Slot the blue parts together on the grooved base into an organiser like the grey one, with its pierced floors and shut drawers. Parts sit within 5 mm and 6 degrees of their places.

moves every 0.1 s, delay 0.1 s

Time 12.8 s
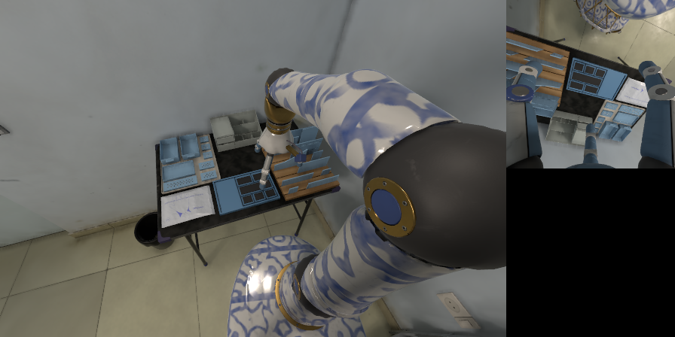C552 R513615343499600500400499492142t500418647i571541647m429541647e532530267

hold
B501503501
B503510504
B506521509
B510532514
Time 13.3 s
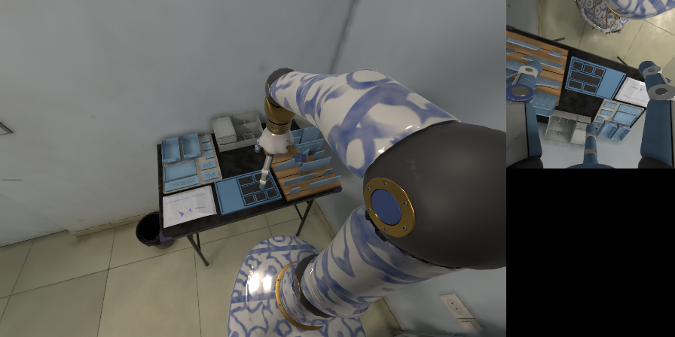C552 R513615343499600500400499492142t500418647i571541647m429541647e532530267

B513541517
B515549520
B516555523
B517560525
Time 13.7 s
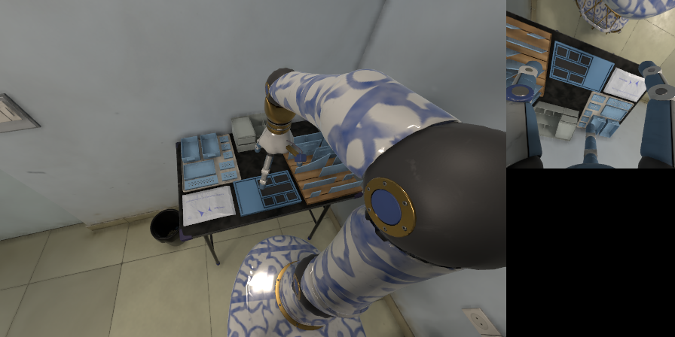C552 R513615343499600500400499492142t500418647i571541647m429541647e532530267

B518563526
B518564527
B518562527
B517558525
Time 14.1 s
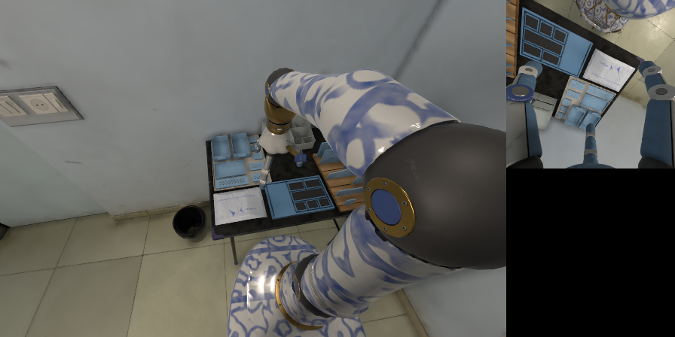C552 R513615343500600500400500492142t500418647i571541647m429541647e533529267

B516554522
B514548519
B511539516
B509530513
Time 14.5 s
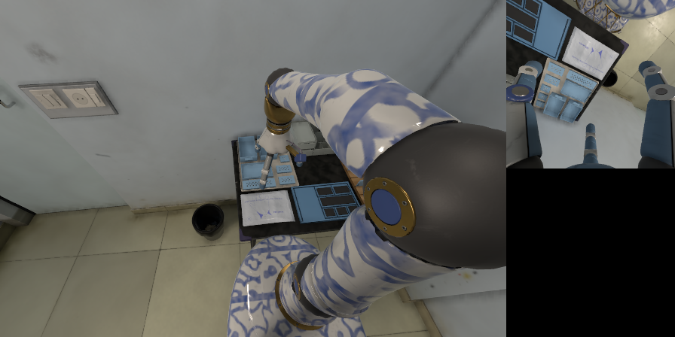C552 R513615343500600500400500492142t500418647i571541647m429541647e533529267

B506519509
B503509504
hold
hold
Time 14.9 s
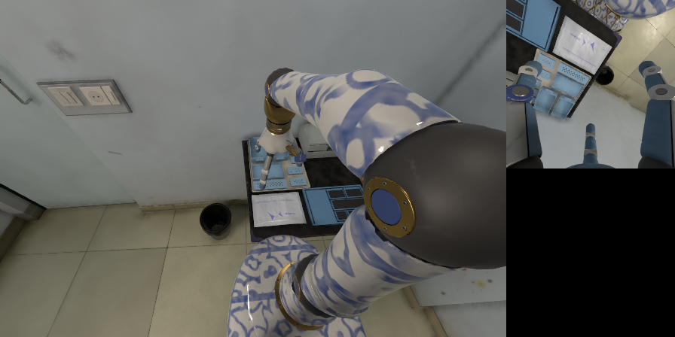C552 R513615343500600500400500492142t500418647i571541647m429541647e532530267

hold
hold
hold
R501500502500503500500
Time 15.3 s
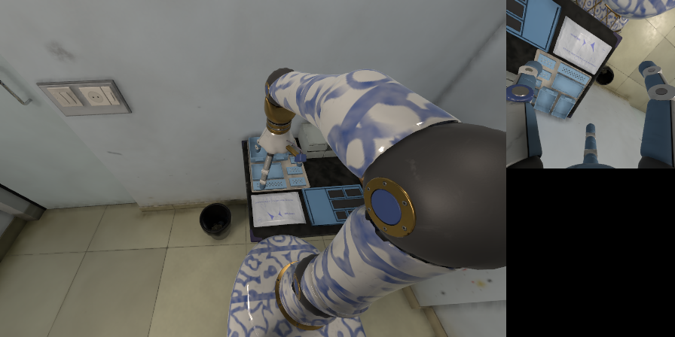C552 R513615343499600500400499492142t500418647i571541647m429541647e532530267

R501502506500508500500
R502504510500514500500
R503505514500519501500
R505507518500525501500
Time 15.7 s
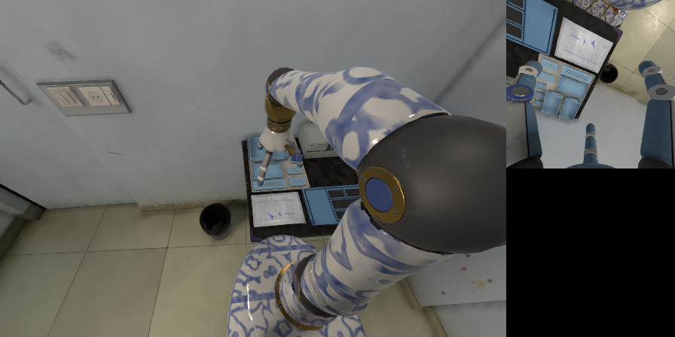C552 R514616347499600500401499510142t500418647i571541647m429541647e532530271

R507509522500531501500
R508512526499536501500
R510514528499540501500
R512516530500544500500
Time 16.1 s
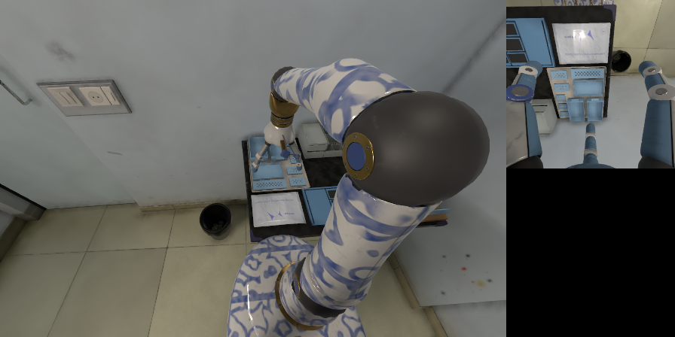C552 R517621358497600499418498557142t500418647i571541647m429541647e532532282

R514518531500547500500
R516521533500550500500e504511534
R518524533499552500500e505513535
R519526532499553500500e505514534
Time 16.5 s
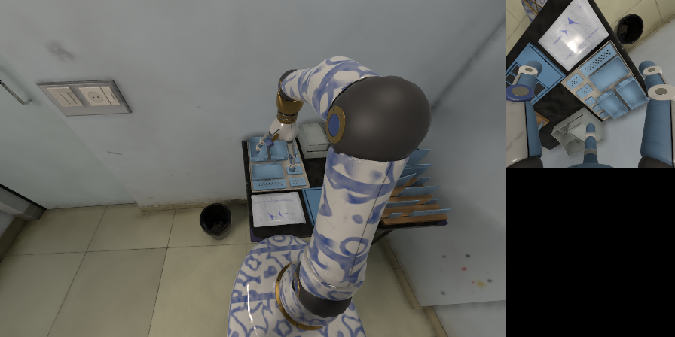C552 R524630371497600499476500597142t500418647i571541647m429541647e533536296

R520528530500553500500e505516533
R522529529500553499500e507517531
R523529527500551499500e507518529
R522529524500548499500e507518527
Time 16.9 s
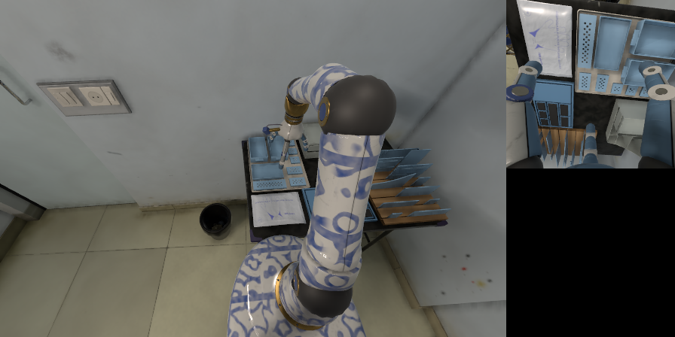C552 R533642384498600499549502587142t500418647i571541647m429541647e535544311

R521528521500545499500e507518524
R520527518500541499500e507518522
R519525515500537499500e506517519
R517522512501532498500e505514515
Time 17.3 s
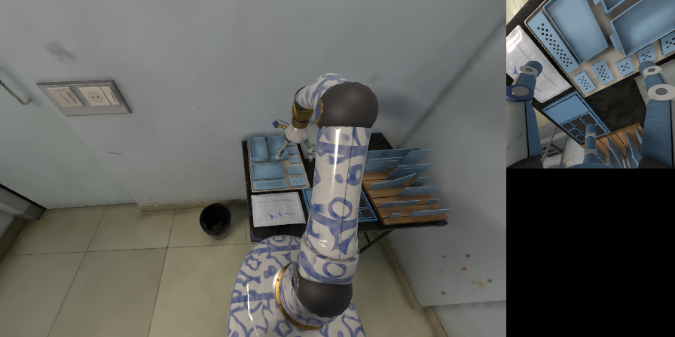C552 R541653392499600499590502543142t500418647i571541647m429541647e538552321

R514518510501527498500e505512512
R511515508501522499500e504510510
R508511505500516500500e503508507
R505506502500509500500e502504504
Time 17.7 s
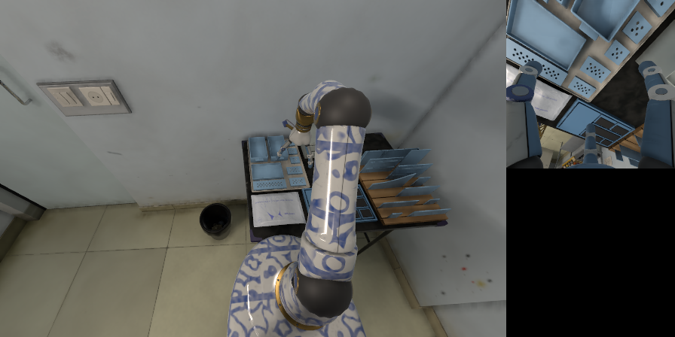C552 R546660395500600500599500511142t500418647i571541647m429541647e540556325

R502503501
hold
hold
hold
R500501500t500504500i496498500m504498500
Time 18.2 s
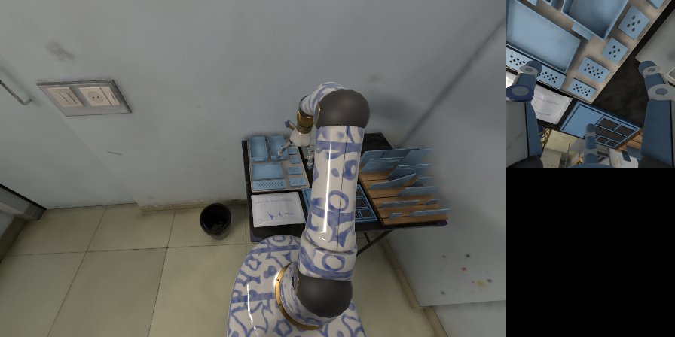C552 R547661396500600500600500508142t500418647i571541647m429541647e540557326

R500504500t500510500i492495500m508495500
R500507500t500512500i490494500m510494500
R500510500t500510500i491495500m509495500
R500512499t500507500i491495500m509495500
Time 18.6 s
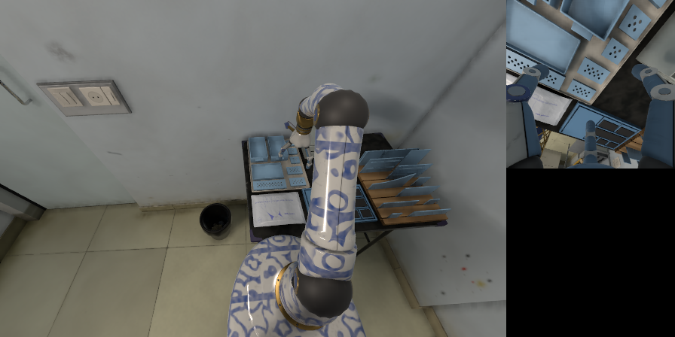C552 R547664396500600500600500508123t500431647i560535647m440535647e540558327

R500514499t500505500i491495500m509495500
R500514500t500505500i491495500m509495500
R500514500t500506500i491495500m509495500
R500514500t500507500i491495500m509495500
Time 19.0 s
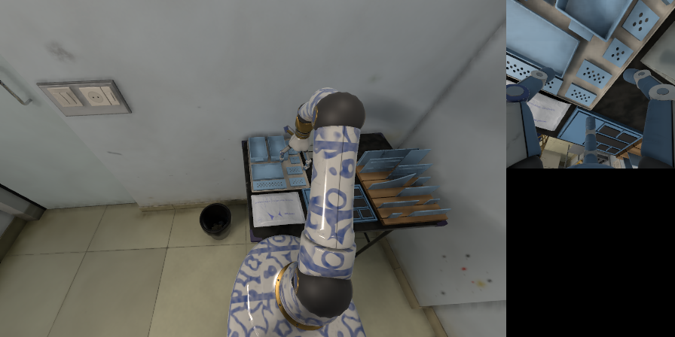C552 R547670396500600500600500508102t500438647i550529647m450529647e540561329

R500514500t500508500i491495500m509495500
R500514500t500508500i490494500m510494500
R500514499t500508500i490494500m510494500
R500514500t500508500i491495500m509494500
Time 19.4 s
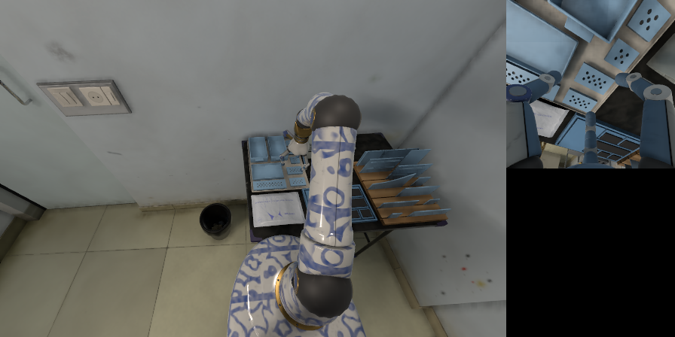C552 R547676396500600500600500508079t500447647i539522647m461522647e540564331

R500514500t500508500i495497500m505497500
R500513500t500510500i496498500m504498500
R500511500t500502499i496498499m504498499
R500509500t500510498i485491496m515492496
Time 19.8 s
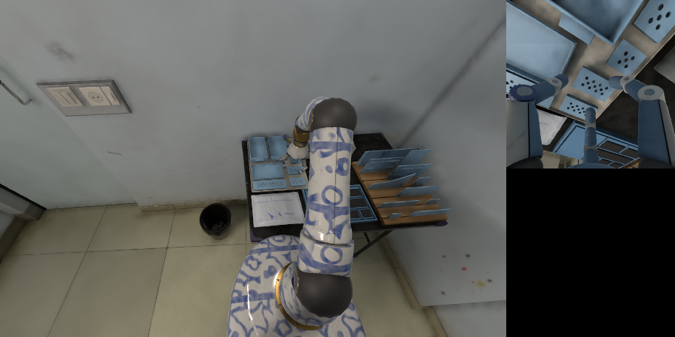C552 R547681396500600500600500508063t500457647i533519647m467519647e541566333

R500506500t500504500i500500499m500500499
R500503500t500504501i503502501m497502501
R500502499t500501501
Ri503502501
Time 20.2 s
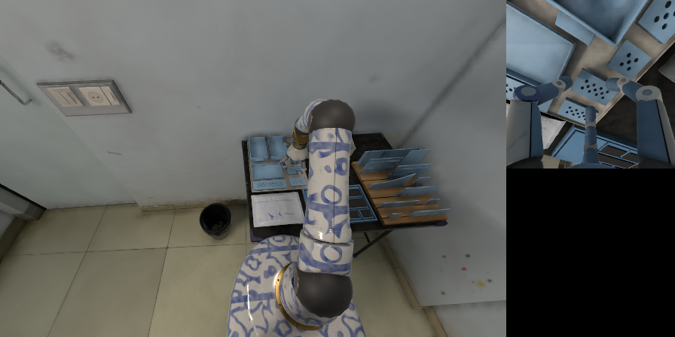C552 R547683396500600500600500508058t500462647i531518647m469518647e541568334

R500500500
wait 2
R500504500501501500500
R500508499
R500510499
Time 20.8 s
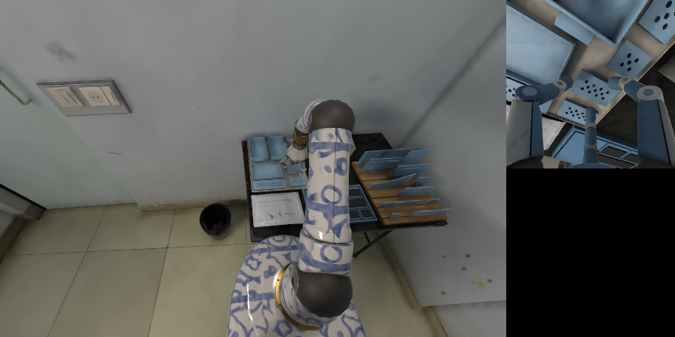C552 R547684396500600501600500508058t500462647i532519647m468519647e541568334

R500508500
R500506500
R500503500
R500501500
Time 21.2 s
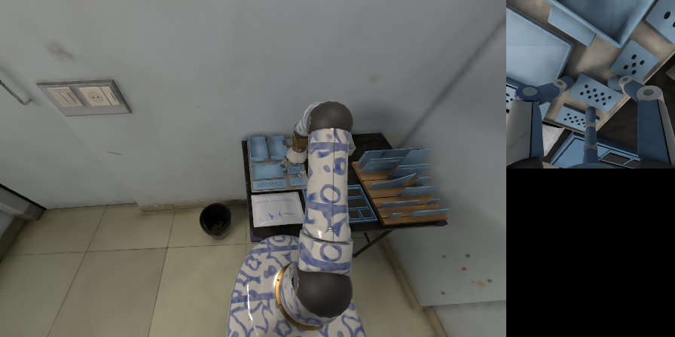C552 R547688395500600501600500508058t500462647i532519647m468519647e541570335

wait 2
Rt500506500i495497500m505497500
hold
Rt500506500
Rt500506500i498499500m505497500
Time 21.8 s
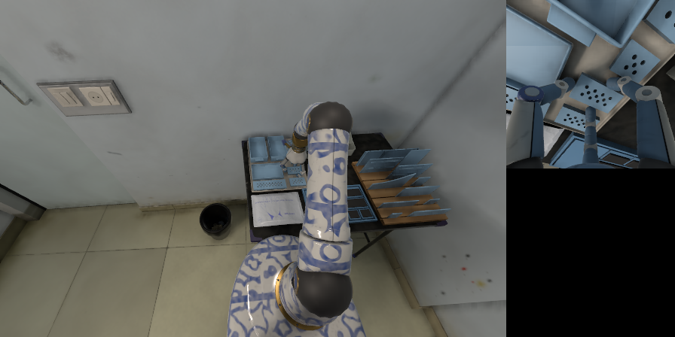C552 R547688396500600501600500508051t500467647i529517647m471517647e541570335

Rt500503499i496497499m505497499
Rt500505498i491495497m508495497
R500500500
R500496500t500506498i490495497m509496497
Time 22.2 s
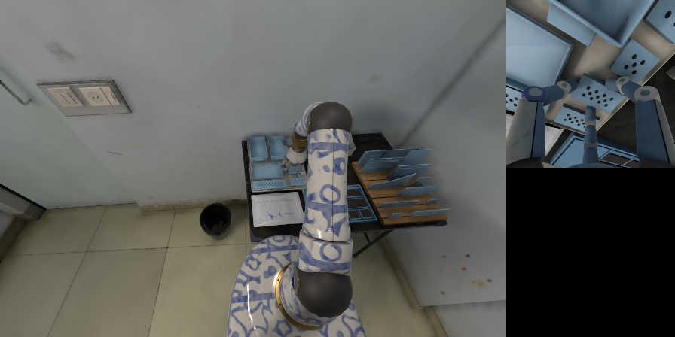C552 R547688395500600501600500508047t500470647i528516647m472515647e541570335

R500491500m509497498
R500485500
R500486500i491496498
R500492500
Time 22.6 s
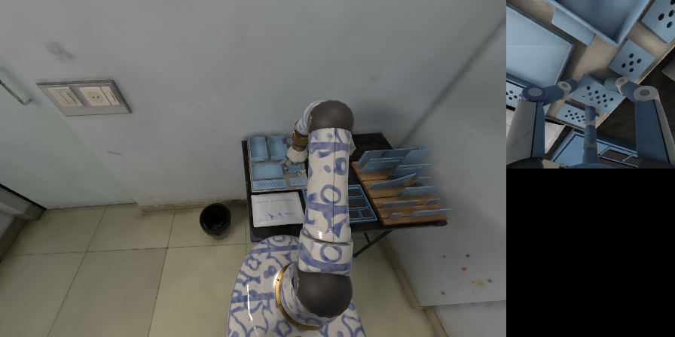C552 R547683395500600501600500508046t500470646i528516646m472516647e540567333

hold
hold
R505495497
R511491494
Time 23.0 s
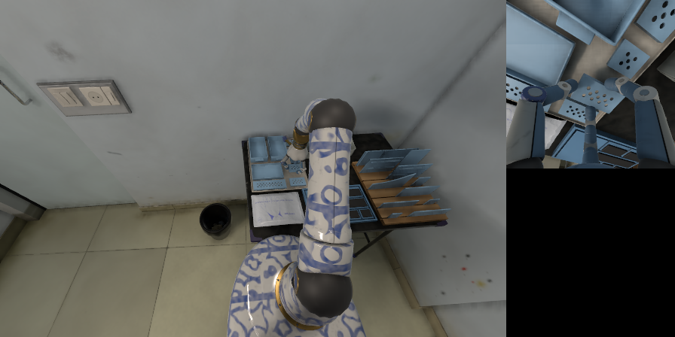C552 R547682395500600501600500508046t500470646i528516647m472516647e541566333

R521492488
R530495483499500500500
R539497479
R544498477t500505499i490497497m510497497
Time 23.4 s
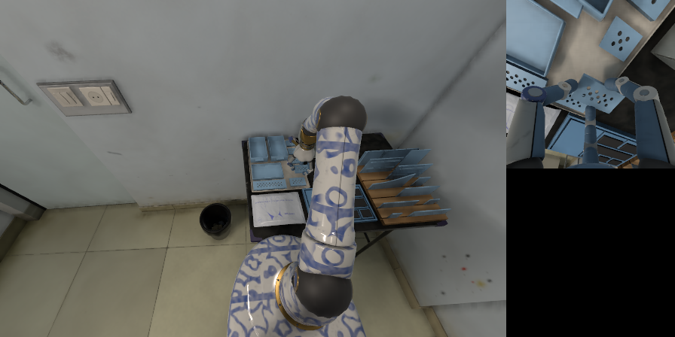C552 R557679390500600500600500507046t500470646i528516647m472516647e547562329

R547499474499500500500e528493487
R547499474
R547499474
R546499475499500500500
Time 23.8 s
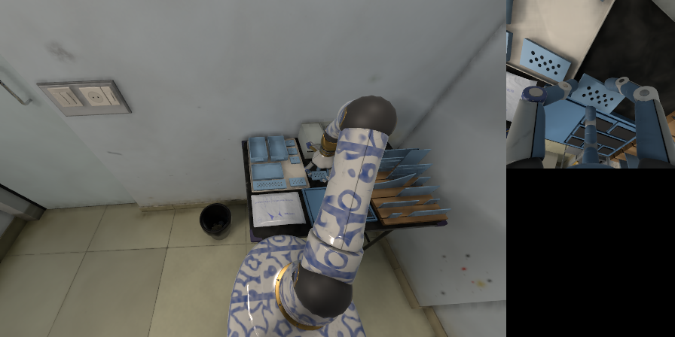C552 R577679380500600500600500508046t500471646i528516647m472516647e558560324

R546499475
R546499475499500500500
R544500476
R539501479499500499500
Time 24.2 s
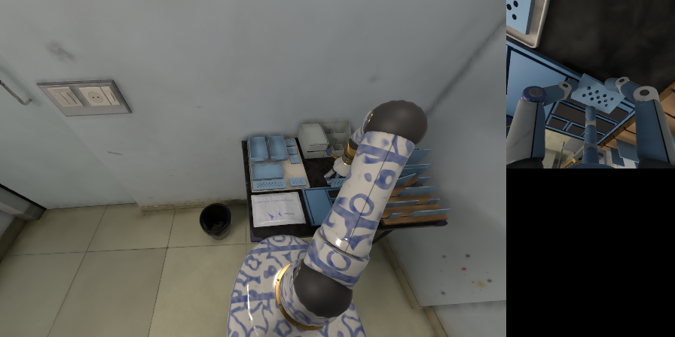C552 R596679369500600499600500508046t500471646i528516647m472516647e568559319

R529503484
R518504490
R509505495
R505504498
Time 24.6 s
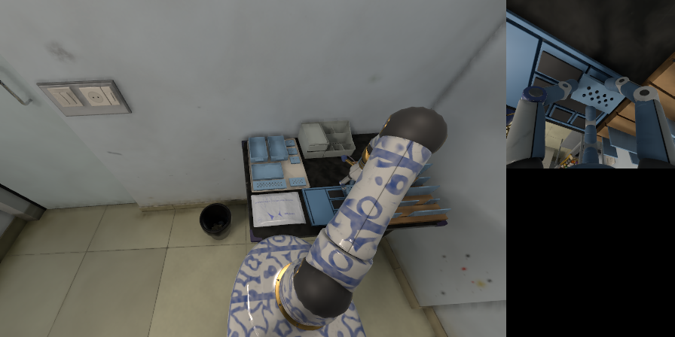C552 R607680363500600498600500508046t500471646i528516647m472516647e572561317

R502502499
hold
Rt500503499i490497497m510498497
hold
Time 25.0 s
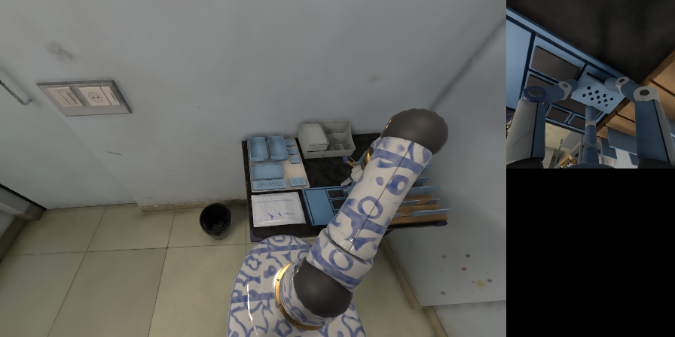C552 R608681363501600498600500508046t500471646i528516647m472516647e573561317

R500501500
R501504501500499501500
R502507501
R501507501
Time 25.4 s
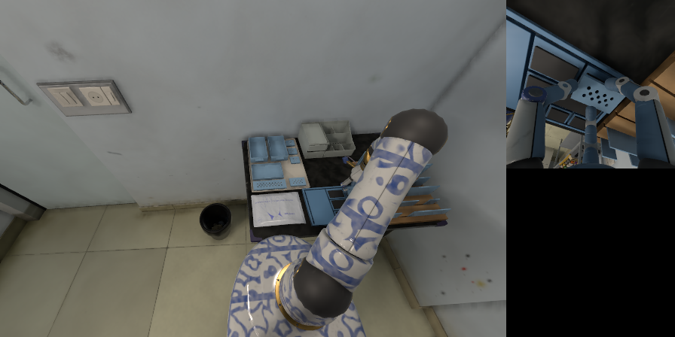C552 R608682363500600498600500508047t500470646i528516647m473517647e574563318

R500505500
R500503500
R500502500
R500501500
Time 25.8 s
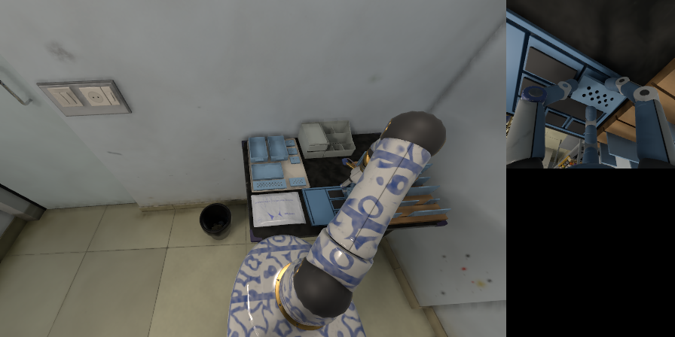C552 R608684363500600498600500509047t500470646i528516647m473517647e574564318

hold
hold
R500500500t500502500i495499499m505499499
R500501500t500501500i499500500m501500500
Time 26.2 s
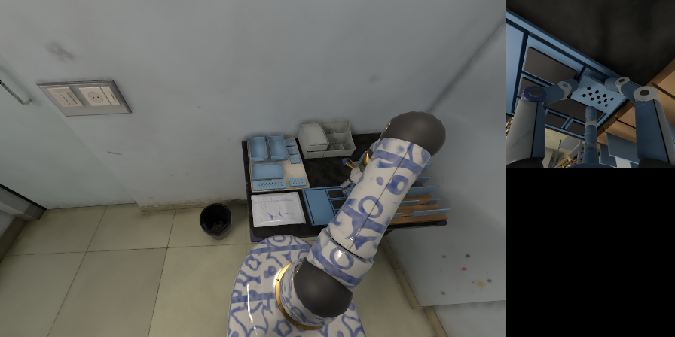C552 R608684363500600498600500508047t500470647i528516647m472517647e574564318

Rt500499500i501500500m499500500
R500499500t500498500i501501500m499501500
Rt500497500i502501500m498501500
R499497500t500496500i502501500m497502500
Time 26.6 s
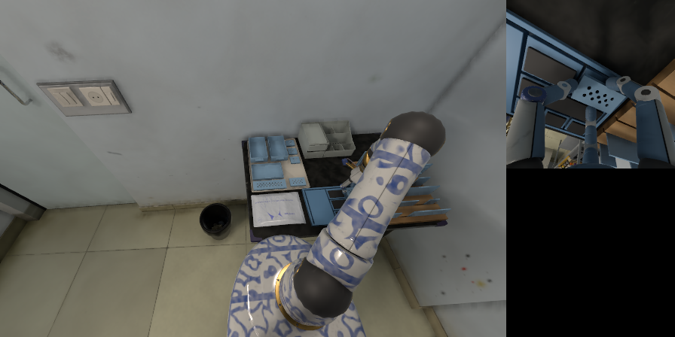C552 R608684363500600498600500508050t500469647i530517647m471518647e574564318

R496492501t500492500i503502500m495502500
R490487503t500492500m497501500
R477488506t500496500i501501500m499500500
R465493509501500500500t500499500
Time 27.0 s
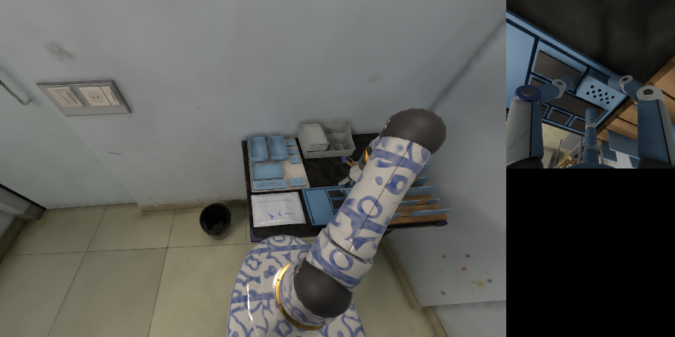C552 R604680364500600498600500508060t500461647i533519647m467519647e571561318

R454497512t500501500
R447500514e476493506
R444501515t500501500
R444501515
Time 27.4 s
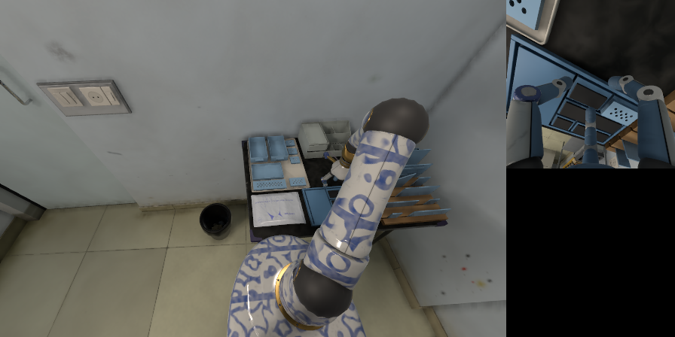C552 R583680370500600499600500508059t500462647i533519647m468519647e560557320

R444501515501500500500
R445502514
R448502513
R454503512
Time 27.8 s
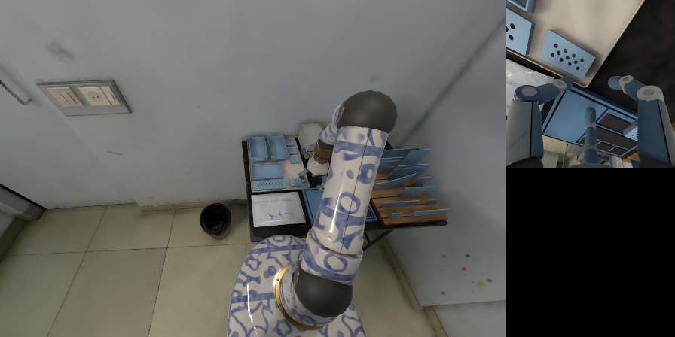C552 R560681376500600500600500508059t500463647i533519647m468519647e547556324

R466504509
R478504506
R488505503
R494505502501500500500
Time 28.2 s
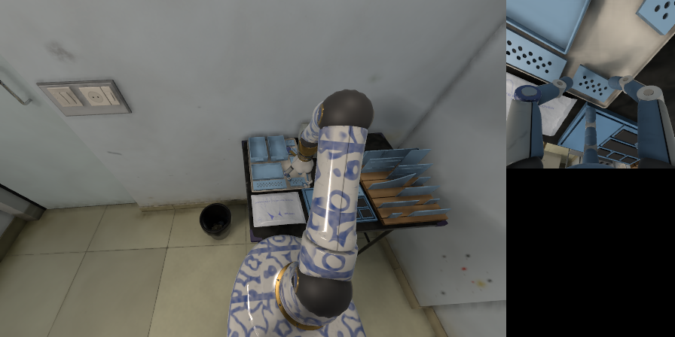C552 R549682379500600500600500508059t500463647i533519647m468519647e541558326

hold
R500501500
hold
hold
R500504501
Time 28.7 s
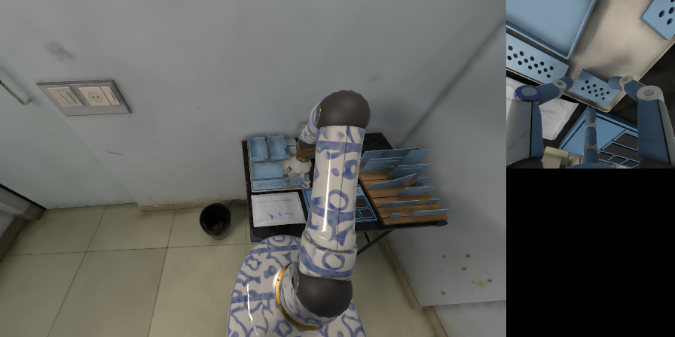C552 R548683379500600501600500508059t500463647i533519647m468519647e541558327

R500507502
R500507502
R500505501
R500504501
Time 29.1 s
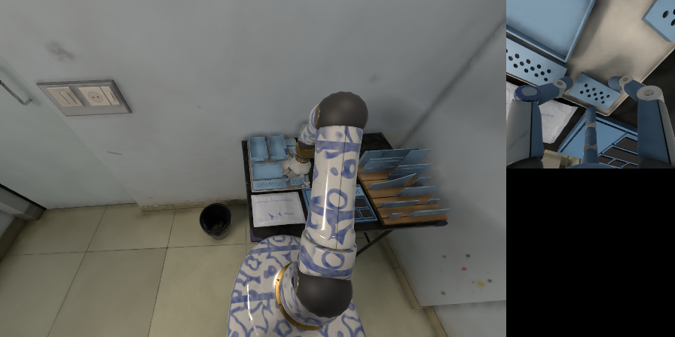C552 R548686379500600500600500508059t500463647i533519647m468519647e541560328

R500503502
R500503503
R500504503
hold
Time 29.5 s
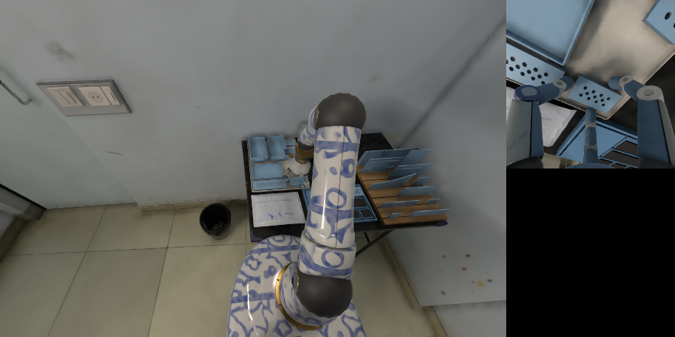C552 R548687380500600501600500508059t500463647i532519647m468519647e541561329

hold
R500501500500500501500t500503500i497498500m503499500
Rt500505500i496497500m505497500
Rt500505500i495497500
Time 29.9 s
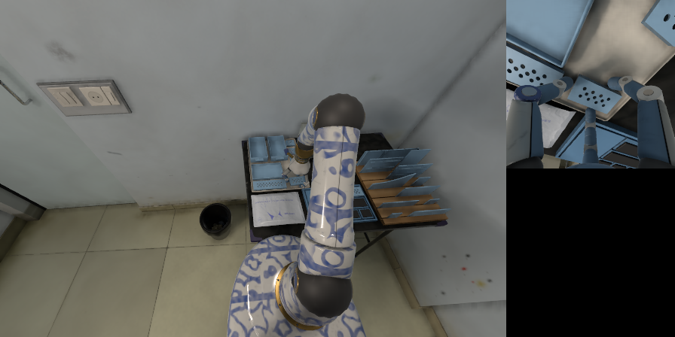C552 R548688381500600501600500508057t500464647i531518647m468518647e542561329

Rt500505500i495497500m505497500
Rt500505500i495497500m505497500
Rt500502499i496498499m504498499
Rt500505498i492495497m508496497
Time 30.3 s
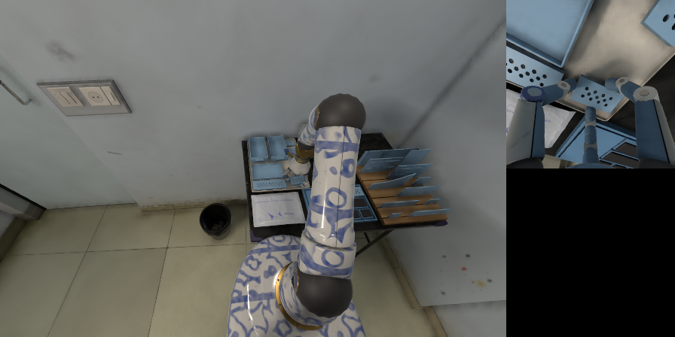C552 R548688381500600501600500508048t500469646i527516647m471517647e542561329

hold
Ri493496498
R500498499t500504499
R500495499i493497498
R500488500
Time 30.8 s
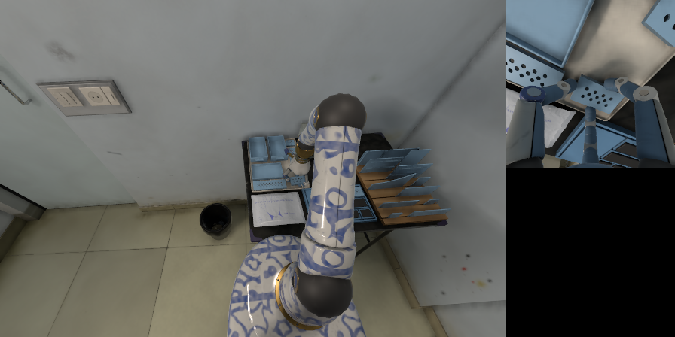C552 R548687380500600501600500508048t500469646i527515647m471516646e542561329

R500484500
R500488500
hold
hold
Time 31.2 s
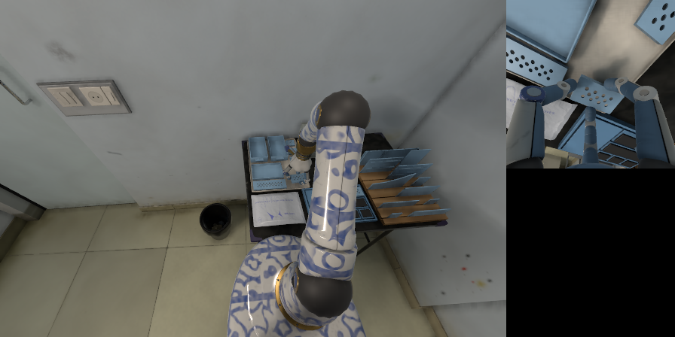C552 R548682381499600501600500508048t500469646i527515647m471516646e541558327

hold
R505496497
R511492495500501500500
R521491490499501500500
R529494486499501500500i492498498
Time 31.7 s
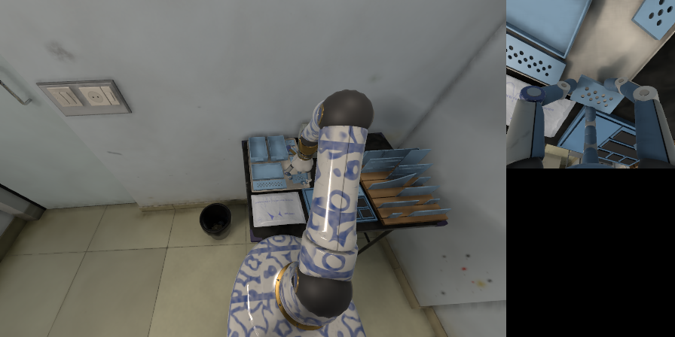C552 R551680379499600501600500507048t500469646i527515647m471516646e544556325

R538497482499502501500
R543498480499502501500
R546499479499502501500
R545499478499502501500e528499488
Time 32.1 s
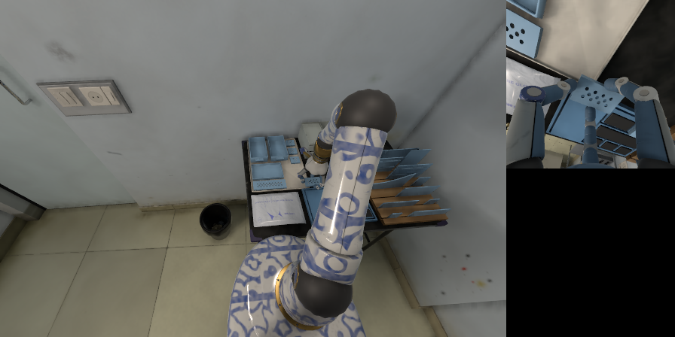C552 R568679372498600499600502505048t500469646i527516647m471516646e553555321

R543500479499502500500e527500489
R539501482499502500500e522501491
R528502487
R518504491499501500500
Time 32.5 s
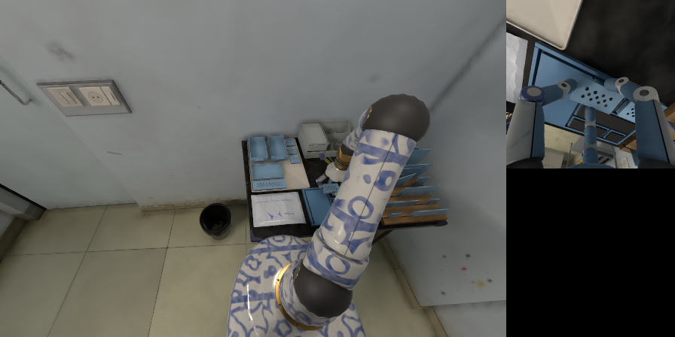C552 R585679363497600498600503502048t500469646i527516647m471516646e563555317

R509504495
R504504498
R502503499
hold
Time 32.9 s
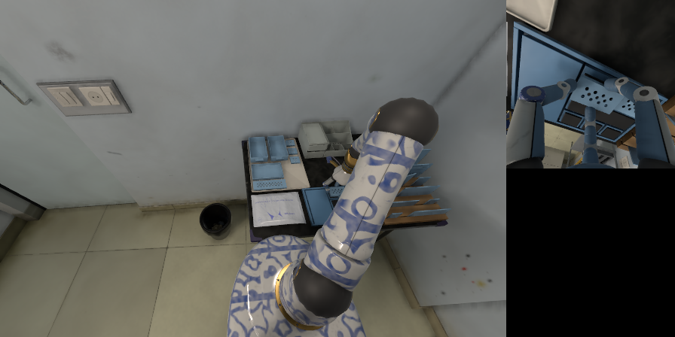C552 R589681362497600498600503502048t500469646i527516647m471516646e564556317

R500500500
hold
hold
R500503501
R500506501501499501500
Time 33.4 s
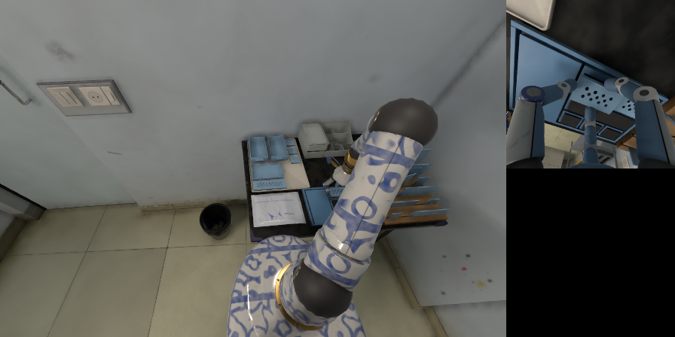C552 R589682362498600498600502502048t500469646i527516647m471516646e565556317

R500507501
R500505500
Rm508498498
R500502500
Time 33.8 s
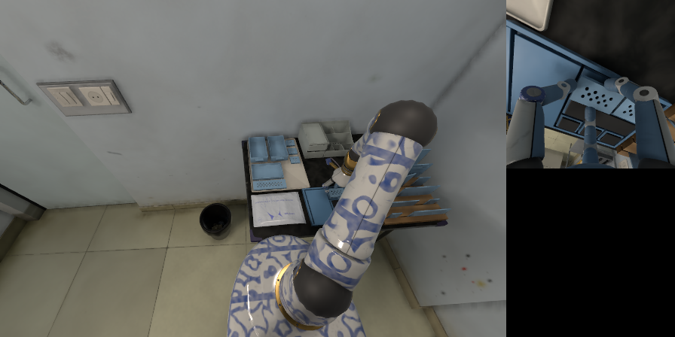C552 R589684362497600498600503503048t500469646i527516647m471516646e566558318

R500501500
hold
hold
R500500500t500502500i496499499m504499500
R500501500t500499500i499500500m500499500
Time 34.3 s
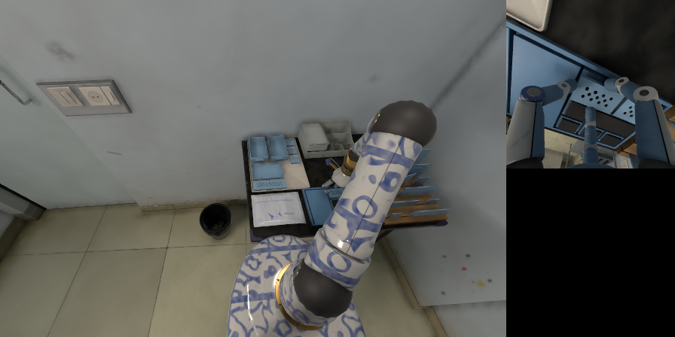C552 R589684362497600498600503503048t500469646i527516647m471517646e566558318

Ri501500500m499500500
R500499500t500498500i502501500m499501500
R500498500t500498500i502501500m498501500
R500497500t500498500m498501500
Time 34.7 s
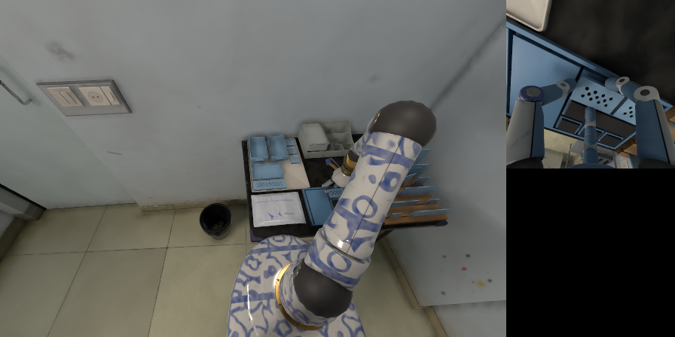C552 R589684362497600498600503503051t500467646i529517647m470517647e566558318

R500495500t500498500i501501500
R500493500i502501500m501500500
R500489500t500499500i501501500m501500500
R500487500t500499500
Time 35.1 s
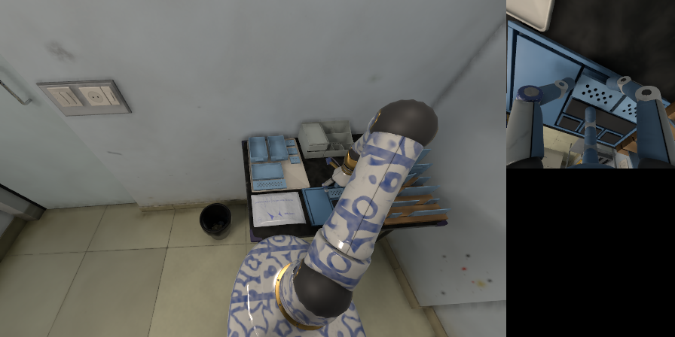C552 R589682362497600498600503503055t500465646i531518647m469518647e565556317

R500488500
R500491500
R500494500
hold
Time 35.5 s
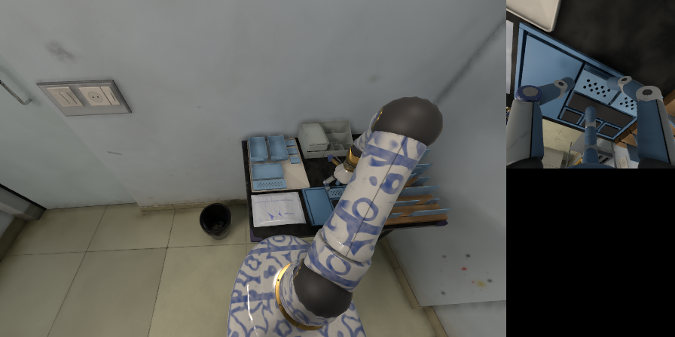C552 R589677362497600499600503503055t500464646i531518647m469518647e564554315

hold
hold
R497494504501501500500t500505500i495497500m505497500
R493489510503503500500t500511500i490494500m510494500
R486487520506506500500t500512500i489493500m511494500
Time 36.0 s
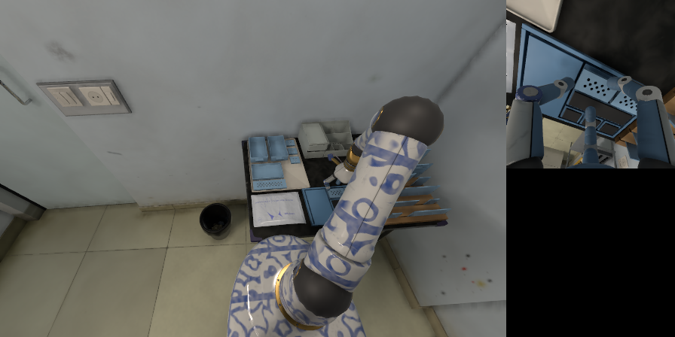C552 R588676363497600499600503501050t500467647i529517647m471517647e563553314

R479489529509508500500t500512500i489493500m511494500
R473490538512510501500t500502499i496498498m504498498
R469489543514511502500t500506498i492495497m508495497
R468489545514512503500t500503500i497499500m503498500
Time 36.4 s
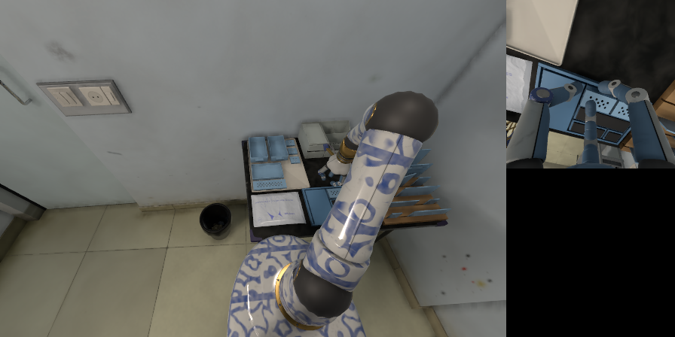C552 R578671376497599513599505490026t500478646i518510646m482511646e557551315

R467489546514512503500t500503500i497498500m503498500
R468490546515512503500t500503499i495497498m504498498
R468491545515512504500t500499500i501500500m499500500
R467493545515512505500t500502499i497498499m502498499
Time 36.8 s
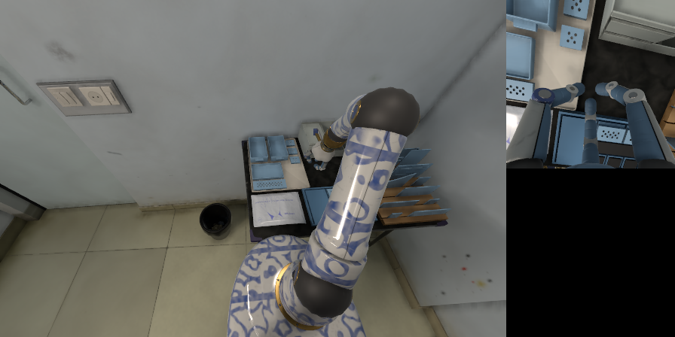C552 R565666396496594534596513474016t500482645i513507645m487508645e551552318

R469499544514511505500t500499501i503502502m498501502
R476516534511508504500i499500500m500500501
R485530521508505503500t500503499i495498498m504498498
R494531510t500499500i501500500m500501500
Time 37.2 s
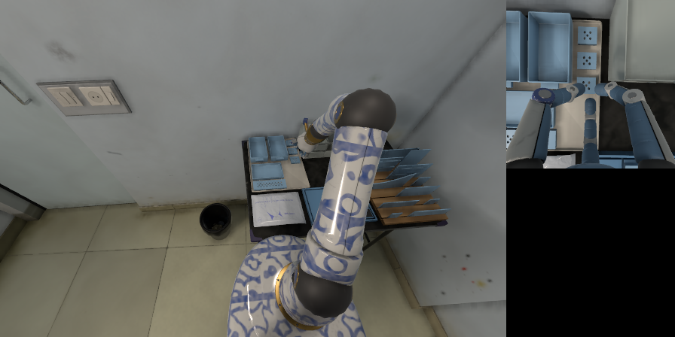C552 R553669412496587549590524464018t500482646i514508646m486508646e550558325

R498523503t500500501i503501501m498501501
R500515500
R501509499
R500505499i501501501
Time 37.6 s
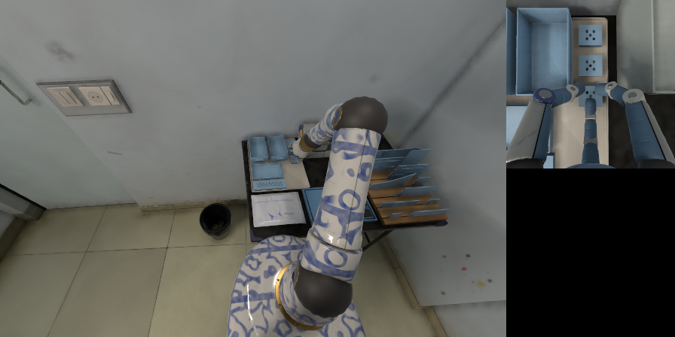C552 R552678414496586551590526464019t500482647i515508646m485508646e553563328

hold
hold
hold
R501504500
R500508499501500500500
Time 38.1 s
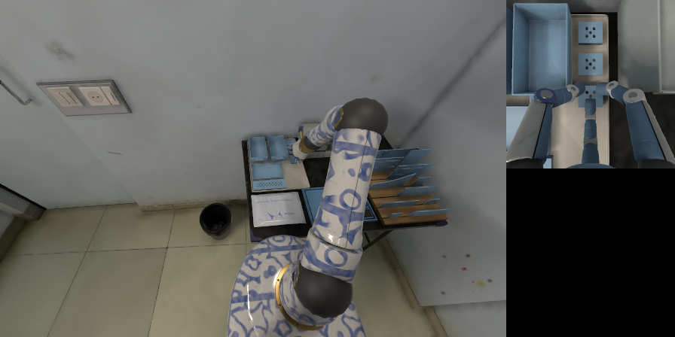C552 R552679414496586551590526464020t500482647i516509647m485508646e553564329

R500510499
R500509499
R500507500
R500505500
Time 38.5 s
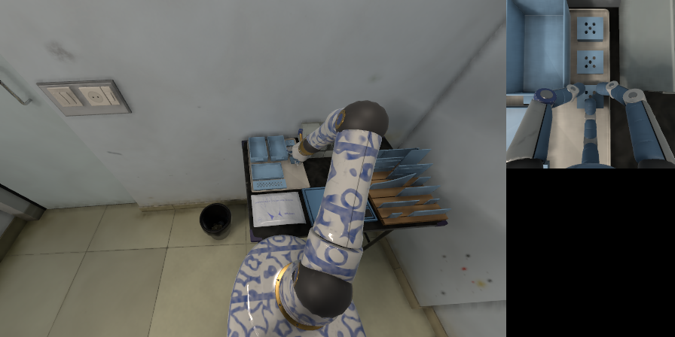C552 R552683414496585552590526464020t500482647i516509647m485508646e555566330

R501503495
R501501491m499501501
R501500488
R500499489
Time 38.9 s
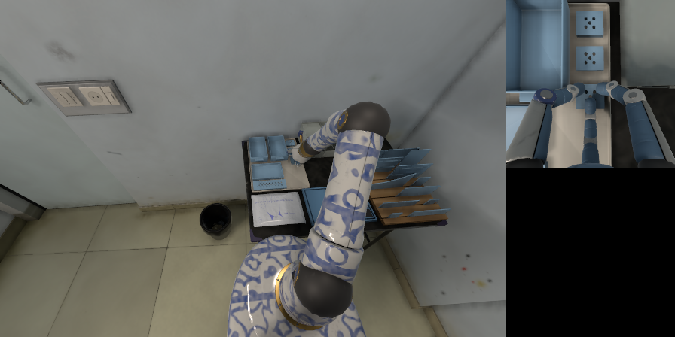C552 R553684411496585552590526464018t500482647i516509647m486508646e557565329

R501495493m497502502
R501492497499499500500
R500493499495495498500m499501500
R500496501490491496500m500500499
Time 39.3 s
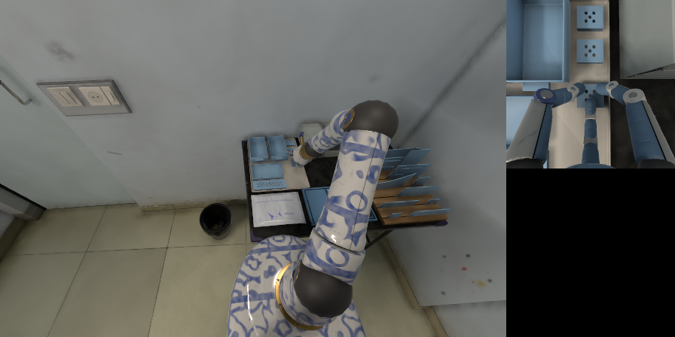C552 R553682408496586551590525465020t500482647i516509647m484509647e556563327

R500498501485486494500
R501499501482483493500e474508513
R501499501481482492500
R501500501481482492500
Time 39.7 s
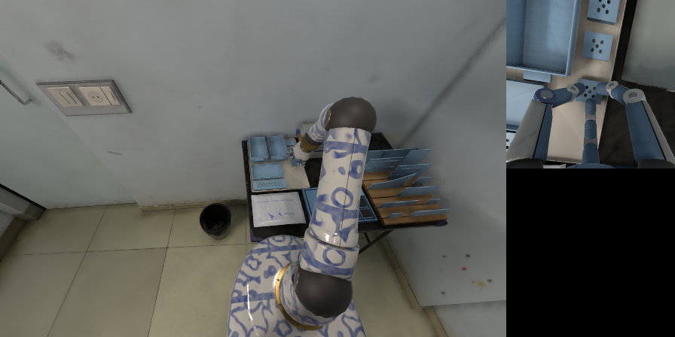C552 R553681408495595530598511481020t500482647i516509647m484509646e545566332

R501501501482483494500
R501501500484485495500
R501501500488489497500
R500501500493493498500
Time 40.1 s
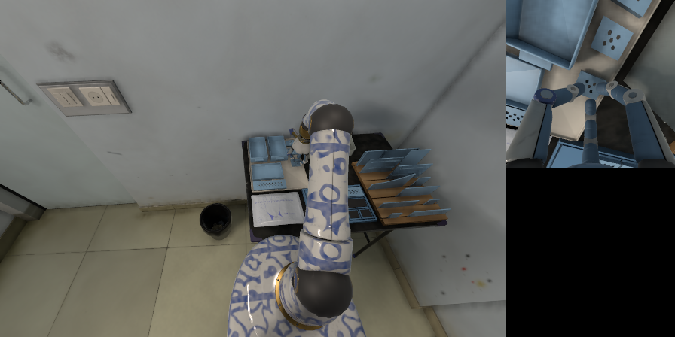C552 R553682408499600506600501503020t500482647i516509647m484509646e542574338

R500500500496497499500
R500500500
hold
hold
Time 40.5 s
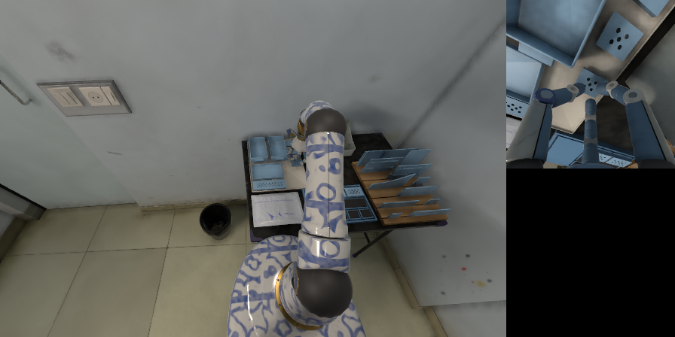C552 R553682407500600500600500508020t500482647i516509647m484509646e541576339

R499501501501499501500t500497500i502501500m498501500
R499503503t500491500i507504500m493504500
R500505502t500486500i512507500m488507500
R500505501t500484500i515509500m485508500
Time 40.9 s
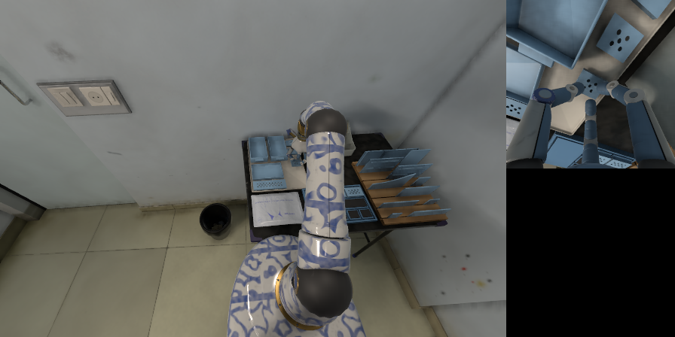C552 R553683408499600501600500509029t500477647i519511647m481511646e542577339

R500506500m489506500
R500506500
R500507500
R500507499
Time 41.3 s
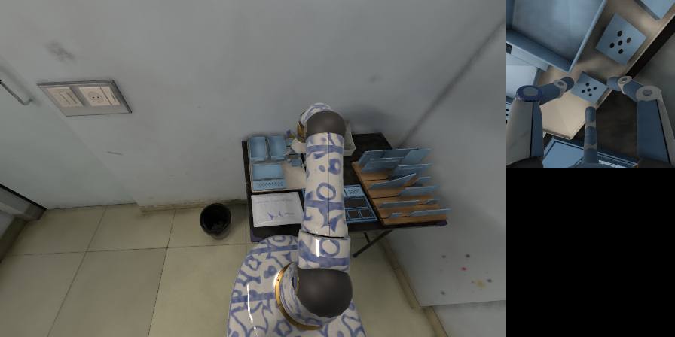C552 R553686408499600501600500509058t500463647i532519647m468518646e542579340

R500506499
R500504500
hold
hold
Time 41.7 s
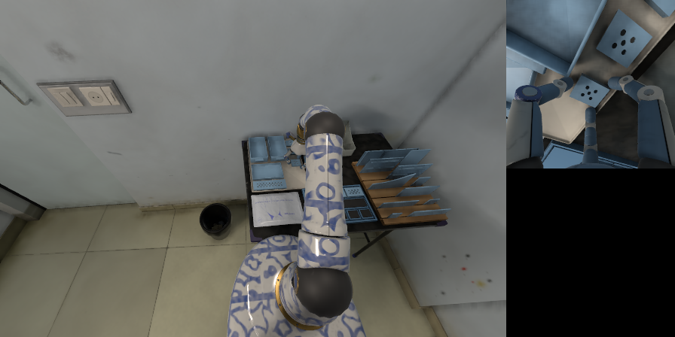C552 R553688408500600501600500508058t500463647i532519647m467518646e542580341

Rt500503500i498498500m502499500
Rt500505500i496497500m504498500
Rt500505500
Rt500505500i496498500m504498500
Rt500505500i496498500m504498500
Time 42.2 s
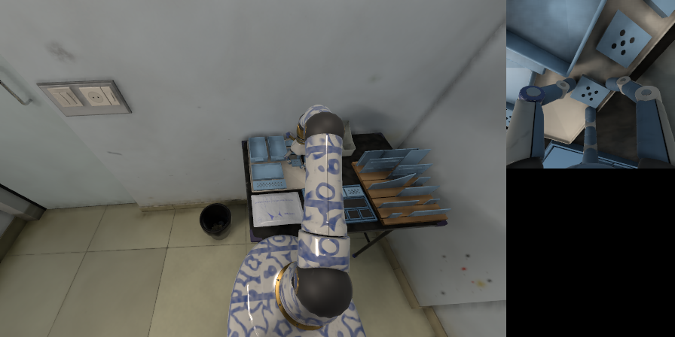C552 R553688408500600501600500509050t500468647i529516646m470517646e542580341

Rt500505500i496498500
Rt500505500i496498500m504498500
Rt500502499i497498499m503499499
Rt500505498i493496497m507496498
hold
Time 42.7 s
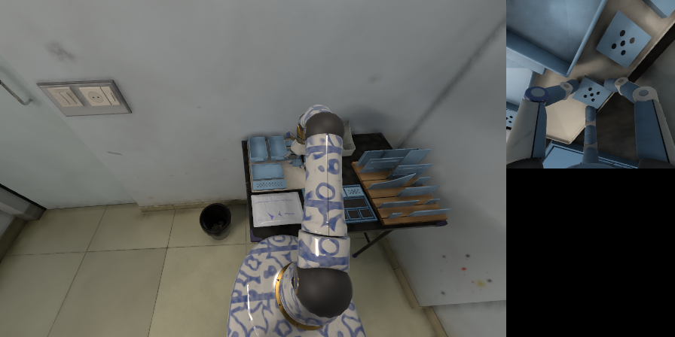C552 R553688408500600501600500509044t500472647i526515646m472516646e542580341

Rt500506498i492496498m508496498
R499498500m507496498
R499494500
R500488500m507496498
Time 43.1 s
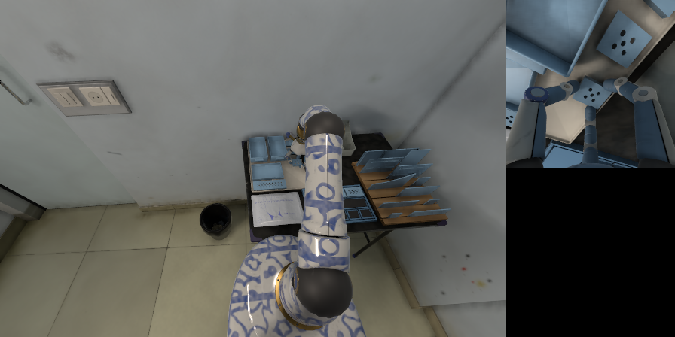C552 R553687408500600501600500509043t500473646i526515646m472515646e542579340

R501484500
R500488500
hold
R500499500
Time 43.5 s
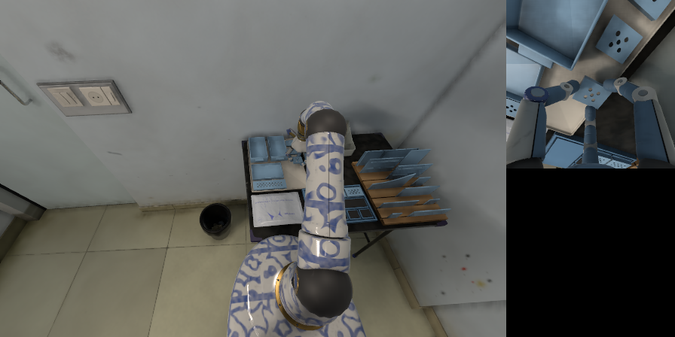C552 R553682408499600501600500509043t500473646i526515647m472515646e542577339

hold
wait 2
R500492500
R501482499
R503472496t500504499i492497497m508497498
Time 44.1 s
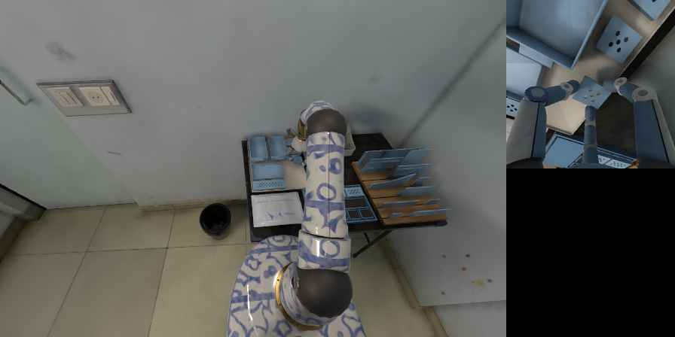C552 R553680408499600501600500509043t500473646i526515647m472515646e541575338

R508469490
R519475479
R529486468
R535497461500500501500
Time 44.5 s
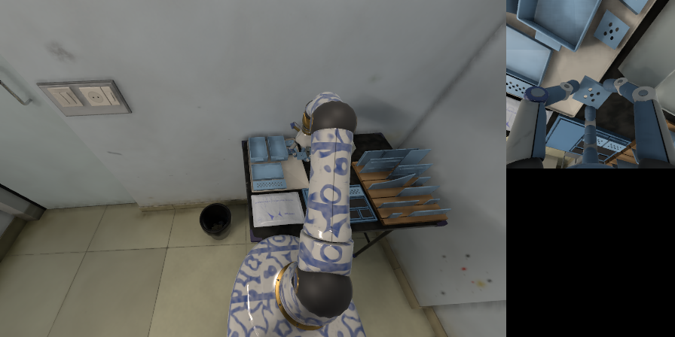C552 R559670402500600502600500509043t500473646i526515646m472515646e545564331

R535504459501500501500e523480479
R536506459
R536506460
R535507460500500500500
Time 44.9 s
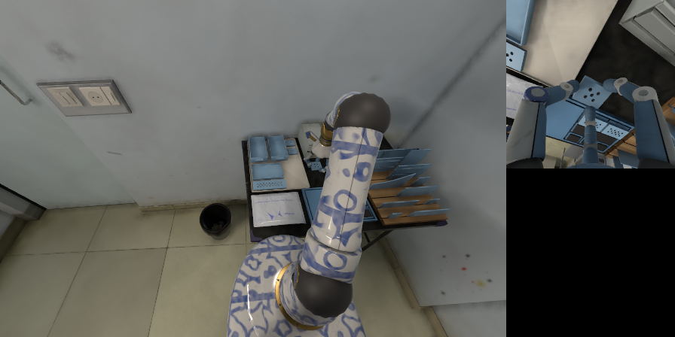C552 R574671386499600503600501508043t500473646i526515646m472515646e553557323

R536507460
R536506459500500501500
R535506460
R536506460501500500500
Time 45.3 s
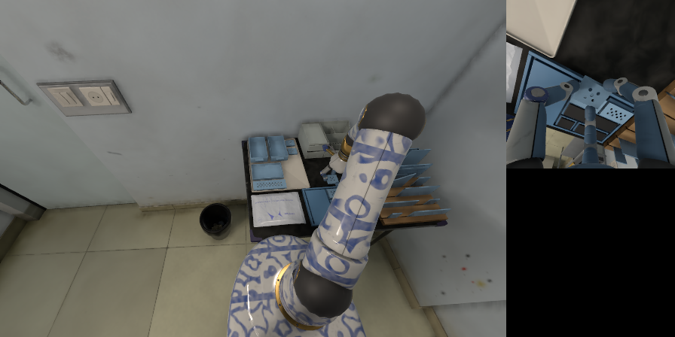C552 R589674369498600504600502508043t500473646i526515646m472515646e562553315

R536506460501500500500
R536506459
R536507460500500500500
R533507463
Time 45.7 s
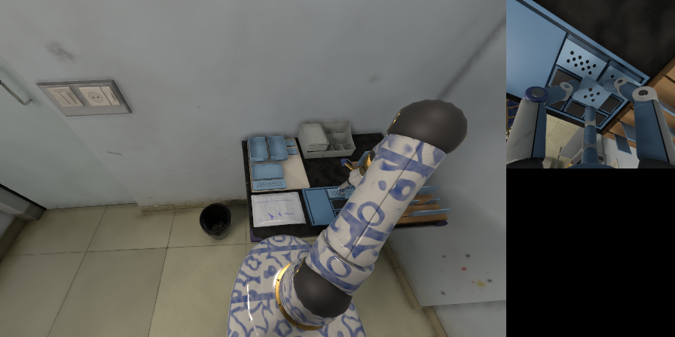C552 R604677352498600505600502509043t500473646i526515646m472515646e572552307

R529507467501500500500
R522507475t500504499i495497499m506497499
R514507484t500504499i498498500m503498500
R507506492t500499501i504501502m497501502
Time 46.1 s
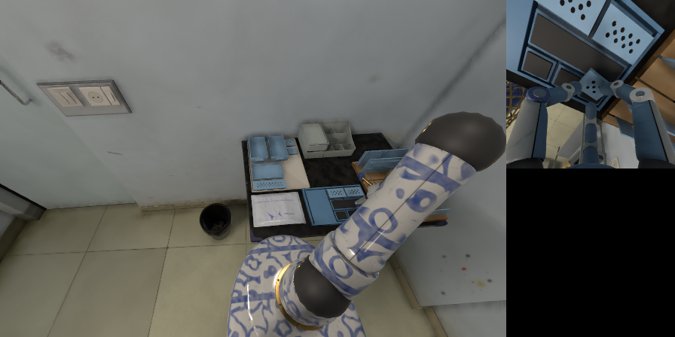C552 R615680340497600506600502509030t500477645i519512644m480512644e579554302

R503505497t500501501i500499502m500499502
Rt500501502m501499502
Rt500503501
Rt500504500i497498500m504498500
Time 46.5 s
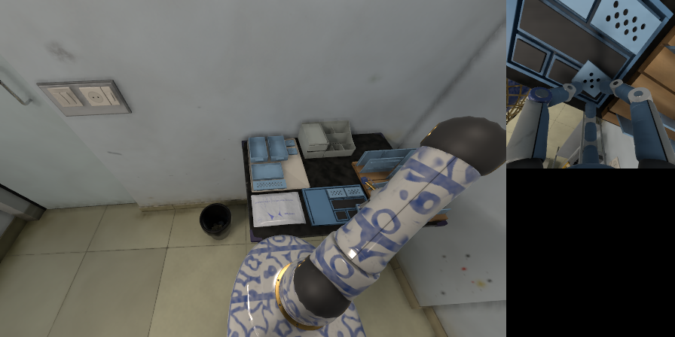C552 R617681338498600506600502509029t500479647i519511646m480512647e580554302

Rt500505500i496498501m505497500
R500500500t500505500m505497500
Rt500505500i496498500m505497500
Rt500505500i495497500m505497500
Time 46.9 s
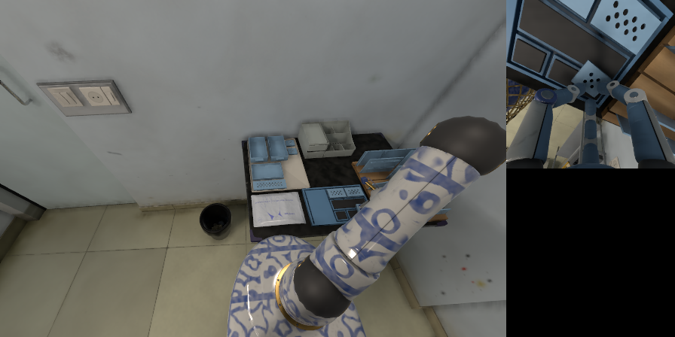C552 R617681338498600506600502509018t500485647i516509647m485509647e580554302

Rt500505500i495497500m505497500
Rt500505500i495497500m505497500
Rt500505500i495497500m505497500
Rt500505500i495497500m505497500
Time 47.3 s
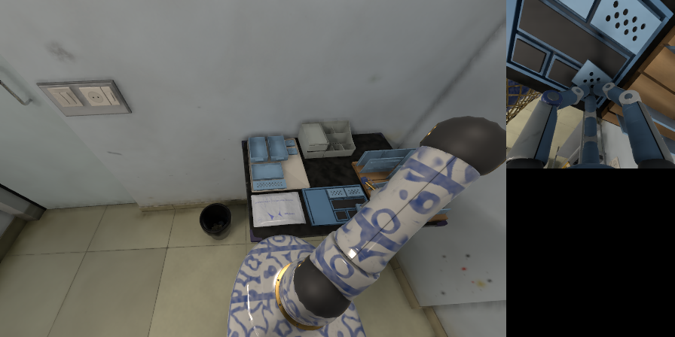C552 R617681338498600506600502509006t500491647i510506647m490506647e580554302

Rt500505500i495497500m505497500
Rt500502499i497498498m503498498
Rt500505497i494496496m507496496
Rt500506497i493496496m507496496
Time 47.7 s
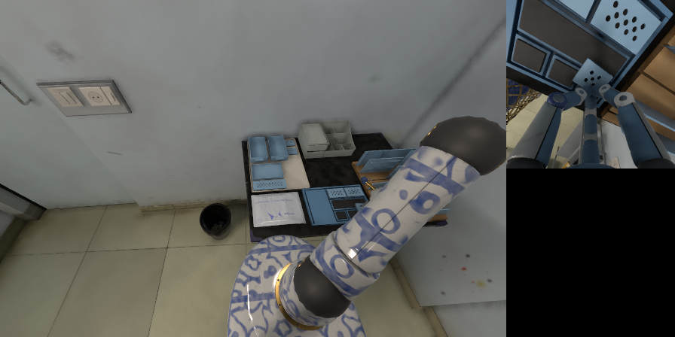C552 R617681338498600506600502509000t500493647i507504647m493504648e580554302

R500498500t500504498i495497497m505497497
R500495501t500492501i505503500m495503500
R498492504499503500500t500477501i519511500m481510500
R496491509497507499500t500473501i523513500m478512500
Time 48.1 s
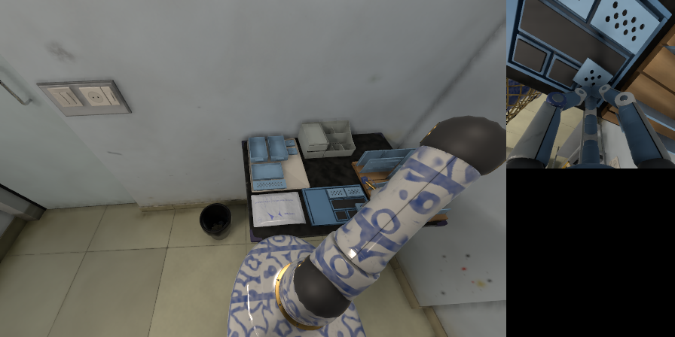C552 R617680338498600506600502508004t500490647i509505647m492505647e578554302

R495494513495508498500t500480499i521512500m479512500
R496499511496507498500t500488499
R498504506498505499500
R499504502
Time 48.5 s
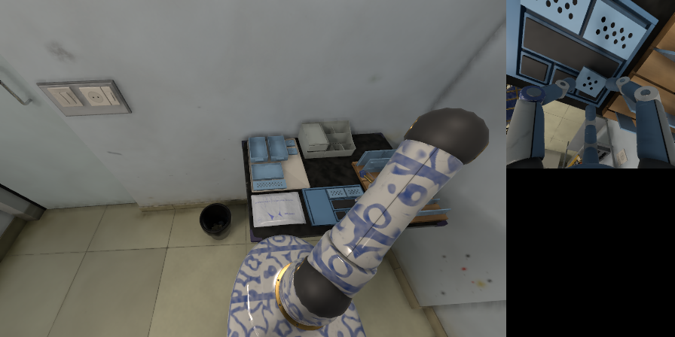C552 R615679342500600501600500498055t500464647i531518647m469518647e574554308

R500503501
hold
hold
hold
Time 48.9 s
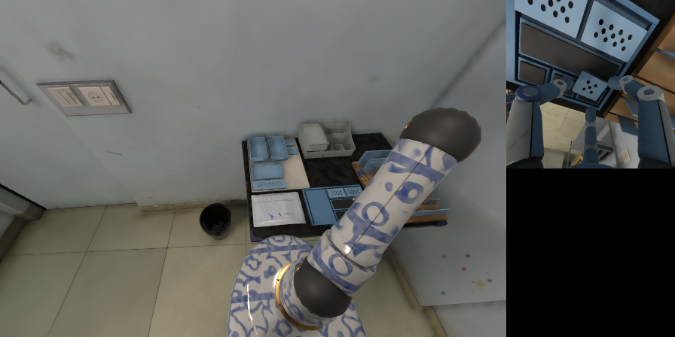C552 R615680343500600501600500497059t500463647i532519647m468519647e574555308

R500504500500499500500
R500508500499498499500
R500509500
R500508500500500500500
R500506499
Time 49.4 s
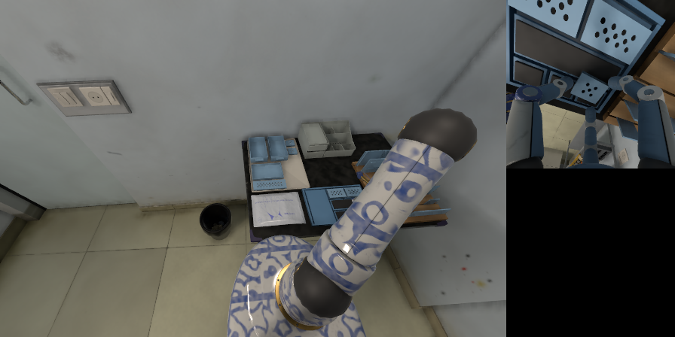C552 R615683343501600500600499498059t500463647i532519647m468519647e575557310

R500504500
hold
R500501500
hold
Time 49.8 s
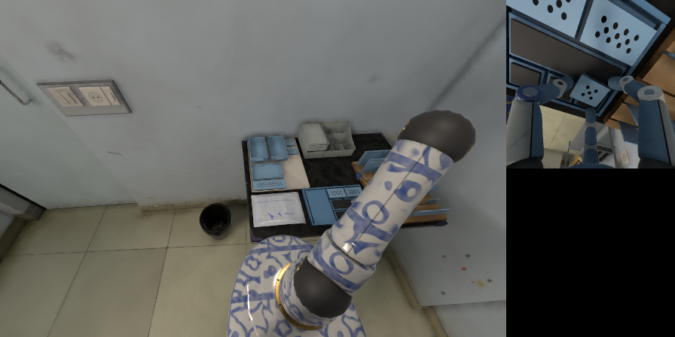C552 R615684343501600500600499498059t500463647i532519647m468519647e576557310

hold
Rt500506499i496497500m505497500
hold
Rt500506500
Rt500505500i496498500m505497500
Rt500505500i496498500m505497500
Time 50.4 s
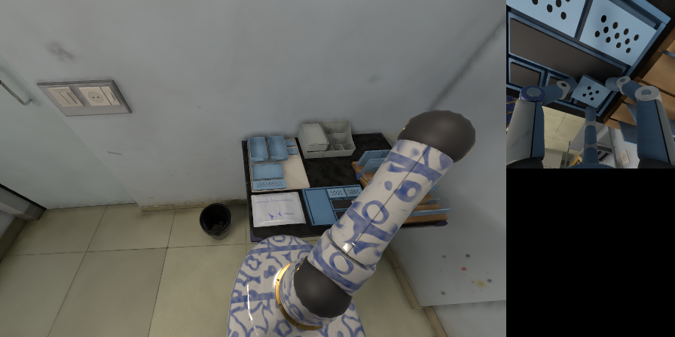C552 R615684343501600500600499498048t500470647i529516646m472516647e576557310

Rt500505500i496498500
Rt500502499i497499499m503498499
Rt500504498i493496497m507496497
R500500500t500505498i492496497m508496497
R500497500i493496498
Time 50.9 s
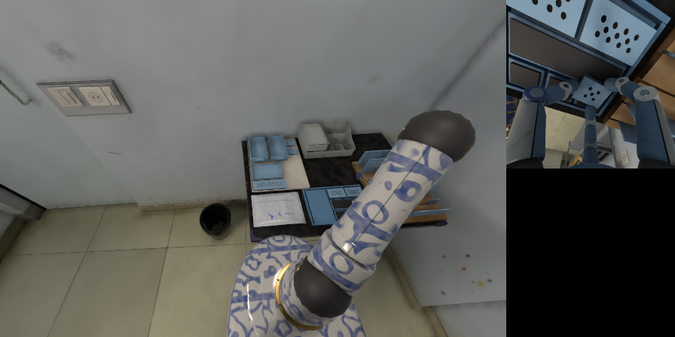C552 R615684343501600500600499498043t500472646i527515646m474515646e576557310

R500491500
R500485500t500504499i493497498
R500485500
hold
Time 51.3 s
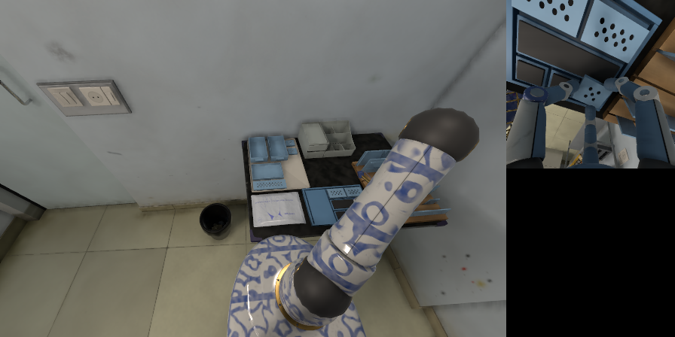C552 R615679343501600500600499498043t500472646i527515646m474515646e574555309

R500498500
hold
hold
R501497495501497501500
R503495490503494502500
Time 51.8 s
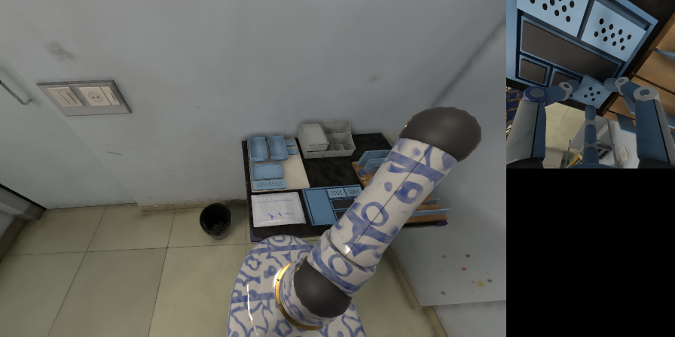C552 R615679343500600500600500499043t500472646i527515646m474515646e574554307

R505501487504493502500
R505508489503494502500
R503510493502496502500
R501507497
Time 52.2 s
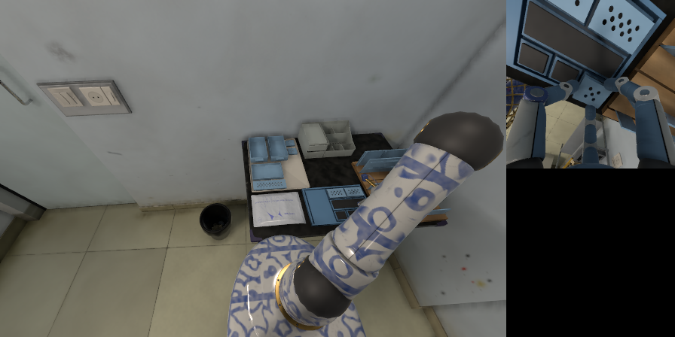C552 R617680338497600505600502508043t500472646i527515646m474515646e579554303

R500504498
hold
hold
hold
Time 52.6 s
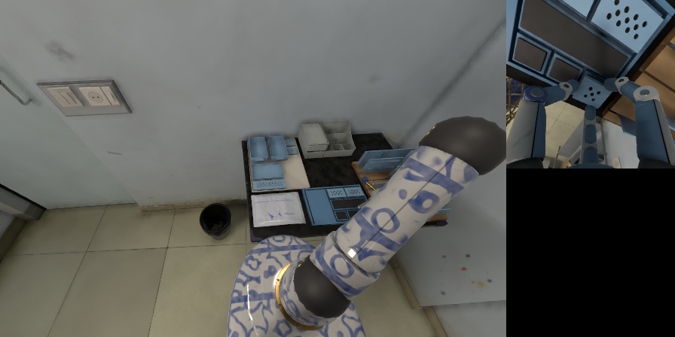C552 R617681338497600505600503508043t500472646i527515646m474515646e580555303

R501503501i493498498m507498498
R501506501
R501506501
R501504500
R500503500
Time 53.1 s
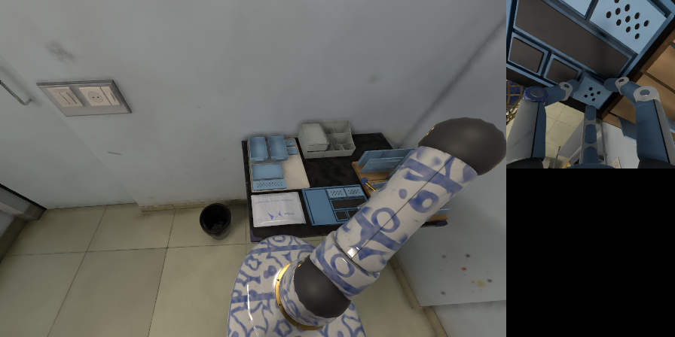C552 R617683338497600505600503508043t500473646i527516646m474515646e581556304

R500503500
hold
hold
hold
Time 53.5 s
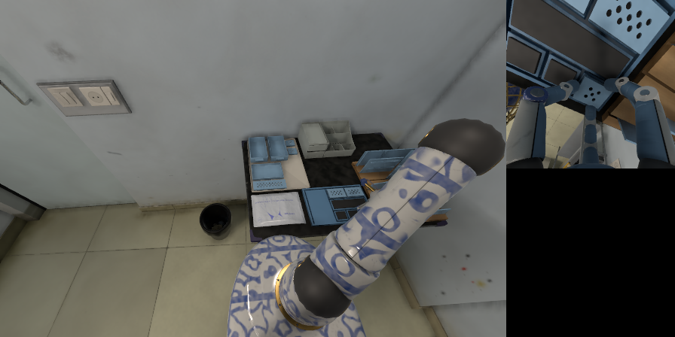C552 R617684338497600505600503508043t500473646i527516646m474515646e581557304

R499500500t500502499i496499499m504499499
R499500499t500499500i499500500m501500500
Ri501500500m499500500
Rt500498500i501501500m499501500
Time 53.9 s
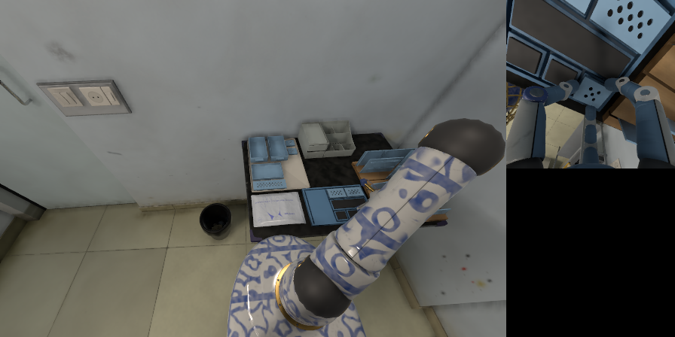C552 R617684338497600505600503508046t500472646i528516646m473516647e581557304

R500498500t500498500i502501500m498501500
R500497500t500497500i502502500m498502500
R500495500t500494500i504502500m496502500
R500493500i502501500m498501500
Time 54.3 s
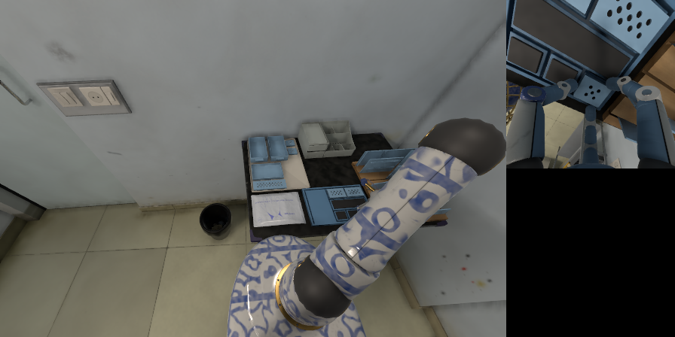C552 R617683338497600505600503508052t500468646i531518647m470517647e581556303

R500489500
R500487500i499500500
R500488501
R500491500
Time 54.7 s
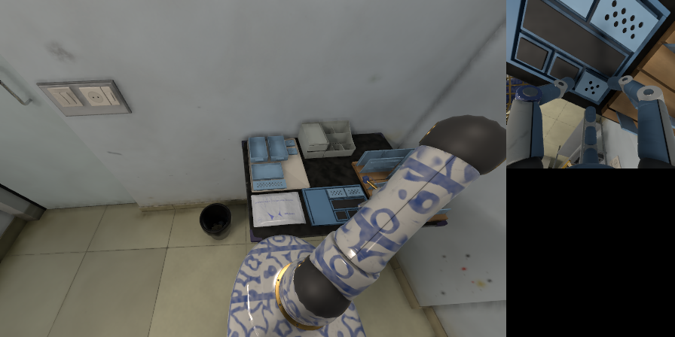C552 R617679338497600505600503508056t500464646i531518647m469518647e578553302

R501494500
hold
hold
hold
R497495505t500505500i495497500m505497500
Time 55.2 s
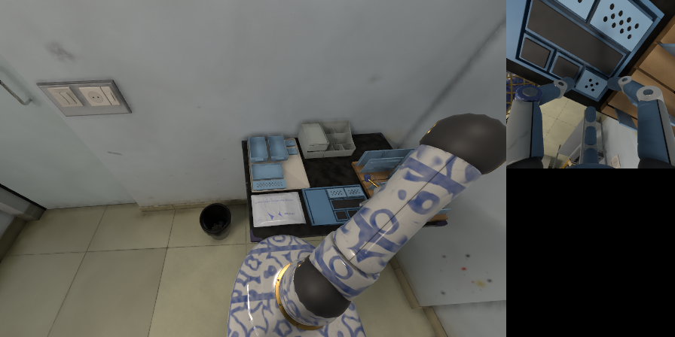C552 R617677338497600505600503508055t500464646i531518647m469518647e578553301

R493490510501501500500t500511500i491494500m510494500
R486488519503503500500t500511500i490494500m510494500
R479490527505505500500t500511500i490494500m511494500
R473491537506507500500t500501500i498499499m503499499
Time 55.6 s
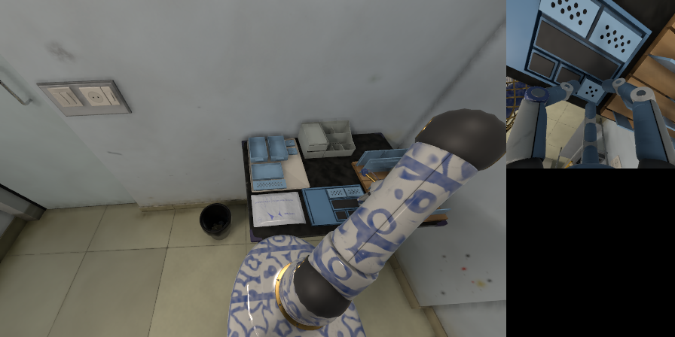C552 R612673345497600509600503504032t500476646i521512647m479512647e573550302

R469492541506507501500t500505498i494496497m507496497
R468492544507507502500t500504500i496498500m503498500
R468492544507507502500t500502500i498499500m502498500
R468492544507507502500t500503499i496498498m505497498
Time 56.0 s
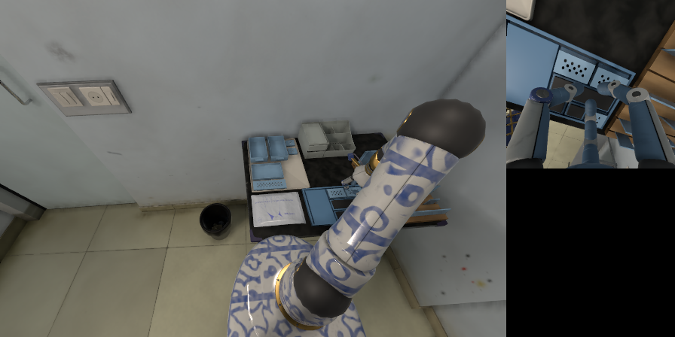C552 R598670363496598518600505494022t500481646i517510646m484509646e567549307

R468491544507507502500t500501501i499499501m500500501
R468492543507508502500t500502500i498499500m502499500
R468492544507508502500t500499501i502501502m498501502
R468492544507507502500t500501500i499500500m501500500
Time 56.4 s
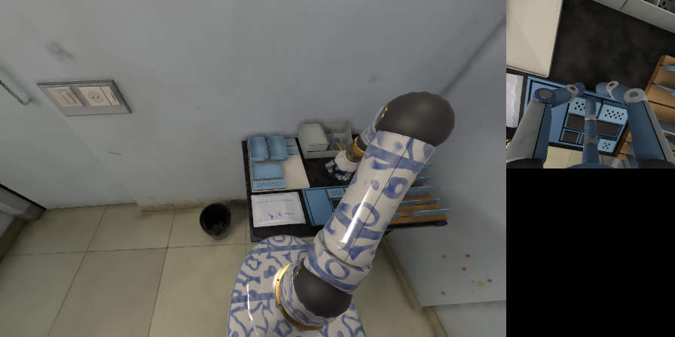C552 R585666382496596528598508484019t500482646i515509646m485508646e560550312

R468492543507507502500t500500501i500500501m499501501
R469492543508507503500
R469492543508507503500
R469491544507507503500
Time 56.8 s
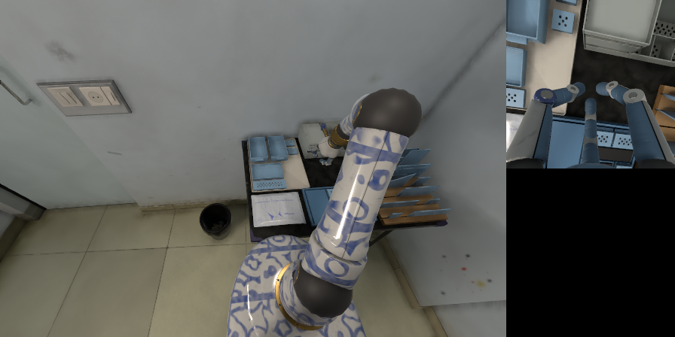C552 R571663401496592538596514475020t500482647i515509647m485509647e553552318

R467492544507507503500e485510515
R468492544507506503500
R469495543507506503500
R471506540507506503500
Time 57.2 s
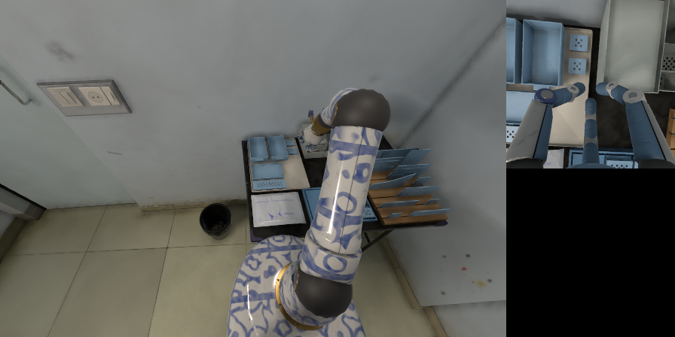C552 R558659419496589546592521468020t500482647i515509647m485509647e545557325

R475520534506505503500
R485534521504503502500
R494540509
R500534501
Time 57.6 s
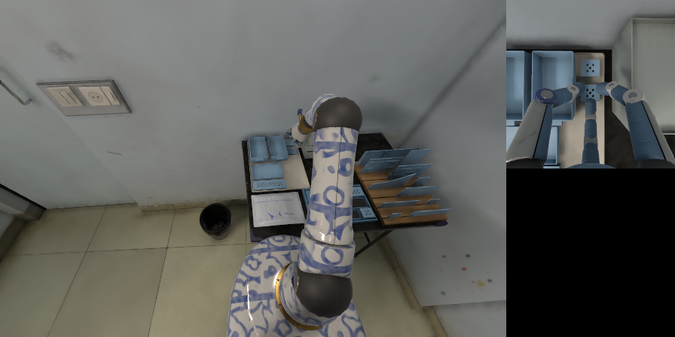C552 R550671429496586551590526464020t500482647i515509647m485509647e543567334

R501523499501500500500
R500514498
R501509499
hold
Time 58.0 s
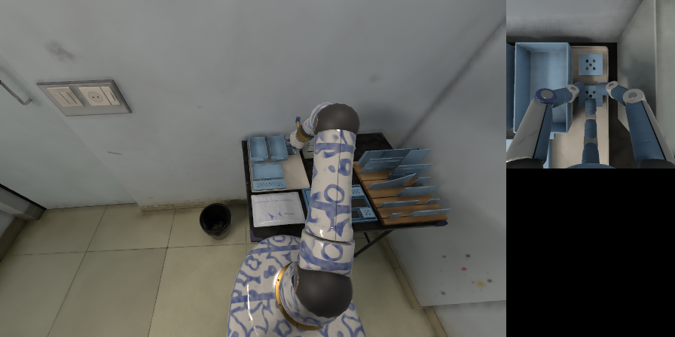C552 R551679429496586552590526465020t500482647i515509647m485509647e545571336

hold
hold
R500504500
R499508500
R499510500
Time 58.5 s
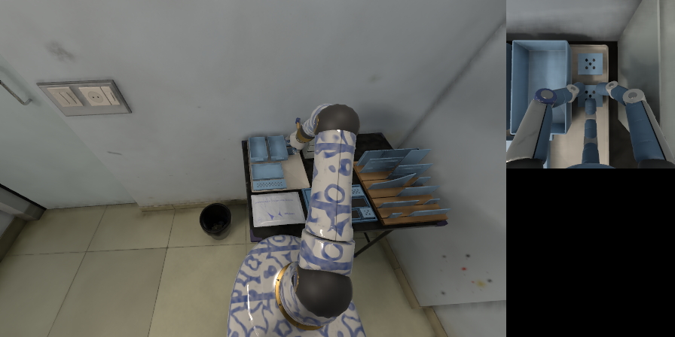C552 R551680429496586552590526465020t500482647i515509647m485509647e546573336

R500509499
R501507499
R500505499
R500502497
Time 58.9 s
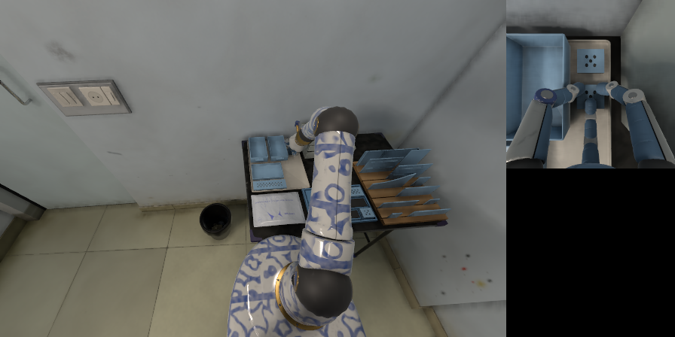C552 R551684429496586552590526465019t500482647i515509647m485509646e546574337

R500501493
R501501488m497501501
R502501482m496501501
R502501476m496502501
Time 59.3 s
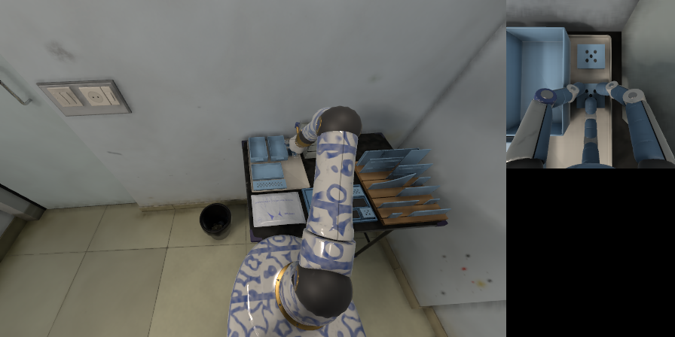C552 R551684425496585552590526465018t500482647i515509647m487508646e549572335

R503500471m495502502
R502500470500500501500m495503502
R502500473m495503502
R502500480m495503502
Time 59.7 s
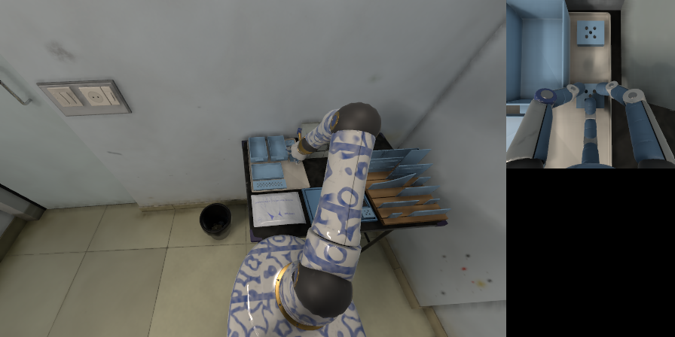C552 R552684414496585552590526464019t500482647i515509647m486508646e556566330

R501500488m495503502
R501496494m495503502
R500492498499499500500
R500493500495496498500
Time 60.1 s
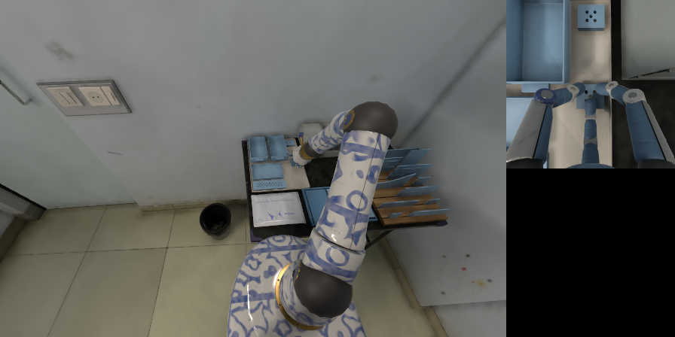C552 R552683409495585552590526464022t500482647i515509647m482510647e558564327

R500496501490491495500m502499500
R501498502485486493500m503498499
R501498501482483492500
R501499501481482492500m502499499
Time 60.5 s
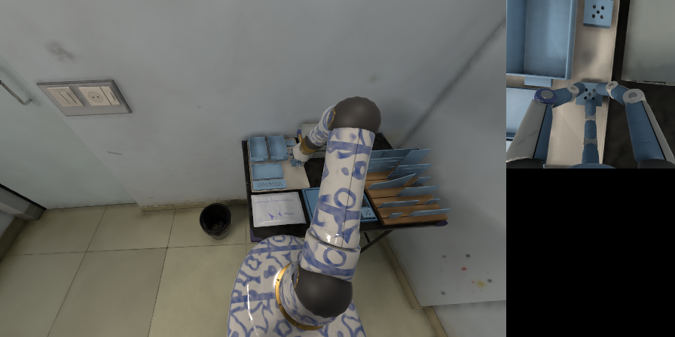C552 R553681409495593537596515476021t500482647i515509647m483510647e544564331

R501501501481481493500
R501501501482483494500
R501501500484485495500
R500501500488489497500
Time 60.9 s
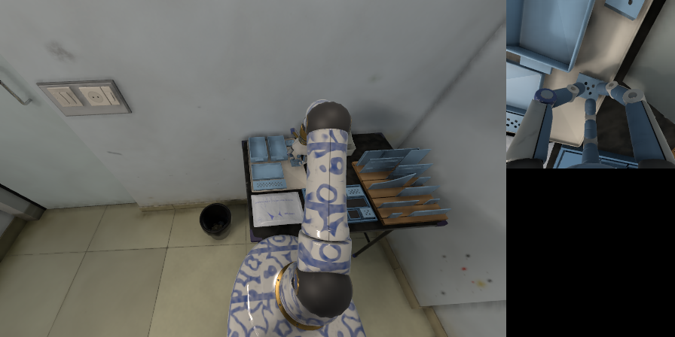C552 R553682408498599511600502499020t500482647i515509647m484509647e539573338

R501501500492493498500
hold
R500500500499499500500
hold
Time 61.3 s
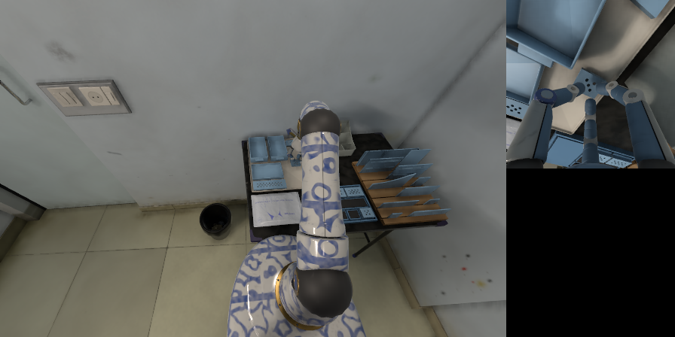C552 R553682408500600501600500508020t500482647i515509647m484509647e538577339

hold
R498502500t500498500i502501500m498501500
R497504500t500492500i507504500m494504500
R498505500t500487500i512507500m489507500
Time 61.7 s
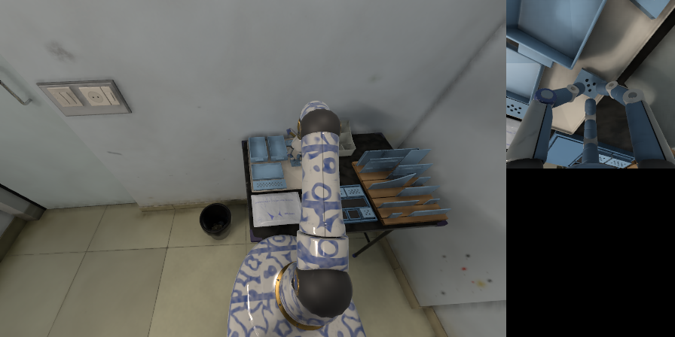C552 R552683408500600501600500508022t500481647i516509647m483509647e538577340

R499505500t500484499i515509500m485509500
R500505500t500488499
R500506500i507504500
R500507500
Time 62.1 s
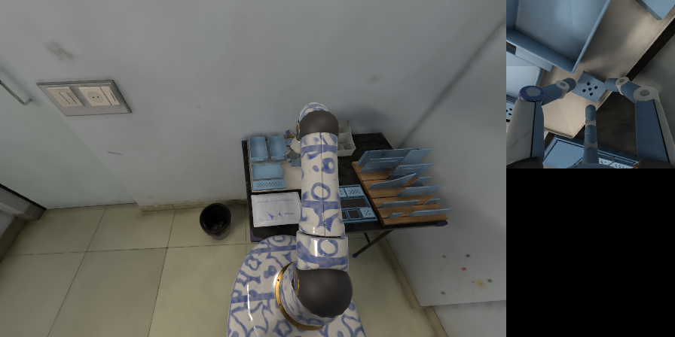C552 R552685408500600501600500508055t500464646i531518647m469518647e538579340

R500507500
R500505500
R500504500
hold
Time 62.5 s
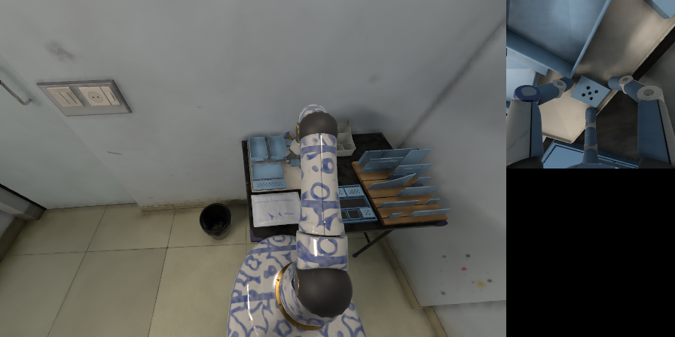C552 R552687408500600501600500508059t500463646i532519647m468519647e538580341

hold
Rt500504500i496497500m504498500
hold
Rt500504500m504498500
Rt500504500i496498500m504498500
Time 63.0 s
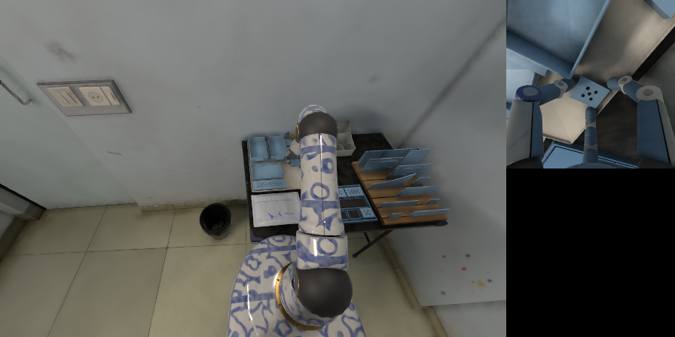C552 R552687408500600501600500508053t500466646i530517647m470517646e538580341

Rt500504500i496498500m504498500
Rt500504500i496498500m504498500
Rt500499500i499499500m501499500
Rt500502500i496498499m504498499
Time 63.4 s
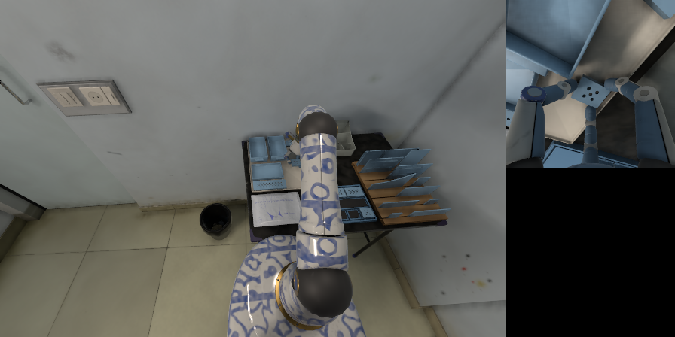C552 R552687408500600501600500508047t500469646i527516647m472516646e538580341

Rt500505499i493496498m507496498
hold
R500500499t500505498i492496498m507496498
R500497499
R500491499
R500485500t500504499
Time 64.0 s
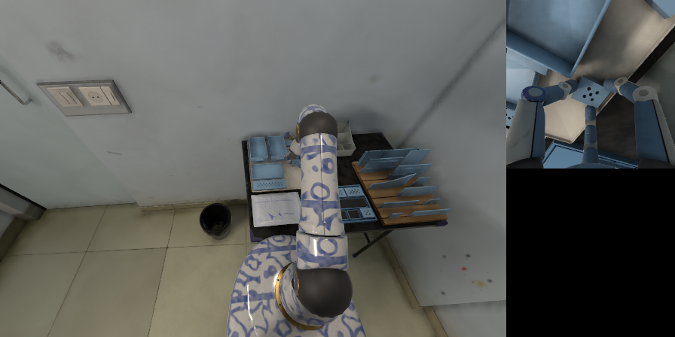C552 R552686408500600501600500508044t500471646i526515646m473515646e538579340

R500486500
R500492500
hold
hold
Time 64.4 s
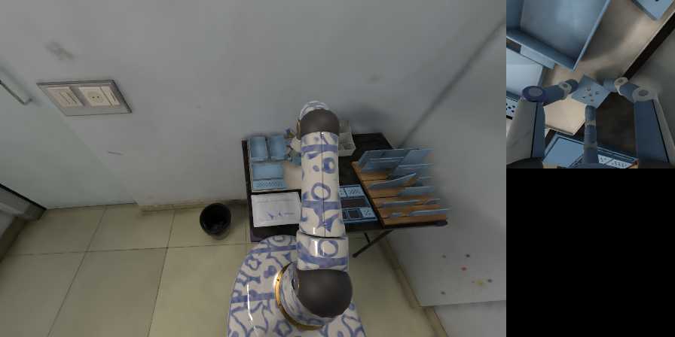C552 R552682408500600501600500508045t500471646i526515646m473515646e538577340

hold
R501492500
R503484497e505488494
R508478489
R515479479
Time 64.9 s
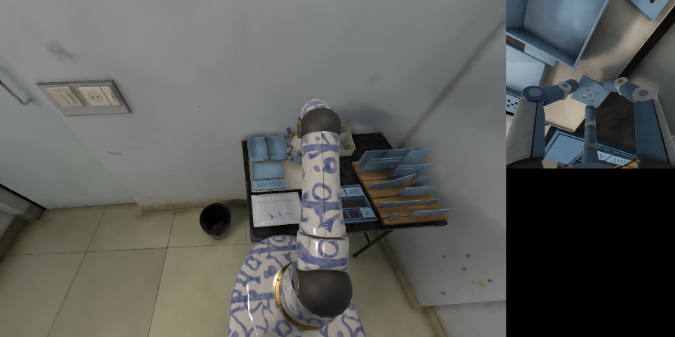C552 R553678407500600501600500508045t500471646i526515646m473515646e540572337

R522487468501500501500
R528496460
R531501456
R531503456
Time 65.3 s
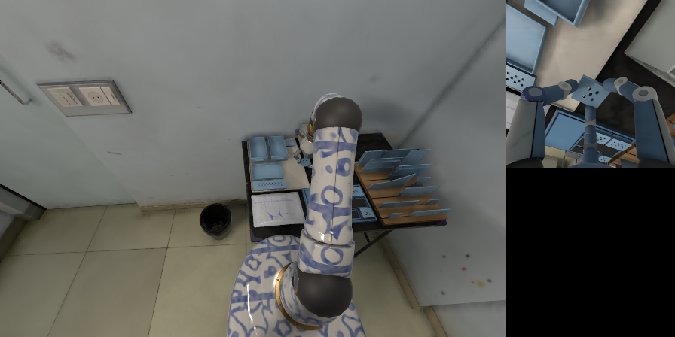C552 R563674393499600502600501508045t500471646i526515646m473515646e545561329

R532503456500500501500
R532503456
R532504456m508498498
R531504456500500500500
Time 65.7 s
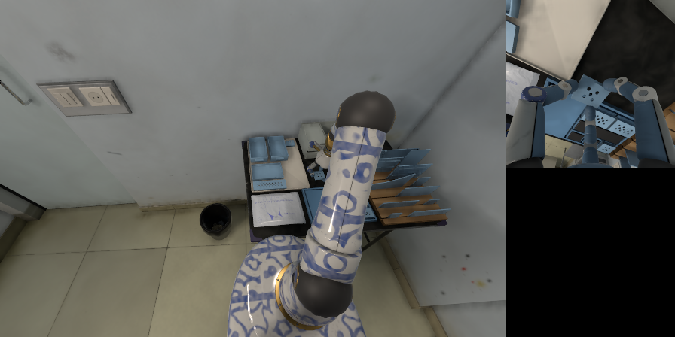C552 R576676375498600503600501508045t500471646i526515646m473515646e553555321

R531503457
R531503456501501500500
R531504456
R531504457500500501500
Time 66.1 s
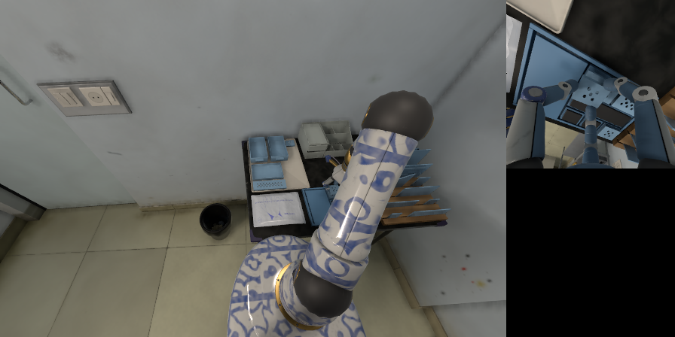C552 R590677357498600505600501507045t500471646i526515647m473516646e562551312

R530504459
R526505464500500500500
R519505473
R512505483500500500500
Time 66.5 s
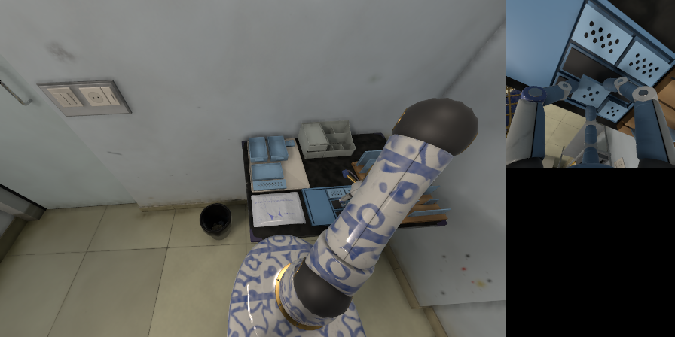C552 R602679341498600505600502507045t500471646i526515647m473516646e570550305

R507505491
R503505496
R501503499
R500501500
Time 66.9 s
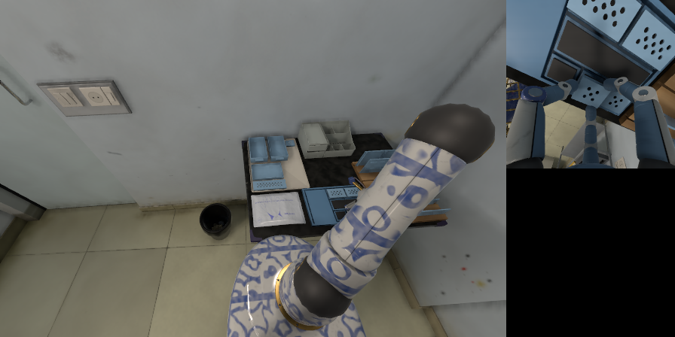C552 R604681337497600505600502508045t500471646i526515647m473516646e572551305

hold
Ri492498498m507496498
R500501500
R500503500501501500500
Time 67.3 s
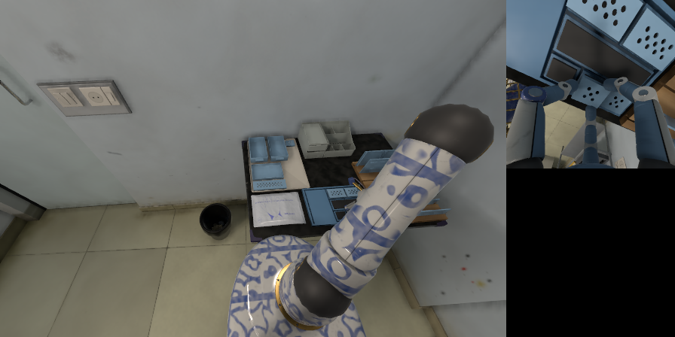C552 R604682337498600505600502507045t500471646i526515647m473516646e572551305

R499506500501502500500
R499506499
R500505500500501500500
R500503500
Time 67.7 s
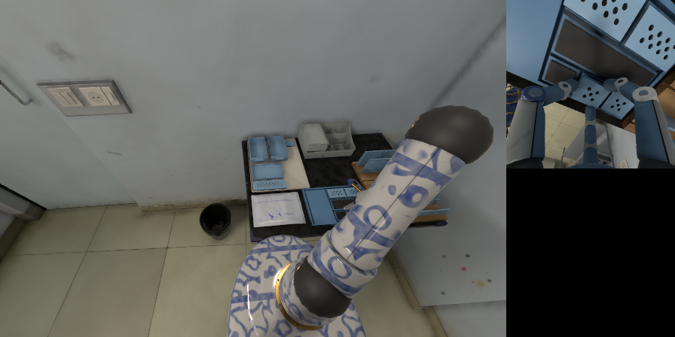C552 R604684337498600506600502505045t500471646i526516647m473515646e573552305

R500502500
hold
hold
hold
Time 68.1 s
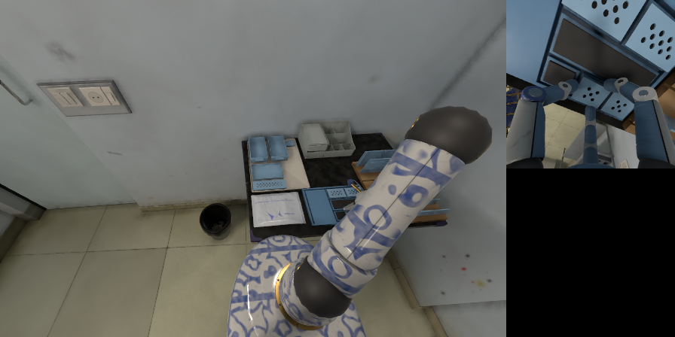C552 R604685337498600506600502505044t500471646i526516647m473515646e574552306

Rt500502500i496498499m504499499
R500501500t500499500i499500500m501500500
Ri501501500m499500500
R500499500t500498500i501501500m499501500
R500498500t500498500i502501500m498501500
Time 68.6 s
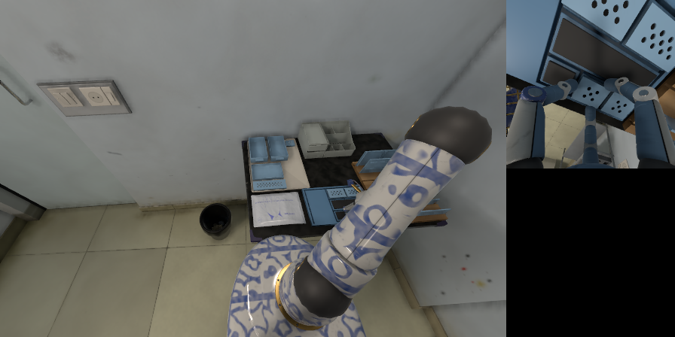C552 R604685337498600506600502505047t500470646i527516647m472516646e574552306

R500497499t500497500i502501500m497501500
R500495499t500497500i503502500m497502500
R500493500t500497500m499501500
R500490500
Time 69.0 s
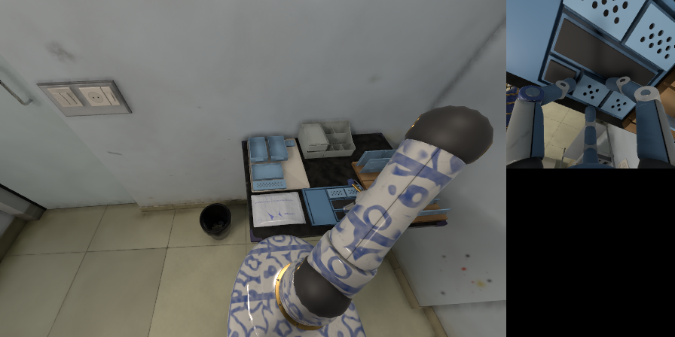C552 R604683337498600506600502505053t500466646i530518647m469518646e573551305

R500487500t500498500
R500487500
R500490501
hold
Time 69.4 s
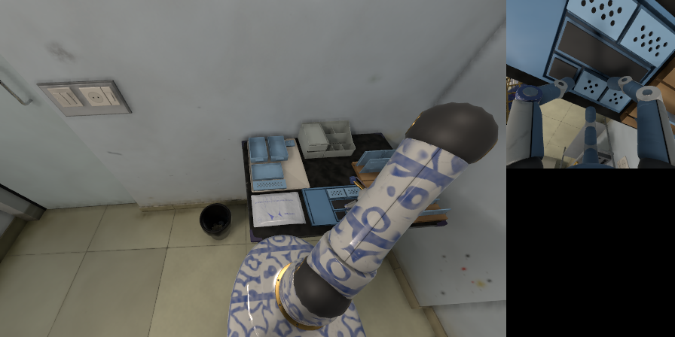C552 R604678337498600506600502505056t500464646i531518647m469518646e570549303

hold
R500500500
hold
R499498500t500502500i497498499m502499500
R499492502t500508500i492495499m507496500
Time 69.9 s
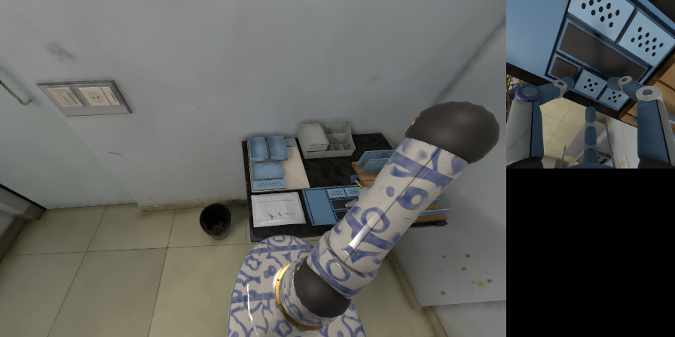C552 R604678337498600506600502505056t500464646i531518647m469518646e570548303

R497485506501501500500t500512500i489493500m510494500
R492482516502502500500t500511500i490494500m510494500
R486484527504504500500t500511500i491494500m510494500
R480488539505505501500t500503499i496497498m505497498
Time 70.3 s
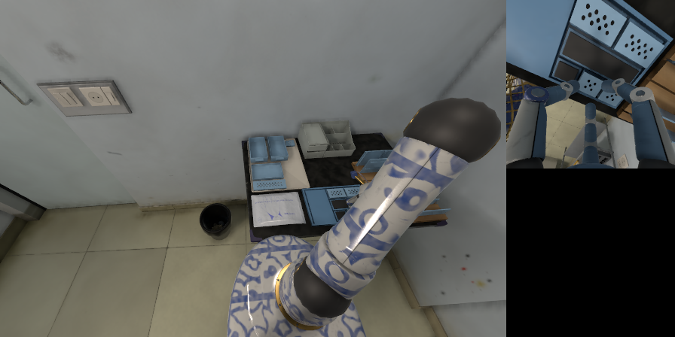C552 R602672342498600508600502503032t500476646i520512647m479512647e565545302

R477491545506506501500t500501500i499499500m501499500
R476493548506507501500t500501500i499500500m501500500
R475493549507507501500t500505499i495498499m505497499
R475493549507506502500t500501500i499500500m501500500
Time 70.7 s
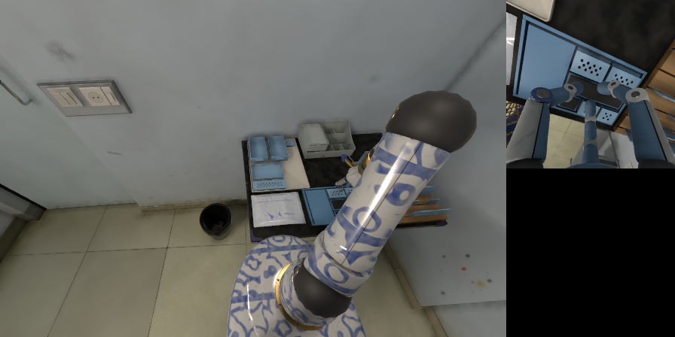C552 R592668361498599516600503494025t500480646i517510646m482510646e560546307

R475493549507506502500t500501500i499499500m501499500
R476493548507506502500t500503499i496497498m504498498e492507513
R476493548507506502500t500499500i500499500m501500500e492508513
R476492548507506502500t500503499i496498498m504498498e490509515
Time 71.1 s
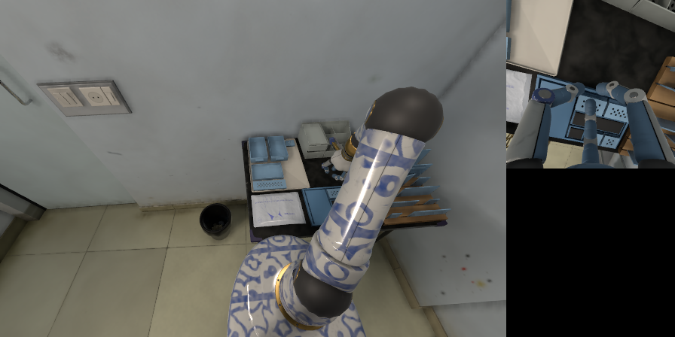C552 R581665381497597525599507486017t500483645i514508645m486508645e555549313

R475493549507506502500t500503499i496498498m504498498e488510517
R476493549507507502500e488511517
R476493548507507502500t500498501i504502502m497502502
R476493548507506503500t500499501i502501502m498501502
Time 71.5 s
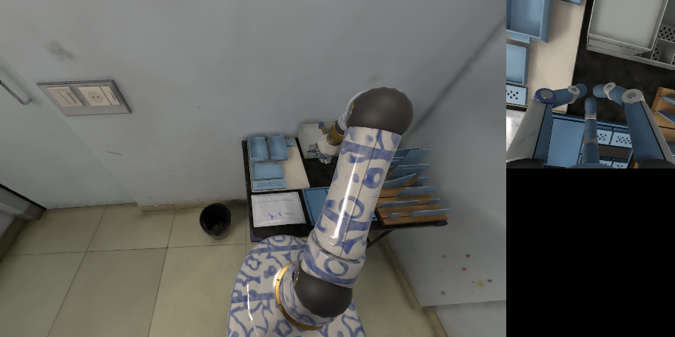C552 R571662402496594534597512478010t500485645i510506643m489506643e550554321

R476493548507506503500t500497502i505503503m495502503
R477493548507506503500
R476493548507506503500m498501501
R476494549507506503500
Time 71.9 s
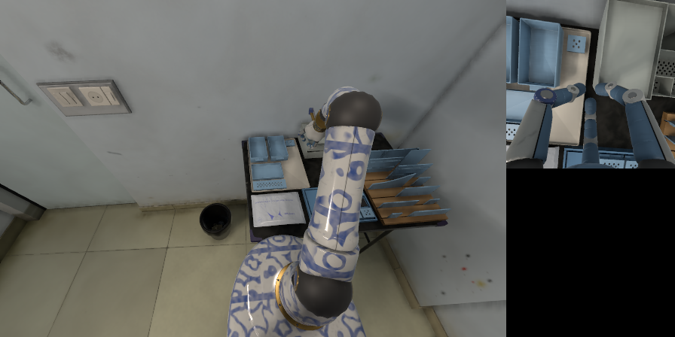C552 R560658422496590543594518471019t500482647i515509646m485508646e544561329

R477497548507506503500
R480511542506505503500
R484527533505504502500
R492539519
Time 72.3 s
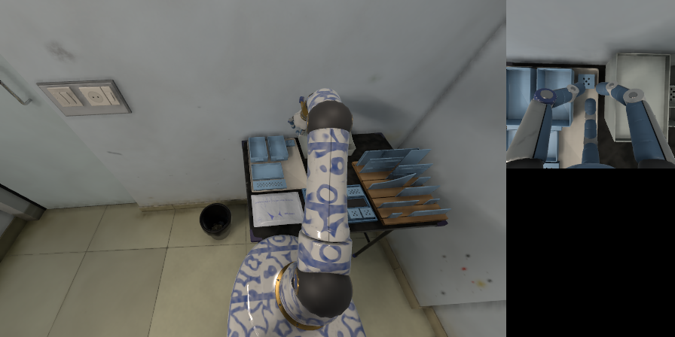C552 R550660441495587550590525465020t500482647i516509647m485509647e539574338

R498542507502501500500
R501535501
R501524500
R501514499
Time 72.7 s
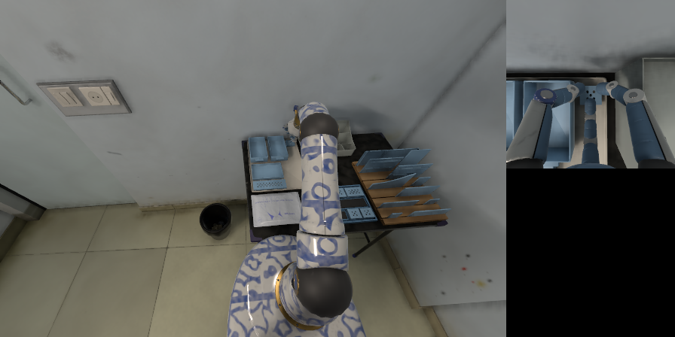C552 R549676445495586552590526464020t500482647i516509647m485509647e540583342

R502508499
R501504499
hold
hold
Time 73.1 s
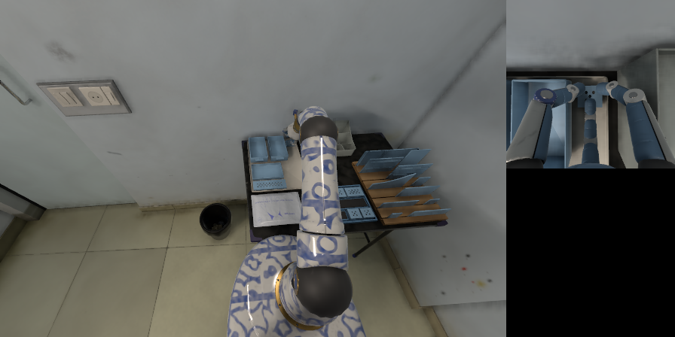C552 R549679444495585552590526464020t500482647i516509647m485509647e540584343

hold
R500503500
R499507499501500500500
R499510499
R499509500
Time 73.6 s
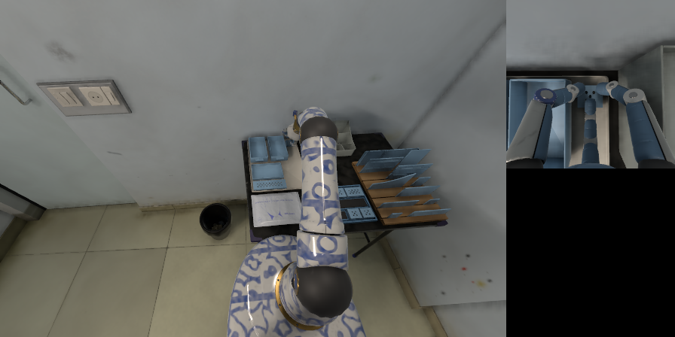C552 R549681444496585553590527465020t500482647i516509647m485509647e540585343

R500507500
R500505499
R501503495
R501501490
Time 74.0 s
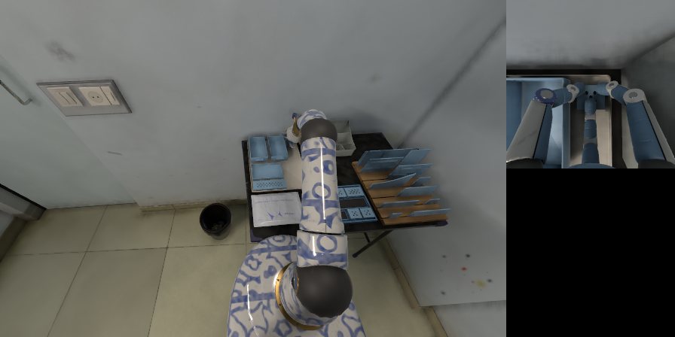C552 R549684444496585553590527465019t500482647i516509647m486508646e541586343

R501500484
R502500477m497502501
R503500469
R503500462
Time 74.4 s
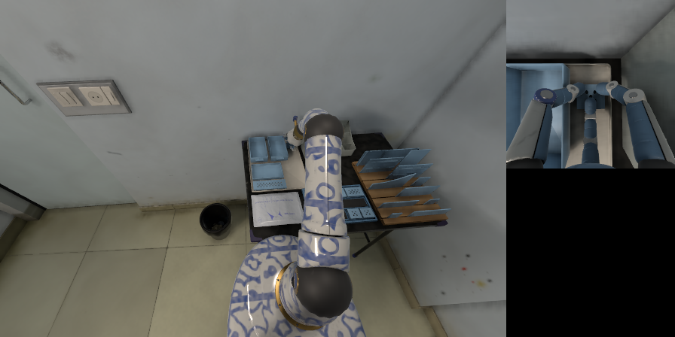C552 R550684436496585553590527465019t500482647i516509647m486508646e544578339

R504501457m497502502
R504501457m496502502
R503501461
R502501467m496503502
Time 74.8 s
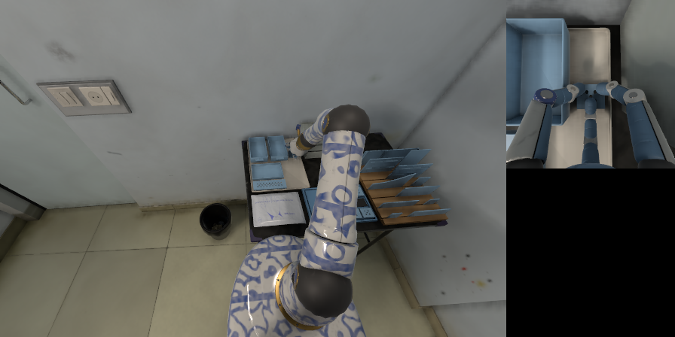C552 R551684419496585553590527464019t500482647i516509647m486508646e554568332

R502501475m495503502
R502500484
R501496492m495503502
R500492498498499500500m495503502
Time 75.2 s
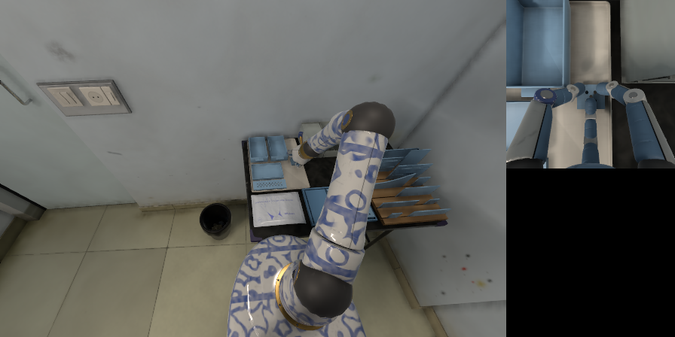C552 R552684410496585553590526464019t500482647i516509647m485509646e558564328

R501493500494495498500m497502501
R501496501490490496500m502499499
R500498502486486494500
R500498502482483492500m503498499
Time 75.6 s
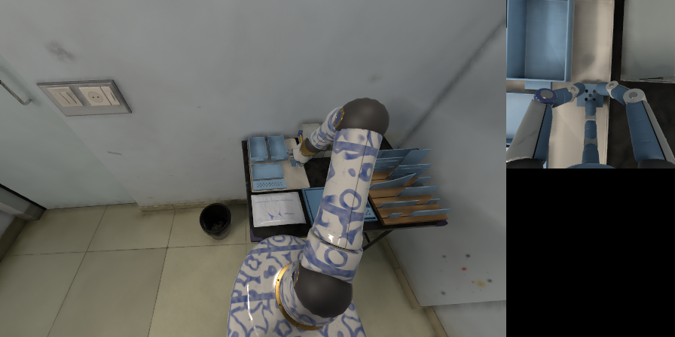C552 R552681409494590544594520471022t500482647i516509647m482510647e548563330

R501499501480482492500e474516516
R501500501480482492500
R502501501482483494500
R500502501485485495500
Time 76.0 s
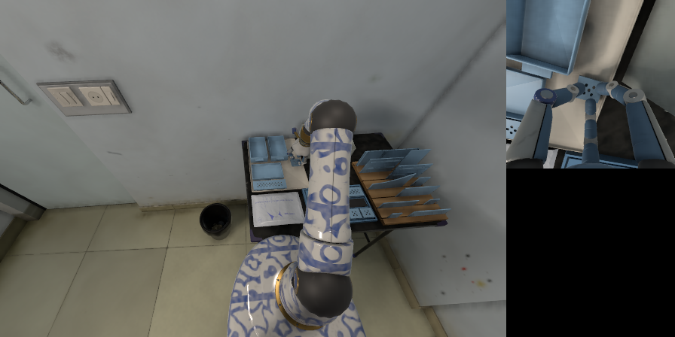C552 R552682409497599516600504494020t500482647i516509647m484509647e540571336

R501502500489489497500
R500501499492493498500
R500500499
hold
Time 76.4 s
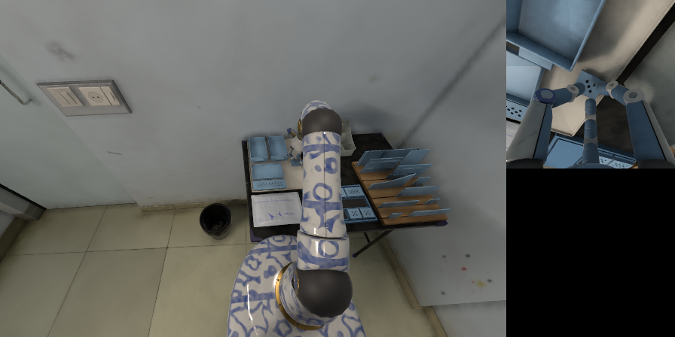C552 R553682408500600501600500508020t500482647i516509647m484509647e539577340

hold
R500502500t500497500i502501500m498501500
R500504500500500501500t500492500i507504500m493504500
R500505500t500487500i512507500m488507500
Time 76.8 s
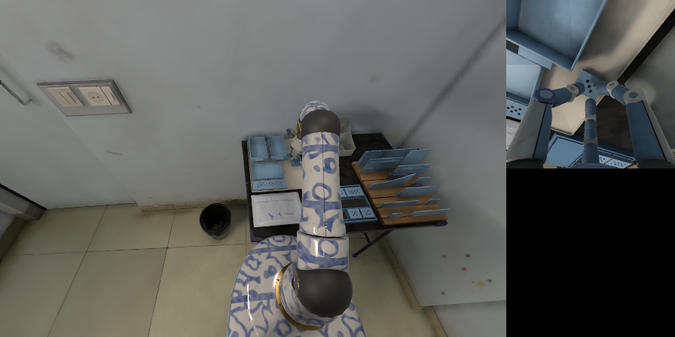C552 R553683408500600501600500508025t500479647i518510647m483510647e539578340

R500505499t500484500i515509500m485509500
R500506499
R500507500
R500507501
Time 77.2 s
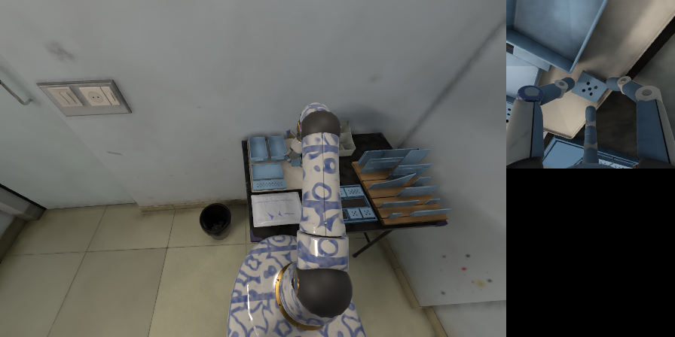C552 R553686408499600501600501508057t500464647i532518647m469518647e539579340

R500506500
R500505500
R500504500
R500502500
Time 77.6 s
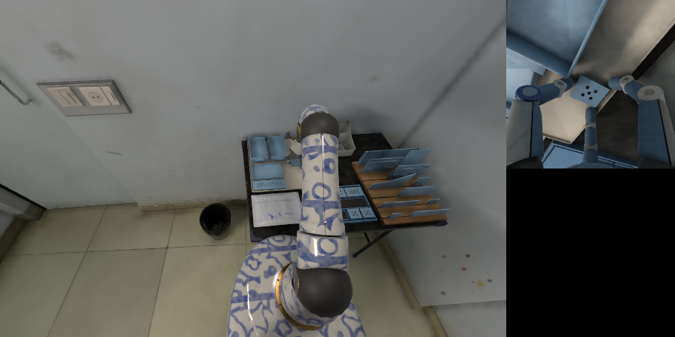C552 R553688409499600501600500508059t500463647i533519646m467519646e539580341

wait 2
Rt500506500i496498500m504498500
hold
Rt500506500i496498500
Rt500506500i496498500m504498500
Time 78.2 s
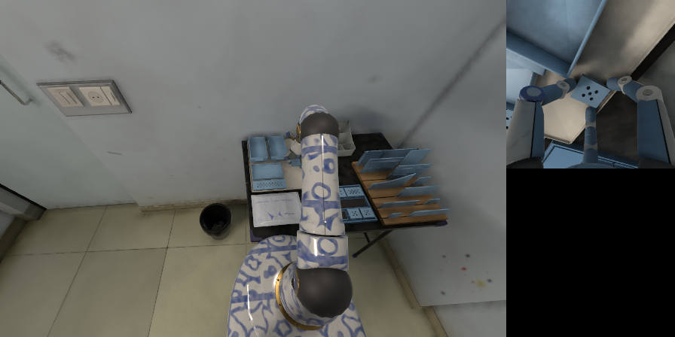C552 R553688409500600501600500508051t500469647i530517646m470518646e539580341

Rt500506500i496498500m504498500
Rt500506500i496498500m504498500
Rt500501499i499499500m504498500
Rt500503499i497498499m503498499
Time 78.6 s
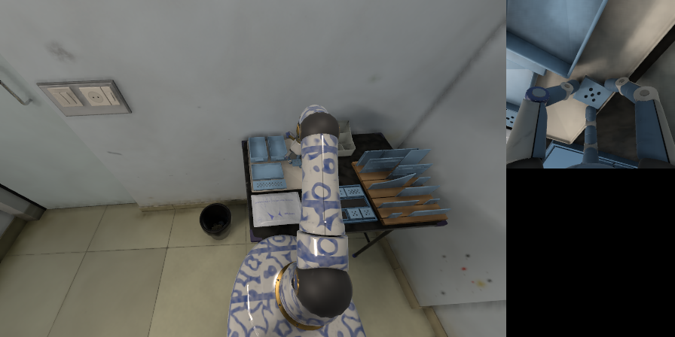C552 R553687409499600501600501508045t500473647i527516647m472517647e539580341

Rt500506498i493495498m507496498
Ri493496498
R500500500i492496498m507496498
R500497499
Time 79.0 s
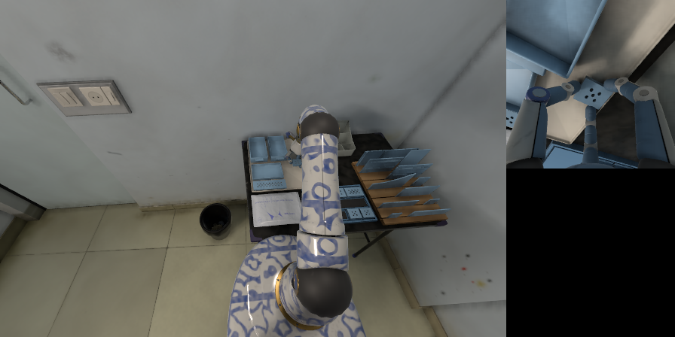C552 R553688409500600501600500508042t500475646i526515646m473516646e539580341

R500492499
R500485500
R500485500
hold
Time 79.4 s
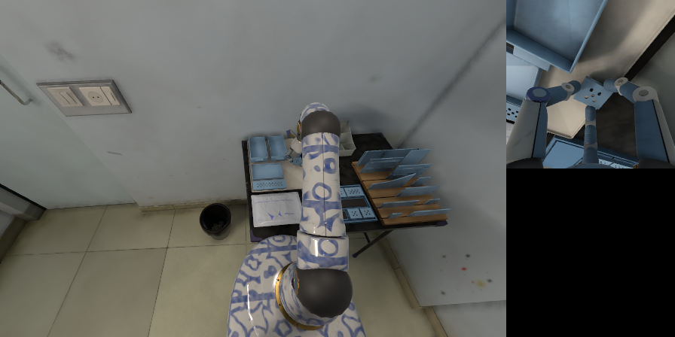C552 R553683408499600501600501508042t500475646i526515646m473516646e539578340

hold
hold
hold
R502495495
R506491488
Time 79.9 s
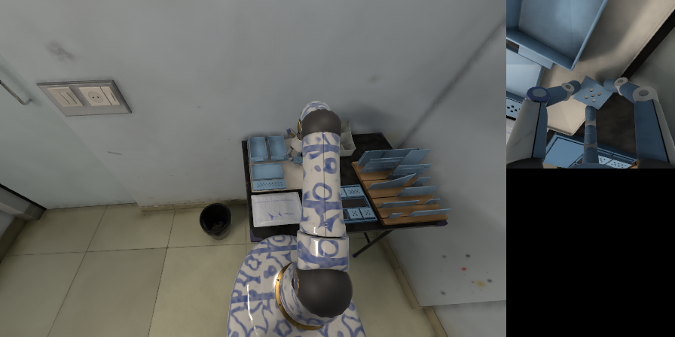C552 R553682408499600501600501508042t500475646i526515646m473516646e539576339

R511491478
R516494469i493497498m508497498
R520497460501499501500
R522498454
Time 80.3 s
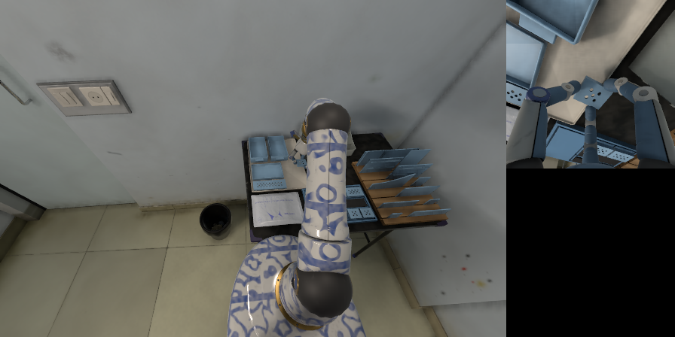C552 R558679398499600502600501508042t500475646i526515646m473516646e542566333

R524499451
R524499451500500500500
R524499451
R524499452500500501500
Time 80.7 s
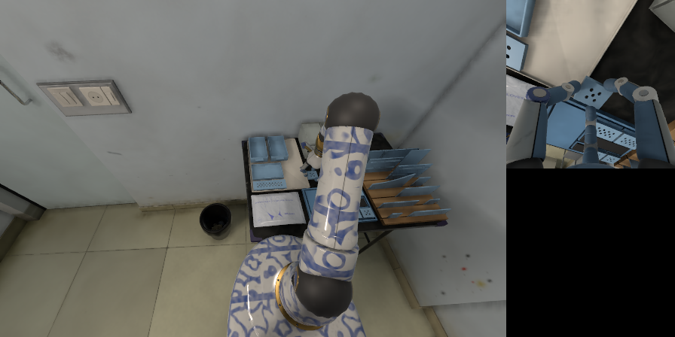C552 R568679378499600503600501509042t500475646i526515646m473516646e549556323

R524499452
R524499452500500501500
R523499452
R524500453500500500500
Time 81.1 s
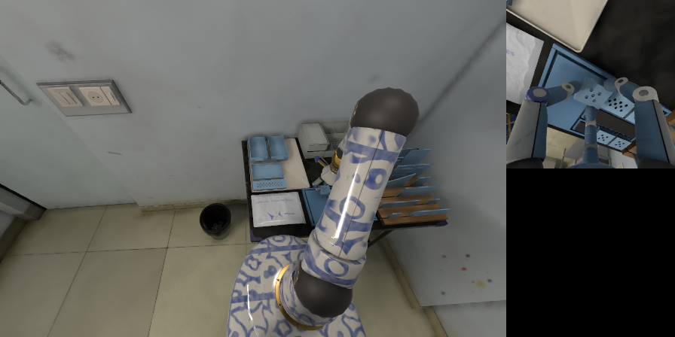C552 R579679358497600504600502509042t500475646i526515646m473516646e556549313

R523500455500500500500
R520501460
R514502470500500501500t500504499i492498498m508497498
R509504481
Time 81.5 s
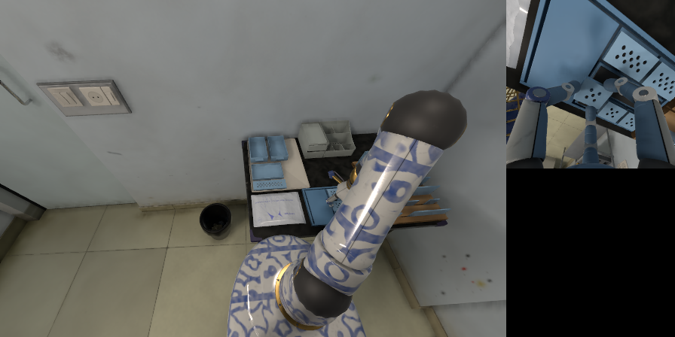C552 R588679340497600505600502509042t500475646i526515646m473516646e563546305

R505505490
R503505496
hold
hold
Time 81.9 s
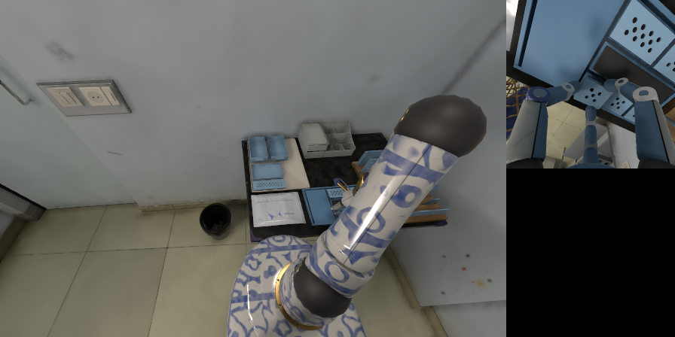C552 R590681336497600505600503509042t500475647i526516647m473516646e566547304

hold
R500504499501500499500
R500507499
R500507500501500499500
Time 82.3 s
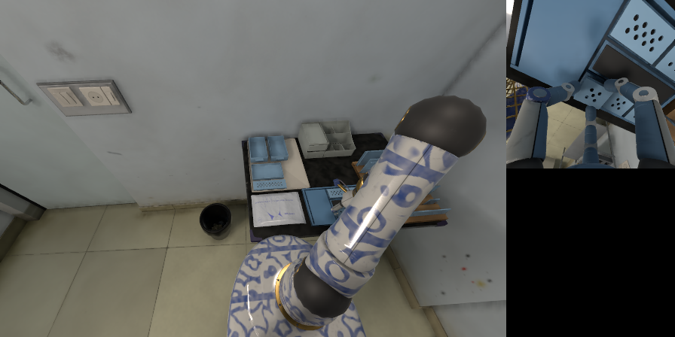C552 R590683336497600506600502509042t500475647i526516647m473516646e566548305

R499505500
R499503500
R500502500
hold
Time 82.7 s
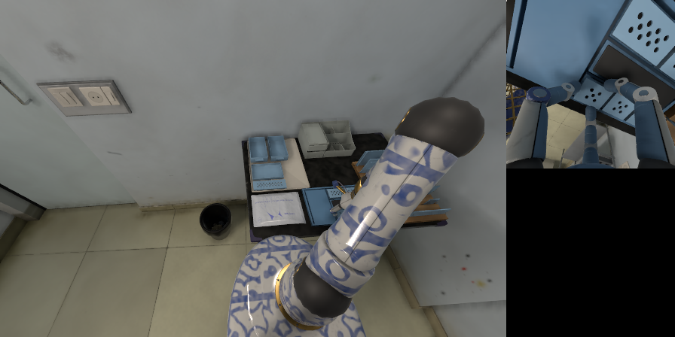C552 R590685336498600506600501509042t500475647i526516647m473516646e567549305

Rt500503499i492496497m509498498
hold
hold
Rt500502499i496499499m504499499
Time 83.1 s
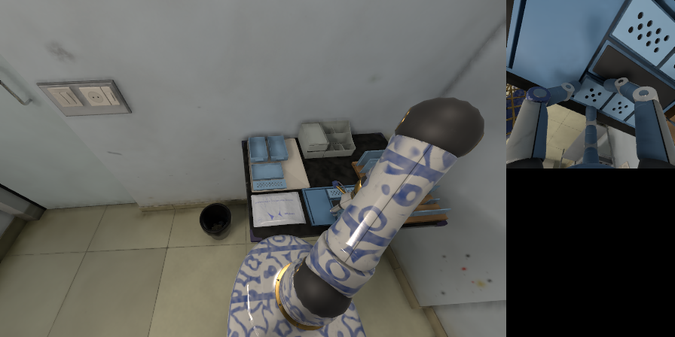C552 R590685336498600506600501509042t500475647i526516646m473517646e567549305

R500501500t500501500i500501500m500499500
Rt500499500i501501500m499500500
R500500500t500498500i501501500m498501500
R500499500t500497500i501501500m497501500
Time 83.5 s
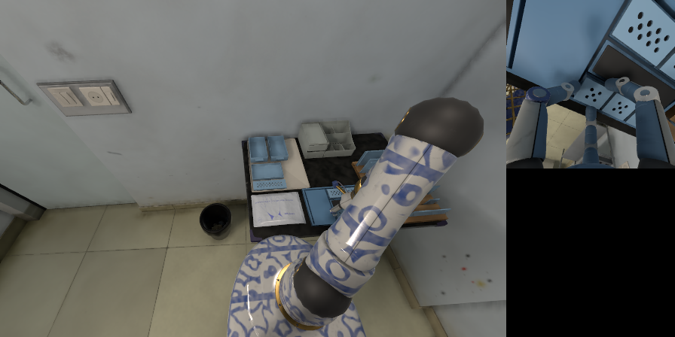C552 R590685336498600506600501509045t500473647i528517647m472517646e567549306

R500497500t500497500i502501500m497502500
R500493500t500491500i505503500m495503500
R500489499i503501500m497502500
R500483500i501500500m499500500
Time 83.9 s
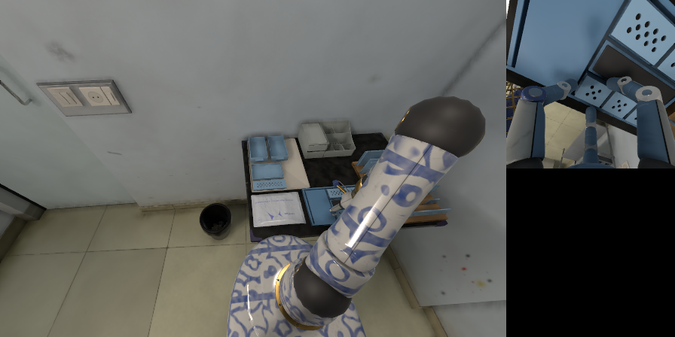C552 R590682336498600506600501509057t500466647i531519647m468519646e566547304

R500479500m501499500
R500479500
R500484500
R500491500
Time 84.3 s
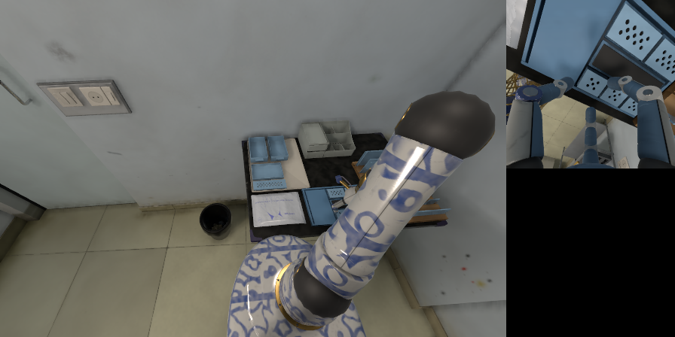C552 R590674336498600506600501509057t500464647i531518647m468519646e561543300

hold
hold
hold
Rt500496501i504502501m497501501
Rt500477502i520511502m481511502
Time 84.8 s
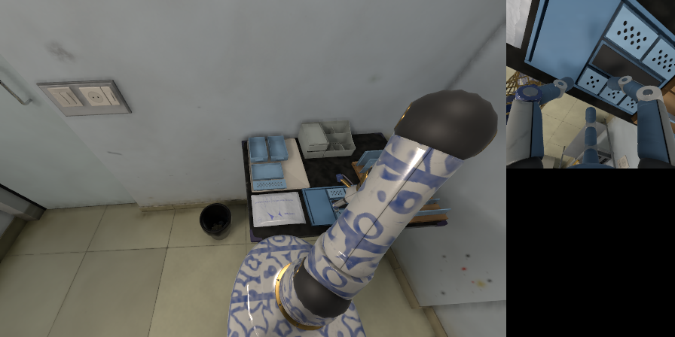C552 R590673336498600506600501509058t500463647i532518647m468519646e561542299

Rt500453497i540523497m458524497
Rt500443487i554531486m445532485
Rt500452480i546527480m457525482
Rt500471483i528516482m473516483
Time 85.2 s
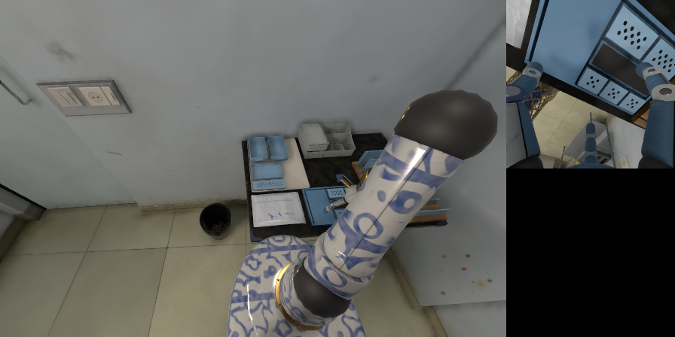C552 R590673336498600506600502509142t500404638i584548639m416548638e561542299

Rt500487490m488507490
Rt500492493
hold
hold
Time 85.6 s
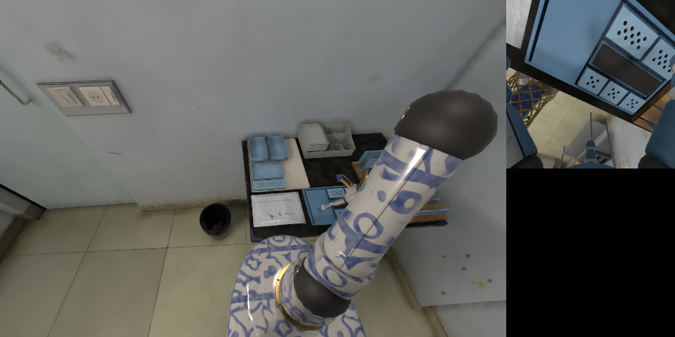C552 R590673336498600506600502509142t500391628i593554630m405555629e561542299

R494496502499496500500t500503502i497498502m503498502
R486493506499491499500t500505504i495497503m505497503
R474496510498484499500m505497504
R464501514497477499500t500504503m504498502
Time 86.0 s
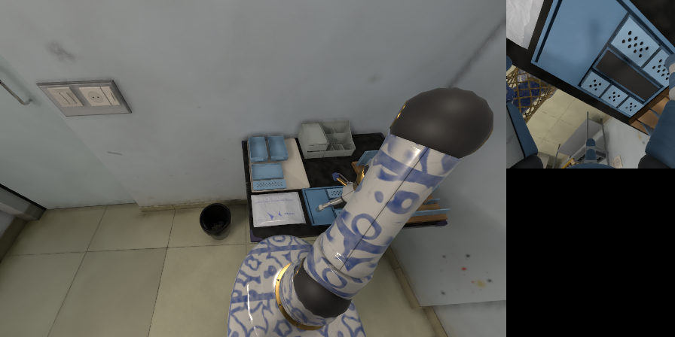C552 R584672338498600504598501521142t500395630i588551633m410552632e557541300

R455505518496471499500t500503502i498499502m503498502e486502512
R449507520496468499500t500506504i494497505m506496505
R447508520496466500500t500501501i501501500m499500500
R447509521496465501500i502501498m499501499
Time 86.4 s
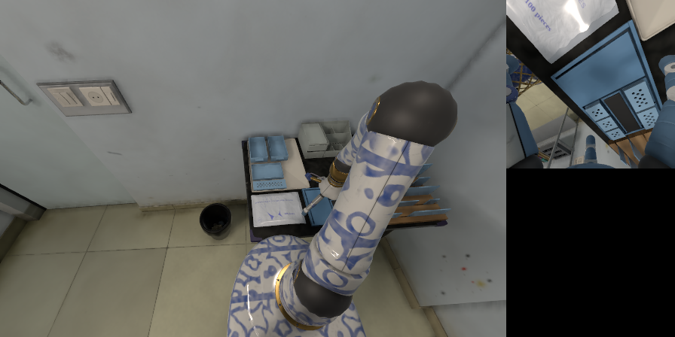C552 R564674345500600498579502562142t500400634i585549636m414550636e550543306

R446509521495465501500
R446508521495466502500
R446508521495466503500
R447509521495466503500
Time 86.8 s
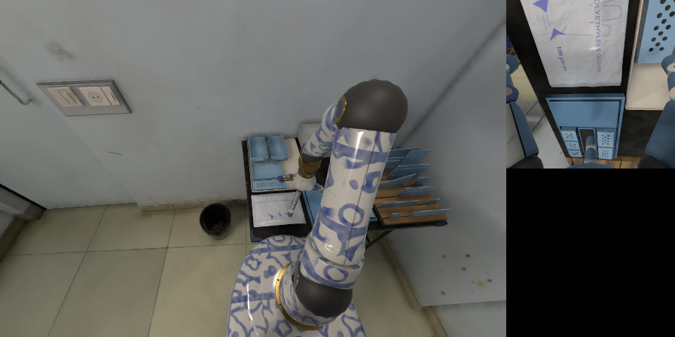C552 R541678354501600490539509592142t500398633i588551634m412551634e542548315

R450509519495468503500
R455508517496472504500
R467508513497480504500
R480507508499487503500
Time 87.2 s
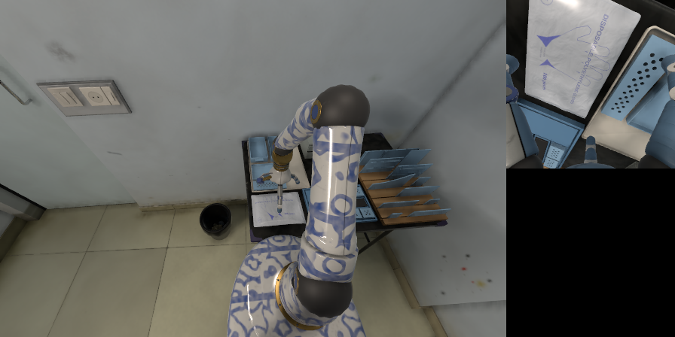C552 R522682361502599484499516599142t500398633i588551634m412551634e536555324

R489507504500493501500
R495506502500497500500
hold
hold
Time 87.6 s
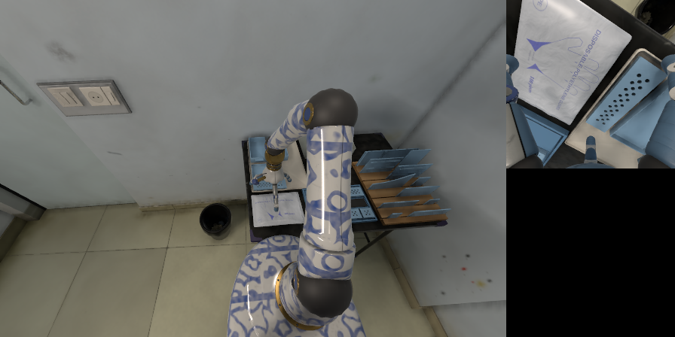C552 R519684362502599483492517598142t500398633i588551634m412551634e535557326

hold
R500500500
hold
R501504500500500501500
R501508501
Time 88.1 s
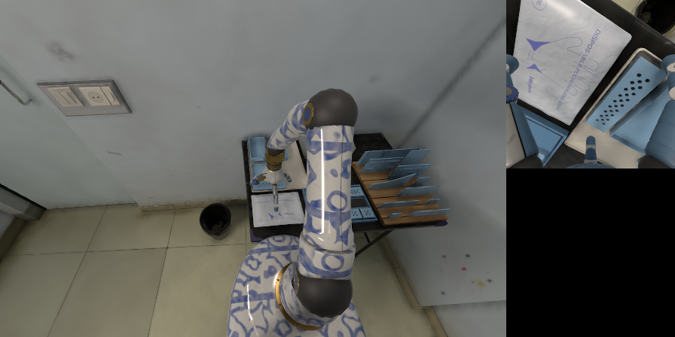C552 R519684362502599484492516598142t500398633i588551634m412551634e535557326

R501508501
R501506500
R502503500
R503501500
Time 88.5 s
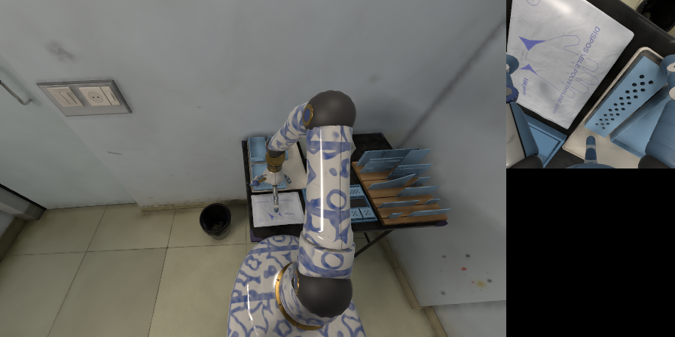C552 R520687362501599483492517598142t500398633i588551634m412551634e536559328

R504501500
R504502500
R503503501
R502503502
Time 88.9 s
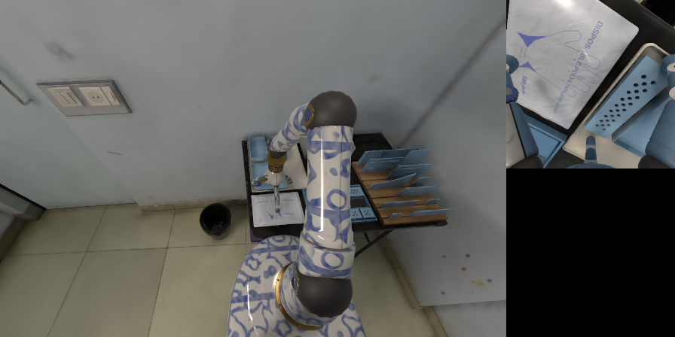C552 R521688362501599484492516598142t500398633i588551634m412551634e536560328

R502502501
R501501500
hold
Ri500501500
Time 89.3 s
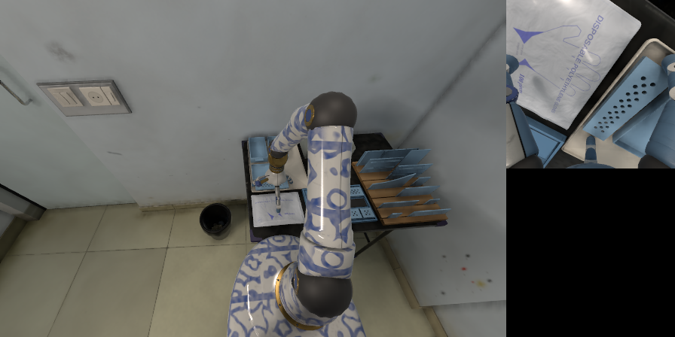C552 R522689363501599484492516598142t500398633i588551634m412551634e537560329

Rt500503502i497499502m503498502
R499500500t500508506i492496506m507495506
R499500501t500512509i489494509m510493509
Rm506496505
Rt500503503i496498503m503499502
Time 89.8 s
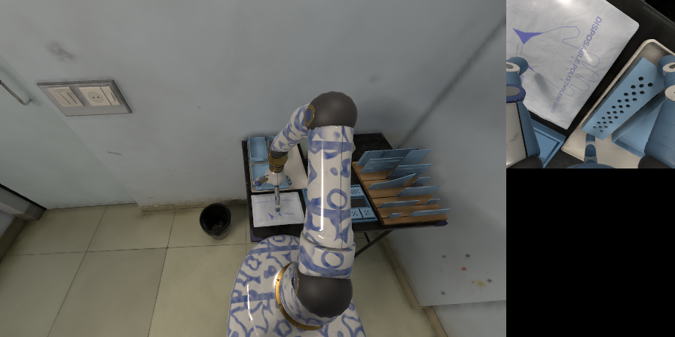C552 R521689363501599484492516598142t500409641i584548638m416547638e537560329

Rt500499499i495498503m505498503
Rt500501500i491496505m509496505
R500501499499500500500t500503501i489495506m511495506
R500500499i489495506m511495506
R500498499t500502501
R500495499
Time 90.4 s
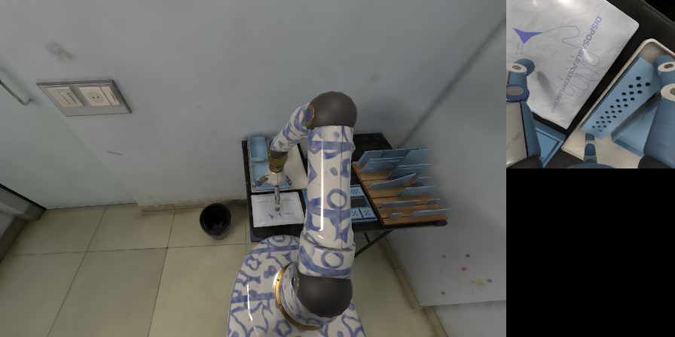C552 R521688363501599484492516598142t500411642i583546639m417545639e537560328

R500489500t500501500
R500484500
R500488500
hold
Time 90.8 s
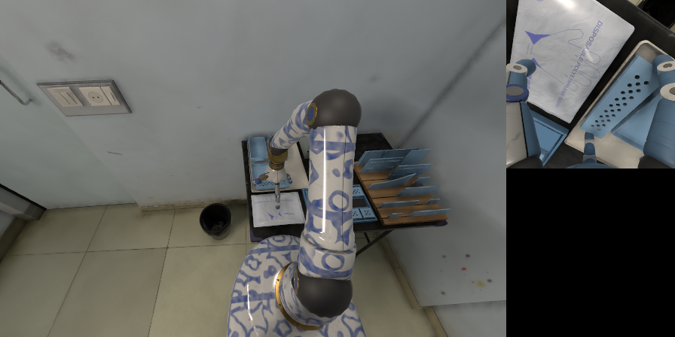C552 R521683363501599483492517598142t500412642i583545639m417544640e537557326

hold
hold
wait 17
R506495498
R514491496
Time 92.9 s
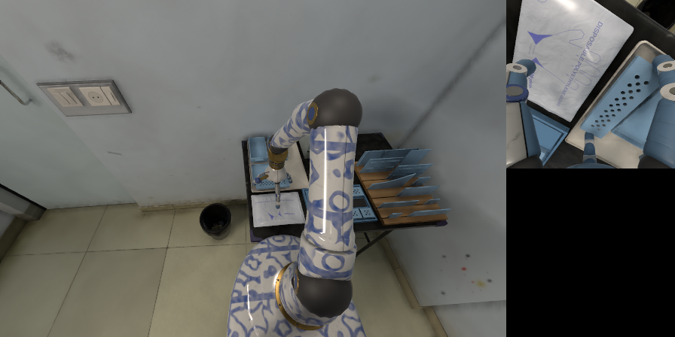C552 R522683363501599483492517598142t500412642i583545639m417544640e537556325

R526491492
R535494489
R545497487
R551498485501500500500
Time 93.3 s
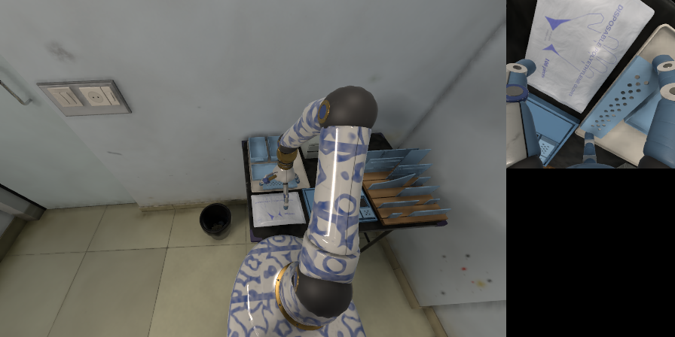C552 R533680359501599483492517598142t500412642i583545639m417544640e544553321

R554498484
R554498483
R555499484e528497486
R555499484e528499486
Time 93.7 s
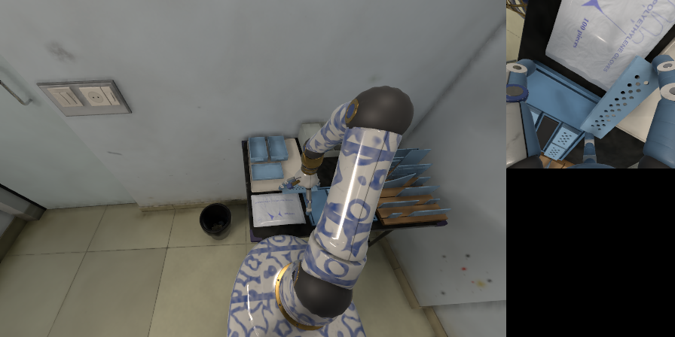C552 R556679353500599485492515598142t500412642i583545639m417544640e556550315

R555499483501500500500
R553498484
R554498484
R554499484
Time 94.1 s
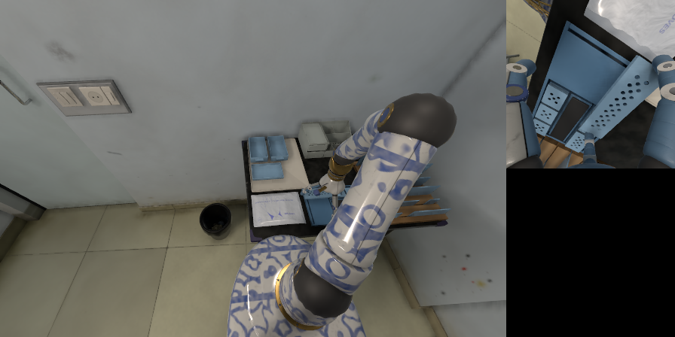C552 R579679346500599486492514599142t500412642i583545639m417544640e567551309

R550500484
R545500487
R534502491501500499500
R522504493
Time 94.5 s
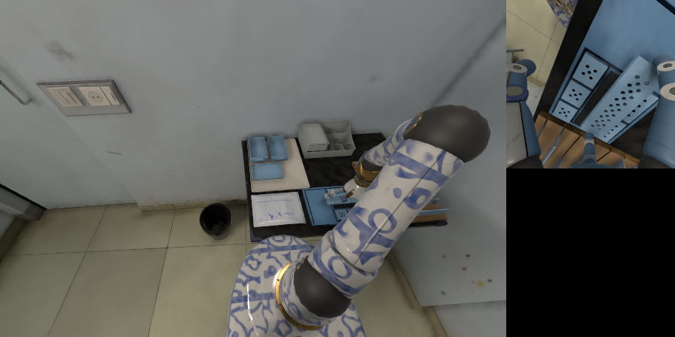C552 R600679340500599486492514599142t500412642i583545639m417544640e575553305

R511504496
R505504499
R502503500
hold
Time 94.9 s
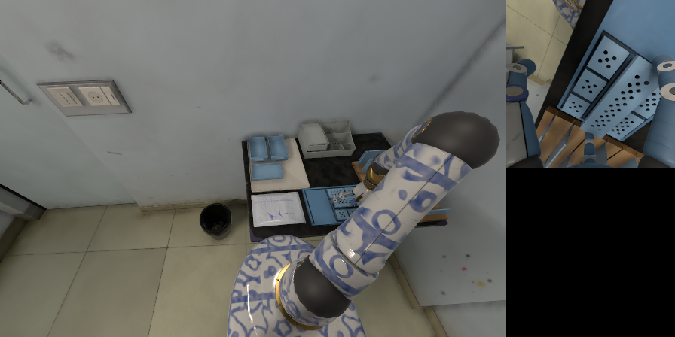C552 R604681338501599486492514599142t500412642i583545639m417544640e577554305

hold
hold
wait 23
R500503500
R499505500
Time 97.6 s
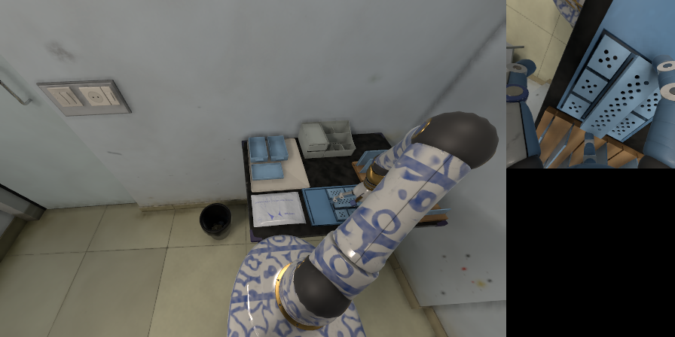C552 R604681339501599486492514599142t500412642i583545639m417544640e577554305

R500506500
R500505500
R500505500
R500505500
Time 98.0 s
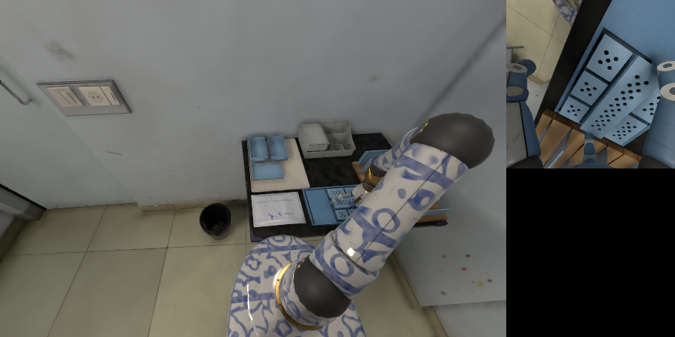C552 R604684339501599486492514599142t500412642i583545639m417544640e578556306

R500504500
R500503500
hold
hold
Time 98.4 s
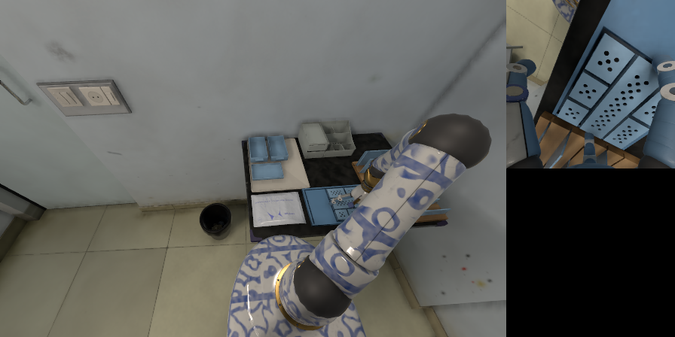C552 R604685339501599486492514599142t500412642i583545639m417544640e578557307

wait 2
Rt500499500m509498504
Rt500495497i495500501m504501501
Rt500490494i501504498m498504497
Rt500488492i504505495m495506495
Ri504505495m496505495
Ri504504496m496504496
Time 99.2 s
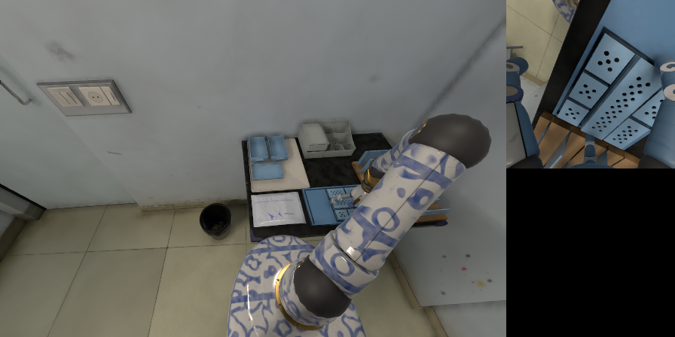C552 R604685339501599486492514599142t500401636i585549636m414549636e578557307

Ri502502498m499501498
Ri501500500
hold
R500500499
R500499498m498501499
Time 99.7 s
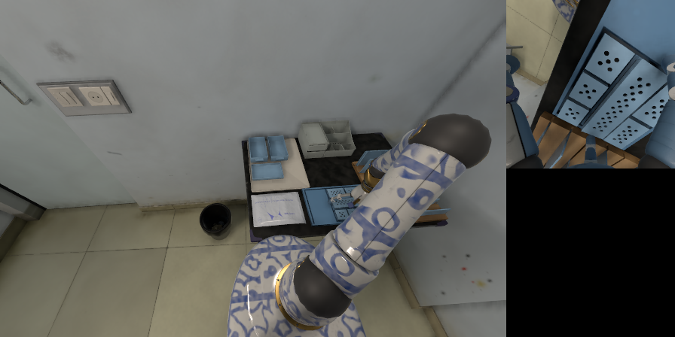C552 R604685338501599486492514599142t500399634i588550634m414550635e578557307

R501498498
R500497499
R500496499
R500494500
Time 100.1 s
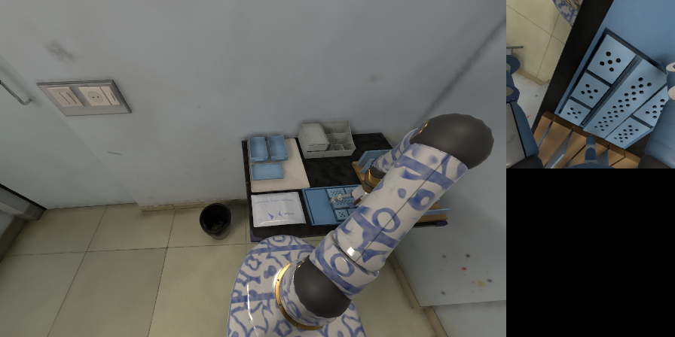C552 R604684338501599486492514599142t500399634i588550634m412551634e578556306

R500491501
R500489502
R499487502
R499489501
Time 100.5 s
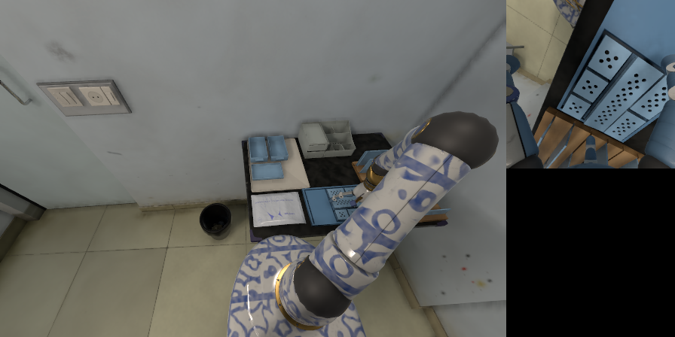C552 R604680338501599486492514599142t500399634i588550634m412551634e576553304

R500494501
R500498500
hold
hold
R498495503t500505504i496498503m504497504
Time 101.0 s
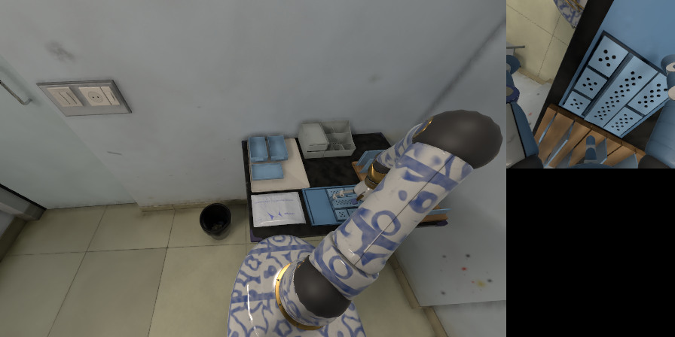C552 R604678339501599486492514599142t500399634i588550634m412551634e576553304

R494491506t500510508i492496507m509495508
R488490512t500512509i490495508m510494508
R483492518501500500500t500512508i489494508m510494508
R478493524t500511506i487493507m512493507
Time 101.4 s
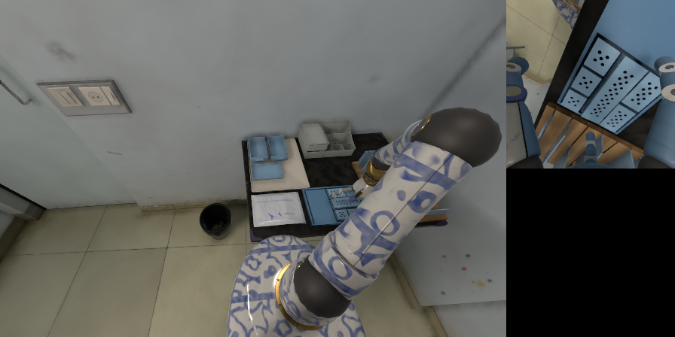C552 R601675342501599486492514599142t500409642i580546641m420546641e573551305

R474494527502500500500t500510504i488493505m512493505
R472494528t500508502i490494503m512493503
R471494528502500501500t500506501i491495501m509495501
R472495528502500501500t500504500i490494500m510494500
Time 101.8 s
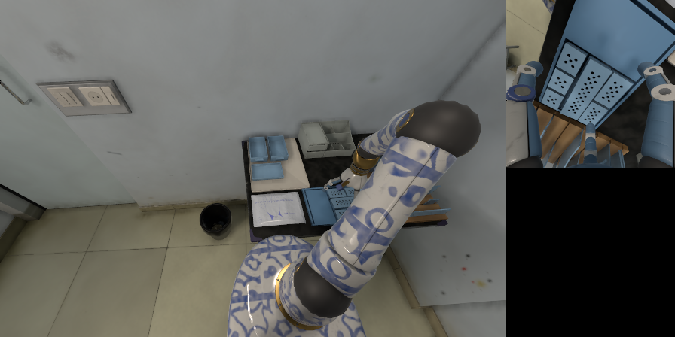C552 R590672353501599488492512599138t500422647i567539647m434538647e567551309

R472495529502500500500t500504500i490494500m510495500
R472495529502500500500t500508500i490494500m509495500
R472495528502500500500t500510500i490494500m510495500e492504510
R472494528t500509500i490494500m509494500
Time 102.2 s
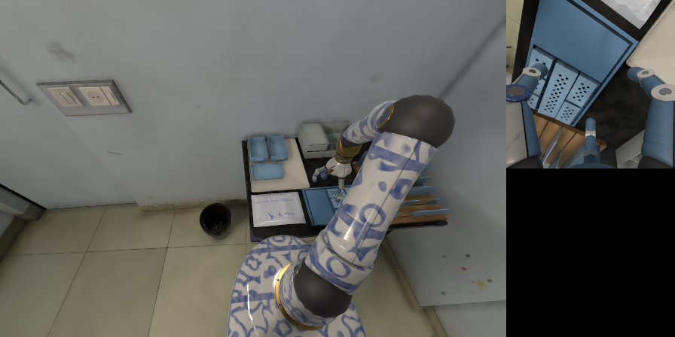C552 R578670365501600491492509599115t500429647i554531647m446531647e563552313

R472494528502500500500t500508500i490494500m509494500
R472495528502500500500t500508500i490494500m510494500
R473495528502500501500t500509500i490494500m510495500
R472495529502500501500t500509500i490494500m510494500
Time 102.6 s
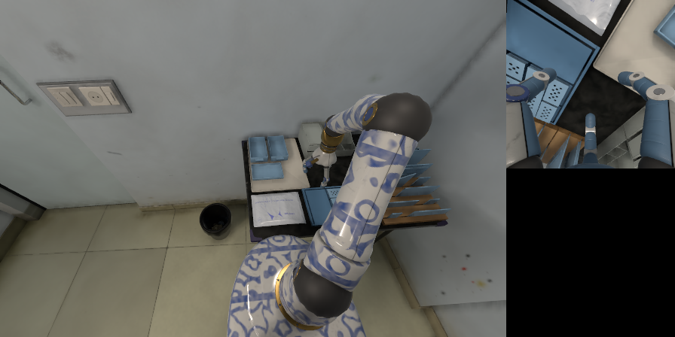C552 R566668377501600493492507599089t500440647i542524647m457524647e558555319

R472495529502500500500t500510500i490494500m511494500
R472495528502500500500t500509500i489494500m511494500
R472495528503500500500t500509500i489494500m511494500
R473494528t500512500i490495500m510494500
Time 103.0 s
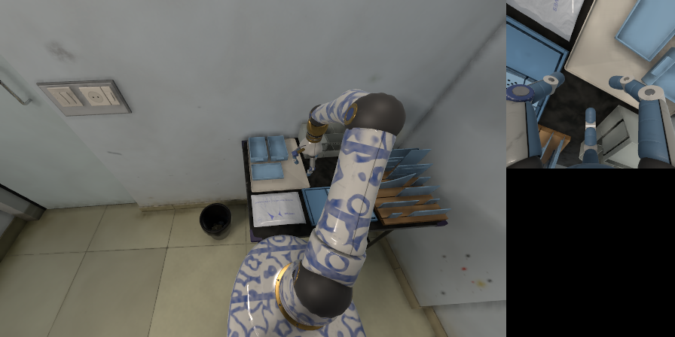C552 R554666389500600496492504600063t500452647i530518647m469518647e552558325

R473494528502500500500t500512500i495497500m505497500
R472495528502500500500t500513500i497498500m504498500
R472496528502500500500t500513500
R472500528502500500500t500504498i495497498m506497498
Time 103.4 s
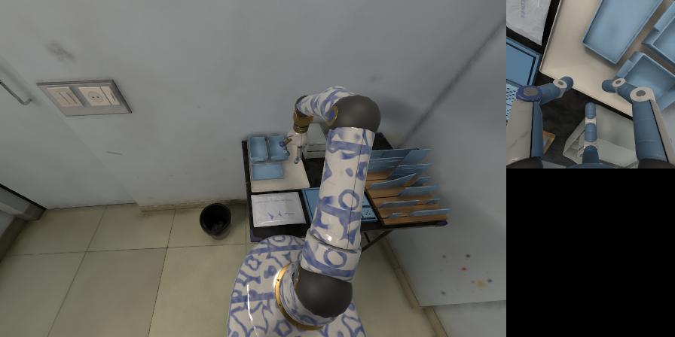C552 R542663401500600498492502600042t500467647i523514647m477514647e546564331

R474506527502500500500t500503500i499500500m500500499
R481516521502500500500t500503500m499500500
R488524513
R494522506i501500500
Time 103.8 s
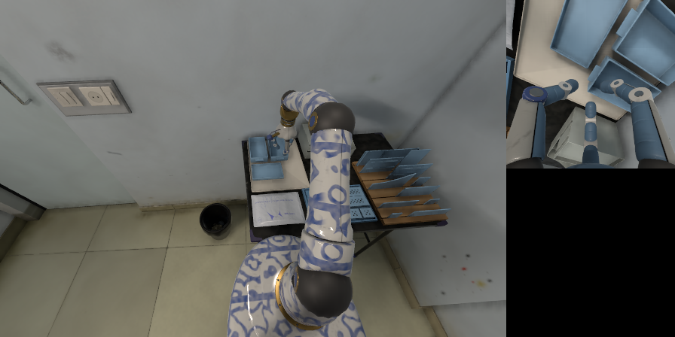C552 R533668411501600500492500600036t500473647i522513647m478513646e541573337

R497516502501500501500
R500509500
R501506500
R500503500
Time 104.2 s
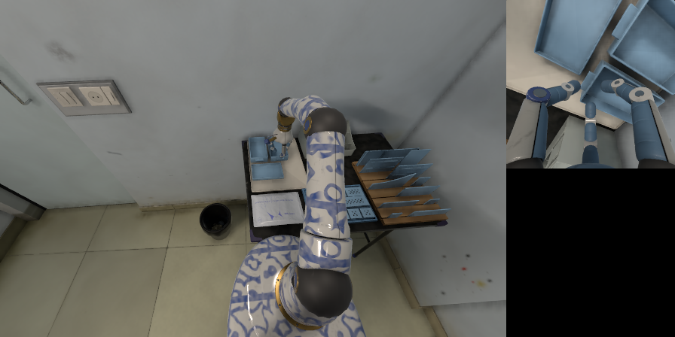C552 R531674412500600500492500600035t500474647i522513646m477513647e541576339

hold
hold
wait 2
R501507500
R501515499
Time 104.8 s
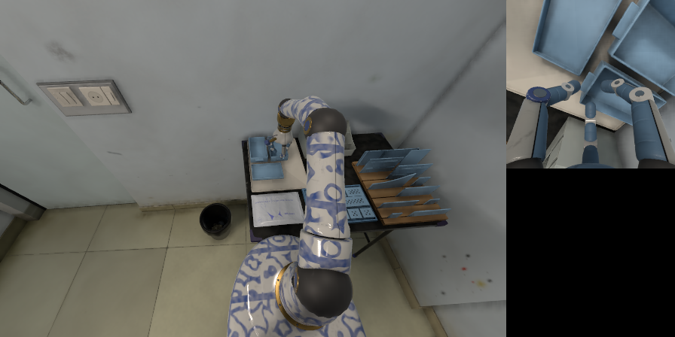C552 R531675412500600501492499600036t500474647i522513646m477513647e541576339

R501517500
R500514500
R500509500
R500505500
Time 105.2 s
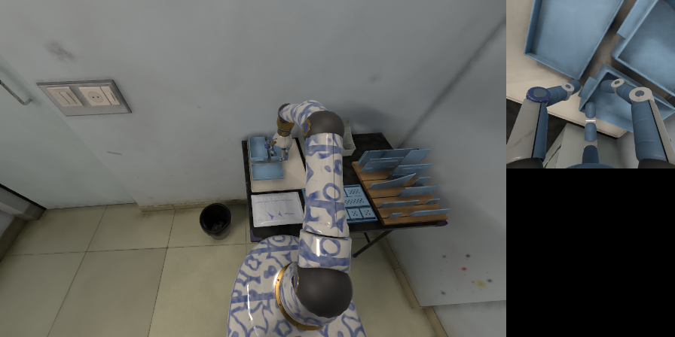C552 R532681412500600500492500600036t500474647i522513646m477513647e541580340

R501502500
hold
hold
hold
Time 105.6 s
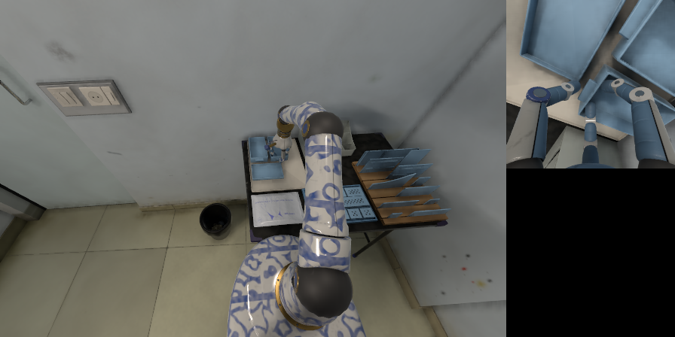C552 R532682412500600501492499600036t500474647i522513646m477513647e541580341

Rt500506500i495497500m505497500
Rt500511500i491495500m510494500
Rt500504498i495497498m505497498
Rt500511495i486492493m515492493
Rt500519489i477486485m523486484
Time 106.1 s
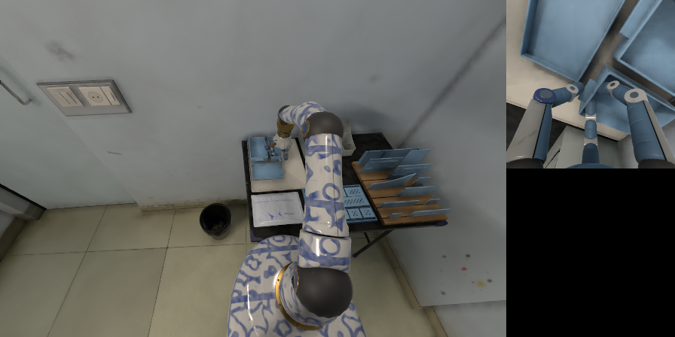C552 R532682412500600501492499600020t500481646i515509645m485509645e541580341

Rt500525486i474484482m526484481
Ri482485486m518485486
Rt500526485i486484488m514484488
Ri487483488m513483488
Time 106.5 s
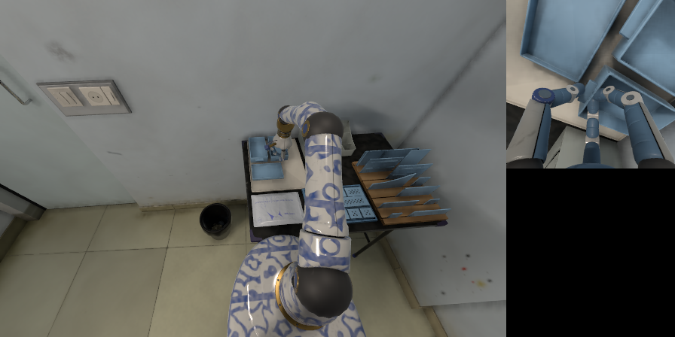C552 R532682412500600500492500600009t500482645i506508642m494508642e541580341

hold
R500498500t500524486i488482488m512482488
R500496500
R500492500
R500489499t500524487i482485485m518485485
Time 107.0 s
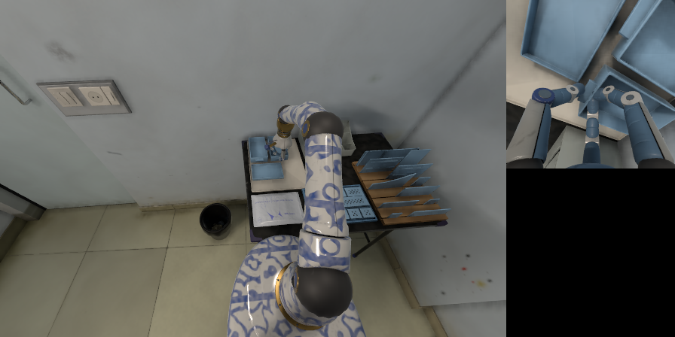C552 R532681412500600500492500600009t500482645i506508642m494508642e541579340

R500487499
R500487500
R500490500
R500494500
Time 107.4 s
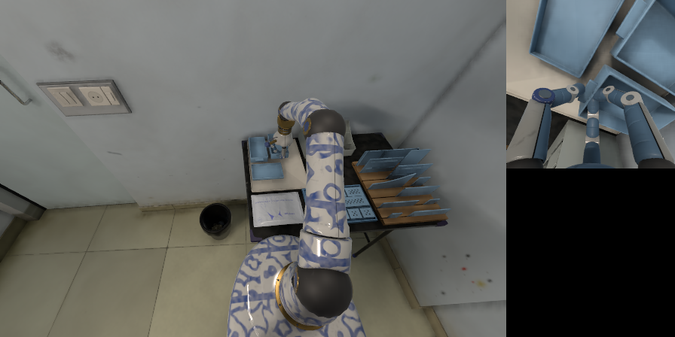C552 R532676412500600500492500600009t500482645i506508642m494508642e541577339

hold
hold
hold
R502495495
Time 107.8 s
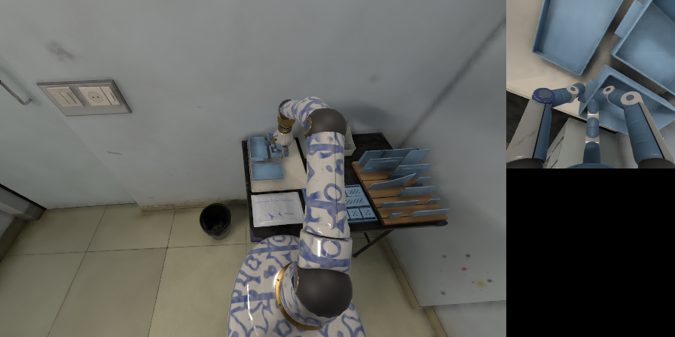C552 R532675412500600500492500600009t500482645i506508642m494508642e541576339

R505491488
R510491478
R515494468
R520497459
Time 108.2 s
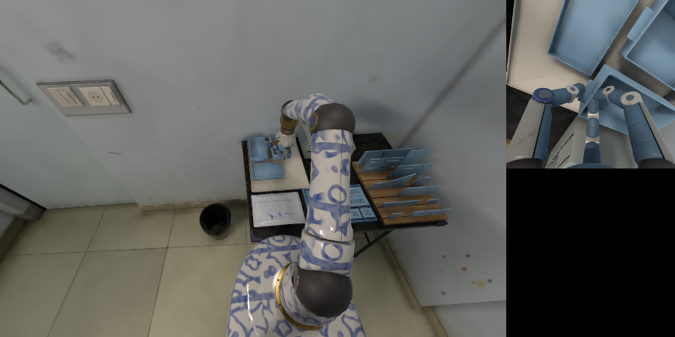C552 R536673403500600501492499600009t500482645i506508642m494508642e544567333

R522498453e517470474
R523499451e516472473
R523499451
R523499451
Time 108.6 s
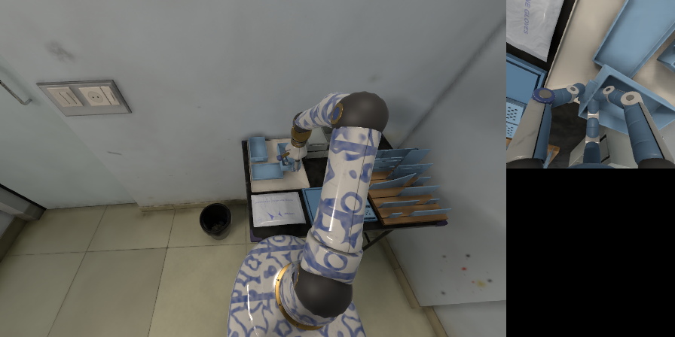C552 R545672383500600501492499600009t500482645i506508642m494508642e550555322

R523499451
R524500451
R524500451500500500500
R523499452
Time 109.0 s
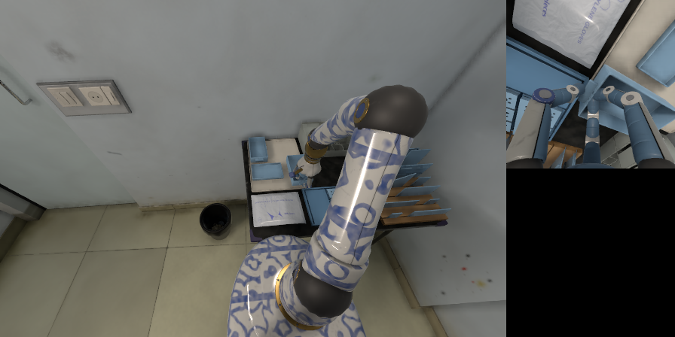C552 R555673363500600502492498600009t500482645i506508642m494508642e554547311

R523499451
R523499450
R523500451
R521500455
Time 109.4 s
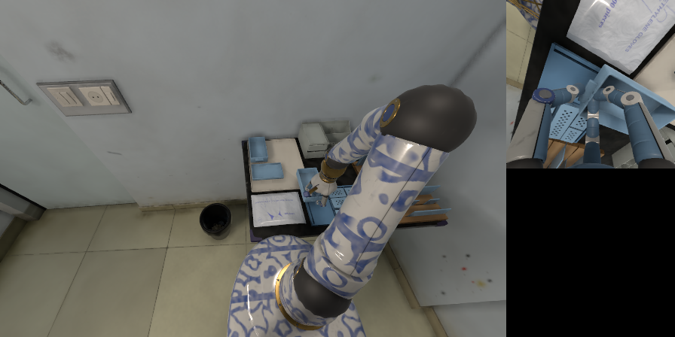C552 R565673343500600502492498600009t500482645i506508642m494508642e557541299

R519501460
R514502471
R510503480500500500500
R505504490
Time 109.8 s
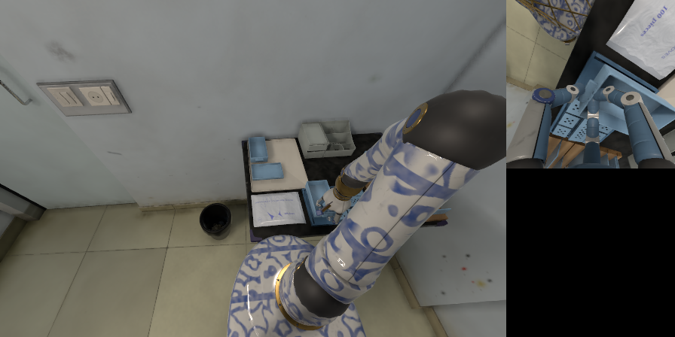C552 R572674330500600502492498600009t500482645i506508642m494508642e559539293

R502505495
hold
hold
hold
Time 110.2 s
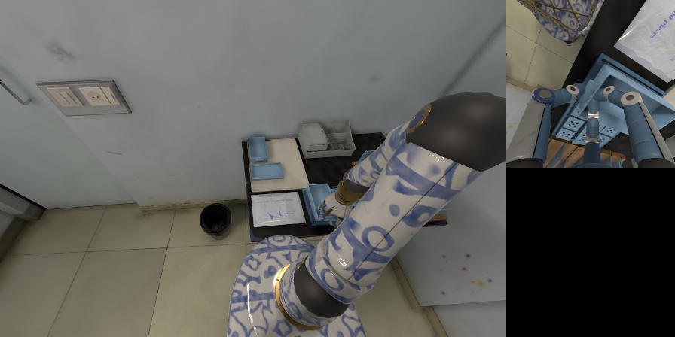C552 R572675328500600501492499600009t500482645i506508642m494508642e560539293

R501503500500500501500
R502508500
R501510500
R500508500
R500506499
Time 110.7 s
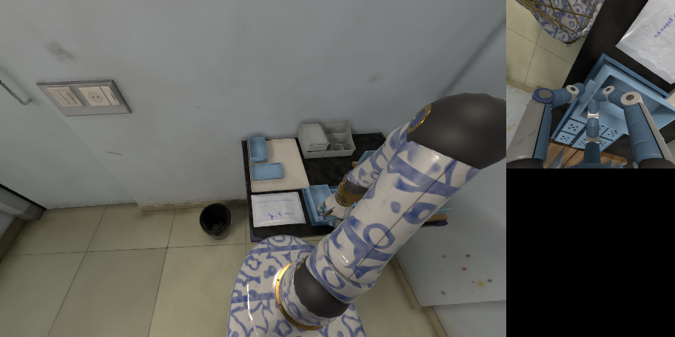C552 R573678328499600501492499600009t500482645i506508642m494508642e562541296

R500504500
hold
hold
hold
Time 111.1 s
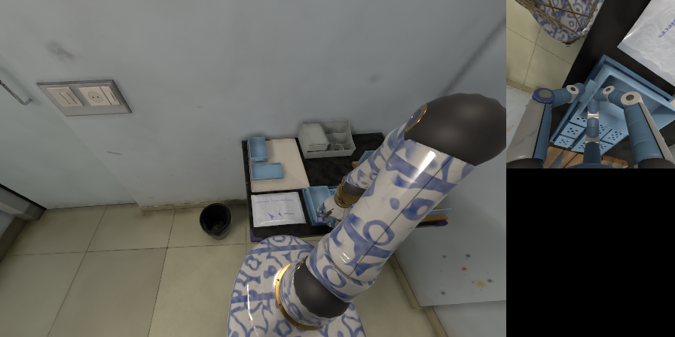C552 R573680328499600501492499600009t500482645i506508642m494508642e563542297

R500500500t500513494i490492493m510492493
Rt500501500i499500500m501500500
Rt500499500i501500500m499500500
Rt500499500i501500500m499500500
Rt500498499i502500499m498500499
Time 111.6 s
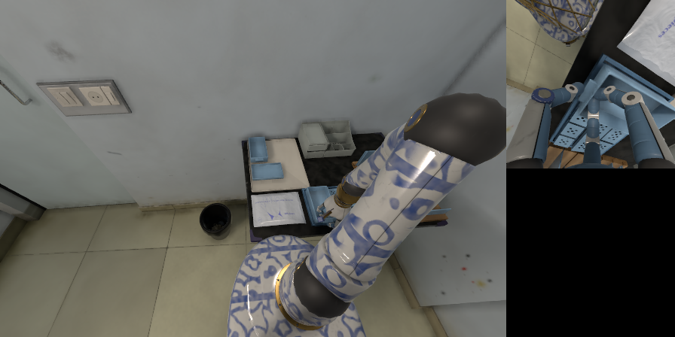C552 R573680328499600501492499600014t500480646i507510643m493510643e563542297

Rt500498499i502501499m498501499
Rt500497499i504502500m496502500
Ri503501500m497501500
Rt500499500i506502502m494502502
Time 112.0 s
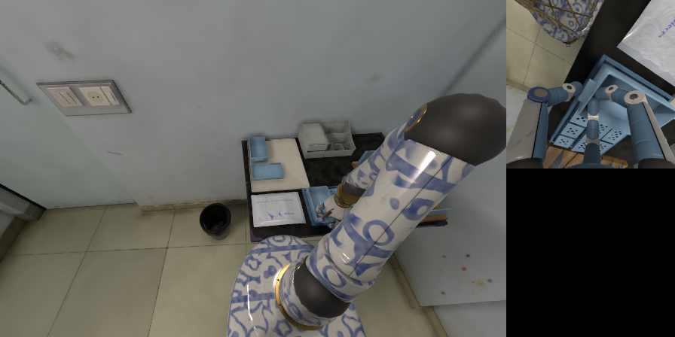C552 R573680328499600501492499600020t500477645i510511642m490511642e563542297

Rt500499501i508501503m492501503
R500497500i508501503m492501503
R500493500t500499501i506501503m493501503
R500487499i504501502
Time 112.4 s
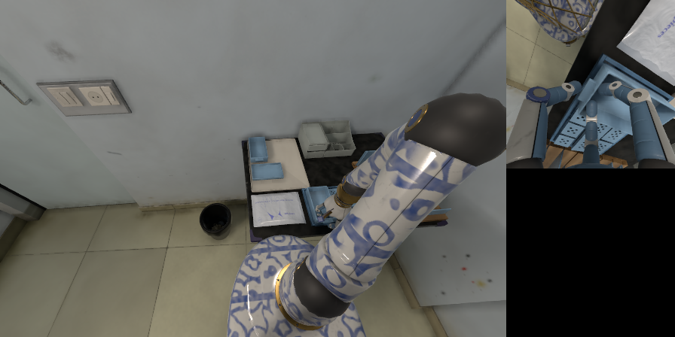C552 R573678328499600501492499600030t500476646i519512645m481512645e562541296

R500481500
R500479500i502500500
R500483500m499500500
R500490500
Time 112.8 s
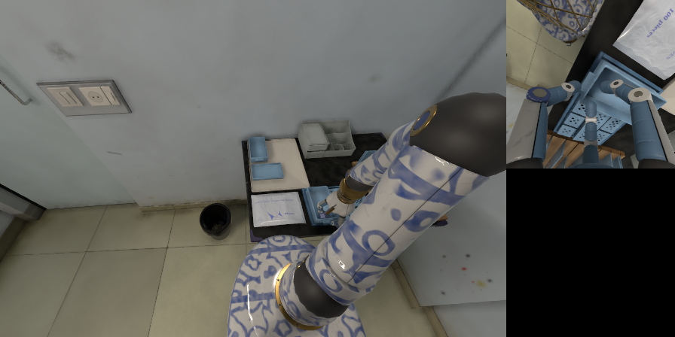C552 R573671328499600501492498600033t500475646i521513646m479513647e558537289

R500496500
hold
hold
B500499500
B499494500
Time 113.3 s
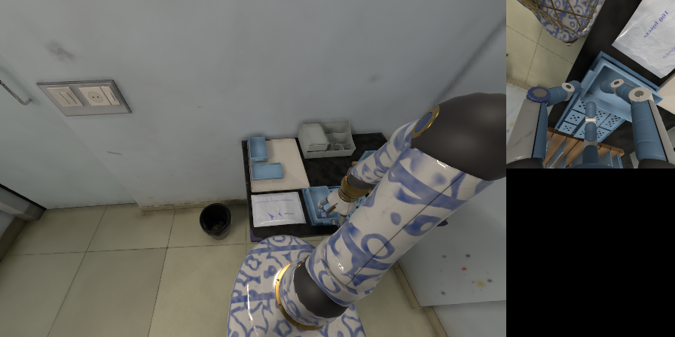C552 R573670328499600501492499600033t500475646i521513646m479513646e558537289

B499488500
B498481500
B497475500
B496469500
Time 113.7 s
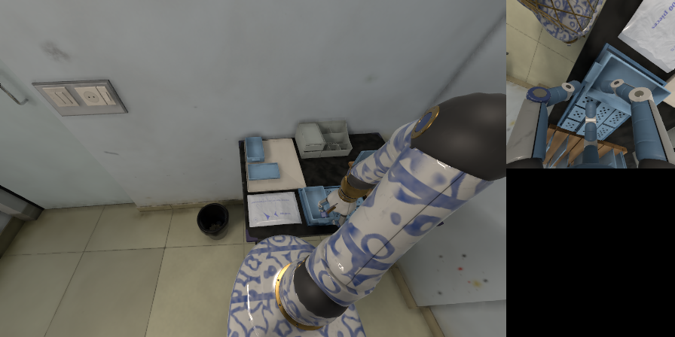C552 R573670328499600501492499600033t500475646i521513646m479513646e558537288

B496464499
B496459499
B495455499
B494451500
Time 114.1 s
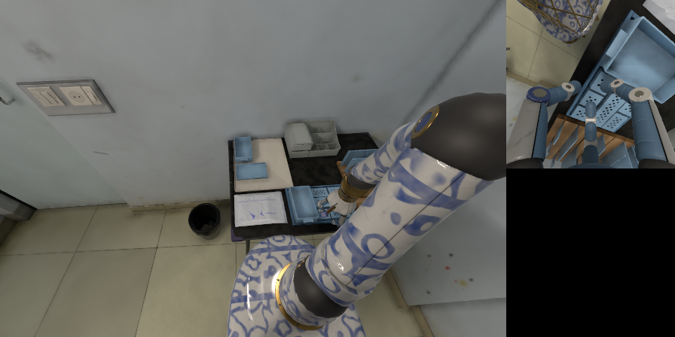C552 R573670328499600501492499600034t500475646i521513646m479513646e558537289

R500499500 B494448500
B494446500
B494445499
B494444499
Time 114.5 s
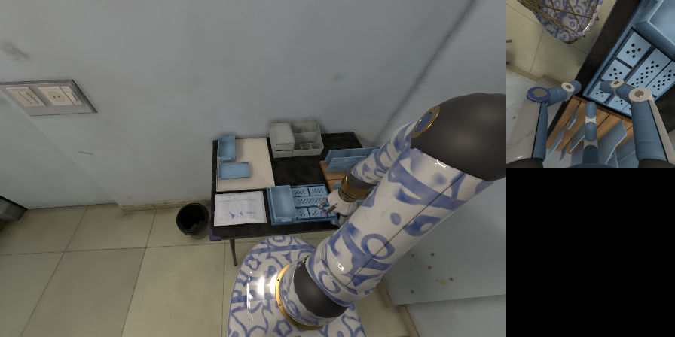C552 R573670328499600501492499600034t500475646i521513646m479513646e558537288

B494444499
B494445499
B494447499
B494450500
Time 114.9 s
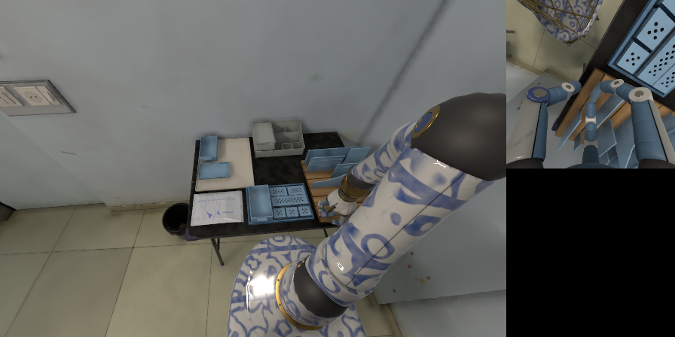C552 R572670328499600501492499600034t500475646i521513646m479513646e557537289

B495453500
B495456500
R500500500 B496461499
B496466499
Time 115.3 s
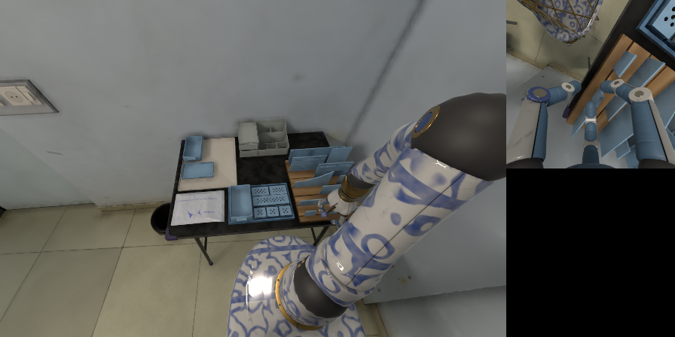C552 R572670328499600501492499600034t500475646i521513646m479513646e557537288

B497472500
B497478500
B498484500
B499490500
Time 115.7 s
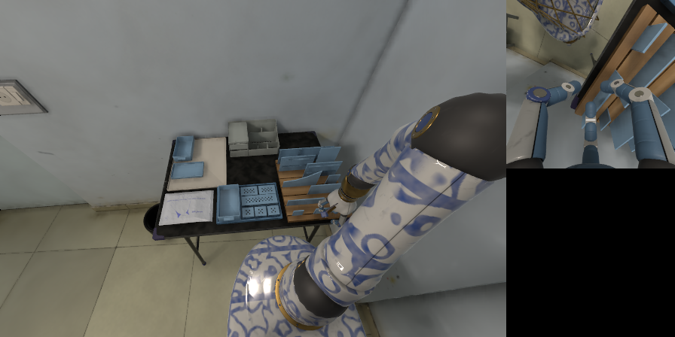C552 R573670328499600501492499600034t500475646i521513646m479513646e558537289

hold
hold
hold
hold
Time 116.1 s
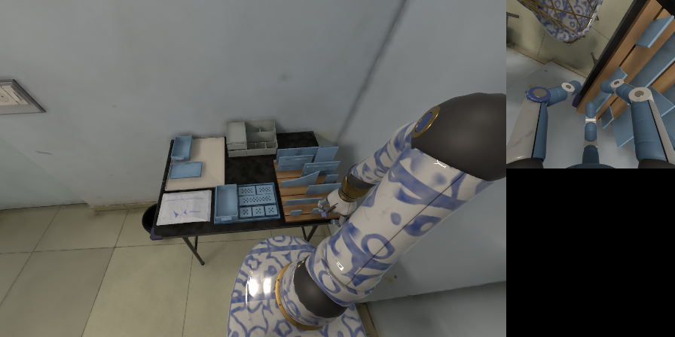C552 R573670328499600501492499600034t500475646i521513646m479513646e558537289

R495496502t500501500m501499500
R489493503t500502499i498499499m502498499
R479495506t500508497i490494496m510494496
R470499509t500501500i499499500m501499500
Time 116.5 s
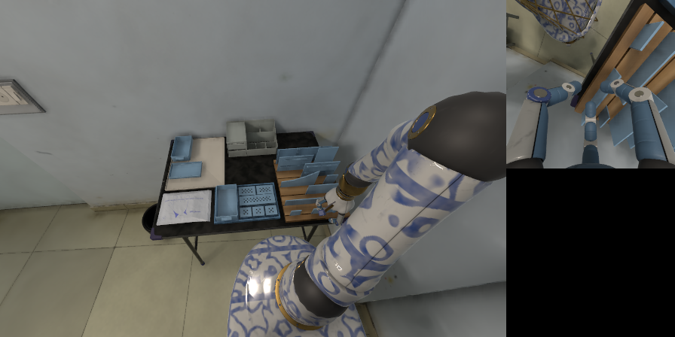C552 R568668329499600501492498600027t500478645i519511645m482511645e555536288

R462503513t500506498i493496497m508496497
R458505514500500499500t500498502i503502502m497502502
R458506513t500502500i497498499m503498499
R461507512t500497502i504502503m495503503
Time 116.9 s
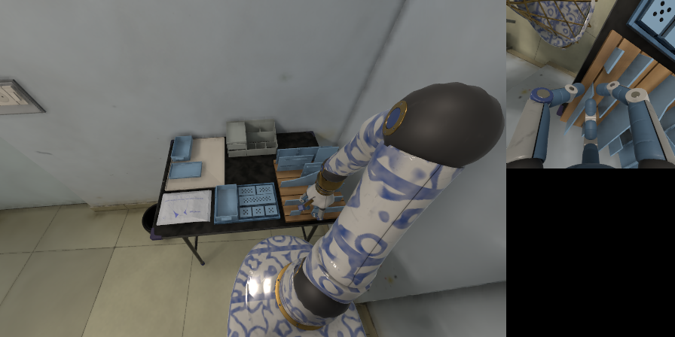C552 R551670335500600501492499600022t500480646i516510645m484509645e548536293

R472507509t500498501m497502502
R483506506
R491505502i501501500
R496505501
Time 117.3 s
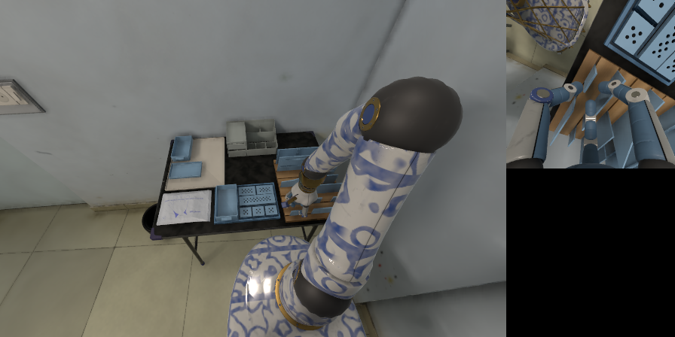C552 R542672338500600501492499600027t500478647i519511647m482511647e545538298

Rm499500500
R500501500
hold
hold
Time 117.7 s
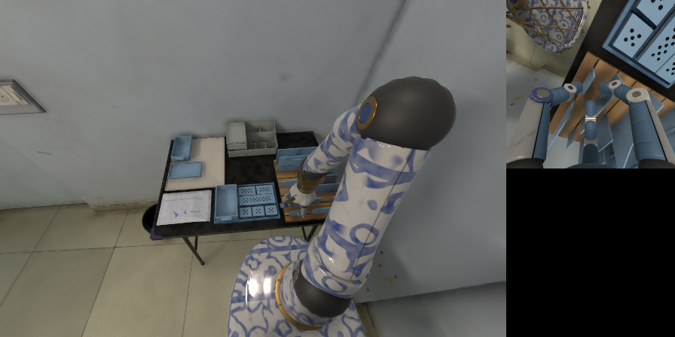C552 R542673338500600501492499600028t500478647i519511646m481511647e545538299

R500506499500499500500t500503500i498499500m503498500
R500512499t500505500i496498500m505497500
R500514499t500505500m505497500
R500511499t500505500i496498500m505497499
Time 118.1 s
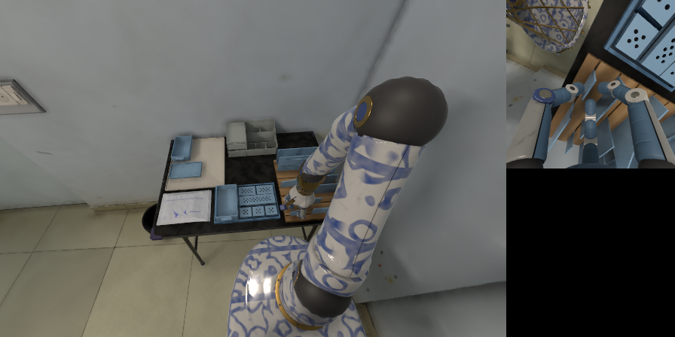C552 R542677337500600501491499600020t500483647i516510646m485509647e545540303

R500507499t500505500i496497500m505497499
Rt500505500i496497500m505497500
Rt500505500i496497500m504498500
Rt500505500i496498500m504498500
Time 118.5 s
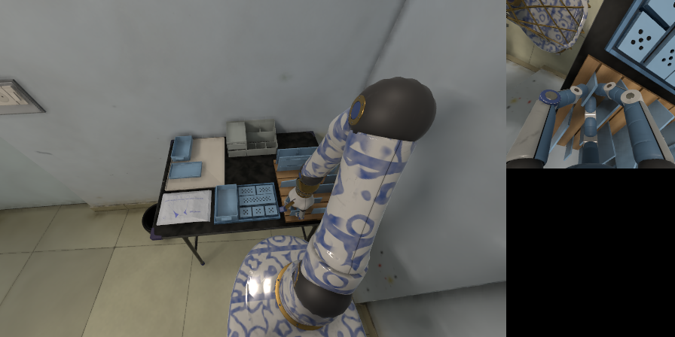C552 R542679337500600501491499600009t500488647i512507647m489506647e545541305

R500500500t500500499i496498500m500500499
Ri495497500
Rt500499499i495497499
Rt500506498i495496497m506496497
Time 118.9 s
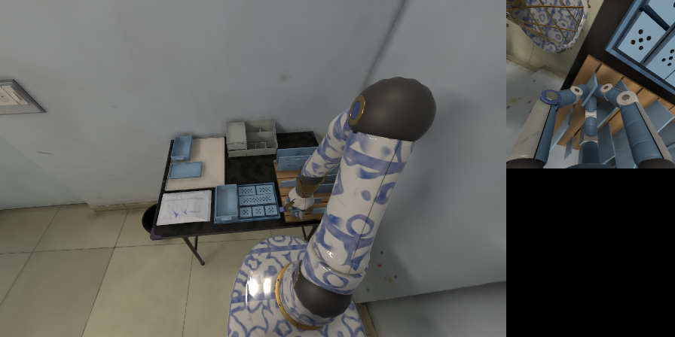C552 R542679337500600501491499600007t500487647i508505647m490506646e545541305

R500496500t500516492i485490488m517490489
R500493500t500524486i476485479m526485480
R500488500t500525483i474483476m526484478
R500485500t500524485i475483478m524484480
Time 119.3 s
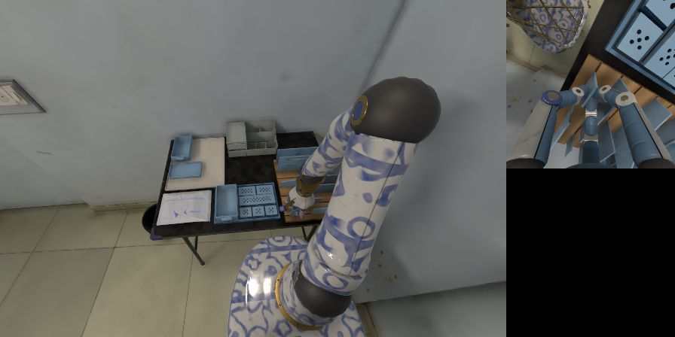C552 R542676337500600501491499600000t500491646i505504645m495505644e545540302

R500484500m525484479
R500485500
R501490500t500523485
hold
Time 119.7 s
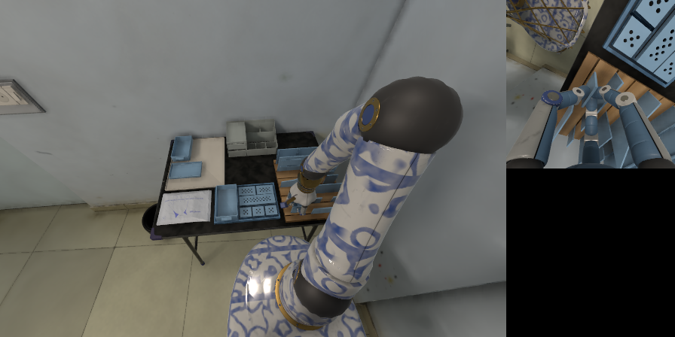C552 R542670337500600501491499600000t500491646i505504645m495505644e545537296

hold
hold
R496496500500496500500
R491493501500492500500
R485493501500486500500
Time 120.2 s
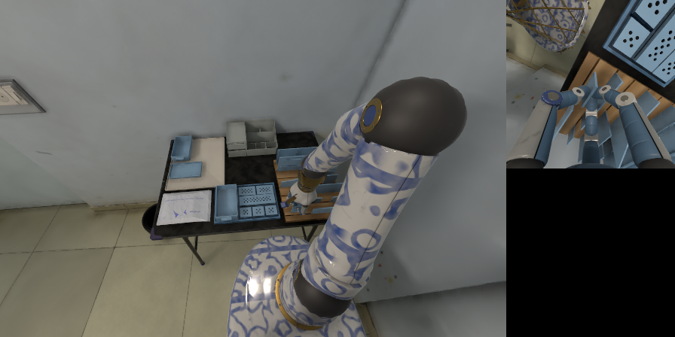C552 R541669337500600501488499599000t500491646i505504645m495505644e544536295

R480496501500480500500
R476499501500475500500i476482478
R472500501500472500500
R470501501500471500500
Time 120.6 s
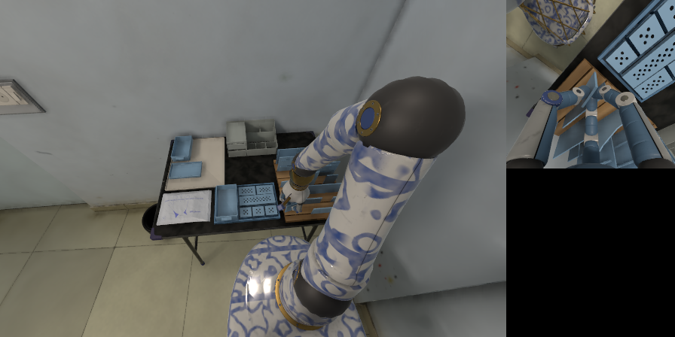C552 R532668338500600501458499591000t500491646i505504645m495505644e541536295

R470501501500471500500
R470501501500471500500
R470501502500470500500
R470502502500470500500
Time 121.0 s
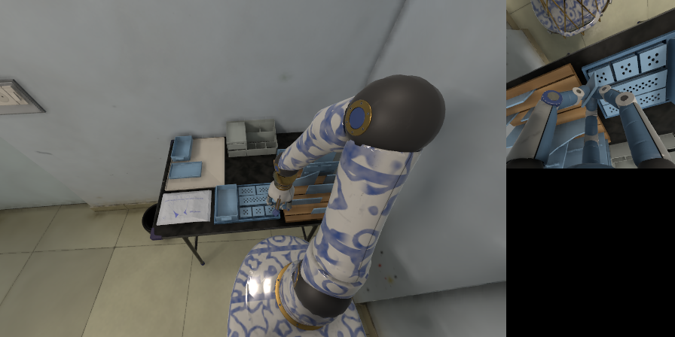C552 R519668338500600501425499566000t500491646i505504645m495505644e539537298

R470502501500471500500
R470501501500471500500e497506512
R471501501500471500500
R473503502500473500500
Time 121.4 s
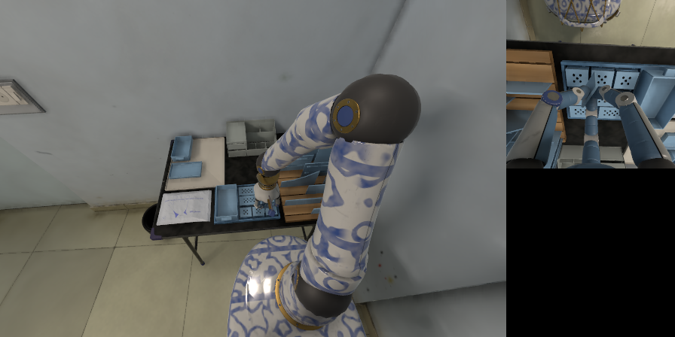C552 R507669338500600501404500528000t500491646i505504645m495505644e537539304

R476504501500476500500t499524484i477481478
R482504500501482501500
R488503501501488501500
R493504500500493500500
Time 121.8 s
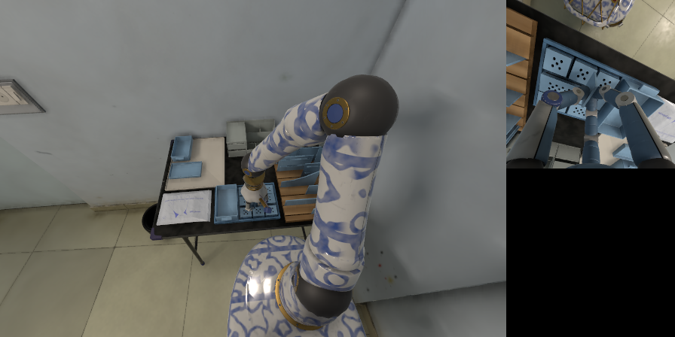C552 R498671339500600502400500497000t500491646i506504645m495505644e534542308

R496505500500496500500
hold
hold
hold
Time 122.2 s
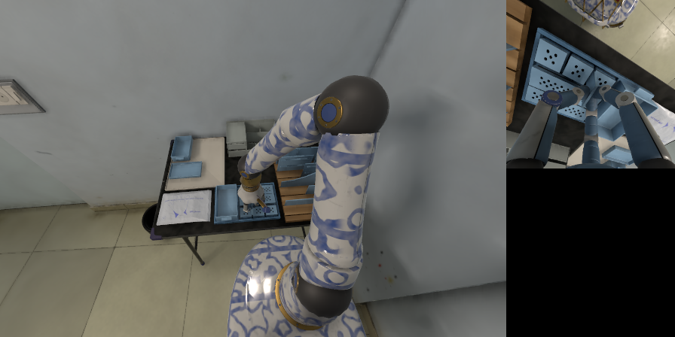C552 R496672339500600502400500492000t500491646i506504645m495505644e534543309

R501500500500501500500
R501499499500502500500
R500499499500502500500
R500499499
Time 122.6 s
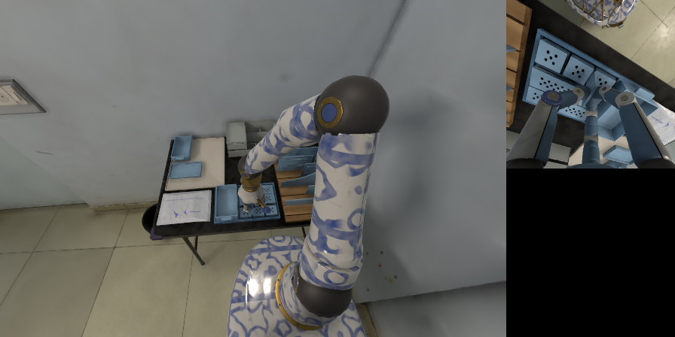C552 R496672338500600502400500494000t500491646i506504645m495505644e534542309

R500499500500501500500
Rt499523485i478481479
Rt499523485
Rt499524485
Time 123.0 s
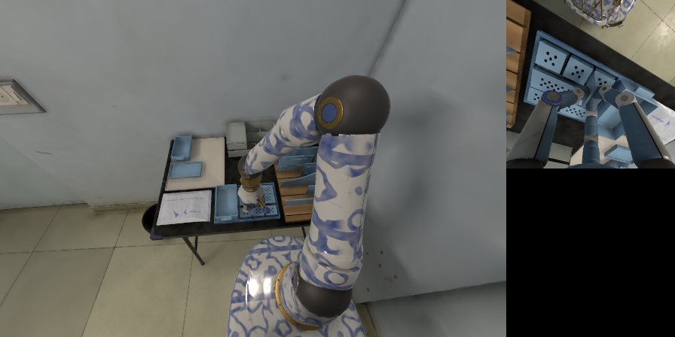C552 R496672338500600502400500495000t500490646i506504645m495505644e534542309

R500501500t499524484
R500503500499500500500
R500506500
R500506500
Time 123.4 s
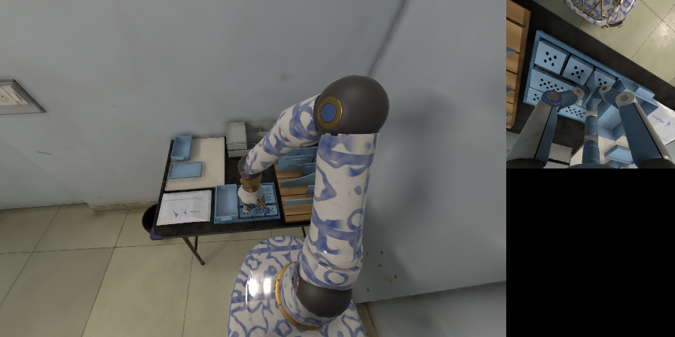C552 R496673338500600501400500495000t500490646i506504645m495505644e533543310

R500506500
R500506500
R500507500t499524484i478480479
R500507500t499524484
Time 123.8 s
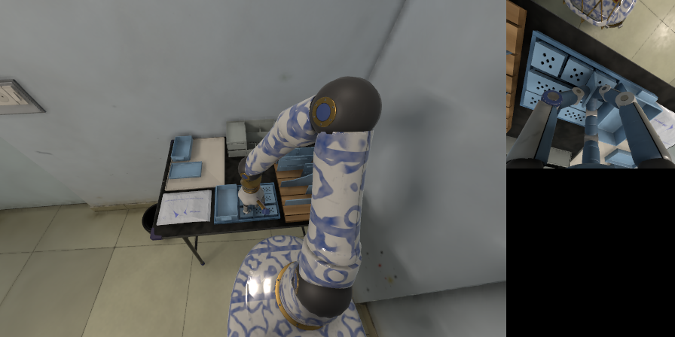C552 R496676339500600501400500495000t500490646i506504645m495505644e532545312

R500507499t499524484
R500506500t499524484
R500505500t499524484
R500504500t499524484
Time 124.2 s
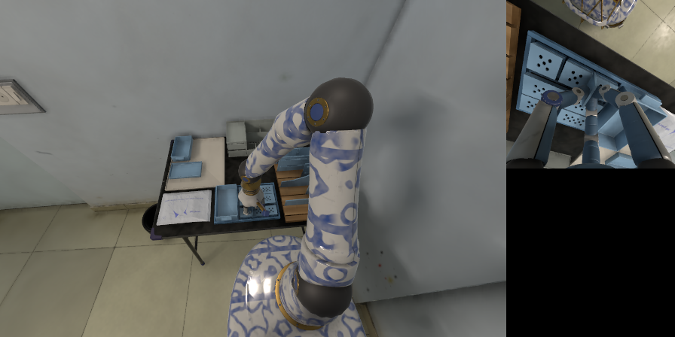C552 R496678339500600501400500495000t500490646i506504645m496504644e531546314

R500504500t499524484
Rt499524484
Rt499524484
Rt499524484
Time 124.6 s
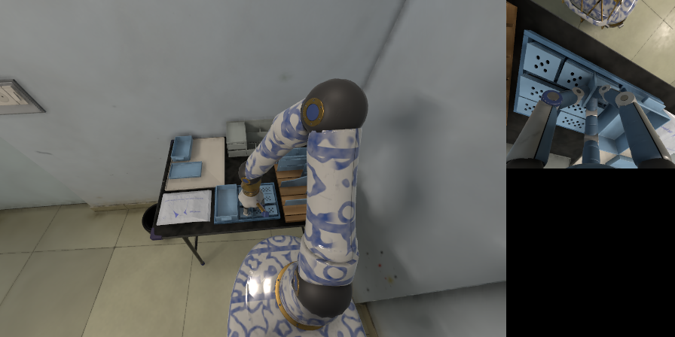C552 R496680339500600501400500495000t500490646i506504645m496504644e530547315

Rt499524484
Rt499519488i483484485m519488485
Rt500507497i494494496m507496496
Rt500499500i501500500m499500500
Rt500499500i501501500m499501500
Rt500499499i501501499m499501499
Rt500499499i502501499m498501499
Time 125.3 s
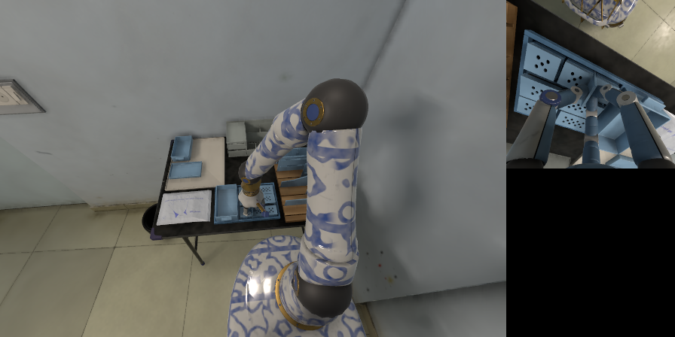C552 R496680339500600501400500495005t500487646i508506646m494506644e530547315

Rt500495500i506503500m495502500
Rt500492500i507503501m493503502
Rt500494500i506503501m492503502
Rt500498500i504502501m494502502
R500498500
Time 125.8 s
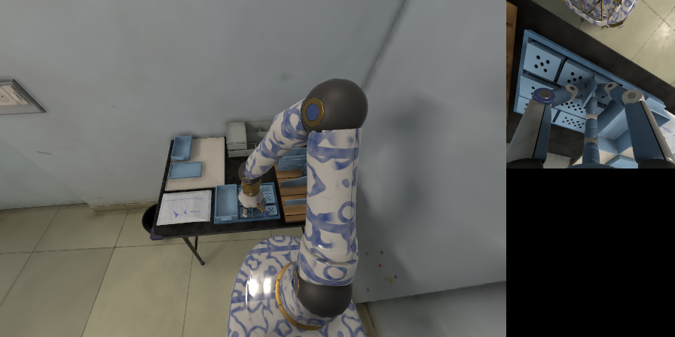C552 R496680339500600501400500495019t500480646i515509646m487509646e530547315

R500492500499501500500t500501501
R501485500500503500500
R502479503501510500500
R503477507502518500500
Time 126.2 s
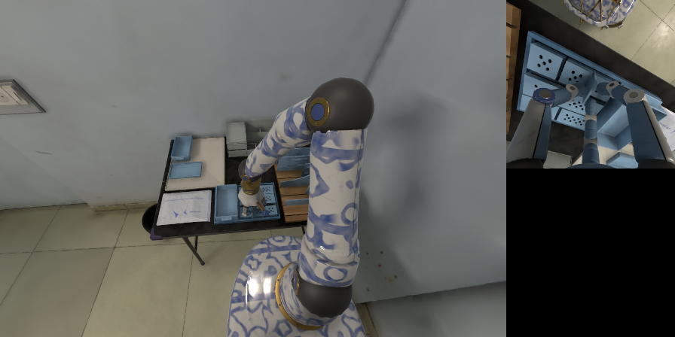C552 R496675339500600501400500498021t500481647i516509646m484509646e532544310

R504482511502527501500
R505490513503533501500
R505498513503536502500
R505502513504536502500
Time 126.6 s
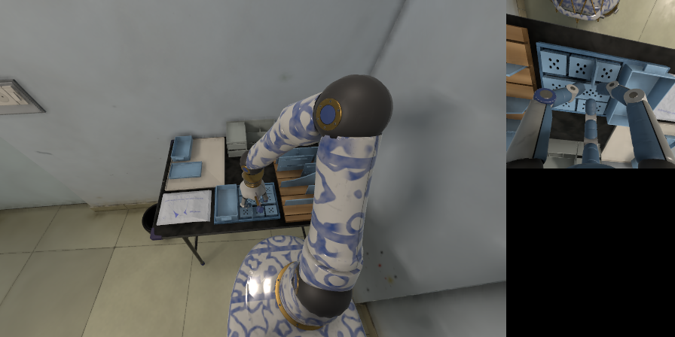C552 R498669343500600505408498538021t500481647i516509646m484509646e531541306

R506504513504535503500
R506505513504536503500
R506507513503536504500
R505508513503535504500
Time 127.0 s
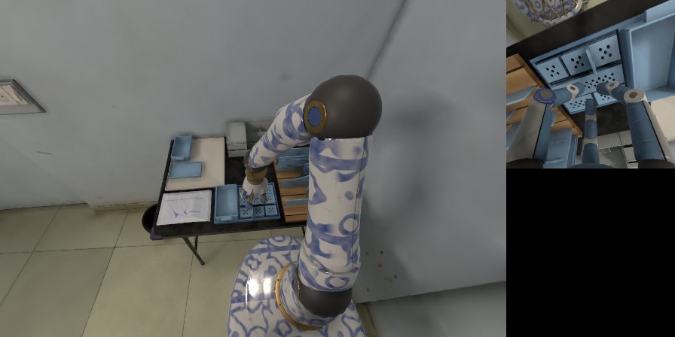C552 R500671349499599510439491579021t500481647i516509646m484509646e527541306

R505509513503533504500
R504509511503530504500
R503508508503523503500
R502507505502515502500
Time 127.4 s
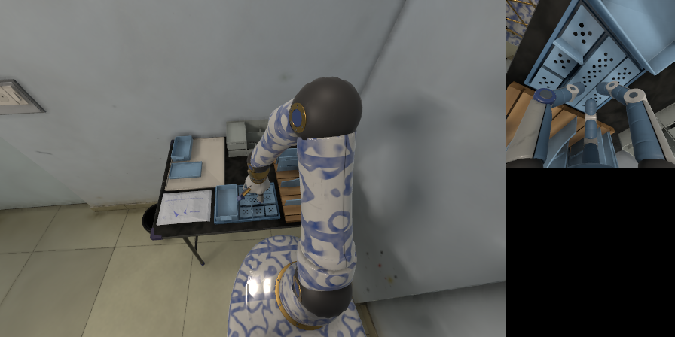C552 R502675354499599514481486597021t500481647i516509646m484509646e522543308

R501506503501507502500
R501506501500503501500
R501504500
hold
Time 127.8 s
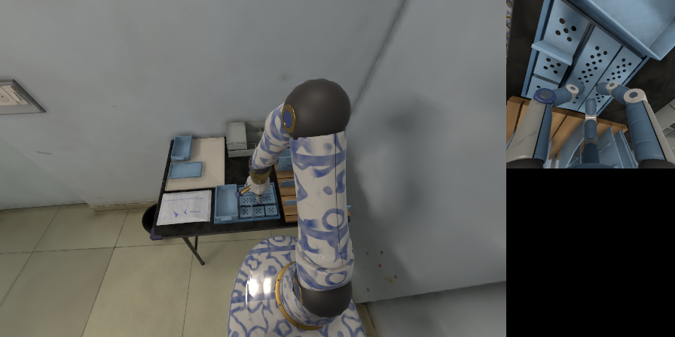C552 R503678355498599515492484598021t500481647i516509646m484509646e521544310

hold
R500503500501500500500
R499507500
R499508500
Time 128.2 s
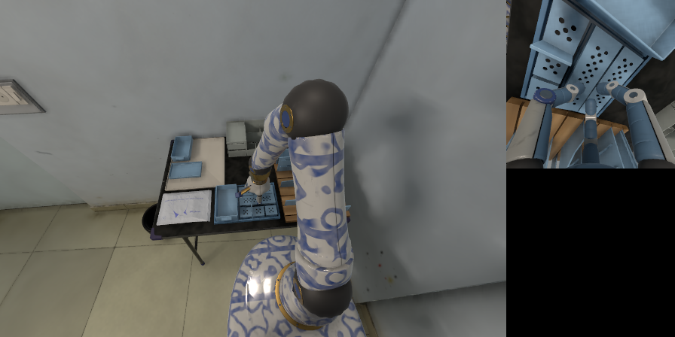C552 R503679355499599516492484598021t500481647i516509646m484509646e520545311

R500507500
R500506500
R500504500
R500503499t500498500
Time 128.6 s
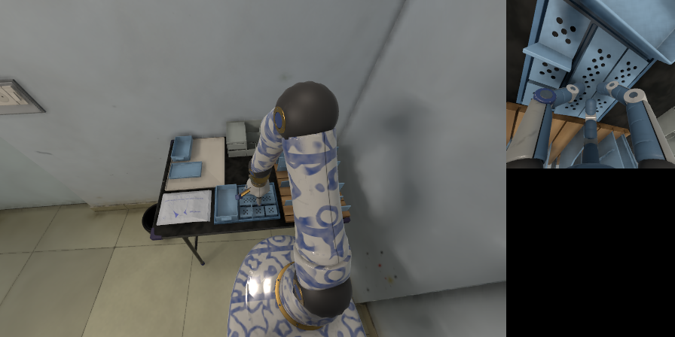C552 R503682355499599516492484598020t500483646i516509646m484509646e519547312

R501502498t500497501
R501501496t500495501
R501501495t500494502
R500501495
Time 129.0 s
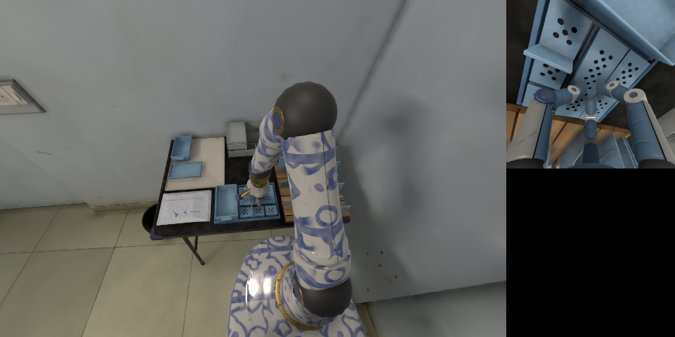C552 R503682354498599516492484598020t500483645i516509646m484509646e518546312

R500500496t500498501
R500500497
R500500498
hold
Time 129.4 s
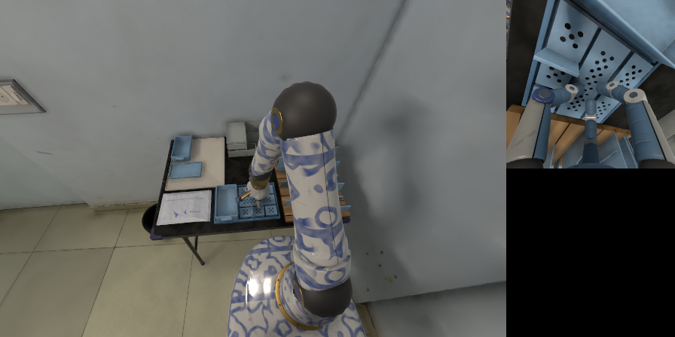C552 R503682353499599516492484598021t500481646i516509646m484509646e518546311

Rt500498501
Rt500498502
hold
R501499500t500495501i503502500m497502500
R501493500t500494501
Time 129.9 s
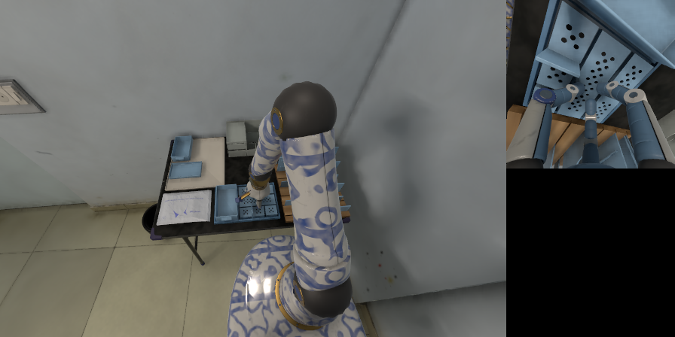C552 R503682353499599516492484598022t500480647i516510646m484510646e518546311

R503485500t500494501
R511476500t500499499
R521473500499500500500t500502499
R536479500498501500500
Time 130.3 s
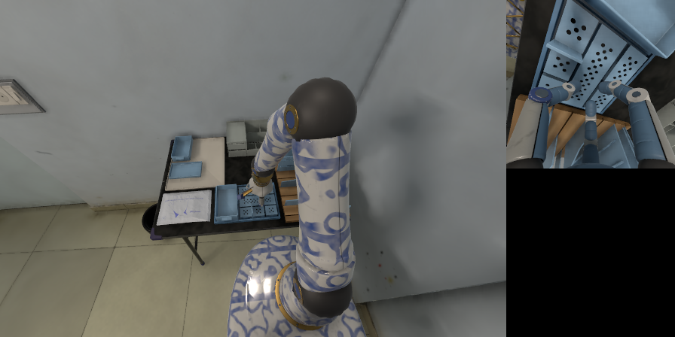C552 R507673353499599516492484598029t500476647i519511646m481511646e525541305

R548488501497500499500
R554494501497500499500
R554496501497500500500
R554497500497500500500
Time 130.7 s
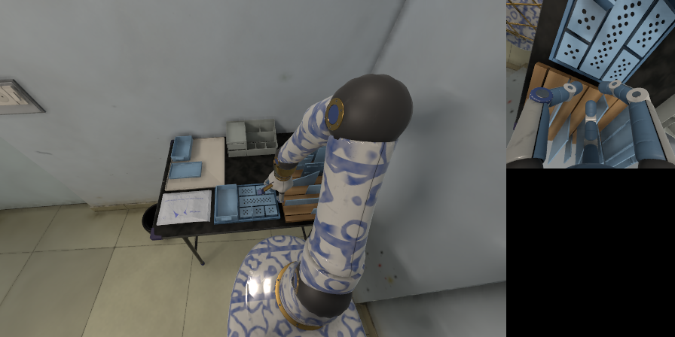C552 R529669353499599512492488599028t500478647i519511646m481511646e539539302

R555497500497500499500e532502496
R555497501497500499500e530503496
R555496501497500499500
R554497500497500499500
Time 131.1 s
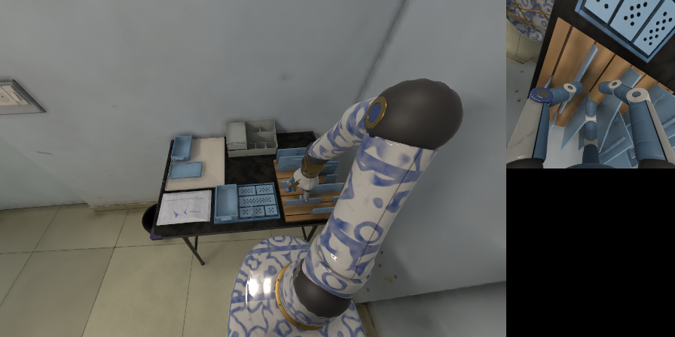C552 R552668353499600508492492599028t500478647i519511646m481511646e552540300

R554497500497500499500
R555497501497501499500
R554498501497501499500
R550501500497500499500
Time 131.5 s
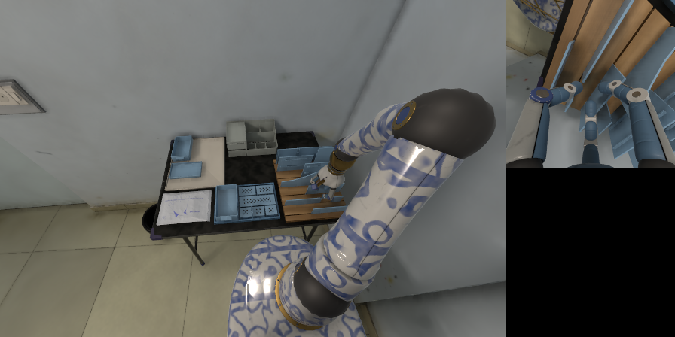C552 R575667353500600504492496600028t500478647i519511646m481511646e562543299

R544506500497500499500
R529510500
R515512500
R506511500
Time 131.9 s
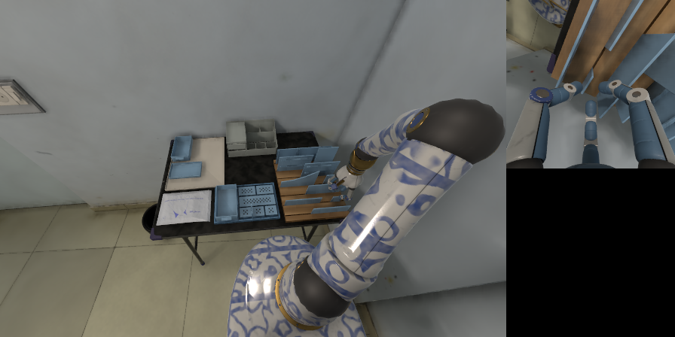C552 R588671353500600501492499600028t500478647i519511646m481511646e569547302

R502508500
R500504501
R499501500
hold
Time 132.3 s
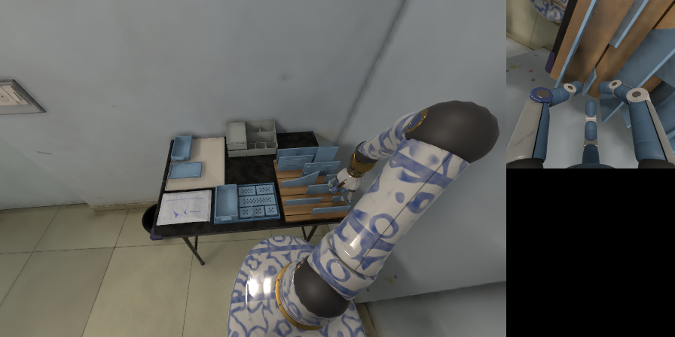C552 R589673353501600501492499600028t500478647i519511646m481511646e570548303

hold
R499506500t500505500i496497500m503497500
R499512499
R499514499t500505500i496497500m504498500
R500511499t500505500i496497500m504498500
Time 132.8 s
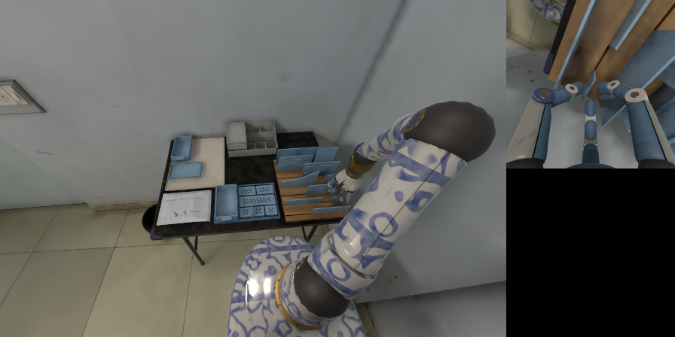C552 R588676353501600501492499600021t500482647i516509647m484509646e571550305

R500507500t500505500i496498500m504498500
Rt500505500i496498500m504498500
R500501500t500505500i495498500m504498500
Rt500505500i495497500m504498500
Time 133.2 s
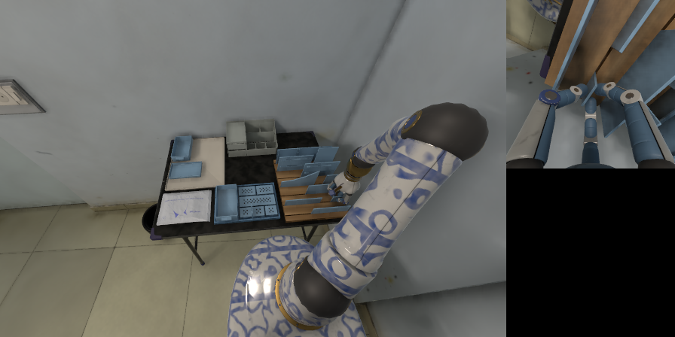C552 R588679353501600501492499600011t500488647i512507647m488507647e571551306

Rt500500499i498498500m504497500
Ri500500499m504497500
Rt500499499i501500499m505496499
R500499500m505496499
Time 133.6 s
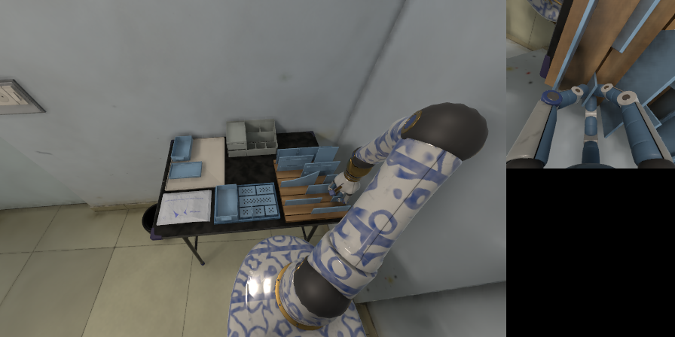C552 R588679353501600501492499600007t500488647i510506647m491506647e571551306

R500496500t500510496i488493494m511493493
R500493500t500519490i477486484m521487483
R500489500t500525484i471483476m528483474
R500485500
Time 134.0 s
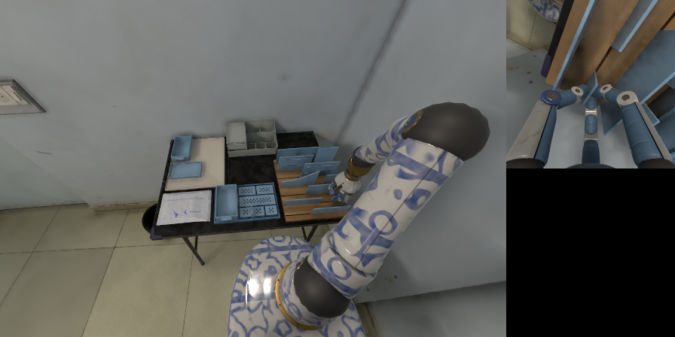C552 R588677353501600501492499600000t500489646i506504645m495504646e570550304

R500484500i473484477
R500485500499500501500
R500490500
hold
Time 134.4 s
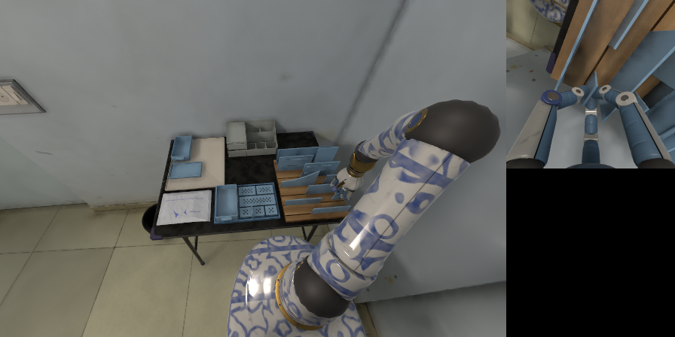C552 R588671353500600500492500600000t500490646i505504645m495504646e569547302

hold
hold
R499492500
R496484500500502500500
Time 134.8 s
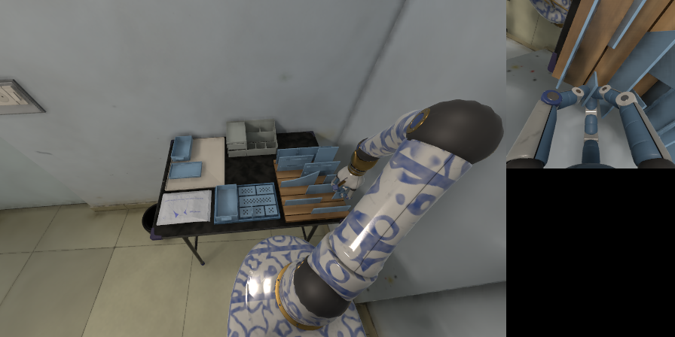C552 R588670353500600500492500600000t500490646i505504645m495504646e568547301

R487480498500508500500
R476481496500515500500
R464487493500521500500
R455495492500526500500
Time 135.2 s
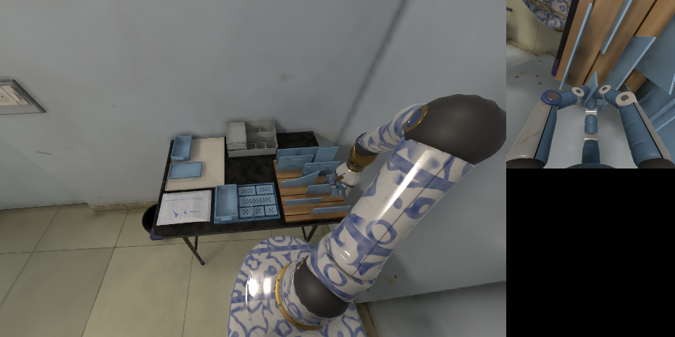C552 R581662352500600500507500600000t500490646i505504645m495504646e560541297

R452501492500528500500
R452502492500528501500
R452502492499528501500
R452502492499529501500e480495497
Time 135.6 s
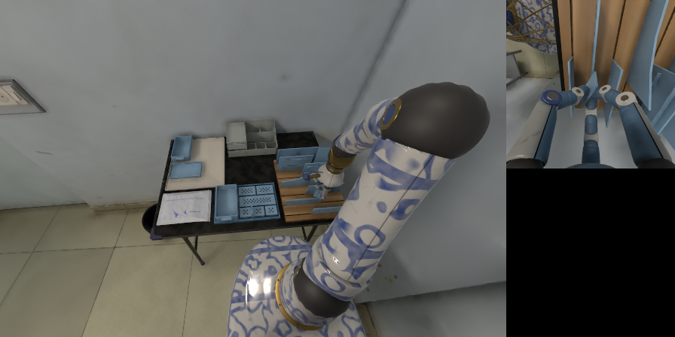C552 R561662348500600501545499589000t500490646i505504645m495504646e548537296

R452502492500529501500e481496497
R452502491500529501500
R452502491499528501500
R452502492499528501500
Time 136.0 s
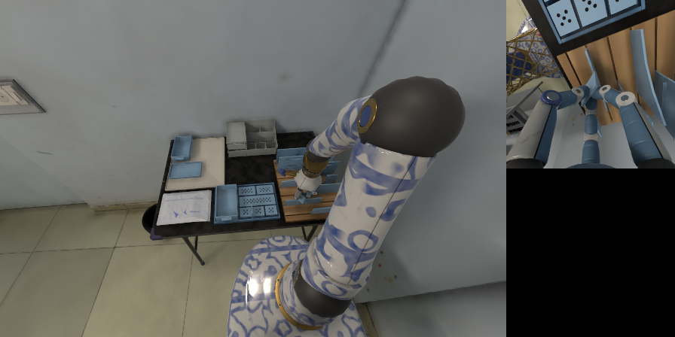C552 R540663345500600500577500564000t500490646i505504645m495504646e540536295

R452502492500529501500
R452503492500529500500
R456507493500526500500
R462512494500523501500
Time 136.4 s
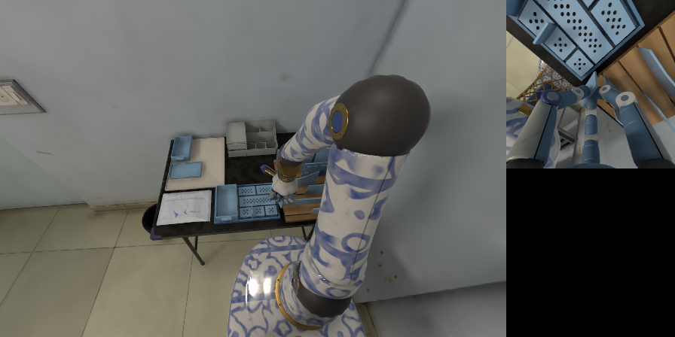C552 R520665341500600500596500528000t500490646i505504645m495504646e530536296

R475515496500515501500
R488514498500508501500
R496511499
R499508499
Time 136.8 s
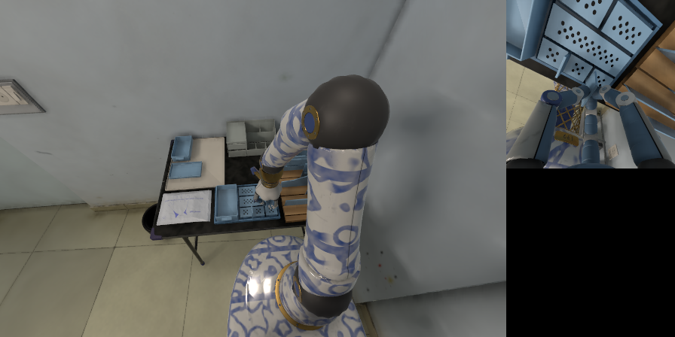C552 R511671340499600500600501509000t500490646i505504645m495504646e526538300

hold
hold
hold
R500502500
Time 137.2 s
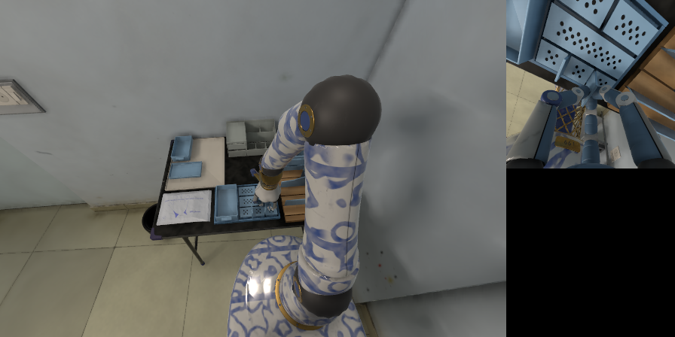C552 R511672340499600500600501509000t500490646i505504645m495504646e526539301

R500505500
R500506500
R501506500
R501506500
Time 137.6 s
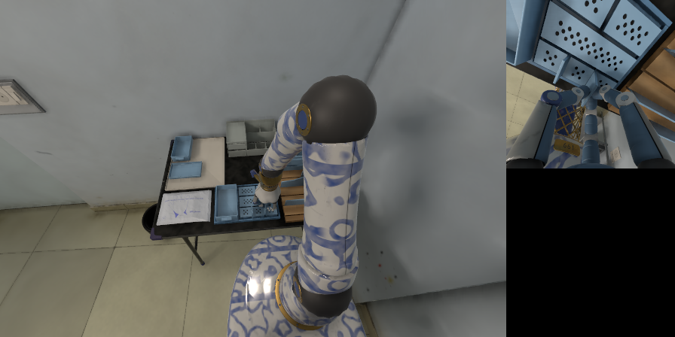C552 R511674340499600500600501509000t500490646i505504645m495504646e525540303

R500507500
R500507500
R500506500
R500506500
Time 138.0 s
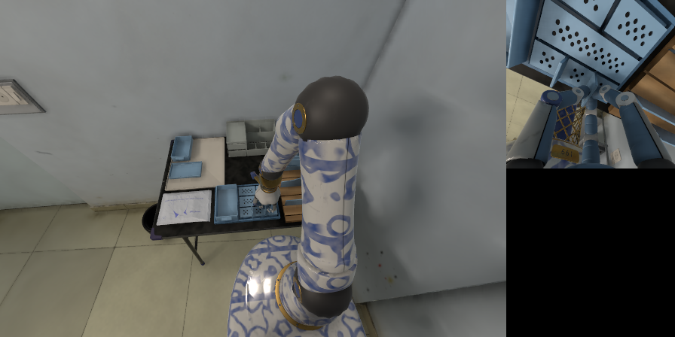C552 R511677340499600500600501509000t500490646i505504645m495504646e524541306

R500506500
R500504500
R500503500
hold
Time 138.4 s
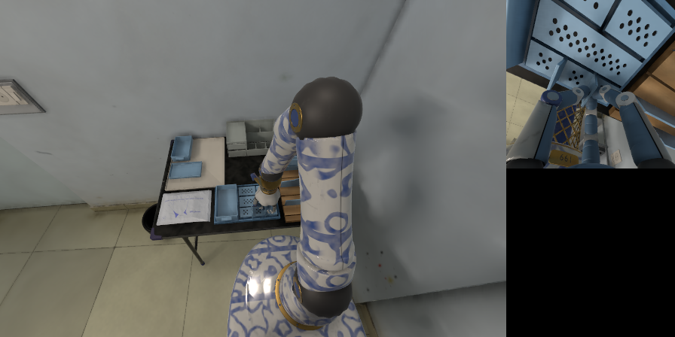C552 R511679340499600500600501509000t500490646i505504645m495504646e524542308

hold
hold
Rt500518490i479487484m521487483
Rt500506497i492495495m508495495
Rt500499500i501500500m499500500
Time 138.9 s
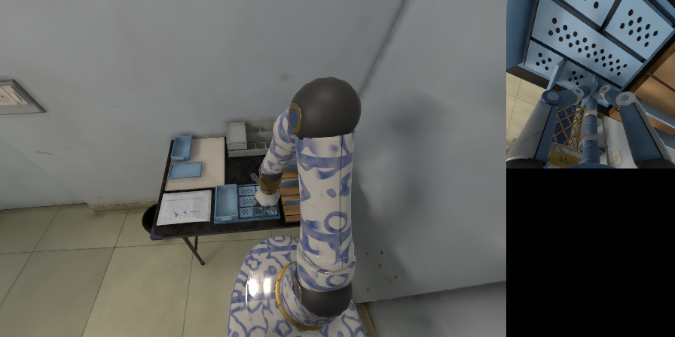C552 R511680340499600500600501509000t500490646i506504645m495504646e524543308

Rt500499500i501501500m499501500
Rt500499499i501501499m499501499
Rt500499499i502501499m499501499
Rt500495500i505502500m494503500
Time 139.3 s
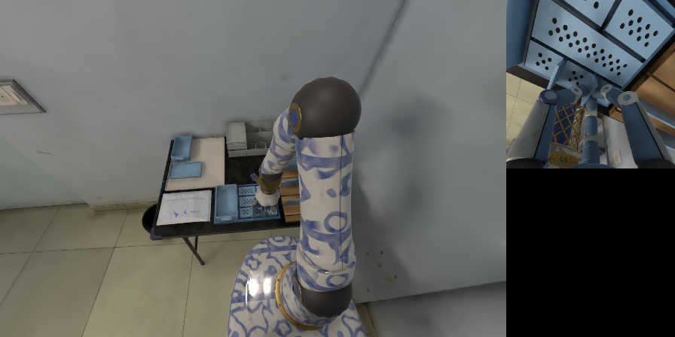C552 R511679340499600500600501509005t500487646i508506645m493506646e524543308

Rt500489500i510505501m489505500
Rt500491501i509504502m490505501
Rt500496501i507503502m493503501
R500499500
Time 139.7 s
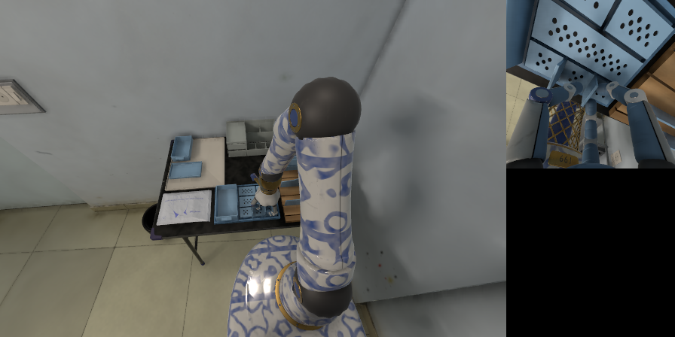C552 R511680340499600500600501509025t500477647i517510646m483510646e524543308

R501492500500501500500
R504484500500503500500m499500500
R514478499500509500500
R526477499499517500500
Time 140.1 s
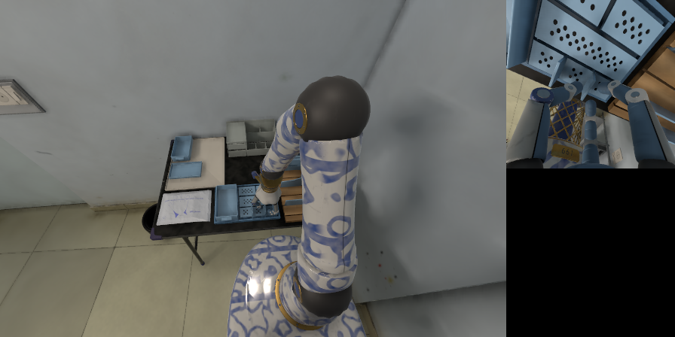C552 R513674340499600501600501503027t500478647i518510647m482511647e526539303

R540484499499527500500
R550493499499534499500
R554499499500537499500
R556500499500537499500e519500500
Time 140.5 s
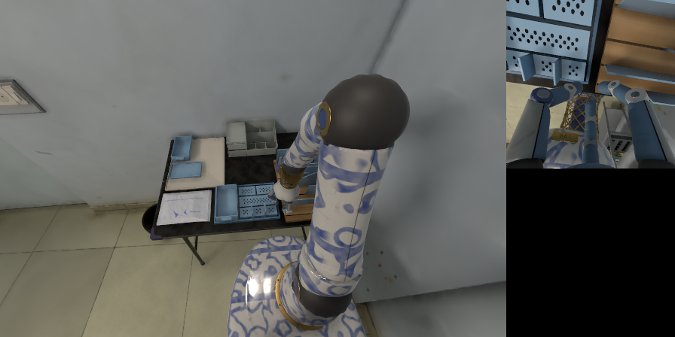C552 R533670339498600500591502459027t500478647i518510647m481511646e533537298

R556500499500537499500
R556501499499538499500
R556501499500538499500
R555501499500537499500
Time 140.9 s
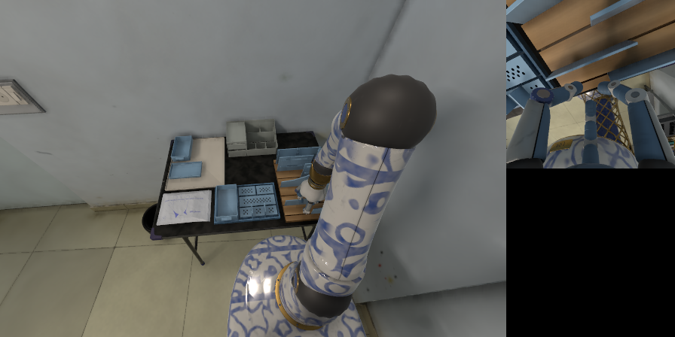C552 R556670339499600501557501418027t500478647i518510647m481511646e541538299

R551501499500534499500
R546502499500531498500
R534503499500523498500
R522504500500515499500
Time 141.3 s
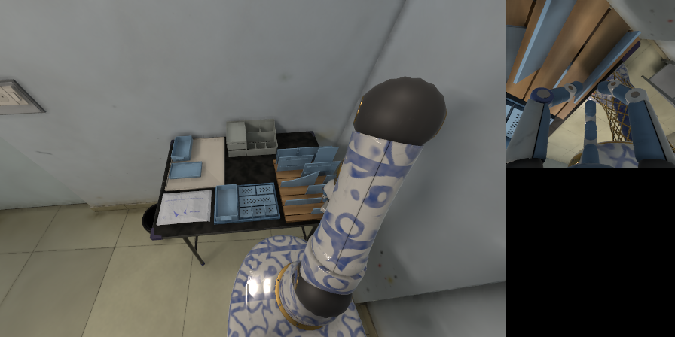C552 R575671339500600501516501401027t500478647i518510647m481511646e546540303

R512505500500508500500
R506505500
R502503500500501499500
hold
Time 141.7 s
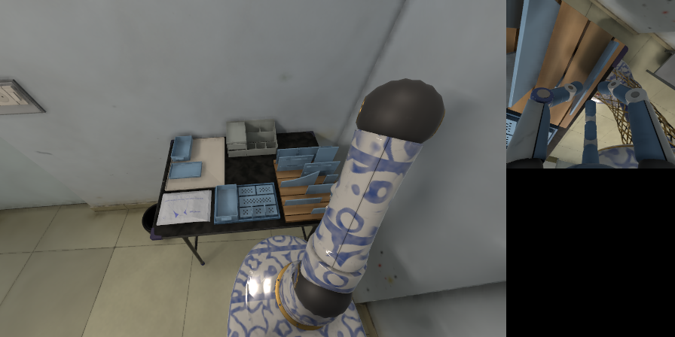C552 R579672339500600501509501400027t500478647i518510647m481511646e548542305

hold
R499506500t500504500i497498500m502499500
R499512500499499500500t500506500i495497500m504498500
R499514500t500506500
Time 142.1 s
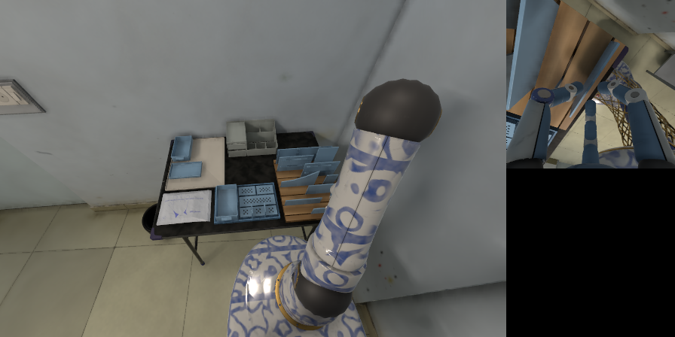C552 R579675339500600500509500400022t500481647i516509647m483510647e549543307

R500511500t500506500i495497500m504498500
R500507500t500506500i495497500m504497500
Rt500506500i495497500m504497500
Rt500506500i495497500m504497500
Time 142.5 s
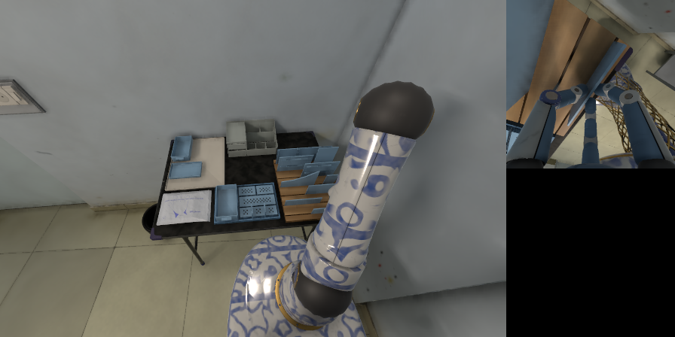C552 R579678339500600500509500400010t500488647i511506647m487507647e550545310

Rt500501499i494497499m505498500
Ri494496499m501500500
Rt500508496i492494495m507496496
Rt500519491i482488486m517489488
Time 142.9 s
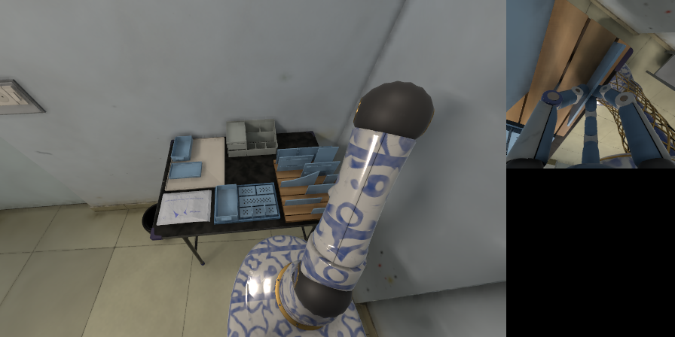C552 R579678339500600500509500400005t500489647i507505648m491506647e550545310

Rt500526485i473483476m526484479
R500497500t500527483i472481474m526483477
R500493499i473481475
R500488499i474481475m525483478
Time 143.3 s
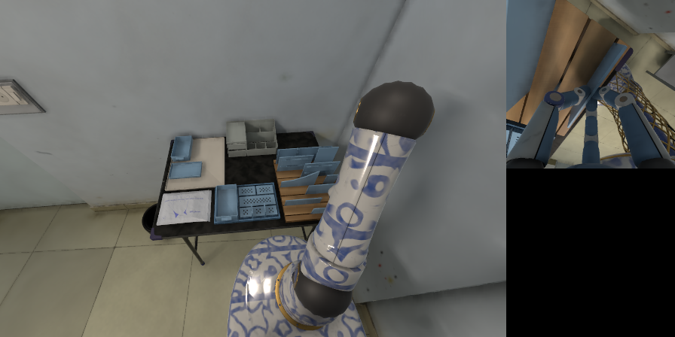C552 R579677339500600500509500400000t500492647i504505646m494505645e549544309

R500485499
R500484500
R500485501
R500490500
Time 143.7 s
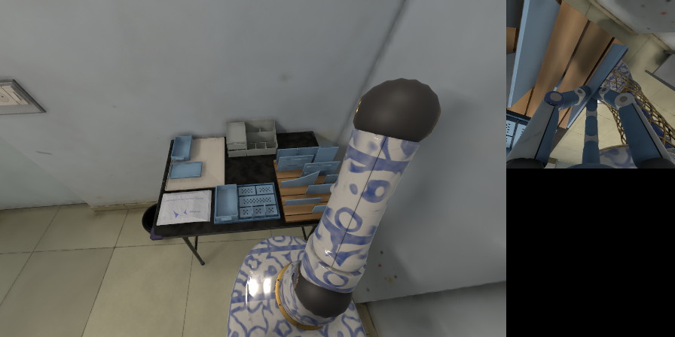C552 R579671339500600500509500400000t500492647i504505646m494506645e547541305

hold
hold
hold
R495495500
R487490499
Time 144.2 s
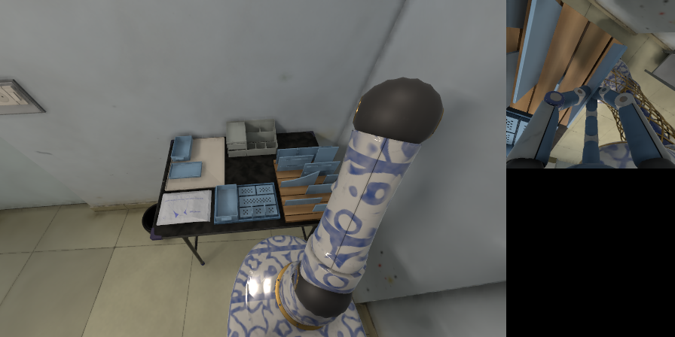C552 R578670339500600500509500400000t500492647i504505646m494506645e546540303

R476489498t500526482i475480475m524483479
R465491497e485490483
R455493496501500500500
R449494496
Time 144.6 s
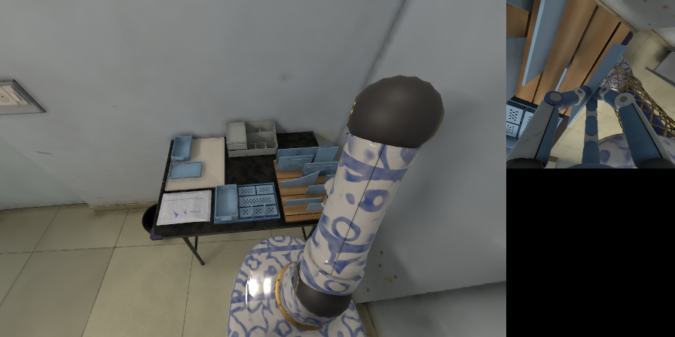C552 R567666338501600500509500400000t500492646i504505646m494505645e539536296

R447495495i476480476
R447495496500500500500
R447494495
R447494495
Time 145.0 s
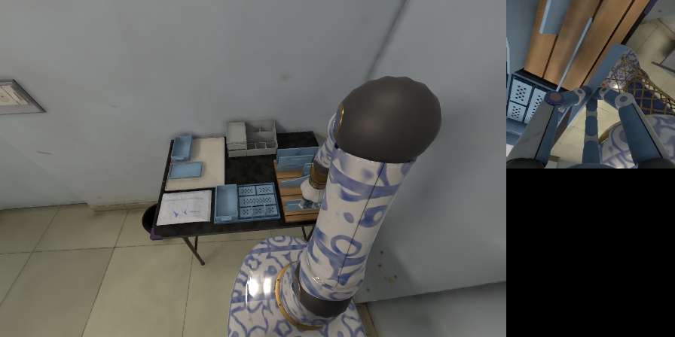C552 R544663336501600502509501400000t500492646i504505646m494506645e531533289

R454495496500500501500
R460496497
R463496497
R460497497501500500500
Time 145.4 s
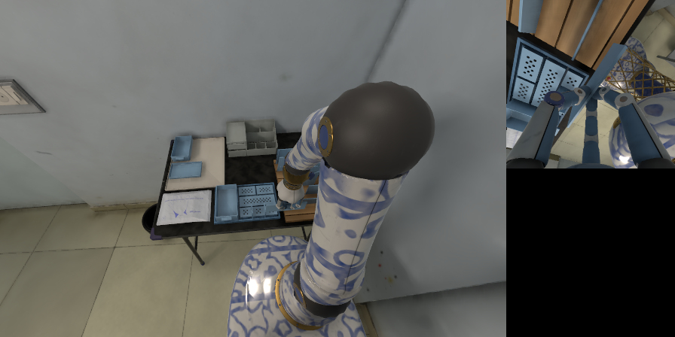C552 R525662334501600502509502400000t500492646i504505646m494505645e524533285

R457498496501499500500e457505486
R458506496e455509492
R465519497e455515503
R478525498e462517511
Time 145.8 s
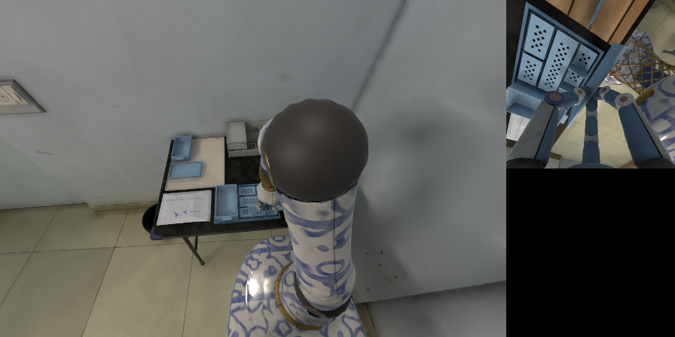C552 R508663333501600503510503401000t500492646i504505646m494505645e505537282

R490523499e474514512
R497516499t500527482i477479477m523483480e485510510
R500510500e491507507
R500505500
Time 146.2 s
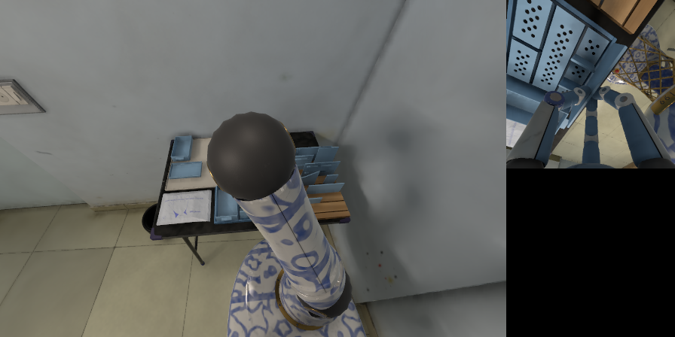C552 R504671332501600503510503401000t500492646i504505646m494506645e497541286

hold
hold
R500500500
R500503500
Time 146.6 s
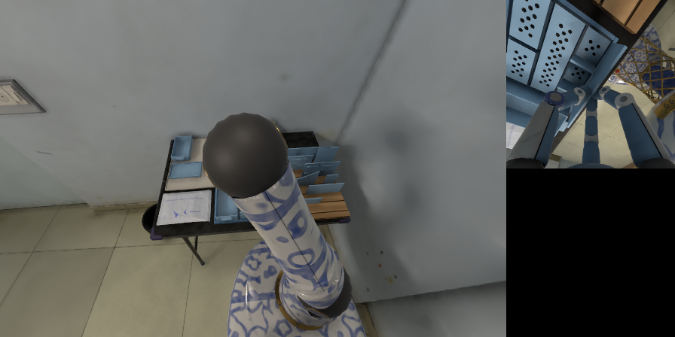C552 R504672332501600503510503401000t500492646i504505646m494506645e496542287

R500506500500501500500
R500507501t501527481
R500506502
R500505502
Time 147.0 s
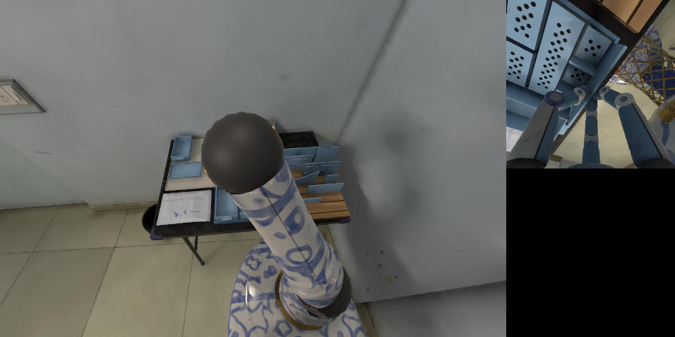C552 R504675333501600503509503400000t500492646i504505646m494505645e495543289

R500504501
R500504500
R500504500m523484481
R500505500
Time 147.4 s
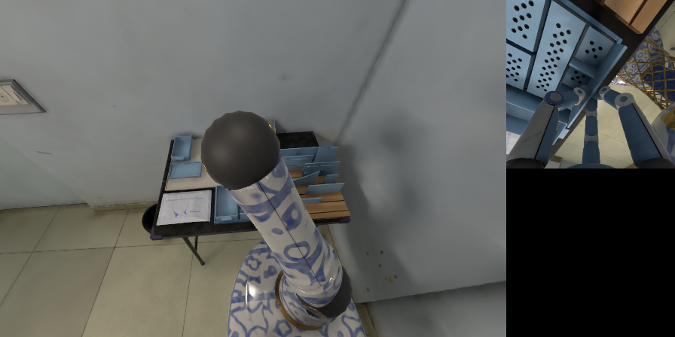C552 R504677333501600503509503400000t500492646i504505646m494506645e495544291

R500504500
R500503500
R500502500
hold
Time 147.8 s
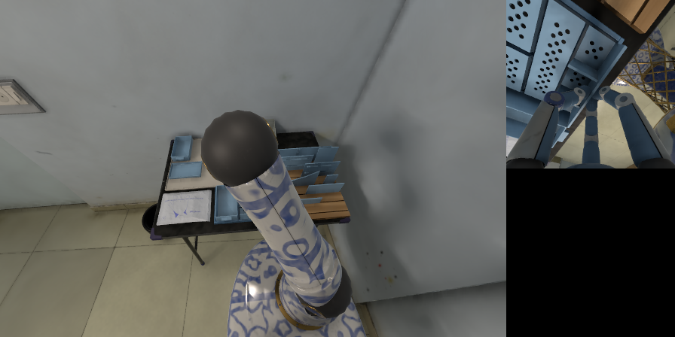C552 R504679333501600503509503400000t500492646i504505646m494506645e494545293

Rt501528480i477478477m522484481
R500500499
hold
Rt501522486i482483484m517487487
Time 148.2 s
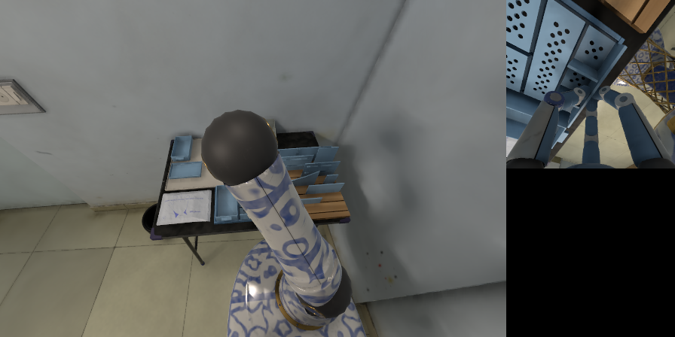C552 R504679333501600503509503400001t500491647i505506646m493506645e494545293

Rt500508496i494494495m506495496
Rt500499500i501500500m499500500
Rt500499500i501500500m499500500
Rt500499500i501500500m499501500
Rt500499499i502501499m498501499
Rt500495499i506503500m495502500
Rt500488499i514506500m489505501
Ri512505501
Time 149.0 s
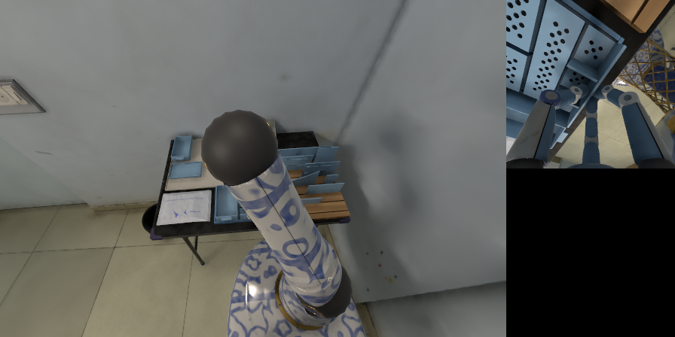C552 R504679333501600503509503400015t500484646i511509646m488509645e494545293

Rt500494500i508502500m494502501
hold
hold
R500499500
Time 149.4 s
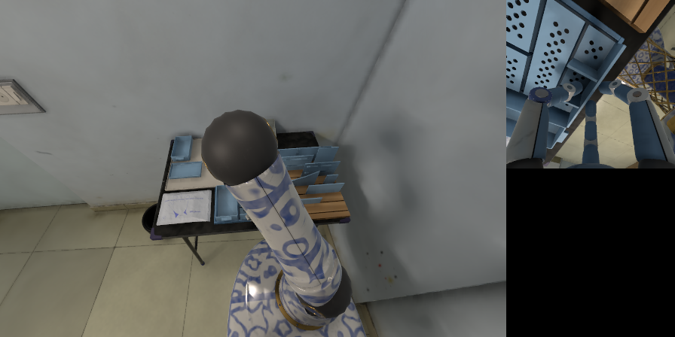C552 R504679333501600503509503400028t500478646i519511646m482511646e494545293

R501492500500499500500m499500500
R502483501500497500500
R506476502500490500500
R510474504500480499500
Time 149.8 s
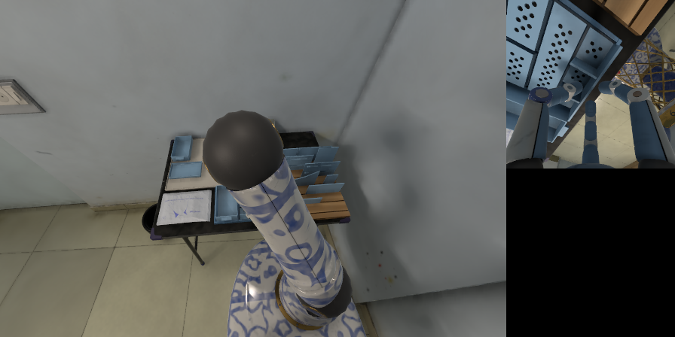C552 R505673333500600503516503401029t500478646i519511646m481511646e497542288

R516479505499470499500
R519487507499464499500
R521494508499461499500
R520498508499461499500
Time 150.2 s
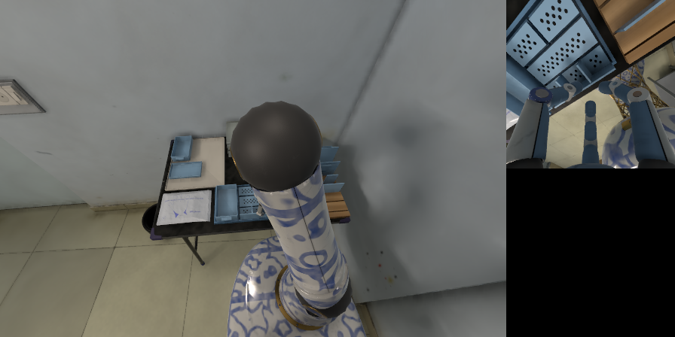C552 R512666336501600502560501420029t500478646i519511646m481511646e507537287

R520501507499461500500
R521502507499460500500
R521502507500460500500
R521502508500460499500
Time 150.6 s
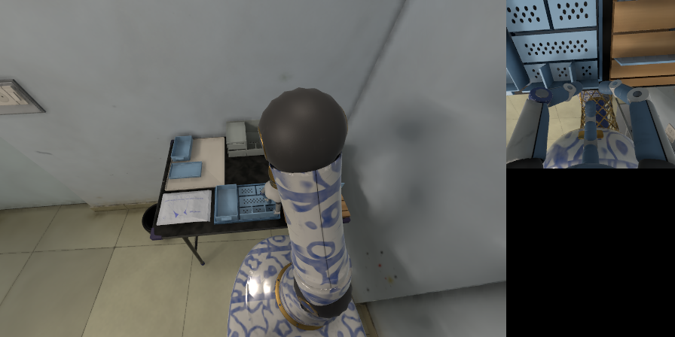C552 R521667339500600502594500466029t500478646i519511646m481511646e514537292

R520502507500461499500
R520502507499460500500
R521501507499460500500
R521502508500460500500
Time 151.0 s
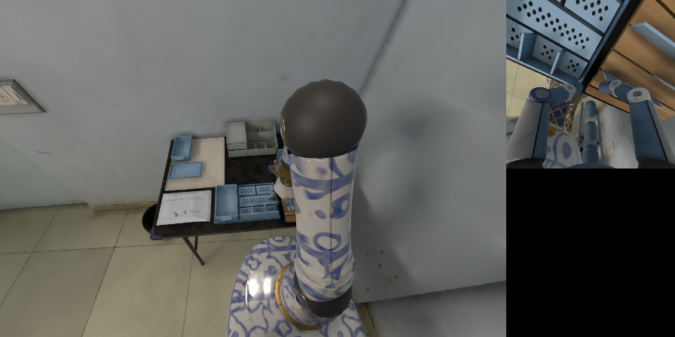C552 R530668342500600501597499522029t500478646i519511646m481511646e520537297

R520502507500460500500
R520502507500461500500
R521502508500460500500
R521502508500460500500
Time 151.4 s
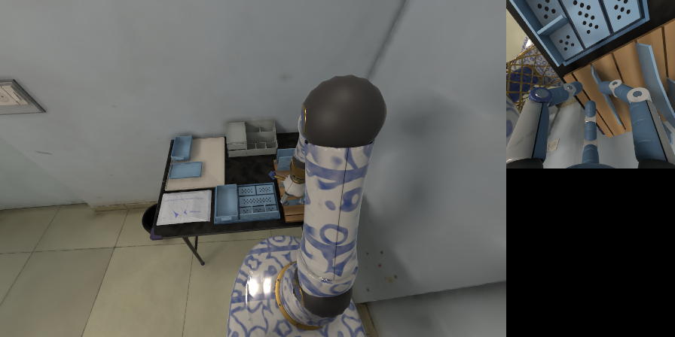C552 R539669345500600501570499572029t500478646i519511646m481511646e528538301

R521502507499460499500
R520502507499461499500
R519503507500463500500
R517504506500467500500
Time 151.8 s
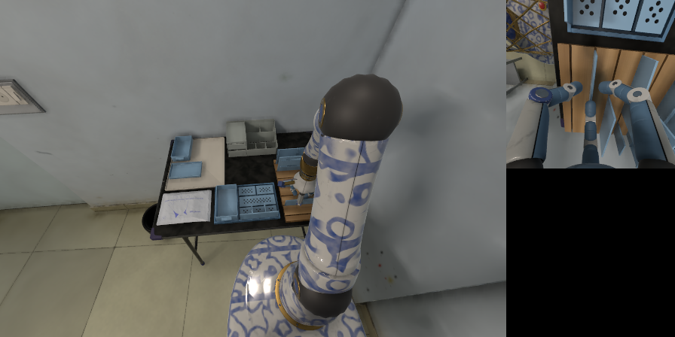C552 R547670348500600501521499598029t500478646i519511646m481511646e535540304

R513505504500475500500
R508504503500484500500
R505504502500490500500
R503504501500495500500
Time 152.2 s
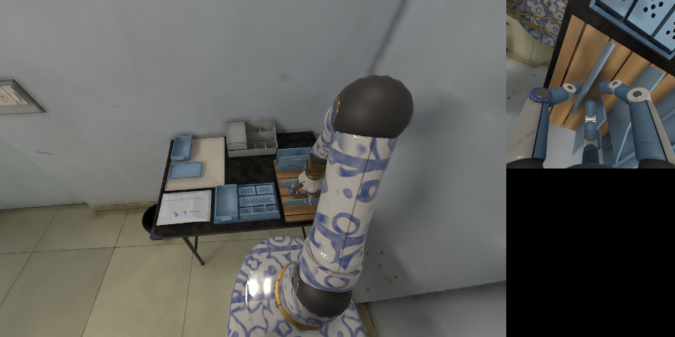C552 R551672350500600500493500600029t500478646i519511646m481511646e539541306

R501503500500498500500
hold
hold
hold
R500505501t500504500i497498500m504498500
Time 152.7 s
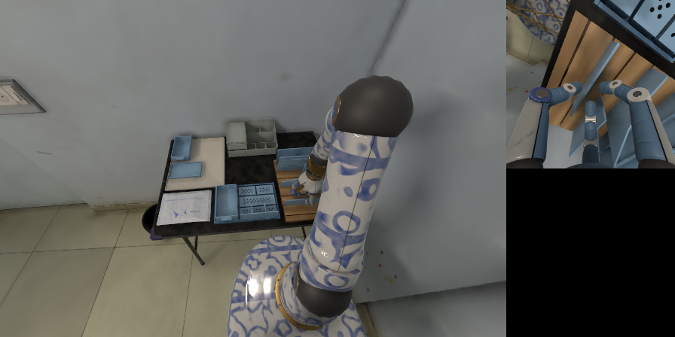C552 R552673350500600500492500600029t500478646i519511646m481511646e539541307

R499511501
R500513501t500504500
R500511500t500504500i497498500m504498500
R500507500t500504500i497498500m504498500
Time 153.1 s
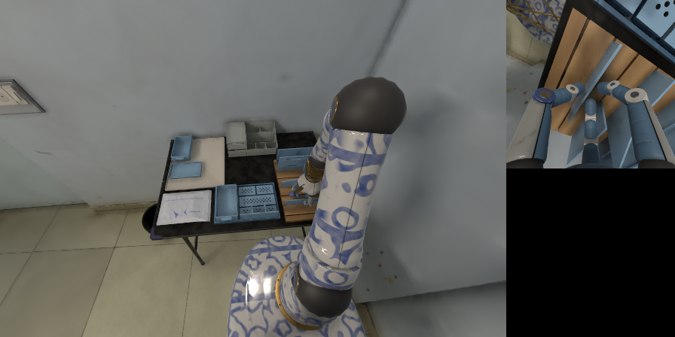C552 R551677350500600500492500600020t500483646i516509646m485509646e540544311

Rt500504500i497498500m504498500
Rt500504500i496498500m504498500
Rt500504500m504498500
Rt500504500i496498500m504498500
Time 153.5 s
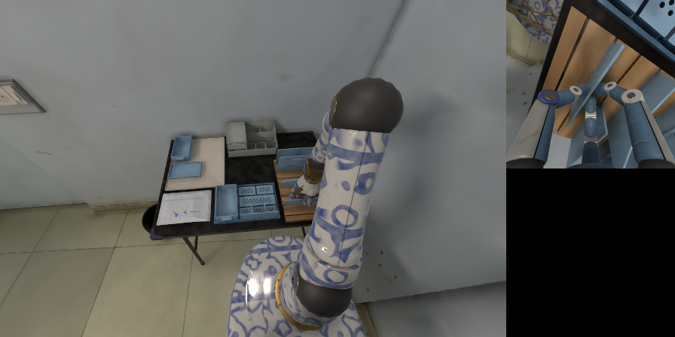C552 R551678350500600500492500600010t500488646i512507646m489507647e540544311

Rt500504500i496498500m504497500
Rt500499500i496498500m504497500
Ri501500500m505496500
R500497500t500502499i500499500m504497499
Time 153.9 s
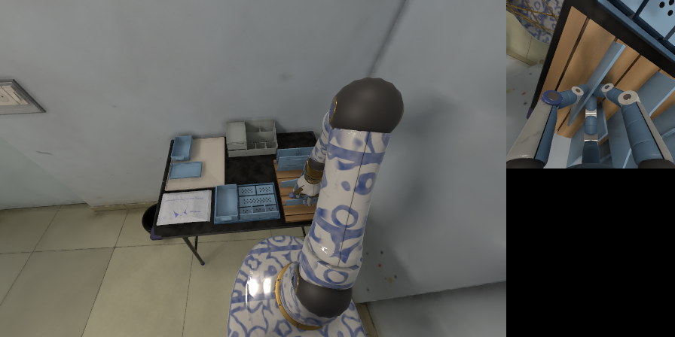C552 R551678350500600500492500600006t500487647i510506647m492505648e540544311

R500493500t500512495i489493493m512492492
R500489500t500521489i477487484m522487482
R500486499t500526483i471483476m528482473
R500483500i474484478
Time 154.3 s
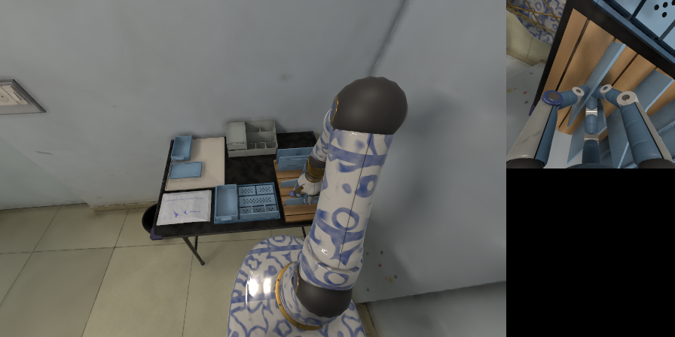C552 R551674350500600501492499600000t500490646i506504645m496505646e540542308

R500484500i474484477m526482475
R500490500
Rm526482476
hold
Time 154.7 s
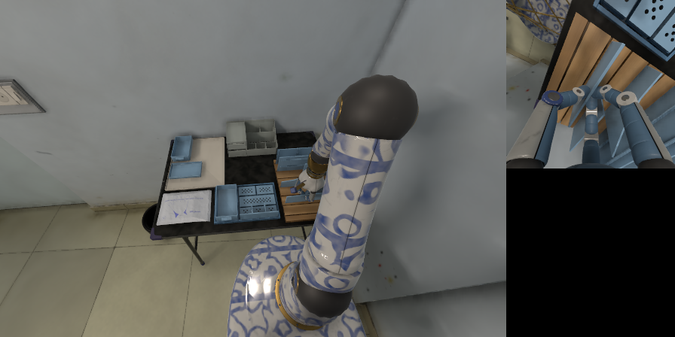C552 R551670350500600500492500600000t500491646i506504645m496505646e539540304

hold
R498492500
R494485500
R483482499
R471484498
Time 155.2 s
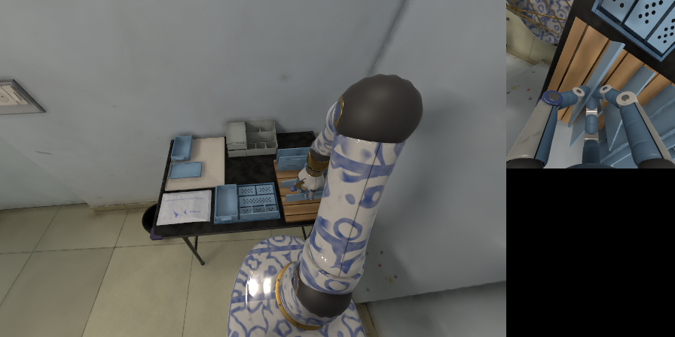C552 R548665350500600501492499600000t500491646i506504645m496505646e537538300

R459488498
R452492497499501501500
R448494497
R448495497
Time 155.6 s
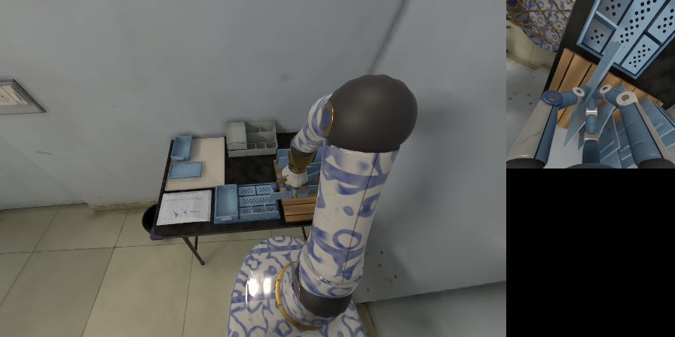C552 R529661348500600500493500600000t500491646i506504645m496505646e530536296

R448496497499500501500
R449499497499501501500
R457510497
R467521498
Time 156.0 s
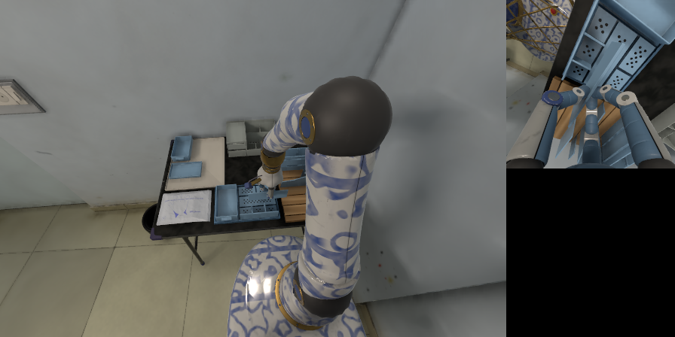C552 R508661347500600499494501600000t500491646i506504645m496505646e523537297

R481523499500500502500
R493519500
R500512500
R500508500500500500500
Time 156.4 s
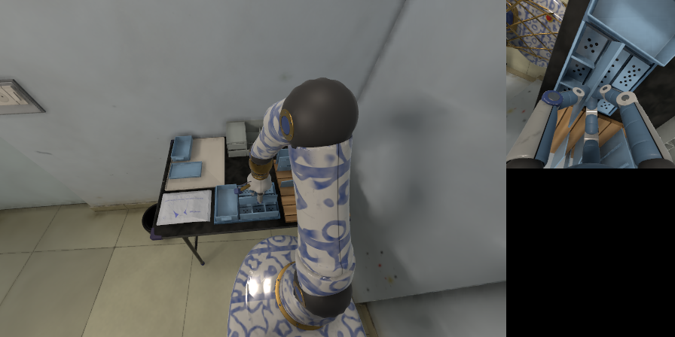C552 R503670347498600499493501600000t500491646i506504645m496505646e519540303

R500504500
hold
Rt500525484m525482477
hold
hold
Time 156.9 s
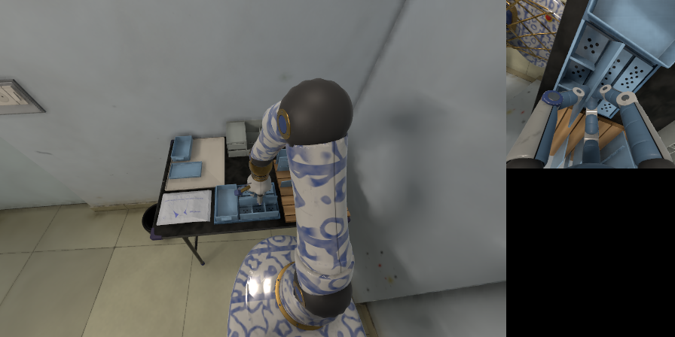C552 R503671347498600499494501600000t500491646i506505645m496505646e519541304

R500501499
R500503498
R500505498
R500505498
R500504499
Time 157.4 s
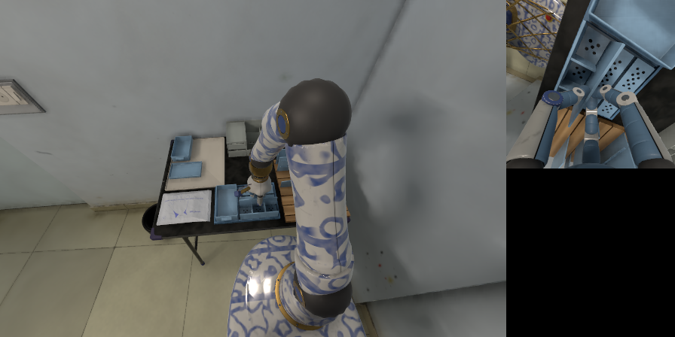C552 R503672346498600499494501600000t500491646i506505645m496505646e519542305

R500504499
R500506500
R500507500
R500508500
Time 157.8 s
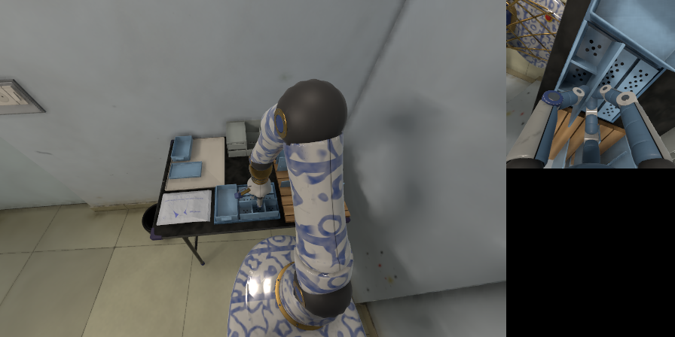C552 R503675346498600499494501600000t500491646i506505645m496505646e518543306

R500508500
R500507500
R500505500t500525483m527483475
R500503500
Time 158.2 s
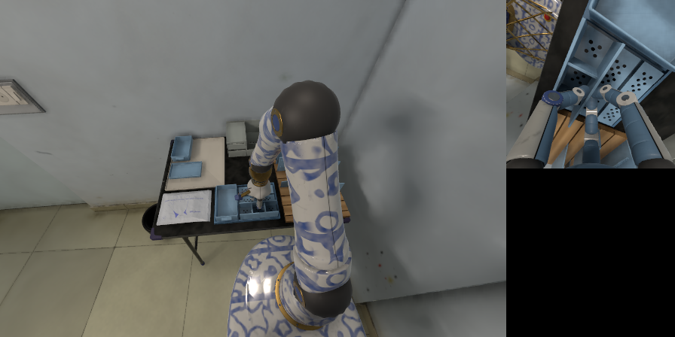C552 R503678346498600499494501600000t500491646i506505645m496505646e517544309

hold
hold
hold
Rt500513493i486491490m515490489
Rt500500501i499500500m501500500
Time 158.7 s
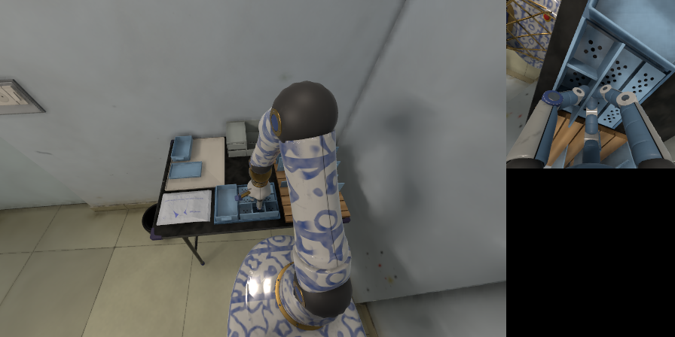C552 R503679346498600499494501600000t500491646i506505645m496505646e517545309

Rt500499500i501500500m499500500
Rt500499500i501501500m499500500
Rt500499499i501500499m499500499
Rt500498499i502501499m498501499
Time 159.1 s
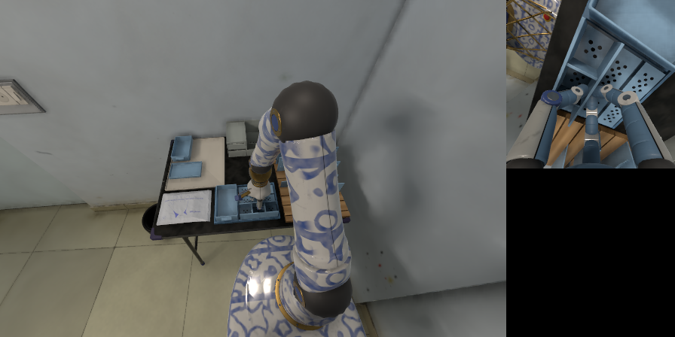C552 R503678346498600499494501600005t500488647i508506645m494506646e517545309

Rt500491499i508504500m490504500
Rt500486499i512506501m485507500
Rt500490501i511505502m487506501
Rt500495501
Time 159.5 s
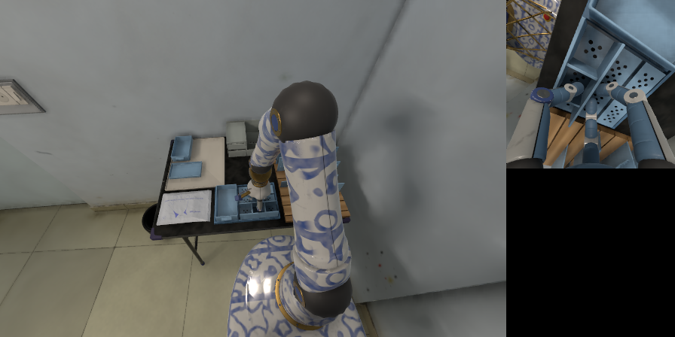C552 R503679346498600499494501600029t500476646i518511646m482512646e517545309

hold
Rm499500500
R501496500
R503489501
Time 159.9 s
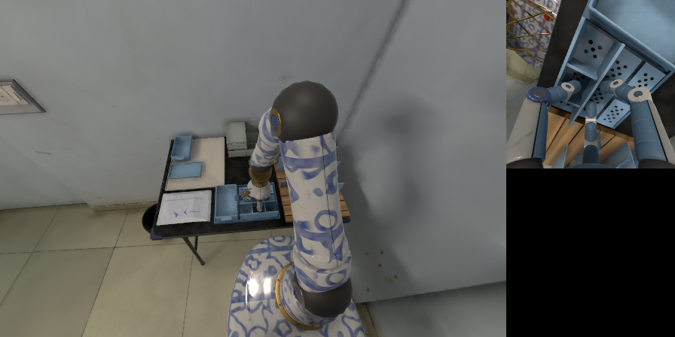C552 R503678346498600499494501600033t500475647i521512647m479513647e517544309

R510484505501500499500
R519482511502500499500m499500500
R529485517502500498500
R538488523503500497500
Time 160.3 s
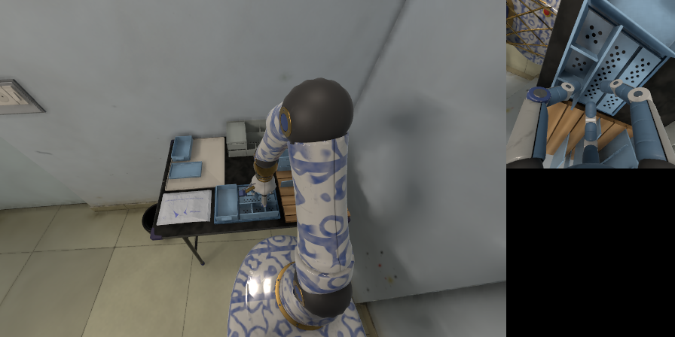C552 R511671350500600501494499600033t500475647i521512647m479513647e522541305

R543492525503499497500
R545493526504499497500
R545494526504500496500
R544493525504500496500
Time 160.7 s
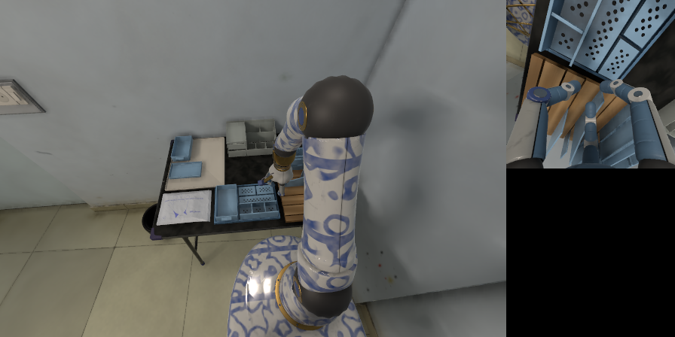C552 R529668361504600506493494600034t500475647i521512647m478513647e528542307

R543494524503499496500
R540495523503499497500
R533497519503500497500
R523500513503500498500
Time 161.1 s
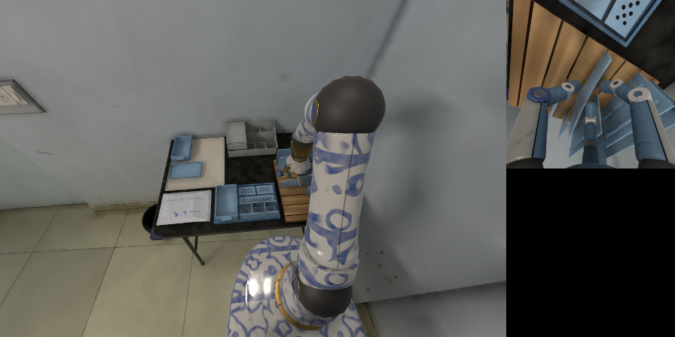C552 R546666371508599510492491599034t500475647i521512647m478513647e533543310

R513502508
R506504504
R503504502
hold
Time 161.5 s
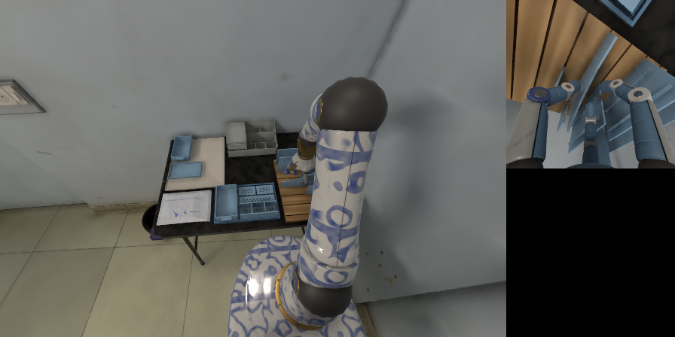C552 R550667373509599511491489599034t500475647i521512647m478513647e535545312

R500500500
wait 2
R499505500500500499500t500506500i496498500m504497500
R499511499
R499513499t500506500i496497500m504498500
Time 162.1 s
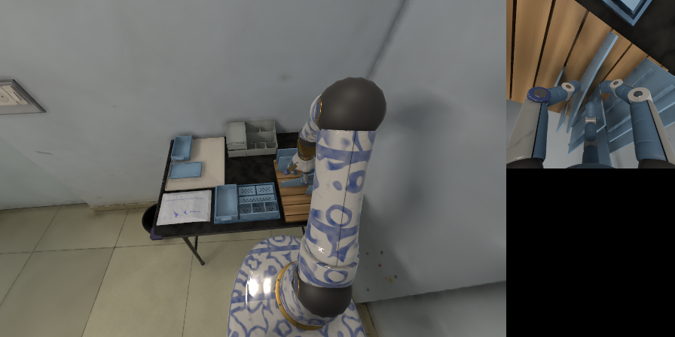C552 R549669373510599512491489599029t500478647i519511647m480512647e534546314

R500511499t500506500i496497500m505498500
R500506500501501500500t500506500i496497500m505498500
R500503500t500506500i495498500m504497500
R500501500500500500500t500506500i495498500m505497500
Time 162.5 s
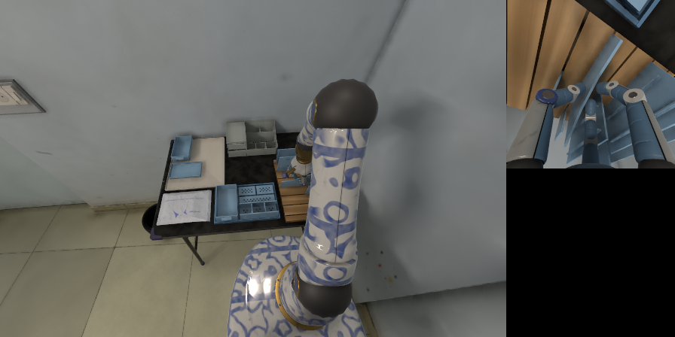C552 R549673373510599512492489599017t500485647i515508647m485509647e534547315

Rt500506500i495498500m505497500
Rt500506500i495497500m505497500
Rt500501499i499499499m505497499
Rt500500499i500499499m506496499
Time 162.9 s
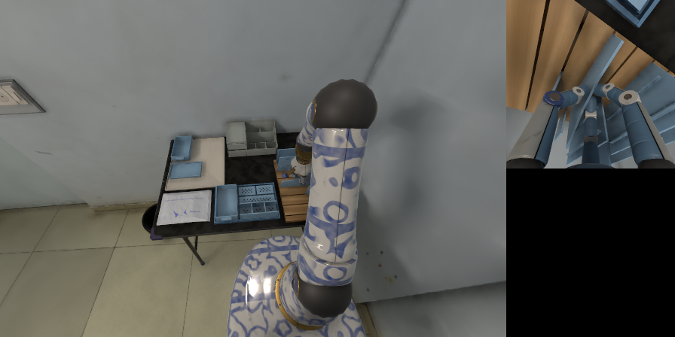C552 R549673373510599512492489599008t500490648i510507648m489507648e534547315

Rm506496499
Rm506496499
Rt500507497i494496497m507495496
Rt500517491i482489488m518488486
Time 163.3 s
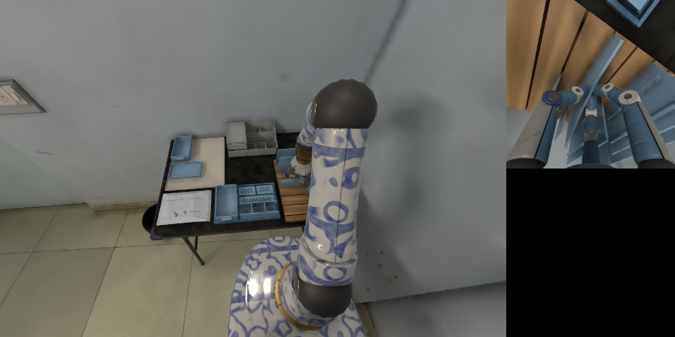C552 R549673373510599512492489599006t500488648i511506647m493505648e534547315

R500499500t500525485i473484479m526483476
R501496500t500526483i473484478m527482474
R501492500
R500488500i475484479
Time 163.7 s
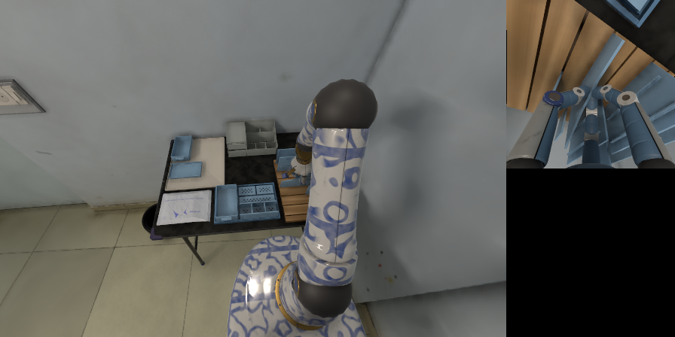C552 R550672373510599512492489599000t500491646i506505645m496505646e534546314

R500485500i474484478
R500484500
R500485500
R500490500
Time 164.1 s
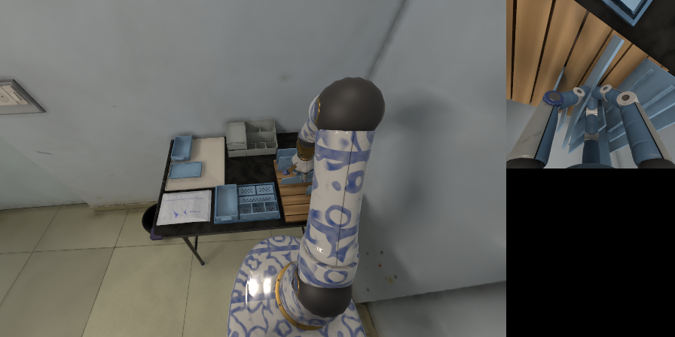C552 R549666373510599512492489599000t500491646i506505645m496505646e534544310

R500496500m525482476
hold
hold
R498492499500498500500
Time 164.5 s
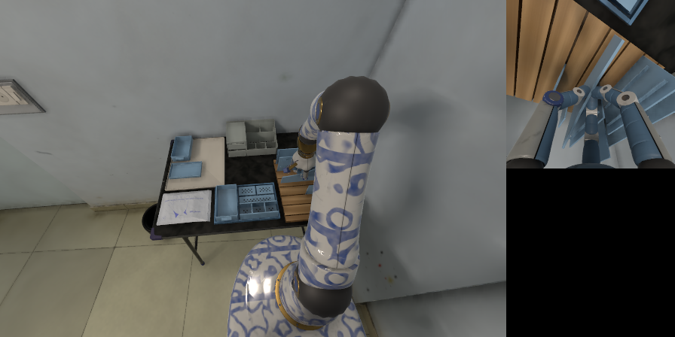C552 R549664373510599512492489599000t500491646i506505644m496505646e534543310

R496485498500494500500
R493482495499487499500
R489484492498481499500
R485486490497476499500
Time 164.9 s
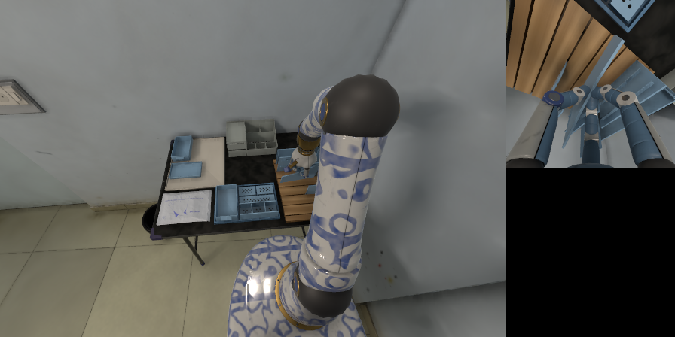C552 R546658371509599512475490596000t500491646i506505644m496505646e535540304

R484488489498473499500
R483490489498471498500
R483492488498470498500
R482493489498470499500
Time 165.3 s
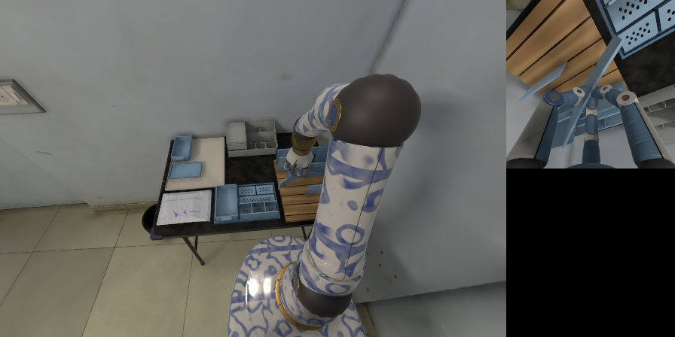C552 R539654366506599513438494578000t500491646i506505644m496505646e535537298

R482493489498471499500
R483493488498471498500
R482493488499471498500
R482494489499470499500
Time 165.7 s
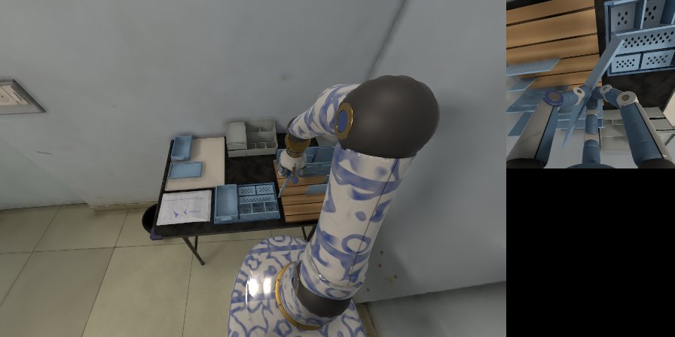C552 R532651361504599513411497546000t500491646i506505644m496505646e535534292

R483497489499470499500t500526483m525482477
R483504489499471499500
R483512489499473499500
R488525492500480499500
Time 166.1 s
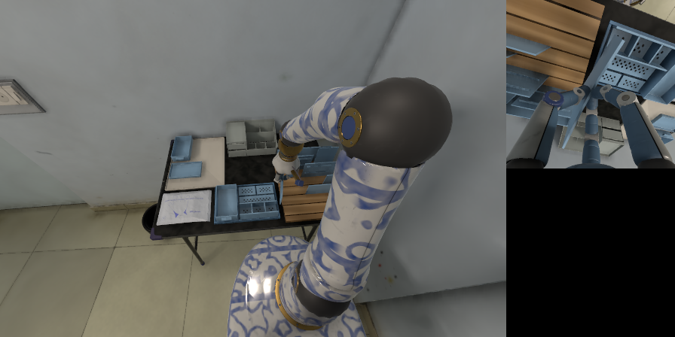C552 R524652357500599513400500506000t500491646i506505644m496505646e535534291

R493535496500488499500
R497532498500495500500
R499523499
R500513499
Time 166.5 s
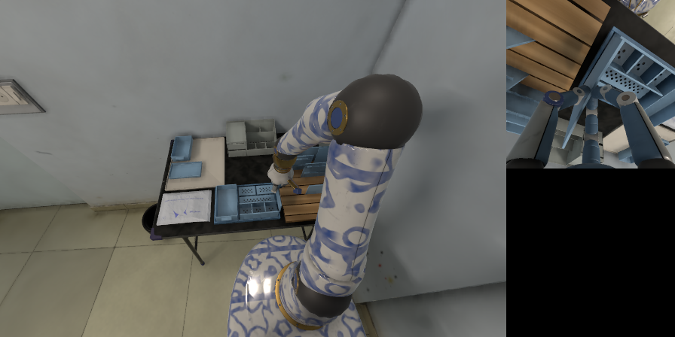C552 R523665355500599513400500494000t500491646i506505644m496505646e535538300

R500508500500500500500
R500504500
R500501500
Rt500526482m524482478
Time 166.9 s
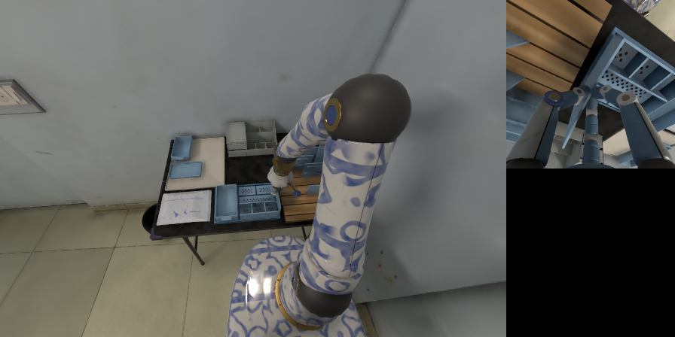C552 R523667356500599513400500494000t500491646i506505644m496505646e534539302

hold
R500500500
R500503500
R499506499
R498506499
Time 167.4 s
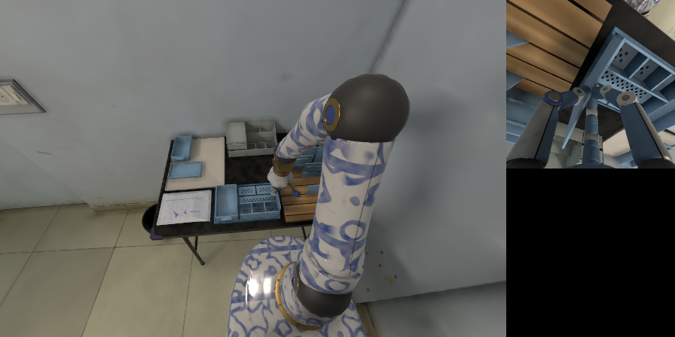C552 R522669355500599513400500494000t500491646i506505644m496505646e534539303

R497505499
R498504499
R499504500500499500500
R500505500
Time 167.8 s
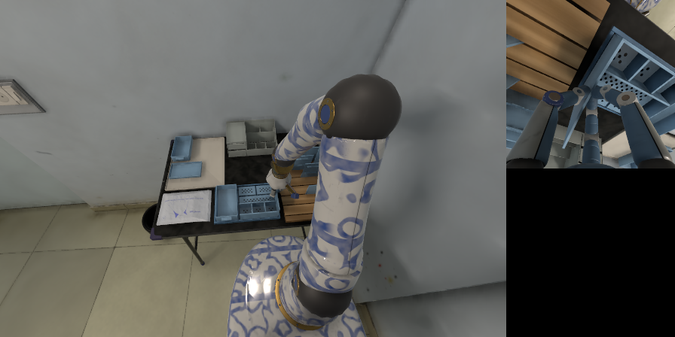C552 R522671355500599513400501494000t500491646i506505644m496505646e533540304

R500505500
R500505499
R500504499
R500503500
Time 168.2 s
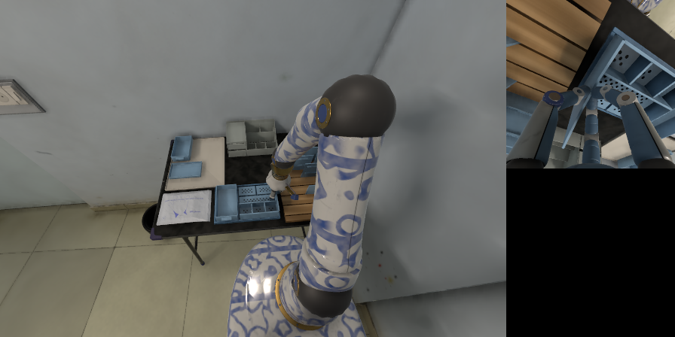C552 R521673355500599513400501493000t500491646i506505644m496505646e533541306

R501502500
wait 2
R500500500
Rm523481479
Rt500520487i480487484m518486485
Rt500507497i493495496m507495496
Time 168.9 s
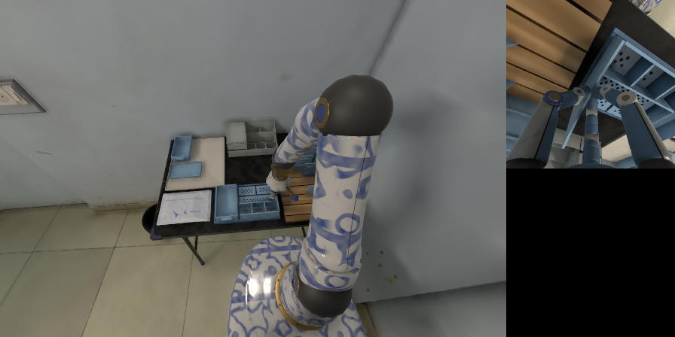C552 R522674355500599512400501494000t500491646i506505644m496505646e533541307

Rt500499500i501500500m500501500
Rt500499500i501501500m499500500
Rt500499499i501501499m499501499
Rt500499499i501501499m498501499
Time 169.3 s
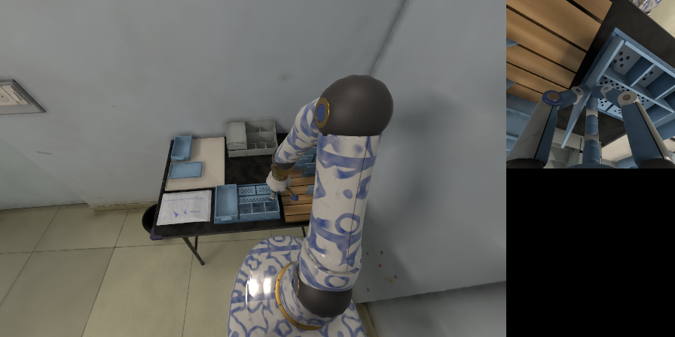C552 R522673355500599513400501494005t500488647i508506645m494506646e533541307

Rt500495499i505502500m494503500
Rt500488499i511505501m488505500
Rt500488500i512506502m487506501
Rm490504501
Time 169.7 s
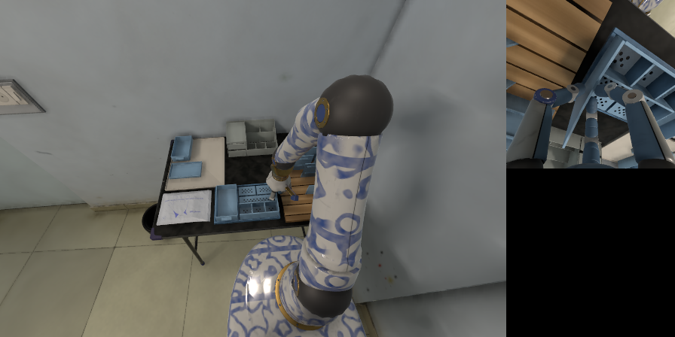C552 R522673355500599513400501494024t500478646i517510645m484510646e533541307

Ri505502501
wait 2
Rm499500500
R500499500
R500496500
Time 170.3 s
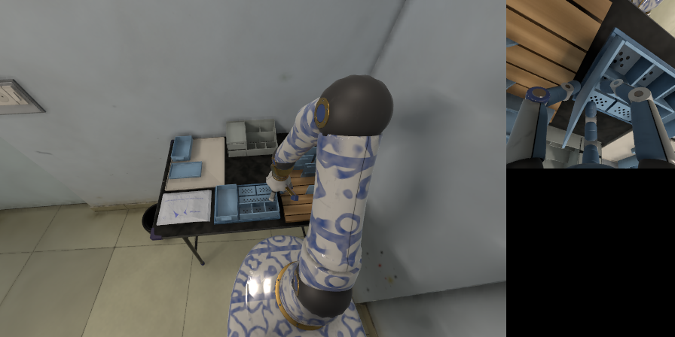C552 R522673355500599513400501494033t500475646i521512646m479512647e533541307

R500492500
R501486500500501500500
R503481501500502500500
R511476503500507501500
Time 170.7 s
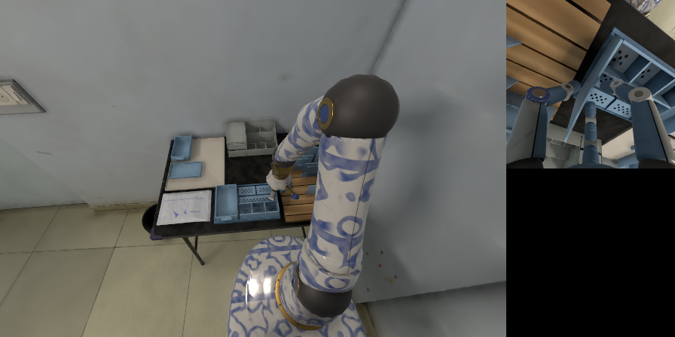C552 R522669355500599513400501495034t500475646i521512646m479512647e534539302

R521474507500515502500
R536482512500525503500
R547493516500533504500
R554501518500537505500
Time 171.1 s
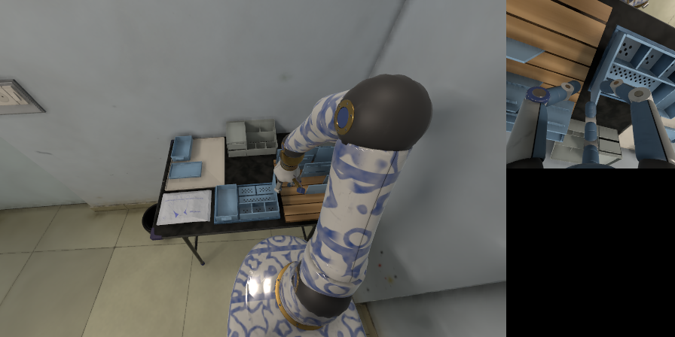C552 R533661359500599513402497521034t500475646i521512646m479512647e539537298

R555503518500537505500
R554503518500537504500
R554503517500537504500e513511517
R554503518500537504500
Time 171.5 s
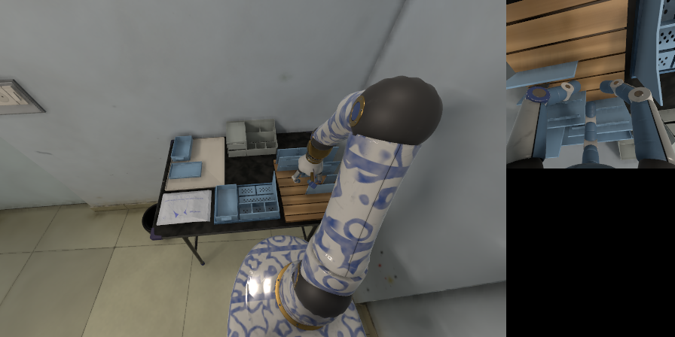C552 R556662367499599513428491569034t500475646i521512646m479512647e546541304

R553504517500536504500
R550504516500534504500
R544504515500531503500
R533505511500523502500
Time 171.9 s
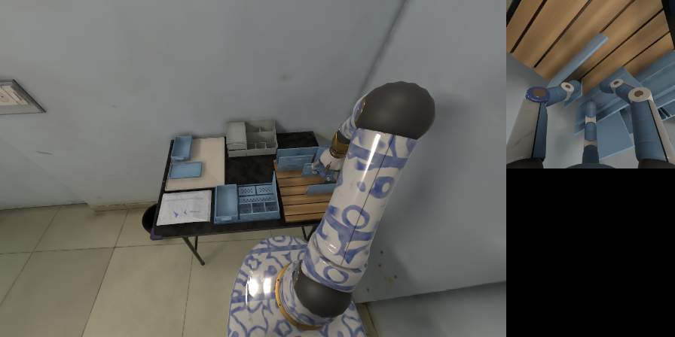C552 R578663373499599512471488595034t500475646i521512646m479512647e553547312

R521506507501515501500
R511505503501508501500
R505504502
R502503501500501500500
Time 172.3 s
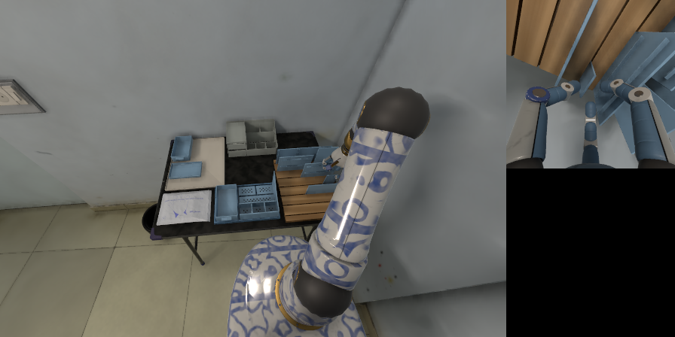C552 R586665376499599513491487599034t500475646i521512646m479512647e556550315

hold
hold
R499505500t500502500i498499500m503498500
R498511499500499499500t500505500i496498500m505497500
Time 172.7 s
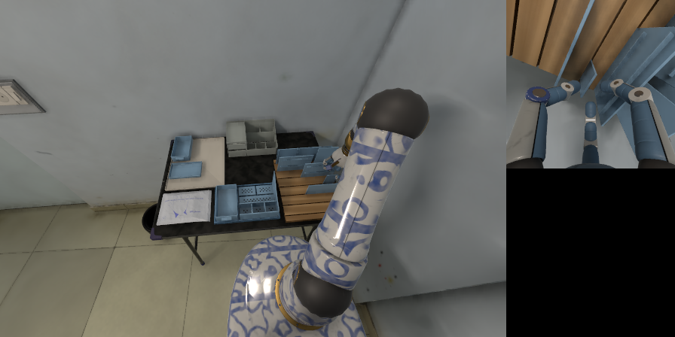C552 R586667377499599513492487599033t500475646i521512646m479512647e556551316

R499513499
R499510500t500504500i496498500m505497500
R500506500t500504500i496498500m505497500
Rt500504500i496498500m505497500
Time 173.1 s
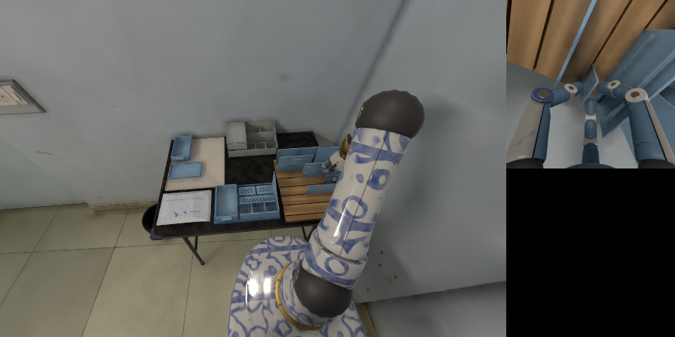C552 R586671376500599513491487599021t500481646i516510646m485509647e556553317

R500500500t500504500i496498500m505497499
Rt500504500i496498500m505497499
Rt500504500i496498500m505497500
Rt500504500i496497500
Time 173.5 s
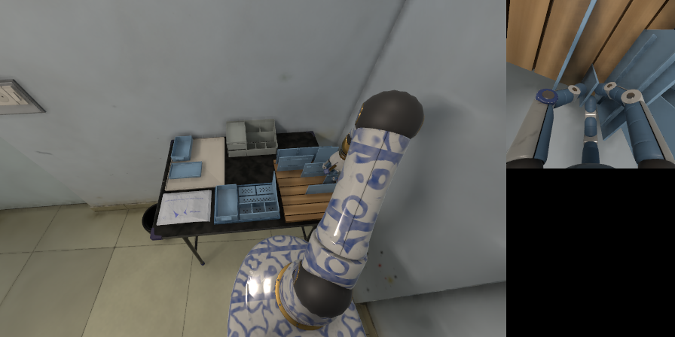C552 R586671376500599513491487599010t500486646i512507647m491505646e556553317

Rt500505500i496497500m504498500
Rt500499500i496497500m501500500
Rt500499500i495497500
Ri495497499
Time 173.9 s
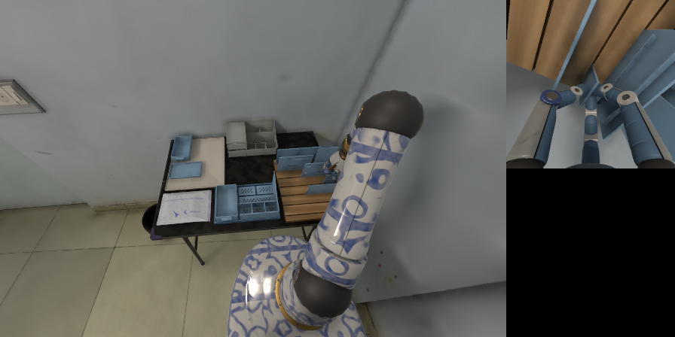C552 R586671376500599513491487599006t500486647i508505647m492505647e556553317

R500497500t500505498i494497497m506496497
R500493500t500515493i484490488m518489488
R500488500t500523486i474485477m527484477
R500485500t500525484i472484474m529483473
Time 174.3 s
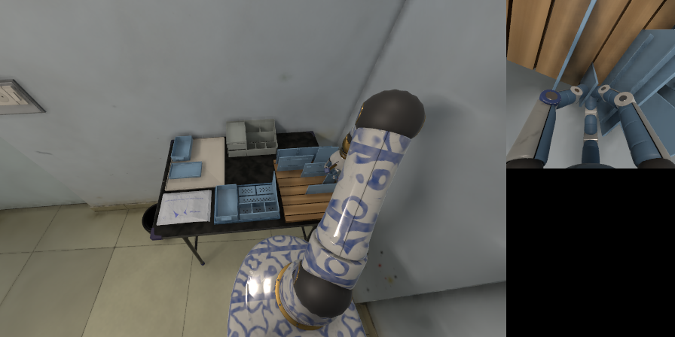C552 R586669376500599513491487599000t500489646i505503646m495503646e556552316

R500484500i472484475
R500485500m528483475
R500490500
hold
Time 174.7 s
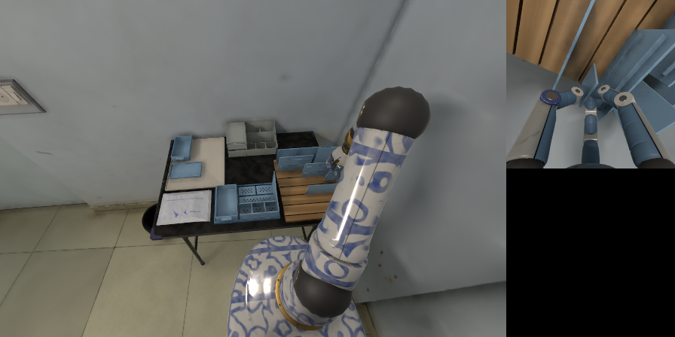C552 R586663376500599513491487599000t500489646i505503645m495503645e554549314

hold
hold
R498493499500499500500
R493486499500496500500
R482482497500491499500
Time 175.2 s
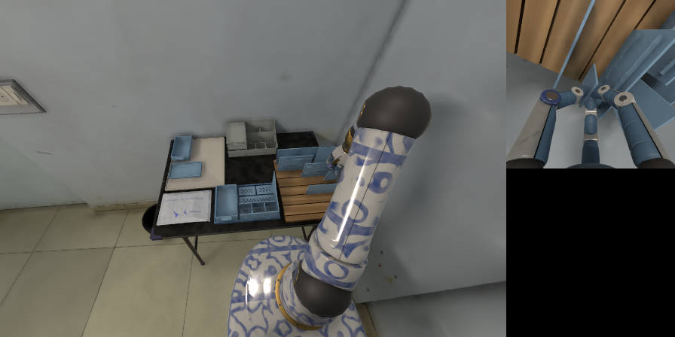C552 R585661376500599513490487599000t500489646i505503645m495503645e553548312

R470482496499485499500
R459484495499479498500
R453485495499475498500
R450486494498473498500
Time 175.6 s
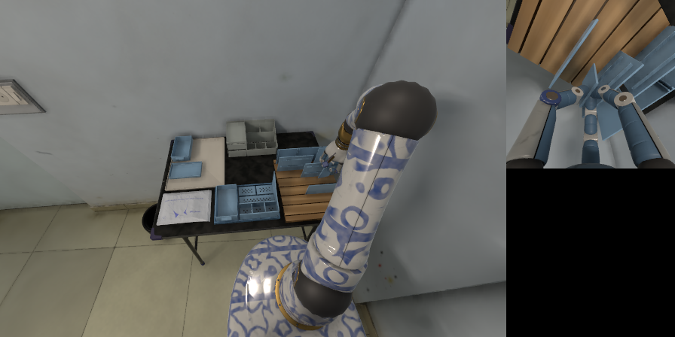C552 R571654374499599512466488593000t500489646i505503645m495503645e547542306

R449487494498473498500
R448487494498473498500
R449487494499473499500
R450487494499474499500
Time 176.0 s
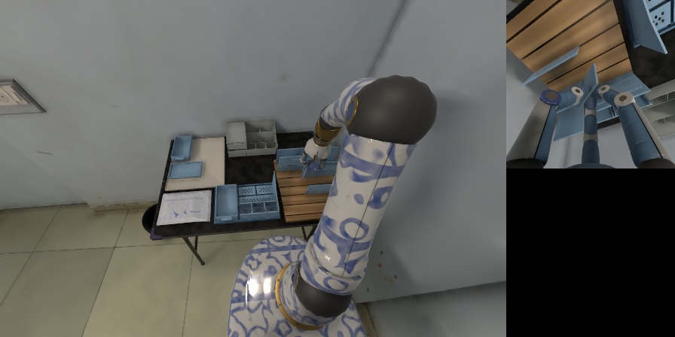C552 R550648372499600509432492573000t500489646i505503645m495503645e540538300

R450487494499474499500
R449487493498473499500
R449487493499473499500
R450487494499474500500
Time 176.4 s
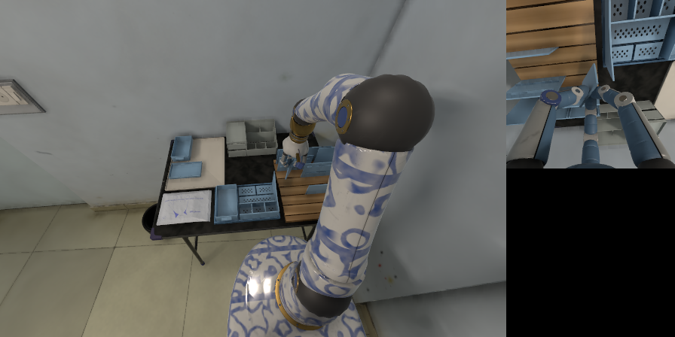C552 R529643369498600507409495542000t500489646i505503645m495503645e535536296

R450488494499474500500
R450494494499474500500
R453503495499475500500
R467522496499482500500
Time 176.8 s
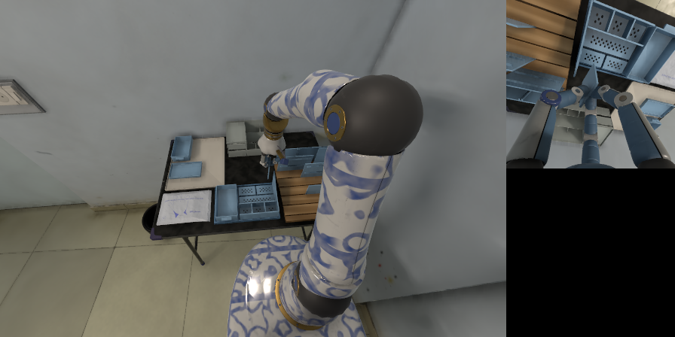C552 R507640366496600505400496505000t500489646i505503645m495503645e531536297

R482539498500490500500
R493546499500496501500
R498543500
R500532500
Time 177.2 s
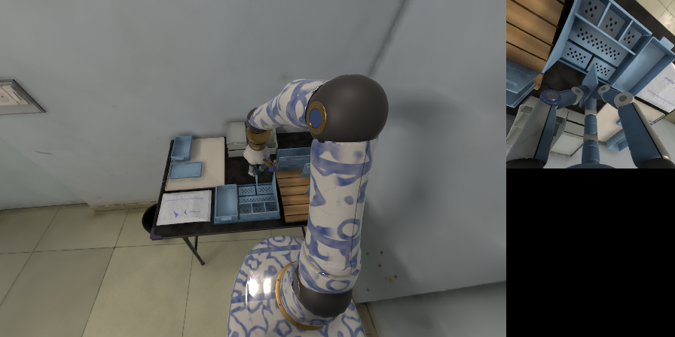C552 R500655365496600503400496492000t500489646i505503645m495503645e528541307

R501522500
R501513500
R501508500
hold
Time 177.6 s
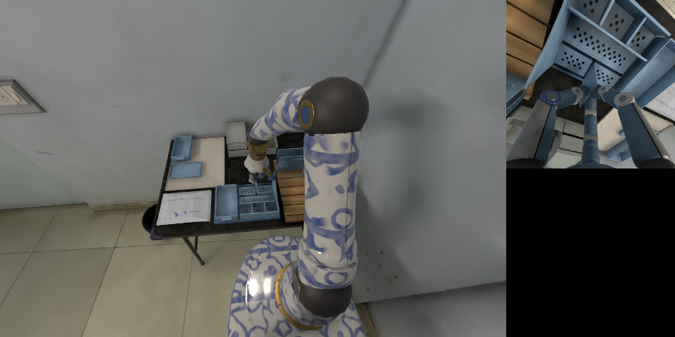C552 R500664365496600503400496492000t500489646i505503645m495503645e528544311

hold
hold
hold
R499502500
R499505499
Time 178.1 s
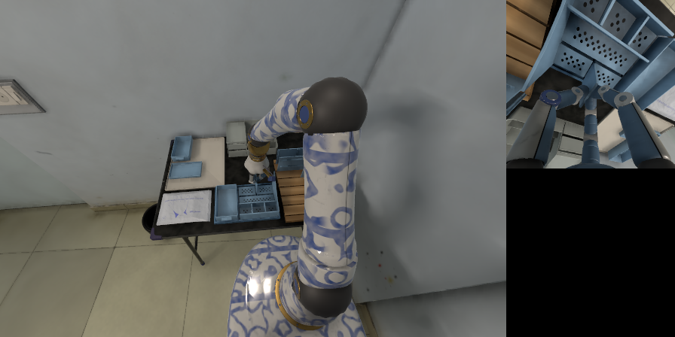C552 R500665365496600504400496492000t500489646i505503645m495503645e528544311

R499506500
R500506500
R500506500
R500507499
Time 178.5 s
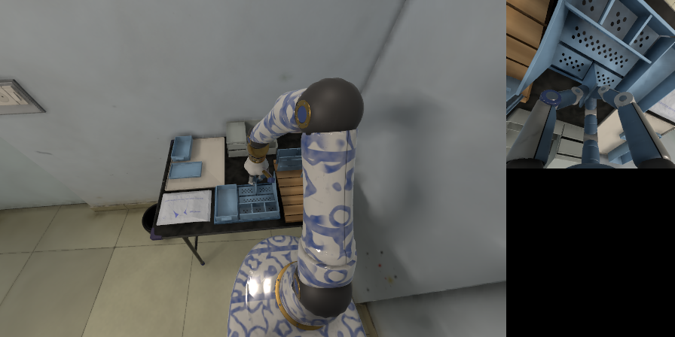C552 R500667365496600504400496492000t500489646i505503645m495503645e527545313

R500507500
R500507500
R501506500
R501505500
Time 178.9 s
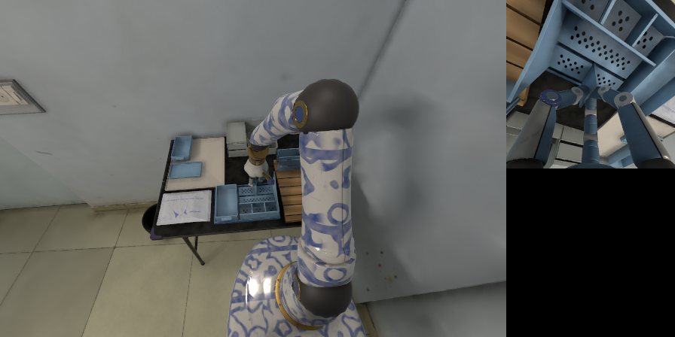C552 R500670365496600504400496492000t500489646i505503645m495503645e527547314

R500504500
R500503500
R500502500
hold
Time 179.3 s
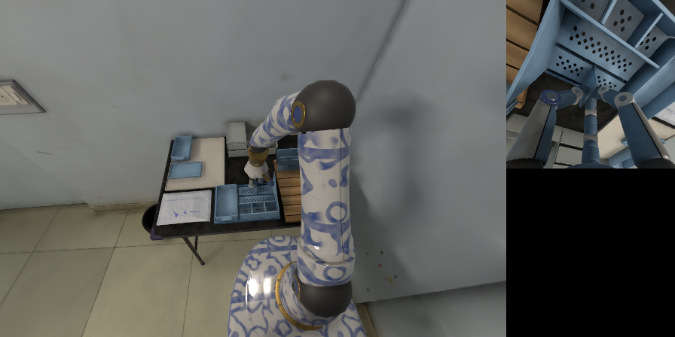C552 R500672365496600504400496492000t500489646i505503645m495503645e526547315

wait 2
Rt500512493i485491489m516491489
Rt500501500i499500500m501500500
Rt500499500i501500500m499500500
Rt500499500i501500500m499500500
Rt500499499i501500499m499500499
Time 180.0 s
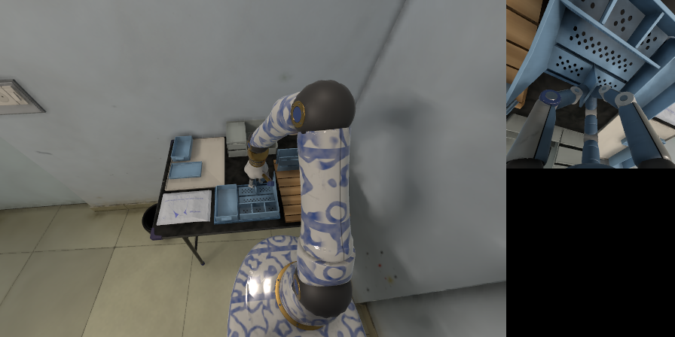C552 R500672365496600504400496492003t500487647i507504646m493504646e526547315

Rt500498499i502501499m498501499
Rt500491500i509505500m490505500
Rt500488500i511506501m489506501
Rt500492501
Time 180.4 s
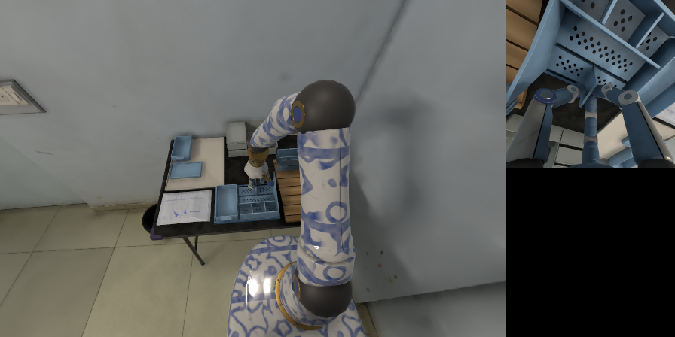C552 R500672365496600504400496492019t500479646i513508646m486508646e526547315

Rt500499501
R500496500
R500488500t500502500m499501500
R502479499500501500500
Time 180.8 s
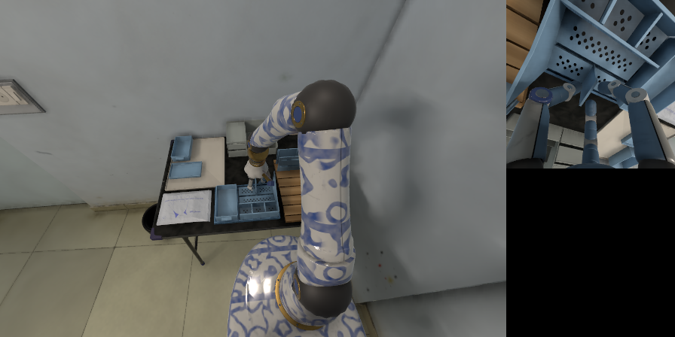C552 R500670365496600504400496492027t500477647i518511647m482511647e527546314

R506471499500504500500
R517470499500512500500
R532476499499522500500
R544487499498530500500
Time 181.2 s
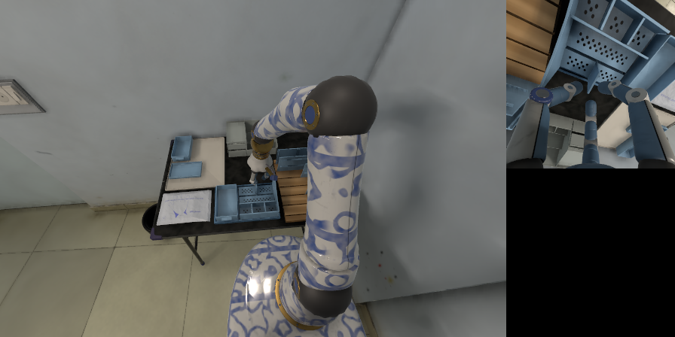C552 R507659365496600504400496509028t500478647i519511647m481511647e530541306

R550496498497534500500
R551501498498535500500
R551502498498536500500
R551502498498536499500
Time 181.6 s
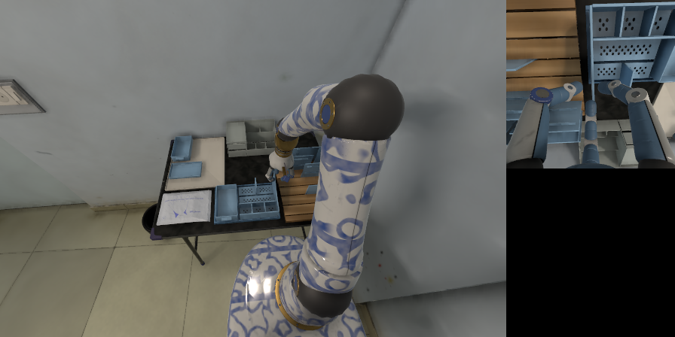C552 R528658364497600503417496556028t500478647i519511647m481511647e535539303

R551503498499535499500
R550503498499535499500
R551503498499535499500
R548504498499534499500
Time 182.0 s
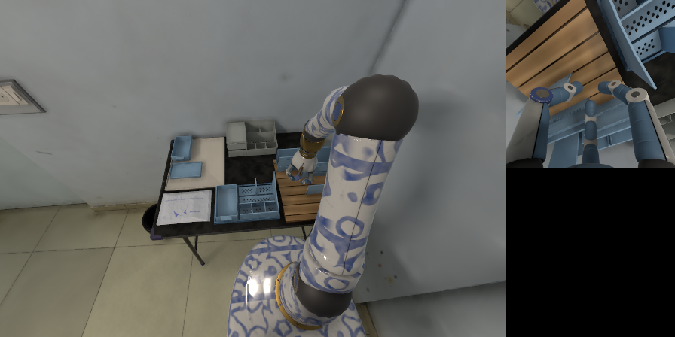C552 R550659363499600502456498590028t500478647i519511647m481511647e540540304

R544507498499531499500
R534510499499523499500
R521513500500514499500
R510512500500507499500
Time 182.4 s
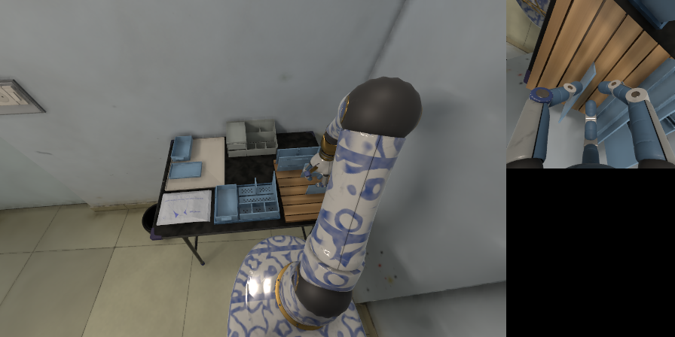C552 R564663363500600501489499599028t500478647i519511647m481511647e544543308

R503509499
R500505500
hold
R500500500
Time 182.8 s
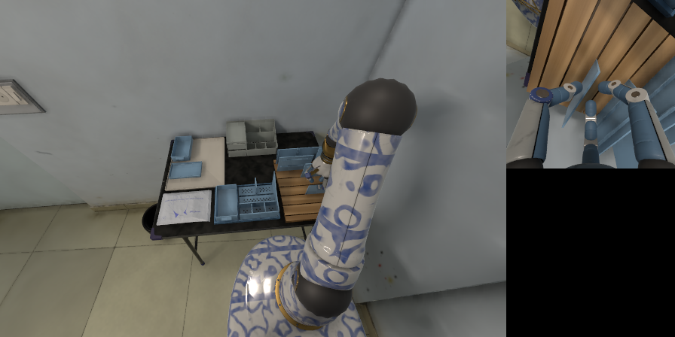C552 R565666363500600501491499600028t500478647i519511647m481511647e544544310

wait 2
R500506500t500505500i495497500m504497500
R500512500
R500514500t500505500m504497500
R500511500t500505500i495497500m505497500
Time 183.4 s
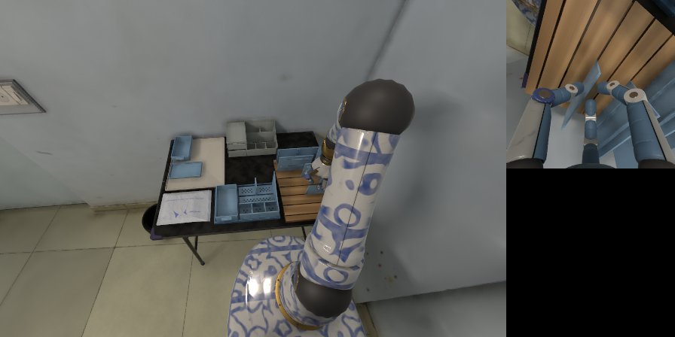C552 R565669363500600501491499600020t500482647i515509647m484509647e545546312

R500507499t500505500i495497500m505497500
Rt500505500i495497500m505497500
Rt500505500i495497500m505497500
R500500501t500505500i495497500m505497500
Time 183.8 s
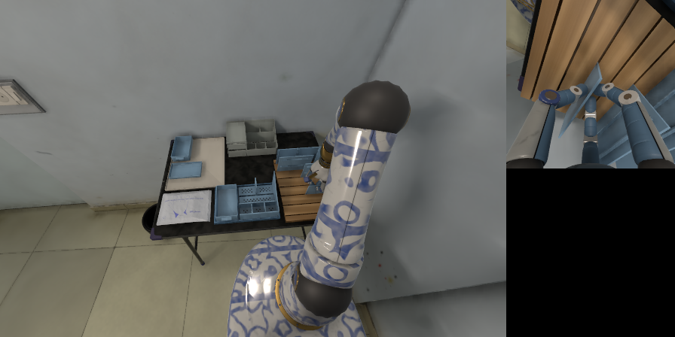C552 R565672363500600501491499600008t500487647i510506647m489506647e545547314

Rt500500499i494497499m501499499
Rt500506496i492495495m507495495
Rt500516491i482488486m518489487
Rt500525485i475484477m527484478
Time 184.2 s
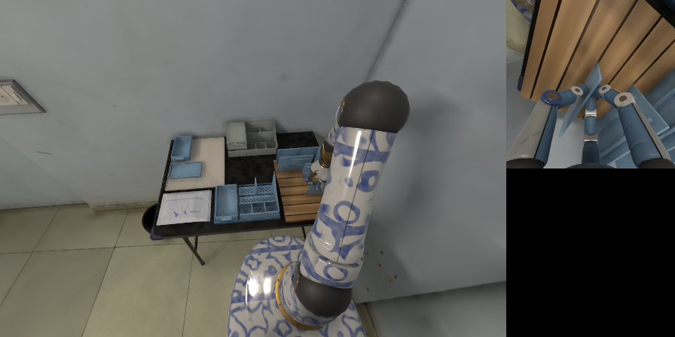C552 R565672363500600501491499600003t500488646i506504647m492505646e545547314

Rt500526484i474483476m527483477
R500499500
R500496500t500524484m527483476
R500493500
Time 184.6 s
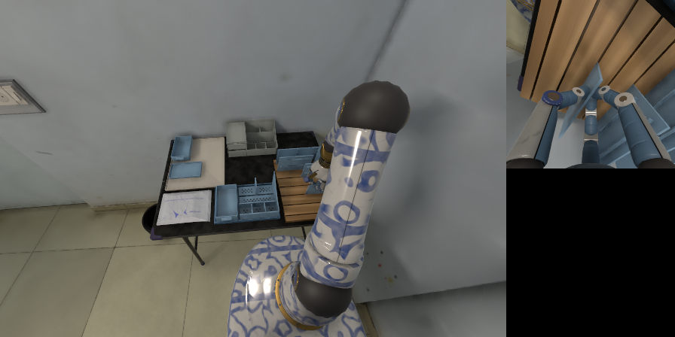C552 R565672363500600501491499600000t500491646i505504646m494504645e545547313

R500488500i475482477
R500485500i473483475
R500483500
R501485500
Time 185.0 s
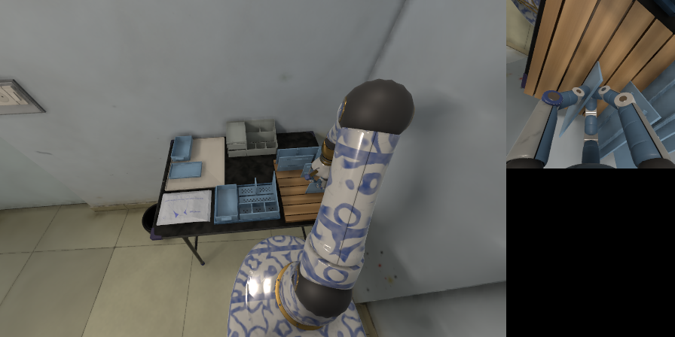C552 R565667363500600501491499600000t500491646i504504646m494504645e544544310

R501490499
R500496499
hold
hold
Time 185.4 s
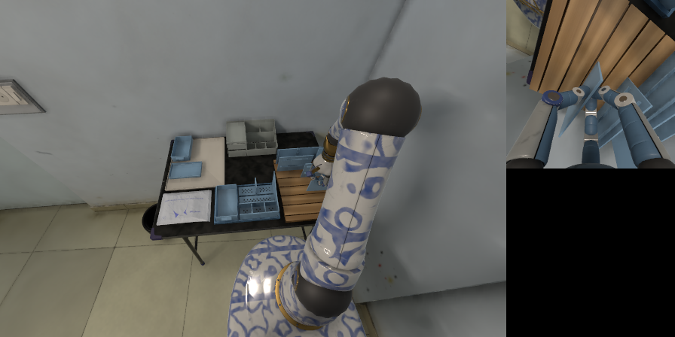C552 R565663363500600501491499600000t500491646i504504646m494504645e544543308

R498492500
R495483500
R484477499
R471477498
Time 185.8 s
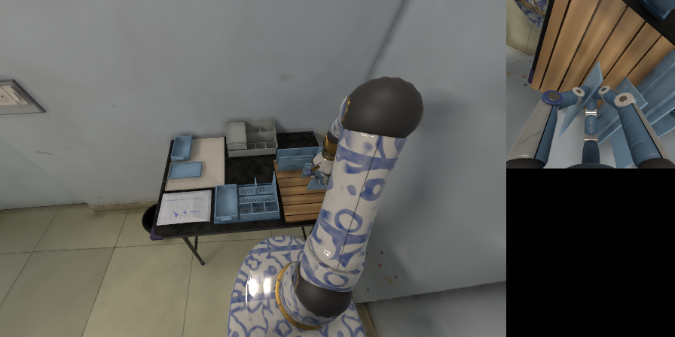C552 R564659363500600501491499600000t500491646i504504646m494504645e542540305

R457480497
R449484497500500499500
R444487496
R443488496
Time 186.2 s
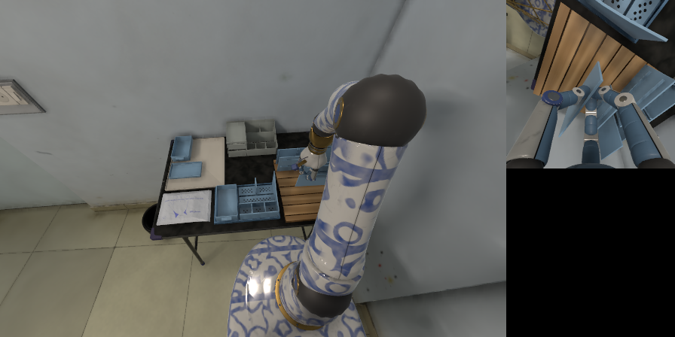C552 R545651361501600501491499600000t500491646i504504646m494504645e534536297

R443488496499500500500
R443488496
R444488496500499499500
R444488496
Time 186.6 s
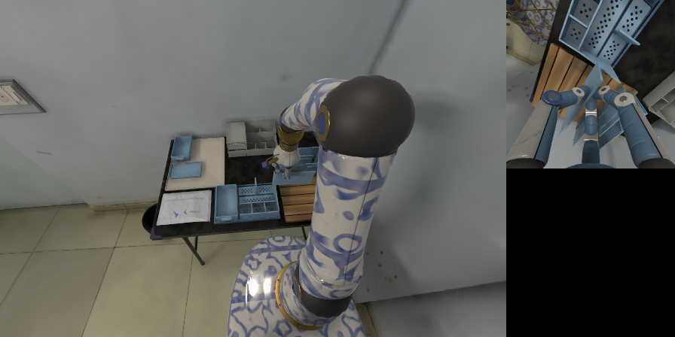C552 R521646359502600501491500600000t500491646i504504646m494504645e527535293

R444489497
R445493496
R451508497500500500500
R461526498e477511517
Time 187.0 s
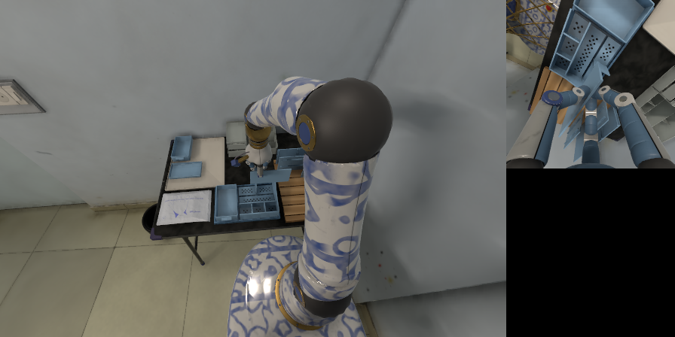C552 R498642358503600501490499600000t500491646i504504646m494504645e520536294

R478540499
R492544500
R500536500
R501524500
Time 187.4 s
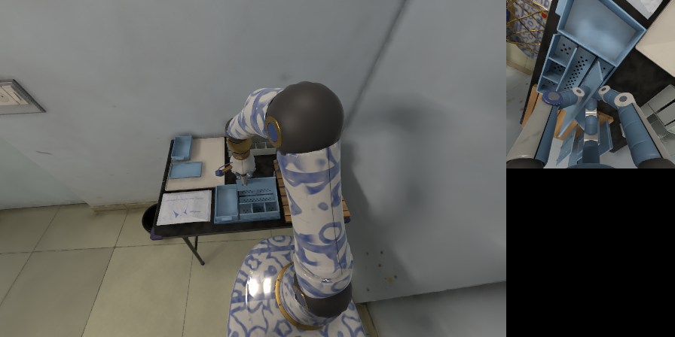C552 R489659357503600501491500600000t500491646i504504646m494504645e513542303

R501514500
R501508500
R500504500500500500500
hold
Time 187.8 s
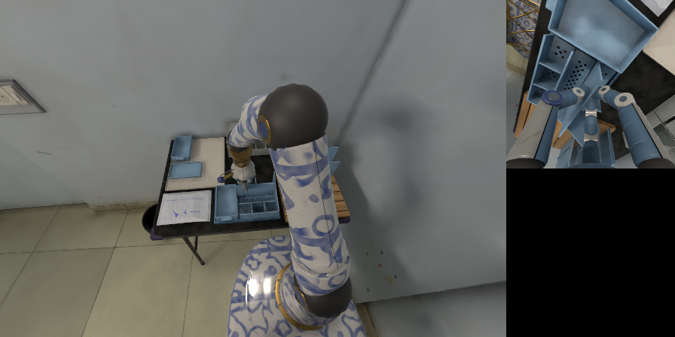C552 R489664357503600501490499600000t500491646i504504646m494504645e512544305

hold
R501499500
hold
hold
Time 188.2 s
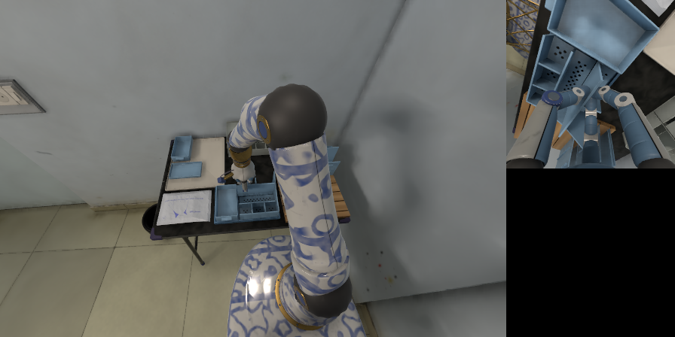C552 R489665357503600501490500600000t500491646i504504646m494504645e512544305

R501501500
R501503500
R502504501
R502504502
R502504501
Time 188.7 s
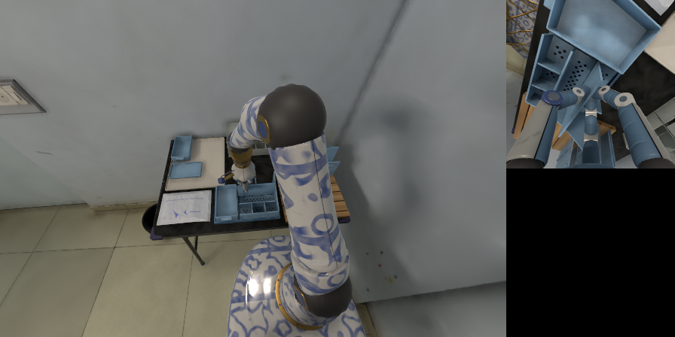C552 R490666358503600501490500600000t500491646i504504646m494504645e512544306

R501504500
R500506500
R500507500
R500508500
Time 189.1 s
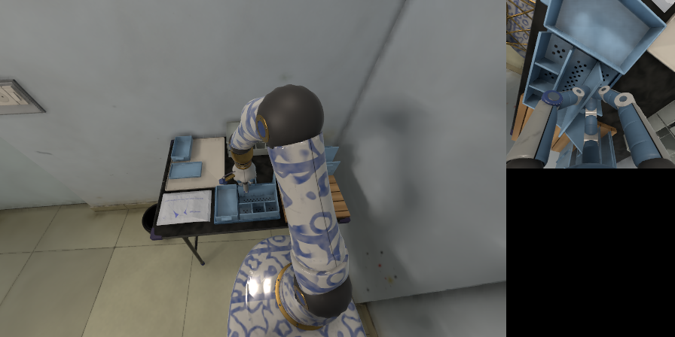C552 R490668358503600501490500600000t500491646i504504646m494504645e511545308

R500508500
R500507500
R500505500
hold
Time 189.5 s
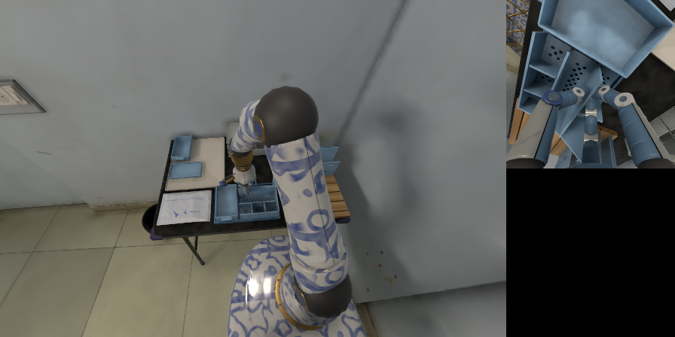C552 R490672358503600501490500600000t500491646i504504646m494504645e511547309

hold
hold
R500500500t500512493i485490489m515491490
Rt500501500i499500500m501500500
Rt500499500i501500500m499500500
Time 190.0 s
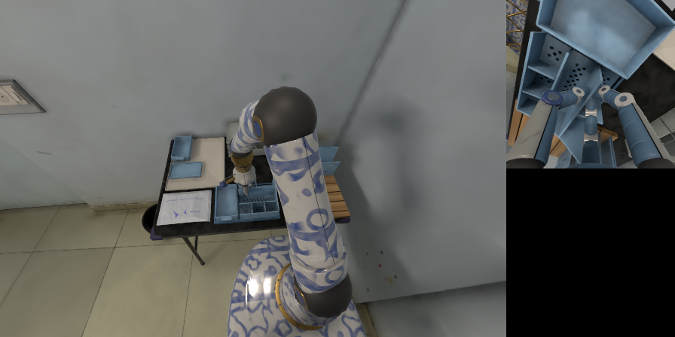C552 R490672358503600501490499600001t500489646i505505646m494505646e510547310

Rt500499500i501501500m499501500
Rt500499499i501500499m499500499
Rt500498499i502501499m498501499
Rt500491499i509504500m492504500
Rt500488500i511505501m490505501
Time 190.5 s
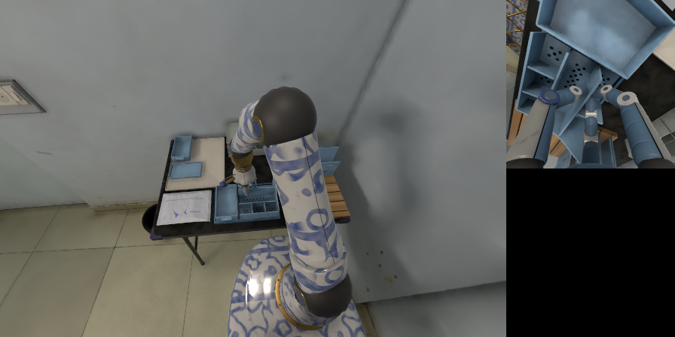C552 R490672358503600501490499600010t500485646i509507646m490507645e510547310

Rt500493501i510504501
Rm495502501
hold
hold
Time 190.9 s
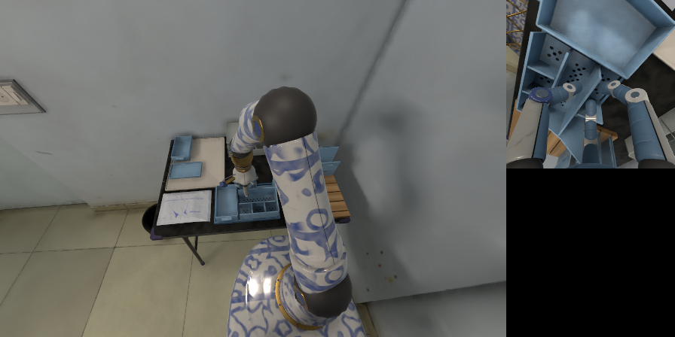C552 R490672358503600501490499600027t500478647i518511647m482511647e510547310

R501496500i501500500m499500500
R501488500
R505478503
R511471509
R522472517
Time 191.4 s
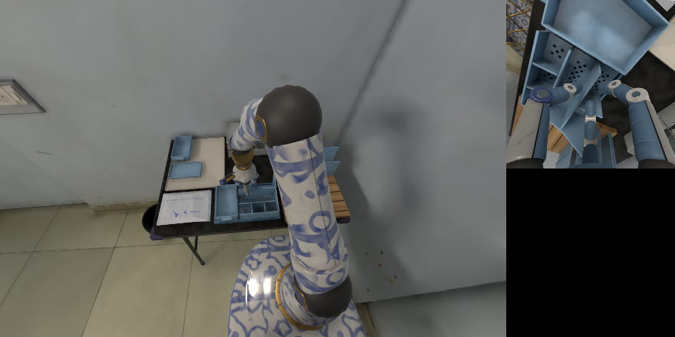C552 R492666359503600501491499600028t500478647i519511647m481511647e514544306

R533480525500500501500
R541487530
R545491532
R545492533501500500500
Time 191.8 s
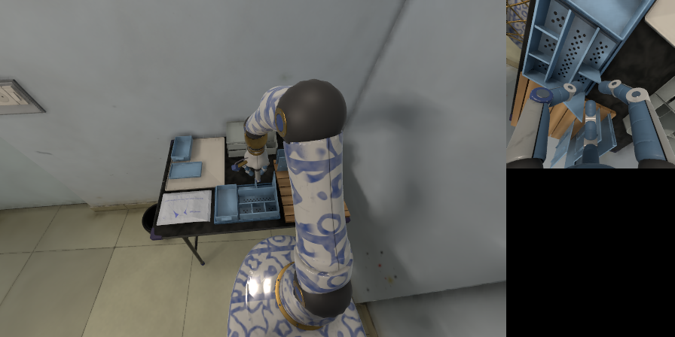C552 R506658369502600501490499600028t500478647i519511647m481511647e521543309

R545492533
R544493533
R544493533501500501500
R545493533
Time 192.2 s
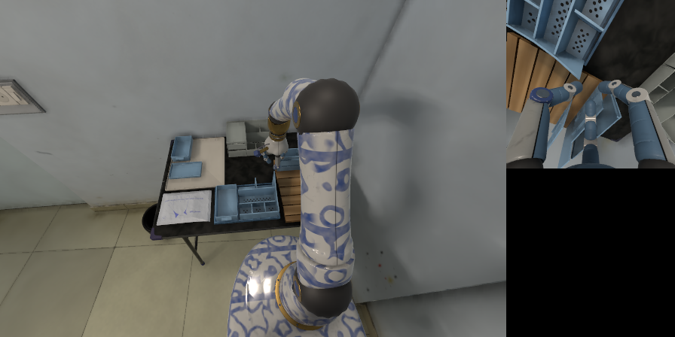C552 R525654383502600501490499600028t500478647i519511647m481511647e529547315

R545492533
R544492533501501500500
R544493533
R543496531
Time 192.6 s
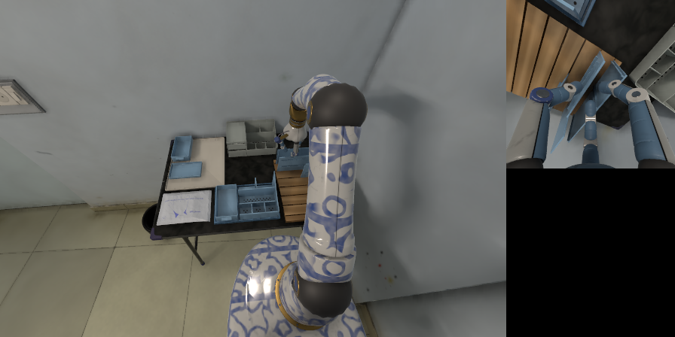C552 R543651397500600502491498600028t500478647i519511647m481511647e538555324

R539503528501500500500
R529509522
R517513513501500500500
R507513505501500500500
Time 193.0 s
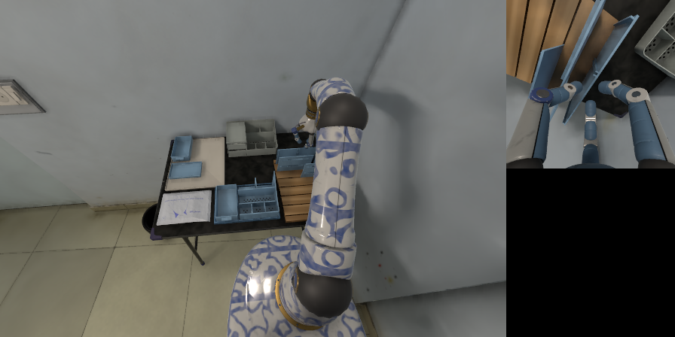C552 R558653408500600502491498600028t500478647i519511647m481511647e544564331

R501511501
R500507500
hold
hold
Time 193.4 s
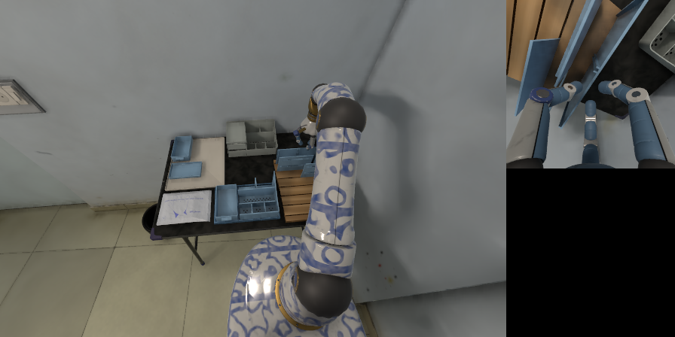C552 R559657409500600503491497600028t500478647i519511647m481511647e544565332

hold
hold
R499505500t500503500i497498500m503499500
R499511500t500506500i495497500m504498500
R499514500m504497500
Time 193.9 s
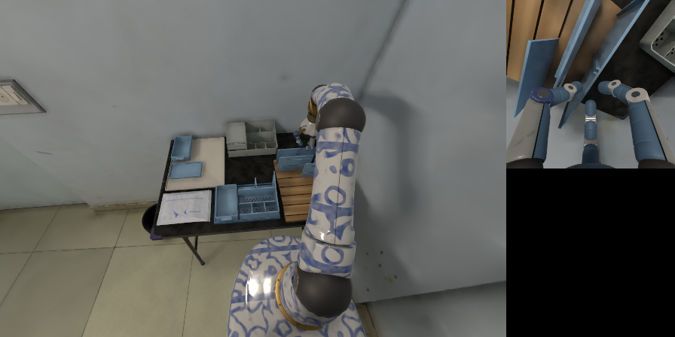C552 R558659409500600503491497600023t500480647i517510647m483510647e544566332

R500512500t500506500i495497500m504497500
R500507500t500506500i495497500m505497500
R500503500t500506500i495497500m505498500
Rt500506500i495497500m505497500
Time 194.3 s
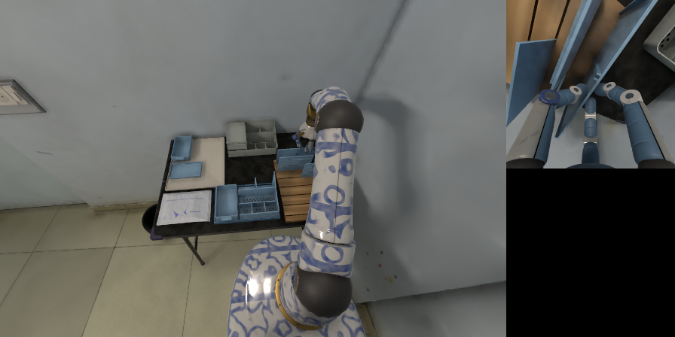C552 R558663409500600503491497600010t500488647i511507647m488507647e544567333

Rt500502500m505497500
Rt500500499i500500499m505497499
Rm506496499
Rt500507497i493496496m506496496
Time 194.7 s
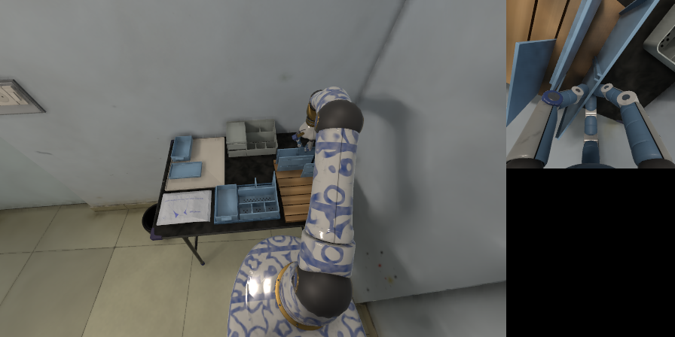C552 R558663409500600503491497600006t500488647i510506647m492505647e544567333

Rt500517492i481489489m517490488
Rt500525485i472483479m525484478
R500499500t500526483i472482476m528482474
R500496500
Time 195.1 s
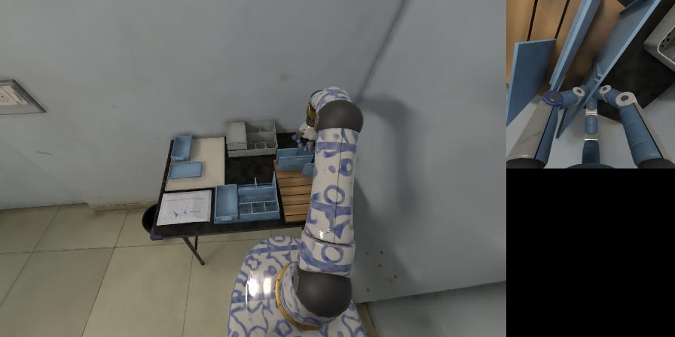C552 R558663409500600503491497600000t500491646i505505645m495505646e544567333

R500492500
R500488500m527483475
R500485500
R500483500
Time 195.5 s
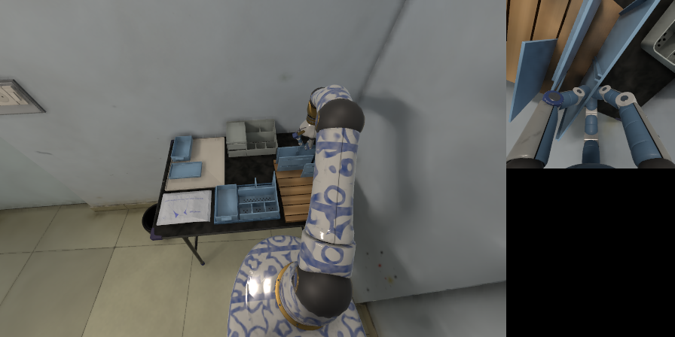C552 R558659409500600503491497600000t500491646i505505645m495505646e544566332

R500483500
R500489499
hold
R500499500
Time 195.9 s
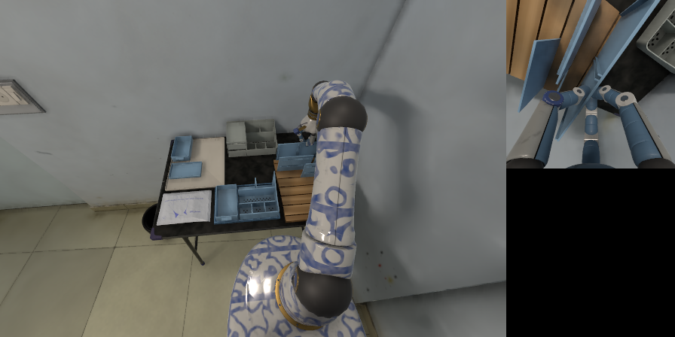C552 R558654408500600503491497600000t500491646i505505645m495505646e544564331

hold
R500498500
R500492500
R500483500
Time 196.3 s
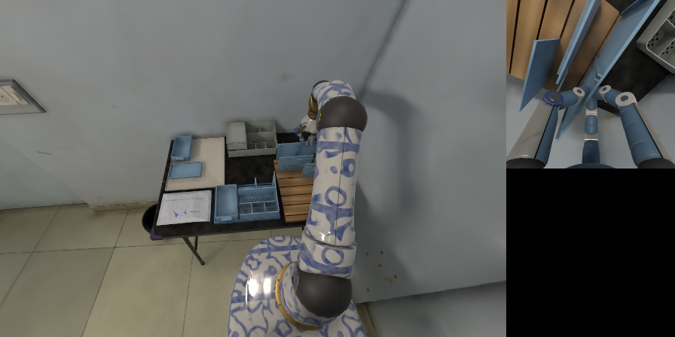C552 R558653409500600503491497600000t500491646i505505645m495505646e544564331

R500471499
R500462500
R500453500
R499448499
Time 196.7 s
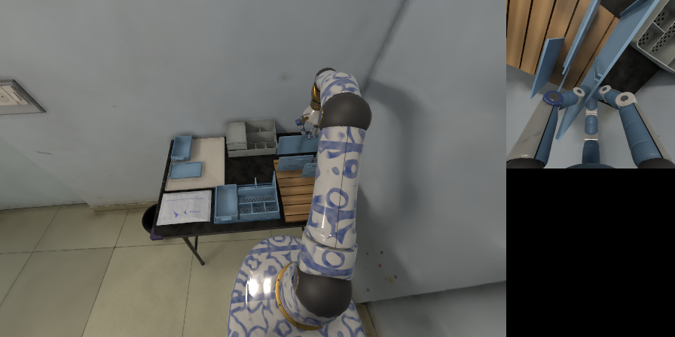C552 R558638408500600503491497600000t500491646i505505645m495505646e544560328

R492449495
R483455492
R469474486499500500500
R458493480499500501500
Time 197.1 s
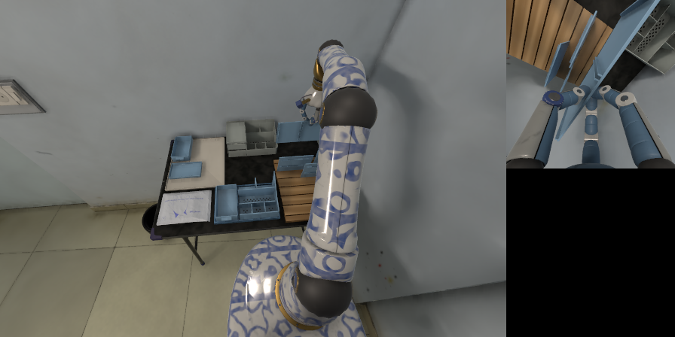C552 R551621405500600503491497600000t500491646i505505645m495505646e540553322

R451506476
R451509476499500501500
R451511476498500501500
R452511477
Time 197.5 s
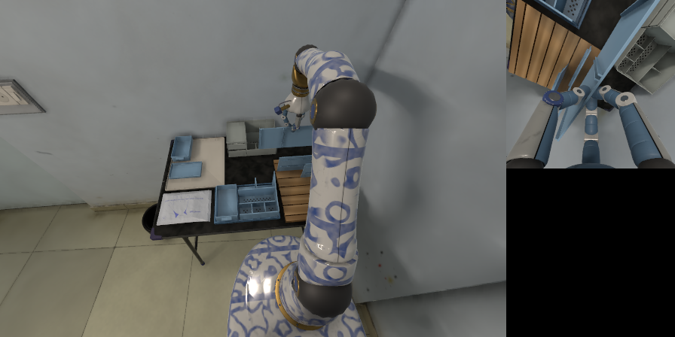C552 R531624395499600502491498600000t500491646i505505645m495505646e532546314

R452510477
R452510476499500501500
R452510476
R452510477499500501500
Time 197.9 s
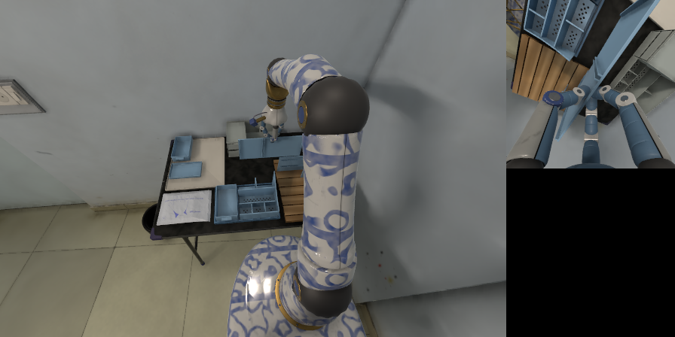C552 R511629385498600501491499600000t500491646i505505645m495505646e526542308

R452511477
R454514478499500501500
R461525481
R471537485
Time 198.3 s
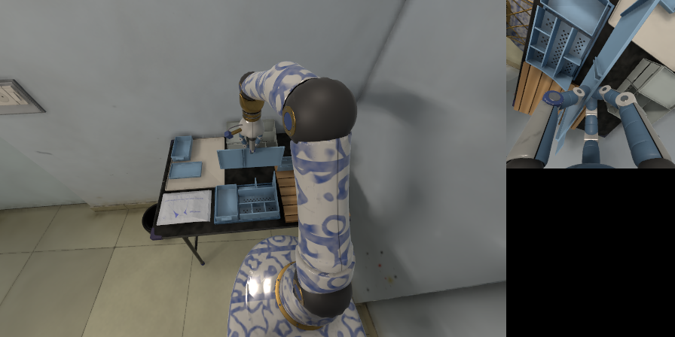C552 R492636376497600500491500600000t500491646i505505645m495505646e520542306

R484543492499500500500
R494542497
R499533500
R500521500
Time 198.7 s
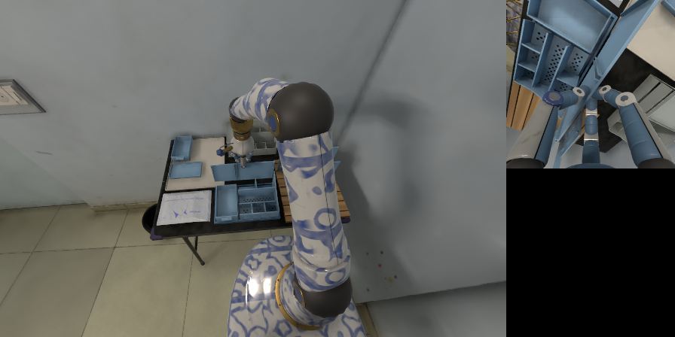C552 R487653374498600499492501600000t500491646i505505645m495505646e516547311

R500512500
R501508500
hold
hold
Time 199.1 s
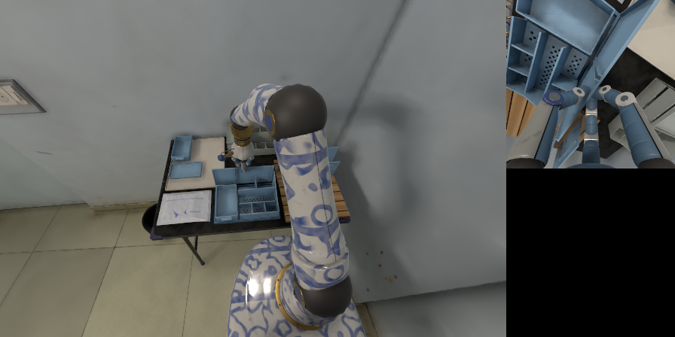C552 R488657374498600499492501600000t500491646i505505645m495505646e515548313

R500499499
hold
hold
R500500497
R501502494
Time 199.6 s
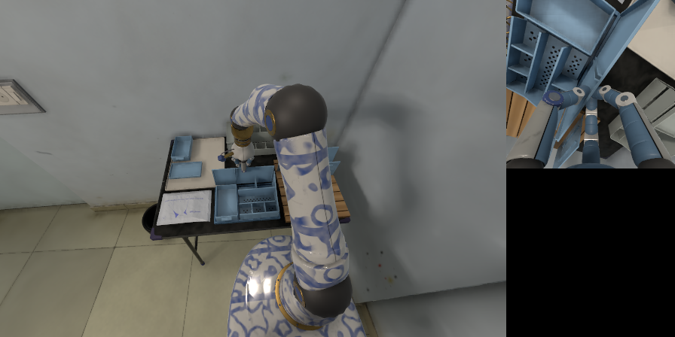C552 R488657374498600499492501600000t500491646i505505645m495505646e515548313

R501502493
R501503495
R501503498
R501503499
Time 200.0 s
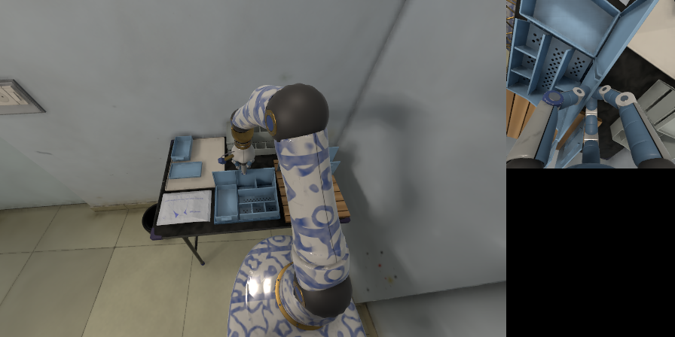C552 R488659372498600499491501600000t500491646i505505645m495505646e515547312

R501503500
R501503500
hold
R502500500
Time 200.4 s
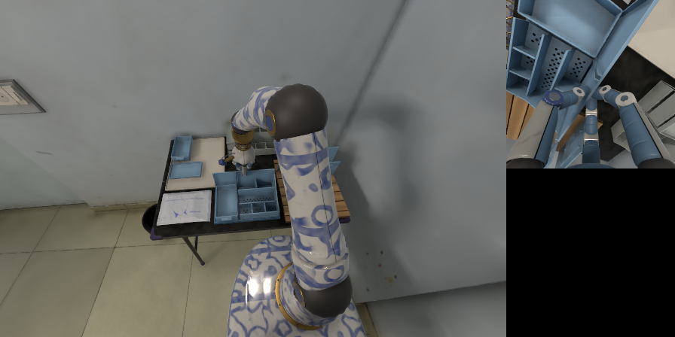C552 R488660372498600499491501600000t500491646i505505645m495505646e515548313

hold
R501501500
R499502500500499499500
R499504500
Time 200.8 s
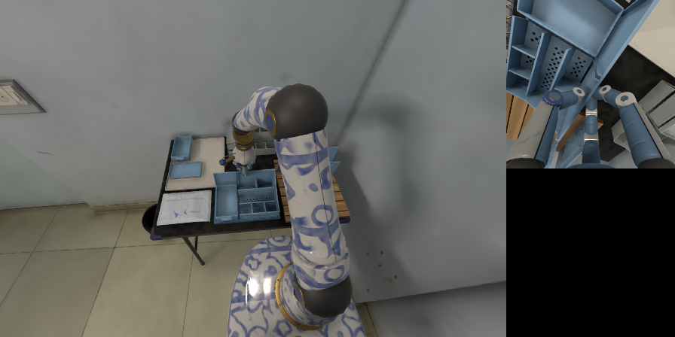C552 R489661372498600499491501600000t500491646i505505645m495505645e515548313

R499504500
R499504500
hold
hold
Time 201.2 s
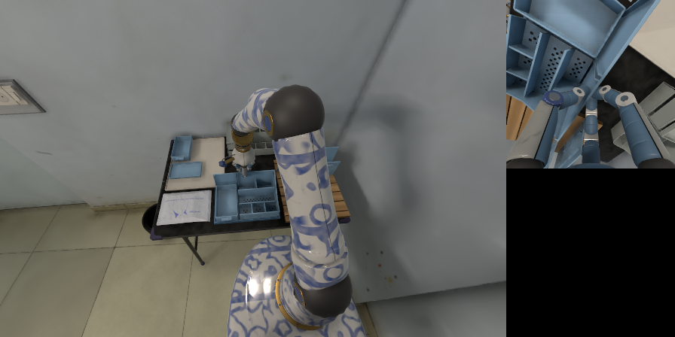C552 R488662372499600499491501600000t500491646i505505645m495505646e515549314

R500500499
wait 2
Rt500519489i479486484m521486483
Rt500507496i492495495m508495495
Rt500499500i501500500m499500500
Rt500499500i501501500m499500500
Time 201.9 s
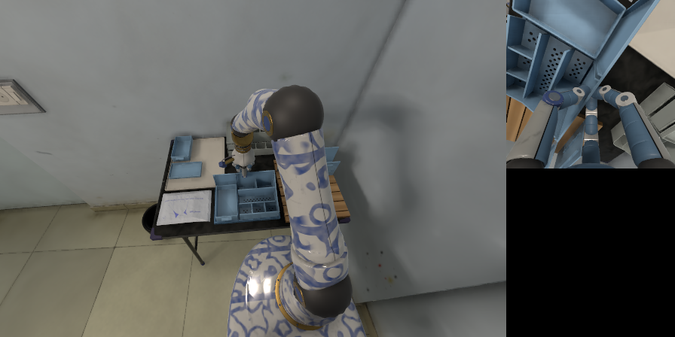C552 R488663372499600499491501600001t500490647i506505646m494505646e514549314

Rt500499500i501501500m499500500
Rt500498499i502500499m499501499
Rt500495499i505502499m494502499
Rt500489499i512505500m487505499
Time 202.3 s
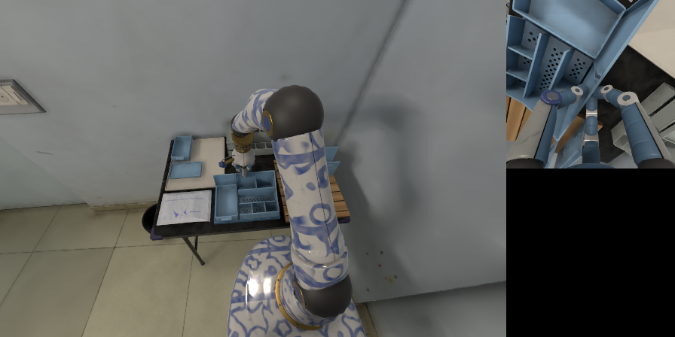C552 R488663372498600499491501600006t500487646i508507645m492507646e515549314

Rt500489500i515507501m485506500
Ri511504501m490505501
Ri505502501m496502501
hold
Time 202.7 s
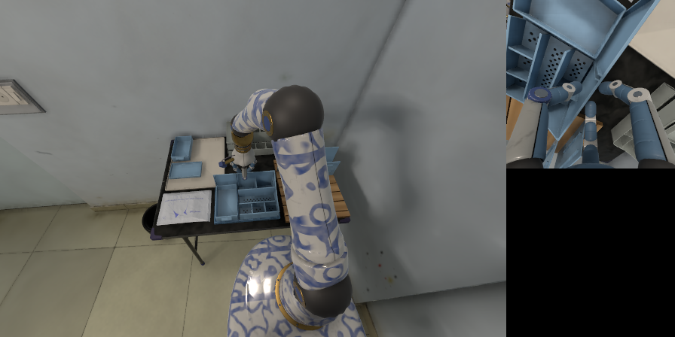C552 R488663371498600499491501600033t500476646i521512646m479512646e515549314

hold
hold
R500499500
R500496500
R501492500
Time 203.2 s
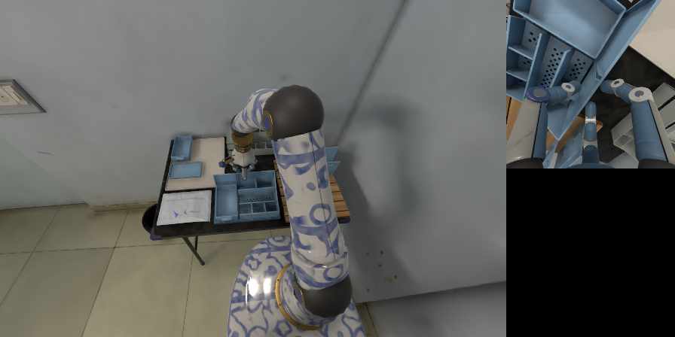C552 R488662371498600499491501600033t500476646i522513646m479512646e515548314

R504488501
R509486502
R520487503
R531491505501501500500
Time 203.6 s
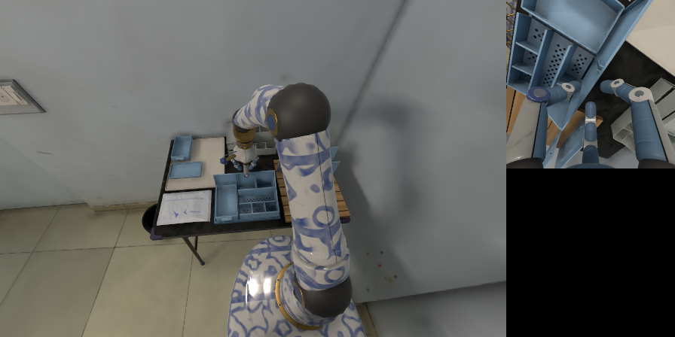C552 R492657372498600499491501600033t500476646i522513646m479512646e517546311

R541494507
R548497508
R551498508
R551499508501500499500
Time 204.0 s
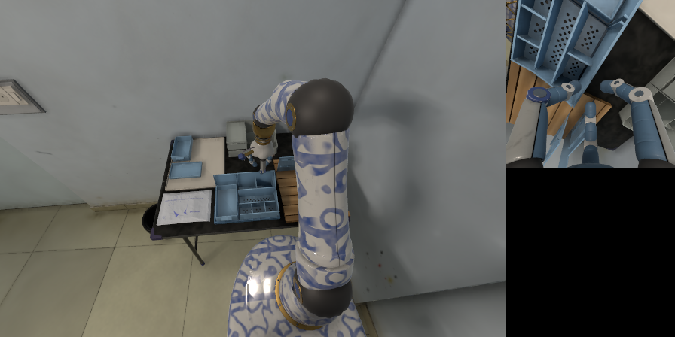C552 R511655376498600500491500600033t500476646i522513646m479512646e525544311

R551499508
R551499508
R551499508
R551499508501500499500
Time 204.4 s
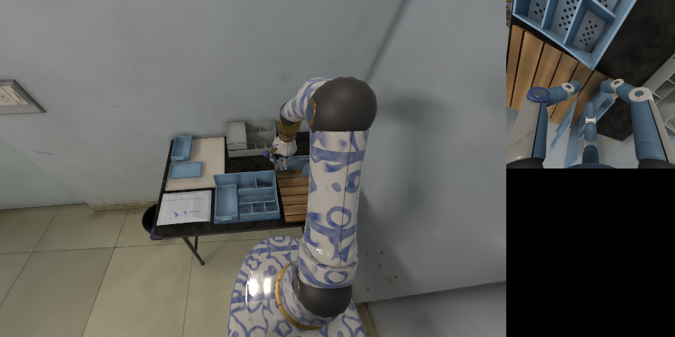C552 R533655379499600501491499600033t500476646i522513646m479512646e534545312

R551498508
R551499508
R551499509501500500500
R550499508
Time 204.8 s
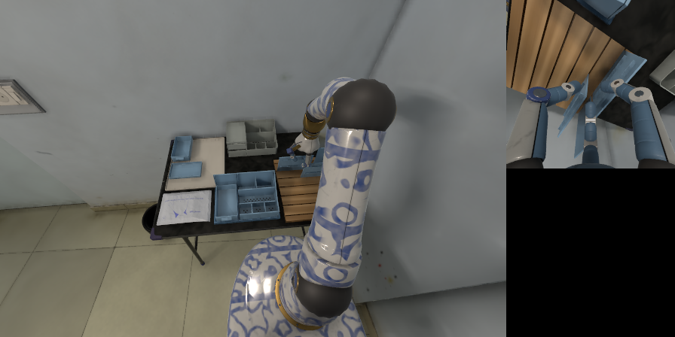C552 R554654383499600502491498600033t500476646i522513646m479512646e542547314

R547500507
R542501507501500499500
R531503505
R520505503
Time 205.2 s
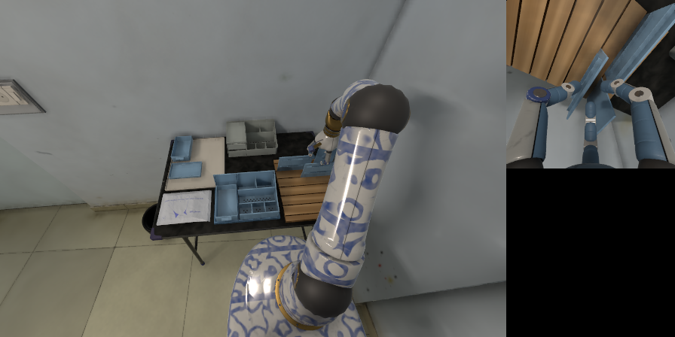C552 R571655386499600503491497600033t500476646i522513646m479512646e550550317

R510506502
R504505501
R501503500
hold
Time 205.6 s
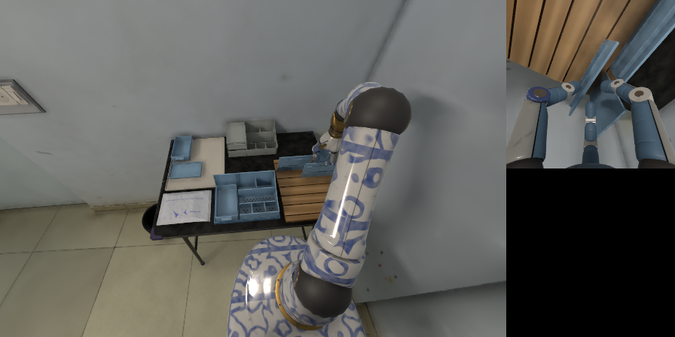C552 R574657386500600504491496600033t500476646i522513646m479512646e551552318

hold
hold
R500505500501500500500t500504500i496498500m504498500
R500510500
R500511500501501500500t500504500i496498500m504498500
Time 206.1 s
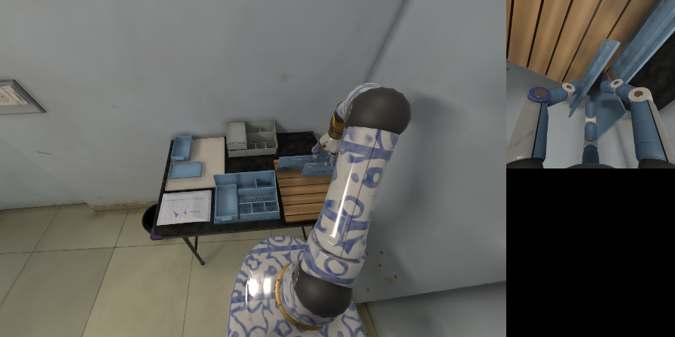C552 R574659386500600504491496600028t500478646i519511647m481511646e552552319

R499509500t500504500i496497500m504498500
R500505500t500504500i496497500m504498500
R500502500t500504500i496497500m504498500
Rt500504500i496498500m504497500
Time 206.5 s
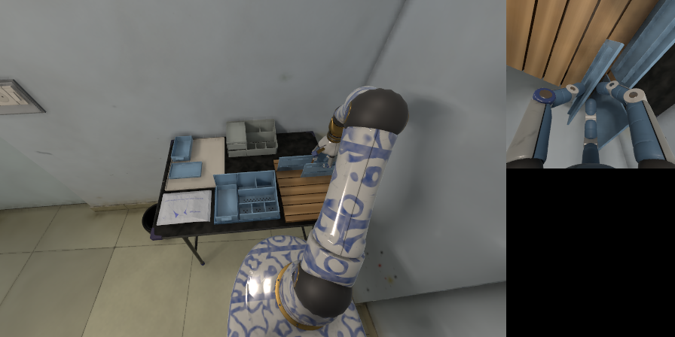C552 R574662386500600505492495600018t500483646i515508647m485509646e552553320

Rt500504500i496498500m504497500
R500500500t500504500i495498500m504497500
Rt500504500i495497500m504498500
Rt500504500i495497500m504498500
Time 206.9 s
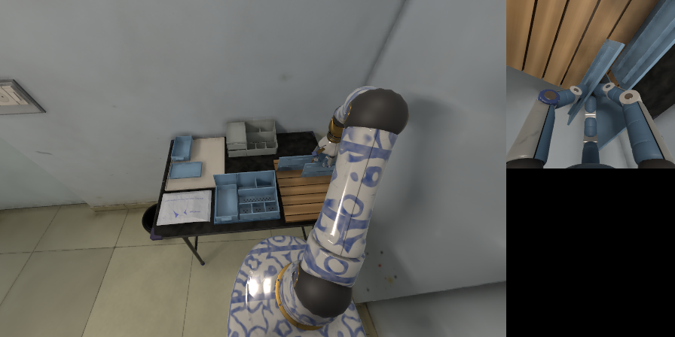C552 R574662386500600505492495600008t500488646i510506647m489506647e552553320

Rt500499500i495497500m505497500
Ri500500499m505497500
Rm505496499
Rt500511495i488492492m511493492
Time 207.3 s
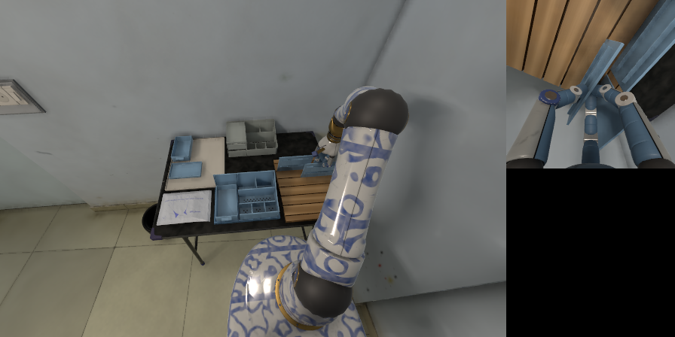C552 R574662386500600505492495600005t500486647i508505647m493504648e552553320

Rt500520490i476486484m521487483
R500497500t500526484i469482474m528483473
R500492500i471483475
R500487500
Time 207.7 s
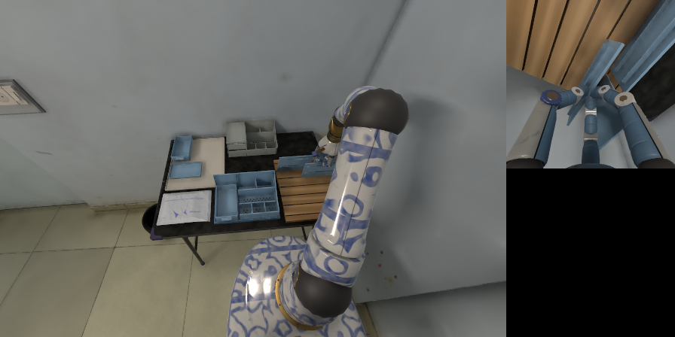C552 R574661386500600505492495600000t500489646i505503645m495503646e552553319

R500485500m527484475
R500484500
R500484499
R500490500
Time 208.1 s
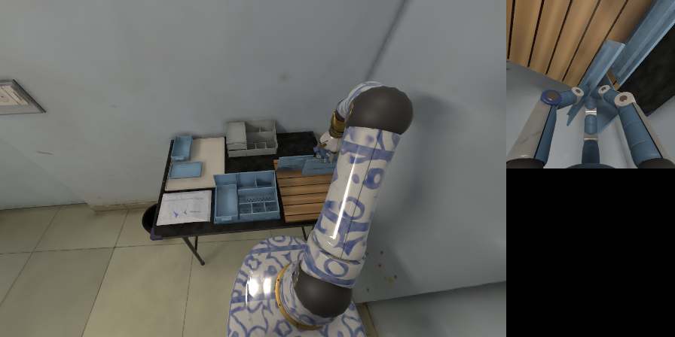C552 R574654386500600505492495600000t500490646i505503645m495503646e551550317

R500496500
hold
hold
R500492499
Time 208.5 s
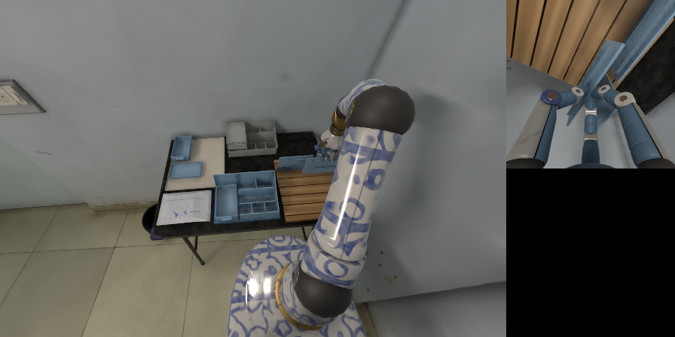C552 R574653386500600505492495600000t500490646i505503645m495503646e551550316

R500482499
R498471499500499500500
R493464498500497500500
R479465494500492499500
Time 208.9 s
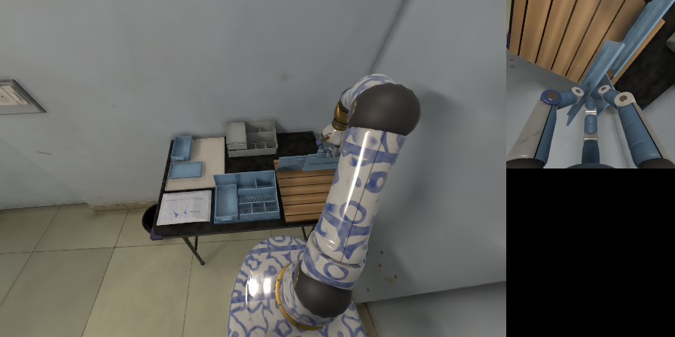C552 R573643386500600505490495599000t500490646i505503645m495503646e549546312

R465470488499487499500
R454480485499482499500
R450489484499480499500
R447494483499480500500
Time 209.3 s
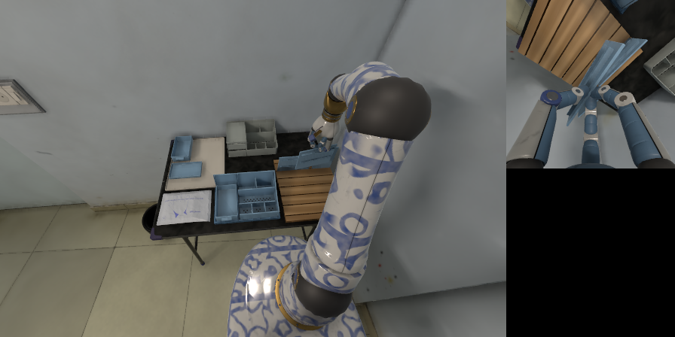C552 R556634380501600505467496594000t500490646i505503645m495503646e542540303

R447494483499480500500
R448494483499480499500
R447494483498480499500
R448494483498480500500
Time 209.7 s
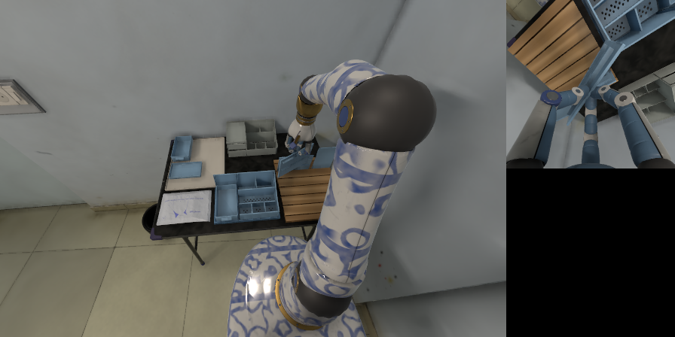C552 R534631373501600504442497581000t500490646i505503645m495503646e536536296

R448494483499480500500
R448494483499480500500
R447494483499480500500
R447494483499480500500
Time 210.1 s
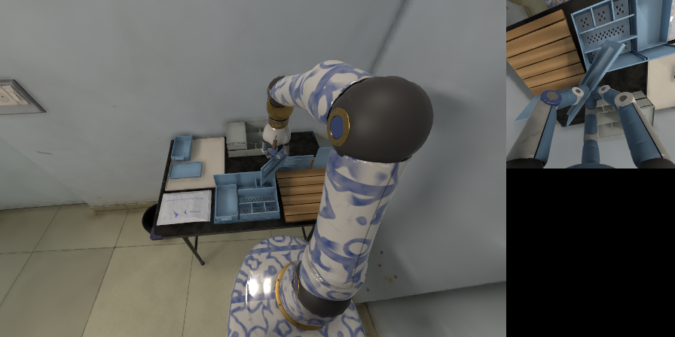C552 R511629365501600503420499561000t500490646i505503645m495503646e531534291

R448493483499480500500
R448493483499480500500
R448494484499480500500
R448494483499480500500
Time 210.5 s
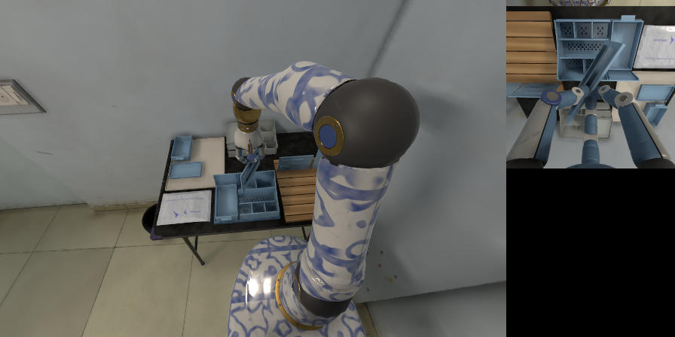C552 R489626358501600502406500535000t500490646i505504645m495503646e526534291

R448494483499480500500
R448494482499480500500
R449497483499480500500
R453509485499482500500
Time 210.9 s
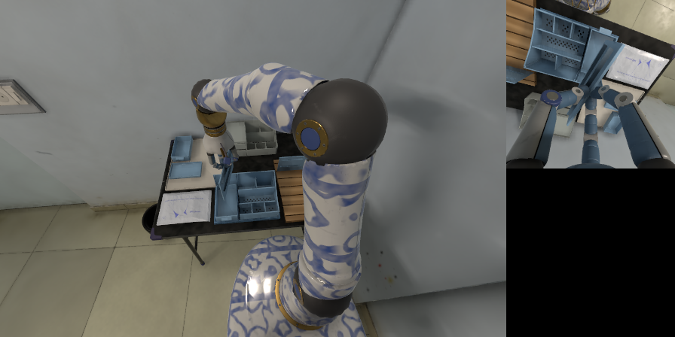C552 R467624350502600501400502507000t500490646i505504645m495503646e520536294

R460523488499485500500
R475538492499490500500
R490549496
R499551500
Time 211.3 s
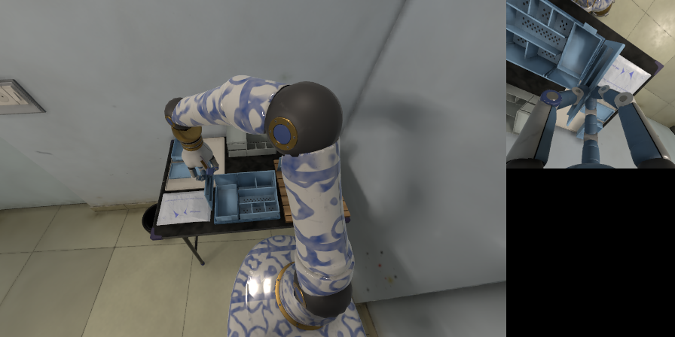C552 R456639347503600500400503491000t500490646i505504645m495503646e513541302

R501545500
R501534500
R501522500
R501513500
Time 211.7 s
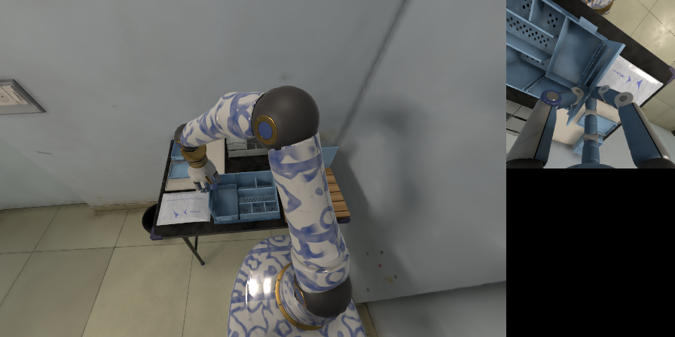C552 R456654347502600500400502492000t500490646i505504645m495503646e510546308

R500507500
R500503500
hold
hold
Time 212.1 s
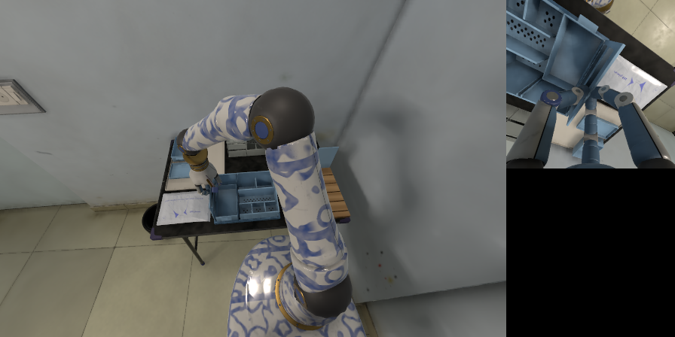C552 R456657347502600500400502492000t500490646i505504645m495503646e509547308

hold
R500500499500500501500
R501499499500499502500
R501499499500499502500
hold
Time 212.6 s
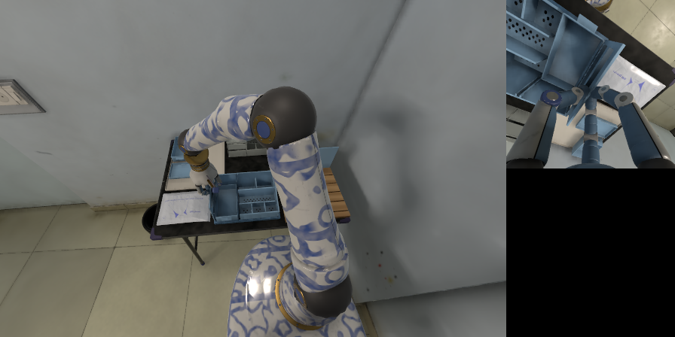C552 R456656346500600500400500491000t500490646i505504645m495503646e510546308

R500499500500500501500
hold
hold
hold
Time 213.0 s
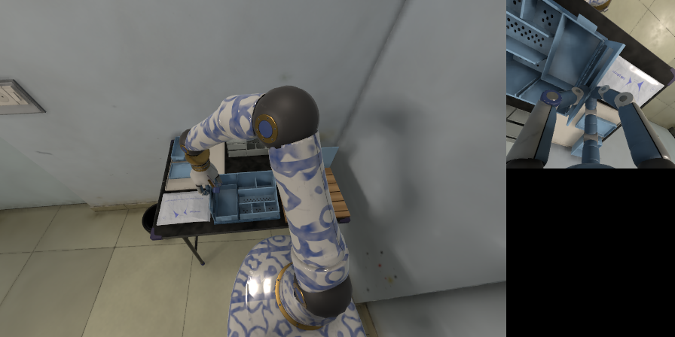C552 R456656346499600500400499491000t500490646i505504645m495503646e511546308

R501503502
R503506503
R503506503
R503505502
R502504501
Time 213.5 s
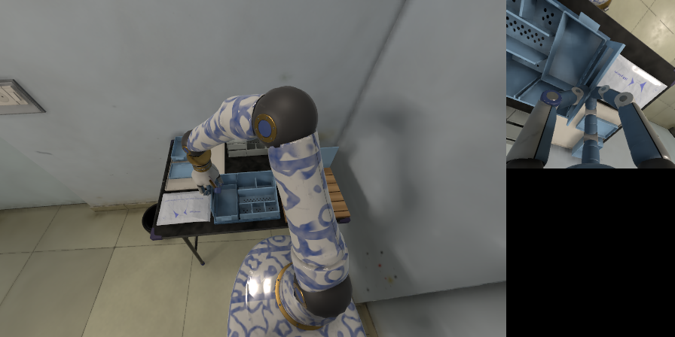C552 R457659348499600500400499491000t500490646i505504645m495503646e511547309

R501504500
R500504500
R500504500
R500504500
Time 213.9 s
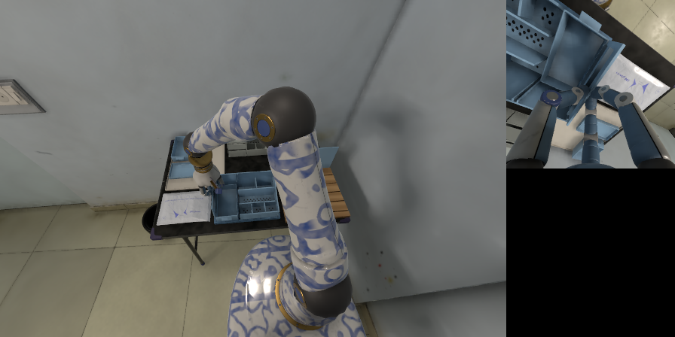C552 R457661348499600500400499491000t500490646i505504645m495503646e510548310

R500504499
R500504499
R500503499
R500502500
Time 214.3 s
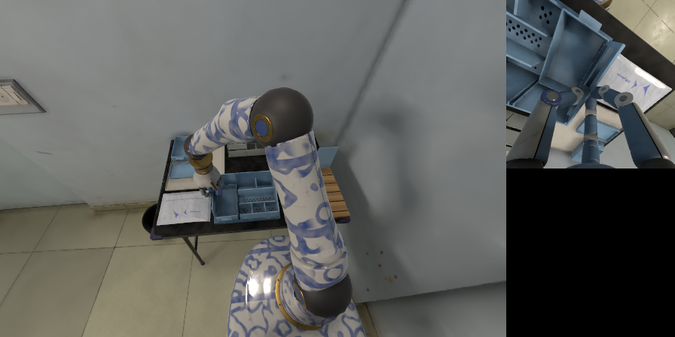C552 R457662348499600500400499491000t500490646i505504645m495503646e509548311

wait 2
Rt500512493i485491489m515491489
Rt500499500i499500500m501500500
Ri501500500m499500500
Rt500499500i501501500m499501500
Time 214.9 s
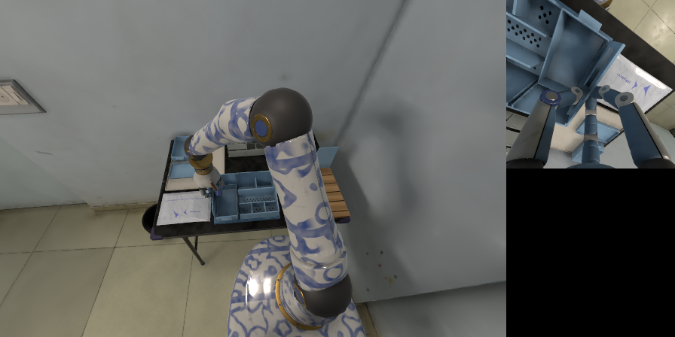C552 R457663348499600500400499491003t500487646i507505646m493505647e509548311

Rt500499499i501500499m499501499
Rt500498499i502501499m498501499
Rt500491500i509505500m491505500
Rt500485501i515508501m487507501
Rt500489501m488506501
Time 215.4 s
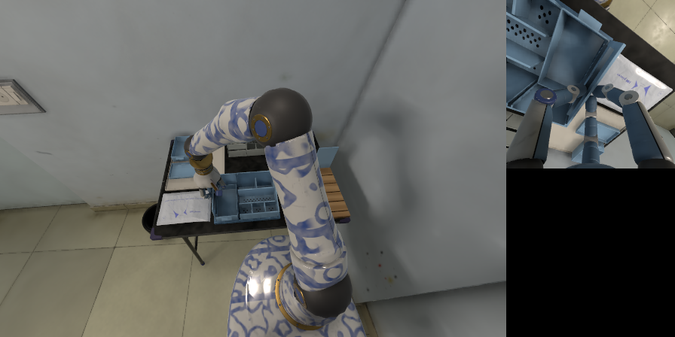C552 R457663348499600500400499491020t500479646i514509646m486509646e509548311

Rt500496500i508504501
Rt500501500
Ri501500500
hold
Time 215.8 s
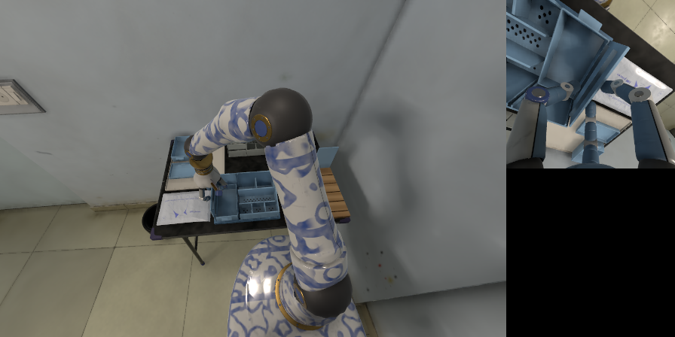C552 R457663348499600500400499491034t500475646i521513646m479512647e509548311

hold
R500497500
R500494500
R502489500500501500500
R504485501500502500500
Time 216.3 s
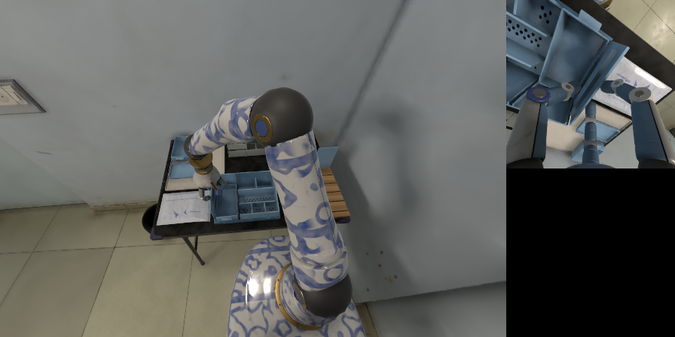C552 R457661348499600500400499491034t500475646i522513646m479512647e510547310

R511484505500505500500
R522486512500511500500
R533490518500517500500
R541494522500521500500
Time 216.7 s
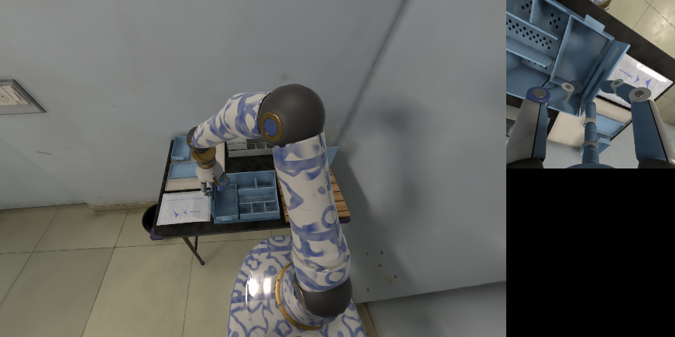C552 R464655351499600501400499502034t500475646i522513646m479512647e515544307

R546498524501523500500
R548500525501524500500
R547500525500524500500
R547500526500524500500
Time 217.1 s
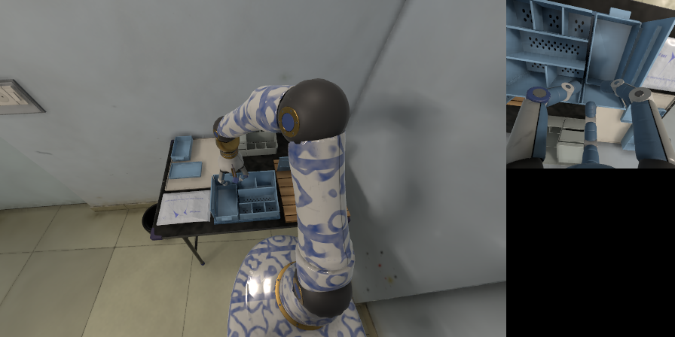C552 R483654361499600502406498535034t500475646i522513646m479512647e522543307

R547500525501524500500
R548500525501524500500
R548500525501524500500
R547500525500524500500
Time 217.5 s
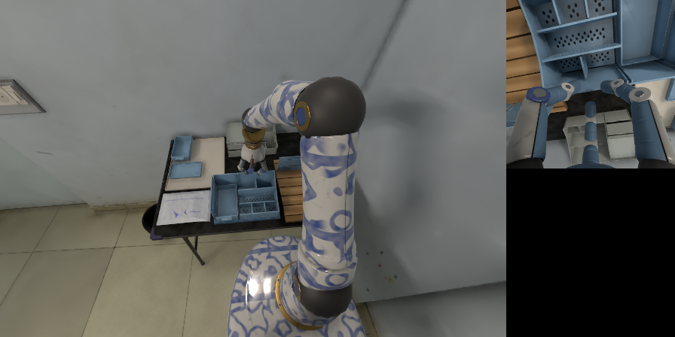C552 R503654372499600502424498565034t500475646i522513646m479512647e528543310

R547500524500524500500
R548500525501524500500
R547500525501524500500
R547500525501524500500
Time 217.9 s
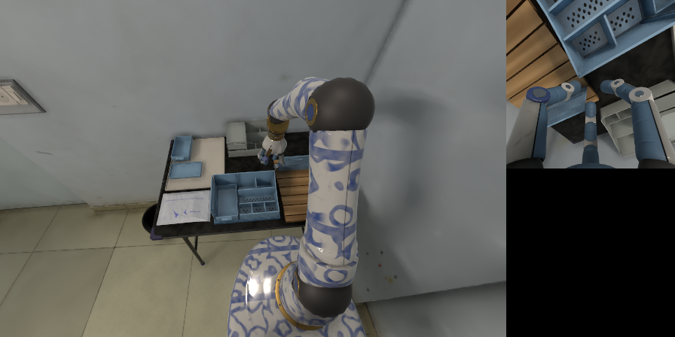C552 R523654383499600503451497587034t500475646i522513646m479512647e534547315

R545501524501523500500
R543502522501521500500
R534503517501517500500
R524503513501512500500
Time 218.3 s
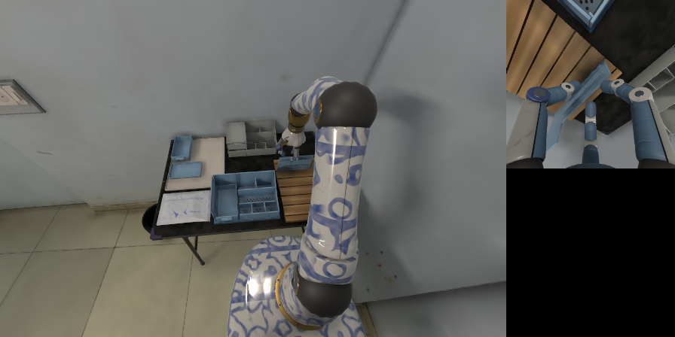C552 R541655392499600503481497598034t500475646i522513646m479512647e539552320

R514504508501508500500
R507505503
R503504501
hold
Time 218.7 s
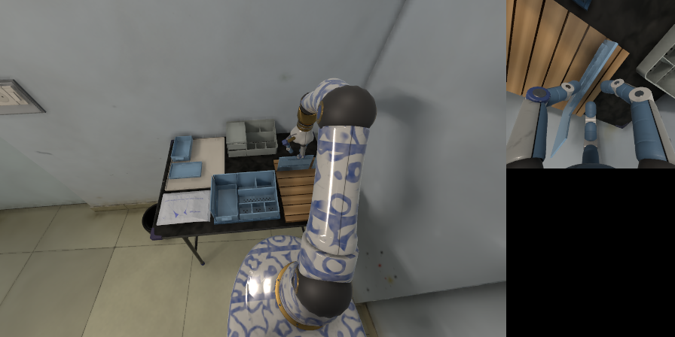C552 R547657395500600504491496600034t500475646i522513646m479512647e540554322

hold
hold
R499504500t500502500i498499500m503498499
R499509499500501500500t500504500i496498500m505497499
R500511499t500504500m505497500
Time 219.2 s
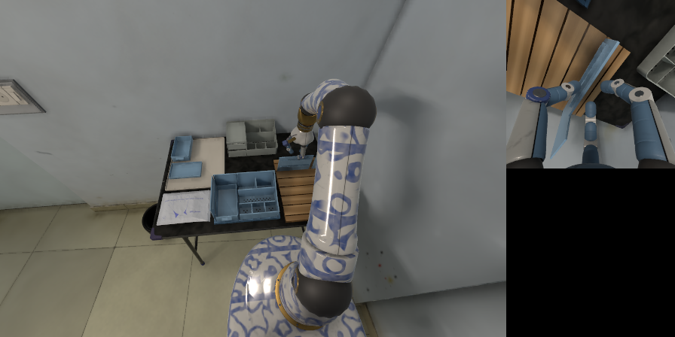C552 R547658395500600504491496599032t500476646i521512646m480512647e540554323

R500509499t500504500i496498500m504498500
R500506500t500504500i496497500m504498500
Rt500504500i496497500m504497500
Rt500504500i496497500m504498500
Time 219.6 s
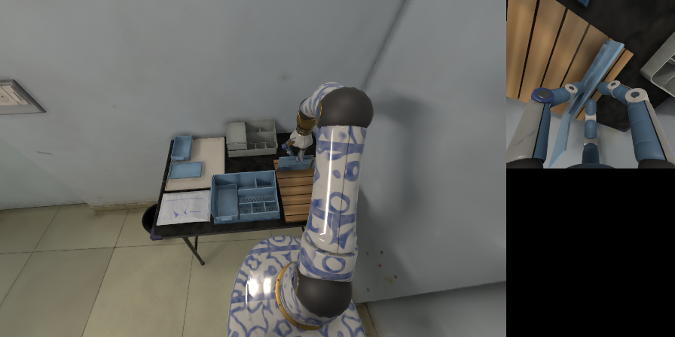C552 R547662395500600504492496600021t500481646i516510647m485509646e540555324

Rt500504500i496498500m504498500
R500500500t500504500i496498500m504498500
Rt500504500i496498500m504497500
Rt500504500i496497500m504497500
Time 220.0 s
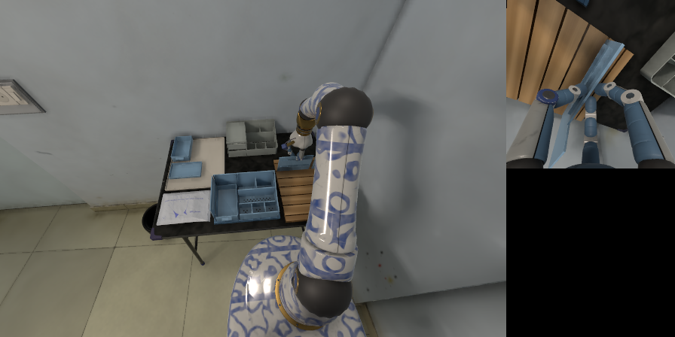C552 R547662395500600504492496600011t500486646i512507647m489506647e540555324

Rt500504500i496497500m505497500
Rt500499500i495497500m505497500
Rt500501499i498499499m502498498
Rt500511494i488493491m512492491
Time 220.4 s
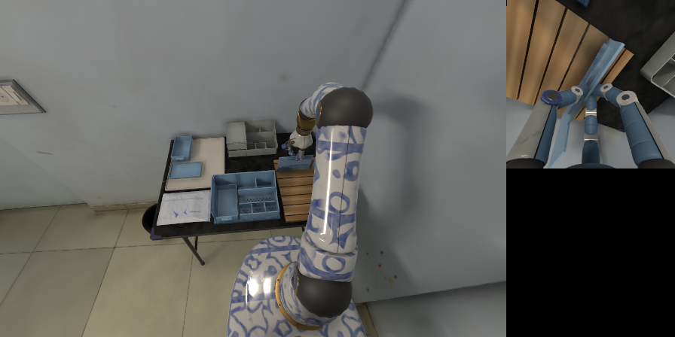C552 R547662395500600504492496600005t500487647i508505647m493505648e540555324

Rt500521488i478487482m522486482
R500496500t500526484i473484476m528483475
R500492500i474484478m527483476
R500488500i474484477
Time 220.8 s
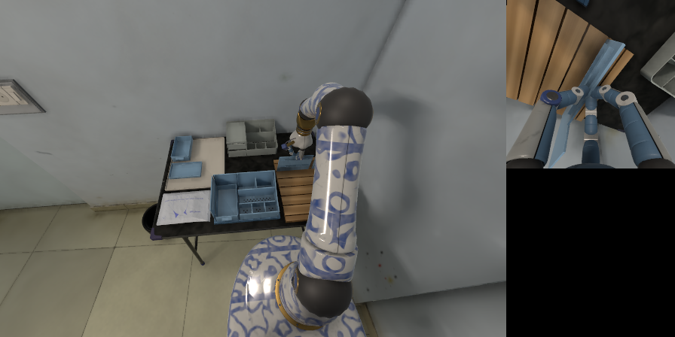C552 R547661395500600504492496600000t500490646i506504645m495504645e540555324

R500485500t500523485
R500483500m527483475
R500484500
R501490500
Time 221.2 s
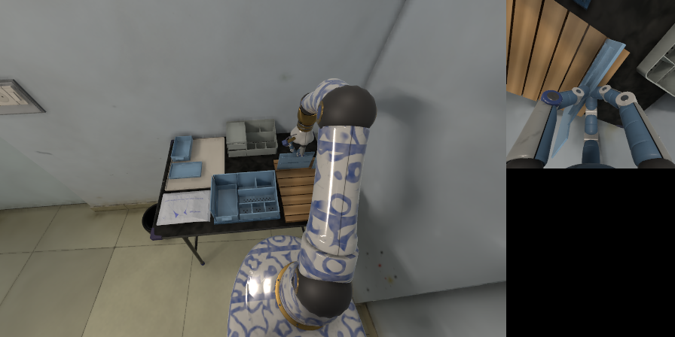C552 R547655395500600505492495600000t500490646i506504645m495504645e540552321

hold
hold
hold
R499492499
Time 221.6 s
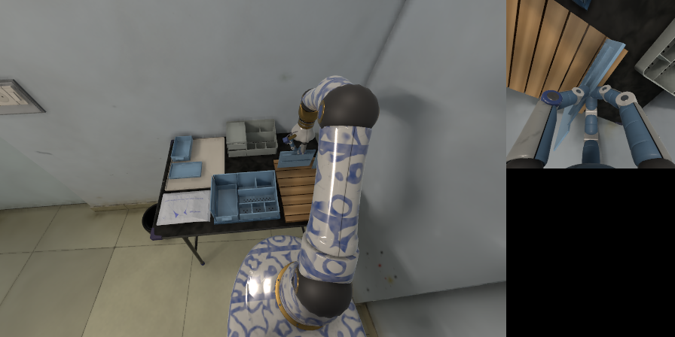C552 R547653395500600504492496600000t500490646i506504645m495504645e540552321

R499483499
R496473497500502501500
R492467494500506501500
R482467487499513500500
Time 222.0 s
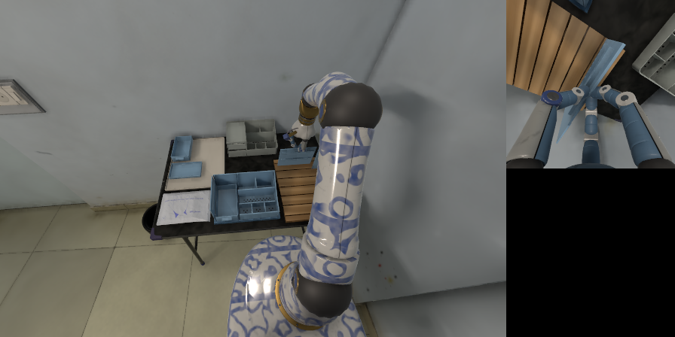C552 R546645394499600504494496600000t500490646i506504645m495504645e539548316

R471471479499521500500
R463478474499525501500m527483476
R462484473499527501500
R461487473498528501500
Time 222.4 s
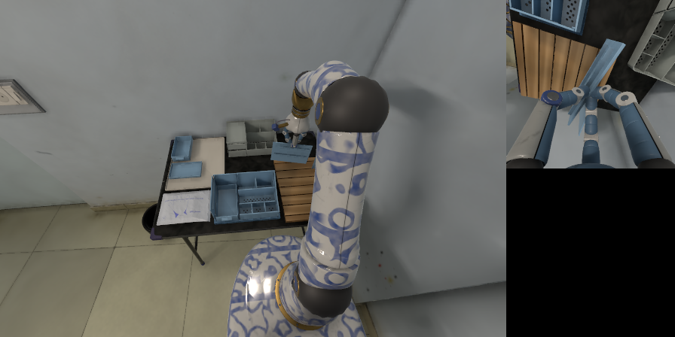C552 R533634386499600504524496597000t500490646i506504645m495504645e532541306

R461488472498528501500
R461487472499528501500
R461487472499528501500
R461488473498528501500
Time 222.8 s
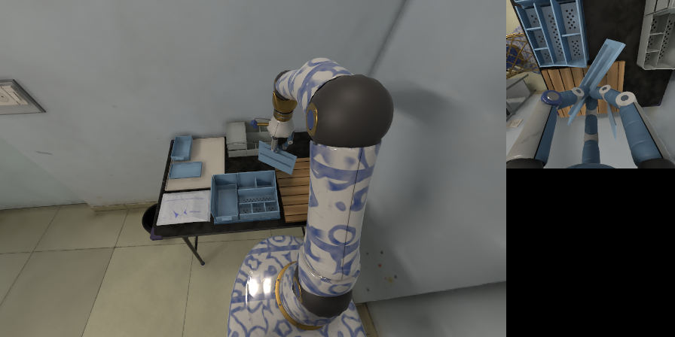C552 R517629374500600503560498580000t500490646i506504645m495504645e526536296

R460488472498528501500
R461487472498528501500
R461487472499528501500
R461489473499528500500
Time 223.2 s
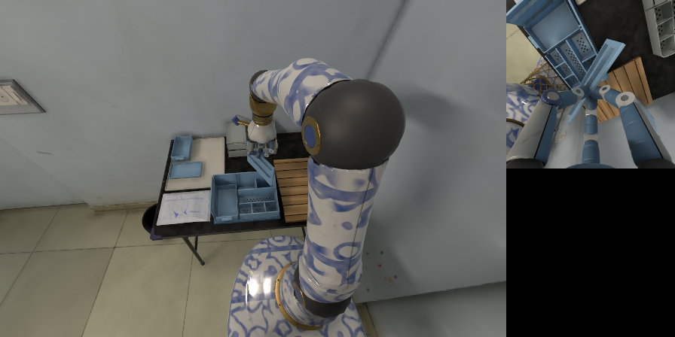C552 R500624362499600501587500550000t500490646i506504645m495504645e524533287

R462492473499528500500
R467503477499525501500
R474515481499519501500
R484519489499511500500
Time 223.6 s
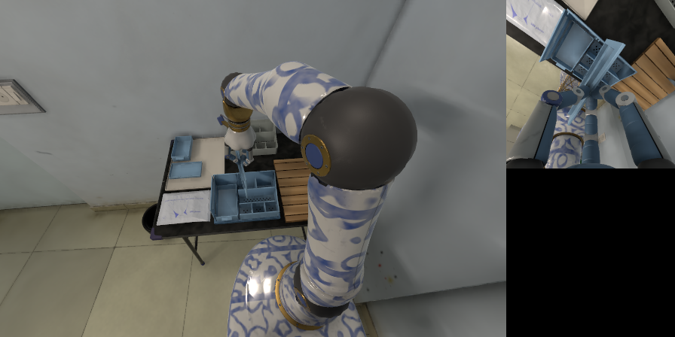C552 R486623351499600500599501515000t500490646i506504645m495504645e522533284

R493517495499505500500
R499512499
R501507501
R501504500
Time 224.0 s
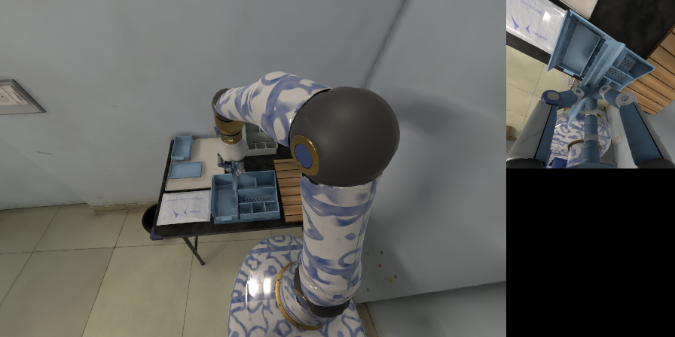C552 R483630349499600499600501508000t500490646i506504645m495504645e520533285

R500501500
hold
hold
R501503500
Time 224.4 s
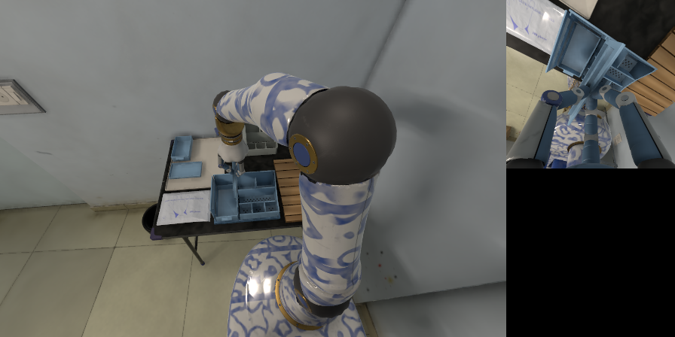C552 R483631349499600499600501508000t500490646i506504645m495504645e520533285

R501506499501501500500
R501507499
R500505500
R500507500
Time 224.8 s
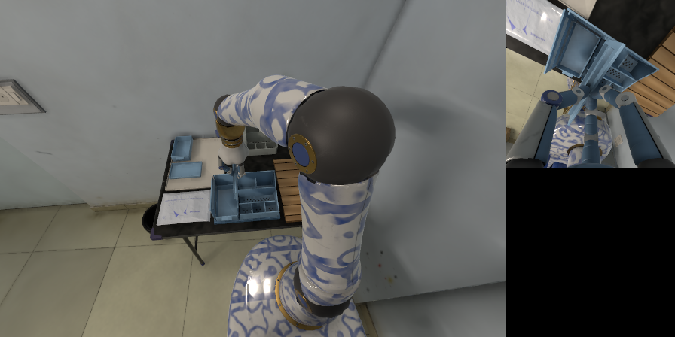C552 R483633349499600500600501507000t500490646i506504645m495504645e520534286

R500509500
hold
hold
hold
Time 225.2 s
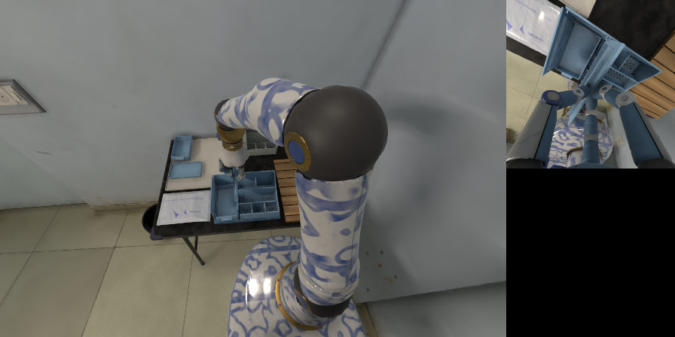C552 R483636349499600500600501507000t500490646i506504645m495504645e519534287

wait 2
R500507500
R500514500500501500500
R500515500
R500513500
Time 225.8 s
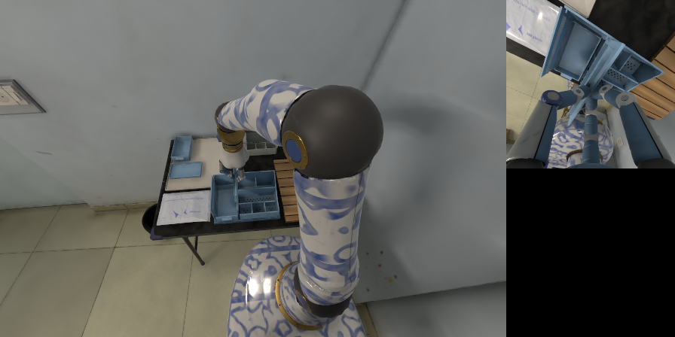C552 R483639349499600500600501506000t500490646i506504645m495504645e518535289

R500512500
R500511500
R500507500
hold
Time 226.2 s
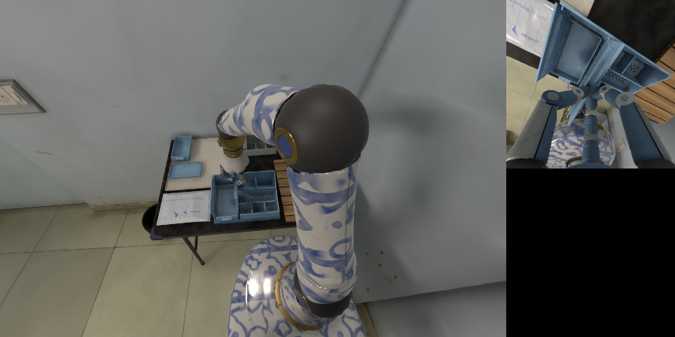C552 R483644349499600500600501506000t500490646i506504645m495504645e516536291

hold
hold
R500504500
R500508500499500500500
R500511500
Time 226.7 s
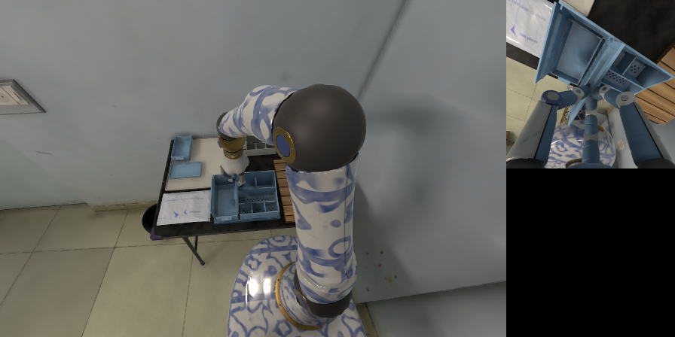C552 R483646349499600500600501506000t500490646i506504645m495504645e516536292

R500511500
R501511500
R501512500500499500500
R500515501
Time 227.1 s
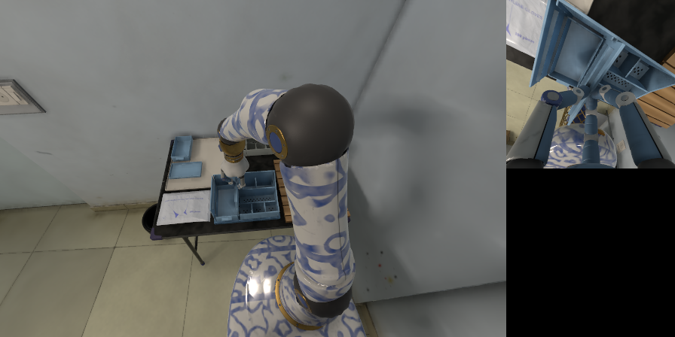C552 R483651349499600499600501506000t500490646i506504645m495504645e514538294

R500518501
R500516502
R500512502
R500508501
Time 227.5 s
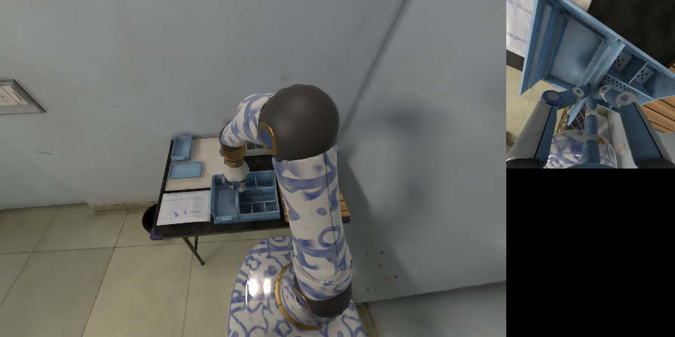C552 R483658350499600499600501507000t500490646i506504645m495504645e512540298

R500505500
R500505500
R500505500
R501506500
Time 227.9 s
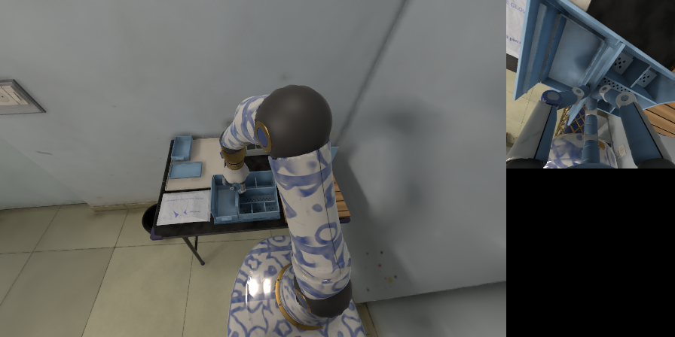C552 R483660350499600499600501507000t500490646i506504645m495504645e511541300

R500506499
hold
R500501500
hold
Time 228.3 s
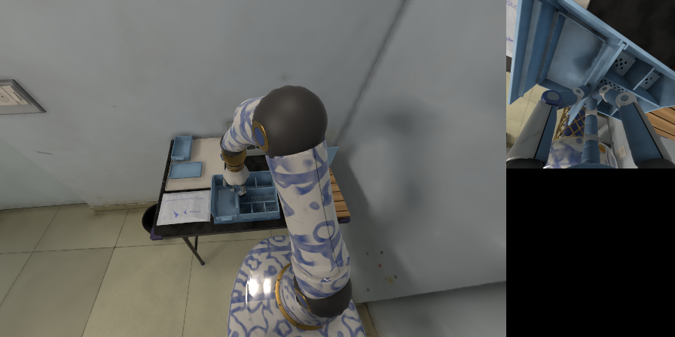C552 R483662350499600499600501507000t500490646i506504645m495504645e510541300

hold
Rt500518490i479487484m521487483
Rt500506497i492495495m508495495
Rt500499500i501500500m499500500
Rt500499500i501501500m499501500
Rt500499500i501501500m499501500
Rt500498499i502501499m498501499
Rt500495500i505502500m494503500
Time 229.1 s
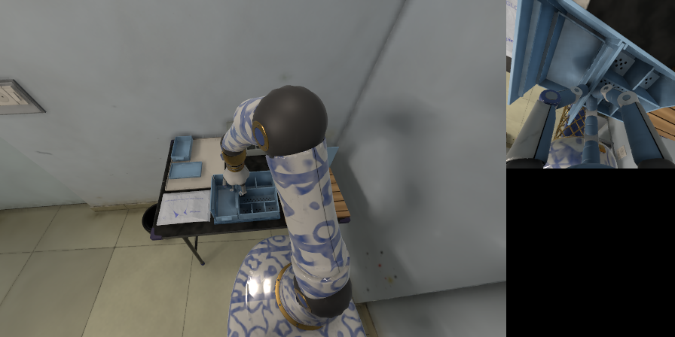C552 R483662350499600499600501507006t500487646i508506645m493506646e511541300

Rt500487500i511505501m487506501
Ri512506502m487506501
Rt500493500i509505501
hold
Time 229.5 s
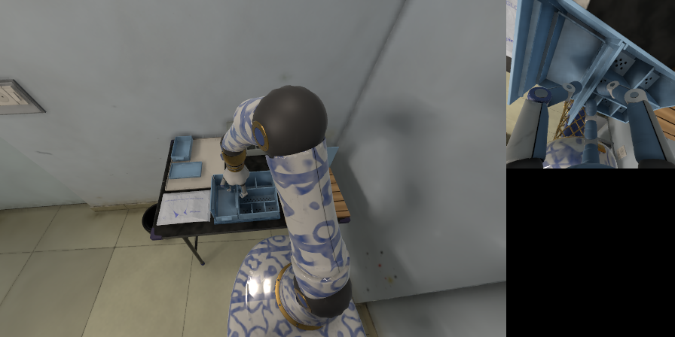C552 R483662350499600499600501507031t500475646i519512647m481512646e510541300

hold
Ri501500500m499500500
Ri501500500
R500499500
R500496500
R501492500
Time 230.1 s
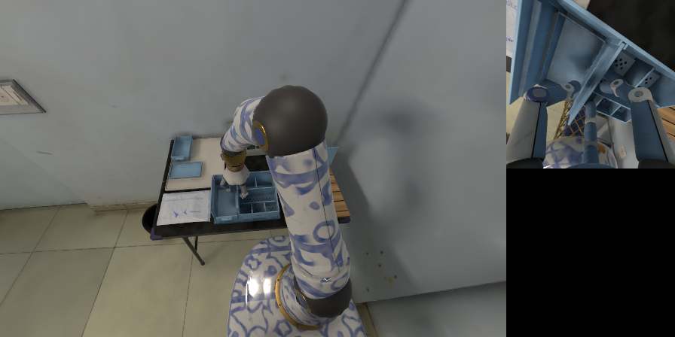C552 R483662350499600499600501507034t500475646i521512647m479513647e511541300

R504488502500501500500
R509485504500504500500
R520485510500509500500
R532488515499515500500
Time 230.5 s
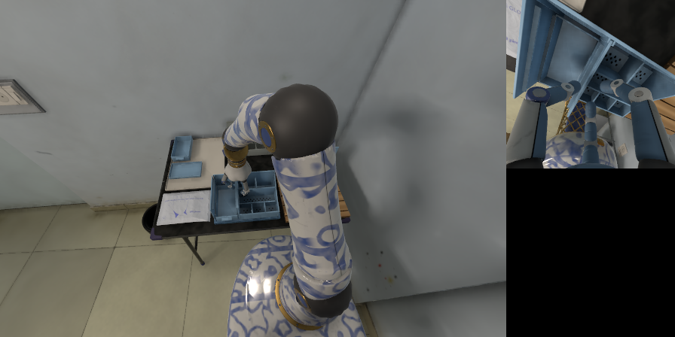C552 R487656352499600500600501501034t500475646i521512647m479513647e514539298

R543492521499519500500
R549494524500522499500
R551495525500523499500
R552495525500524499500
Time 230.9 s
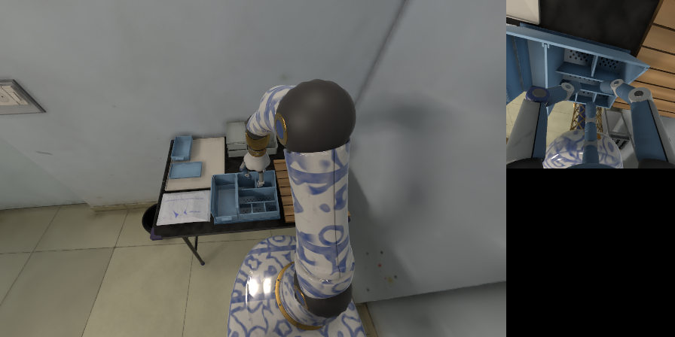C552 R506653362499600499596501471034t500475646i521512647m479513647e519539300

R552495525500523499500
R552495525500523499500
R552495526500523499500
R552495526500523499500
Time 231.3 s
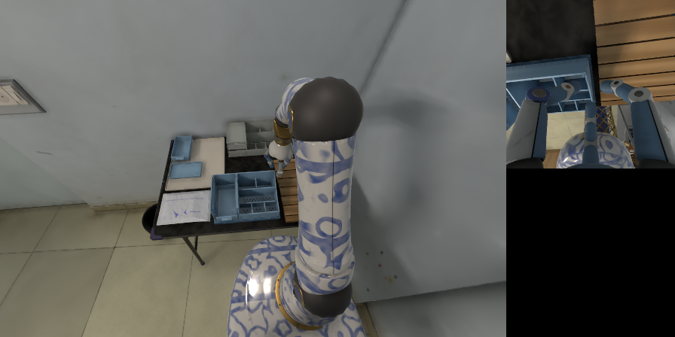C552 R528651373499600499580500440034t500475646i521512647m479513647e524542307

R551495525500523499500
R552495525500524499500
R551495525500524499500
R551495526500523499500
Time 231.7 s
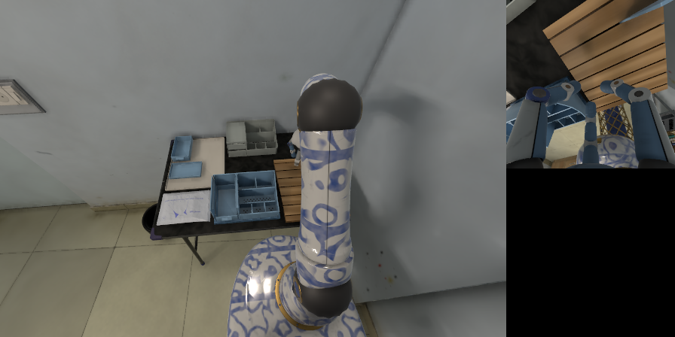C552 R550649383499600498555499417034t500475646i521512647m479513647e529548316

R552495526500523499500
R551495525500523498500
R548496523500522498500
R543497521501519499500
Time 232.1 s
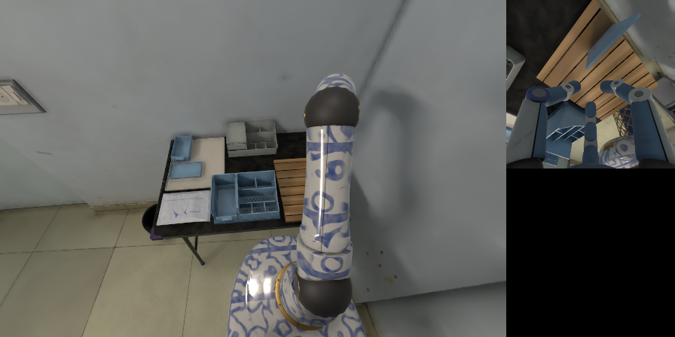C552 R571647394500600497525497403034t500475646i521512647m479513647e537558327

R532500515501514499500
R521502510500510499500
R511504506
R506505503501502500500
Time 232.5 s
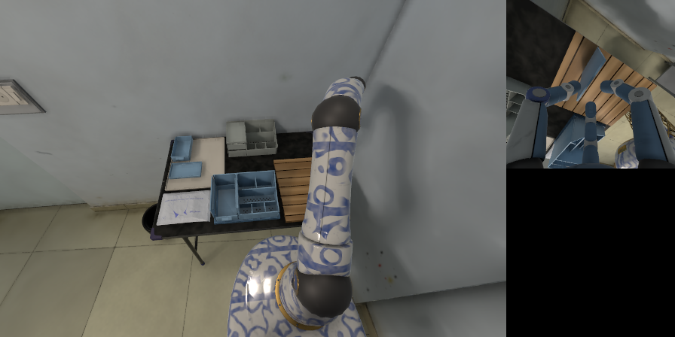C552 R581648399500600497510497401034t500475646i521512647m479513647e542565332

R503503501501501500500
hold
hold
R499504499t500502500i498499500m502498500
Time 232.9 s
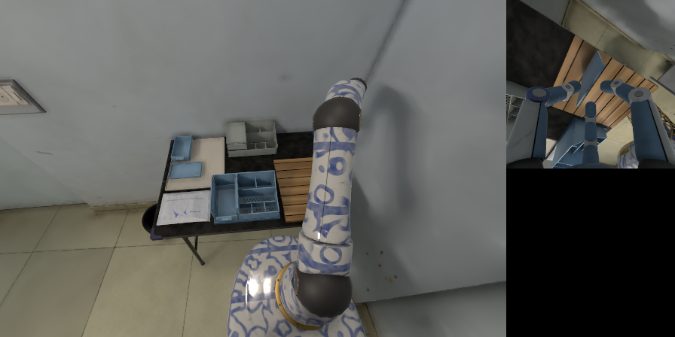C552 R581648399500600498509498400034t500475646i521512647m479513647e543565332

R499509499t500504500i496497500m504497500
R499511500
R499510500t500504500i496497500m504498500
R500506499t500504500i495498500m504498500
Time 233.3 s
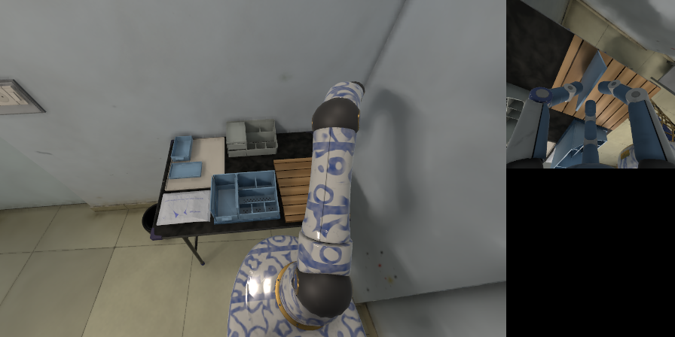C552 R581652399500600498509498400025t500479646i518510647m482510647e543566333

R500503499t500504500i495498500m504498500
Rt500504500i495498500m504498500
Rt500504500i495497500m504498500
Rt500504501i495497500m504497500
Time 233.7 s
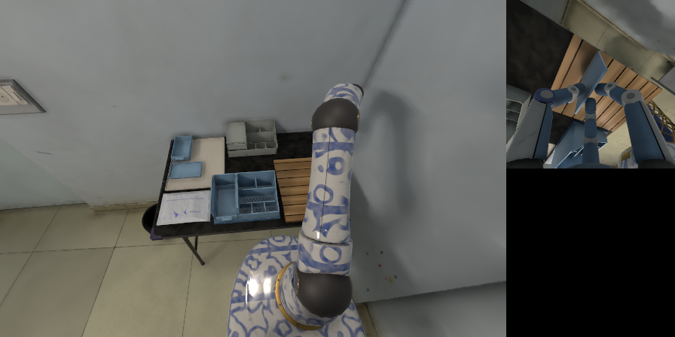C552 R581653399500600498509498400014t500484646i512507647m487508647e543566333

Rt500504501i495497500m505497500
Rt500505500i495497500m505497500
Rt500506500i495497500m505497500
Rt500502499i498498499m502499499
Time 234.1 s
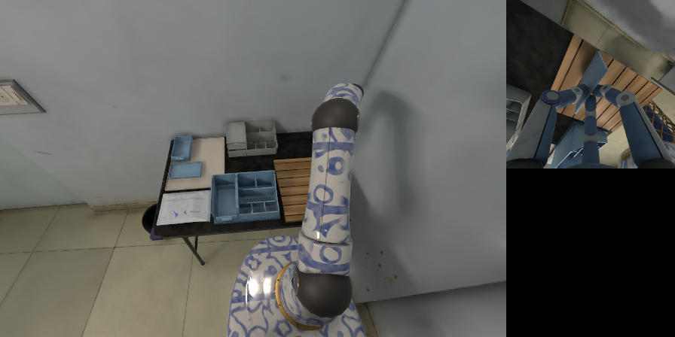C552 R581653399500600498509498400005t500488648i508505648m491505647e542566333

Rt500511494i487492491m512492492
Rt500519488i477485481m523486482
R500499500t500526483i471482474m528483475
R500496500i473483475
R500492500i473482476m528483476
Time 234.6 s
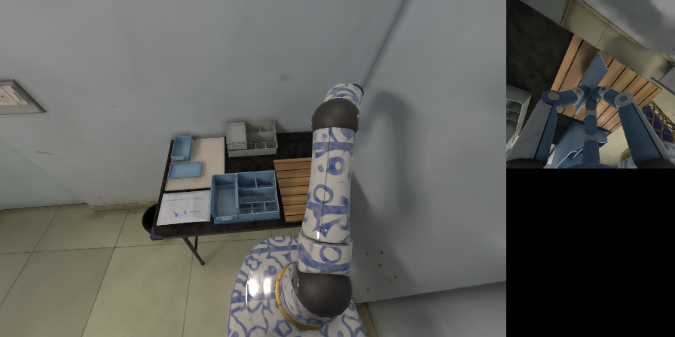C552 R581653399500600498509498400000t500490646i505504646m494504645e542566333

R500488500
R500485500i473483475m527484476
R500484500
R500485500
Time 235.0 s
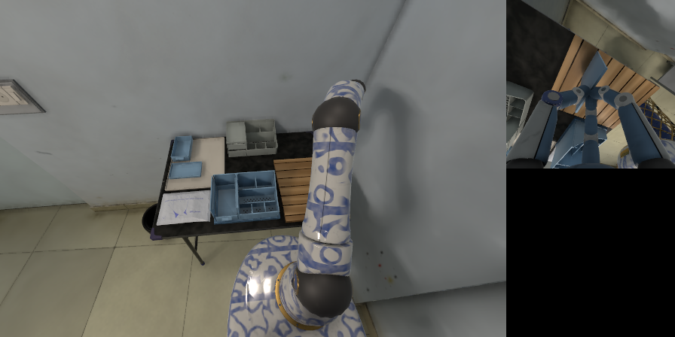C552 R581648399500600498509498400000t500493645i505503645m495503645e542564331

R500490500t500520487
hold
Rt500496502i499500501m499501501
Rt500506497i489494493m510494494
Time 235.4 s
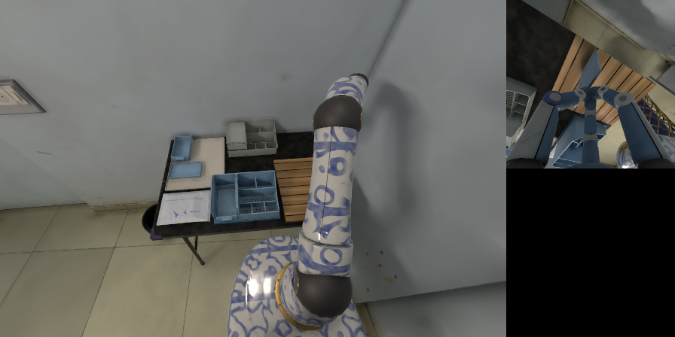C552 R581644399500600498509498400000t500494645i505503645m495503645e542564331

Rt500516491i478487483m522488484
Rt500523485i471483474m529484475
Rt500499501i500500501m500501501
Rt500502501i499499501m502500501
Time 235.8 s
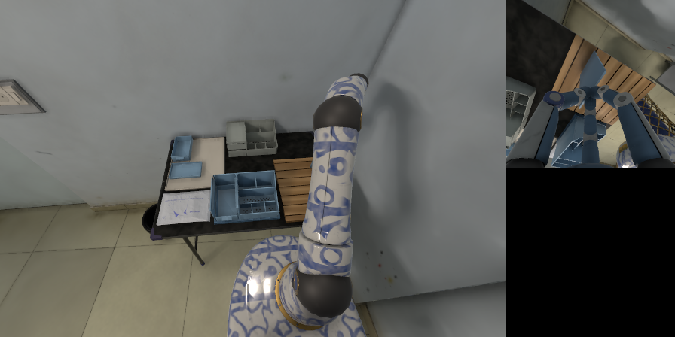C552 R581645399500600498509498400000t500493645i505503646m494502645e542564331

hold
Rt500502499i497498498m502499499
Rt500504498i492496496m506497497
Rt500505498m507496497
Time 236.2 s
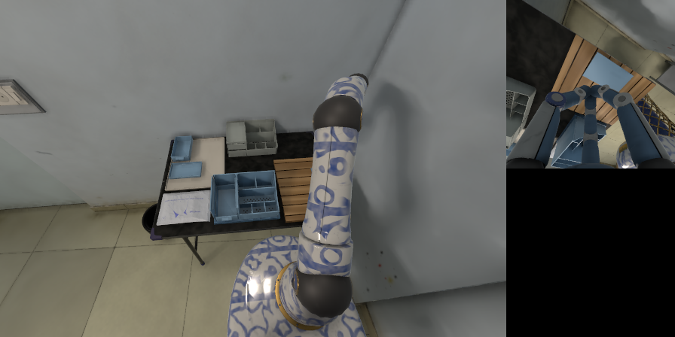C552 R581645399500600498509498400000t500492647i506504648m493504647e542564331

Rt500505498 B500501500
B500505500
B500500500
Ri493496496
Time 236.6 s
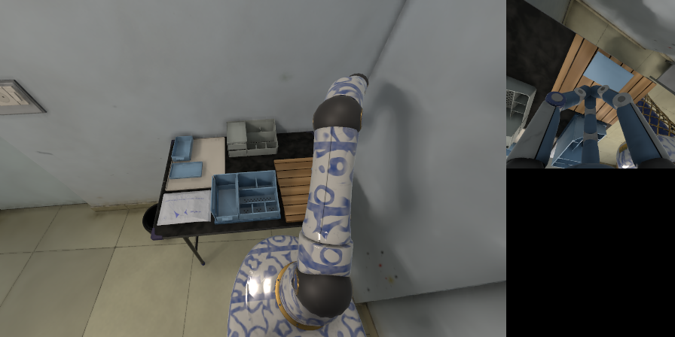C552 R581644399500600498509498400000t500492647i506504648m493503648e543564331

hold
Ri494496496m506497496
hold
hold
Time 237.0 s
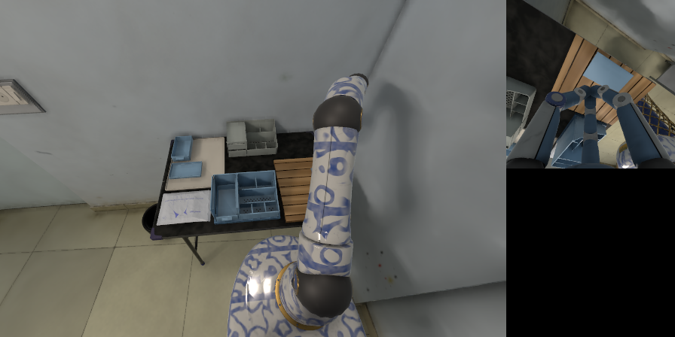C552 R581645399500600498509498400000t500492647i506503648m493503647e543564331

hold
hold
hold
Rm505497497
hold
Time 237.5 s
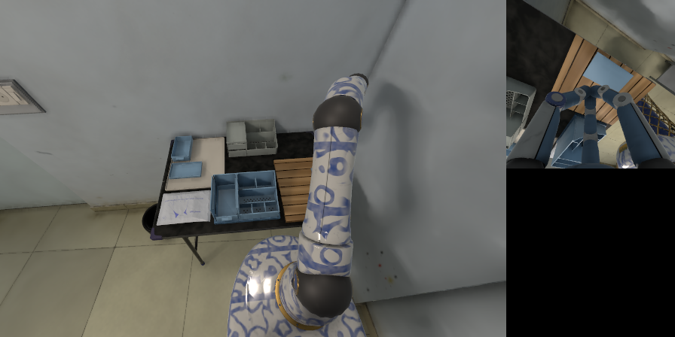C552 R581645399500600498509498400000t500492647i506503647m493503647e542564331

hold
Rt500504498
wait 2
R500507501t500502498i496497497m503498497
R499516502501500500500t500494499i505502499m495502499
R499526503502501500500t500485500i514507500m487507500
R499532505503501500500t500484500i516509500m485509500
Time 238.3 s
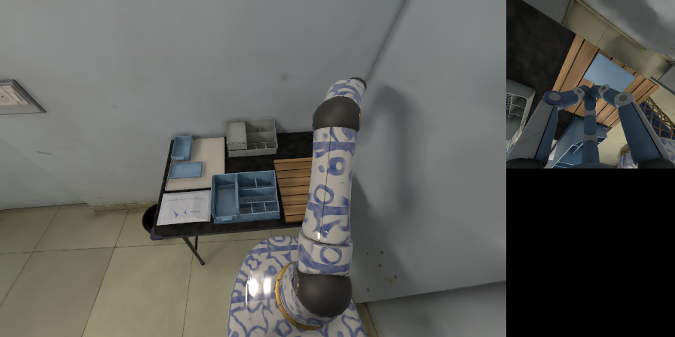C552 R581651400500600499509499400008t500486646i510505646m489505646e542565332

R499540506503501500500
R498545506503501500500
R498545506503502501500m498502500
R498540505503502501500
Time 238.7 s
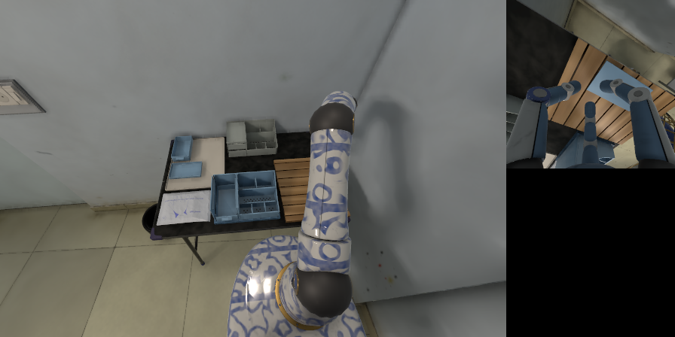C552 R580669402499600503507503400034t500475647i522512647m478512646e543573337

R499530504503501500500i499500500
R499520503i499500500
R499512501
R500507501501500500500
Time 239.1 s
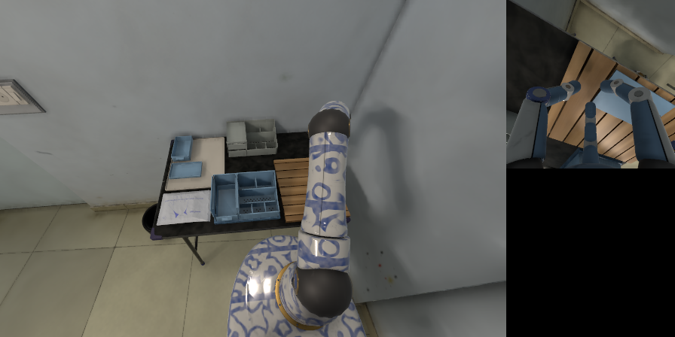C552 R580679404499600505506505400034t500475647i522512647m478512646e544577339

R500503500
R500501500
hold
hold
R500504500
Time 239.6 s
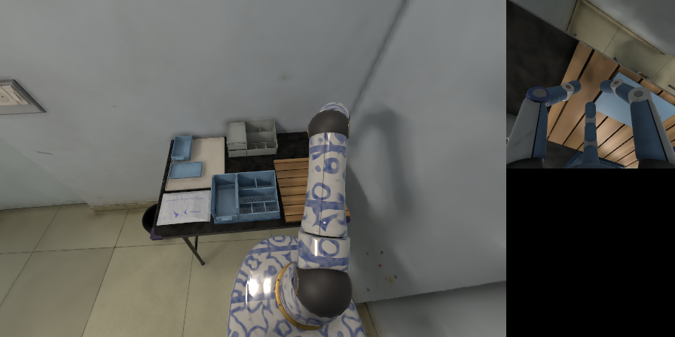C552 R580680404499600506506506400034t500475647i522512647m478512646e544577339

R500508499
R500510499
R500508499
R500505499
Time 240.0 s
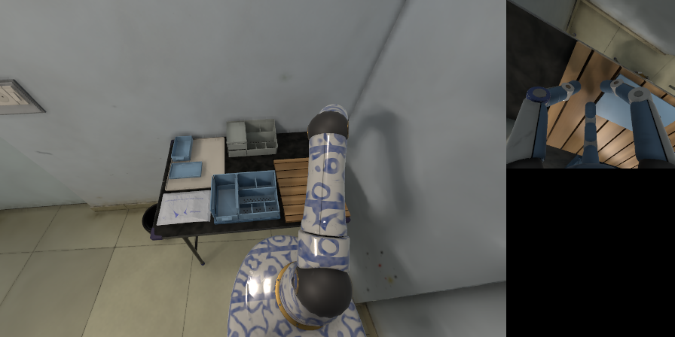C552 R580683404499600506506506400034t500475647i522512647m478512646e544579340

R500503498
R500501496
R500500494
R500500491
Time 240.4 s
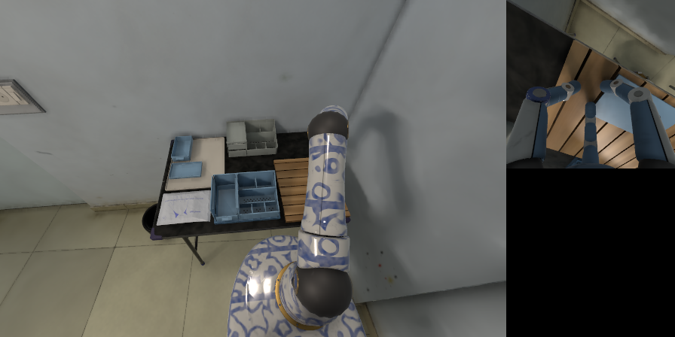C552 R580684402499600506506506400034t500475647i521512647m478512646e544578340

R501500488
R501500483
R501500479500499500500
R501499477i501501500
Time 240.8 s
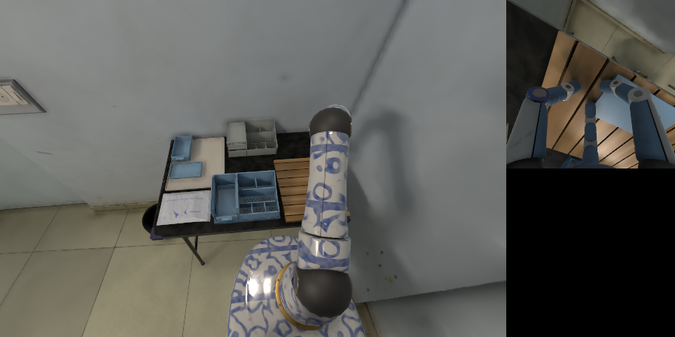C552 R580684396499600506507506400034t500475647i521512647m478512646e544573337

R502499477
R502500481
R501500487499499500500i500501500
R500500494
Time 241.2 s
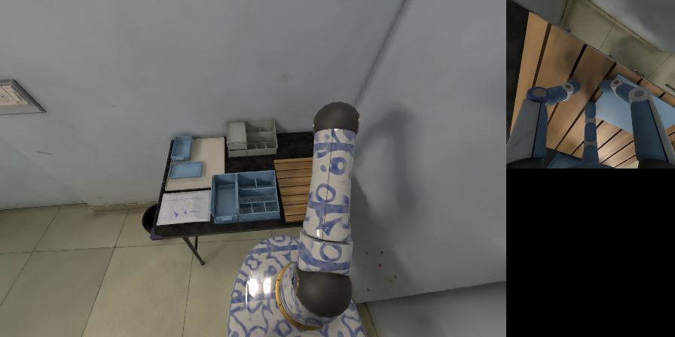C552 R581684388499600506507506400034t500475647i522512647m478512646e544569334

hold
hold
hold
R500500496
R501500491
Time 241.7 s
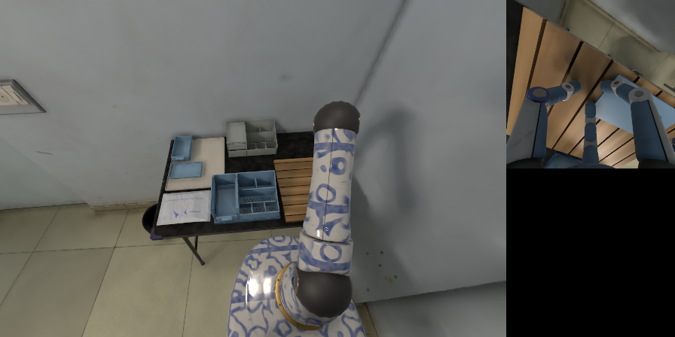C552 R581684387499600506508506400034t500475647i522512646m478512646e544568334

R501500485
R502500481
R502500478
R502500475
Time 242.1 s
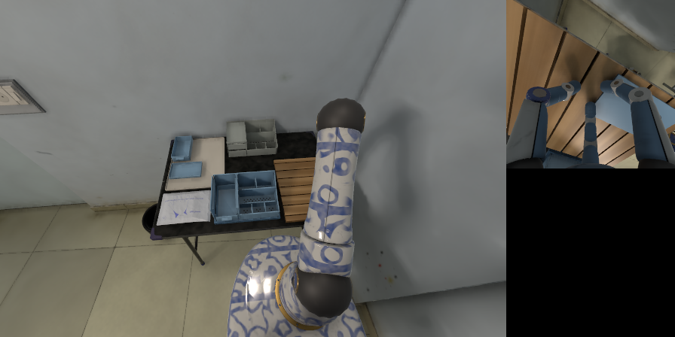C552 R582684380499600506508506400034t500475647i521512646m478512646e545564331

R502500474
R502500474
R501500478500500500500
R501500482
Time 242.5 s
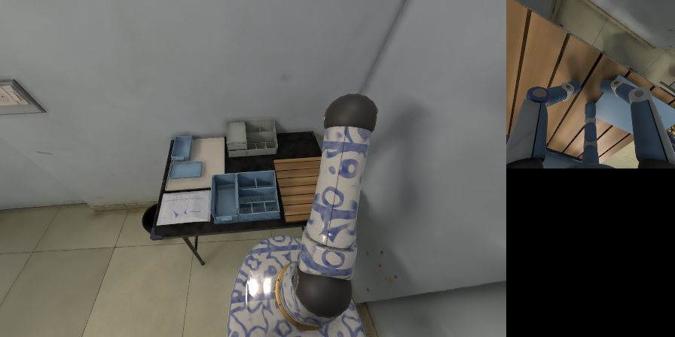C552 R582684369500600506508506400034t500475647i521512646m478512646e547559327

R501500488
R501499492
R500497497
R501493500500499500500
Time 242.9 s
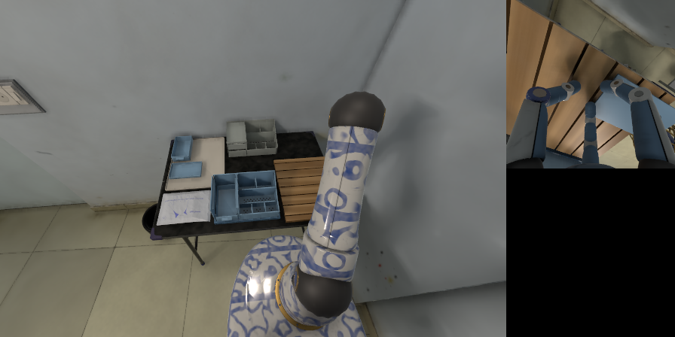C552 R583684366499600506508506400034t500475647i521512646m478512646e548558325

R505489499503499500500
R510484495507500501500
R516477489511500501500
R521471485515500502500
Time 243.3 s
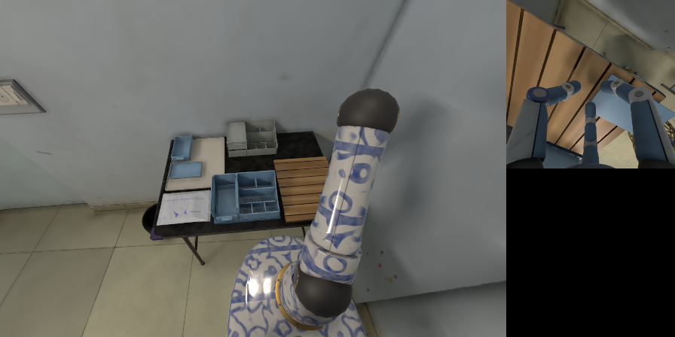C552 R587677364499599515508515402034t500475647i521513646m478512646e552552318

R528465479521500503500
R533463474526500503500e538475434
R534469469528500503500
R532480467529500503500
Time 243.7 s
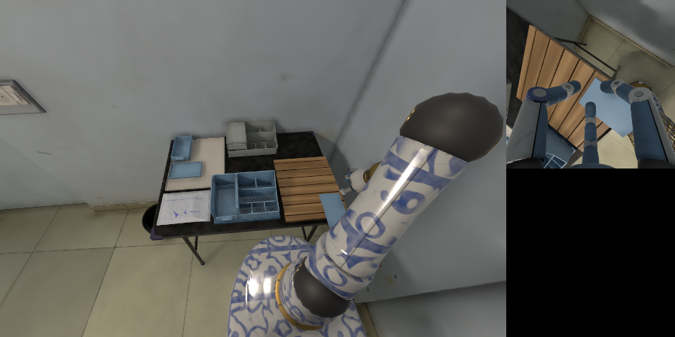C552 R599663355495588547507547412034t500475647i521513646m478512646e567542293

R527490465532500503500
R521498462535500503500e551520457
R510502459536500503500e557531458
R498504457536500503500e559542456
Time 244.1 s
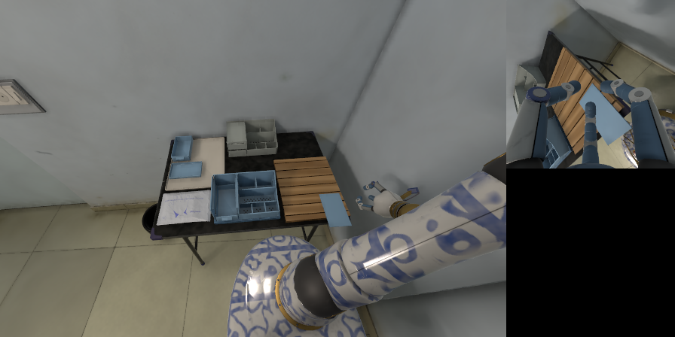C552 R608660339493557582505582443034t500475647i521513646m478512646e586548275

R484511456535500503500e560556453
R472520455533500504500e558573449
R464529460529499503500e551585450
R460538467522499503500
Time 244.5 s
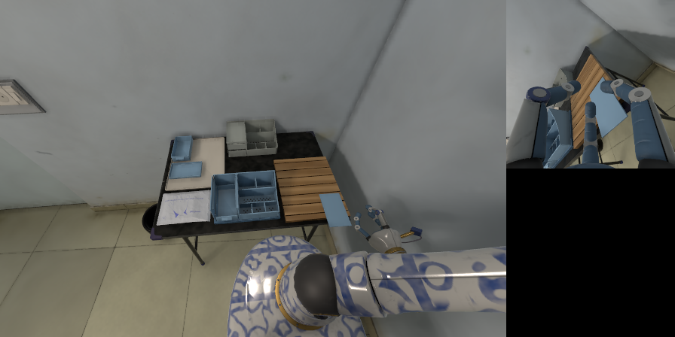C552 R599667321492516598502599484034t500475647i521513646m478512646e608575254

R465544479515499502500
R476547490509499502500
R487540498504499501500
R494529501
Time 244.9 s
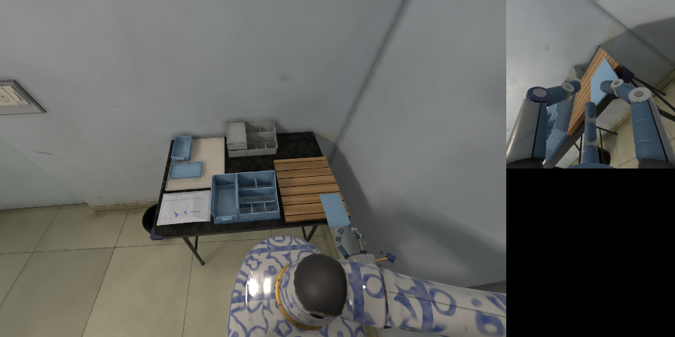C552 R589684316492500600500600500034t500475647i521513646m478512646e616606246

R498517502500499500500
R499511502
R499506501
hold
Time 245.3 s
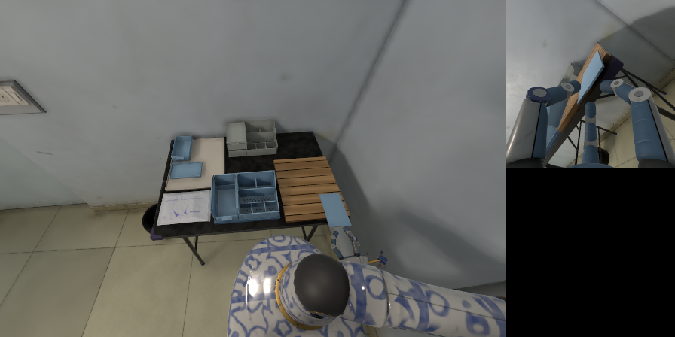C552 R588690316491500600500600500034t500475647i521513646m478512646e616612246

R500500500
hold
hold
R499500504
R497499511499501500500
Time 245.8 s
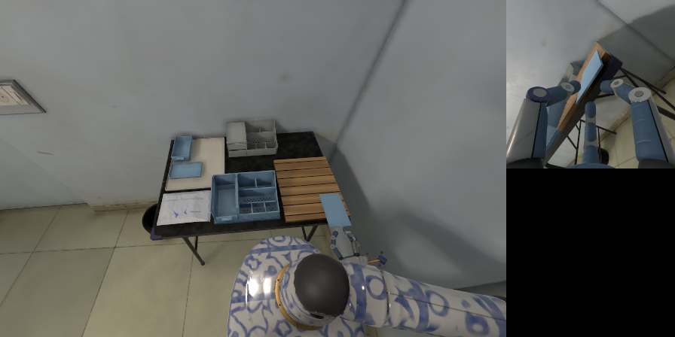C552 R588690316491500600500600500034t500475647i521513646m478512646e616612247

R496499515
R497499514
R499500510
R500500507
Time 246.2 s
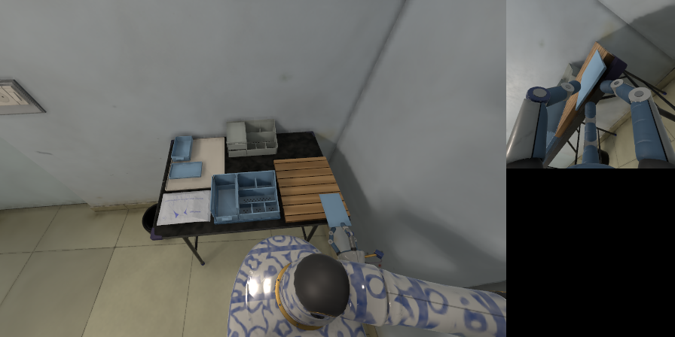C552 R587690322492501600500600499034t500475647i521513646m478512646e617612249

R500500504
hold
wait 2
Rt500505500i496497500m504498500
hold
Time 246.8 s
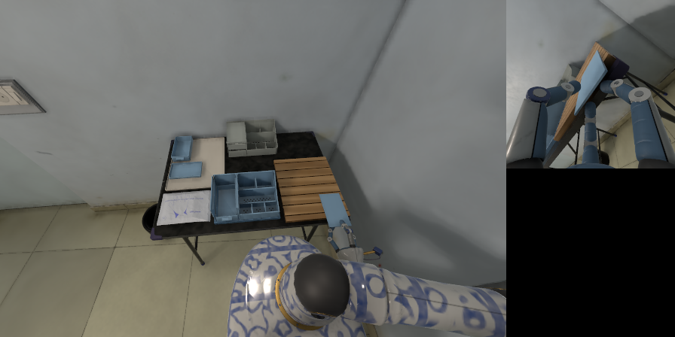C552 R587690323492501600500600499034t500475647i521513646m478512646e617612250

Rt500505500i496497500
Rt500505500i496498500m504498500
Rt500505500i496498500m504498500
Rt500505500i496498500m504498500
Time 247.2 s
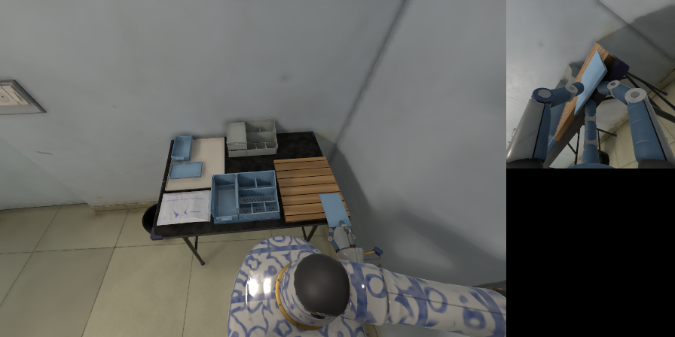C552 R587690323492501600500600499022t500482647i517509647m483510646e617612250

Rt500505500i496498500m504498500
Rt500505500i496497500m504498500
Rt500505500i496497500m504498500
Rt500501500i495497500m504497500
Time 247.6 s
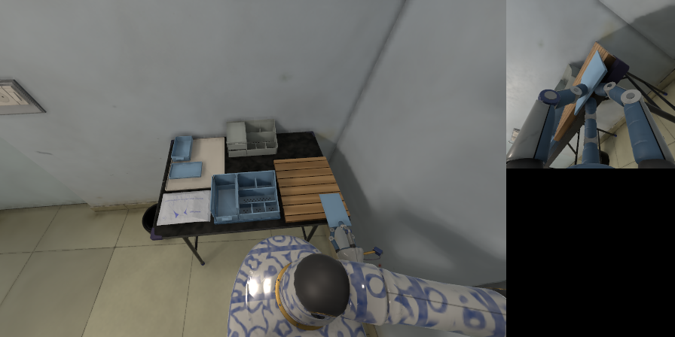C552 R587690323492501600500600499011t500487647i512507647m487508647e617612250

Rt500499500i495497500m504497500
Ri500500499m504497500
Rm505497500
hold
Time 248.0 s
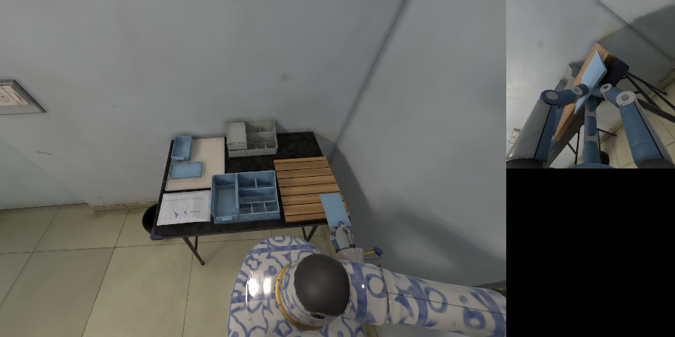C552 R587690323492501600500600499007t500487647i509505647m491505647e617612250

Rt500502499i498499500m502499499
Rt500512494i486492492m513492491
Rt500521488i475486483m523486481
Rt500525484i472484476m528483474
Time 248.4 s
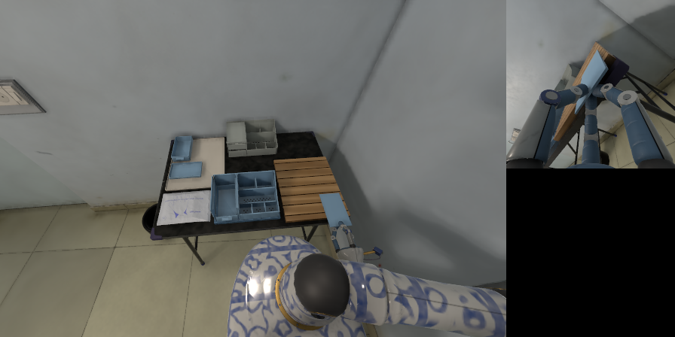C552 R587690323492501600500600499001t500489646i507504645m495504646e617612250

hold
hold
R500498500m527484476
R500495500
R500492499
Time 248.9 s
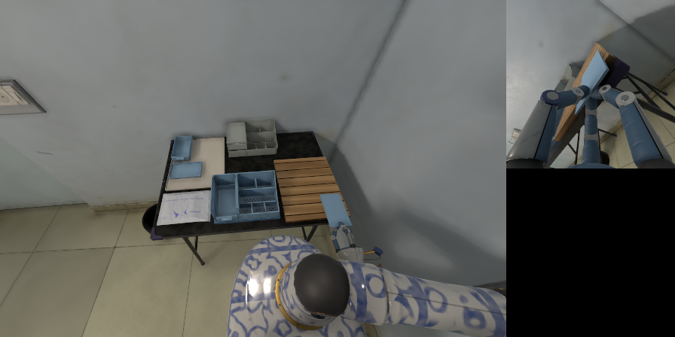C552 R587689323492501600500600499000t500490645i506504645m495504645e617611250

R500488499
R500489499
hold
R499499499501500500500
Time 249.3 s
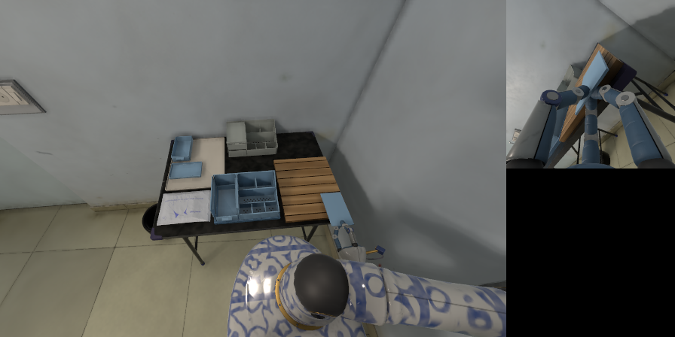C552 R587685323492501600500600499000t500490645i506504645m495504645e617608249

hold
R500500500
R501497499
R501493496
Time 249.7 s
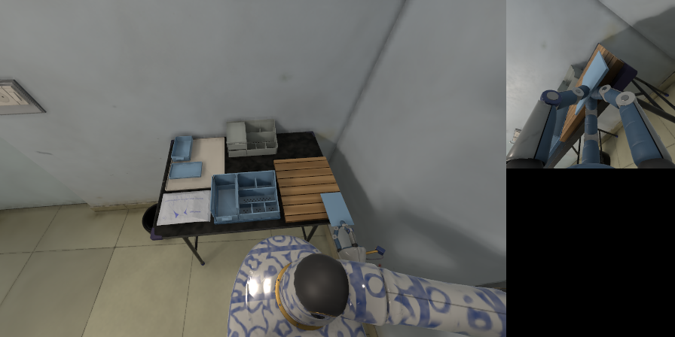C552 R587685323492501600500600499000t500490645i506504645m495504645e617608249

R502489491500500499500
R504486487500500498500
R509486480501500495500
R514488472502500493500
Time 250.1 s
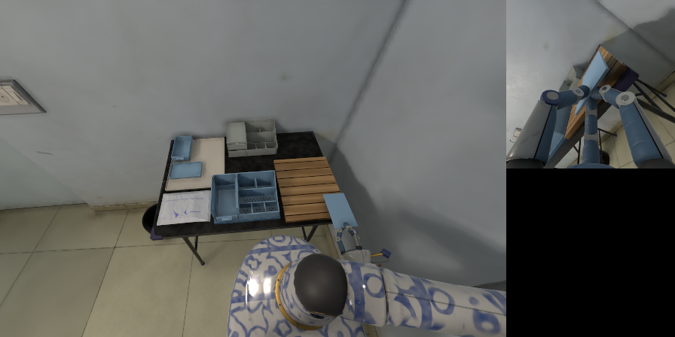C552 R589680317492501600503600499000t500490645i506504645m495504645e615601246

R517491467503499491500
R518493465502499490500
R519494466502499489500
R519495465502499489500
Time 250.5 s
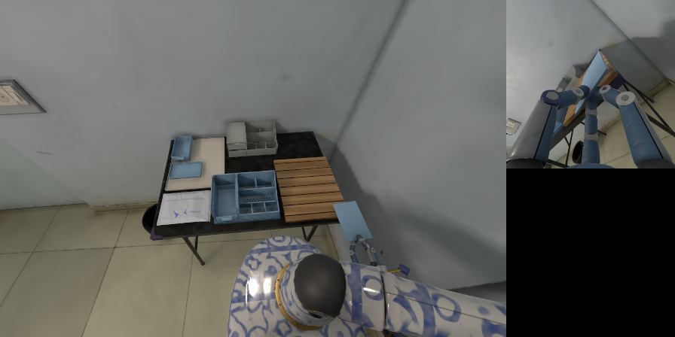C552 R596676303491500600518598502000t500490645i506504645m495504645e613596239

R517495468503500491500
R515496473502500492500
R511497481502500494500
R508498487501500496500
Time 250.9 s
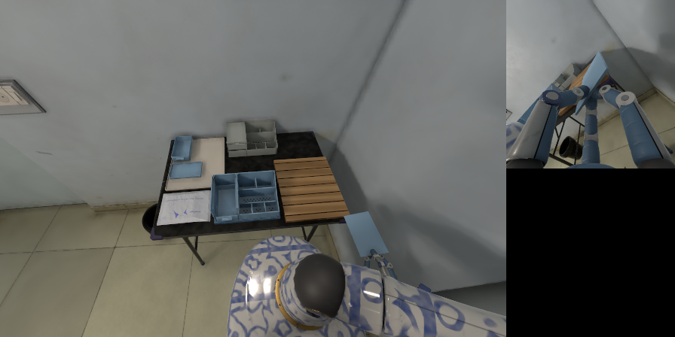C552 R603675291490498599529596505000t500490645i506504645m495504645e610594234

R504498493501500498500
hold
hold
hold
B500502500
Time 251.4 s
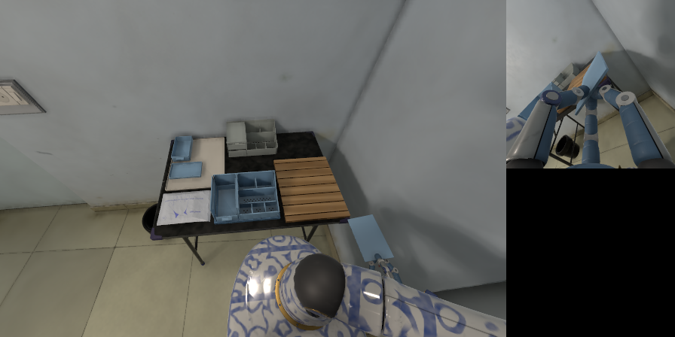C552 R604674289490498599531595505000t500490645i506504645m495504645e610594233

B500506500
B501512500
B502519500
B502525500
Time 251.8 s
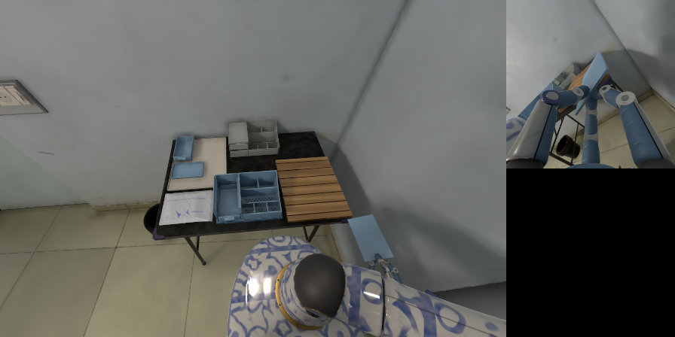C552 R603674289490498599531595505000t500490645i506504645m495504645e610594233

B502531500
B502536500
B503542500
B503546500
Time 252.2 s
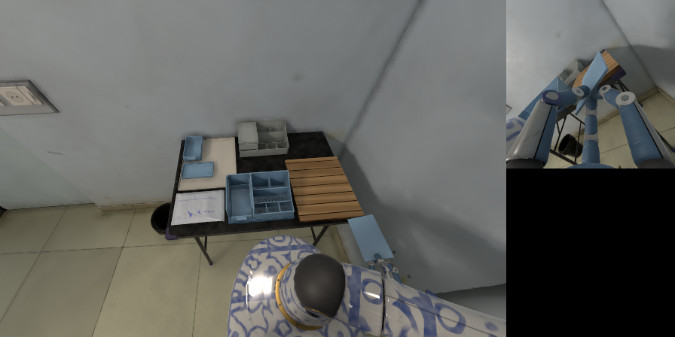C552 R604674289490498599531595505000t500490645i506504645m495504645e610594233

B503550500
B503553500
B504557500
B504560500
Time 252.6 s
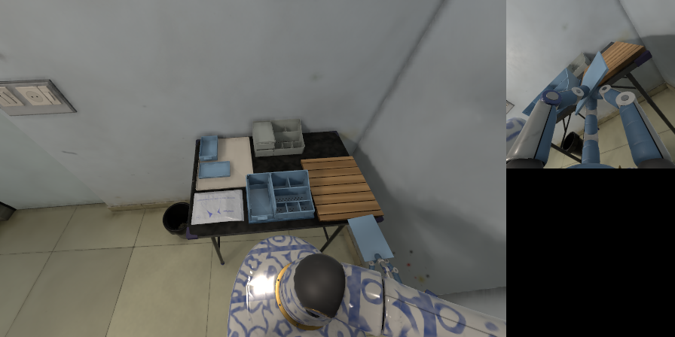C552 R604674289490498599531595505000t500490645i506504645m495504645e610594233

B504562500
B504563500
B504562500
B504563500
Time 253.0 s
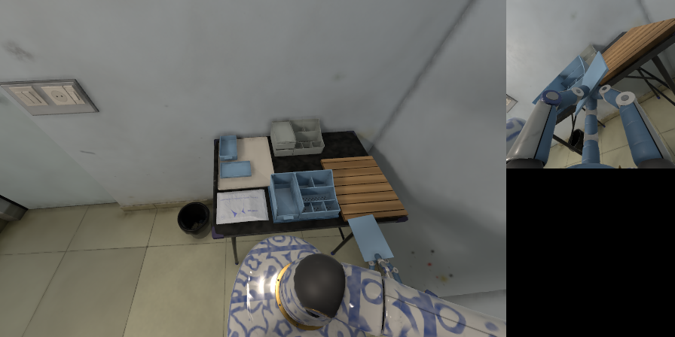C552 R604674289490498599531595505000t500490645i506504645m495504645e610594233

B504562499
B505561499
B504558500
B504556500
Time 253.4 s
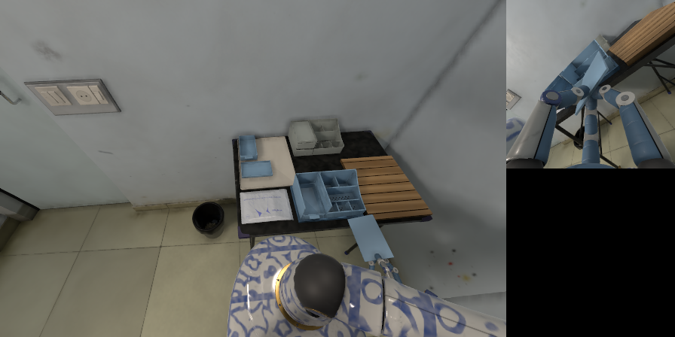C552 R604674289490498599531595505000t500490645i506504645m495504645e610594233

B503553500
B503549500
B503544500
B503539500
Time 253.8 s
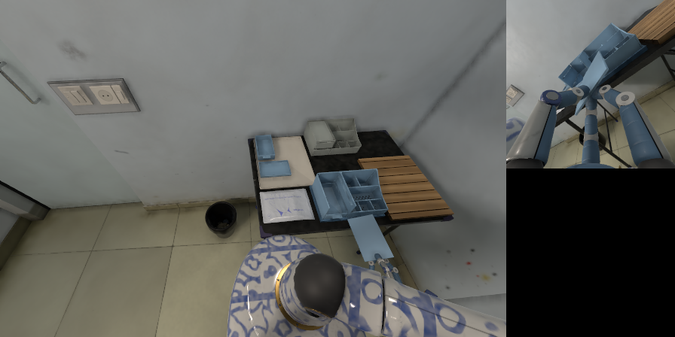C552 R604674289490498599531595505000t500490645i506504645m495504645e610594233

B502534500
B502529500
B502523500
B501516500
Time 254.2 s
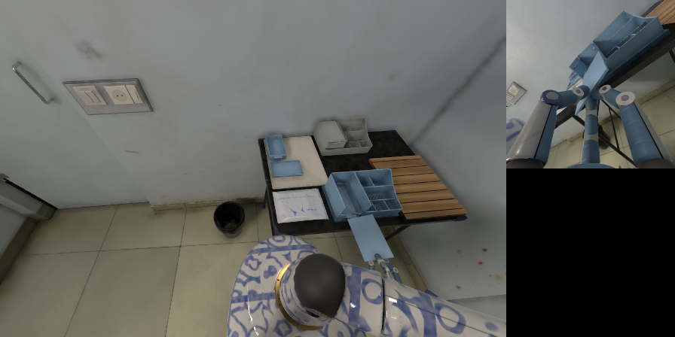C552 R604674289490498599531595505000t500490645i506504645m495504645e610594233

B500510500
hold
hold
hold
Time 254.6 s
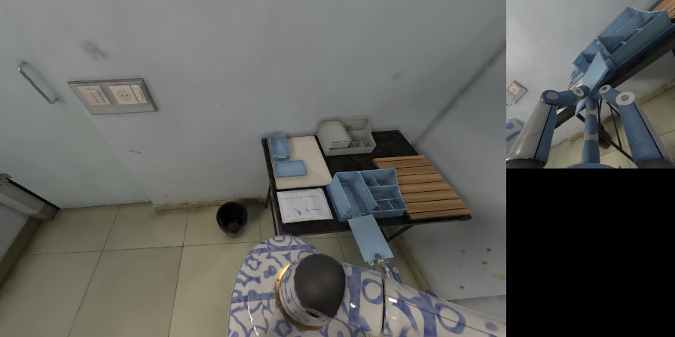C552 R604674289490498599531595505000t500490645i506504645m495504645e610594233

hold
hold
R501500502
R503500503
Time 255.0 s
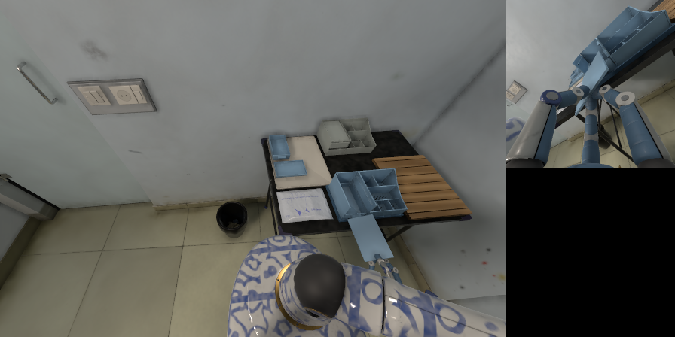C552 R604674290490498599531595505000t500490645i506504645m495504645e610594233

R504500505
R504499505500500499500
R503499504
R502500502
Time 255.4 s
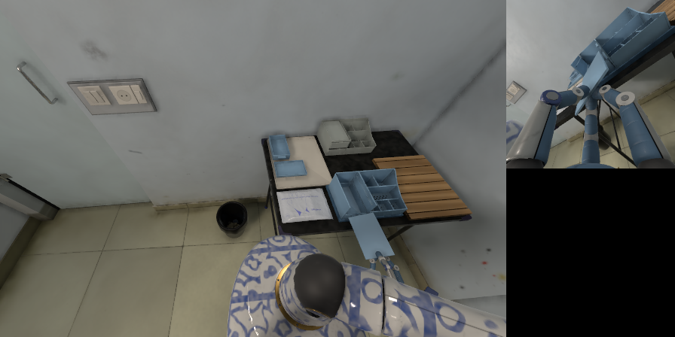C552 R605674291490498599531595505000t500490645i506504645m495504645e611594234

R501500501
hold
hold
R500500504
R500500507
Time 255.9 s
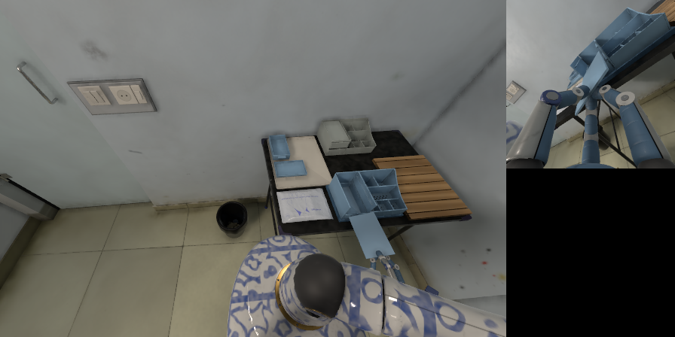C552 R606674292490498599531595505000t500490645i506504645m495504645e611594235

R500500509
R500499509
R499499509
R499500508
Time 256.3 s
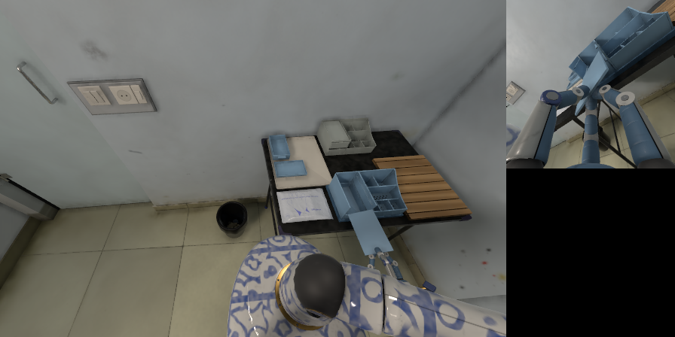C552 R606674296490498599531595505000t500490645i506504645m495504645e611594237

R499500505
hold
hold
hold
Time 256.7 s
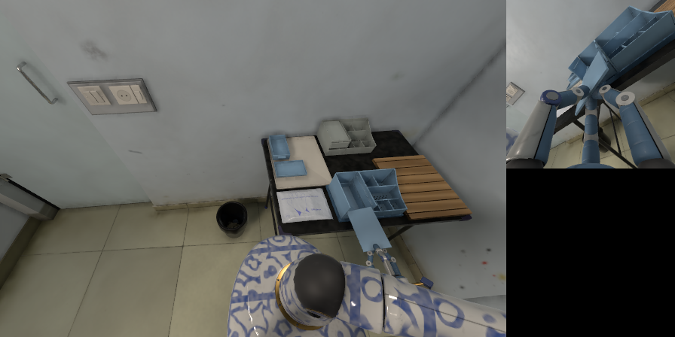C552 R605674297490498599531595505000t500490645i506504645m495504645e612594237

R500500507
R499500515
R498500523500500501500
R497500528500500503500
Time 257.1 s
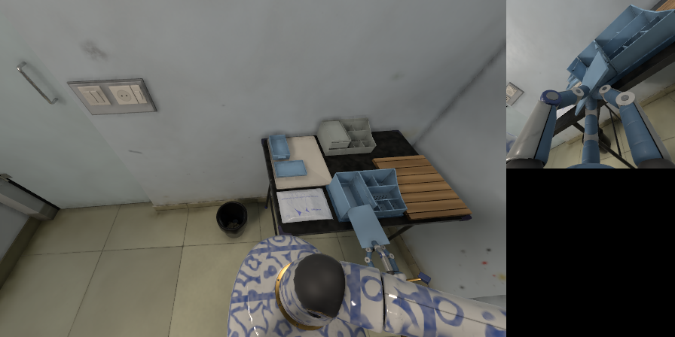C552 R605674303490498599531595505000t500490645i506504645m495504645e612594240

R497502529499500506500
R497504528499500510500
R497505525499500513500
R497506523499500514500
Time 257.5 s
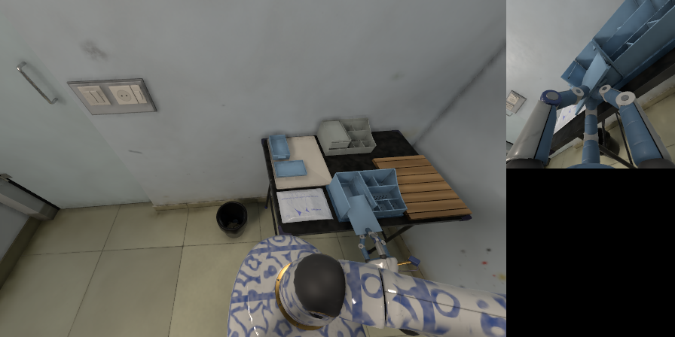C552 R604676315490497599518598504000t500490645i506504645m495504645e615596246

R498506520499500513500
R498505517499500512500
R498504514499501509500
R498503511499501506500
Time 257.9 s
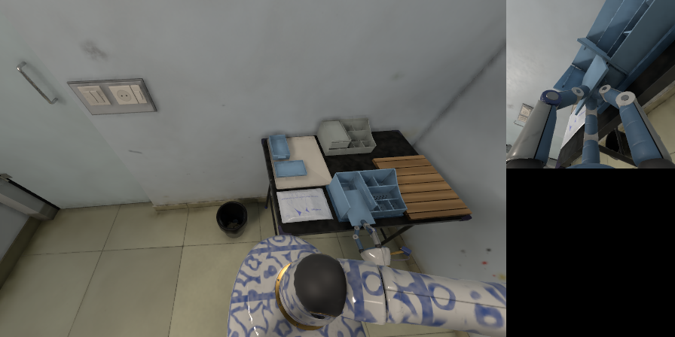C552 R603678322491497600501600503000t500490645i506504645m495504645e616599251

R499502508
R500501505
hold
hold
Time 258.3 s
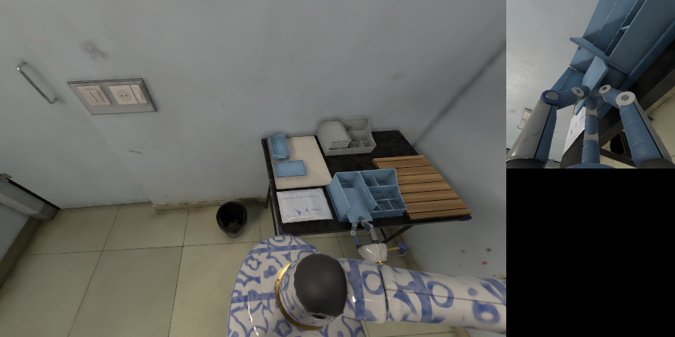C552 R603679324491498600499600502000t500490645i506504645m495504645e616600252

hold
R500501500t500512493i486491490m515491489
Rt500501500i499500500m501500500
R500501500t500499500i501500500m499500500
Rt500499500i501501500m499501500
R500501500t500499499i501501499m499501499
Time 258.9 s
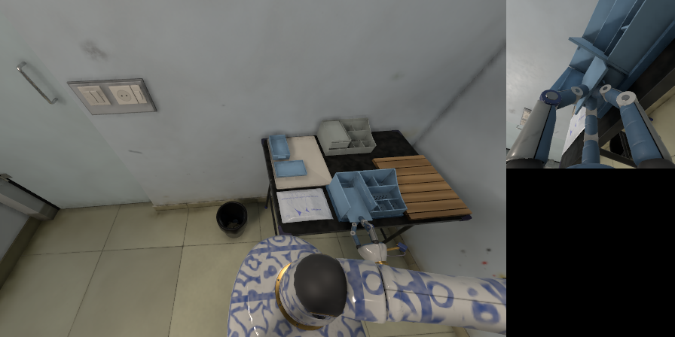C552 R603679324491497600499600502004t500487646i507505645m494505646e616600252

Rt500498499i502501499m498501499
R500501500t500491499i508504500m490505500
R500501499t500487500i511505502m488506501
R500501497t500491501i510505502
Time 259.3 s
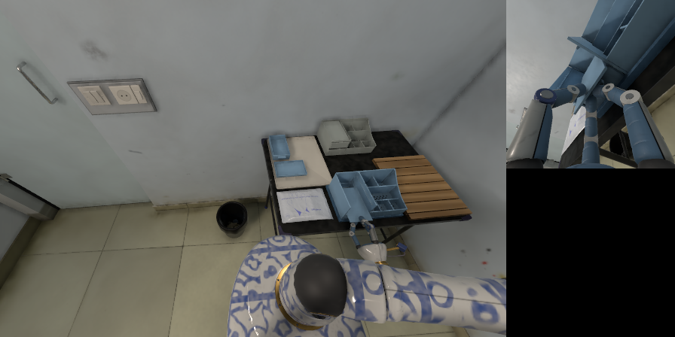C552 R603680324491497600499600502019t500479646i514508645m486509646e616601252

R500500495t500498501m494503501
R500499491
R501498488
R503495486m499500500
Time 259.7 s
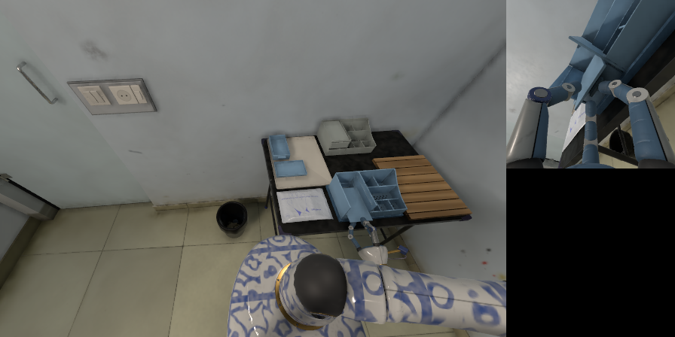C552 R603680321492498600499600502029t500477647i519511647m481512647e616600251

R504491488
R502490494
R500492500
R499496505
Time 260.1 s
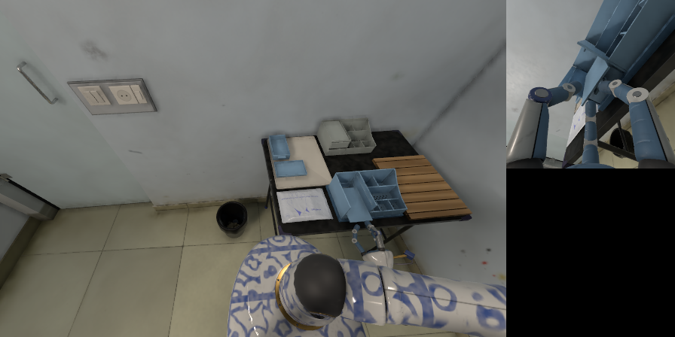C552 R604676318492498600499600502030t500477647i520511647m480512647e615596249

R499499509
R499500513
R499499516
R499499516
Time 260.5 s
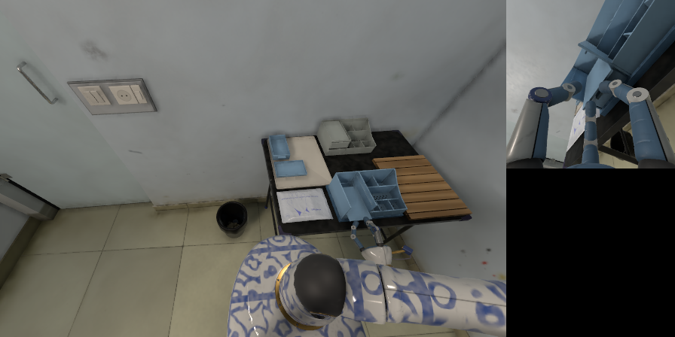C552 R603676323491497600499600503030t500477647i520511647m480512647e616597252

R499500515
R498500511
R499500507
R500500503
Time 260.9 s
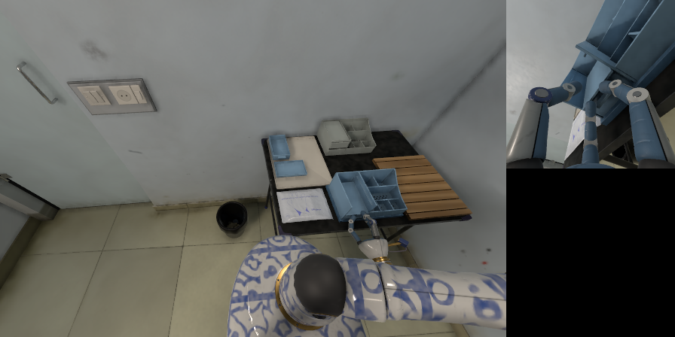C552 R603676328491497600499600503030t500477647i520511647m480512647e616597254

hold
hold
R500498494t500497500i503502500m497501500
R501496488
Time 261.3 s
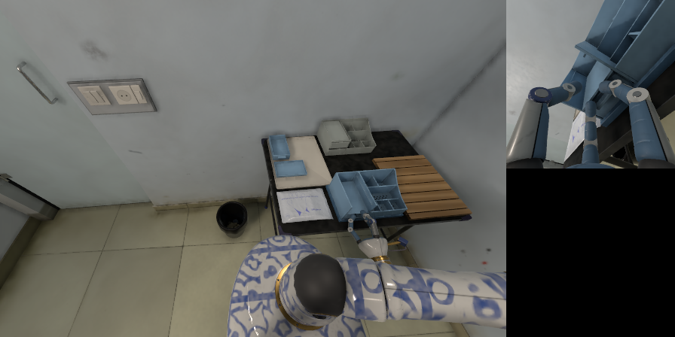C552 R603676327491497600499600502031t500476647i520512647m480512647e616597254

R502492483m498501500
R501487483500499500500m499501500
R500483491499497497500
R499479503497494493500
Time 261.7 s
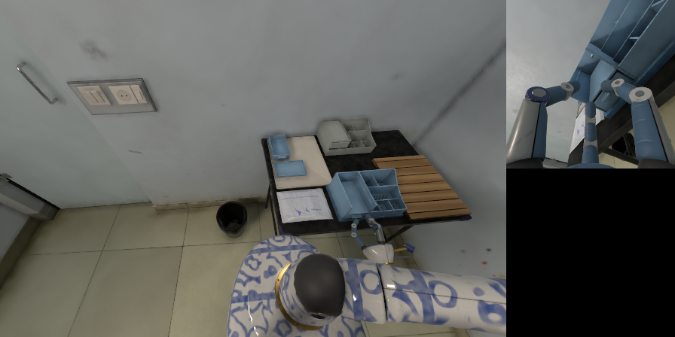C552 R603671321490498599501600502036t500474647i522513647m478513647e614591252

R497472512496491488500
R496464517496487485500
R495453522498482481500
R494446527499478478500
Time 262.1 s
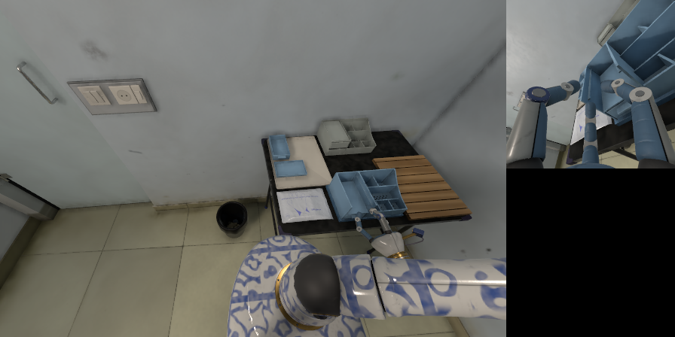C552 R602656328473507596522598499036t500474647i522513647m477513647e606571260

R491446531501476475500
R489452533503475475500
R488461534504475475500
R486469536504476475500
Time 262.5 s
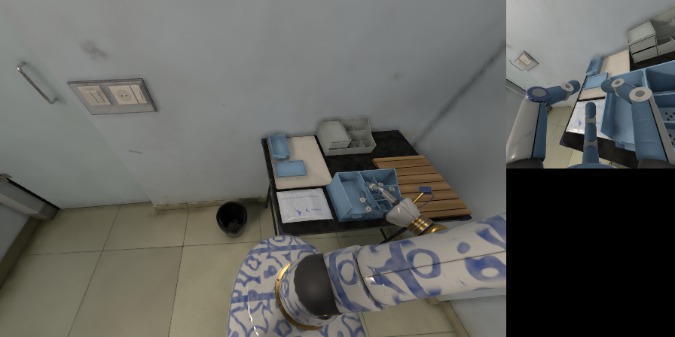C552 R596636341446521581553583514036t500474647i523513647m477513647e592553271

R485479536503476475500
R483487537502476475500
R481493538502475475500
R480496538502475476500
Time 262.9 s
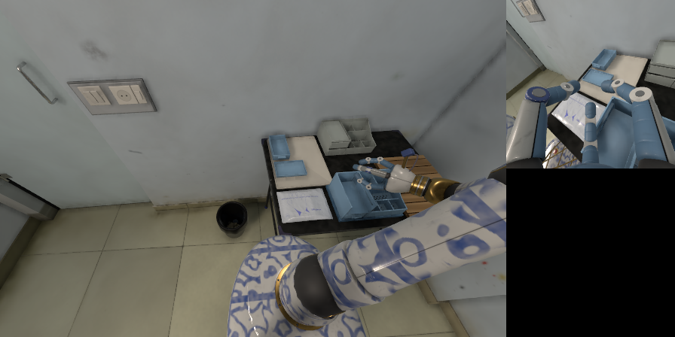C552 R588630356431541560570559540036t500474647i523513647m477513647e584549282

R478498538502475476500
R476498539503475476500
R474498539503475476500
R472498538503475475500
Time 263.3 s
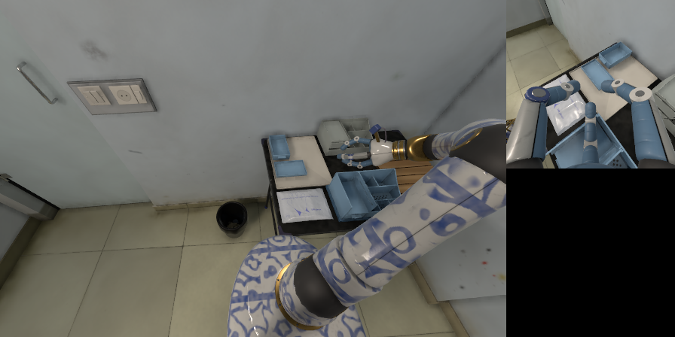C552 R578630372432564536566533567036t500474647i523513647m477513647e578548294

R470498537502476475500
R468499537502476475500
R466503538501475475500
R464509539501475475500
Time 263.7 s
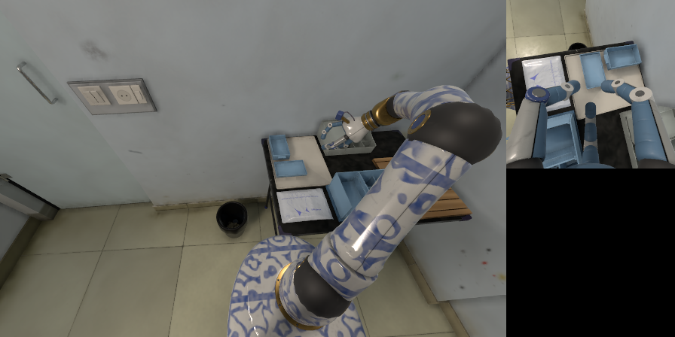C552 R565630387450585515545510589036t500474647i523513647m477513647e568549306

R461518539500476476500
R459528538500477477500
R460538535500479480500
R462544531501482482500
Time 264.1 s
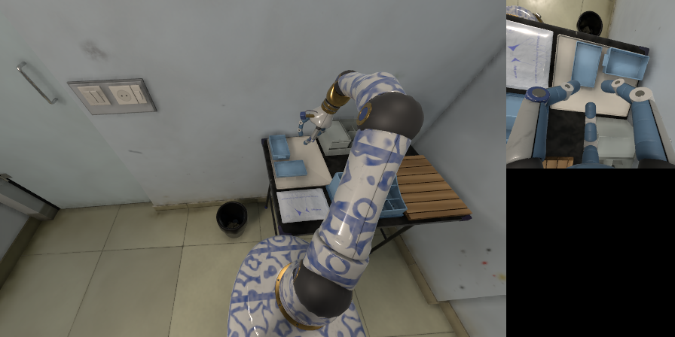C552 R549642402477597503514501599036t500474647i523513647m477513647e555557323

R465549527501485484500
R468551524501487486500
R476550519501490489500
R484546512500494493500
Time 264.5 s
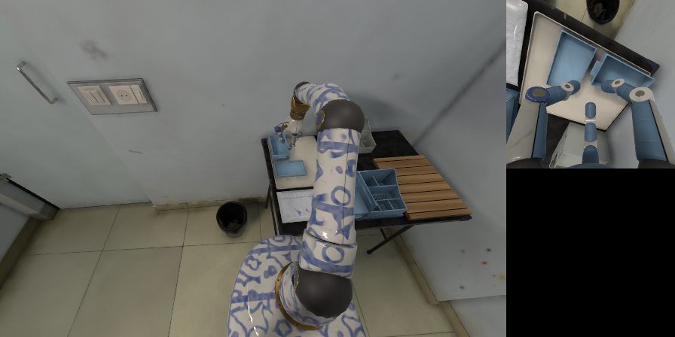C552 R537662412496600501494499600036t500474647i523513647m477513647e543570335

R492536505500497496500
R497525502e500513507
R500515500
R501509500
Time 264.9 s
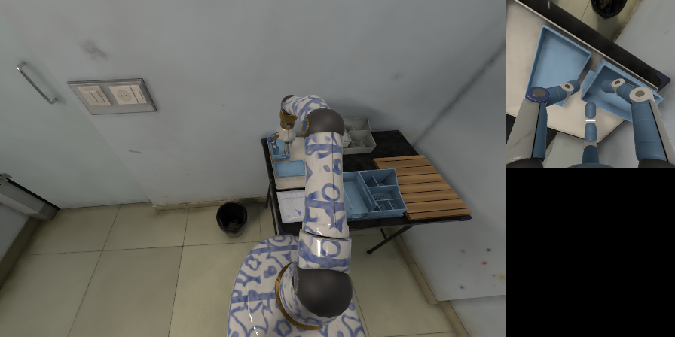C552 R534673414500600501491499600036t500474647i523513647m477513647e541577340

hold
hold
hold
hold
R500509500
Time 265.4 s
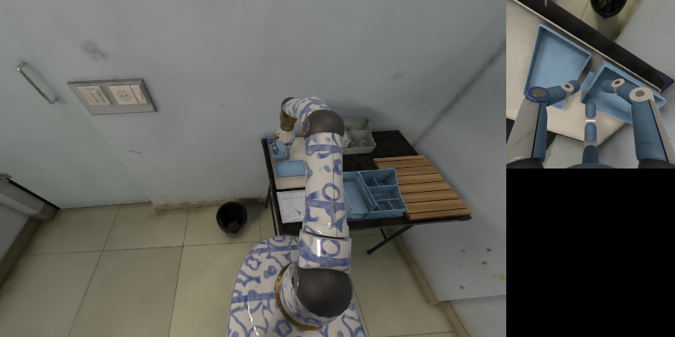C552 R534674414500600501492499600036t500474647i523513647m477513647e541578340

R500517500
R500518500500499500500
R500514500
R500509499
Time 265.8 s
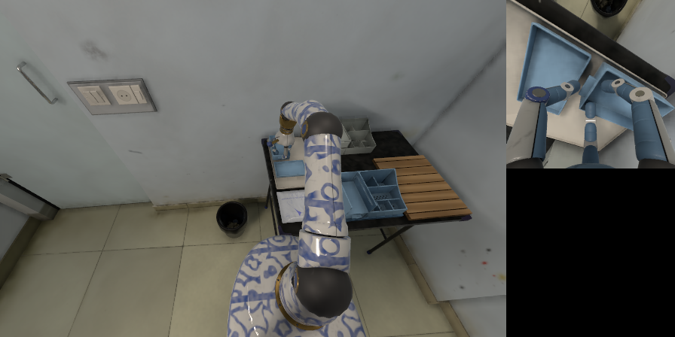C552 R534680414500600500491500600036t500474647i523513647m477513647e541581341

R500505500
hold
hold
R500500500
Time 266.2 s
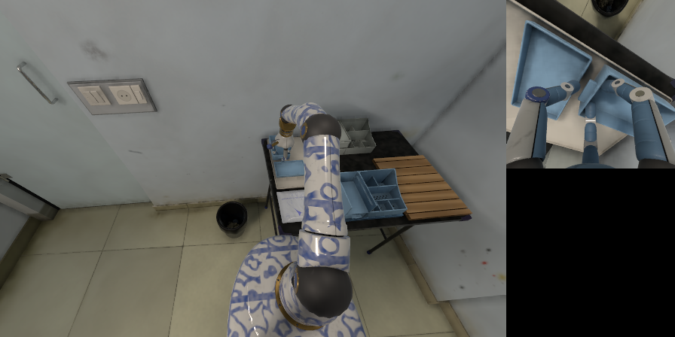C552 R534683414500600501491499600036t500474647i523513647m477513647e541582342

hold
Rt500503500i498498500m502499500
Rt500508500i493496500m507496500
Rt500505500i497498500m503498500
Rt500507497i490495496m510494496
Rt500516493i480488489m520488489
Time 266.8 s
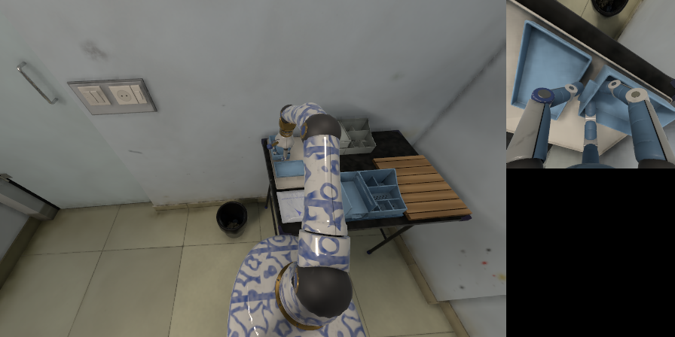C552 R534683414500600501491499600024t500480646i517510646m482510646e541582342

Rt500524487i471483480m529483480
Rt500524487i476484483
Rt500525485i484484487m516484487
Rt500526485i486484488m514484488
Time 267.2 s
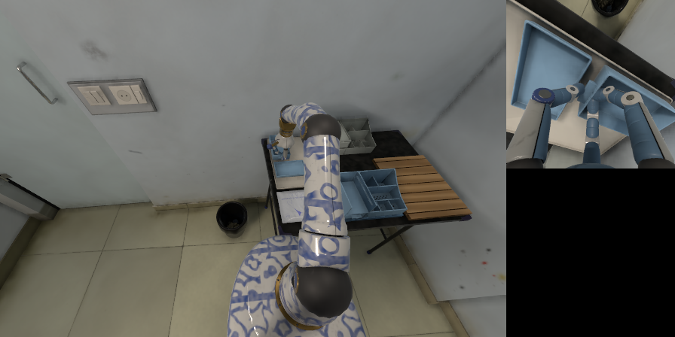C552 R534683414500600500491500600009t500482645i506508642m494508642e541582342

Ri487483488m513483488
R500499500t500524486i487482488
R500497500
R500494500i488482488m512482488
R500490500
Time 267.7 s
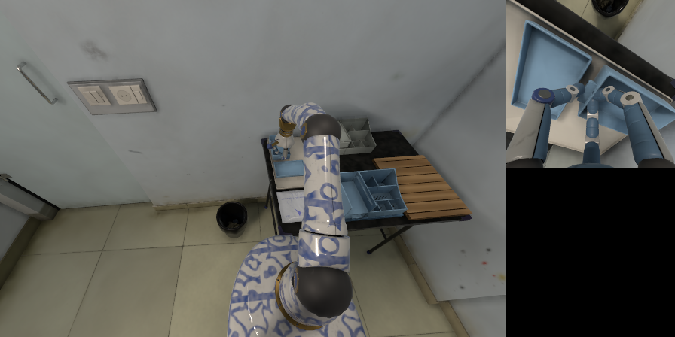C552 R534682414500600500491500600009t500482645i506508642m494508642e541582341

R500488500
R500487500i489481488m511481488
R500488499
R501492500t500525486i490481489m510481489
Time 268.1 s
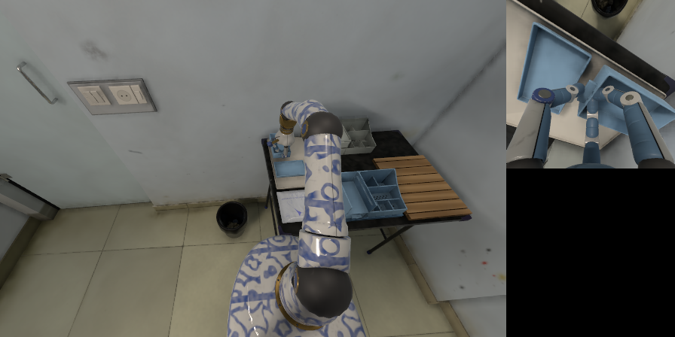C552 R534677414500600500491500600009t500482645i506507642m494507642e541579340

R501496500
Rt500526485i491481489m509481489
hold
R500498500i492481489
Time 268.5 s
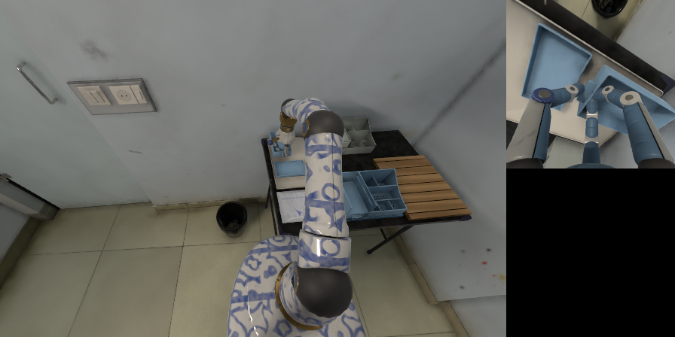C552 R535676414500600500491500600009t500481646i506507642m493507642e541579340

R500491500i493480490m508481490
R501482498
R506474490t500527484i494480490m507480490
R511471480
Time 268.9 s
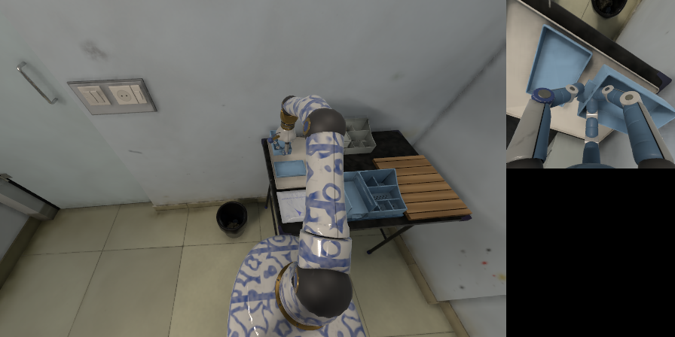C552 R535670412500600501491499600009t500481646i506507643m493507643e542574337

R519475468
R524482458i495480491m506480491
R528486452
R528489451
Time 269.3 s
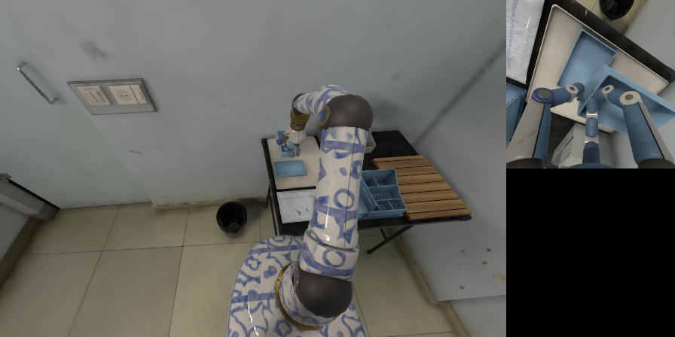C552 R545661397500600501491499600009t500481646i506507643m493507643e547558325

R528490451
R528490450t500525486i481486483m519486483
R528489450
R528490451
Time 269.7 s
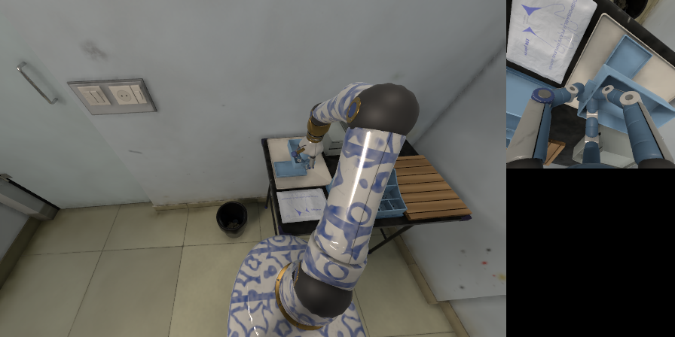C552 R557657376500600501491499600009t500482646i506507642m494507642e550546310

R529490451
R529490451
R528490451
R528490452
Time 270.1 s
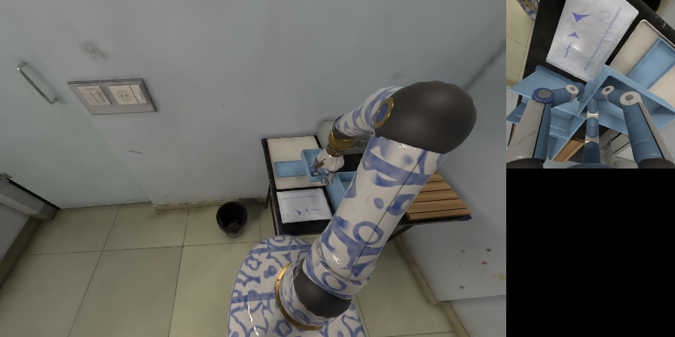C552 R569653356500600501491499600009t500482646i506508642m494508642e551538295

R529490451
R529489451500500500500
R528489451i483484484m517484484
R528490451
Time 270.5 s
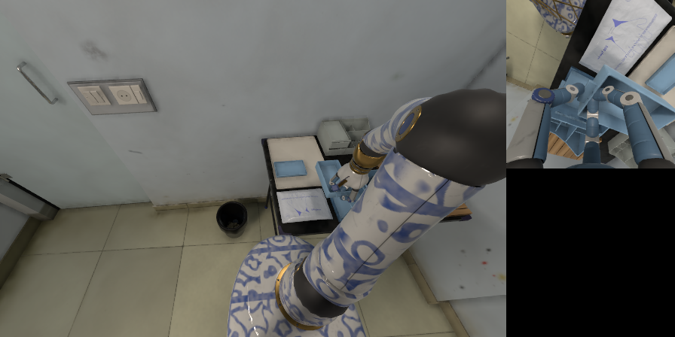C552 R581649335500600502491498600009t500482646i506508642m494508642e549533282

R528490451
R529490451
R529489452
R529490452
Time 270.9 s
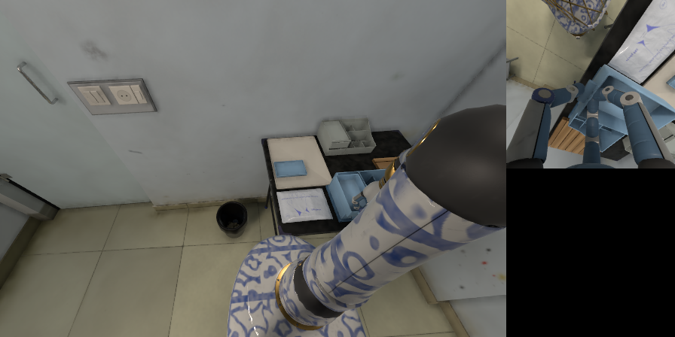C552 R593645315500600502491498600009t500482646i506507642m494507642e545531273

R529492451499499500500i482485484m518485484
R528498453
R523515462
R516534474
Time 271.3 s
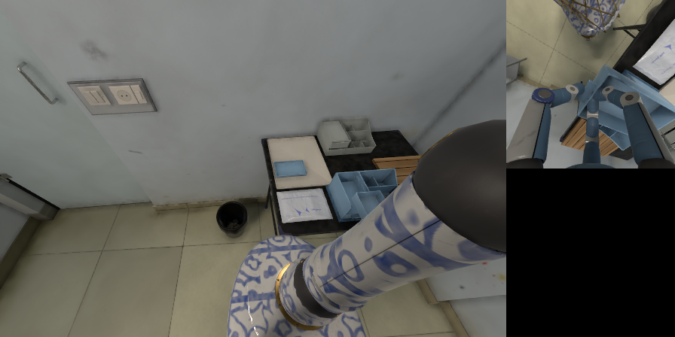C552 R604646296500600502490498599009t500482646i506508642m494508642e547531270

R509545487
R503546496
R501536500500500499500e529511510
R500524500e520508505
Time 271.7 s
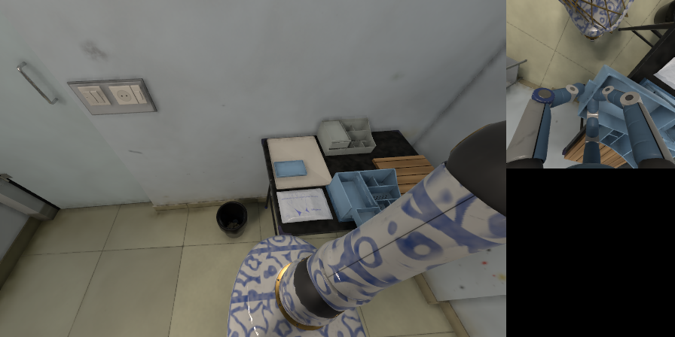C552 R606663292500600501490499599009t500482646i506508642m494508642e561535275

R500513500
R499508501
R500504501
hold
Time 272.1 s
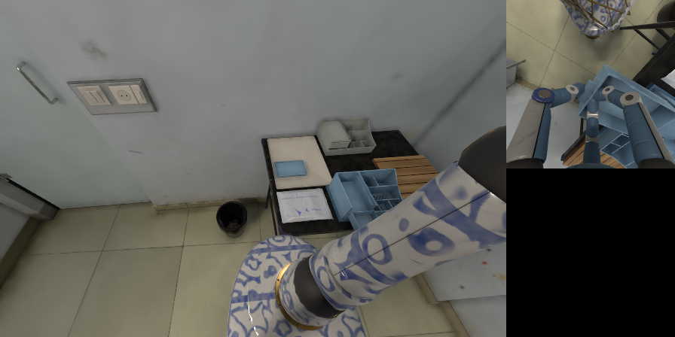C552 R606668293500600501490499599009t500482646i506508642m494508642e564536277

hold
hold
R500499502
R500499505501501500500
R500500507
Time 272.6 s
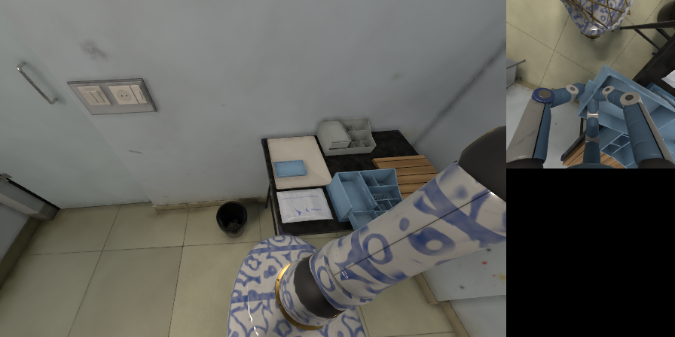C552 R606667294500600501491499600009t500482646i506508642m494508642e564536277

R500500508
R500501507
R500501506
R499501507
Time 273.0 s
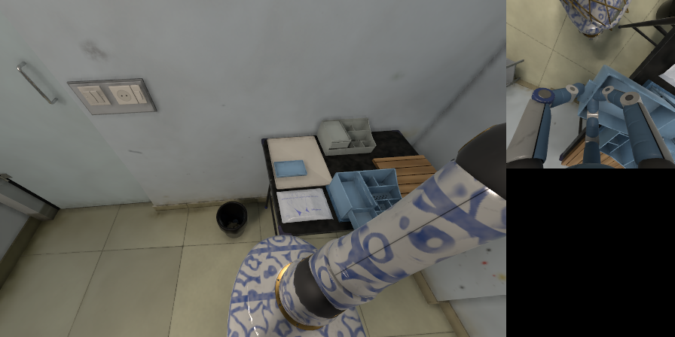C552 R606668296500600502491499600009t500482646i506508642m494508642e565537278

R499500509
R499500507
hold
hold
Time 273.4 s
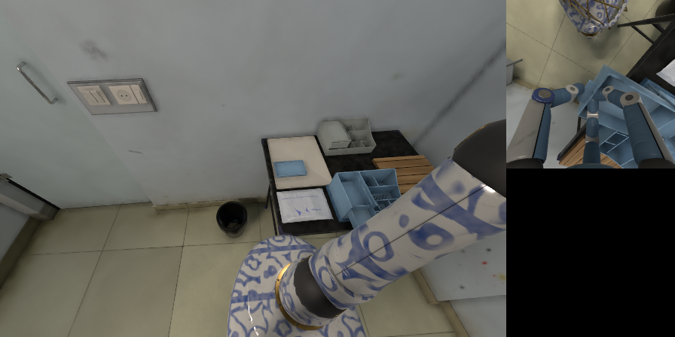C552 R606668299500600502491498600009t500482646i506508642m494508642e565537280

hold
R500500505
R499500512
R498500519
R497500524
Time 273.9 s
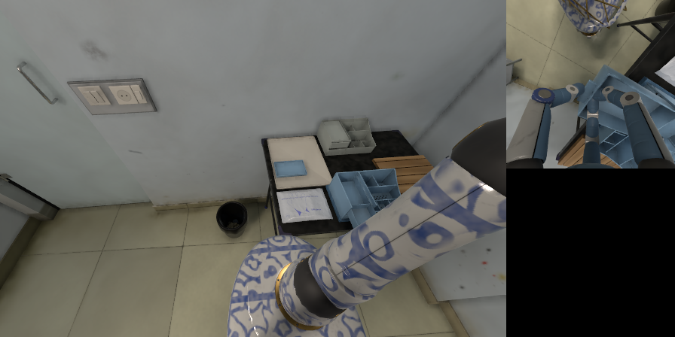C552 R606668302500600502491498600009t500482646i506508642m494508642e565538282

R497500531
R497500537
R497499541
R496499540
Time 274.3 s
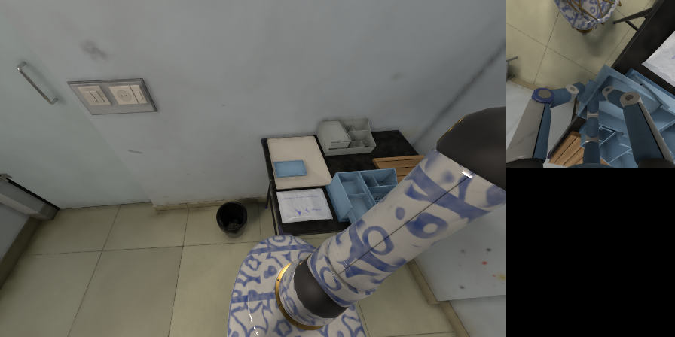C552 R604669316500600501491499600009t500482646i506508642m494508642e565540289

R496500534
R497500528
R498500521
R499500514
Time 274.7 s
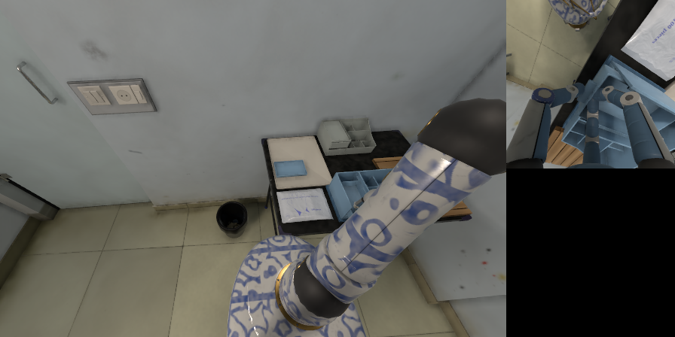C552 R603668330500600501491499600009t500482646i506508642m494508642e565542295

R500500509
R500500505
R500500502500500500500
hold
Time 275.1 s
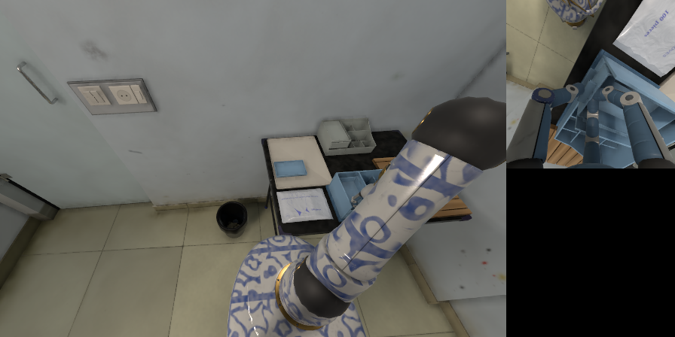C552 R602668333500600502491498600009t500482646i506508642m494508642e565543296

hold
Rt500513494i490492493m510492493
R499500501t500499500i499500500m501500500
Ri501500500m499500500
Rt500499500i501500500m499500500
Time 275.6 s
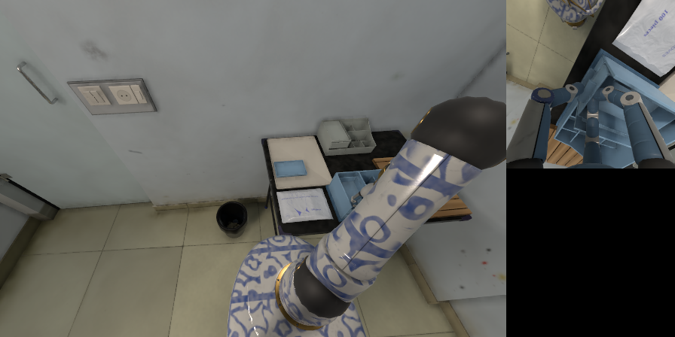C552 R602668333500600501491499600012t500479646i507508643m493508643e565543296

R500496500
R500488500
R500477501500499500500
R499467503500498500500t500501499
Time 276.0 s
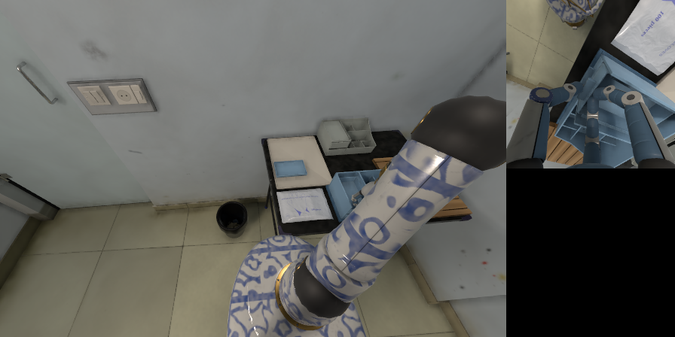C552 R602663333500600502490499600013t500479646i507508643m492508643e563541294

R493466512500492501500t500501500i506502502m495502502
R483473527500481502500i508502503m492502503
R477485540500473502500t500500501i509502503m492502503
R474497547500469502500m494501502
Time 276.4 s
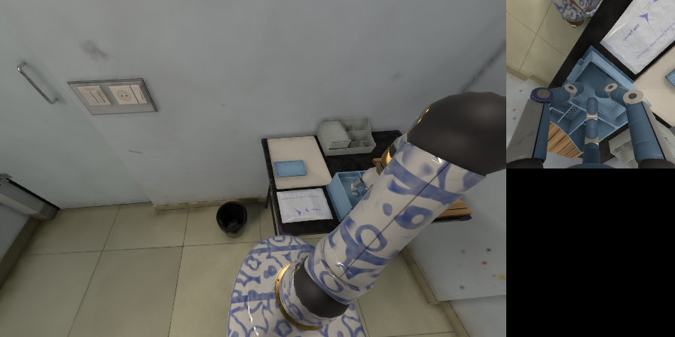C552 R596652343498600501467498594020t500480646i514510645m486510645e558538292

R472505548501468502500
R471507548501468503500t500499500i502500501m497500501
R471507548502468503500
R472507548502468503500
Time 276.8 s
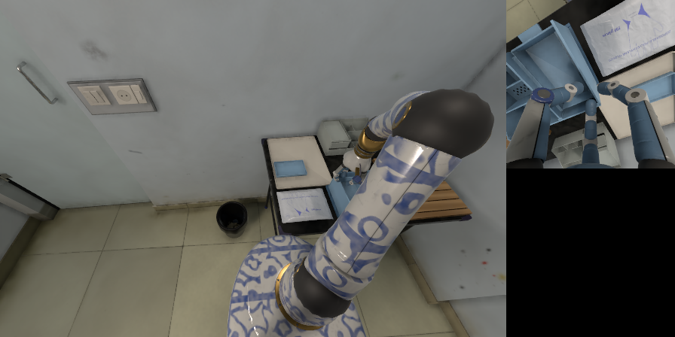C552 R584655363494600500428496570025t500479646i518510647m482510647e561544303

R472507548503468502500
R471506548503468502500
R472506548503468503500
R472508548503468503500
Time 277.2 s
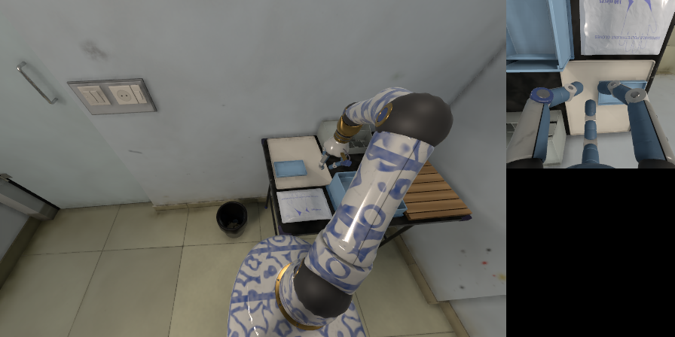C552 R572657383491600499405492529026t500479646i518510647m482510647e563553315

R474516544504471503500
R478528537504475502500
R486538525503483501500
R493544513502492501500
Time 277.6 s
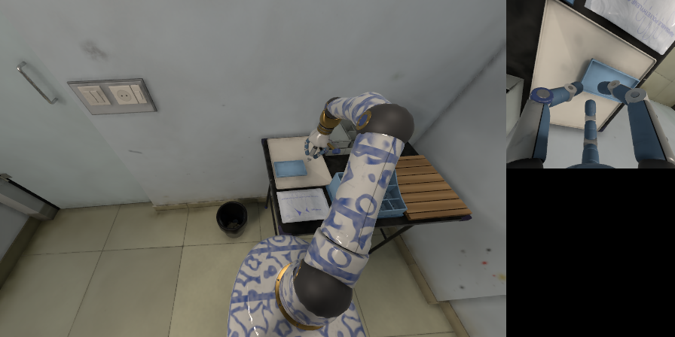C552 R562668399488599499401488494026t500479646i518510647m482510647e564567327

R498540503
R500529500501500500500
R501518499
R501511500
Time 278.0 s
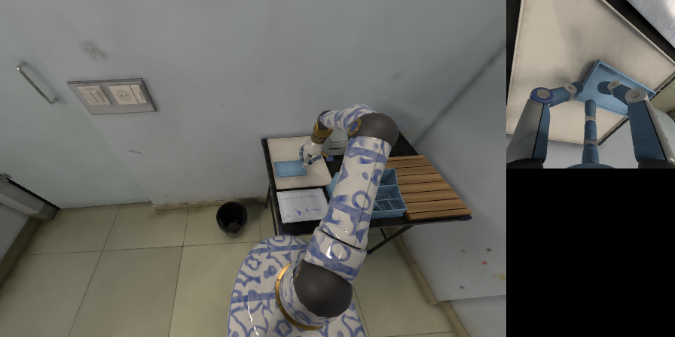C552 R562681400488599499401488491026t500479646i518510647m482510647e565574331

R501506500
R500503500
hold
hold
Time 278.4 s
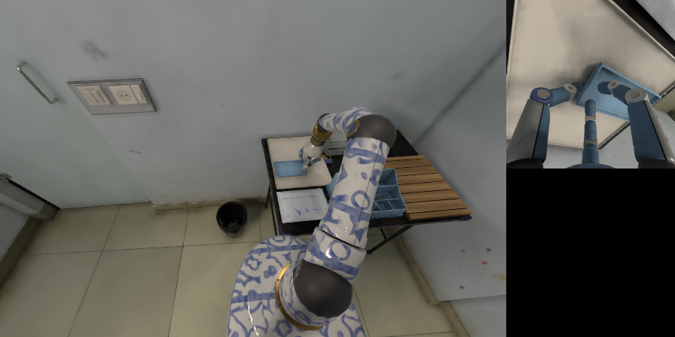C552 R562683400488599500401488492026t500479646i518510647m482510647e565575332

hold
R500504500t500505500i495497500m505498500
R500509501
R500511501t500505500i495497500m505497500
R500509501t500505500i495497500m505497500
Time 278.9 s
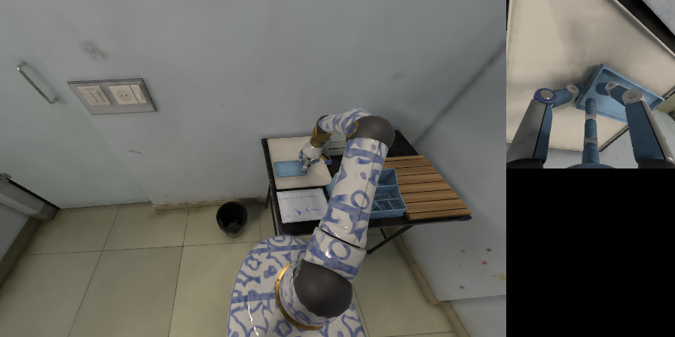C552 R562686400488599500401488492016t500484646i514508647m486508647e566577333

R500506500t500505500i495497500m505497500
R500503500t500505500i495497500m505497500
Rt500505500i495497500m505497500
Rt500499500i495497500m505497500
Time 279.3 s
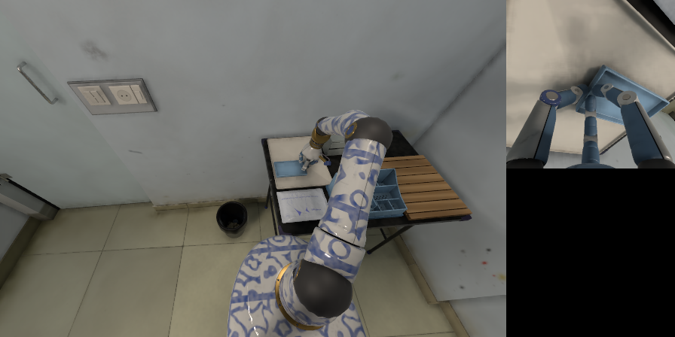C552 R562687400488599500401488492006t500488647i509505647m491505647e566578333

Rt500499499i495497499m505497499
R500503500t500510495i489493492m512493492
Rt500520489i478487482m522487482
R500503499t500527484i471483473m529483473
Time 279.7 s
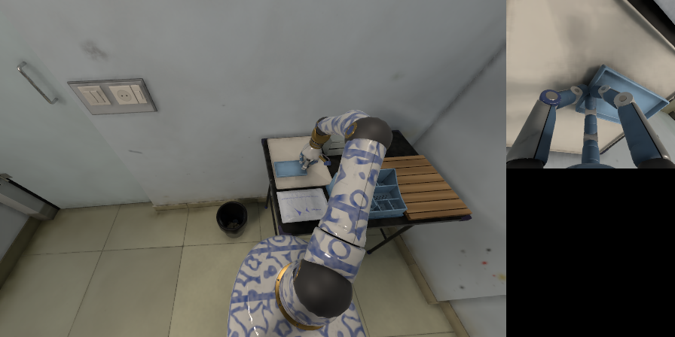C552 R562687400488599500401488492000t500489646i506503646m495504646e566578333

R500502499t500525484i472484475m528484475
hold
R500499500
R500496499
R500492500
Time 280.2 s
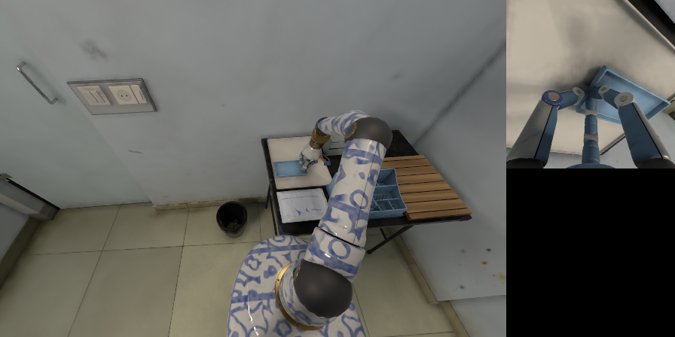C552 R562687400488599500401488492000t500491646i505504645m495504646e566578333

R500488499
R500486500
R500486500
R500491500
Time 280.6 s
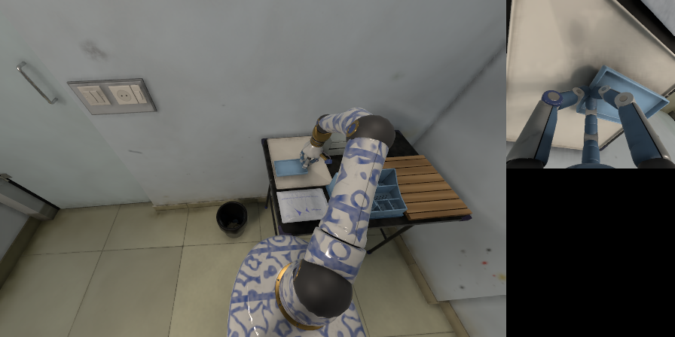C552 R562682400488599500401488492000t500491646i505504645m495504646e565575332

hold
hold
hold
R500492500
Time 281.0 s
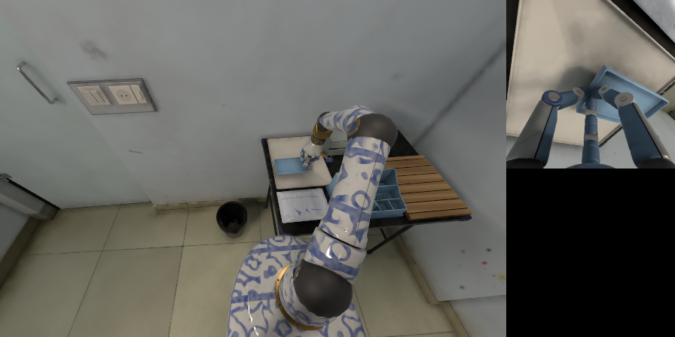C552 R562681400488599500401488492000t500491646i505504645m495504646e565574331

R500483499
R503473495500503500500
R507467489499507500500
R513467477499515501500
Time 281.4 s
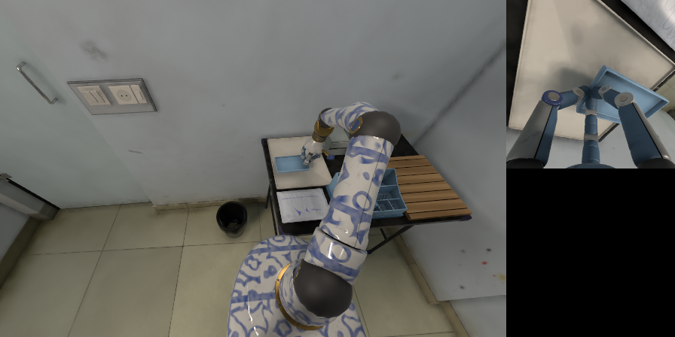C552 R563673399488599500401488494000t500491646i505504645m495504646e565568327

R519471467500522501500
R523476460500526500500
R524480458499528500500
R524483458499529501500
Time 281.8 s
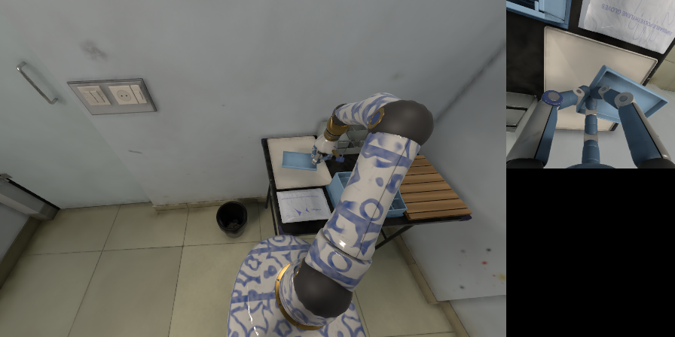C552 R571661385489599504404488525000t500491646i505504645m495504646e565553313

R525484458499529502500
R525483457499528502500
R525483457499528502500
R525483458499528502500
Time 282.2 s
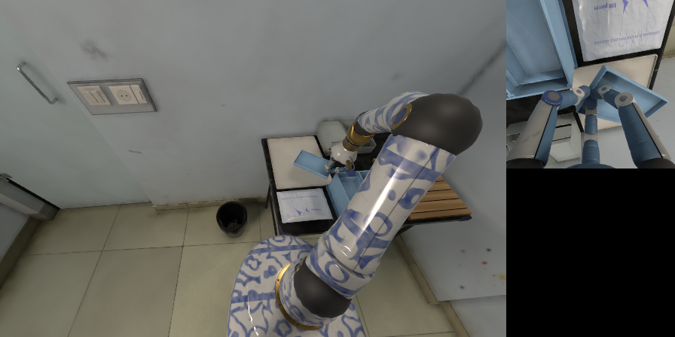C552 R581654367489599509423486562000t500491646i505504645m495504646e563543299

R524484459499528502500
R524483458499528503500
R525483457499528503500
R525486458500527503500
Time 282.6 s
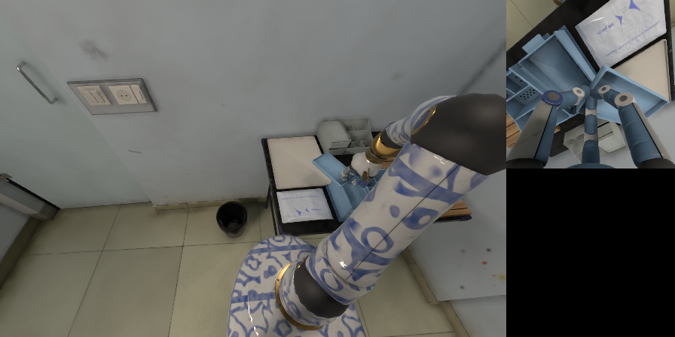C552 R592647350490599513455484588000t500491646i505504645m495504646e559537287

R523491460500526503500
R519506467499522503500
R514521476499516503500
R508525488500509502500
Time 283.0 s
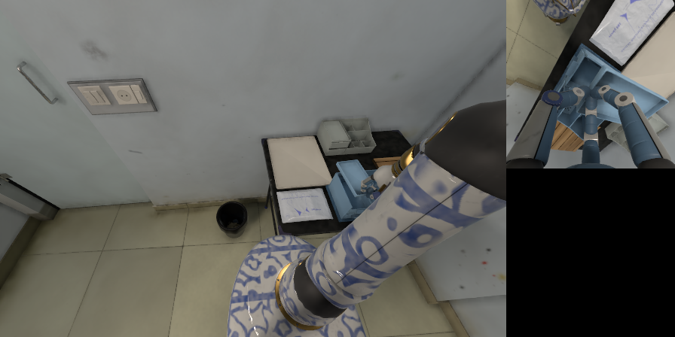C552 R601647335491598516488483598000t500491646i505504645m495504646e559536283

R503520495
R500512499
R500507501
R500503501
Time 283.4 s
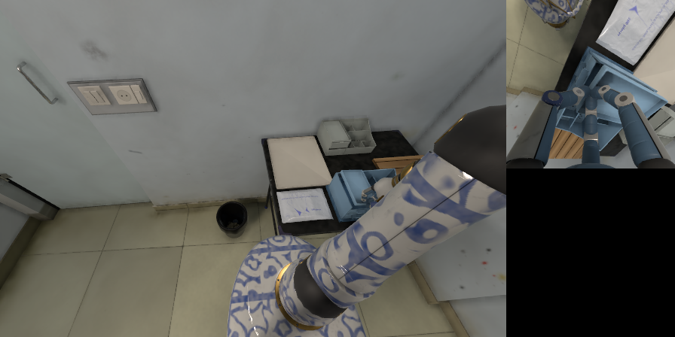C552 R602654333490598517494483598000t500491645i505504645m495504646e563537284

hold
hold
R500500500
hold
R500502500501500500500
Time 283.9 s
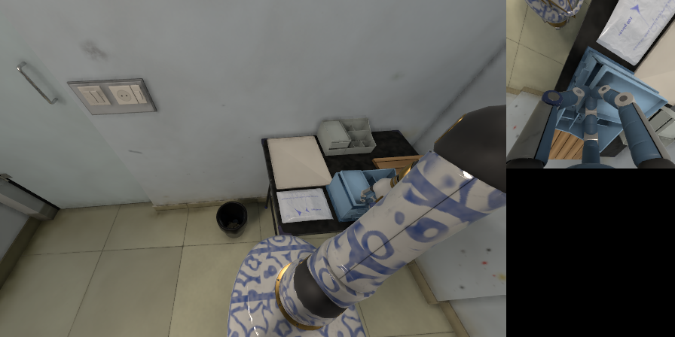C552 R602655333490598517493483598000t500491645i505504645m495504646e563537284

R500503499
R500504499501500500500
R500504500
R501504501
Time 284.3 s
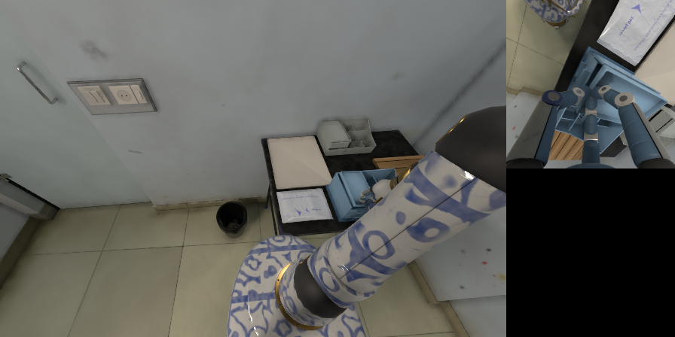C552 R602657333490598518493482598000t500491645i505504645m495504646e564538285

R502503501
R503502500501500499500
R502502500
R500503500500500497500
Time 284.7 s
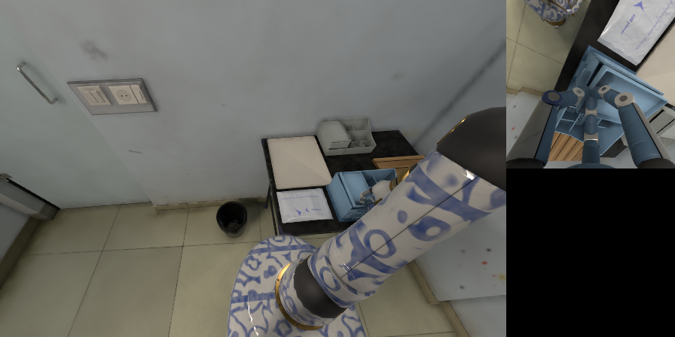C552 R603658333491598518493481598000t500491645i505504645m495504646e565538285

R499504500499500495500
R498505501499500494500
R498505501499500495500
R498504502499500497500
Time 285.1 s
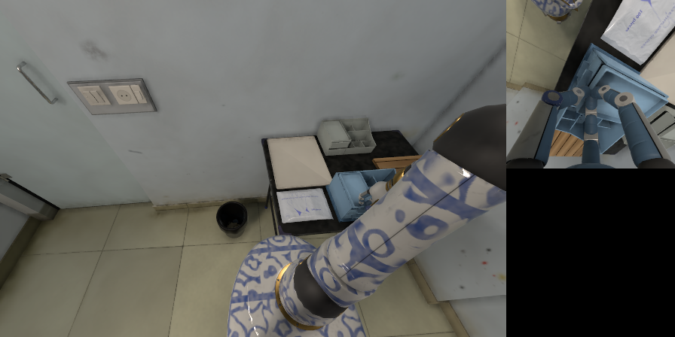C552 R603660333497598517492483598000t500491645i505504645m495504646e563538286

R500502501499500499500
R500501501499500500500
hold
hold
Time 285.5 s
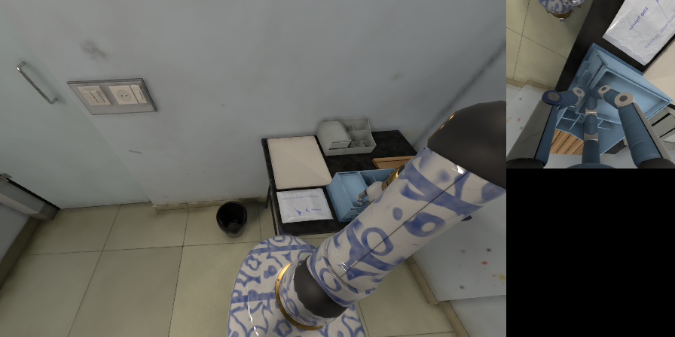C552 R603661334499599516492484598000t500491645i505504645m495504646e563538287

hold
Rt500512493i485491489m515491489
Rt500500501i499500500m501500500
Rt500499500i501500500m499500500
Rt500499500i501500500m499500500
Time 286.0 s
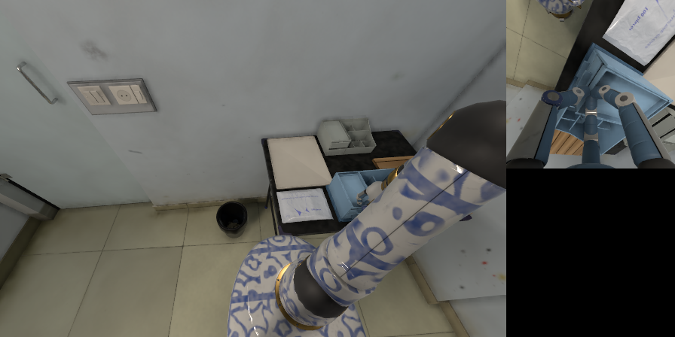C552 R603661334499599515492484598002t500489647i506505646m494505646e563538287

Rt500499499i501500499m499500499
Rt500498499i502501499m498501499
Rt500491500i509504500m491504500
Rt500490500
Rt500494501m492503501
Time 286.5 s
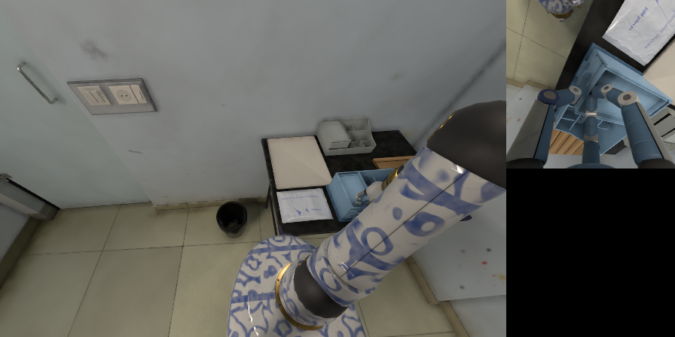C552 R603661334499599516492484598013t500483646i511507646m489507646e563538287

Rt500499500i504502500
R500498500i502501500m498501500
R500495500t500501500
R500490500
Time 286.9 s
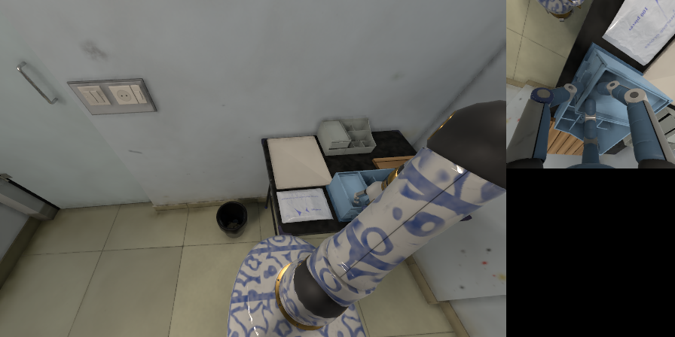C552 R602661334499599516492484598024t500480646i517510646m483510647e562538287

R500485500
R500484500
R500486500
R500491500
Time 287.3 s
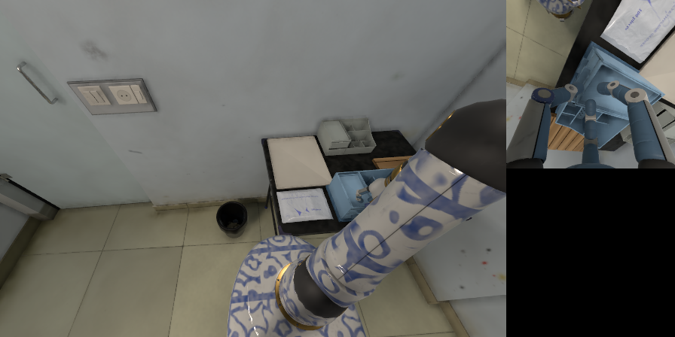C552 R603655334499599516492484598024t500480646i517510646m483510646e559536284

R500496500
hold
hold
R500493498t500497500i503502500m497502500
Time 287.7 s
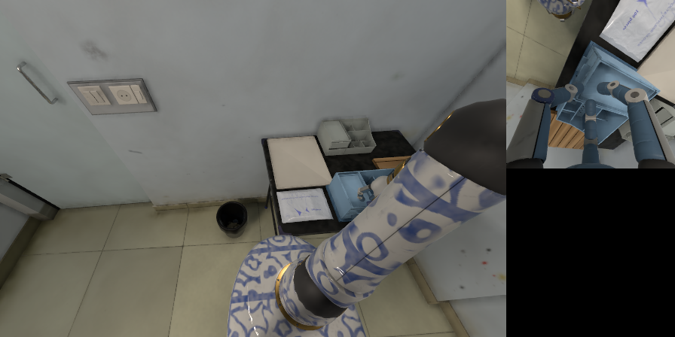C552 R602653334499599516492484598024t500480646i517510646m483510646e559536284

R501486495t500491500i508504500m492504500
R501478492t500486500i512507500m488507500
R501473491t500483500i515509500m485509500
R501470490t500483500i516509500m484509500
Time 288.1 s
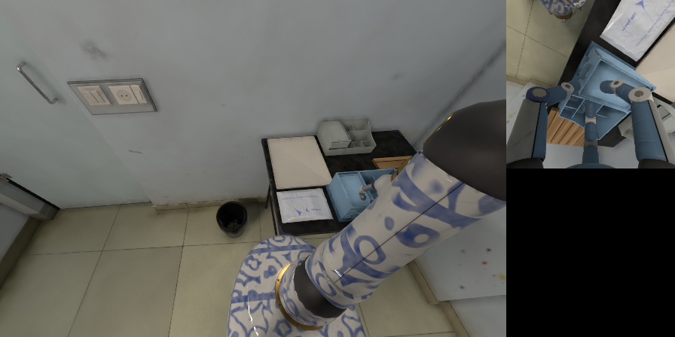C552 R603646331499599516492484598044t500469647i525515646m475515646e553533279

R501471490
R501477492
R500485495
R500492498
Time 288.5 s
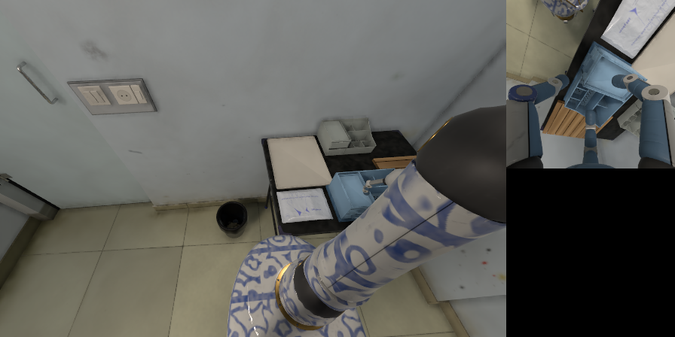C552 R603636328499599516492484598073t500455647i538522646m462522646e548531275

hold
hold
hold
hold
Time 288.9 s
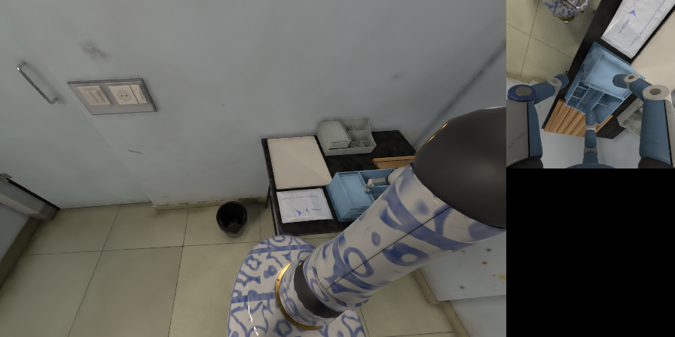C552 R603634327499599516492484598074t500455647i539522646m461522646e548531274

hold
hold
hold
hold
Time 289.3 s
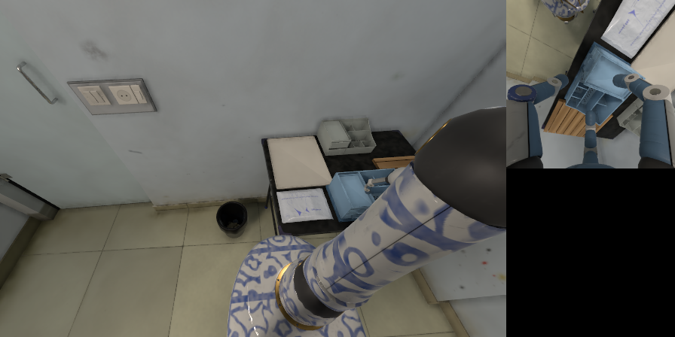C552 R603634327499599516492484598074t500455647i539522646m461522646e548531274

hold
hold
hold
hold
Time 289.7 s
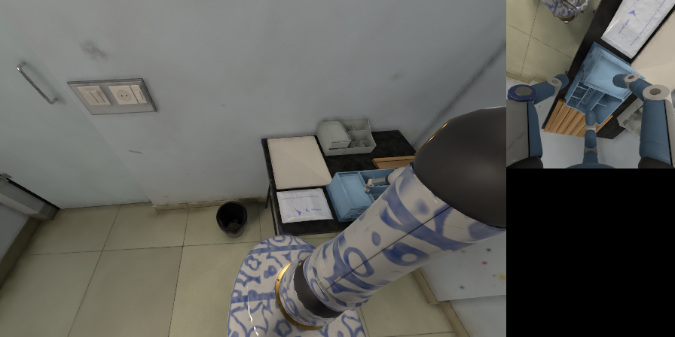C552 R603634327499599516492484598074t500455647i539522646m461522646e548531274

done
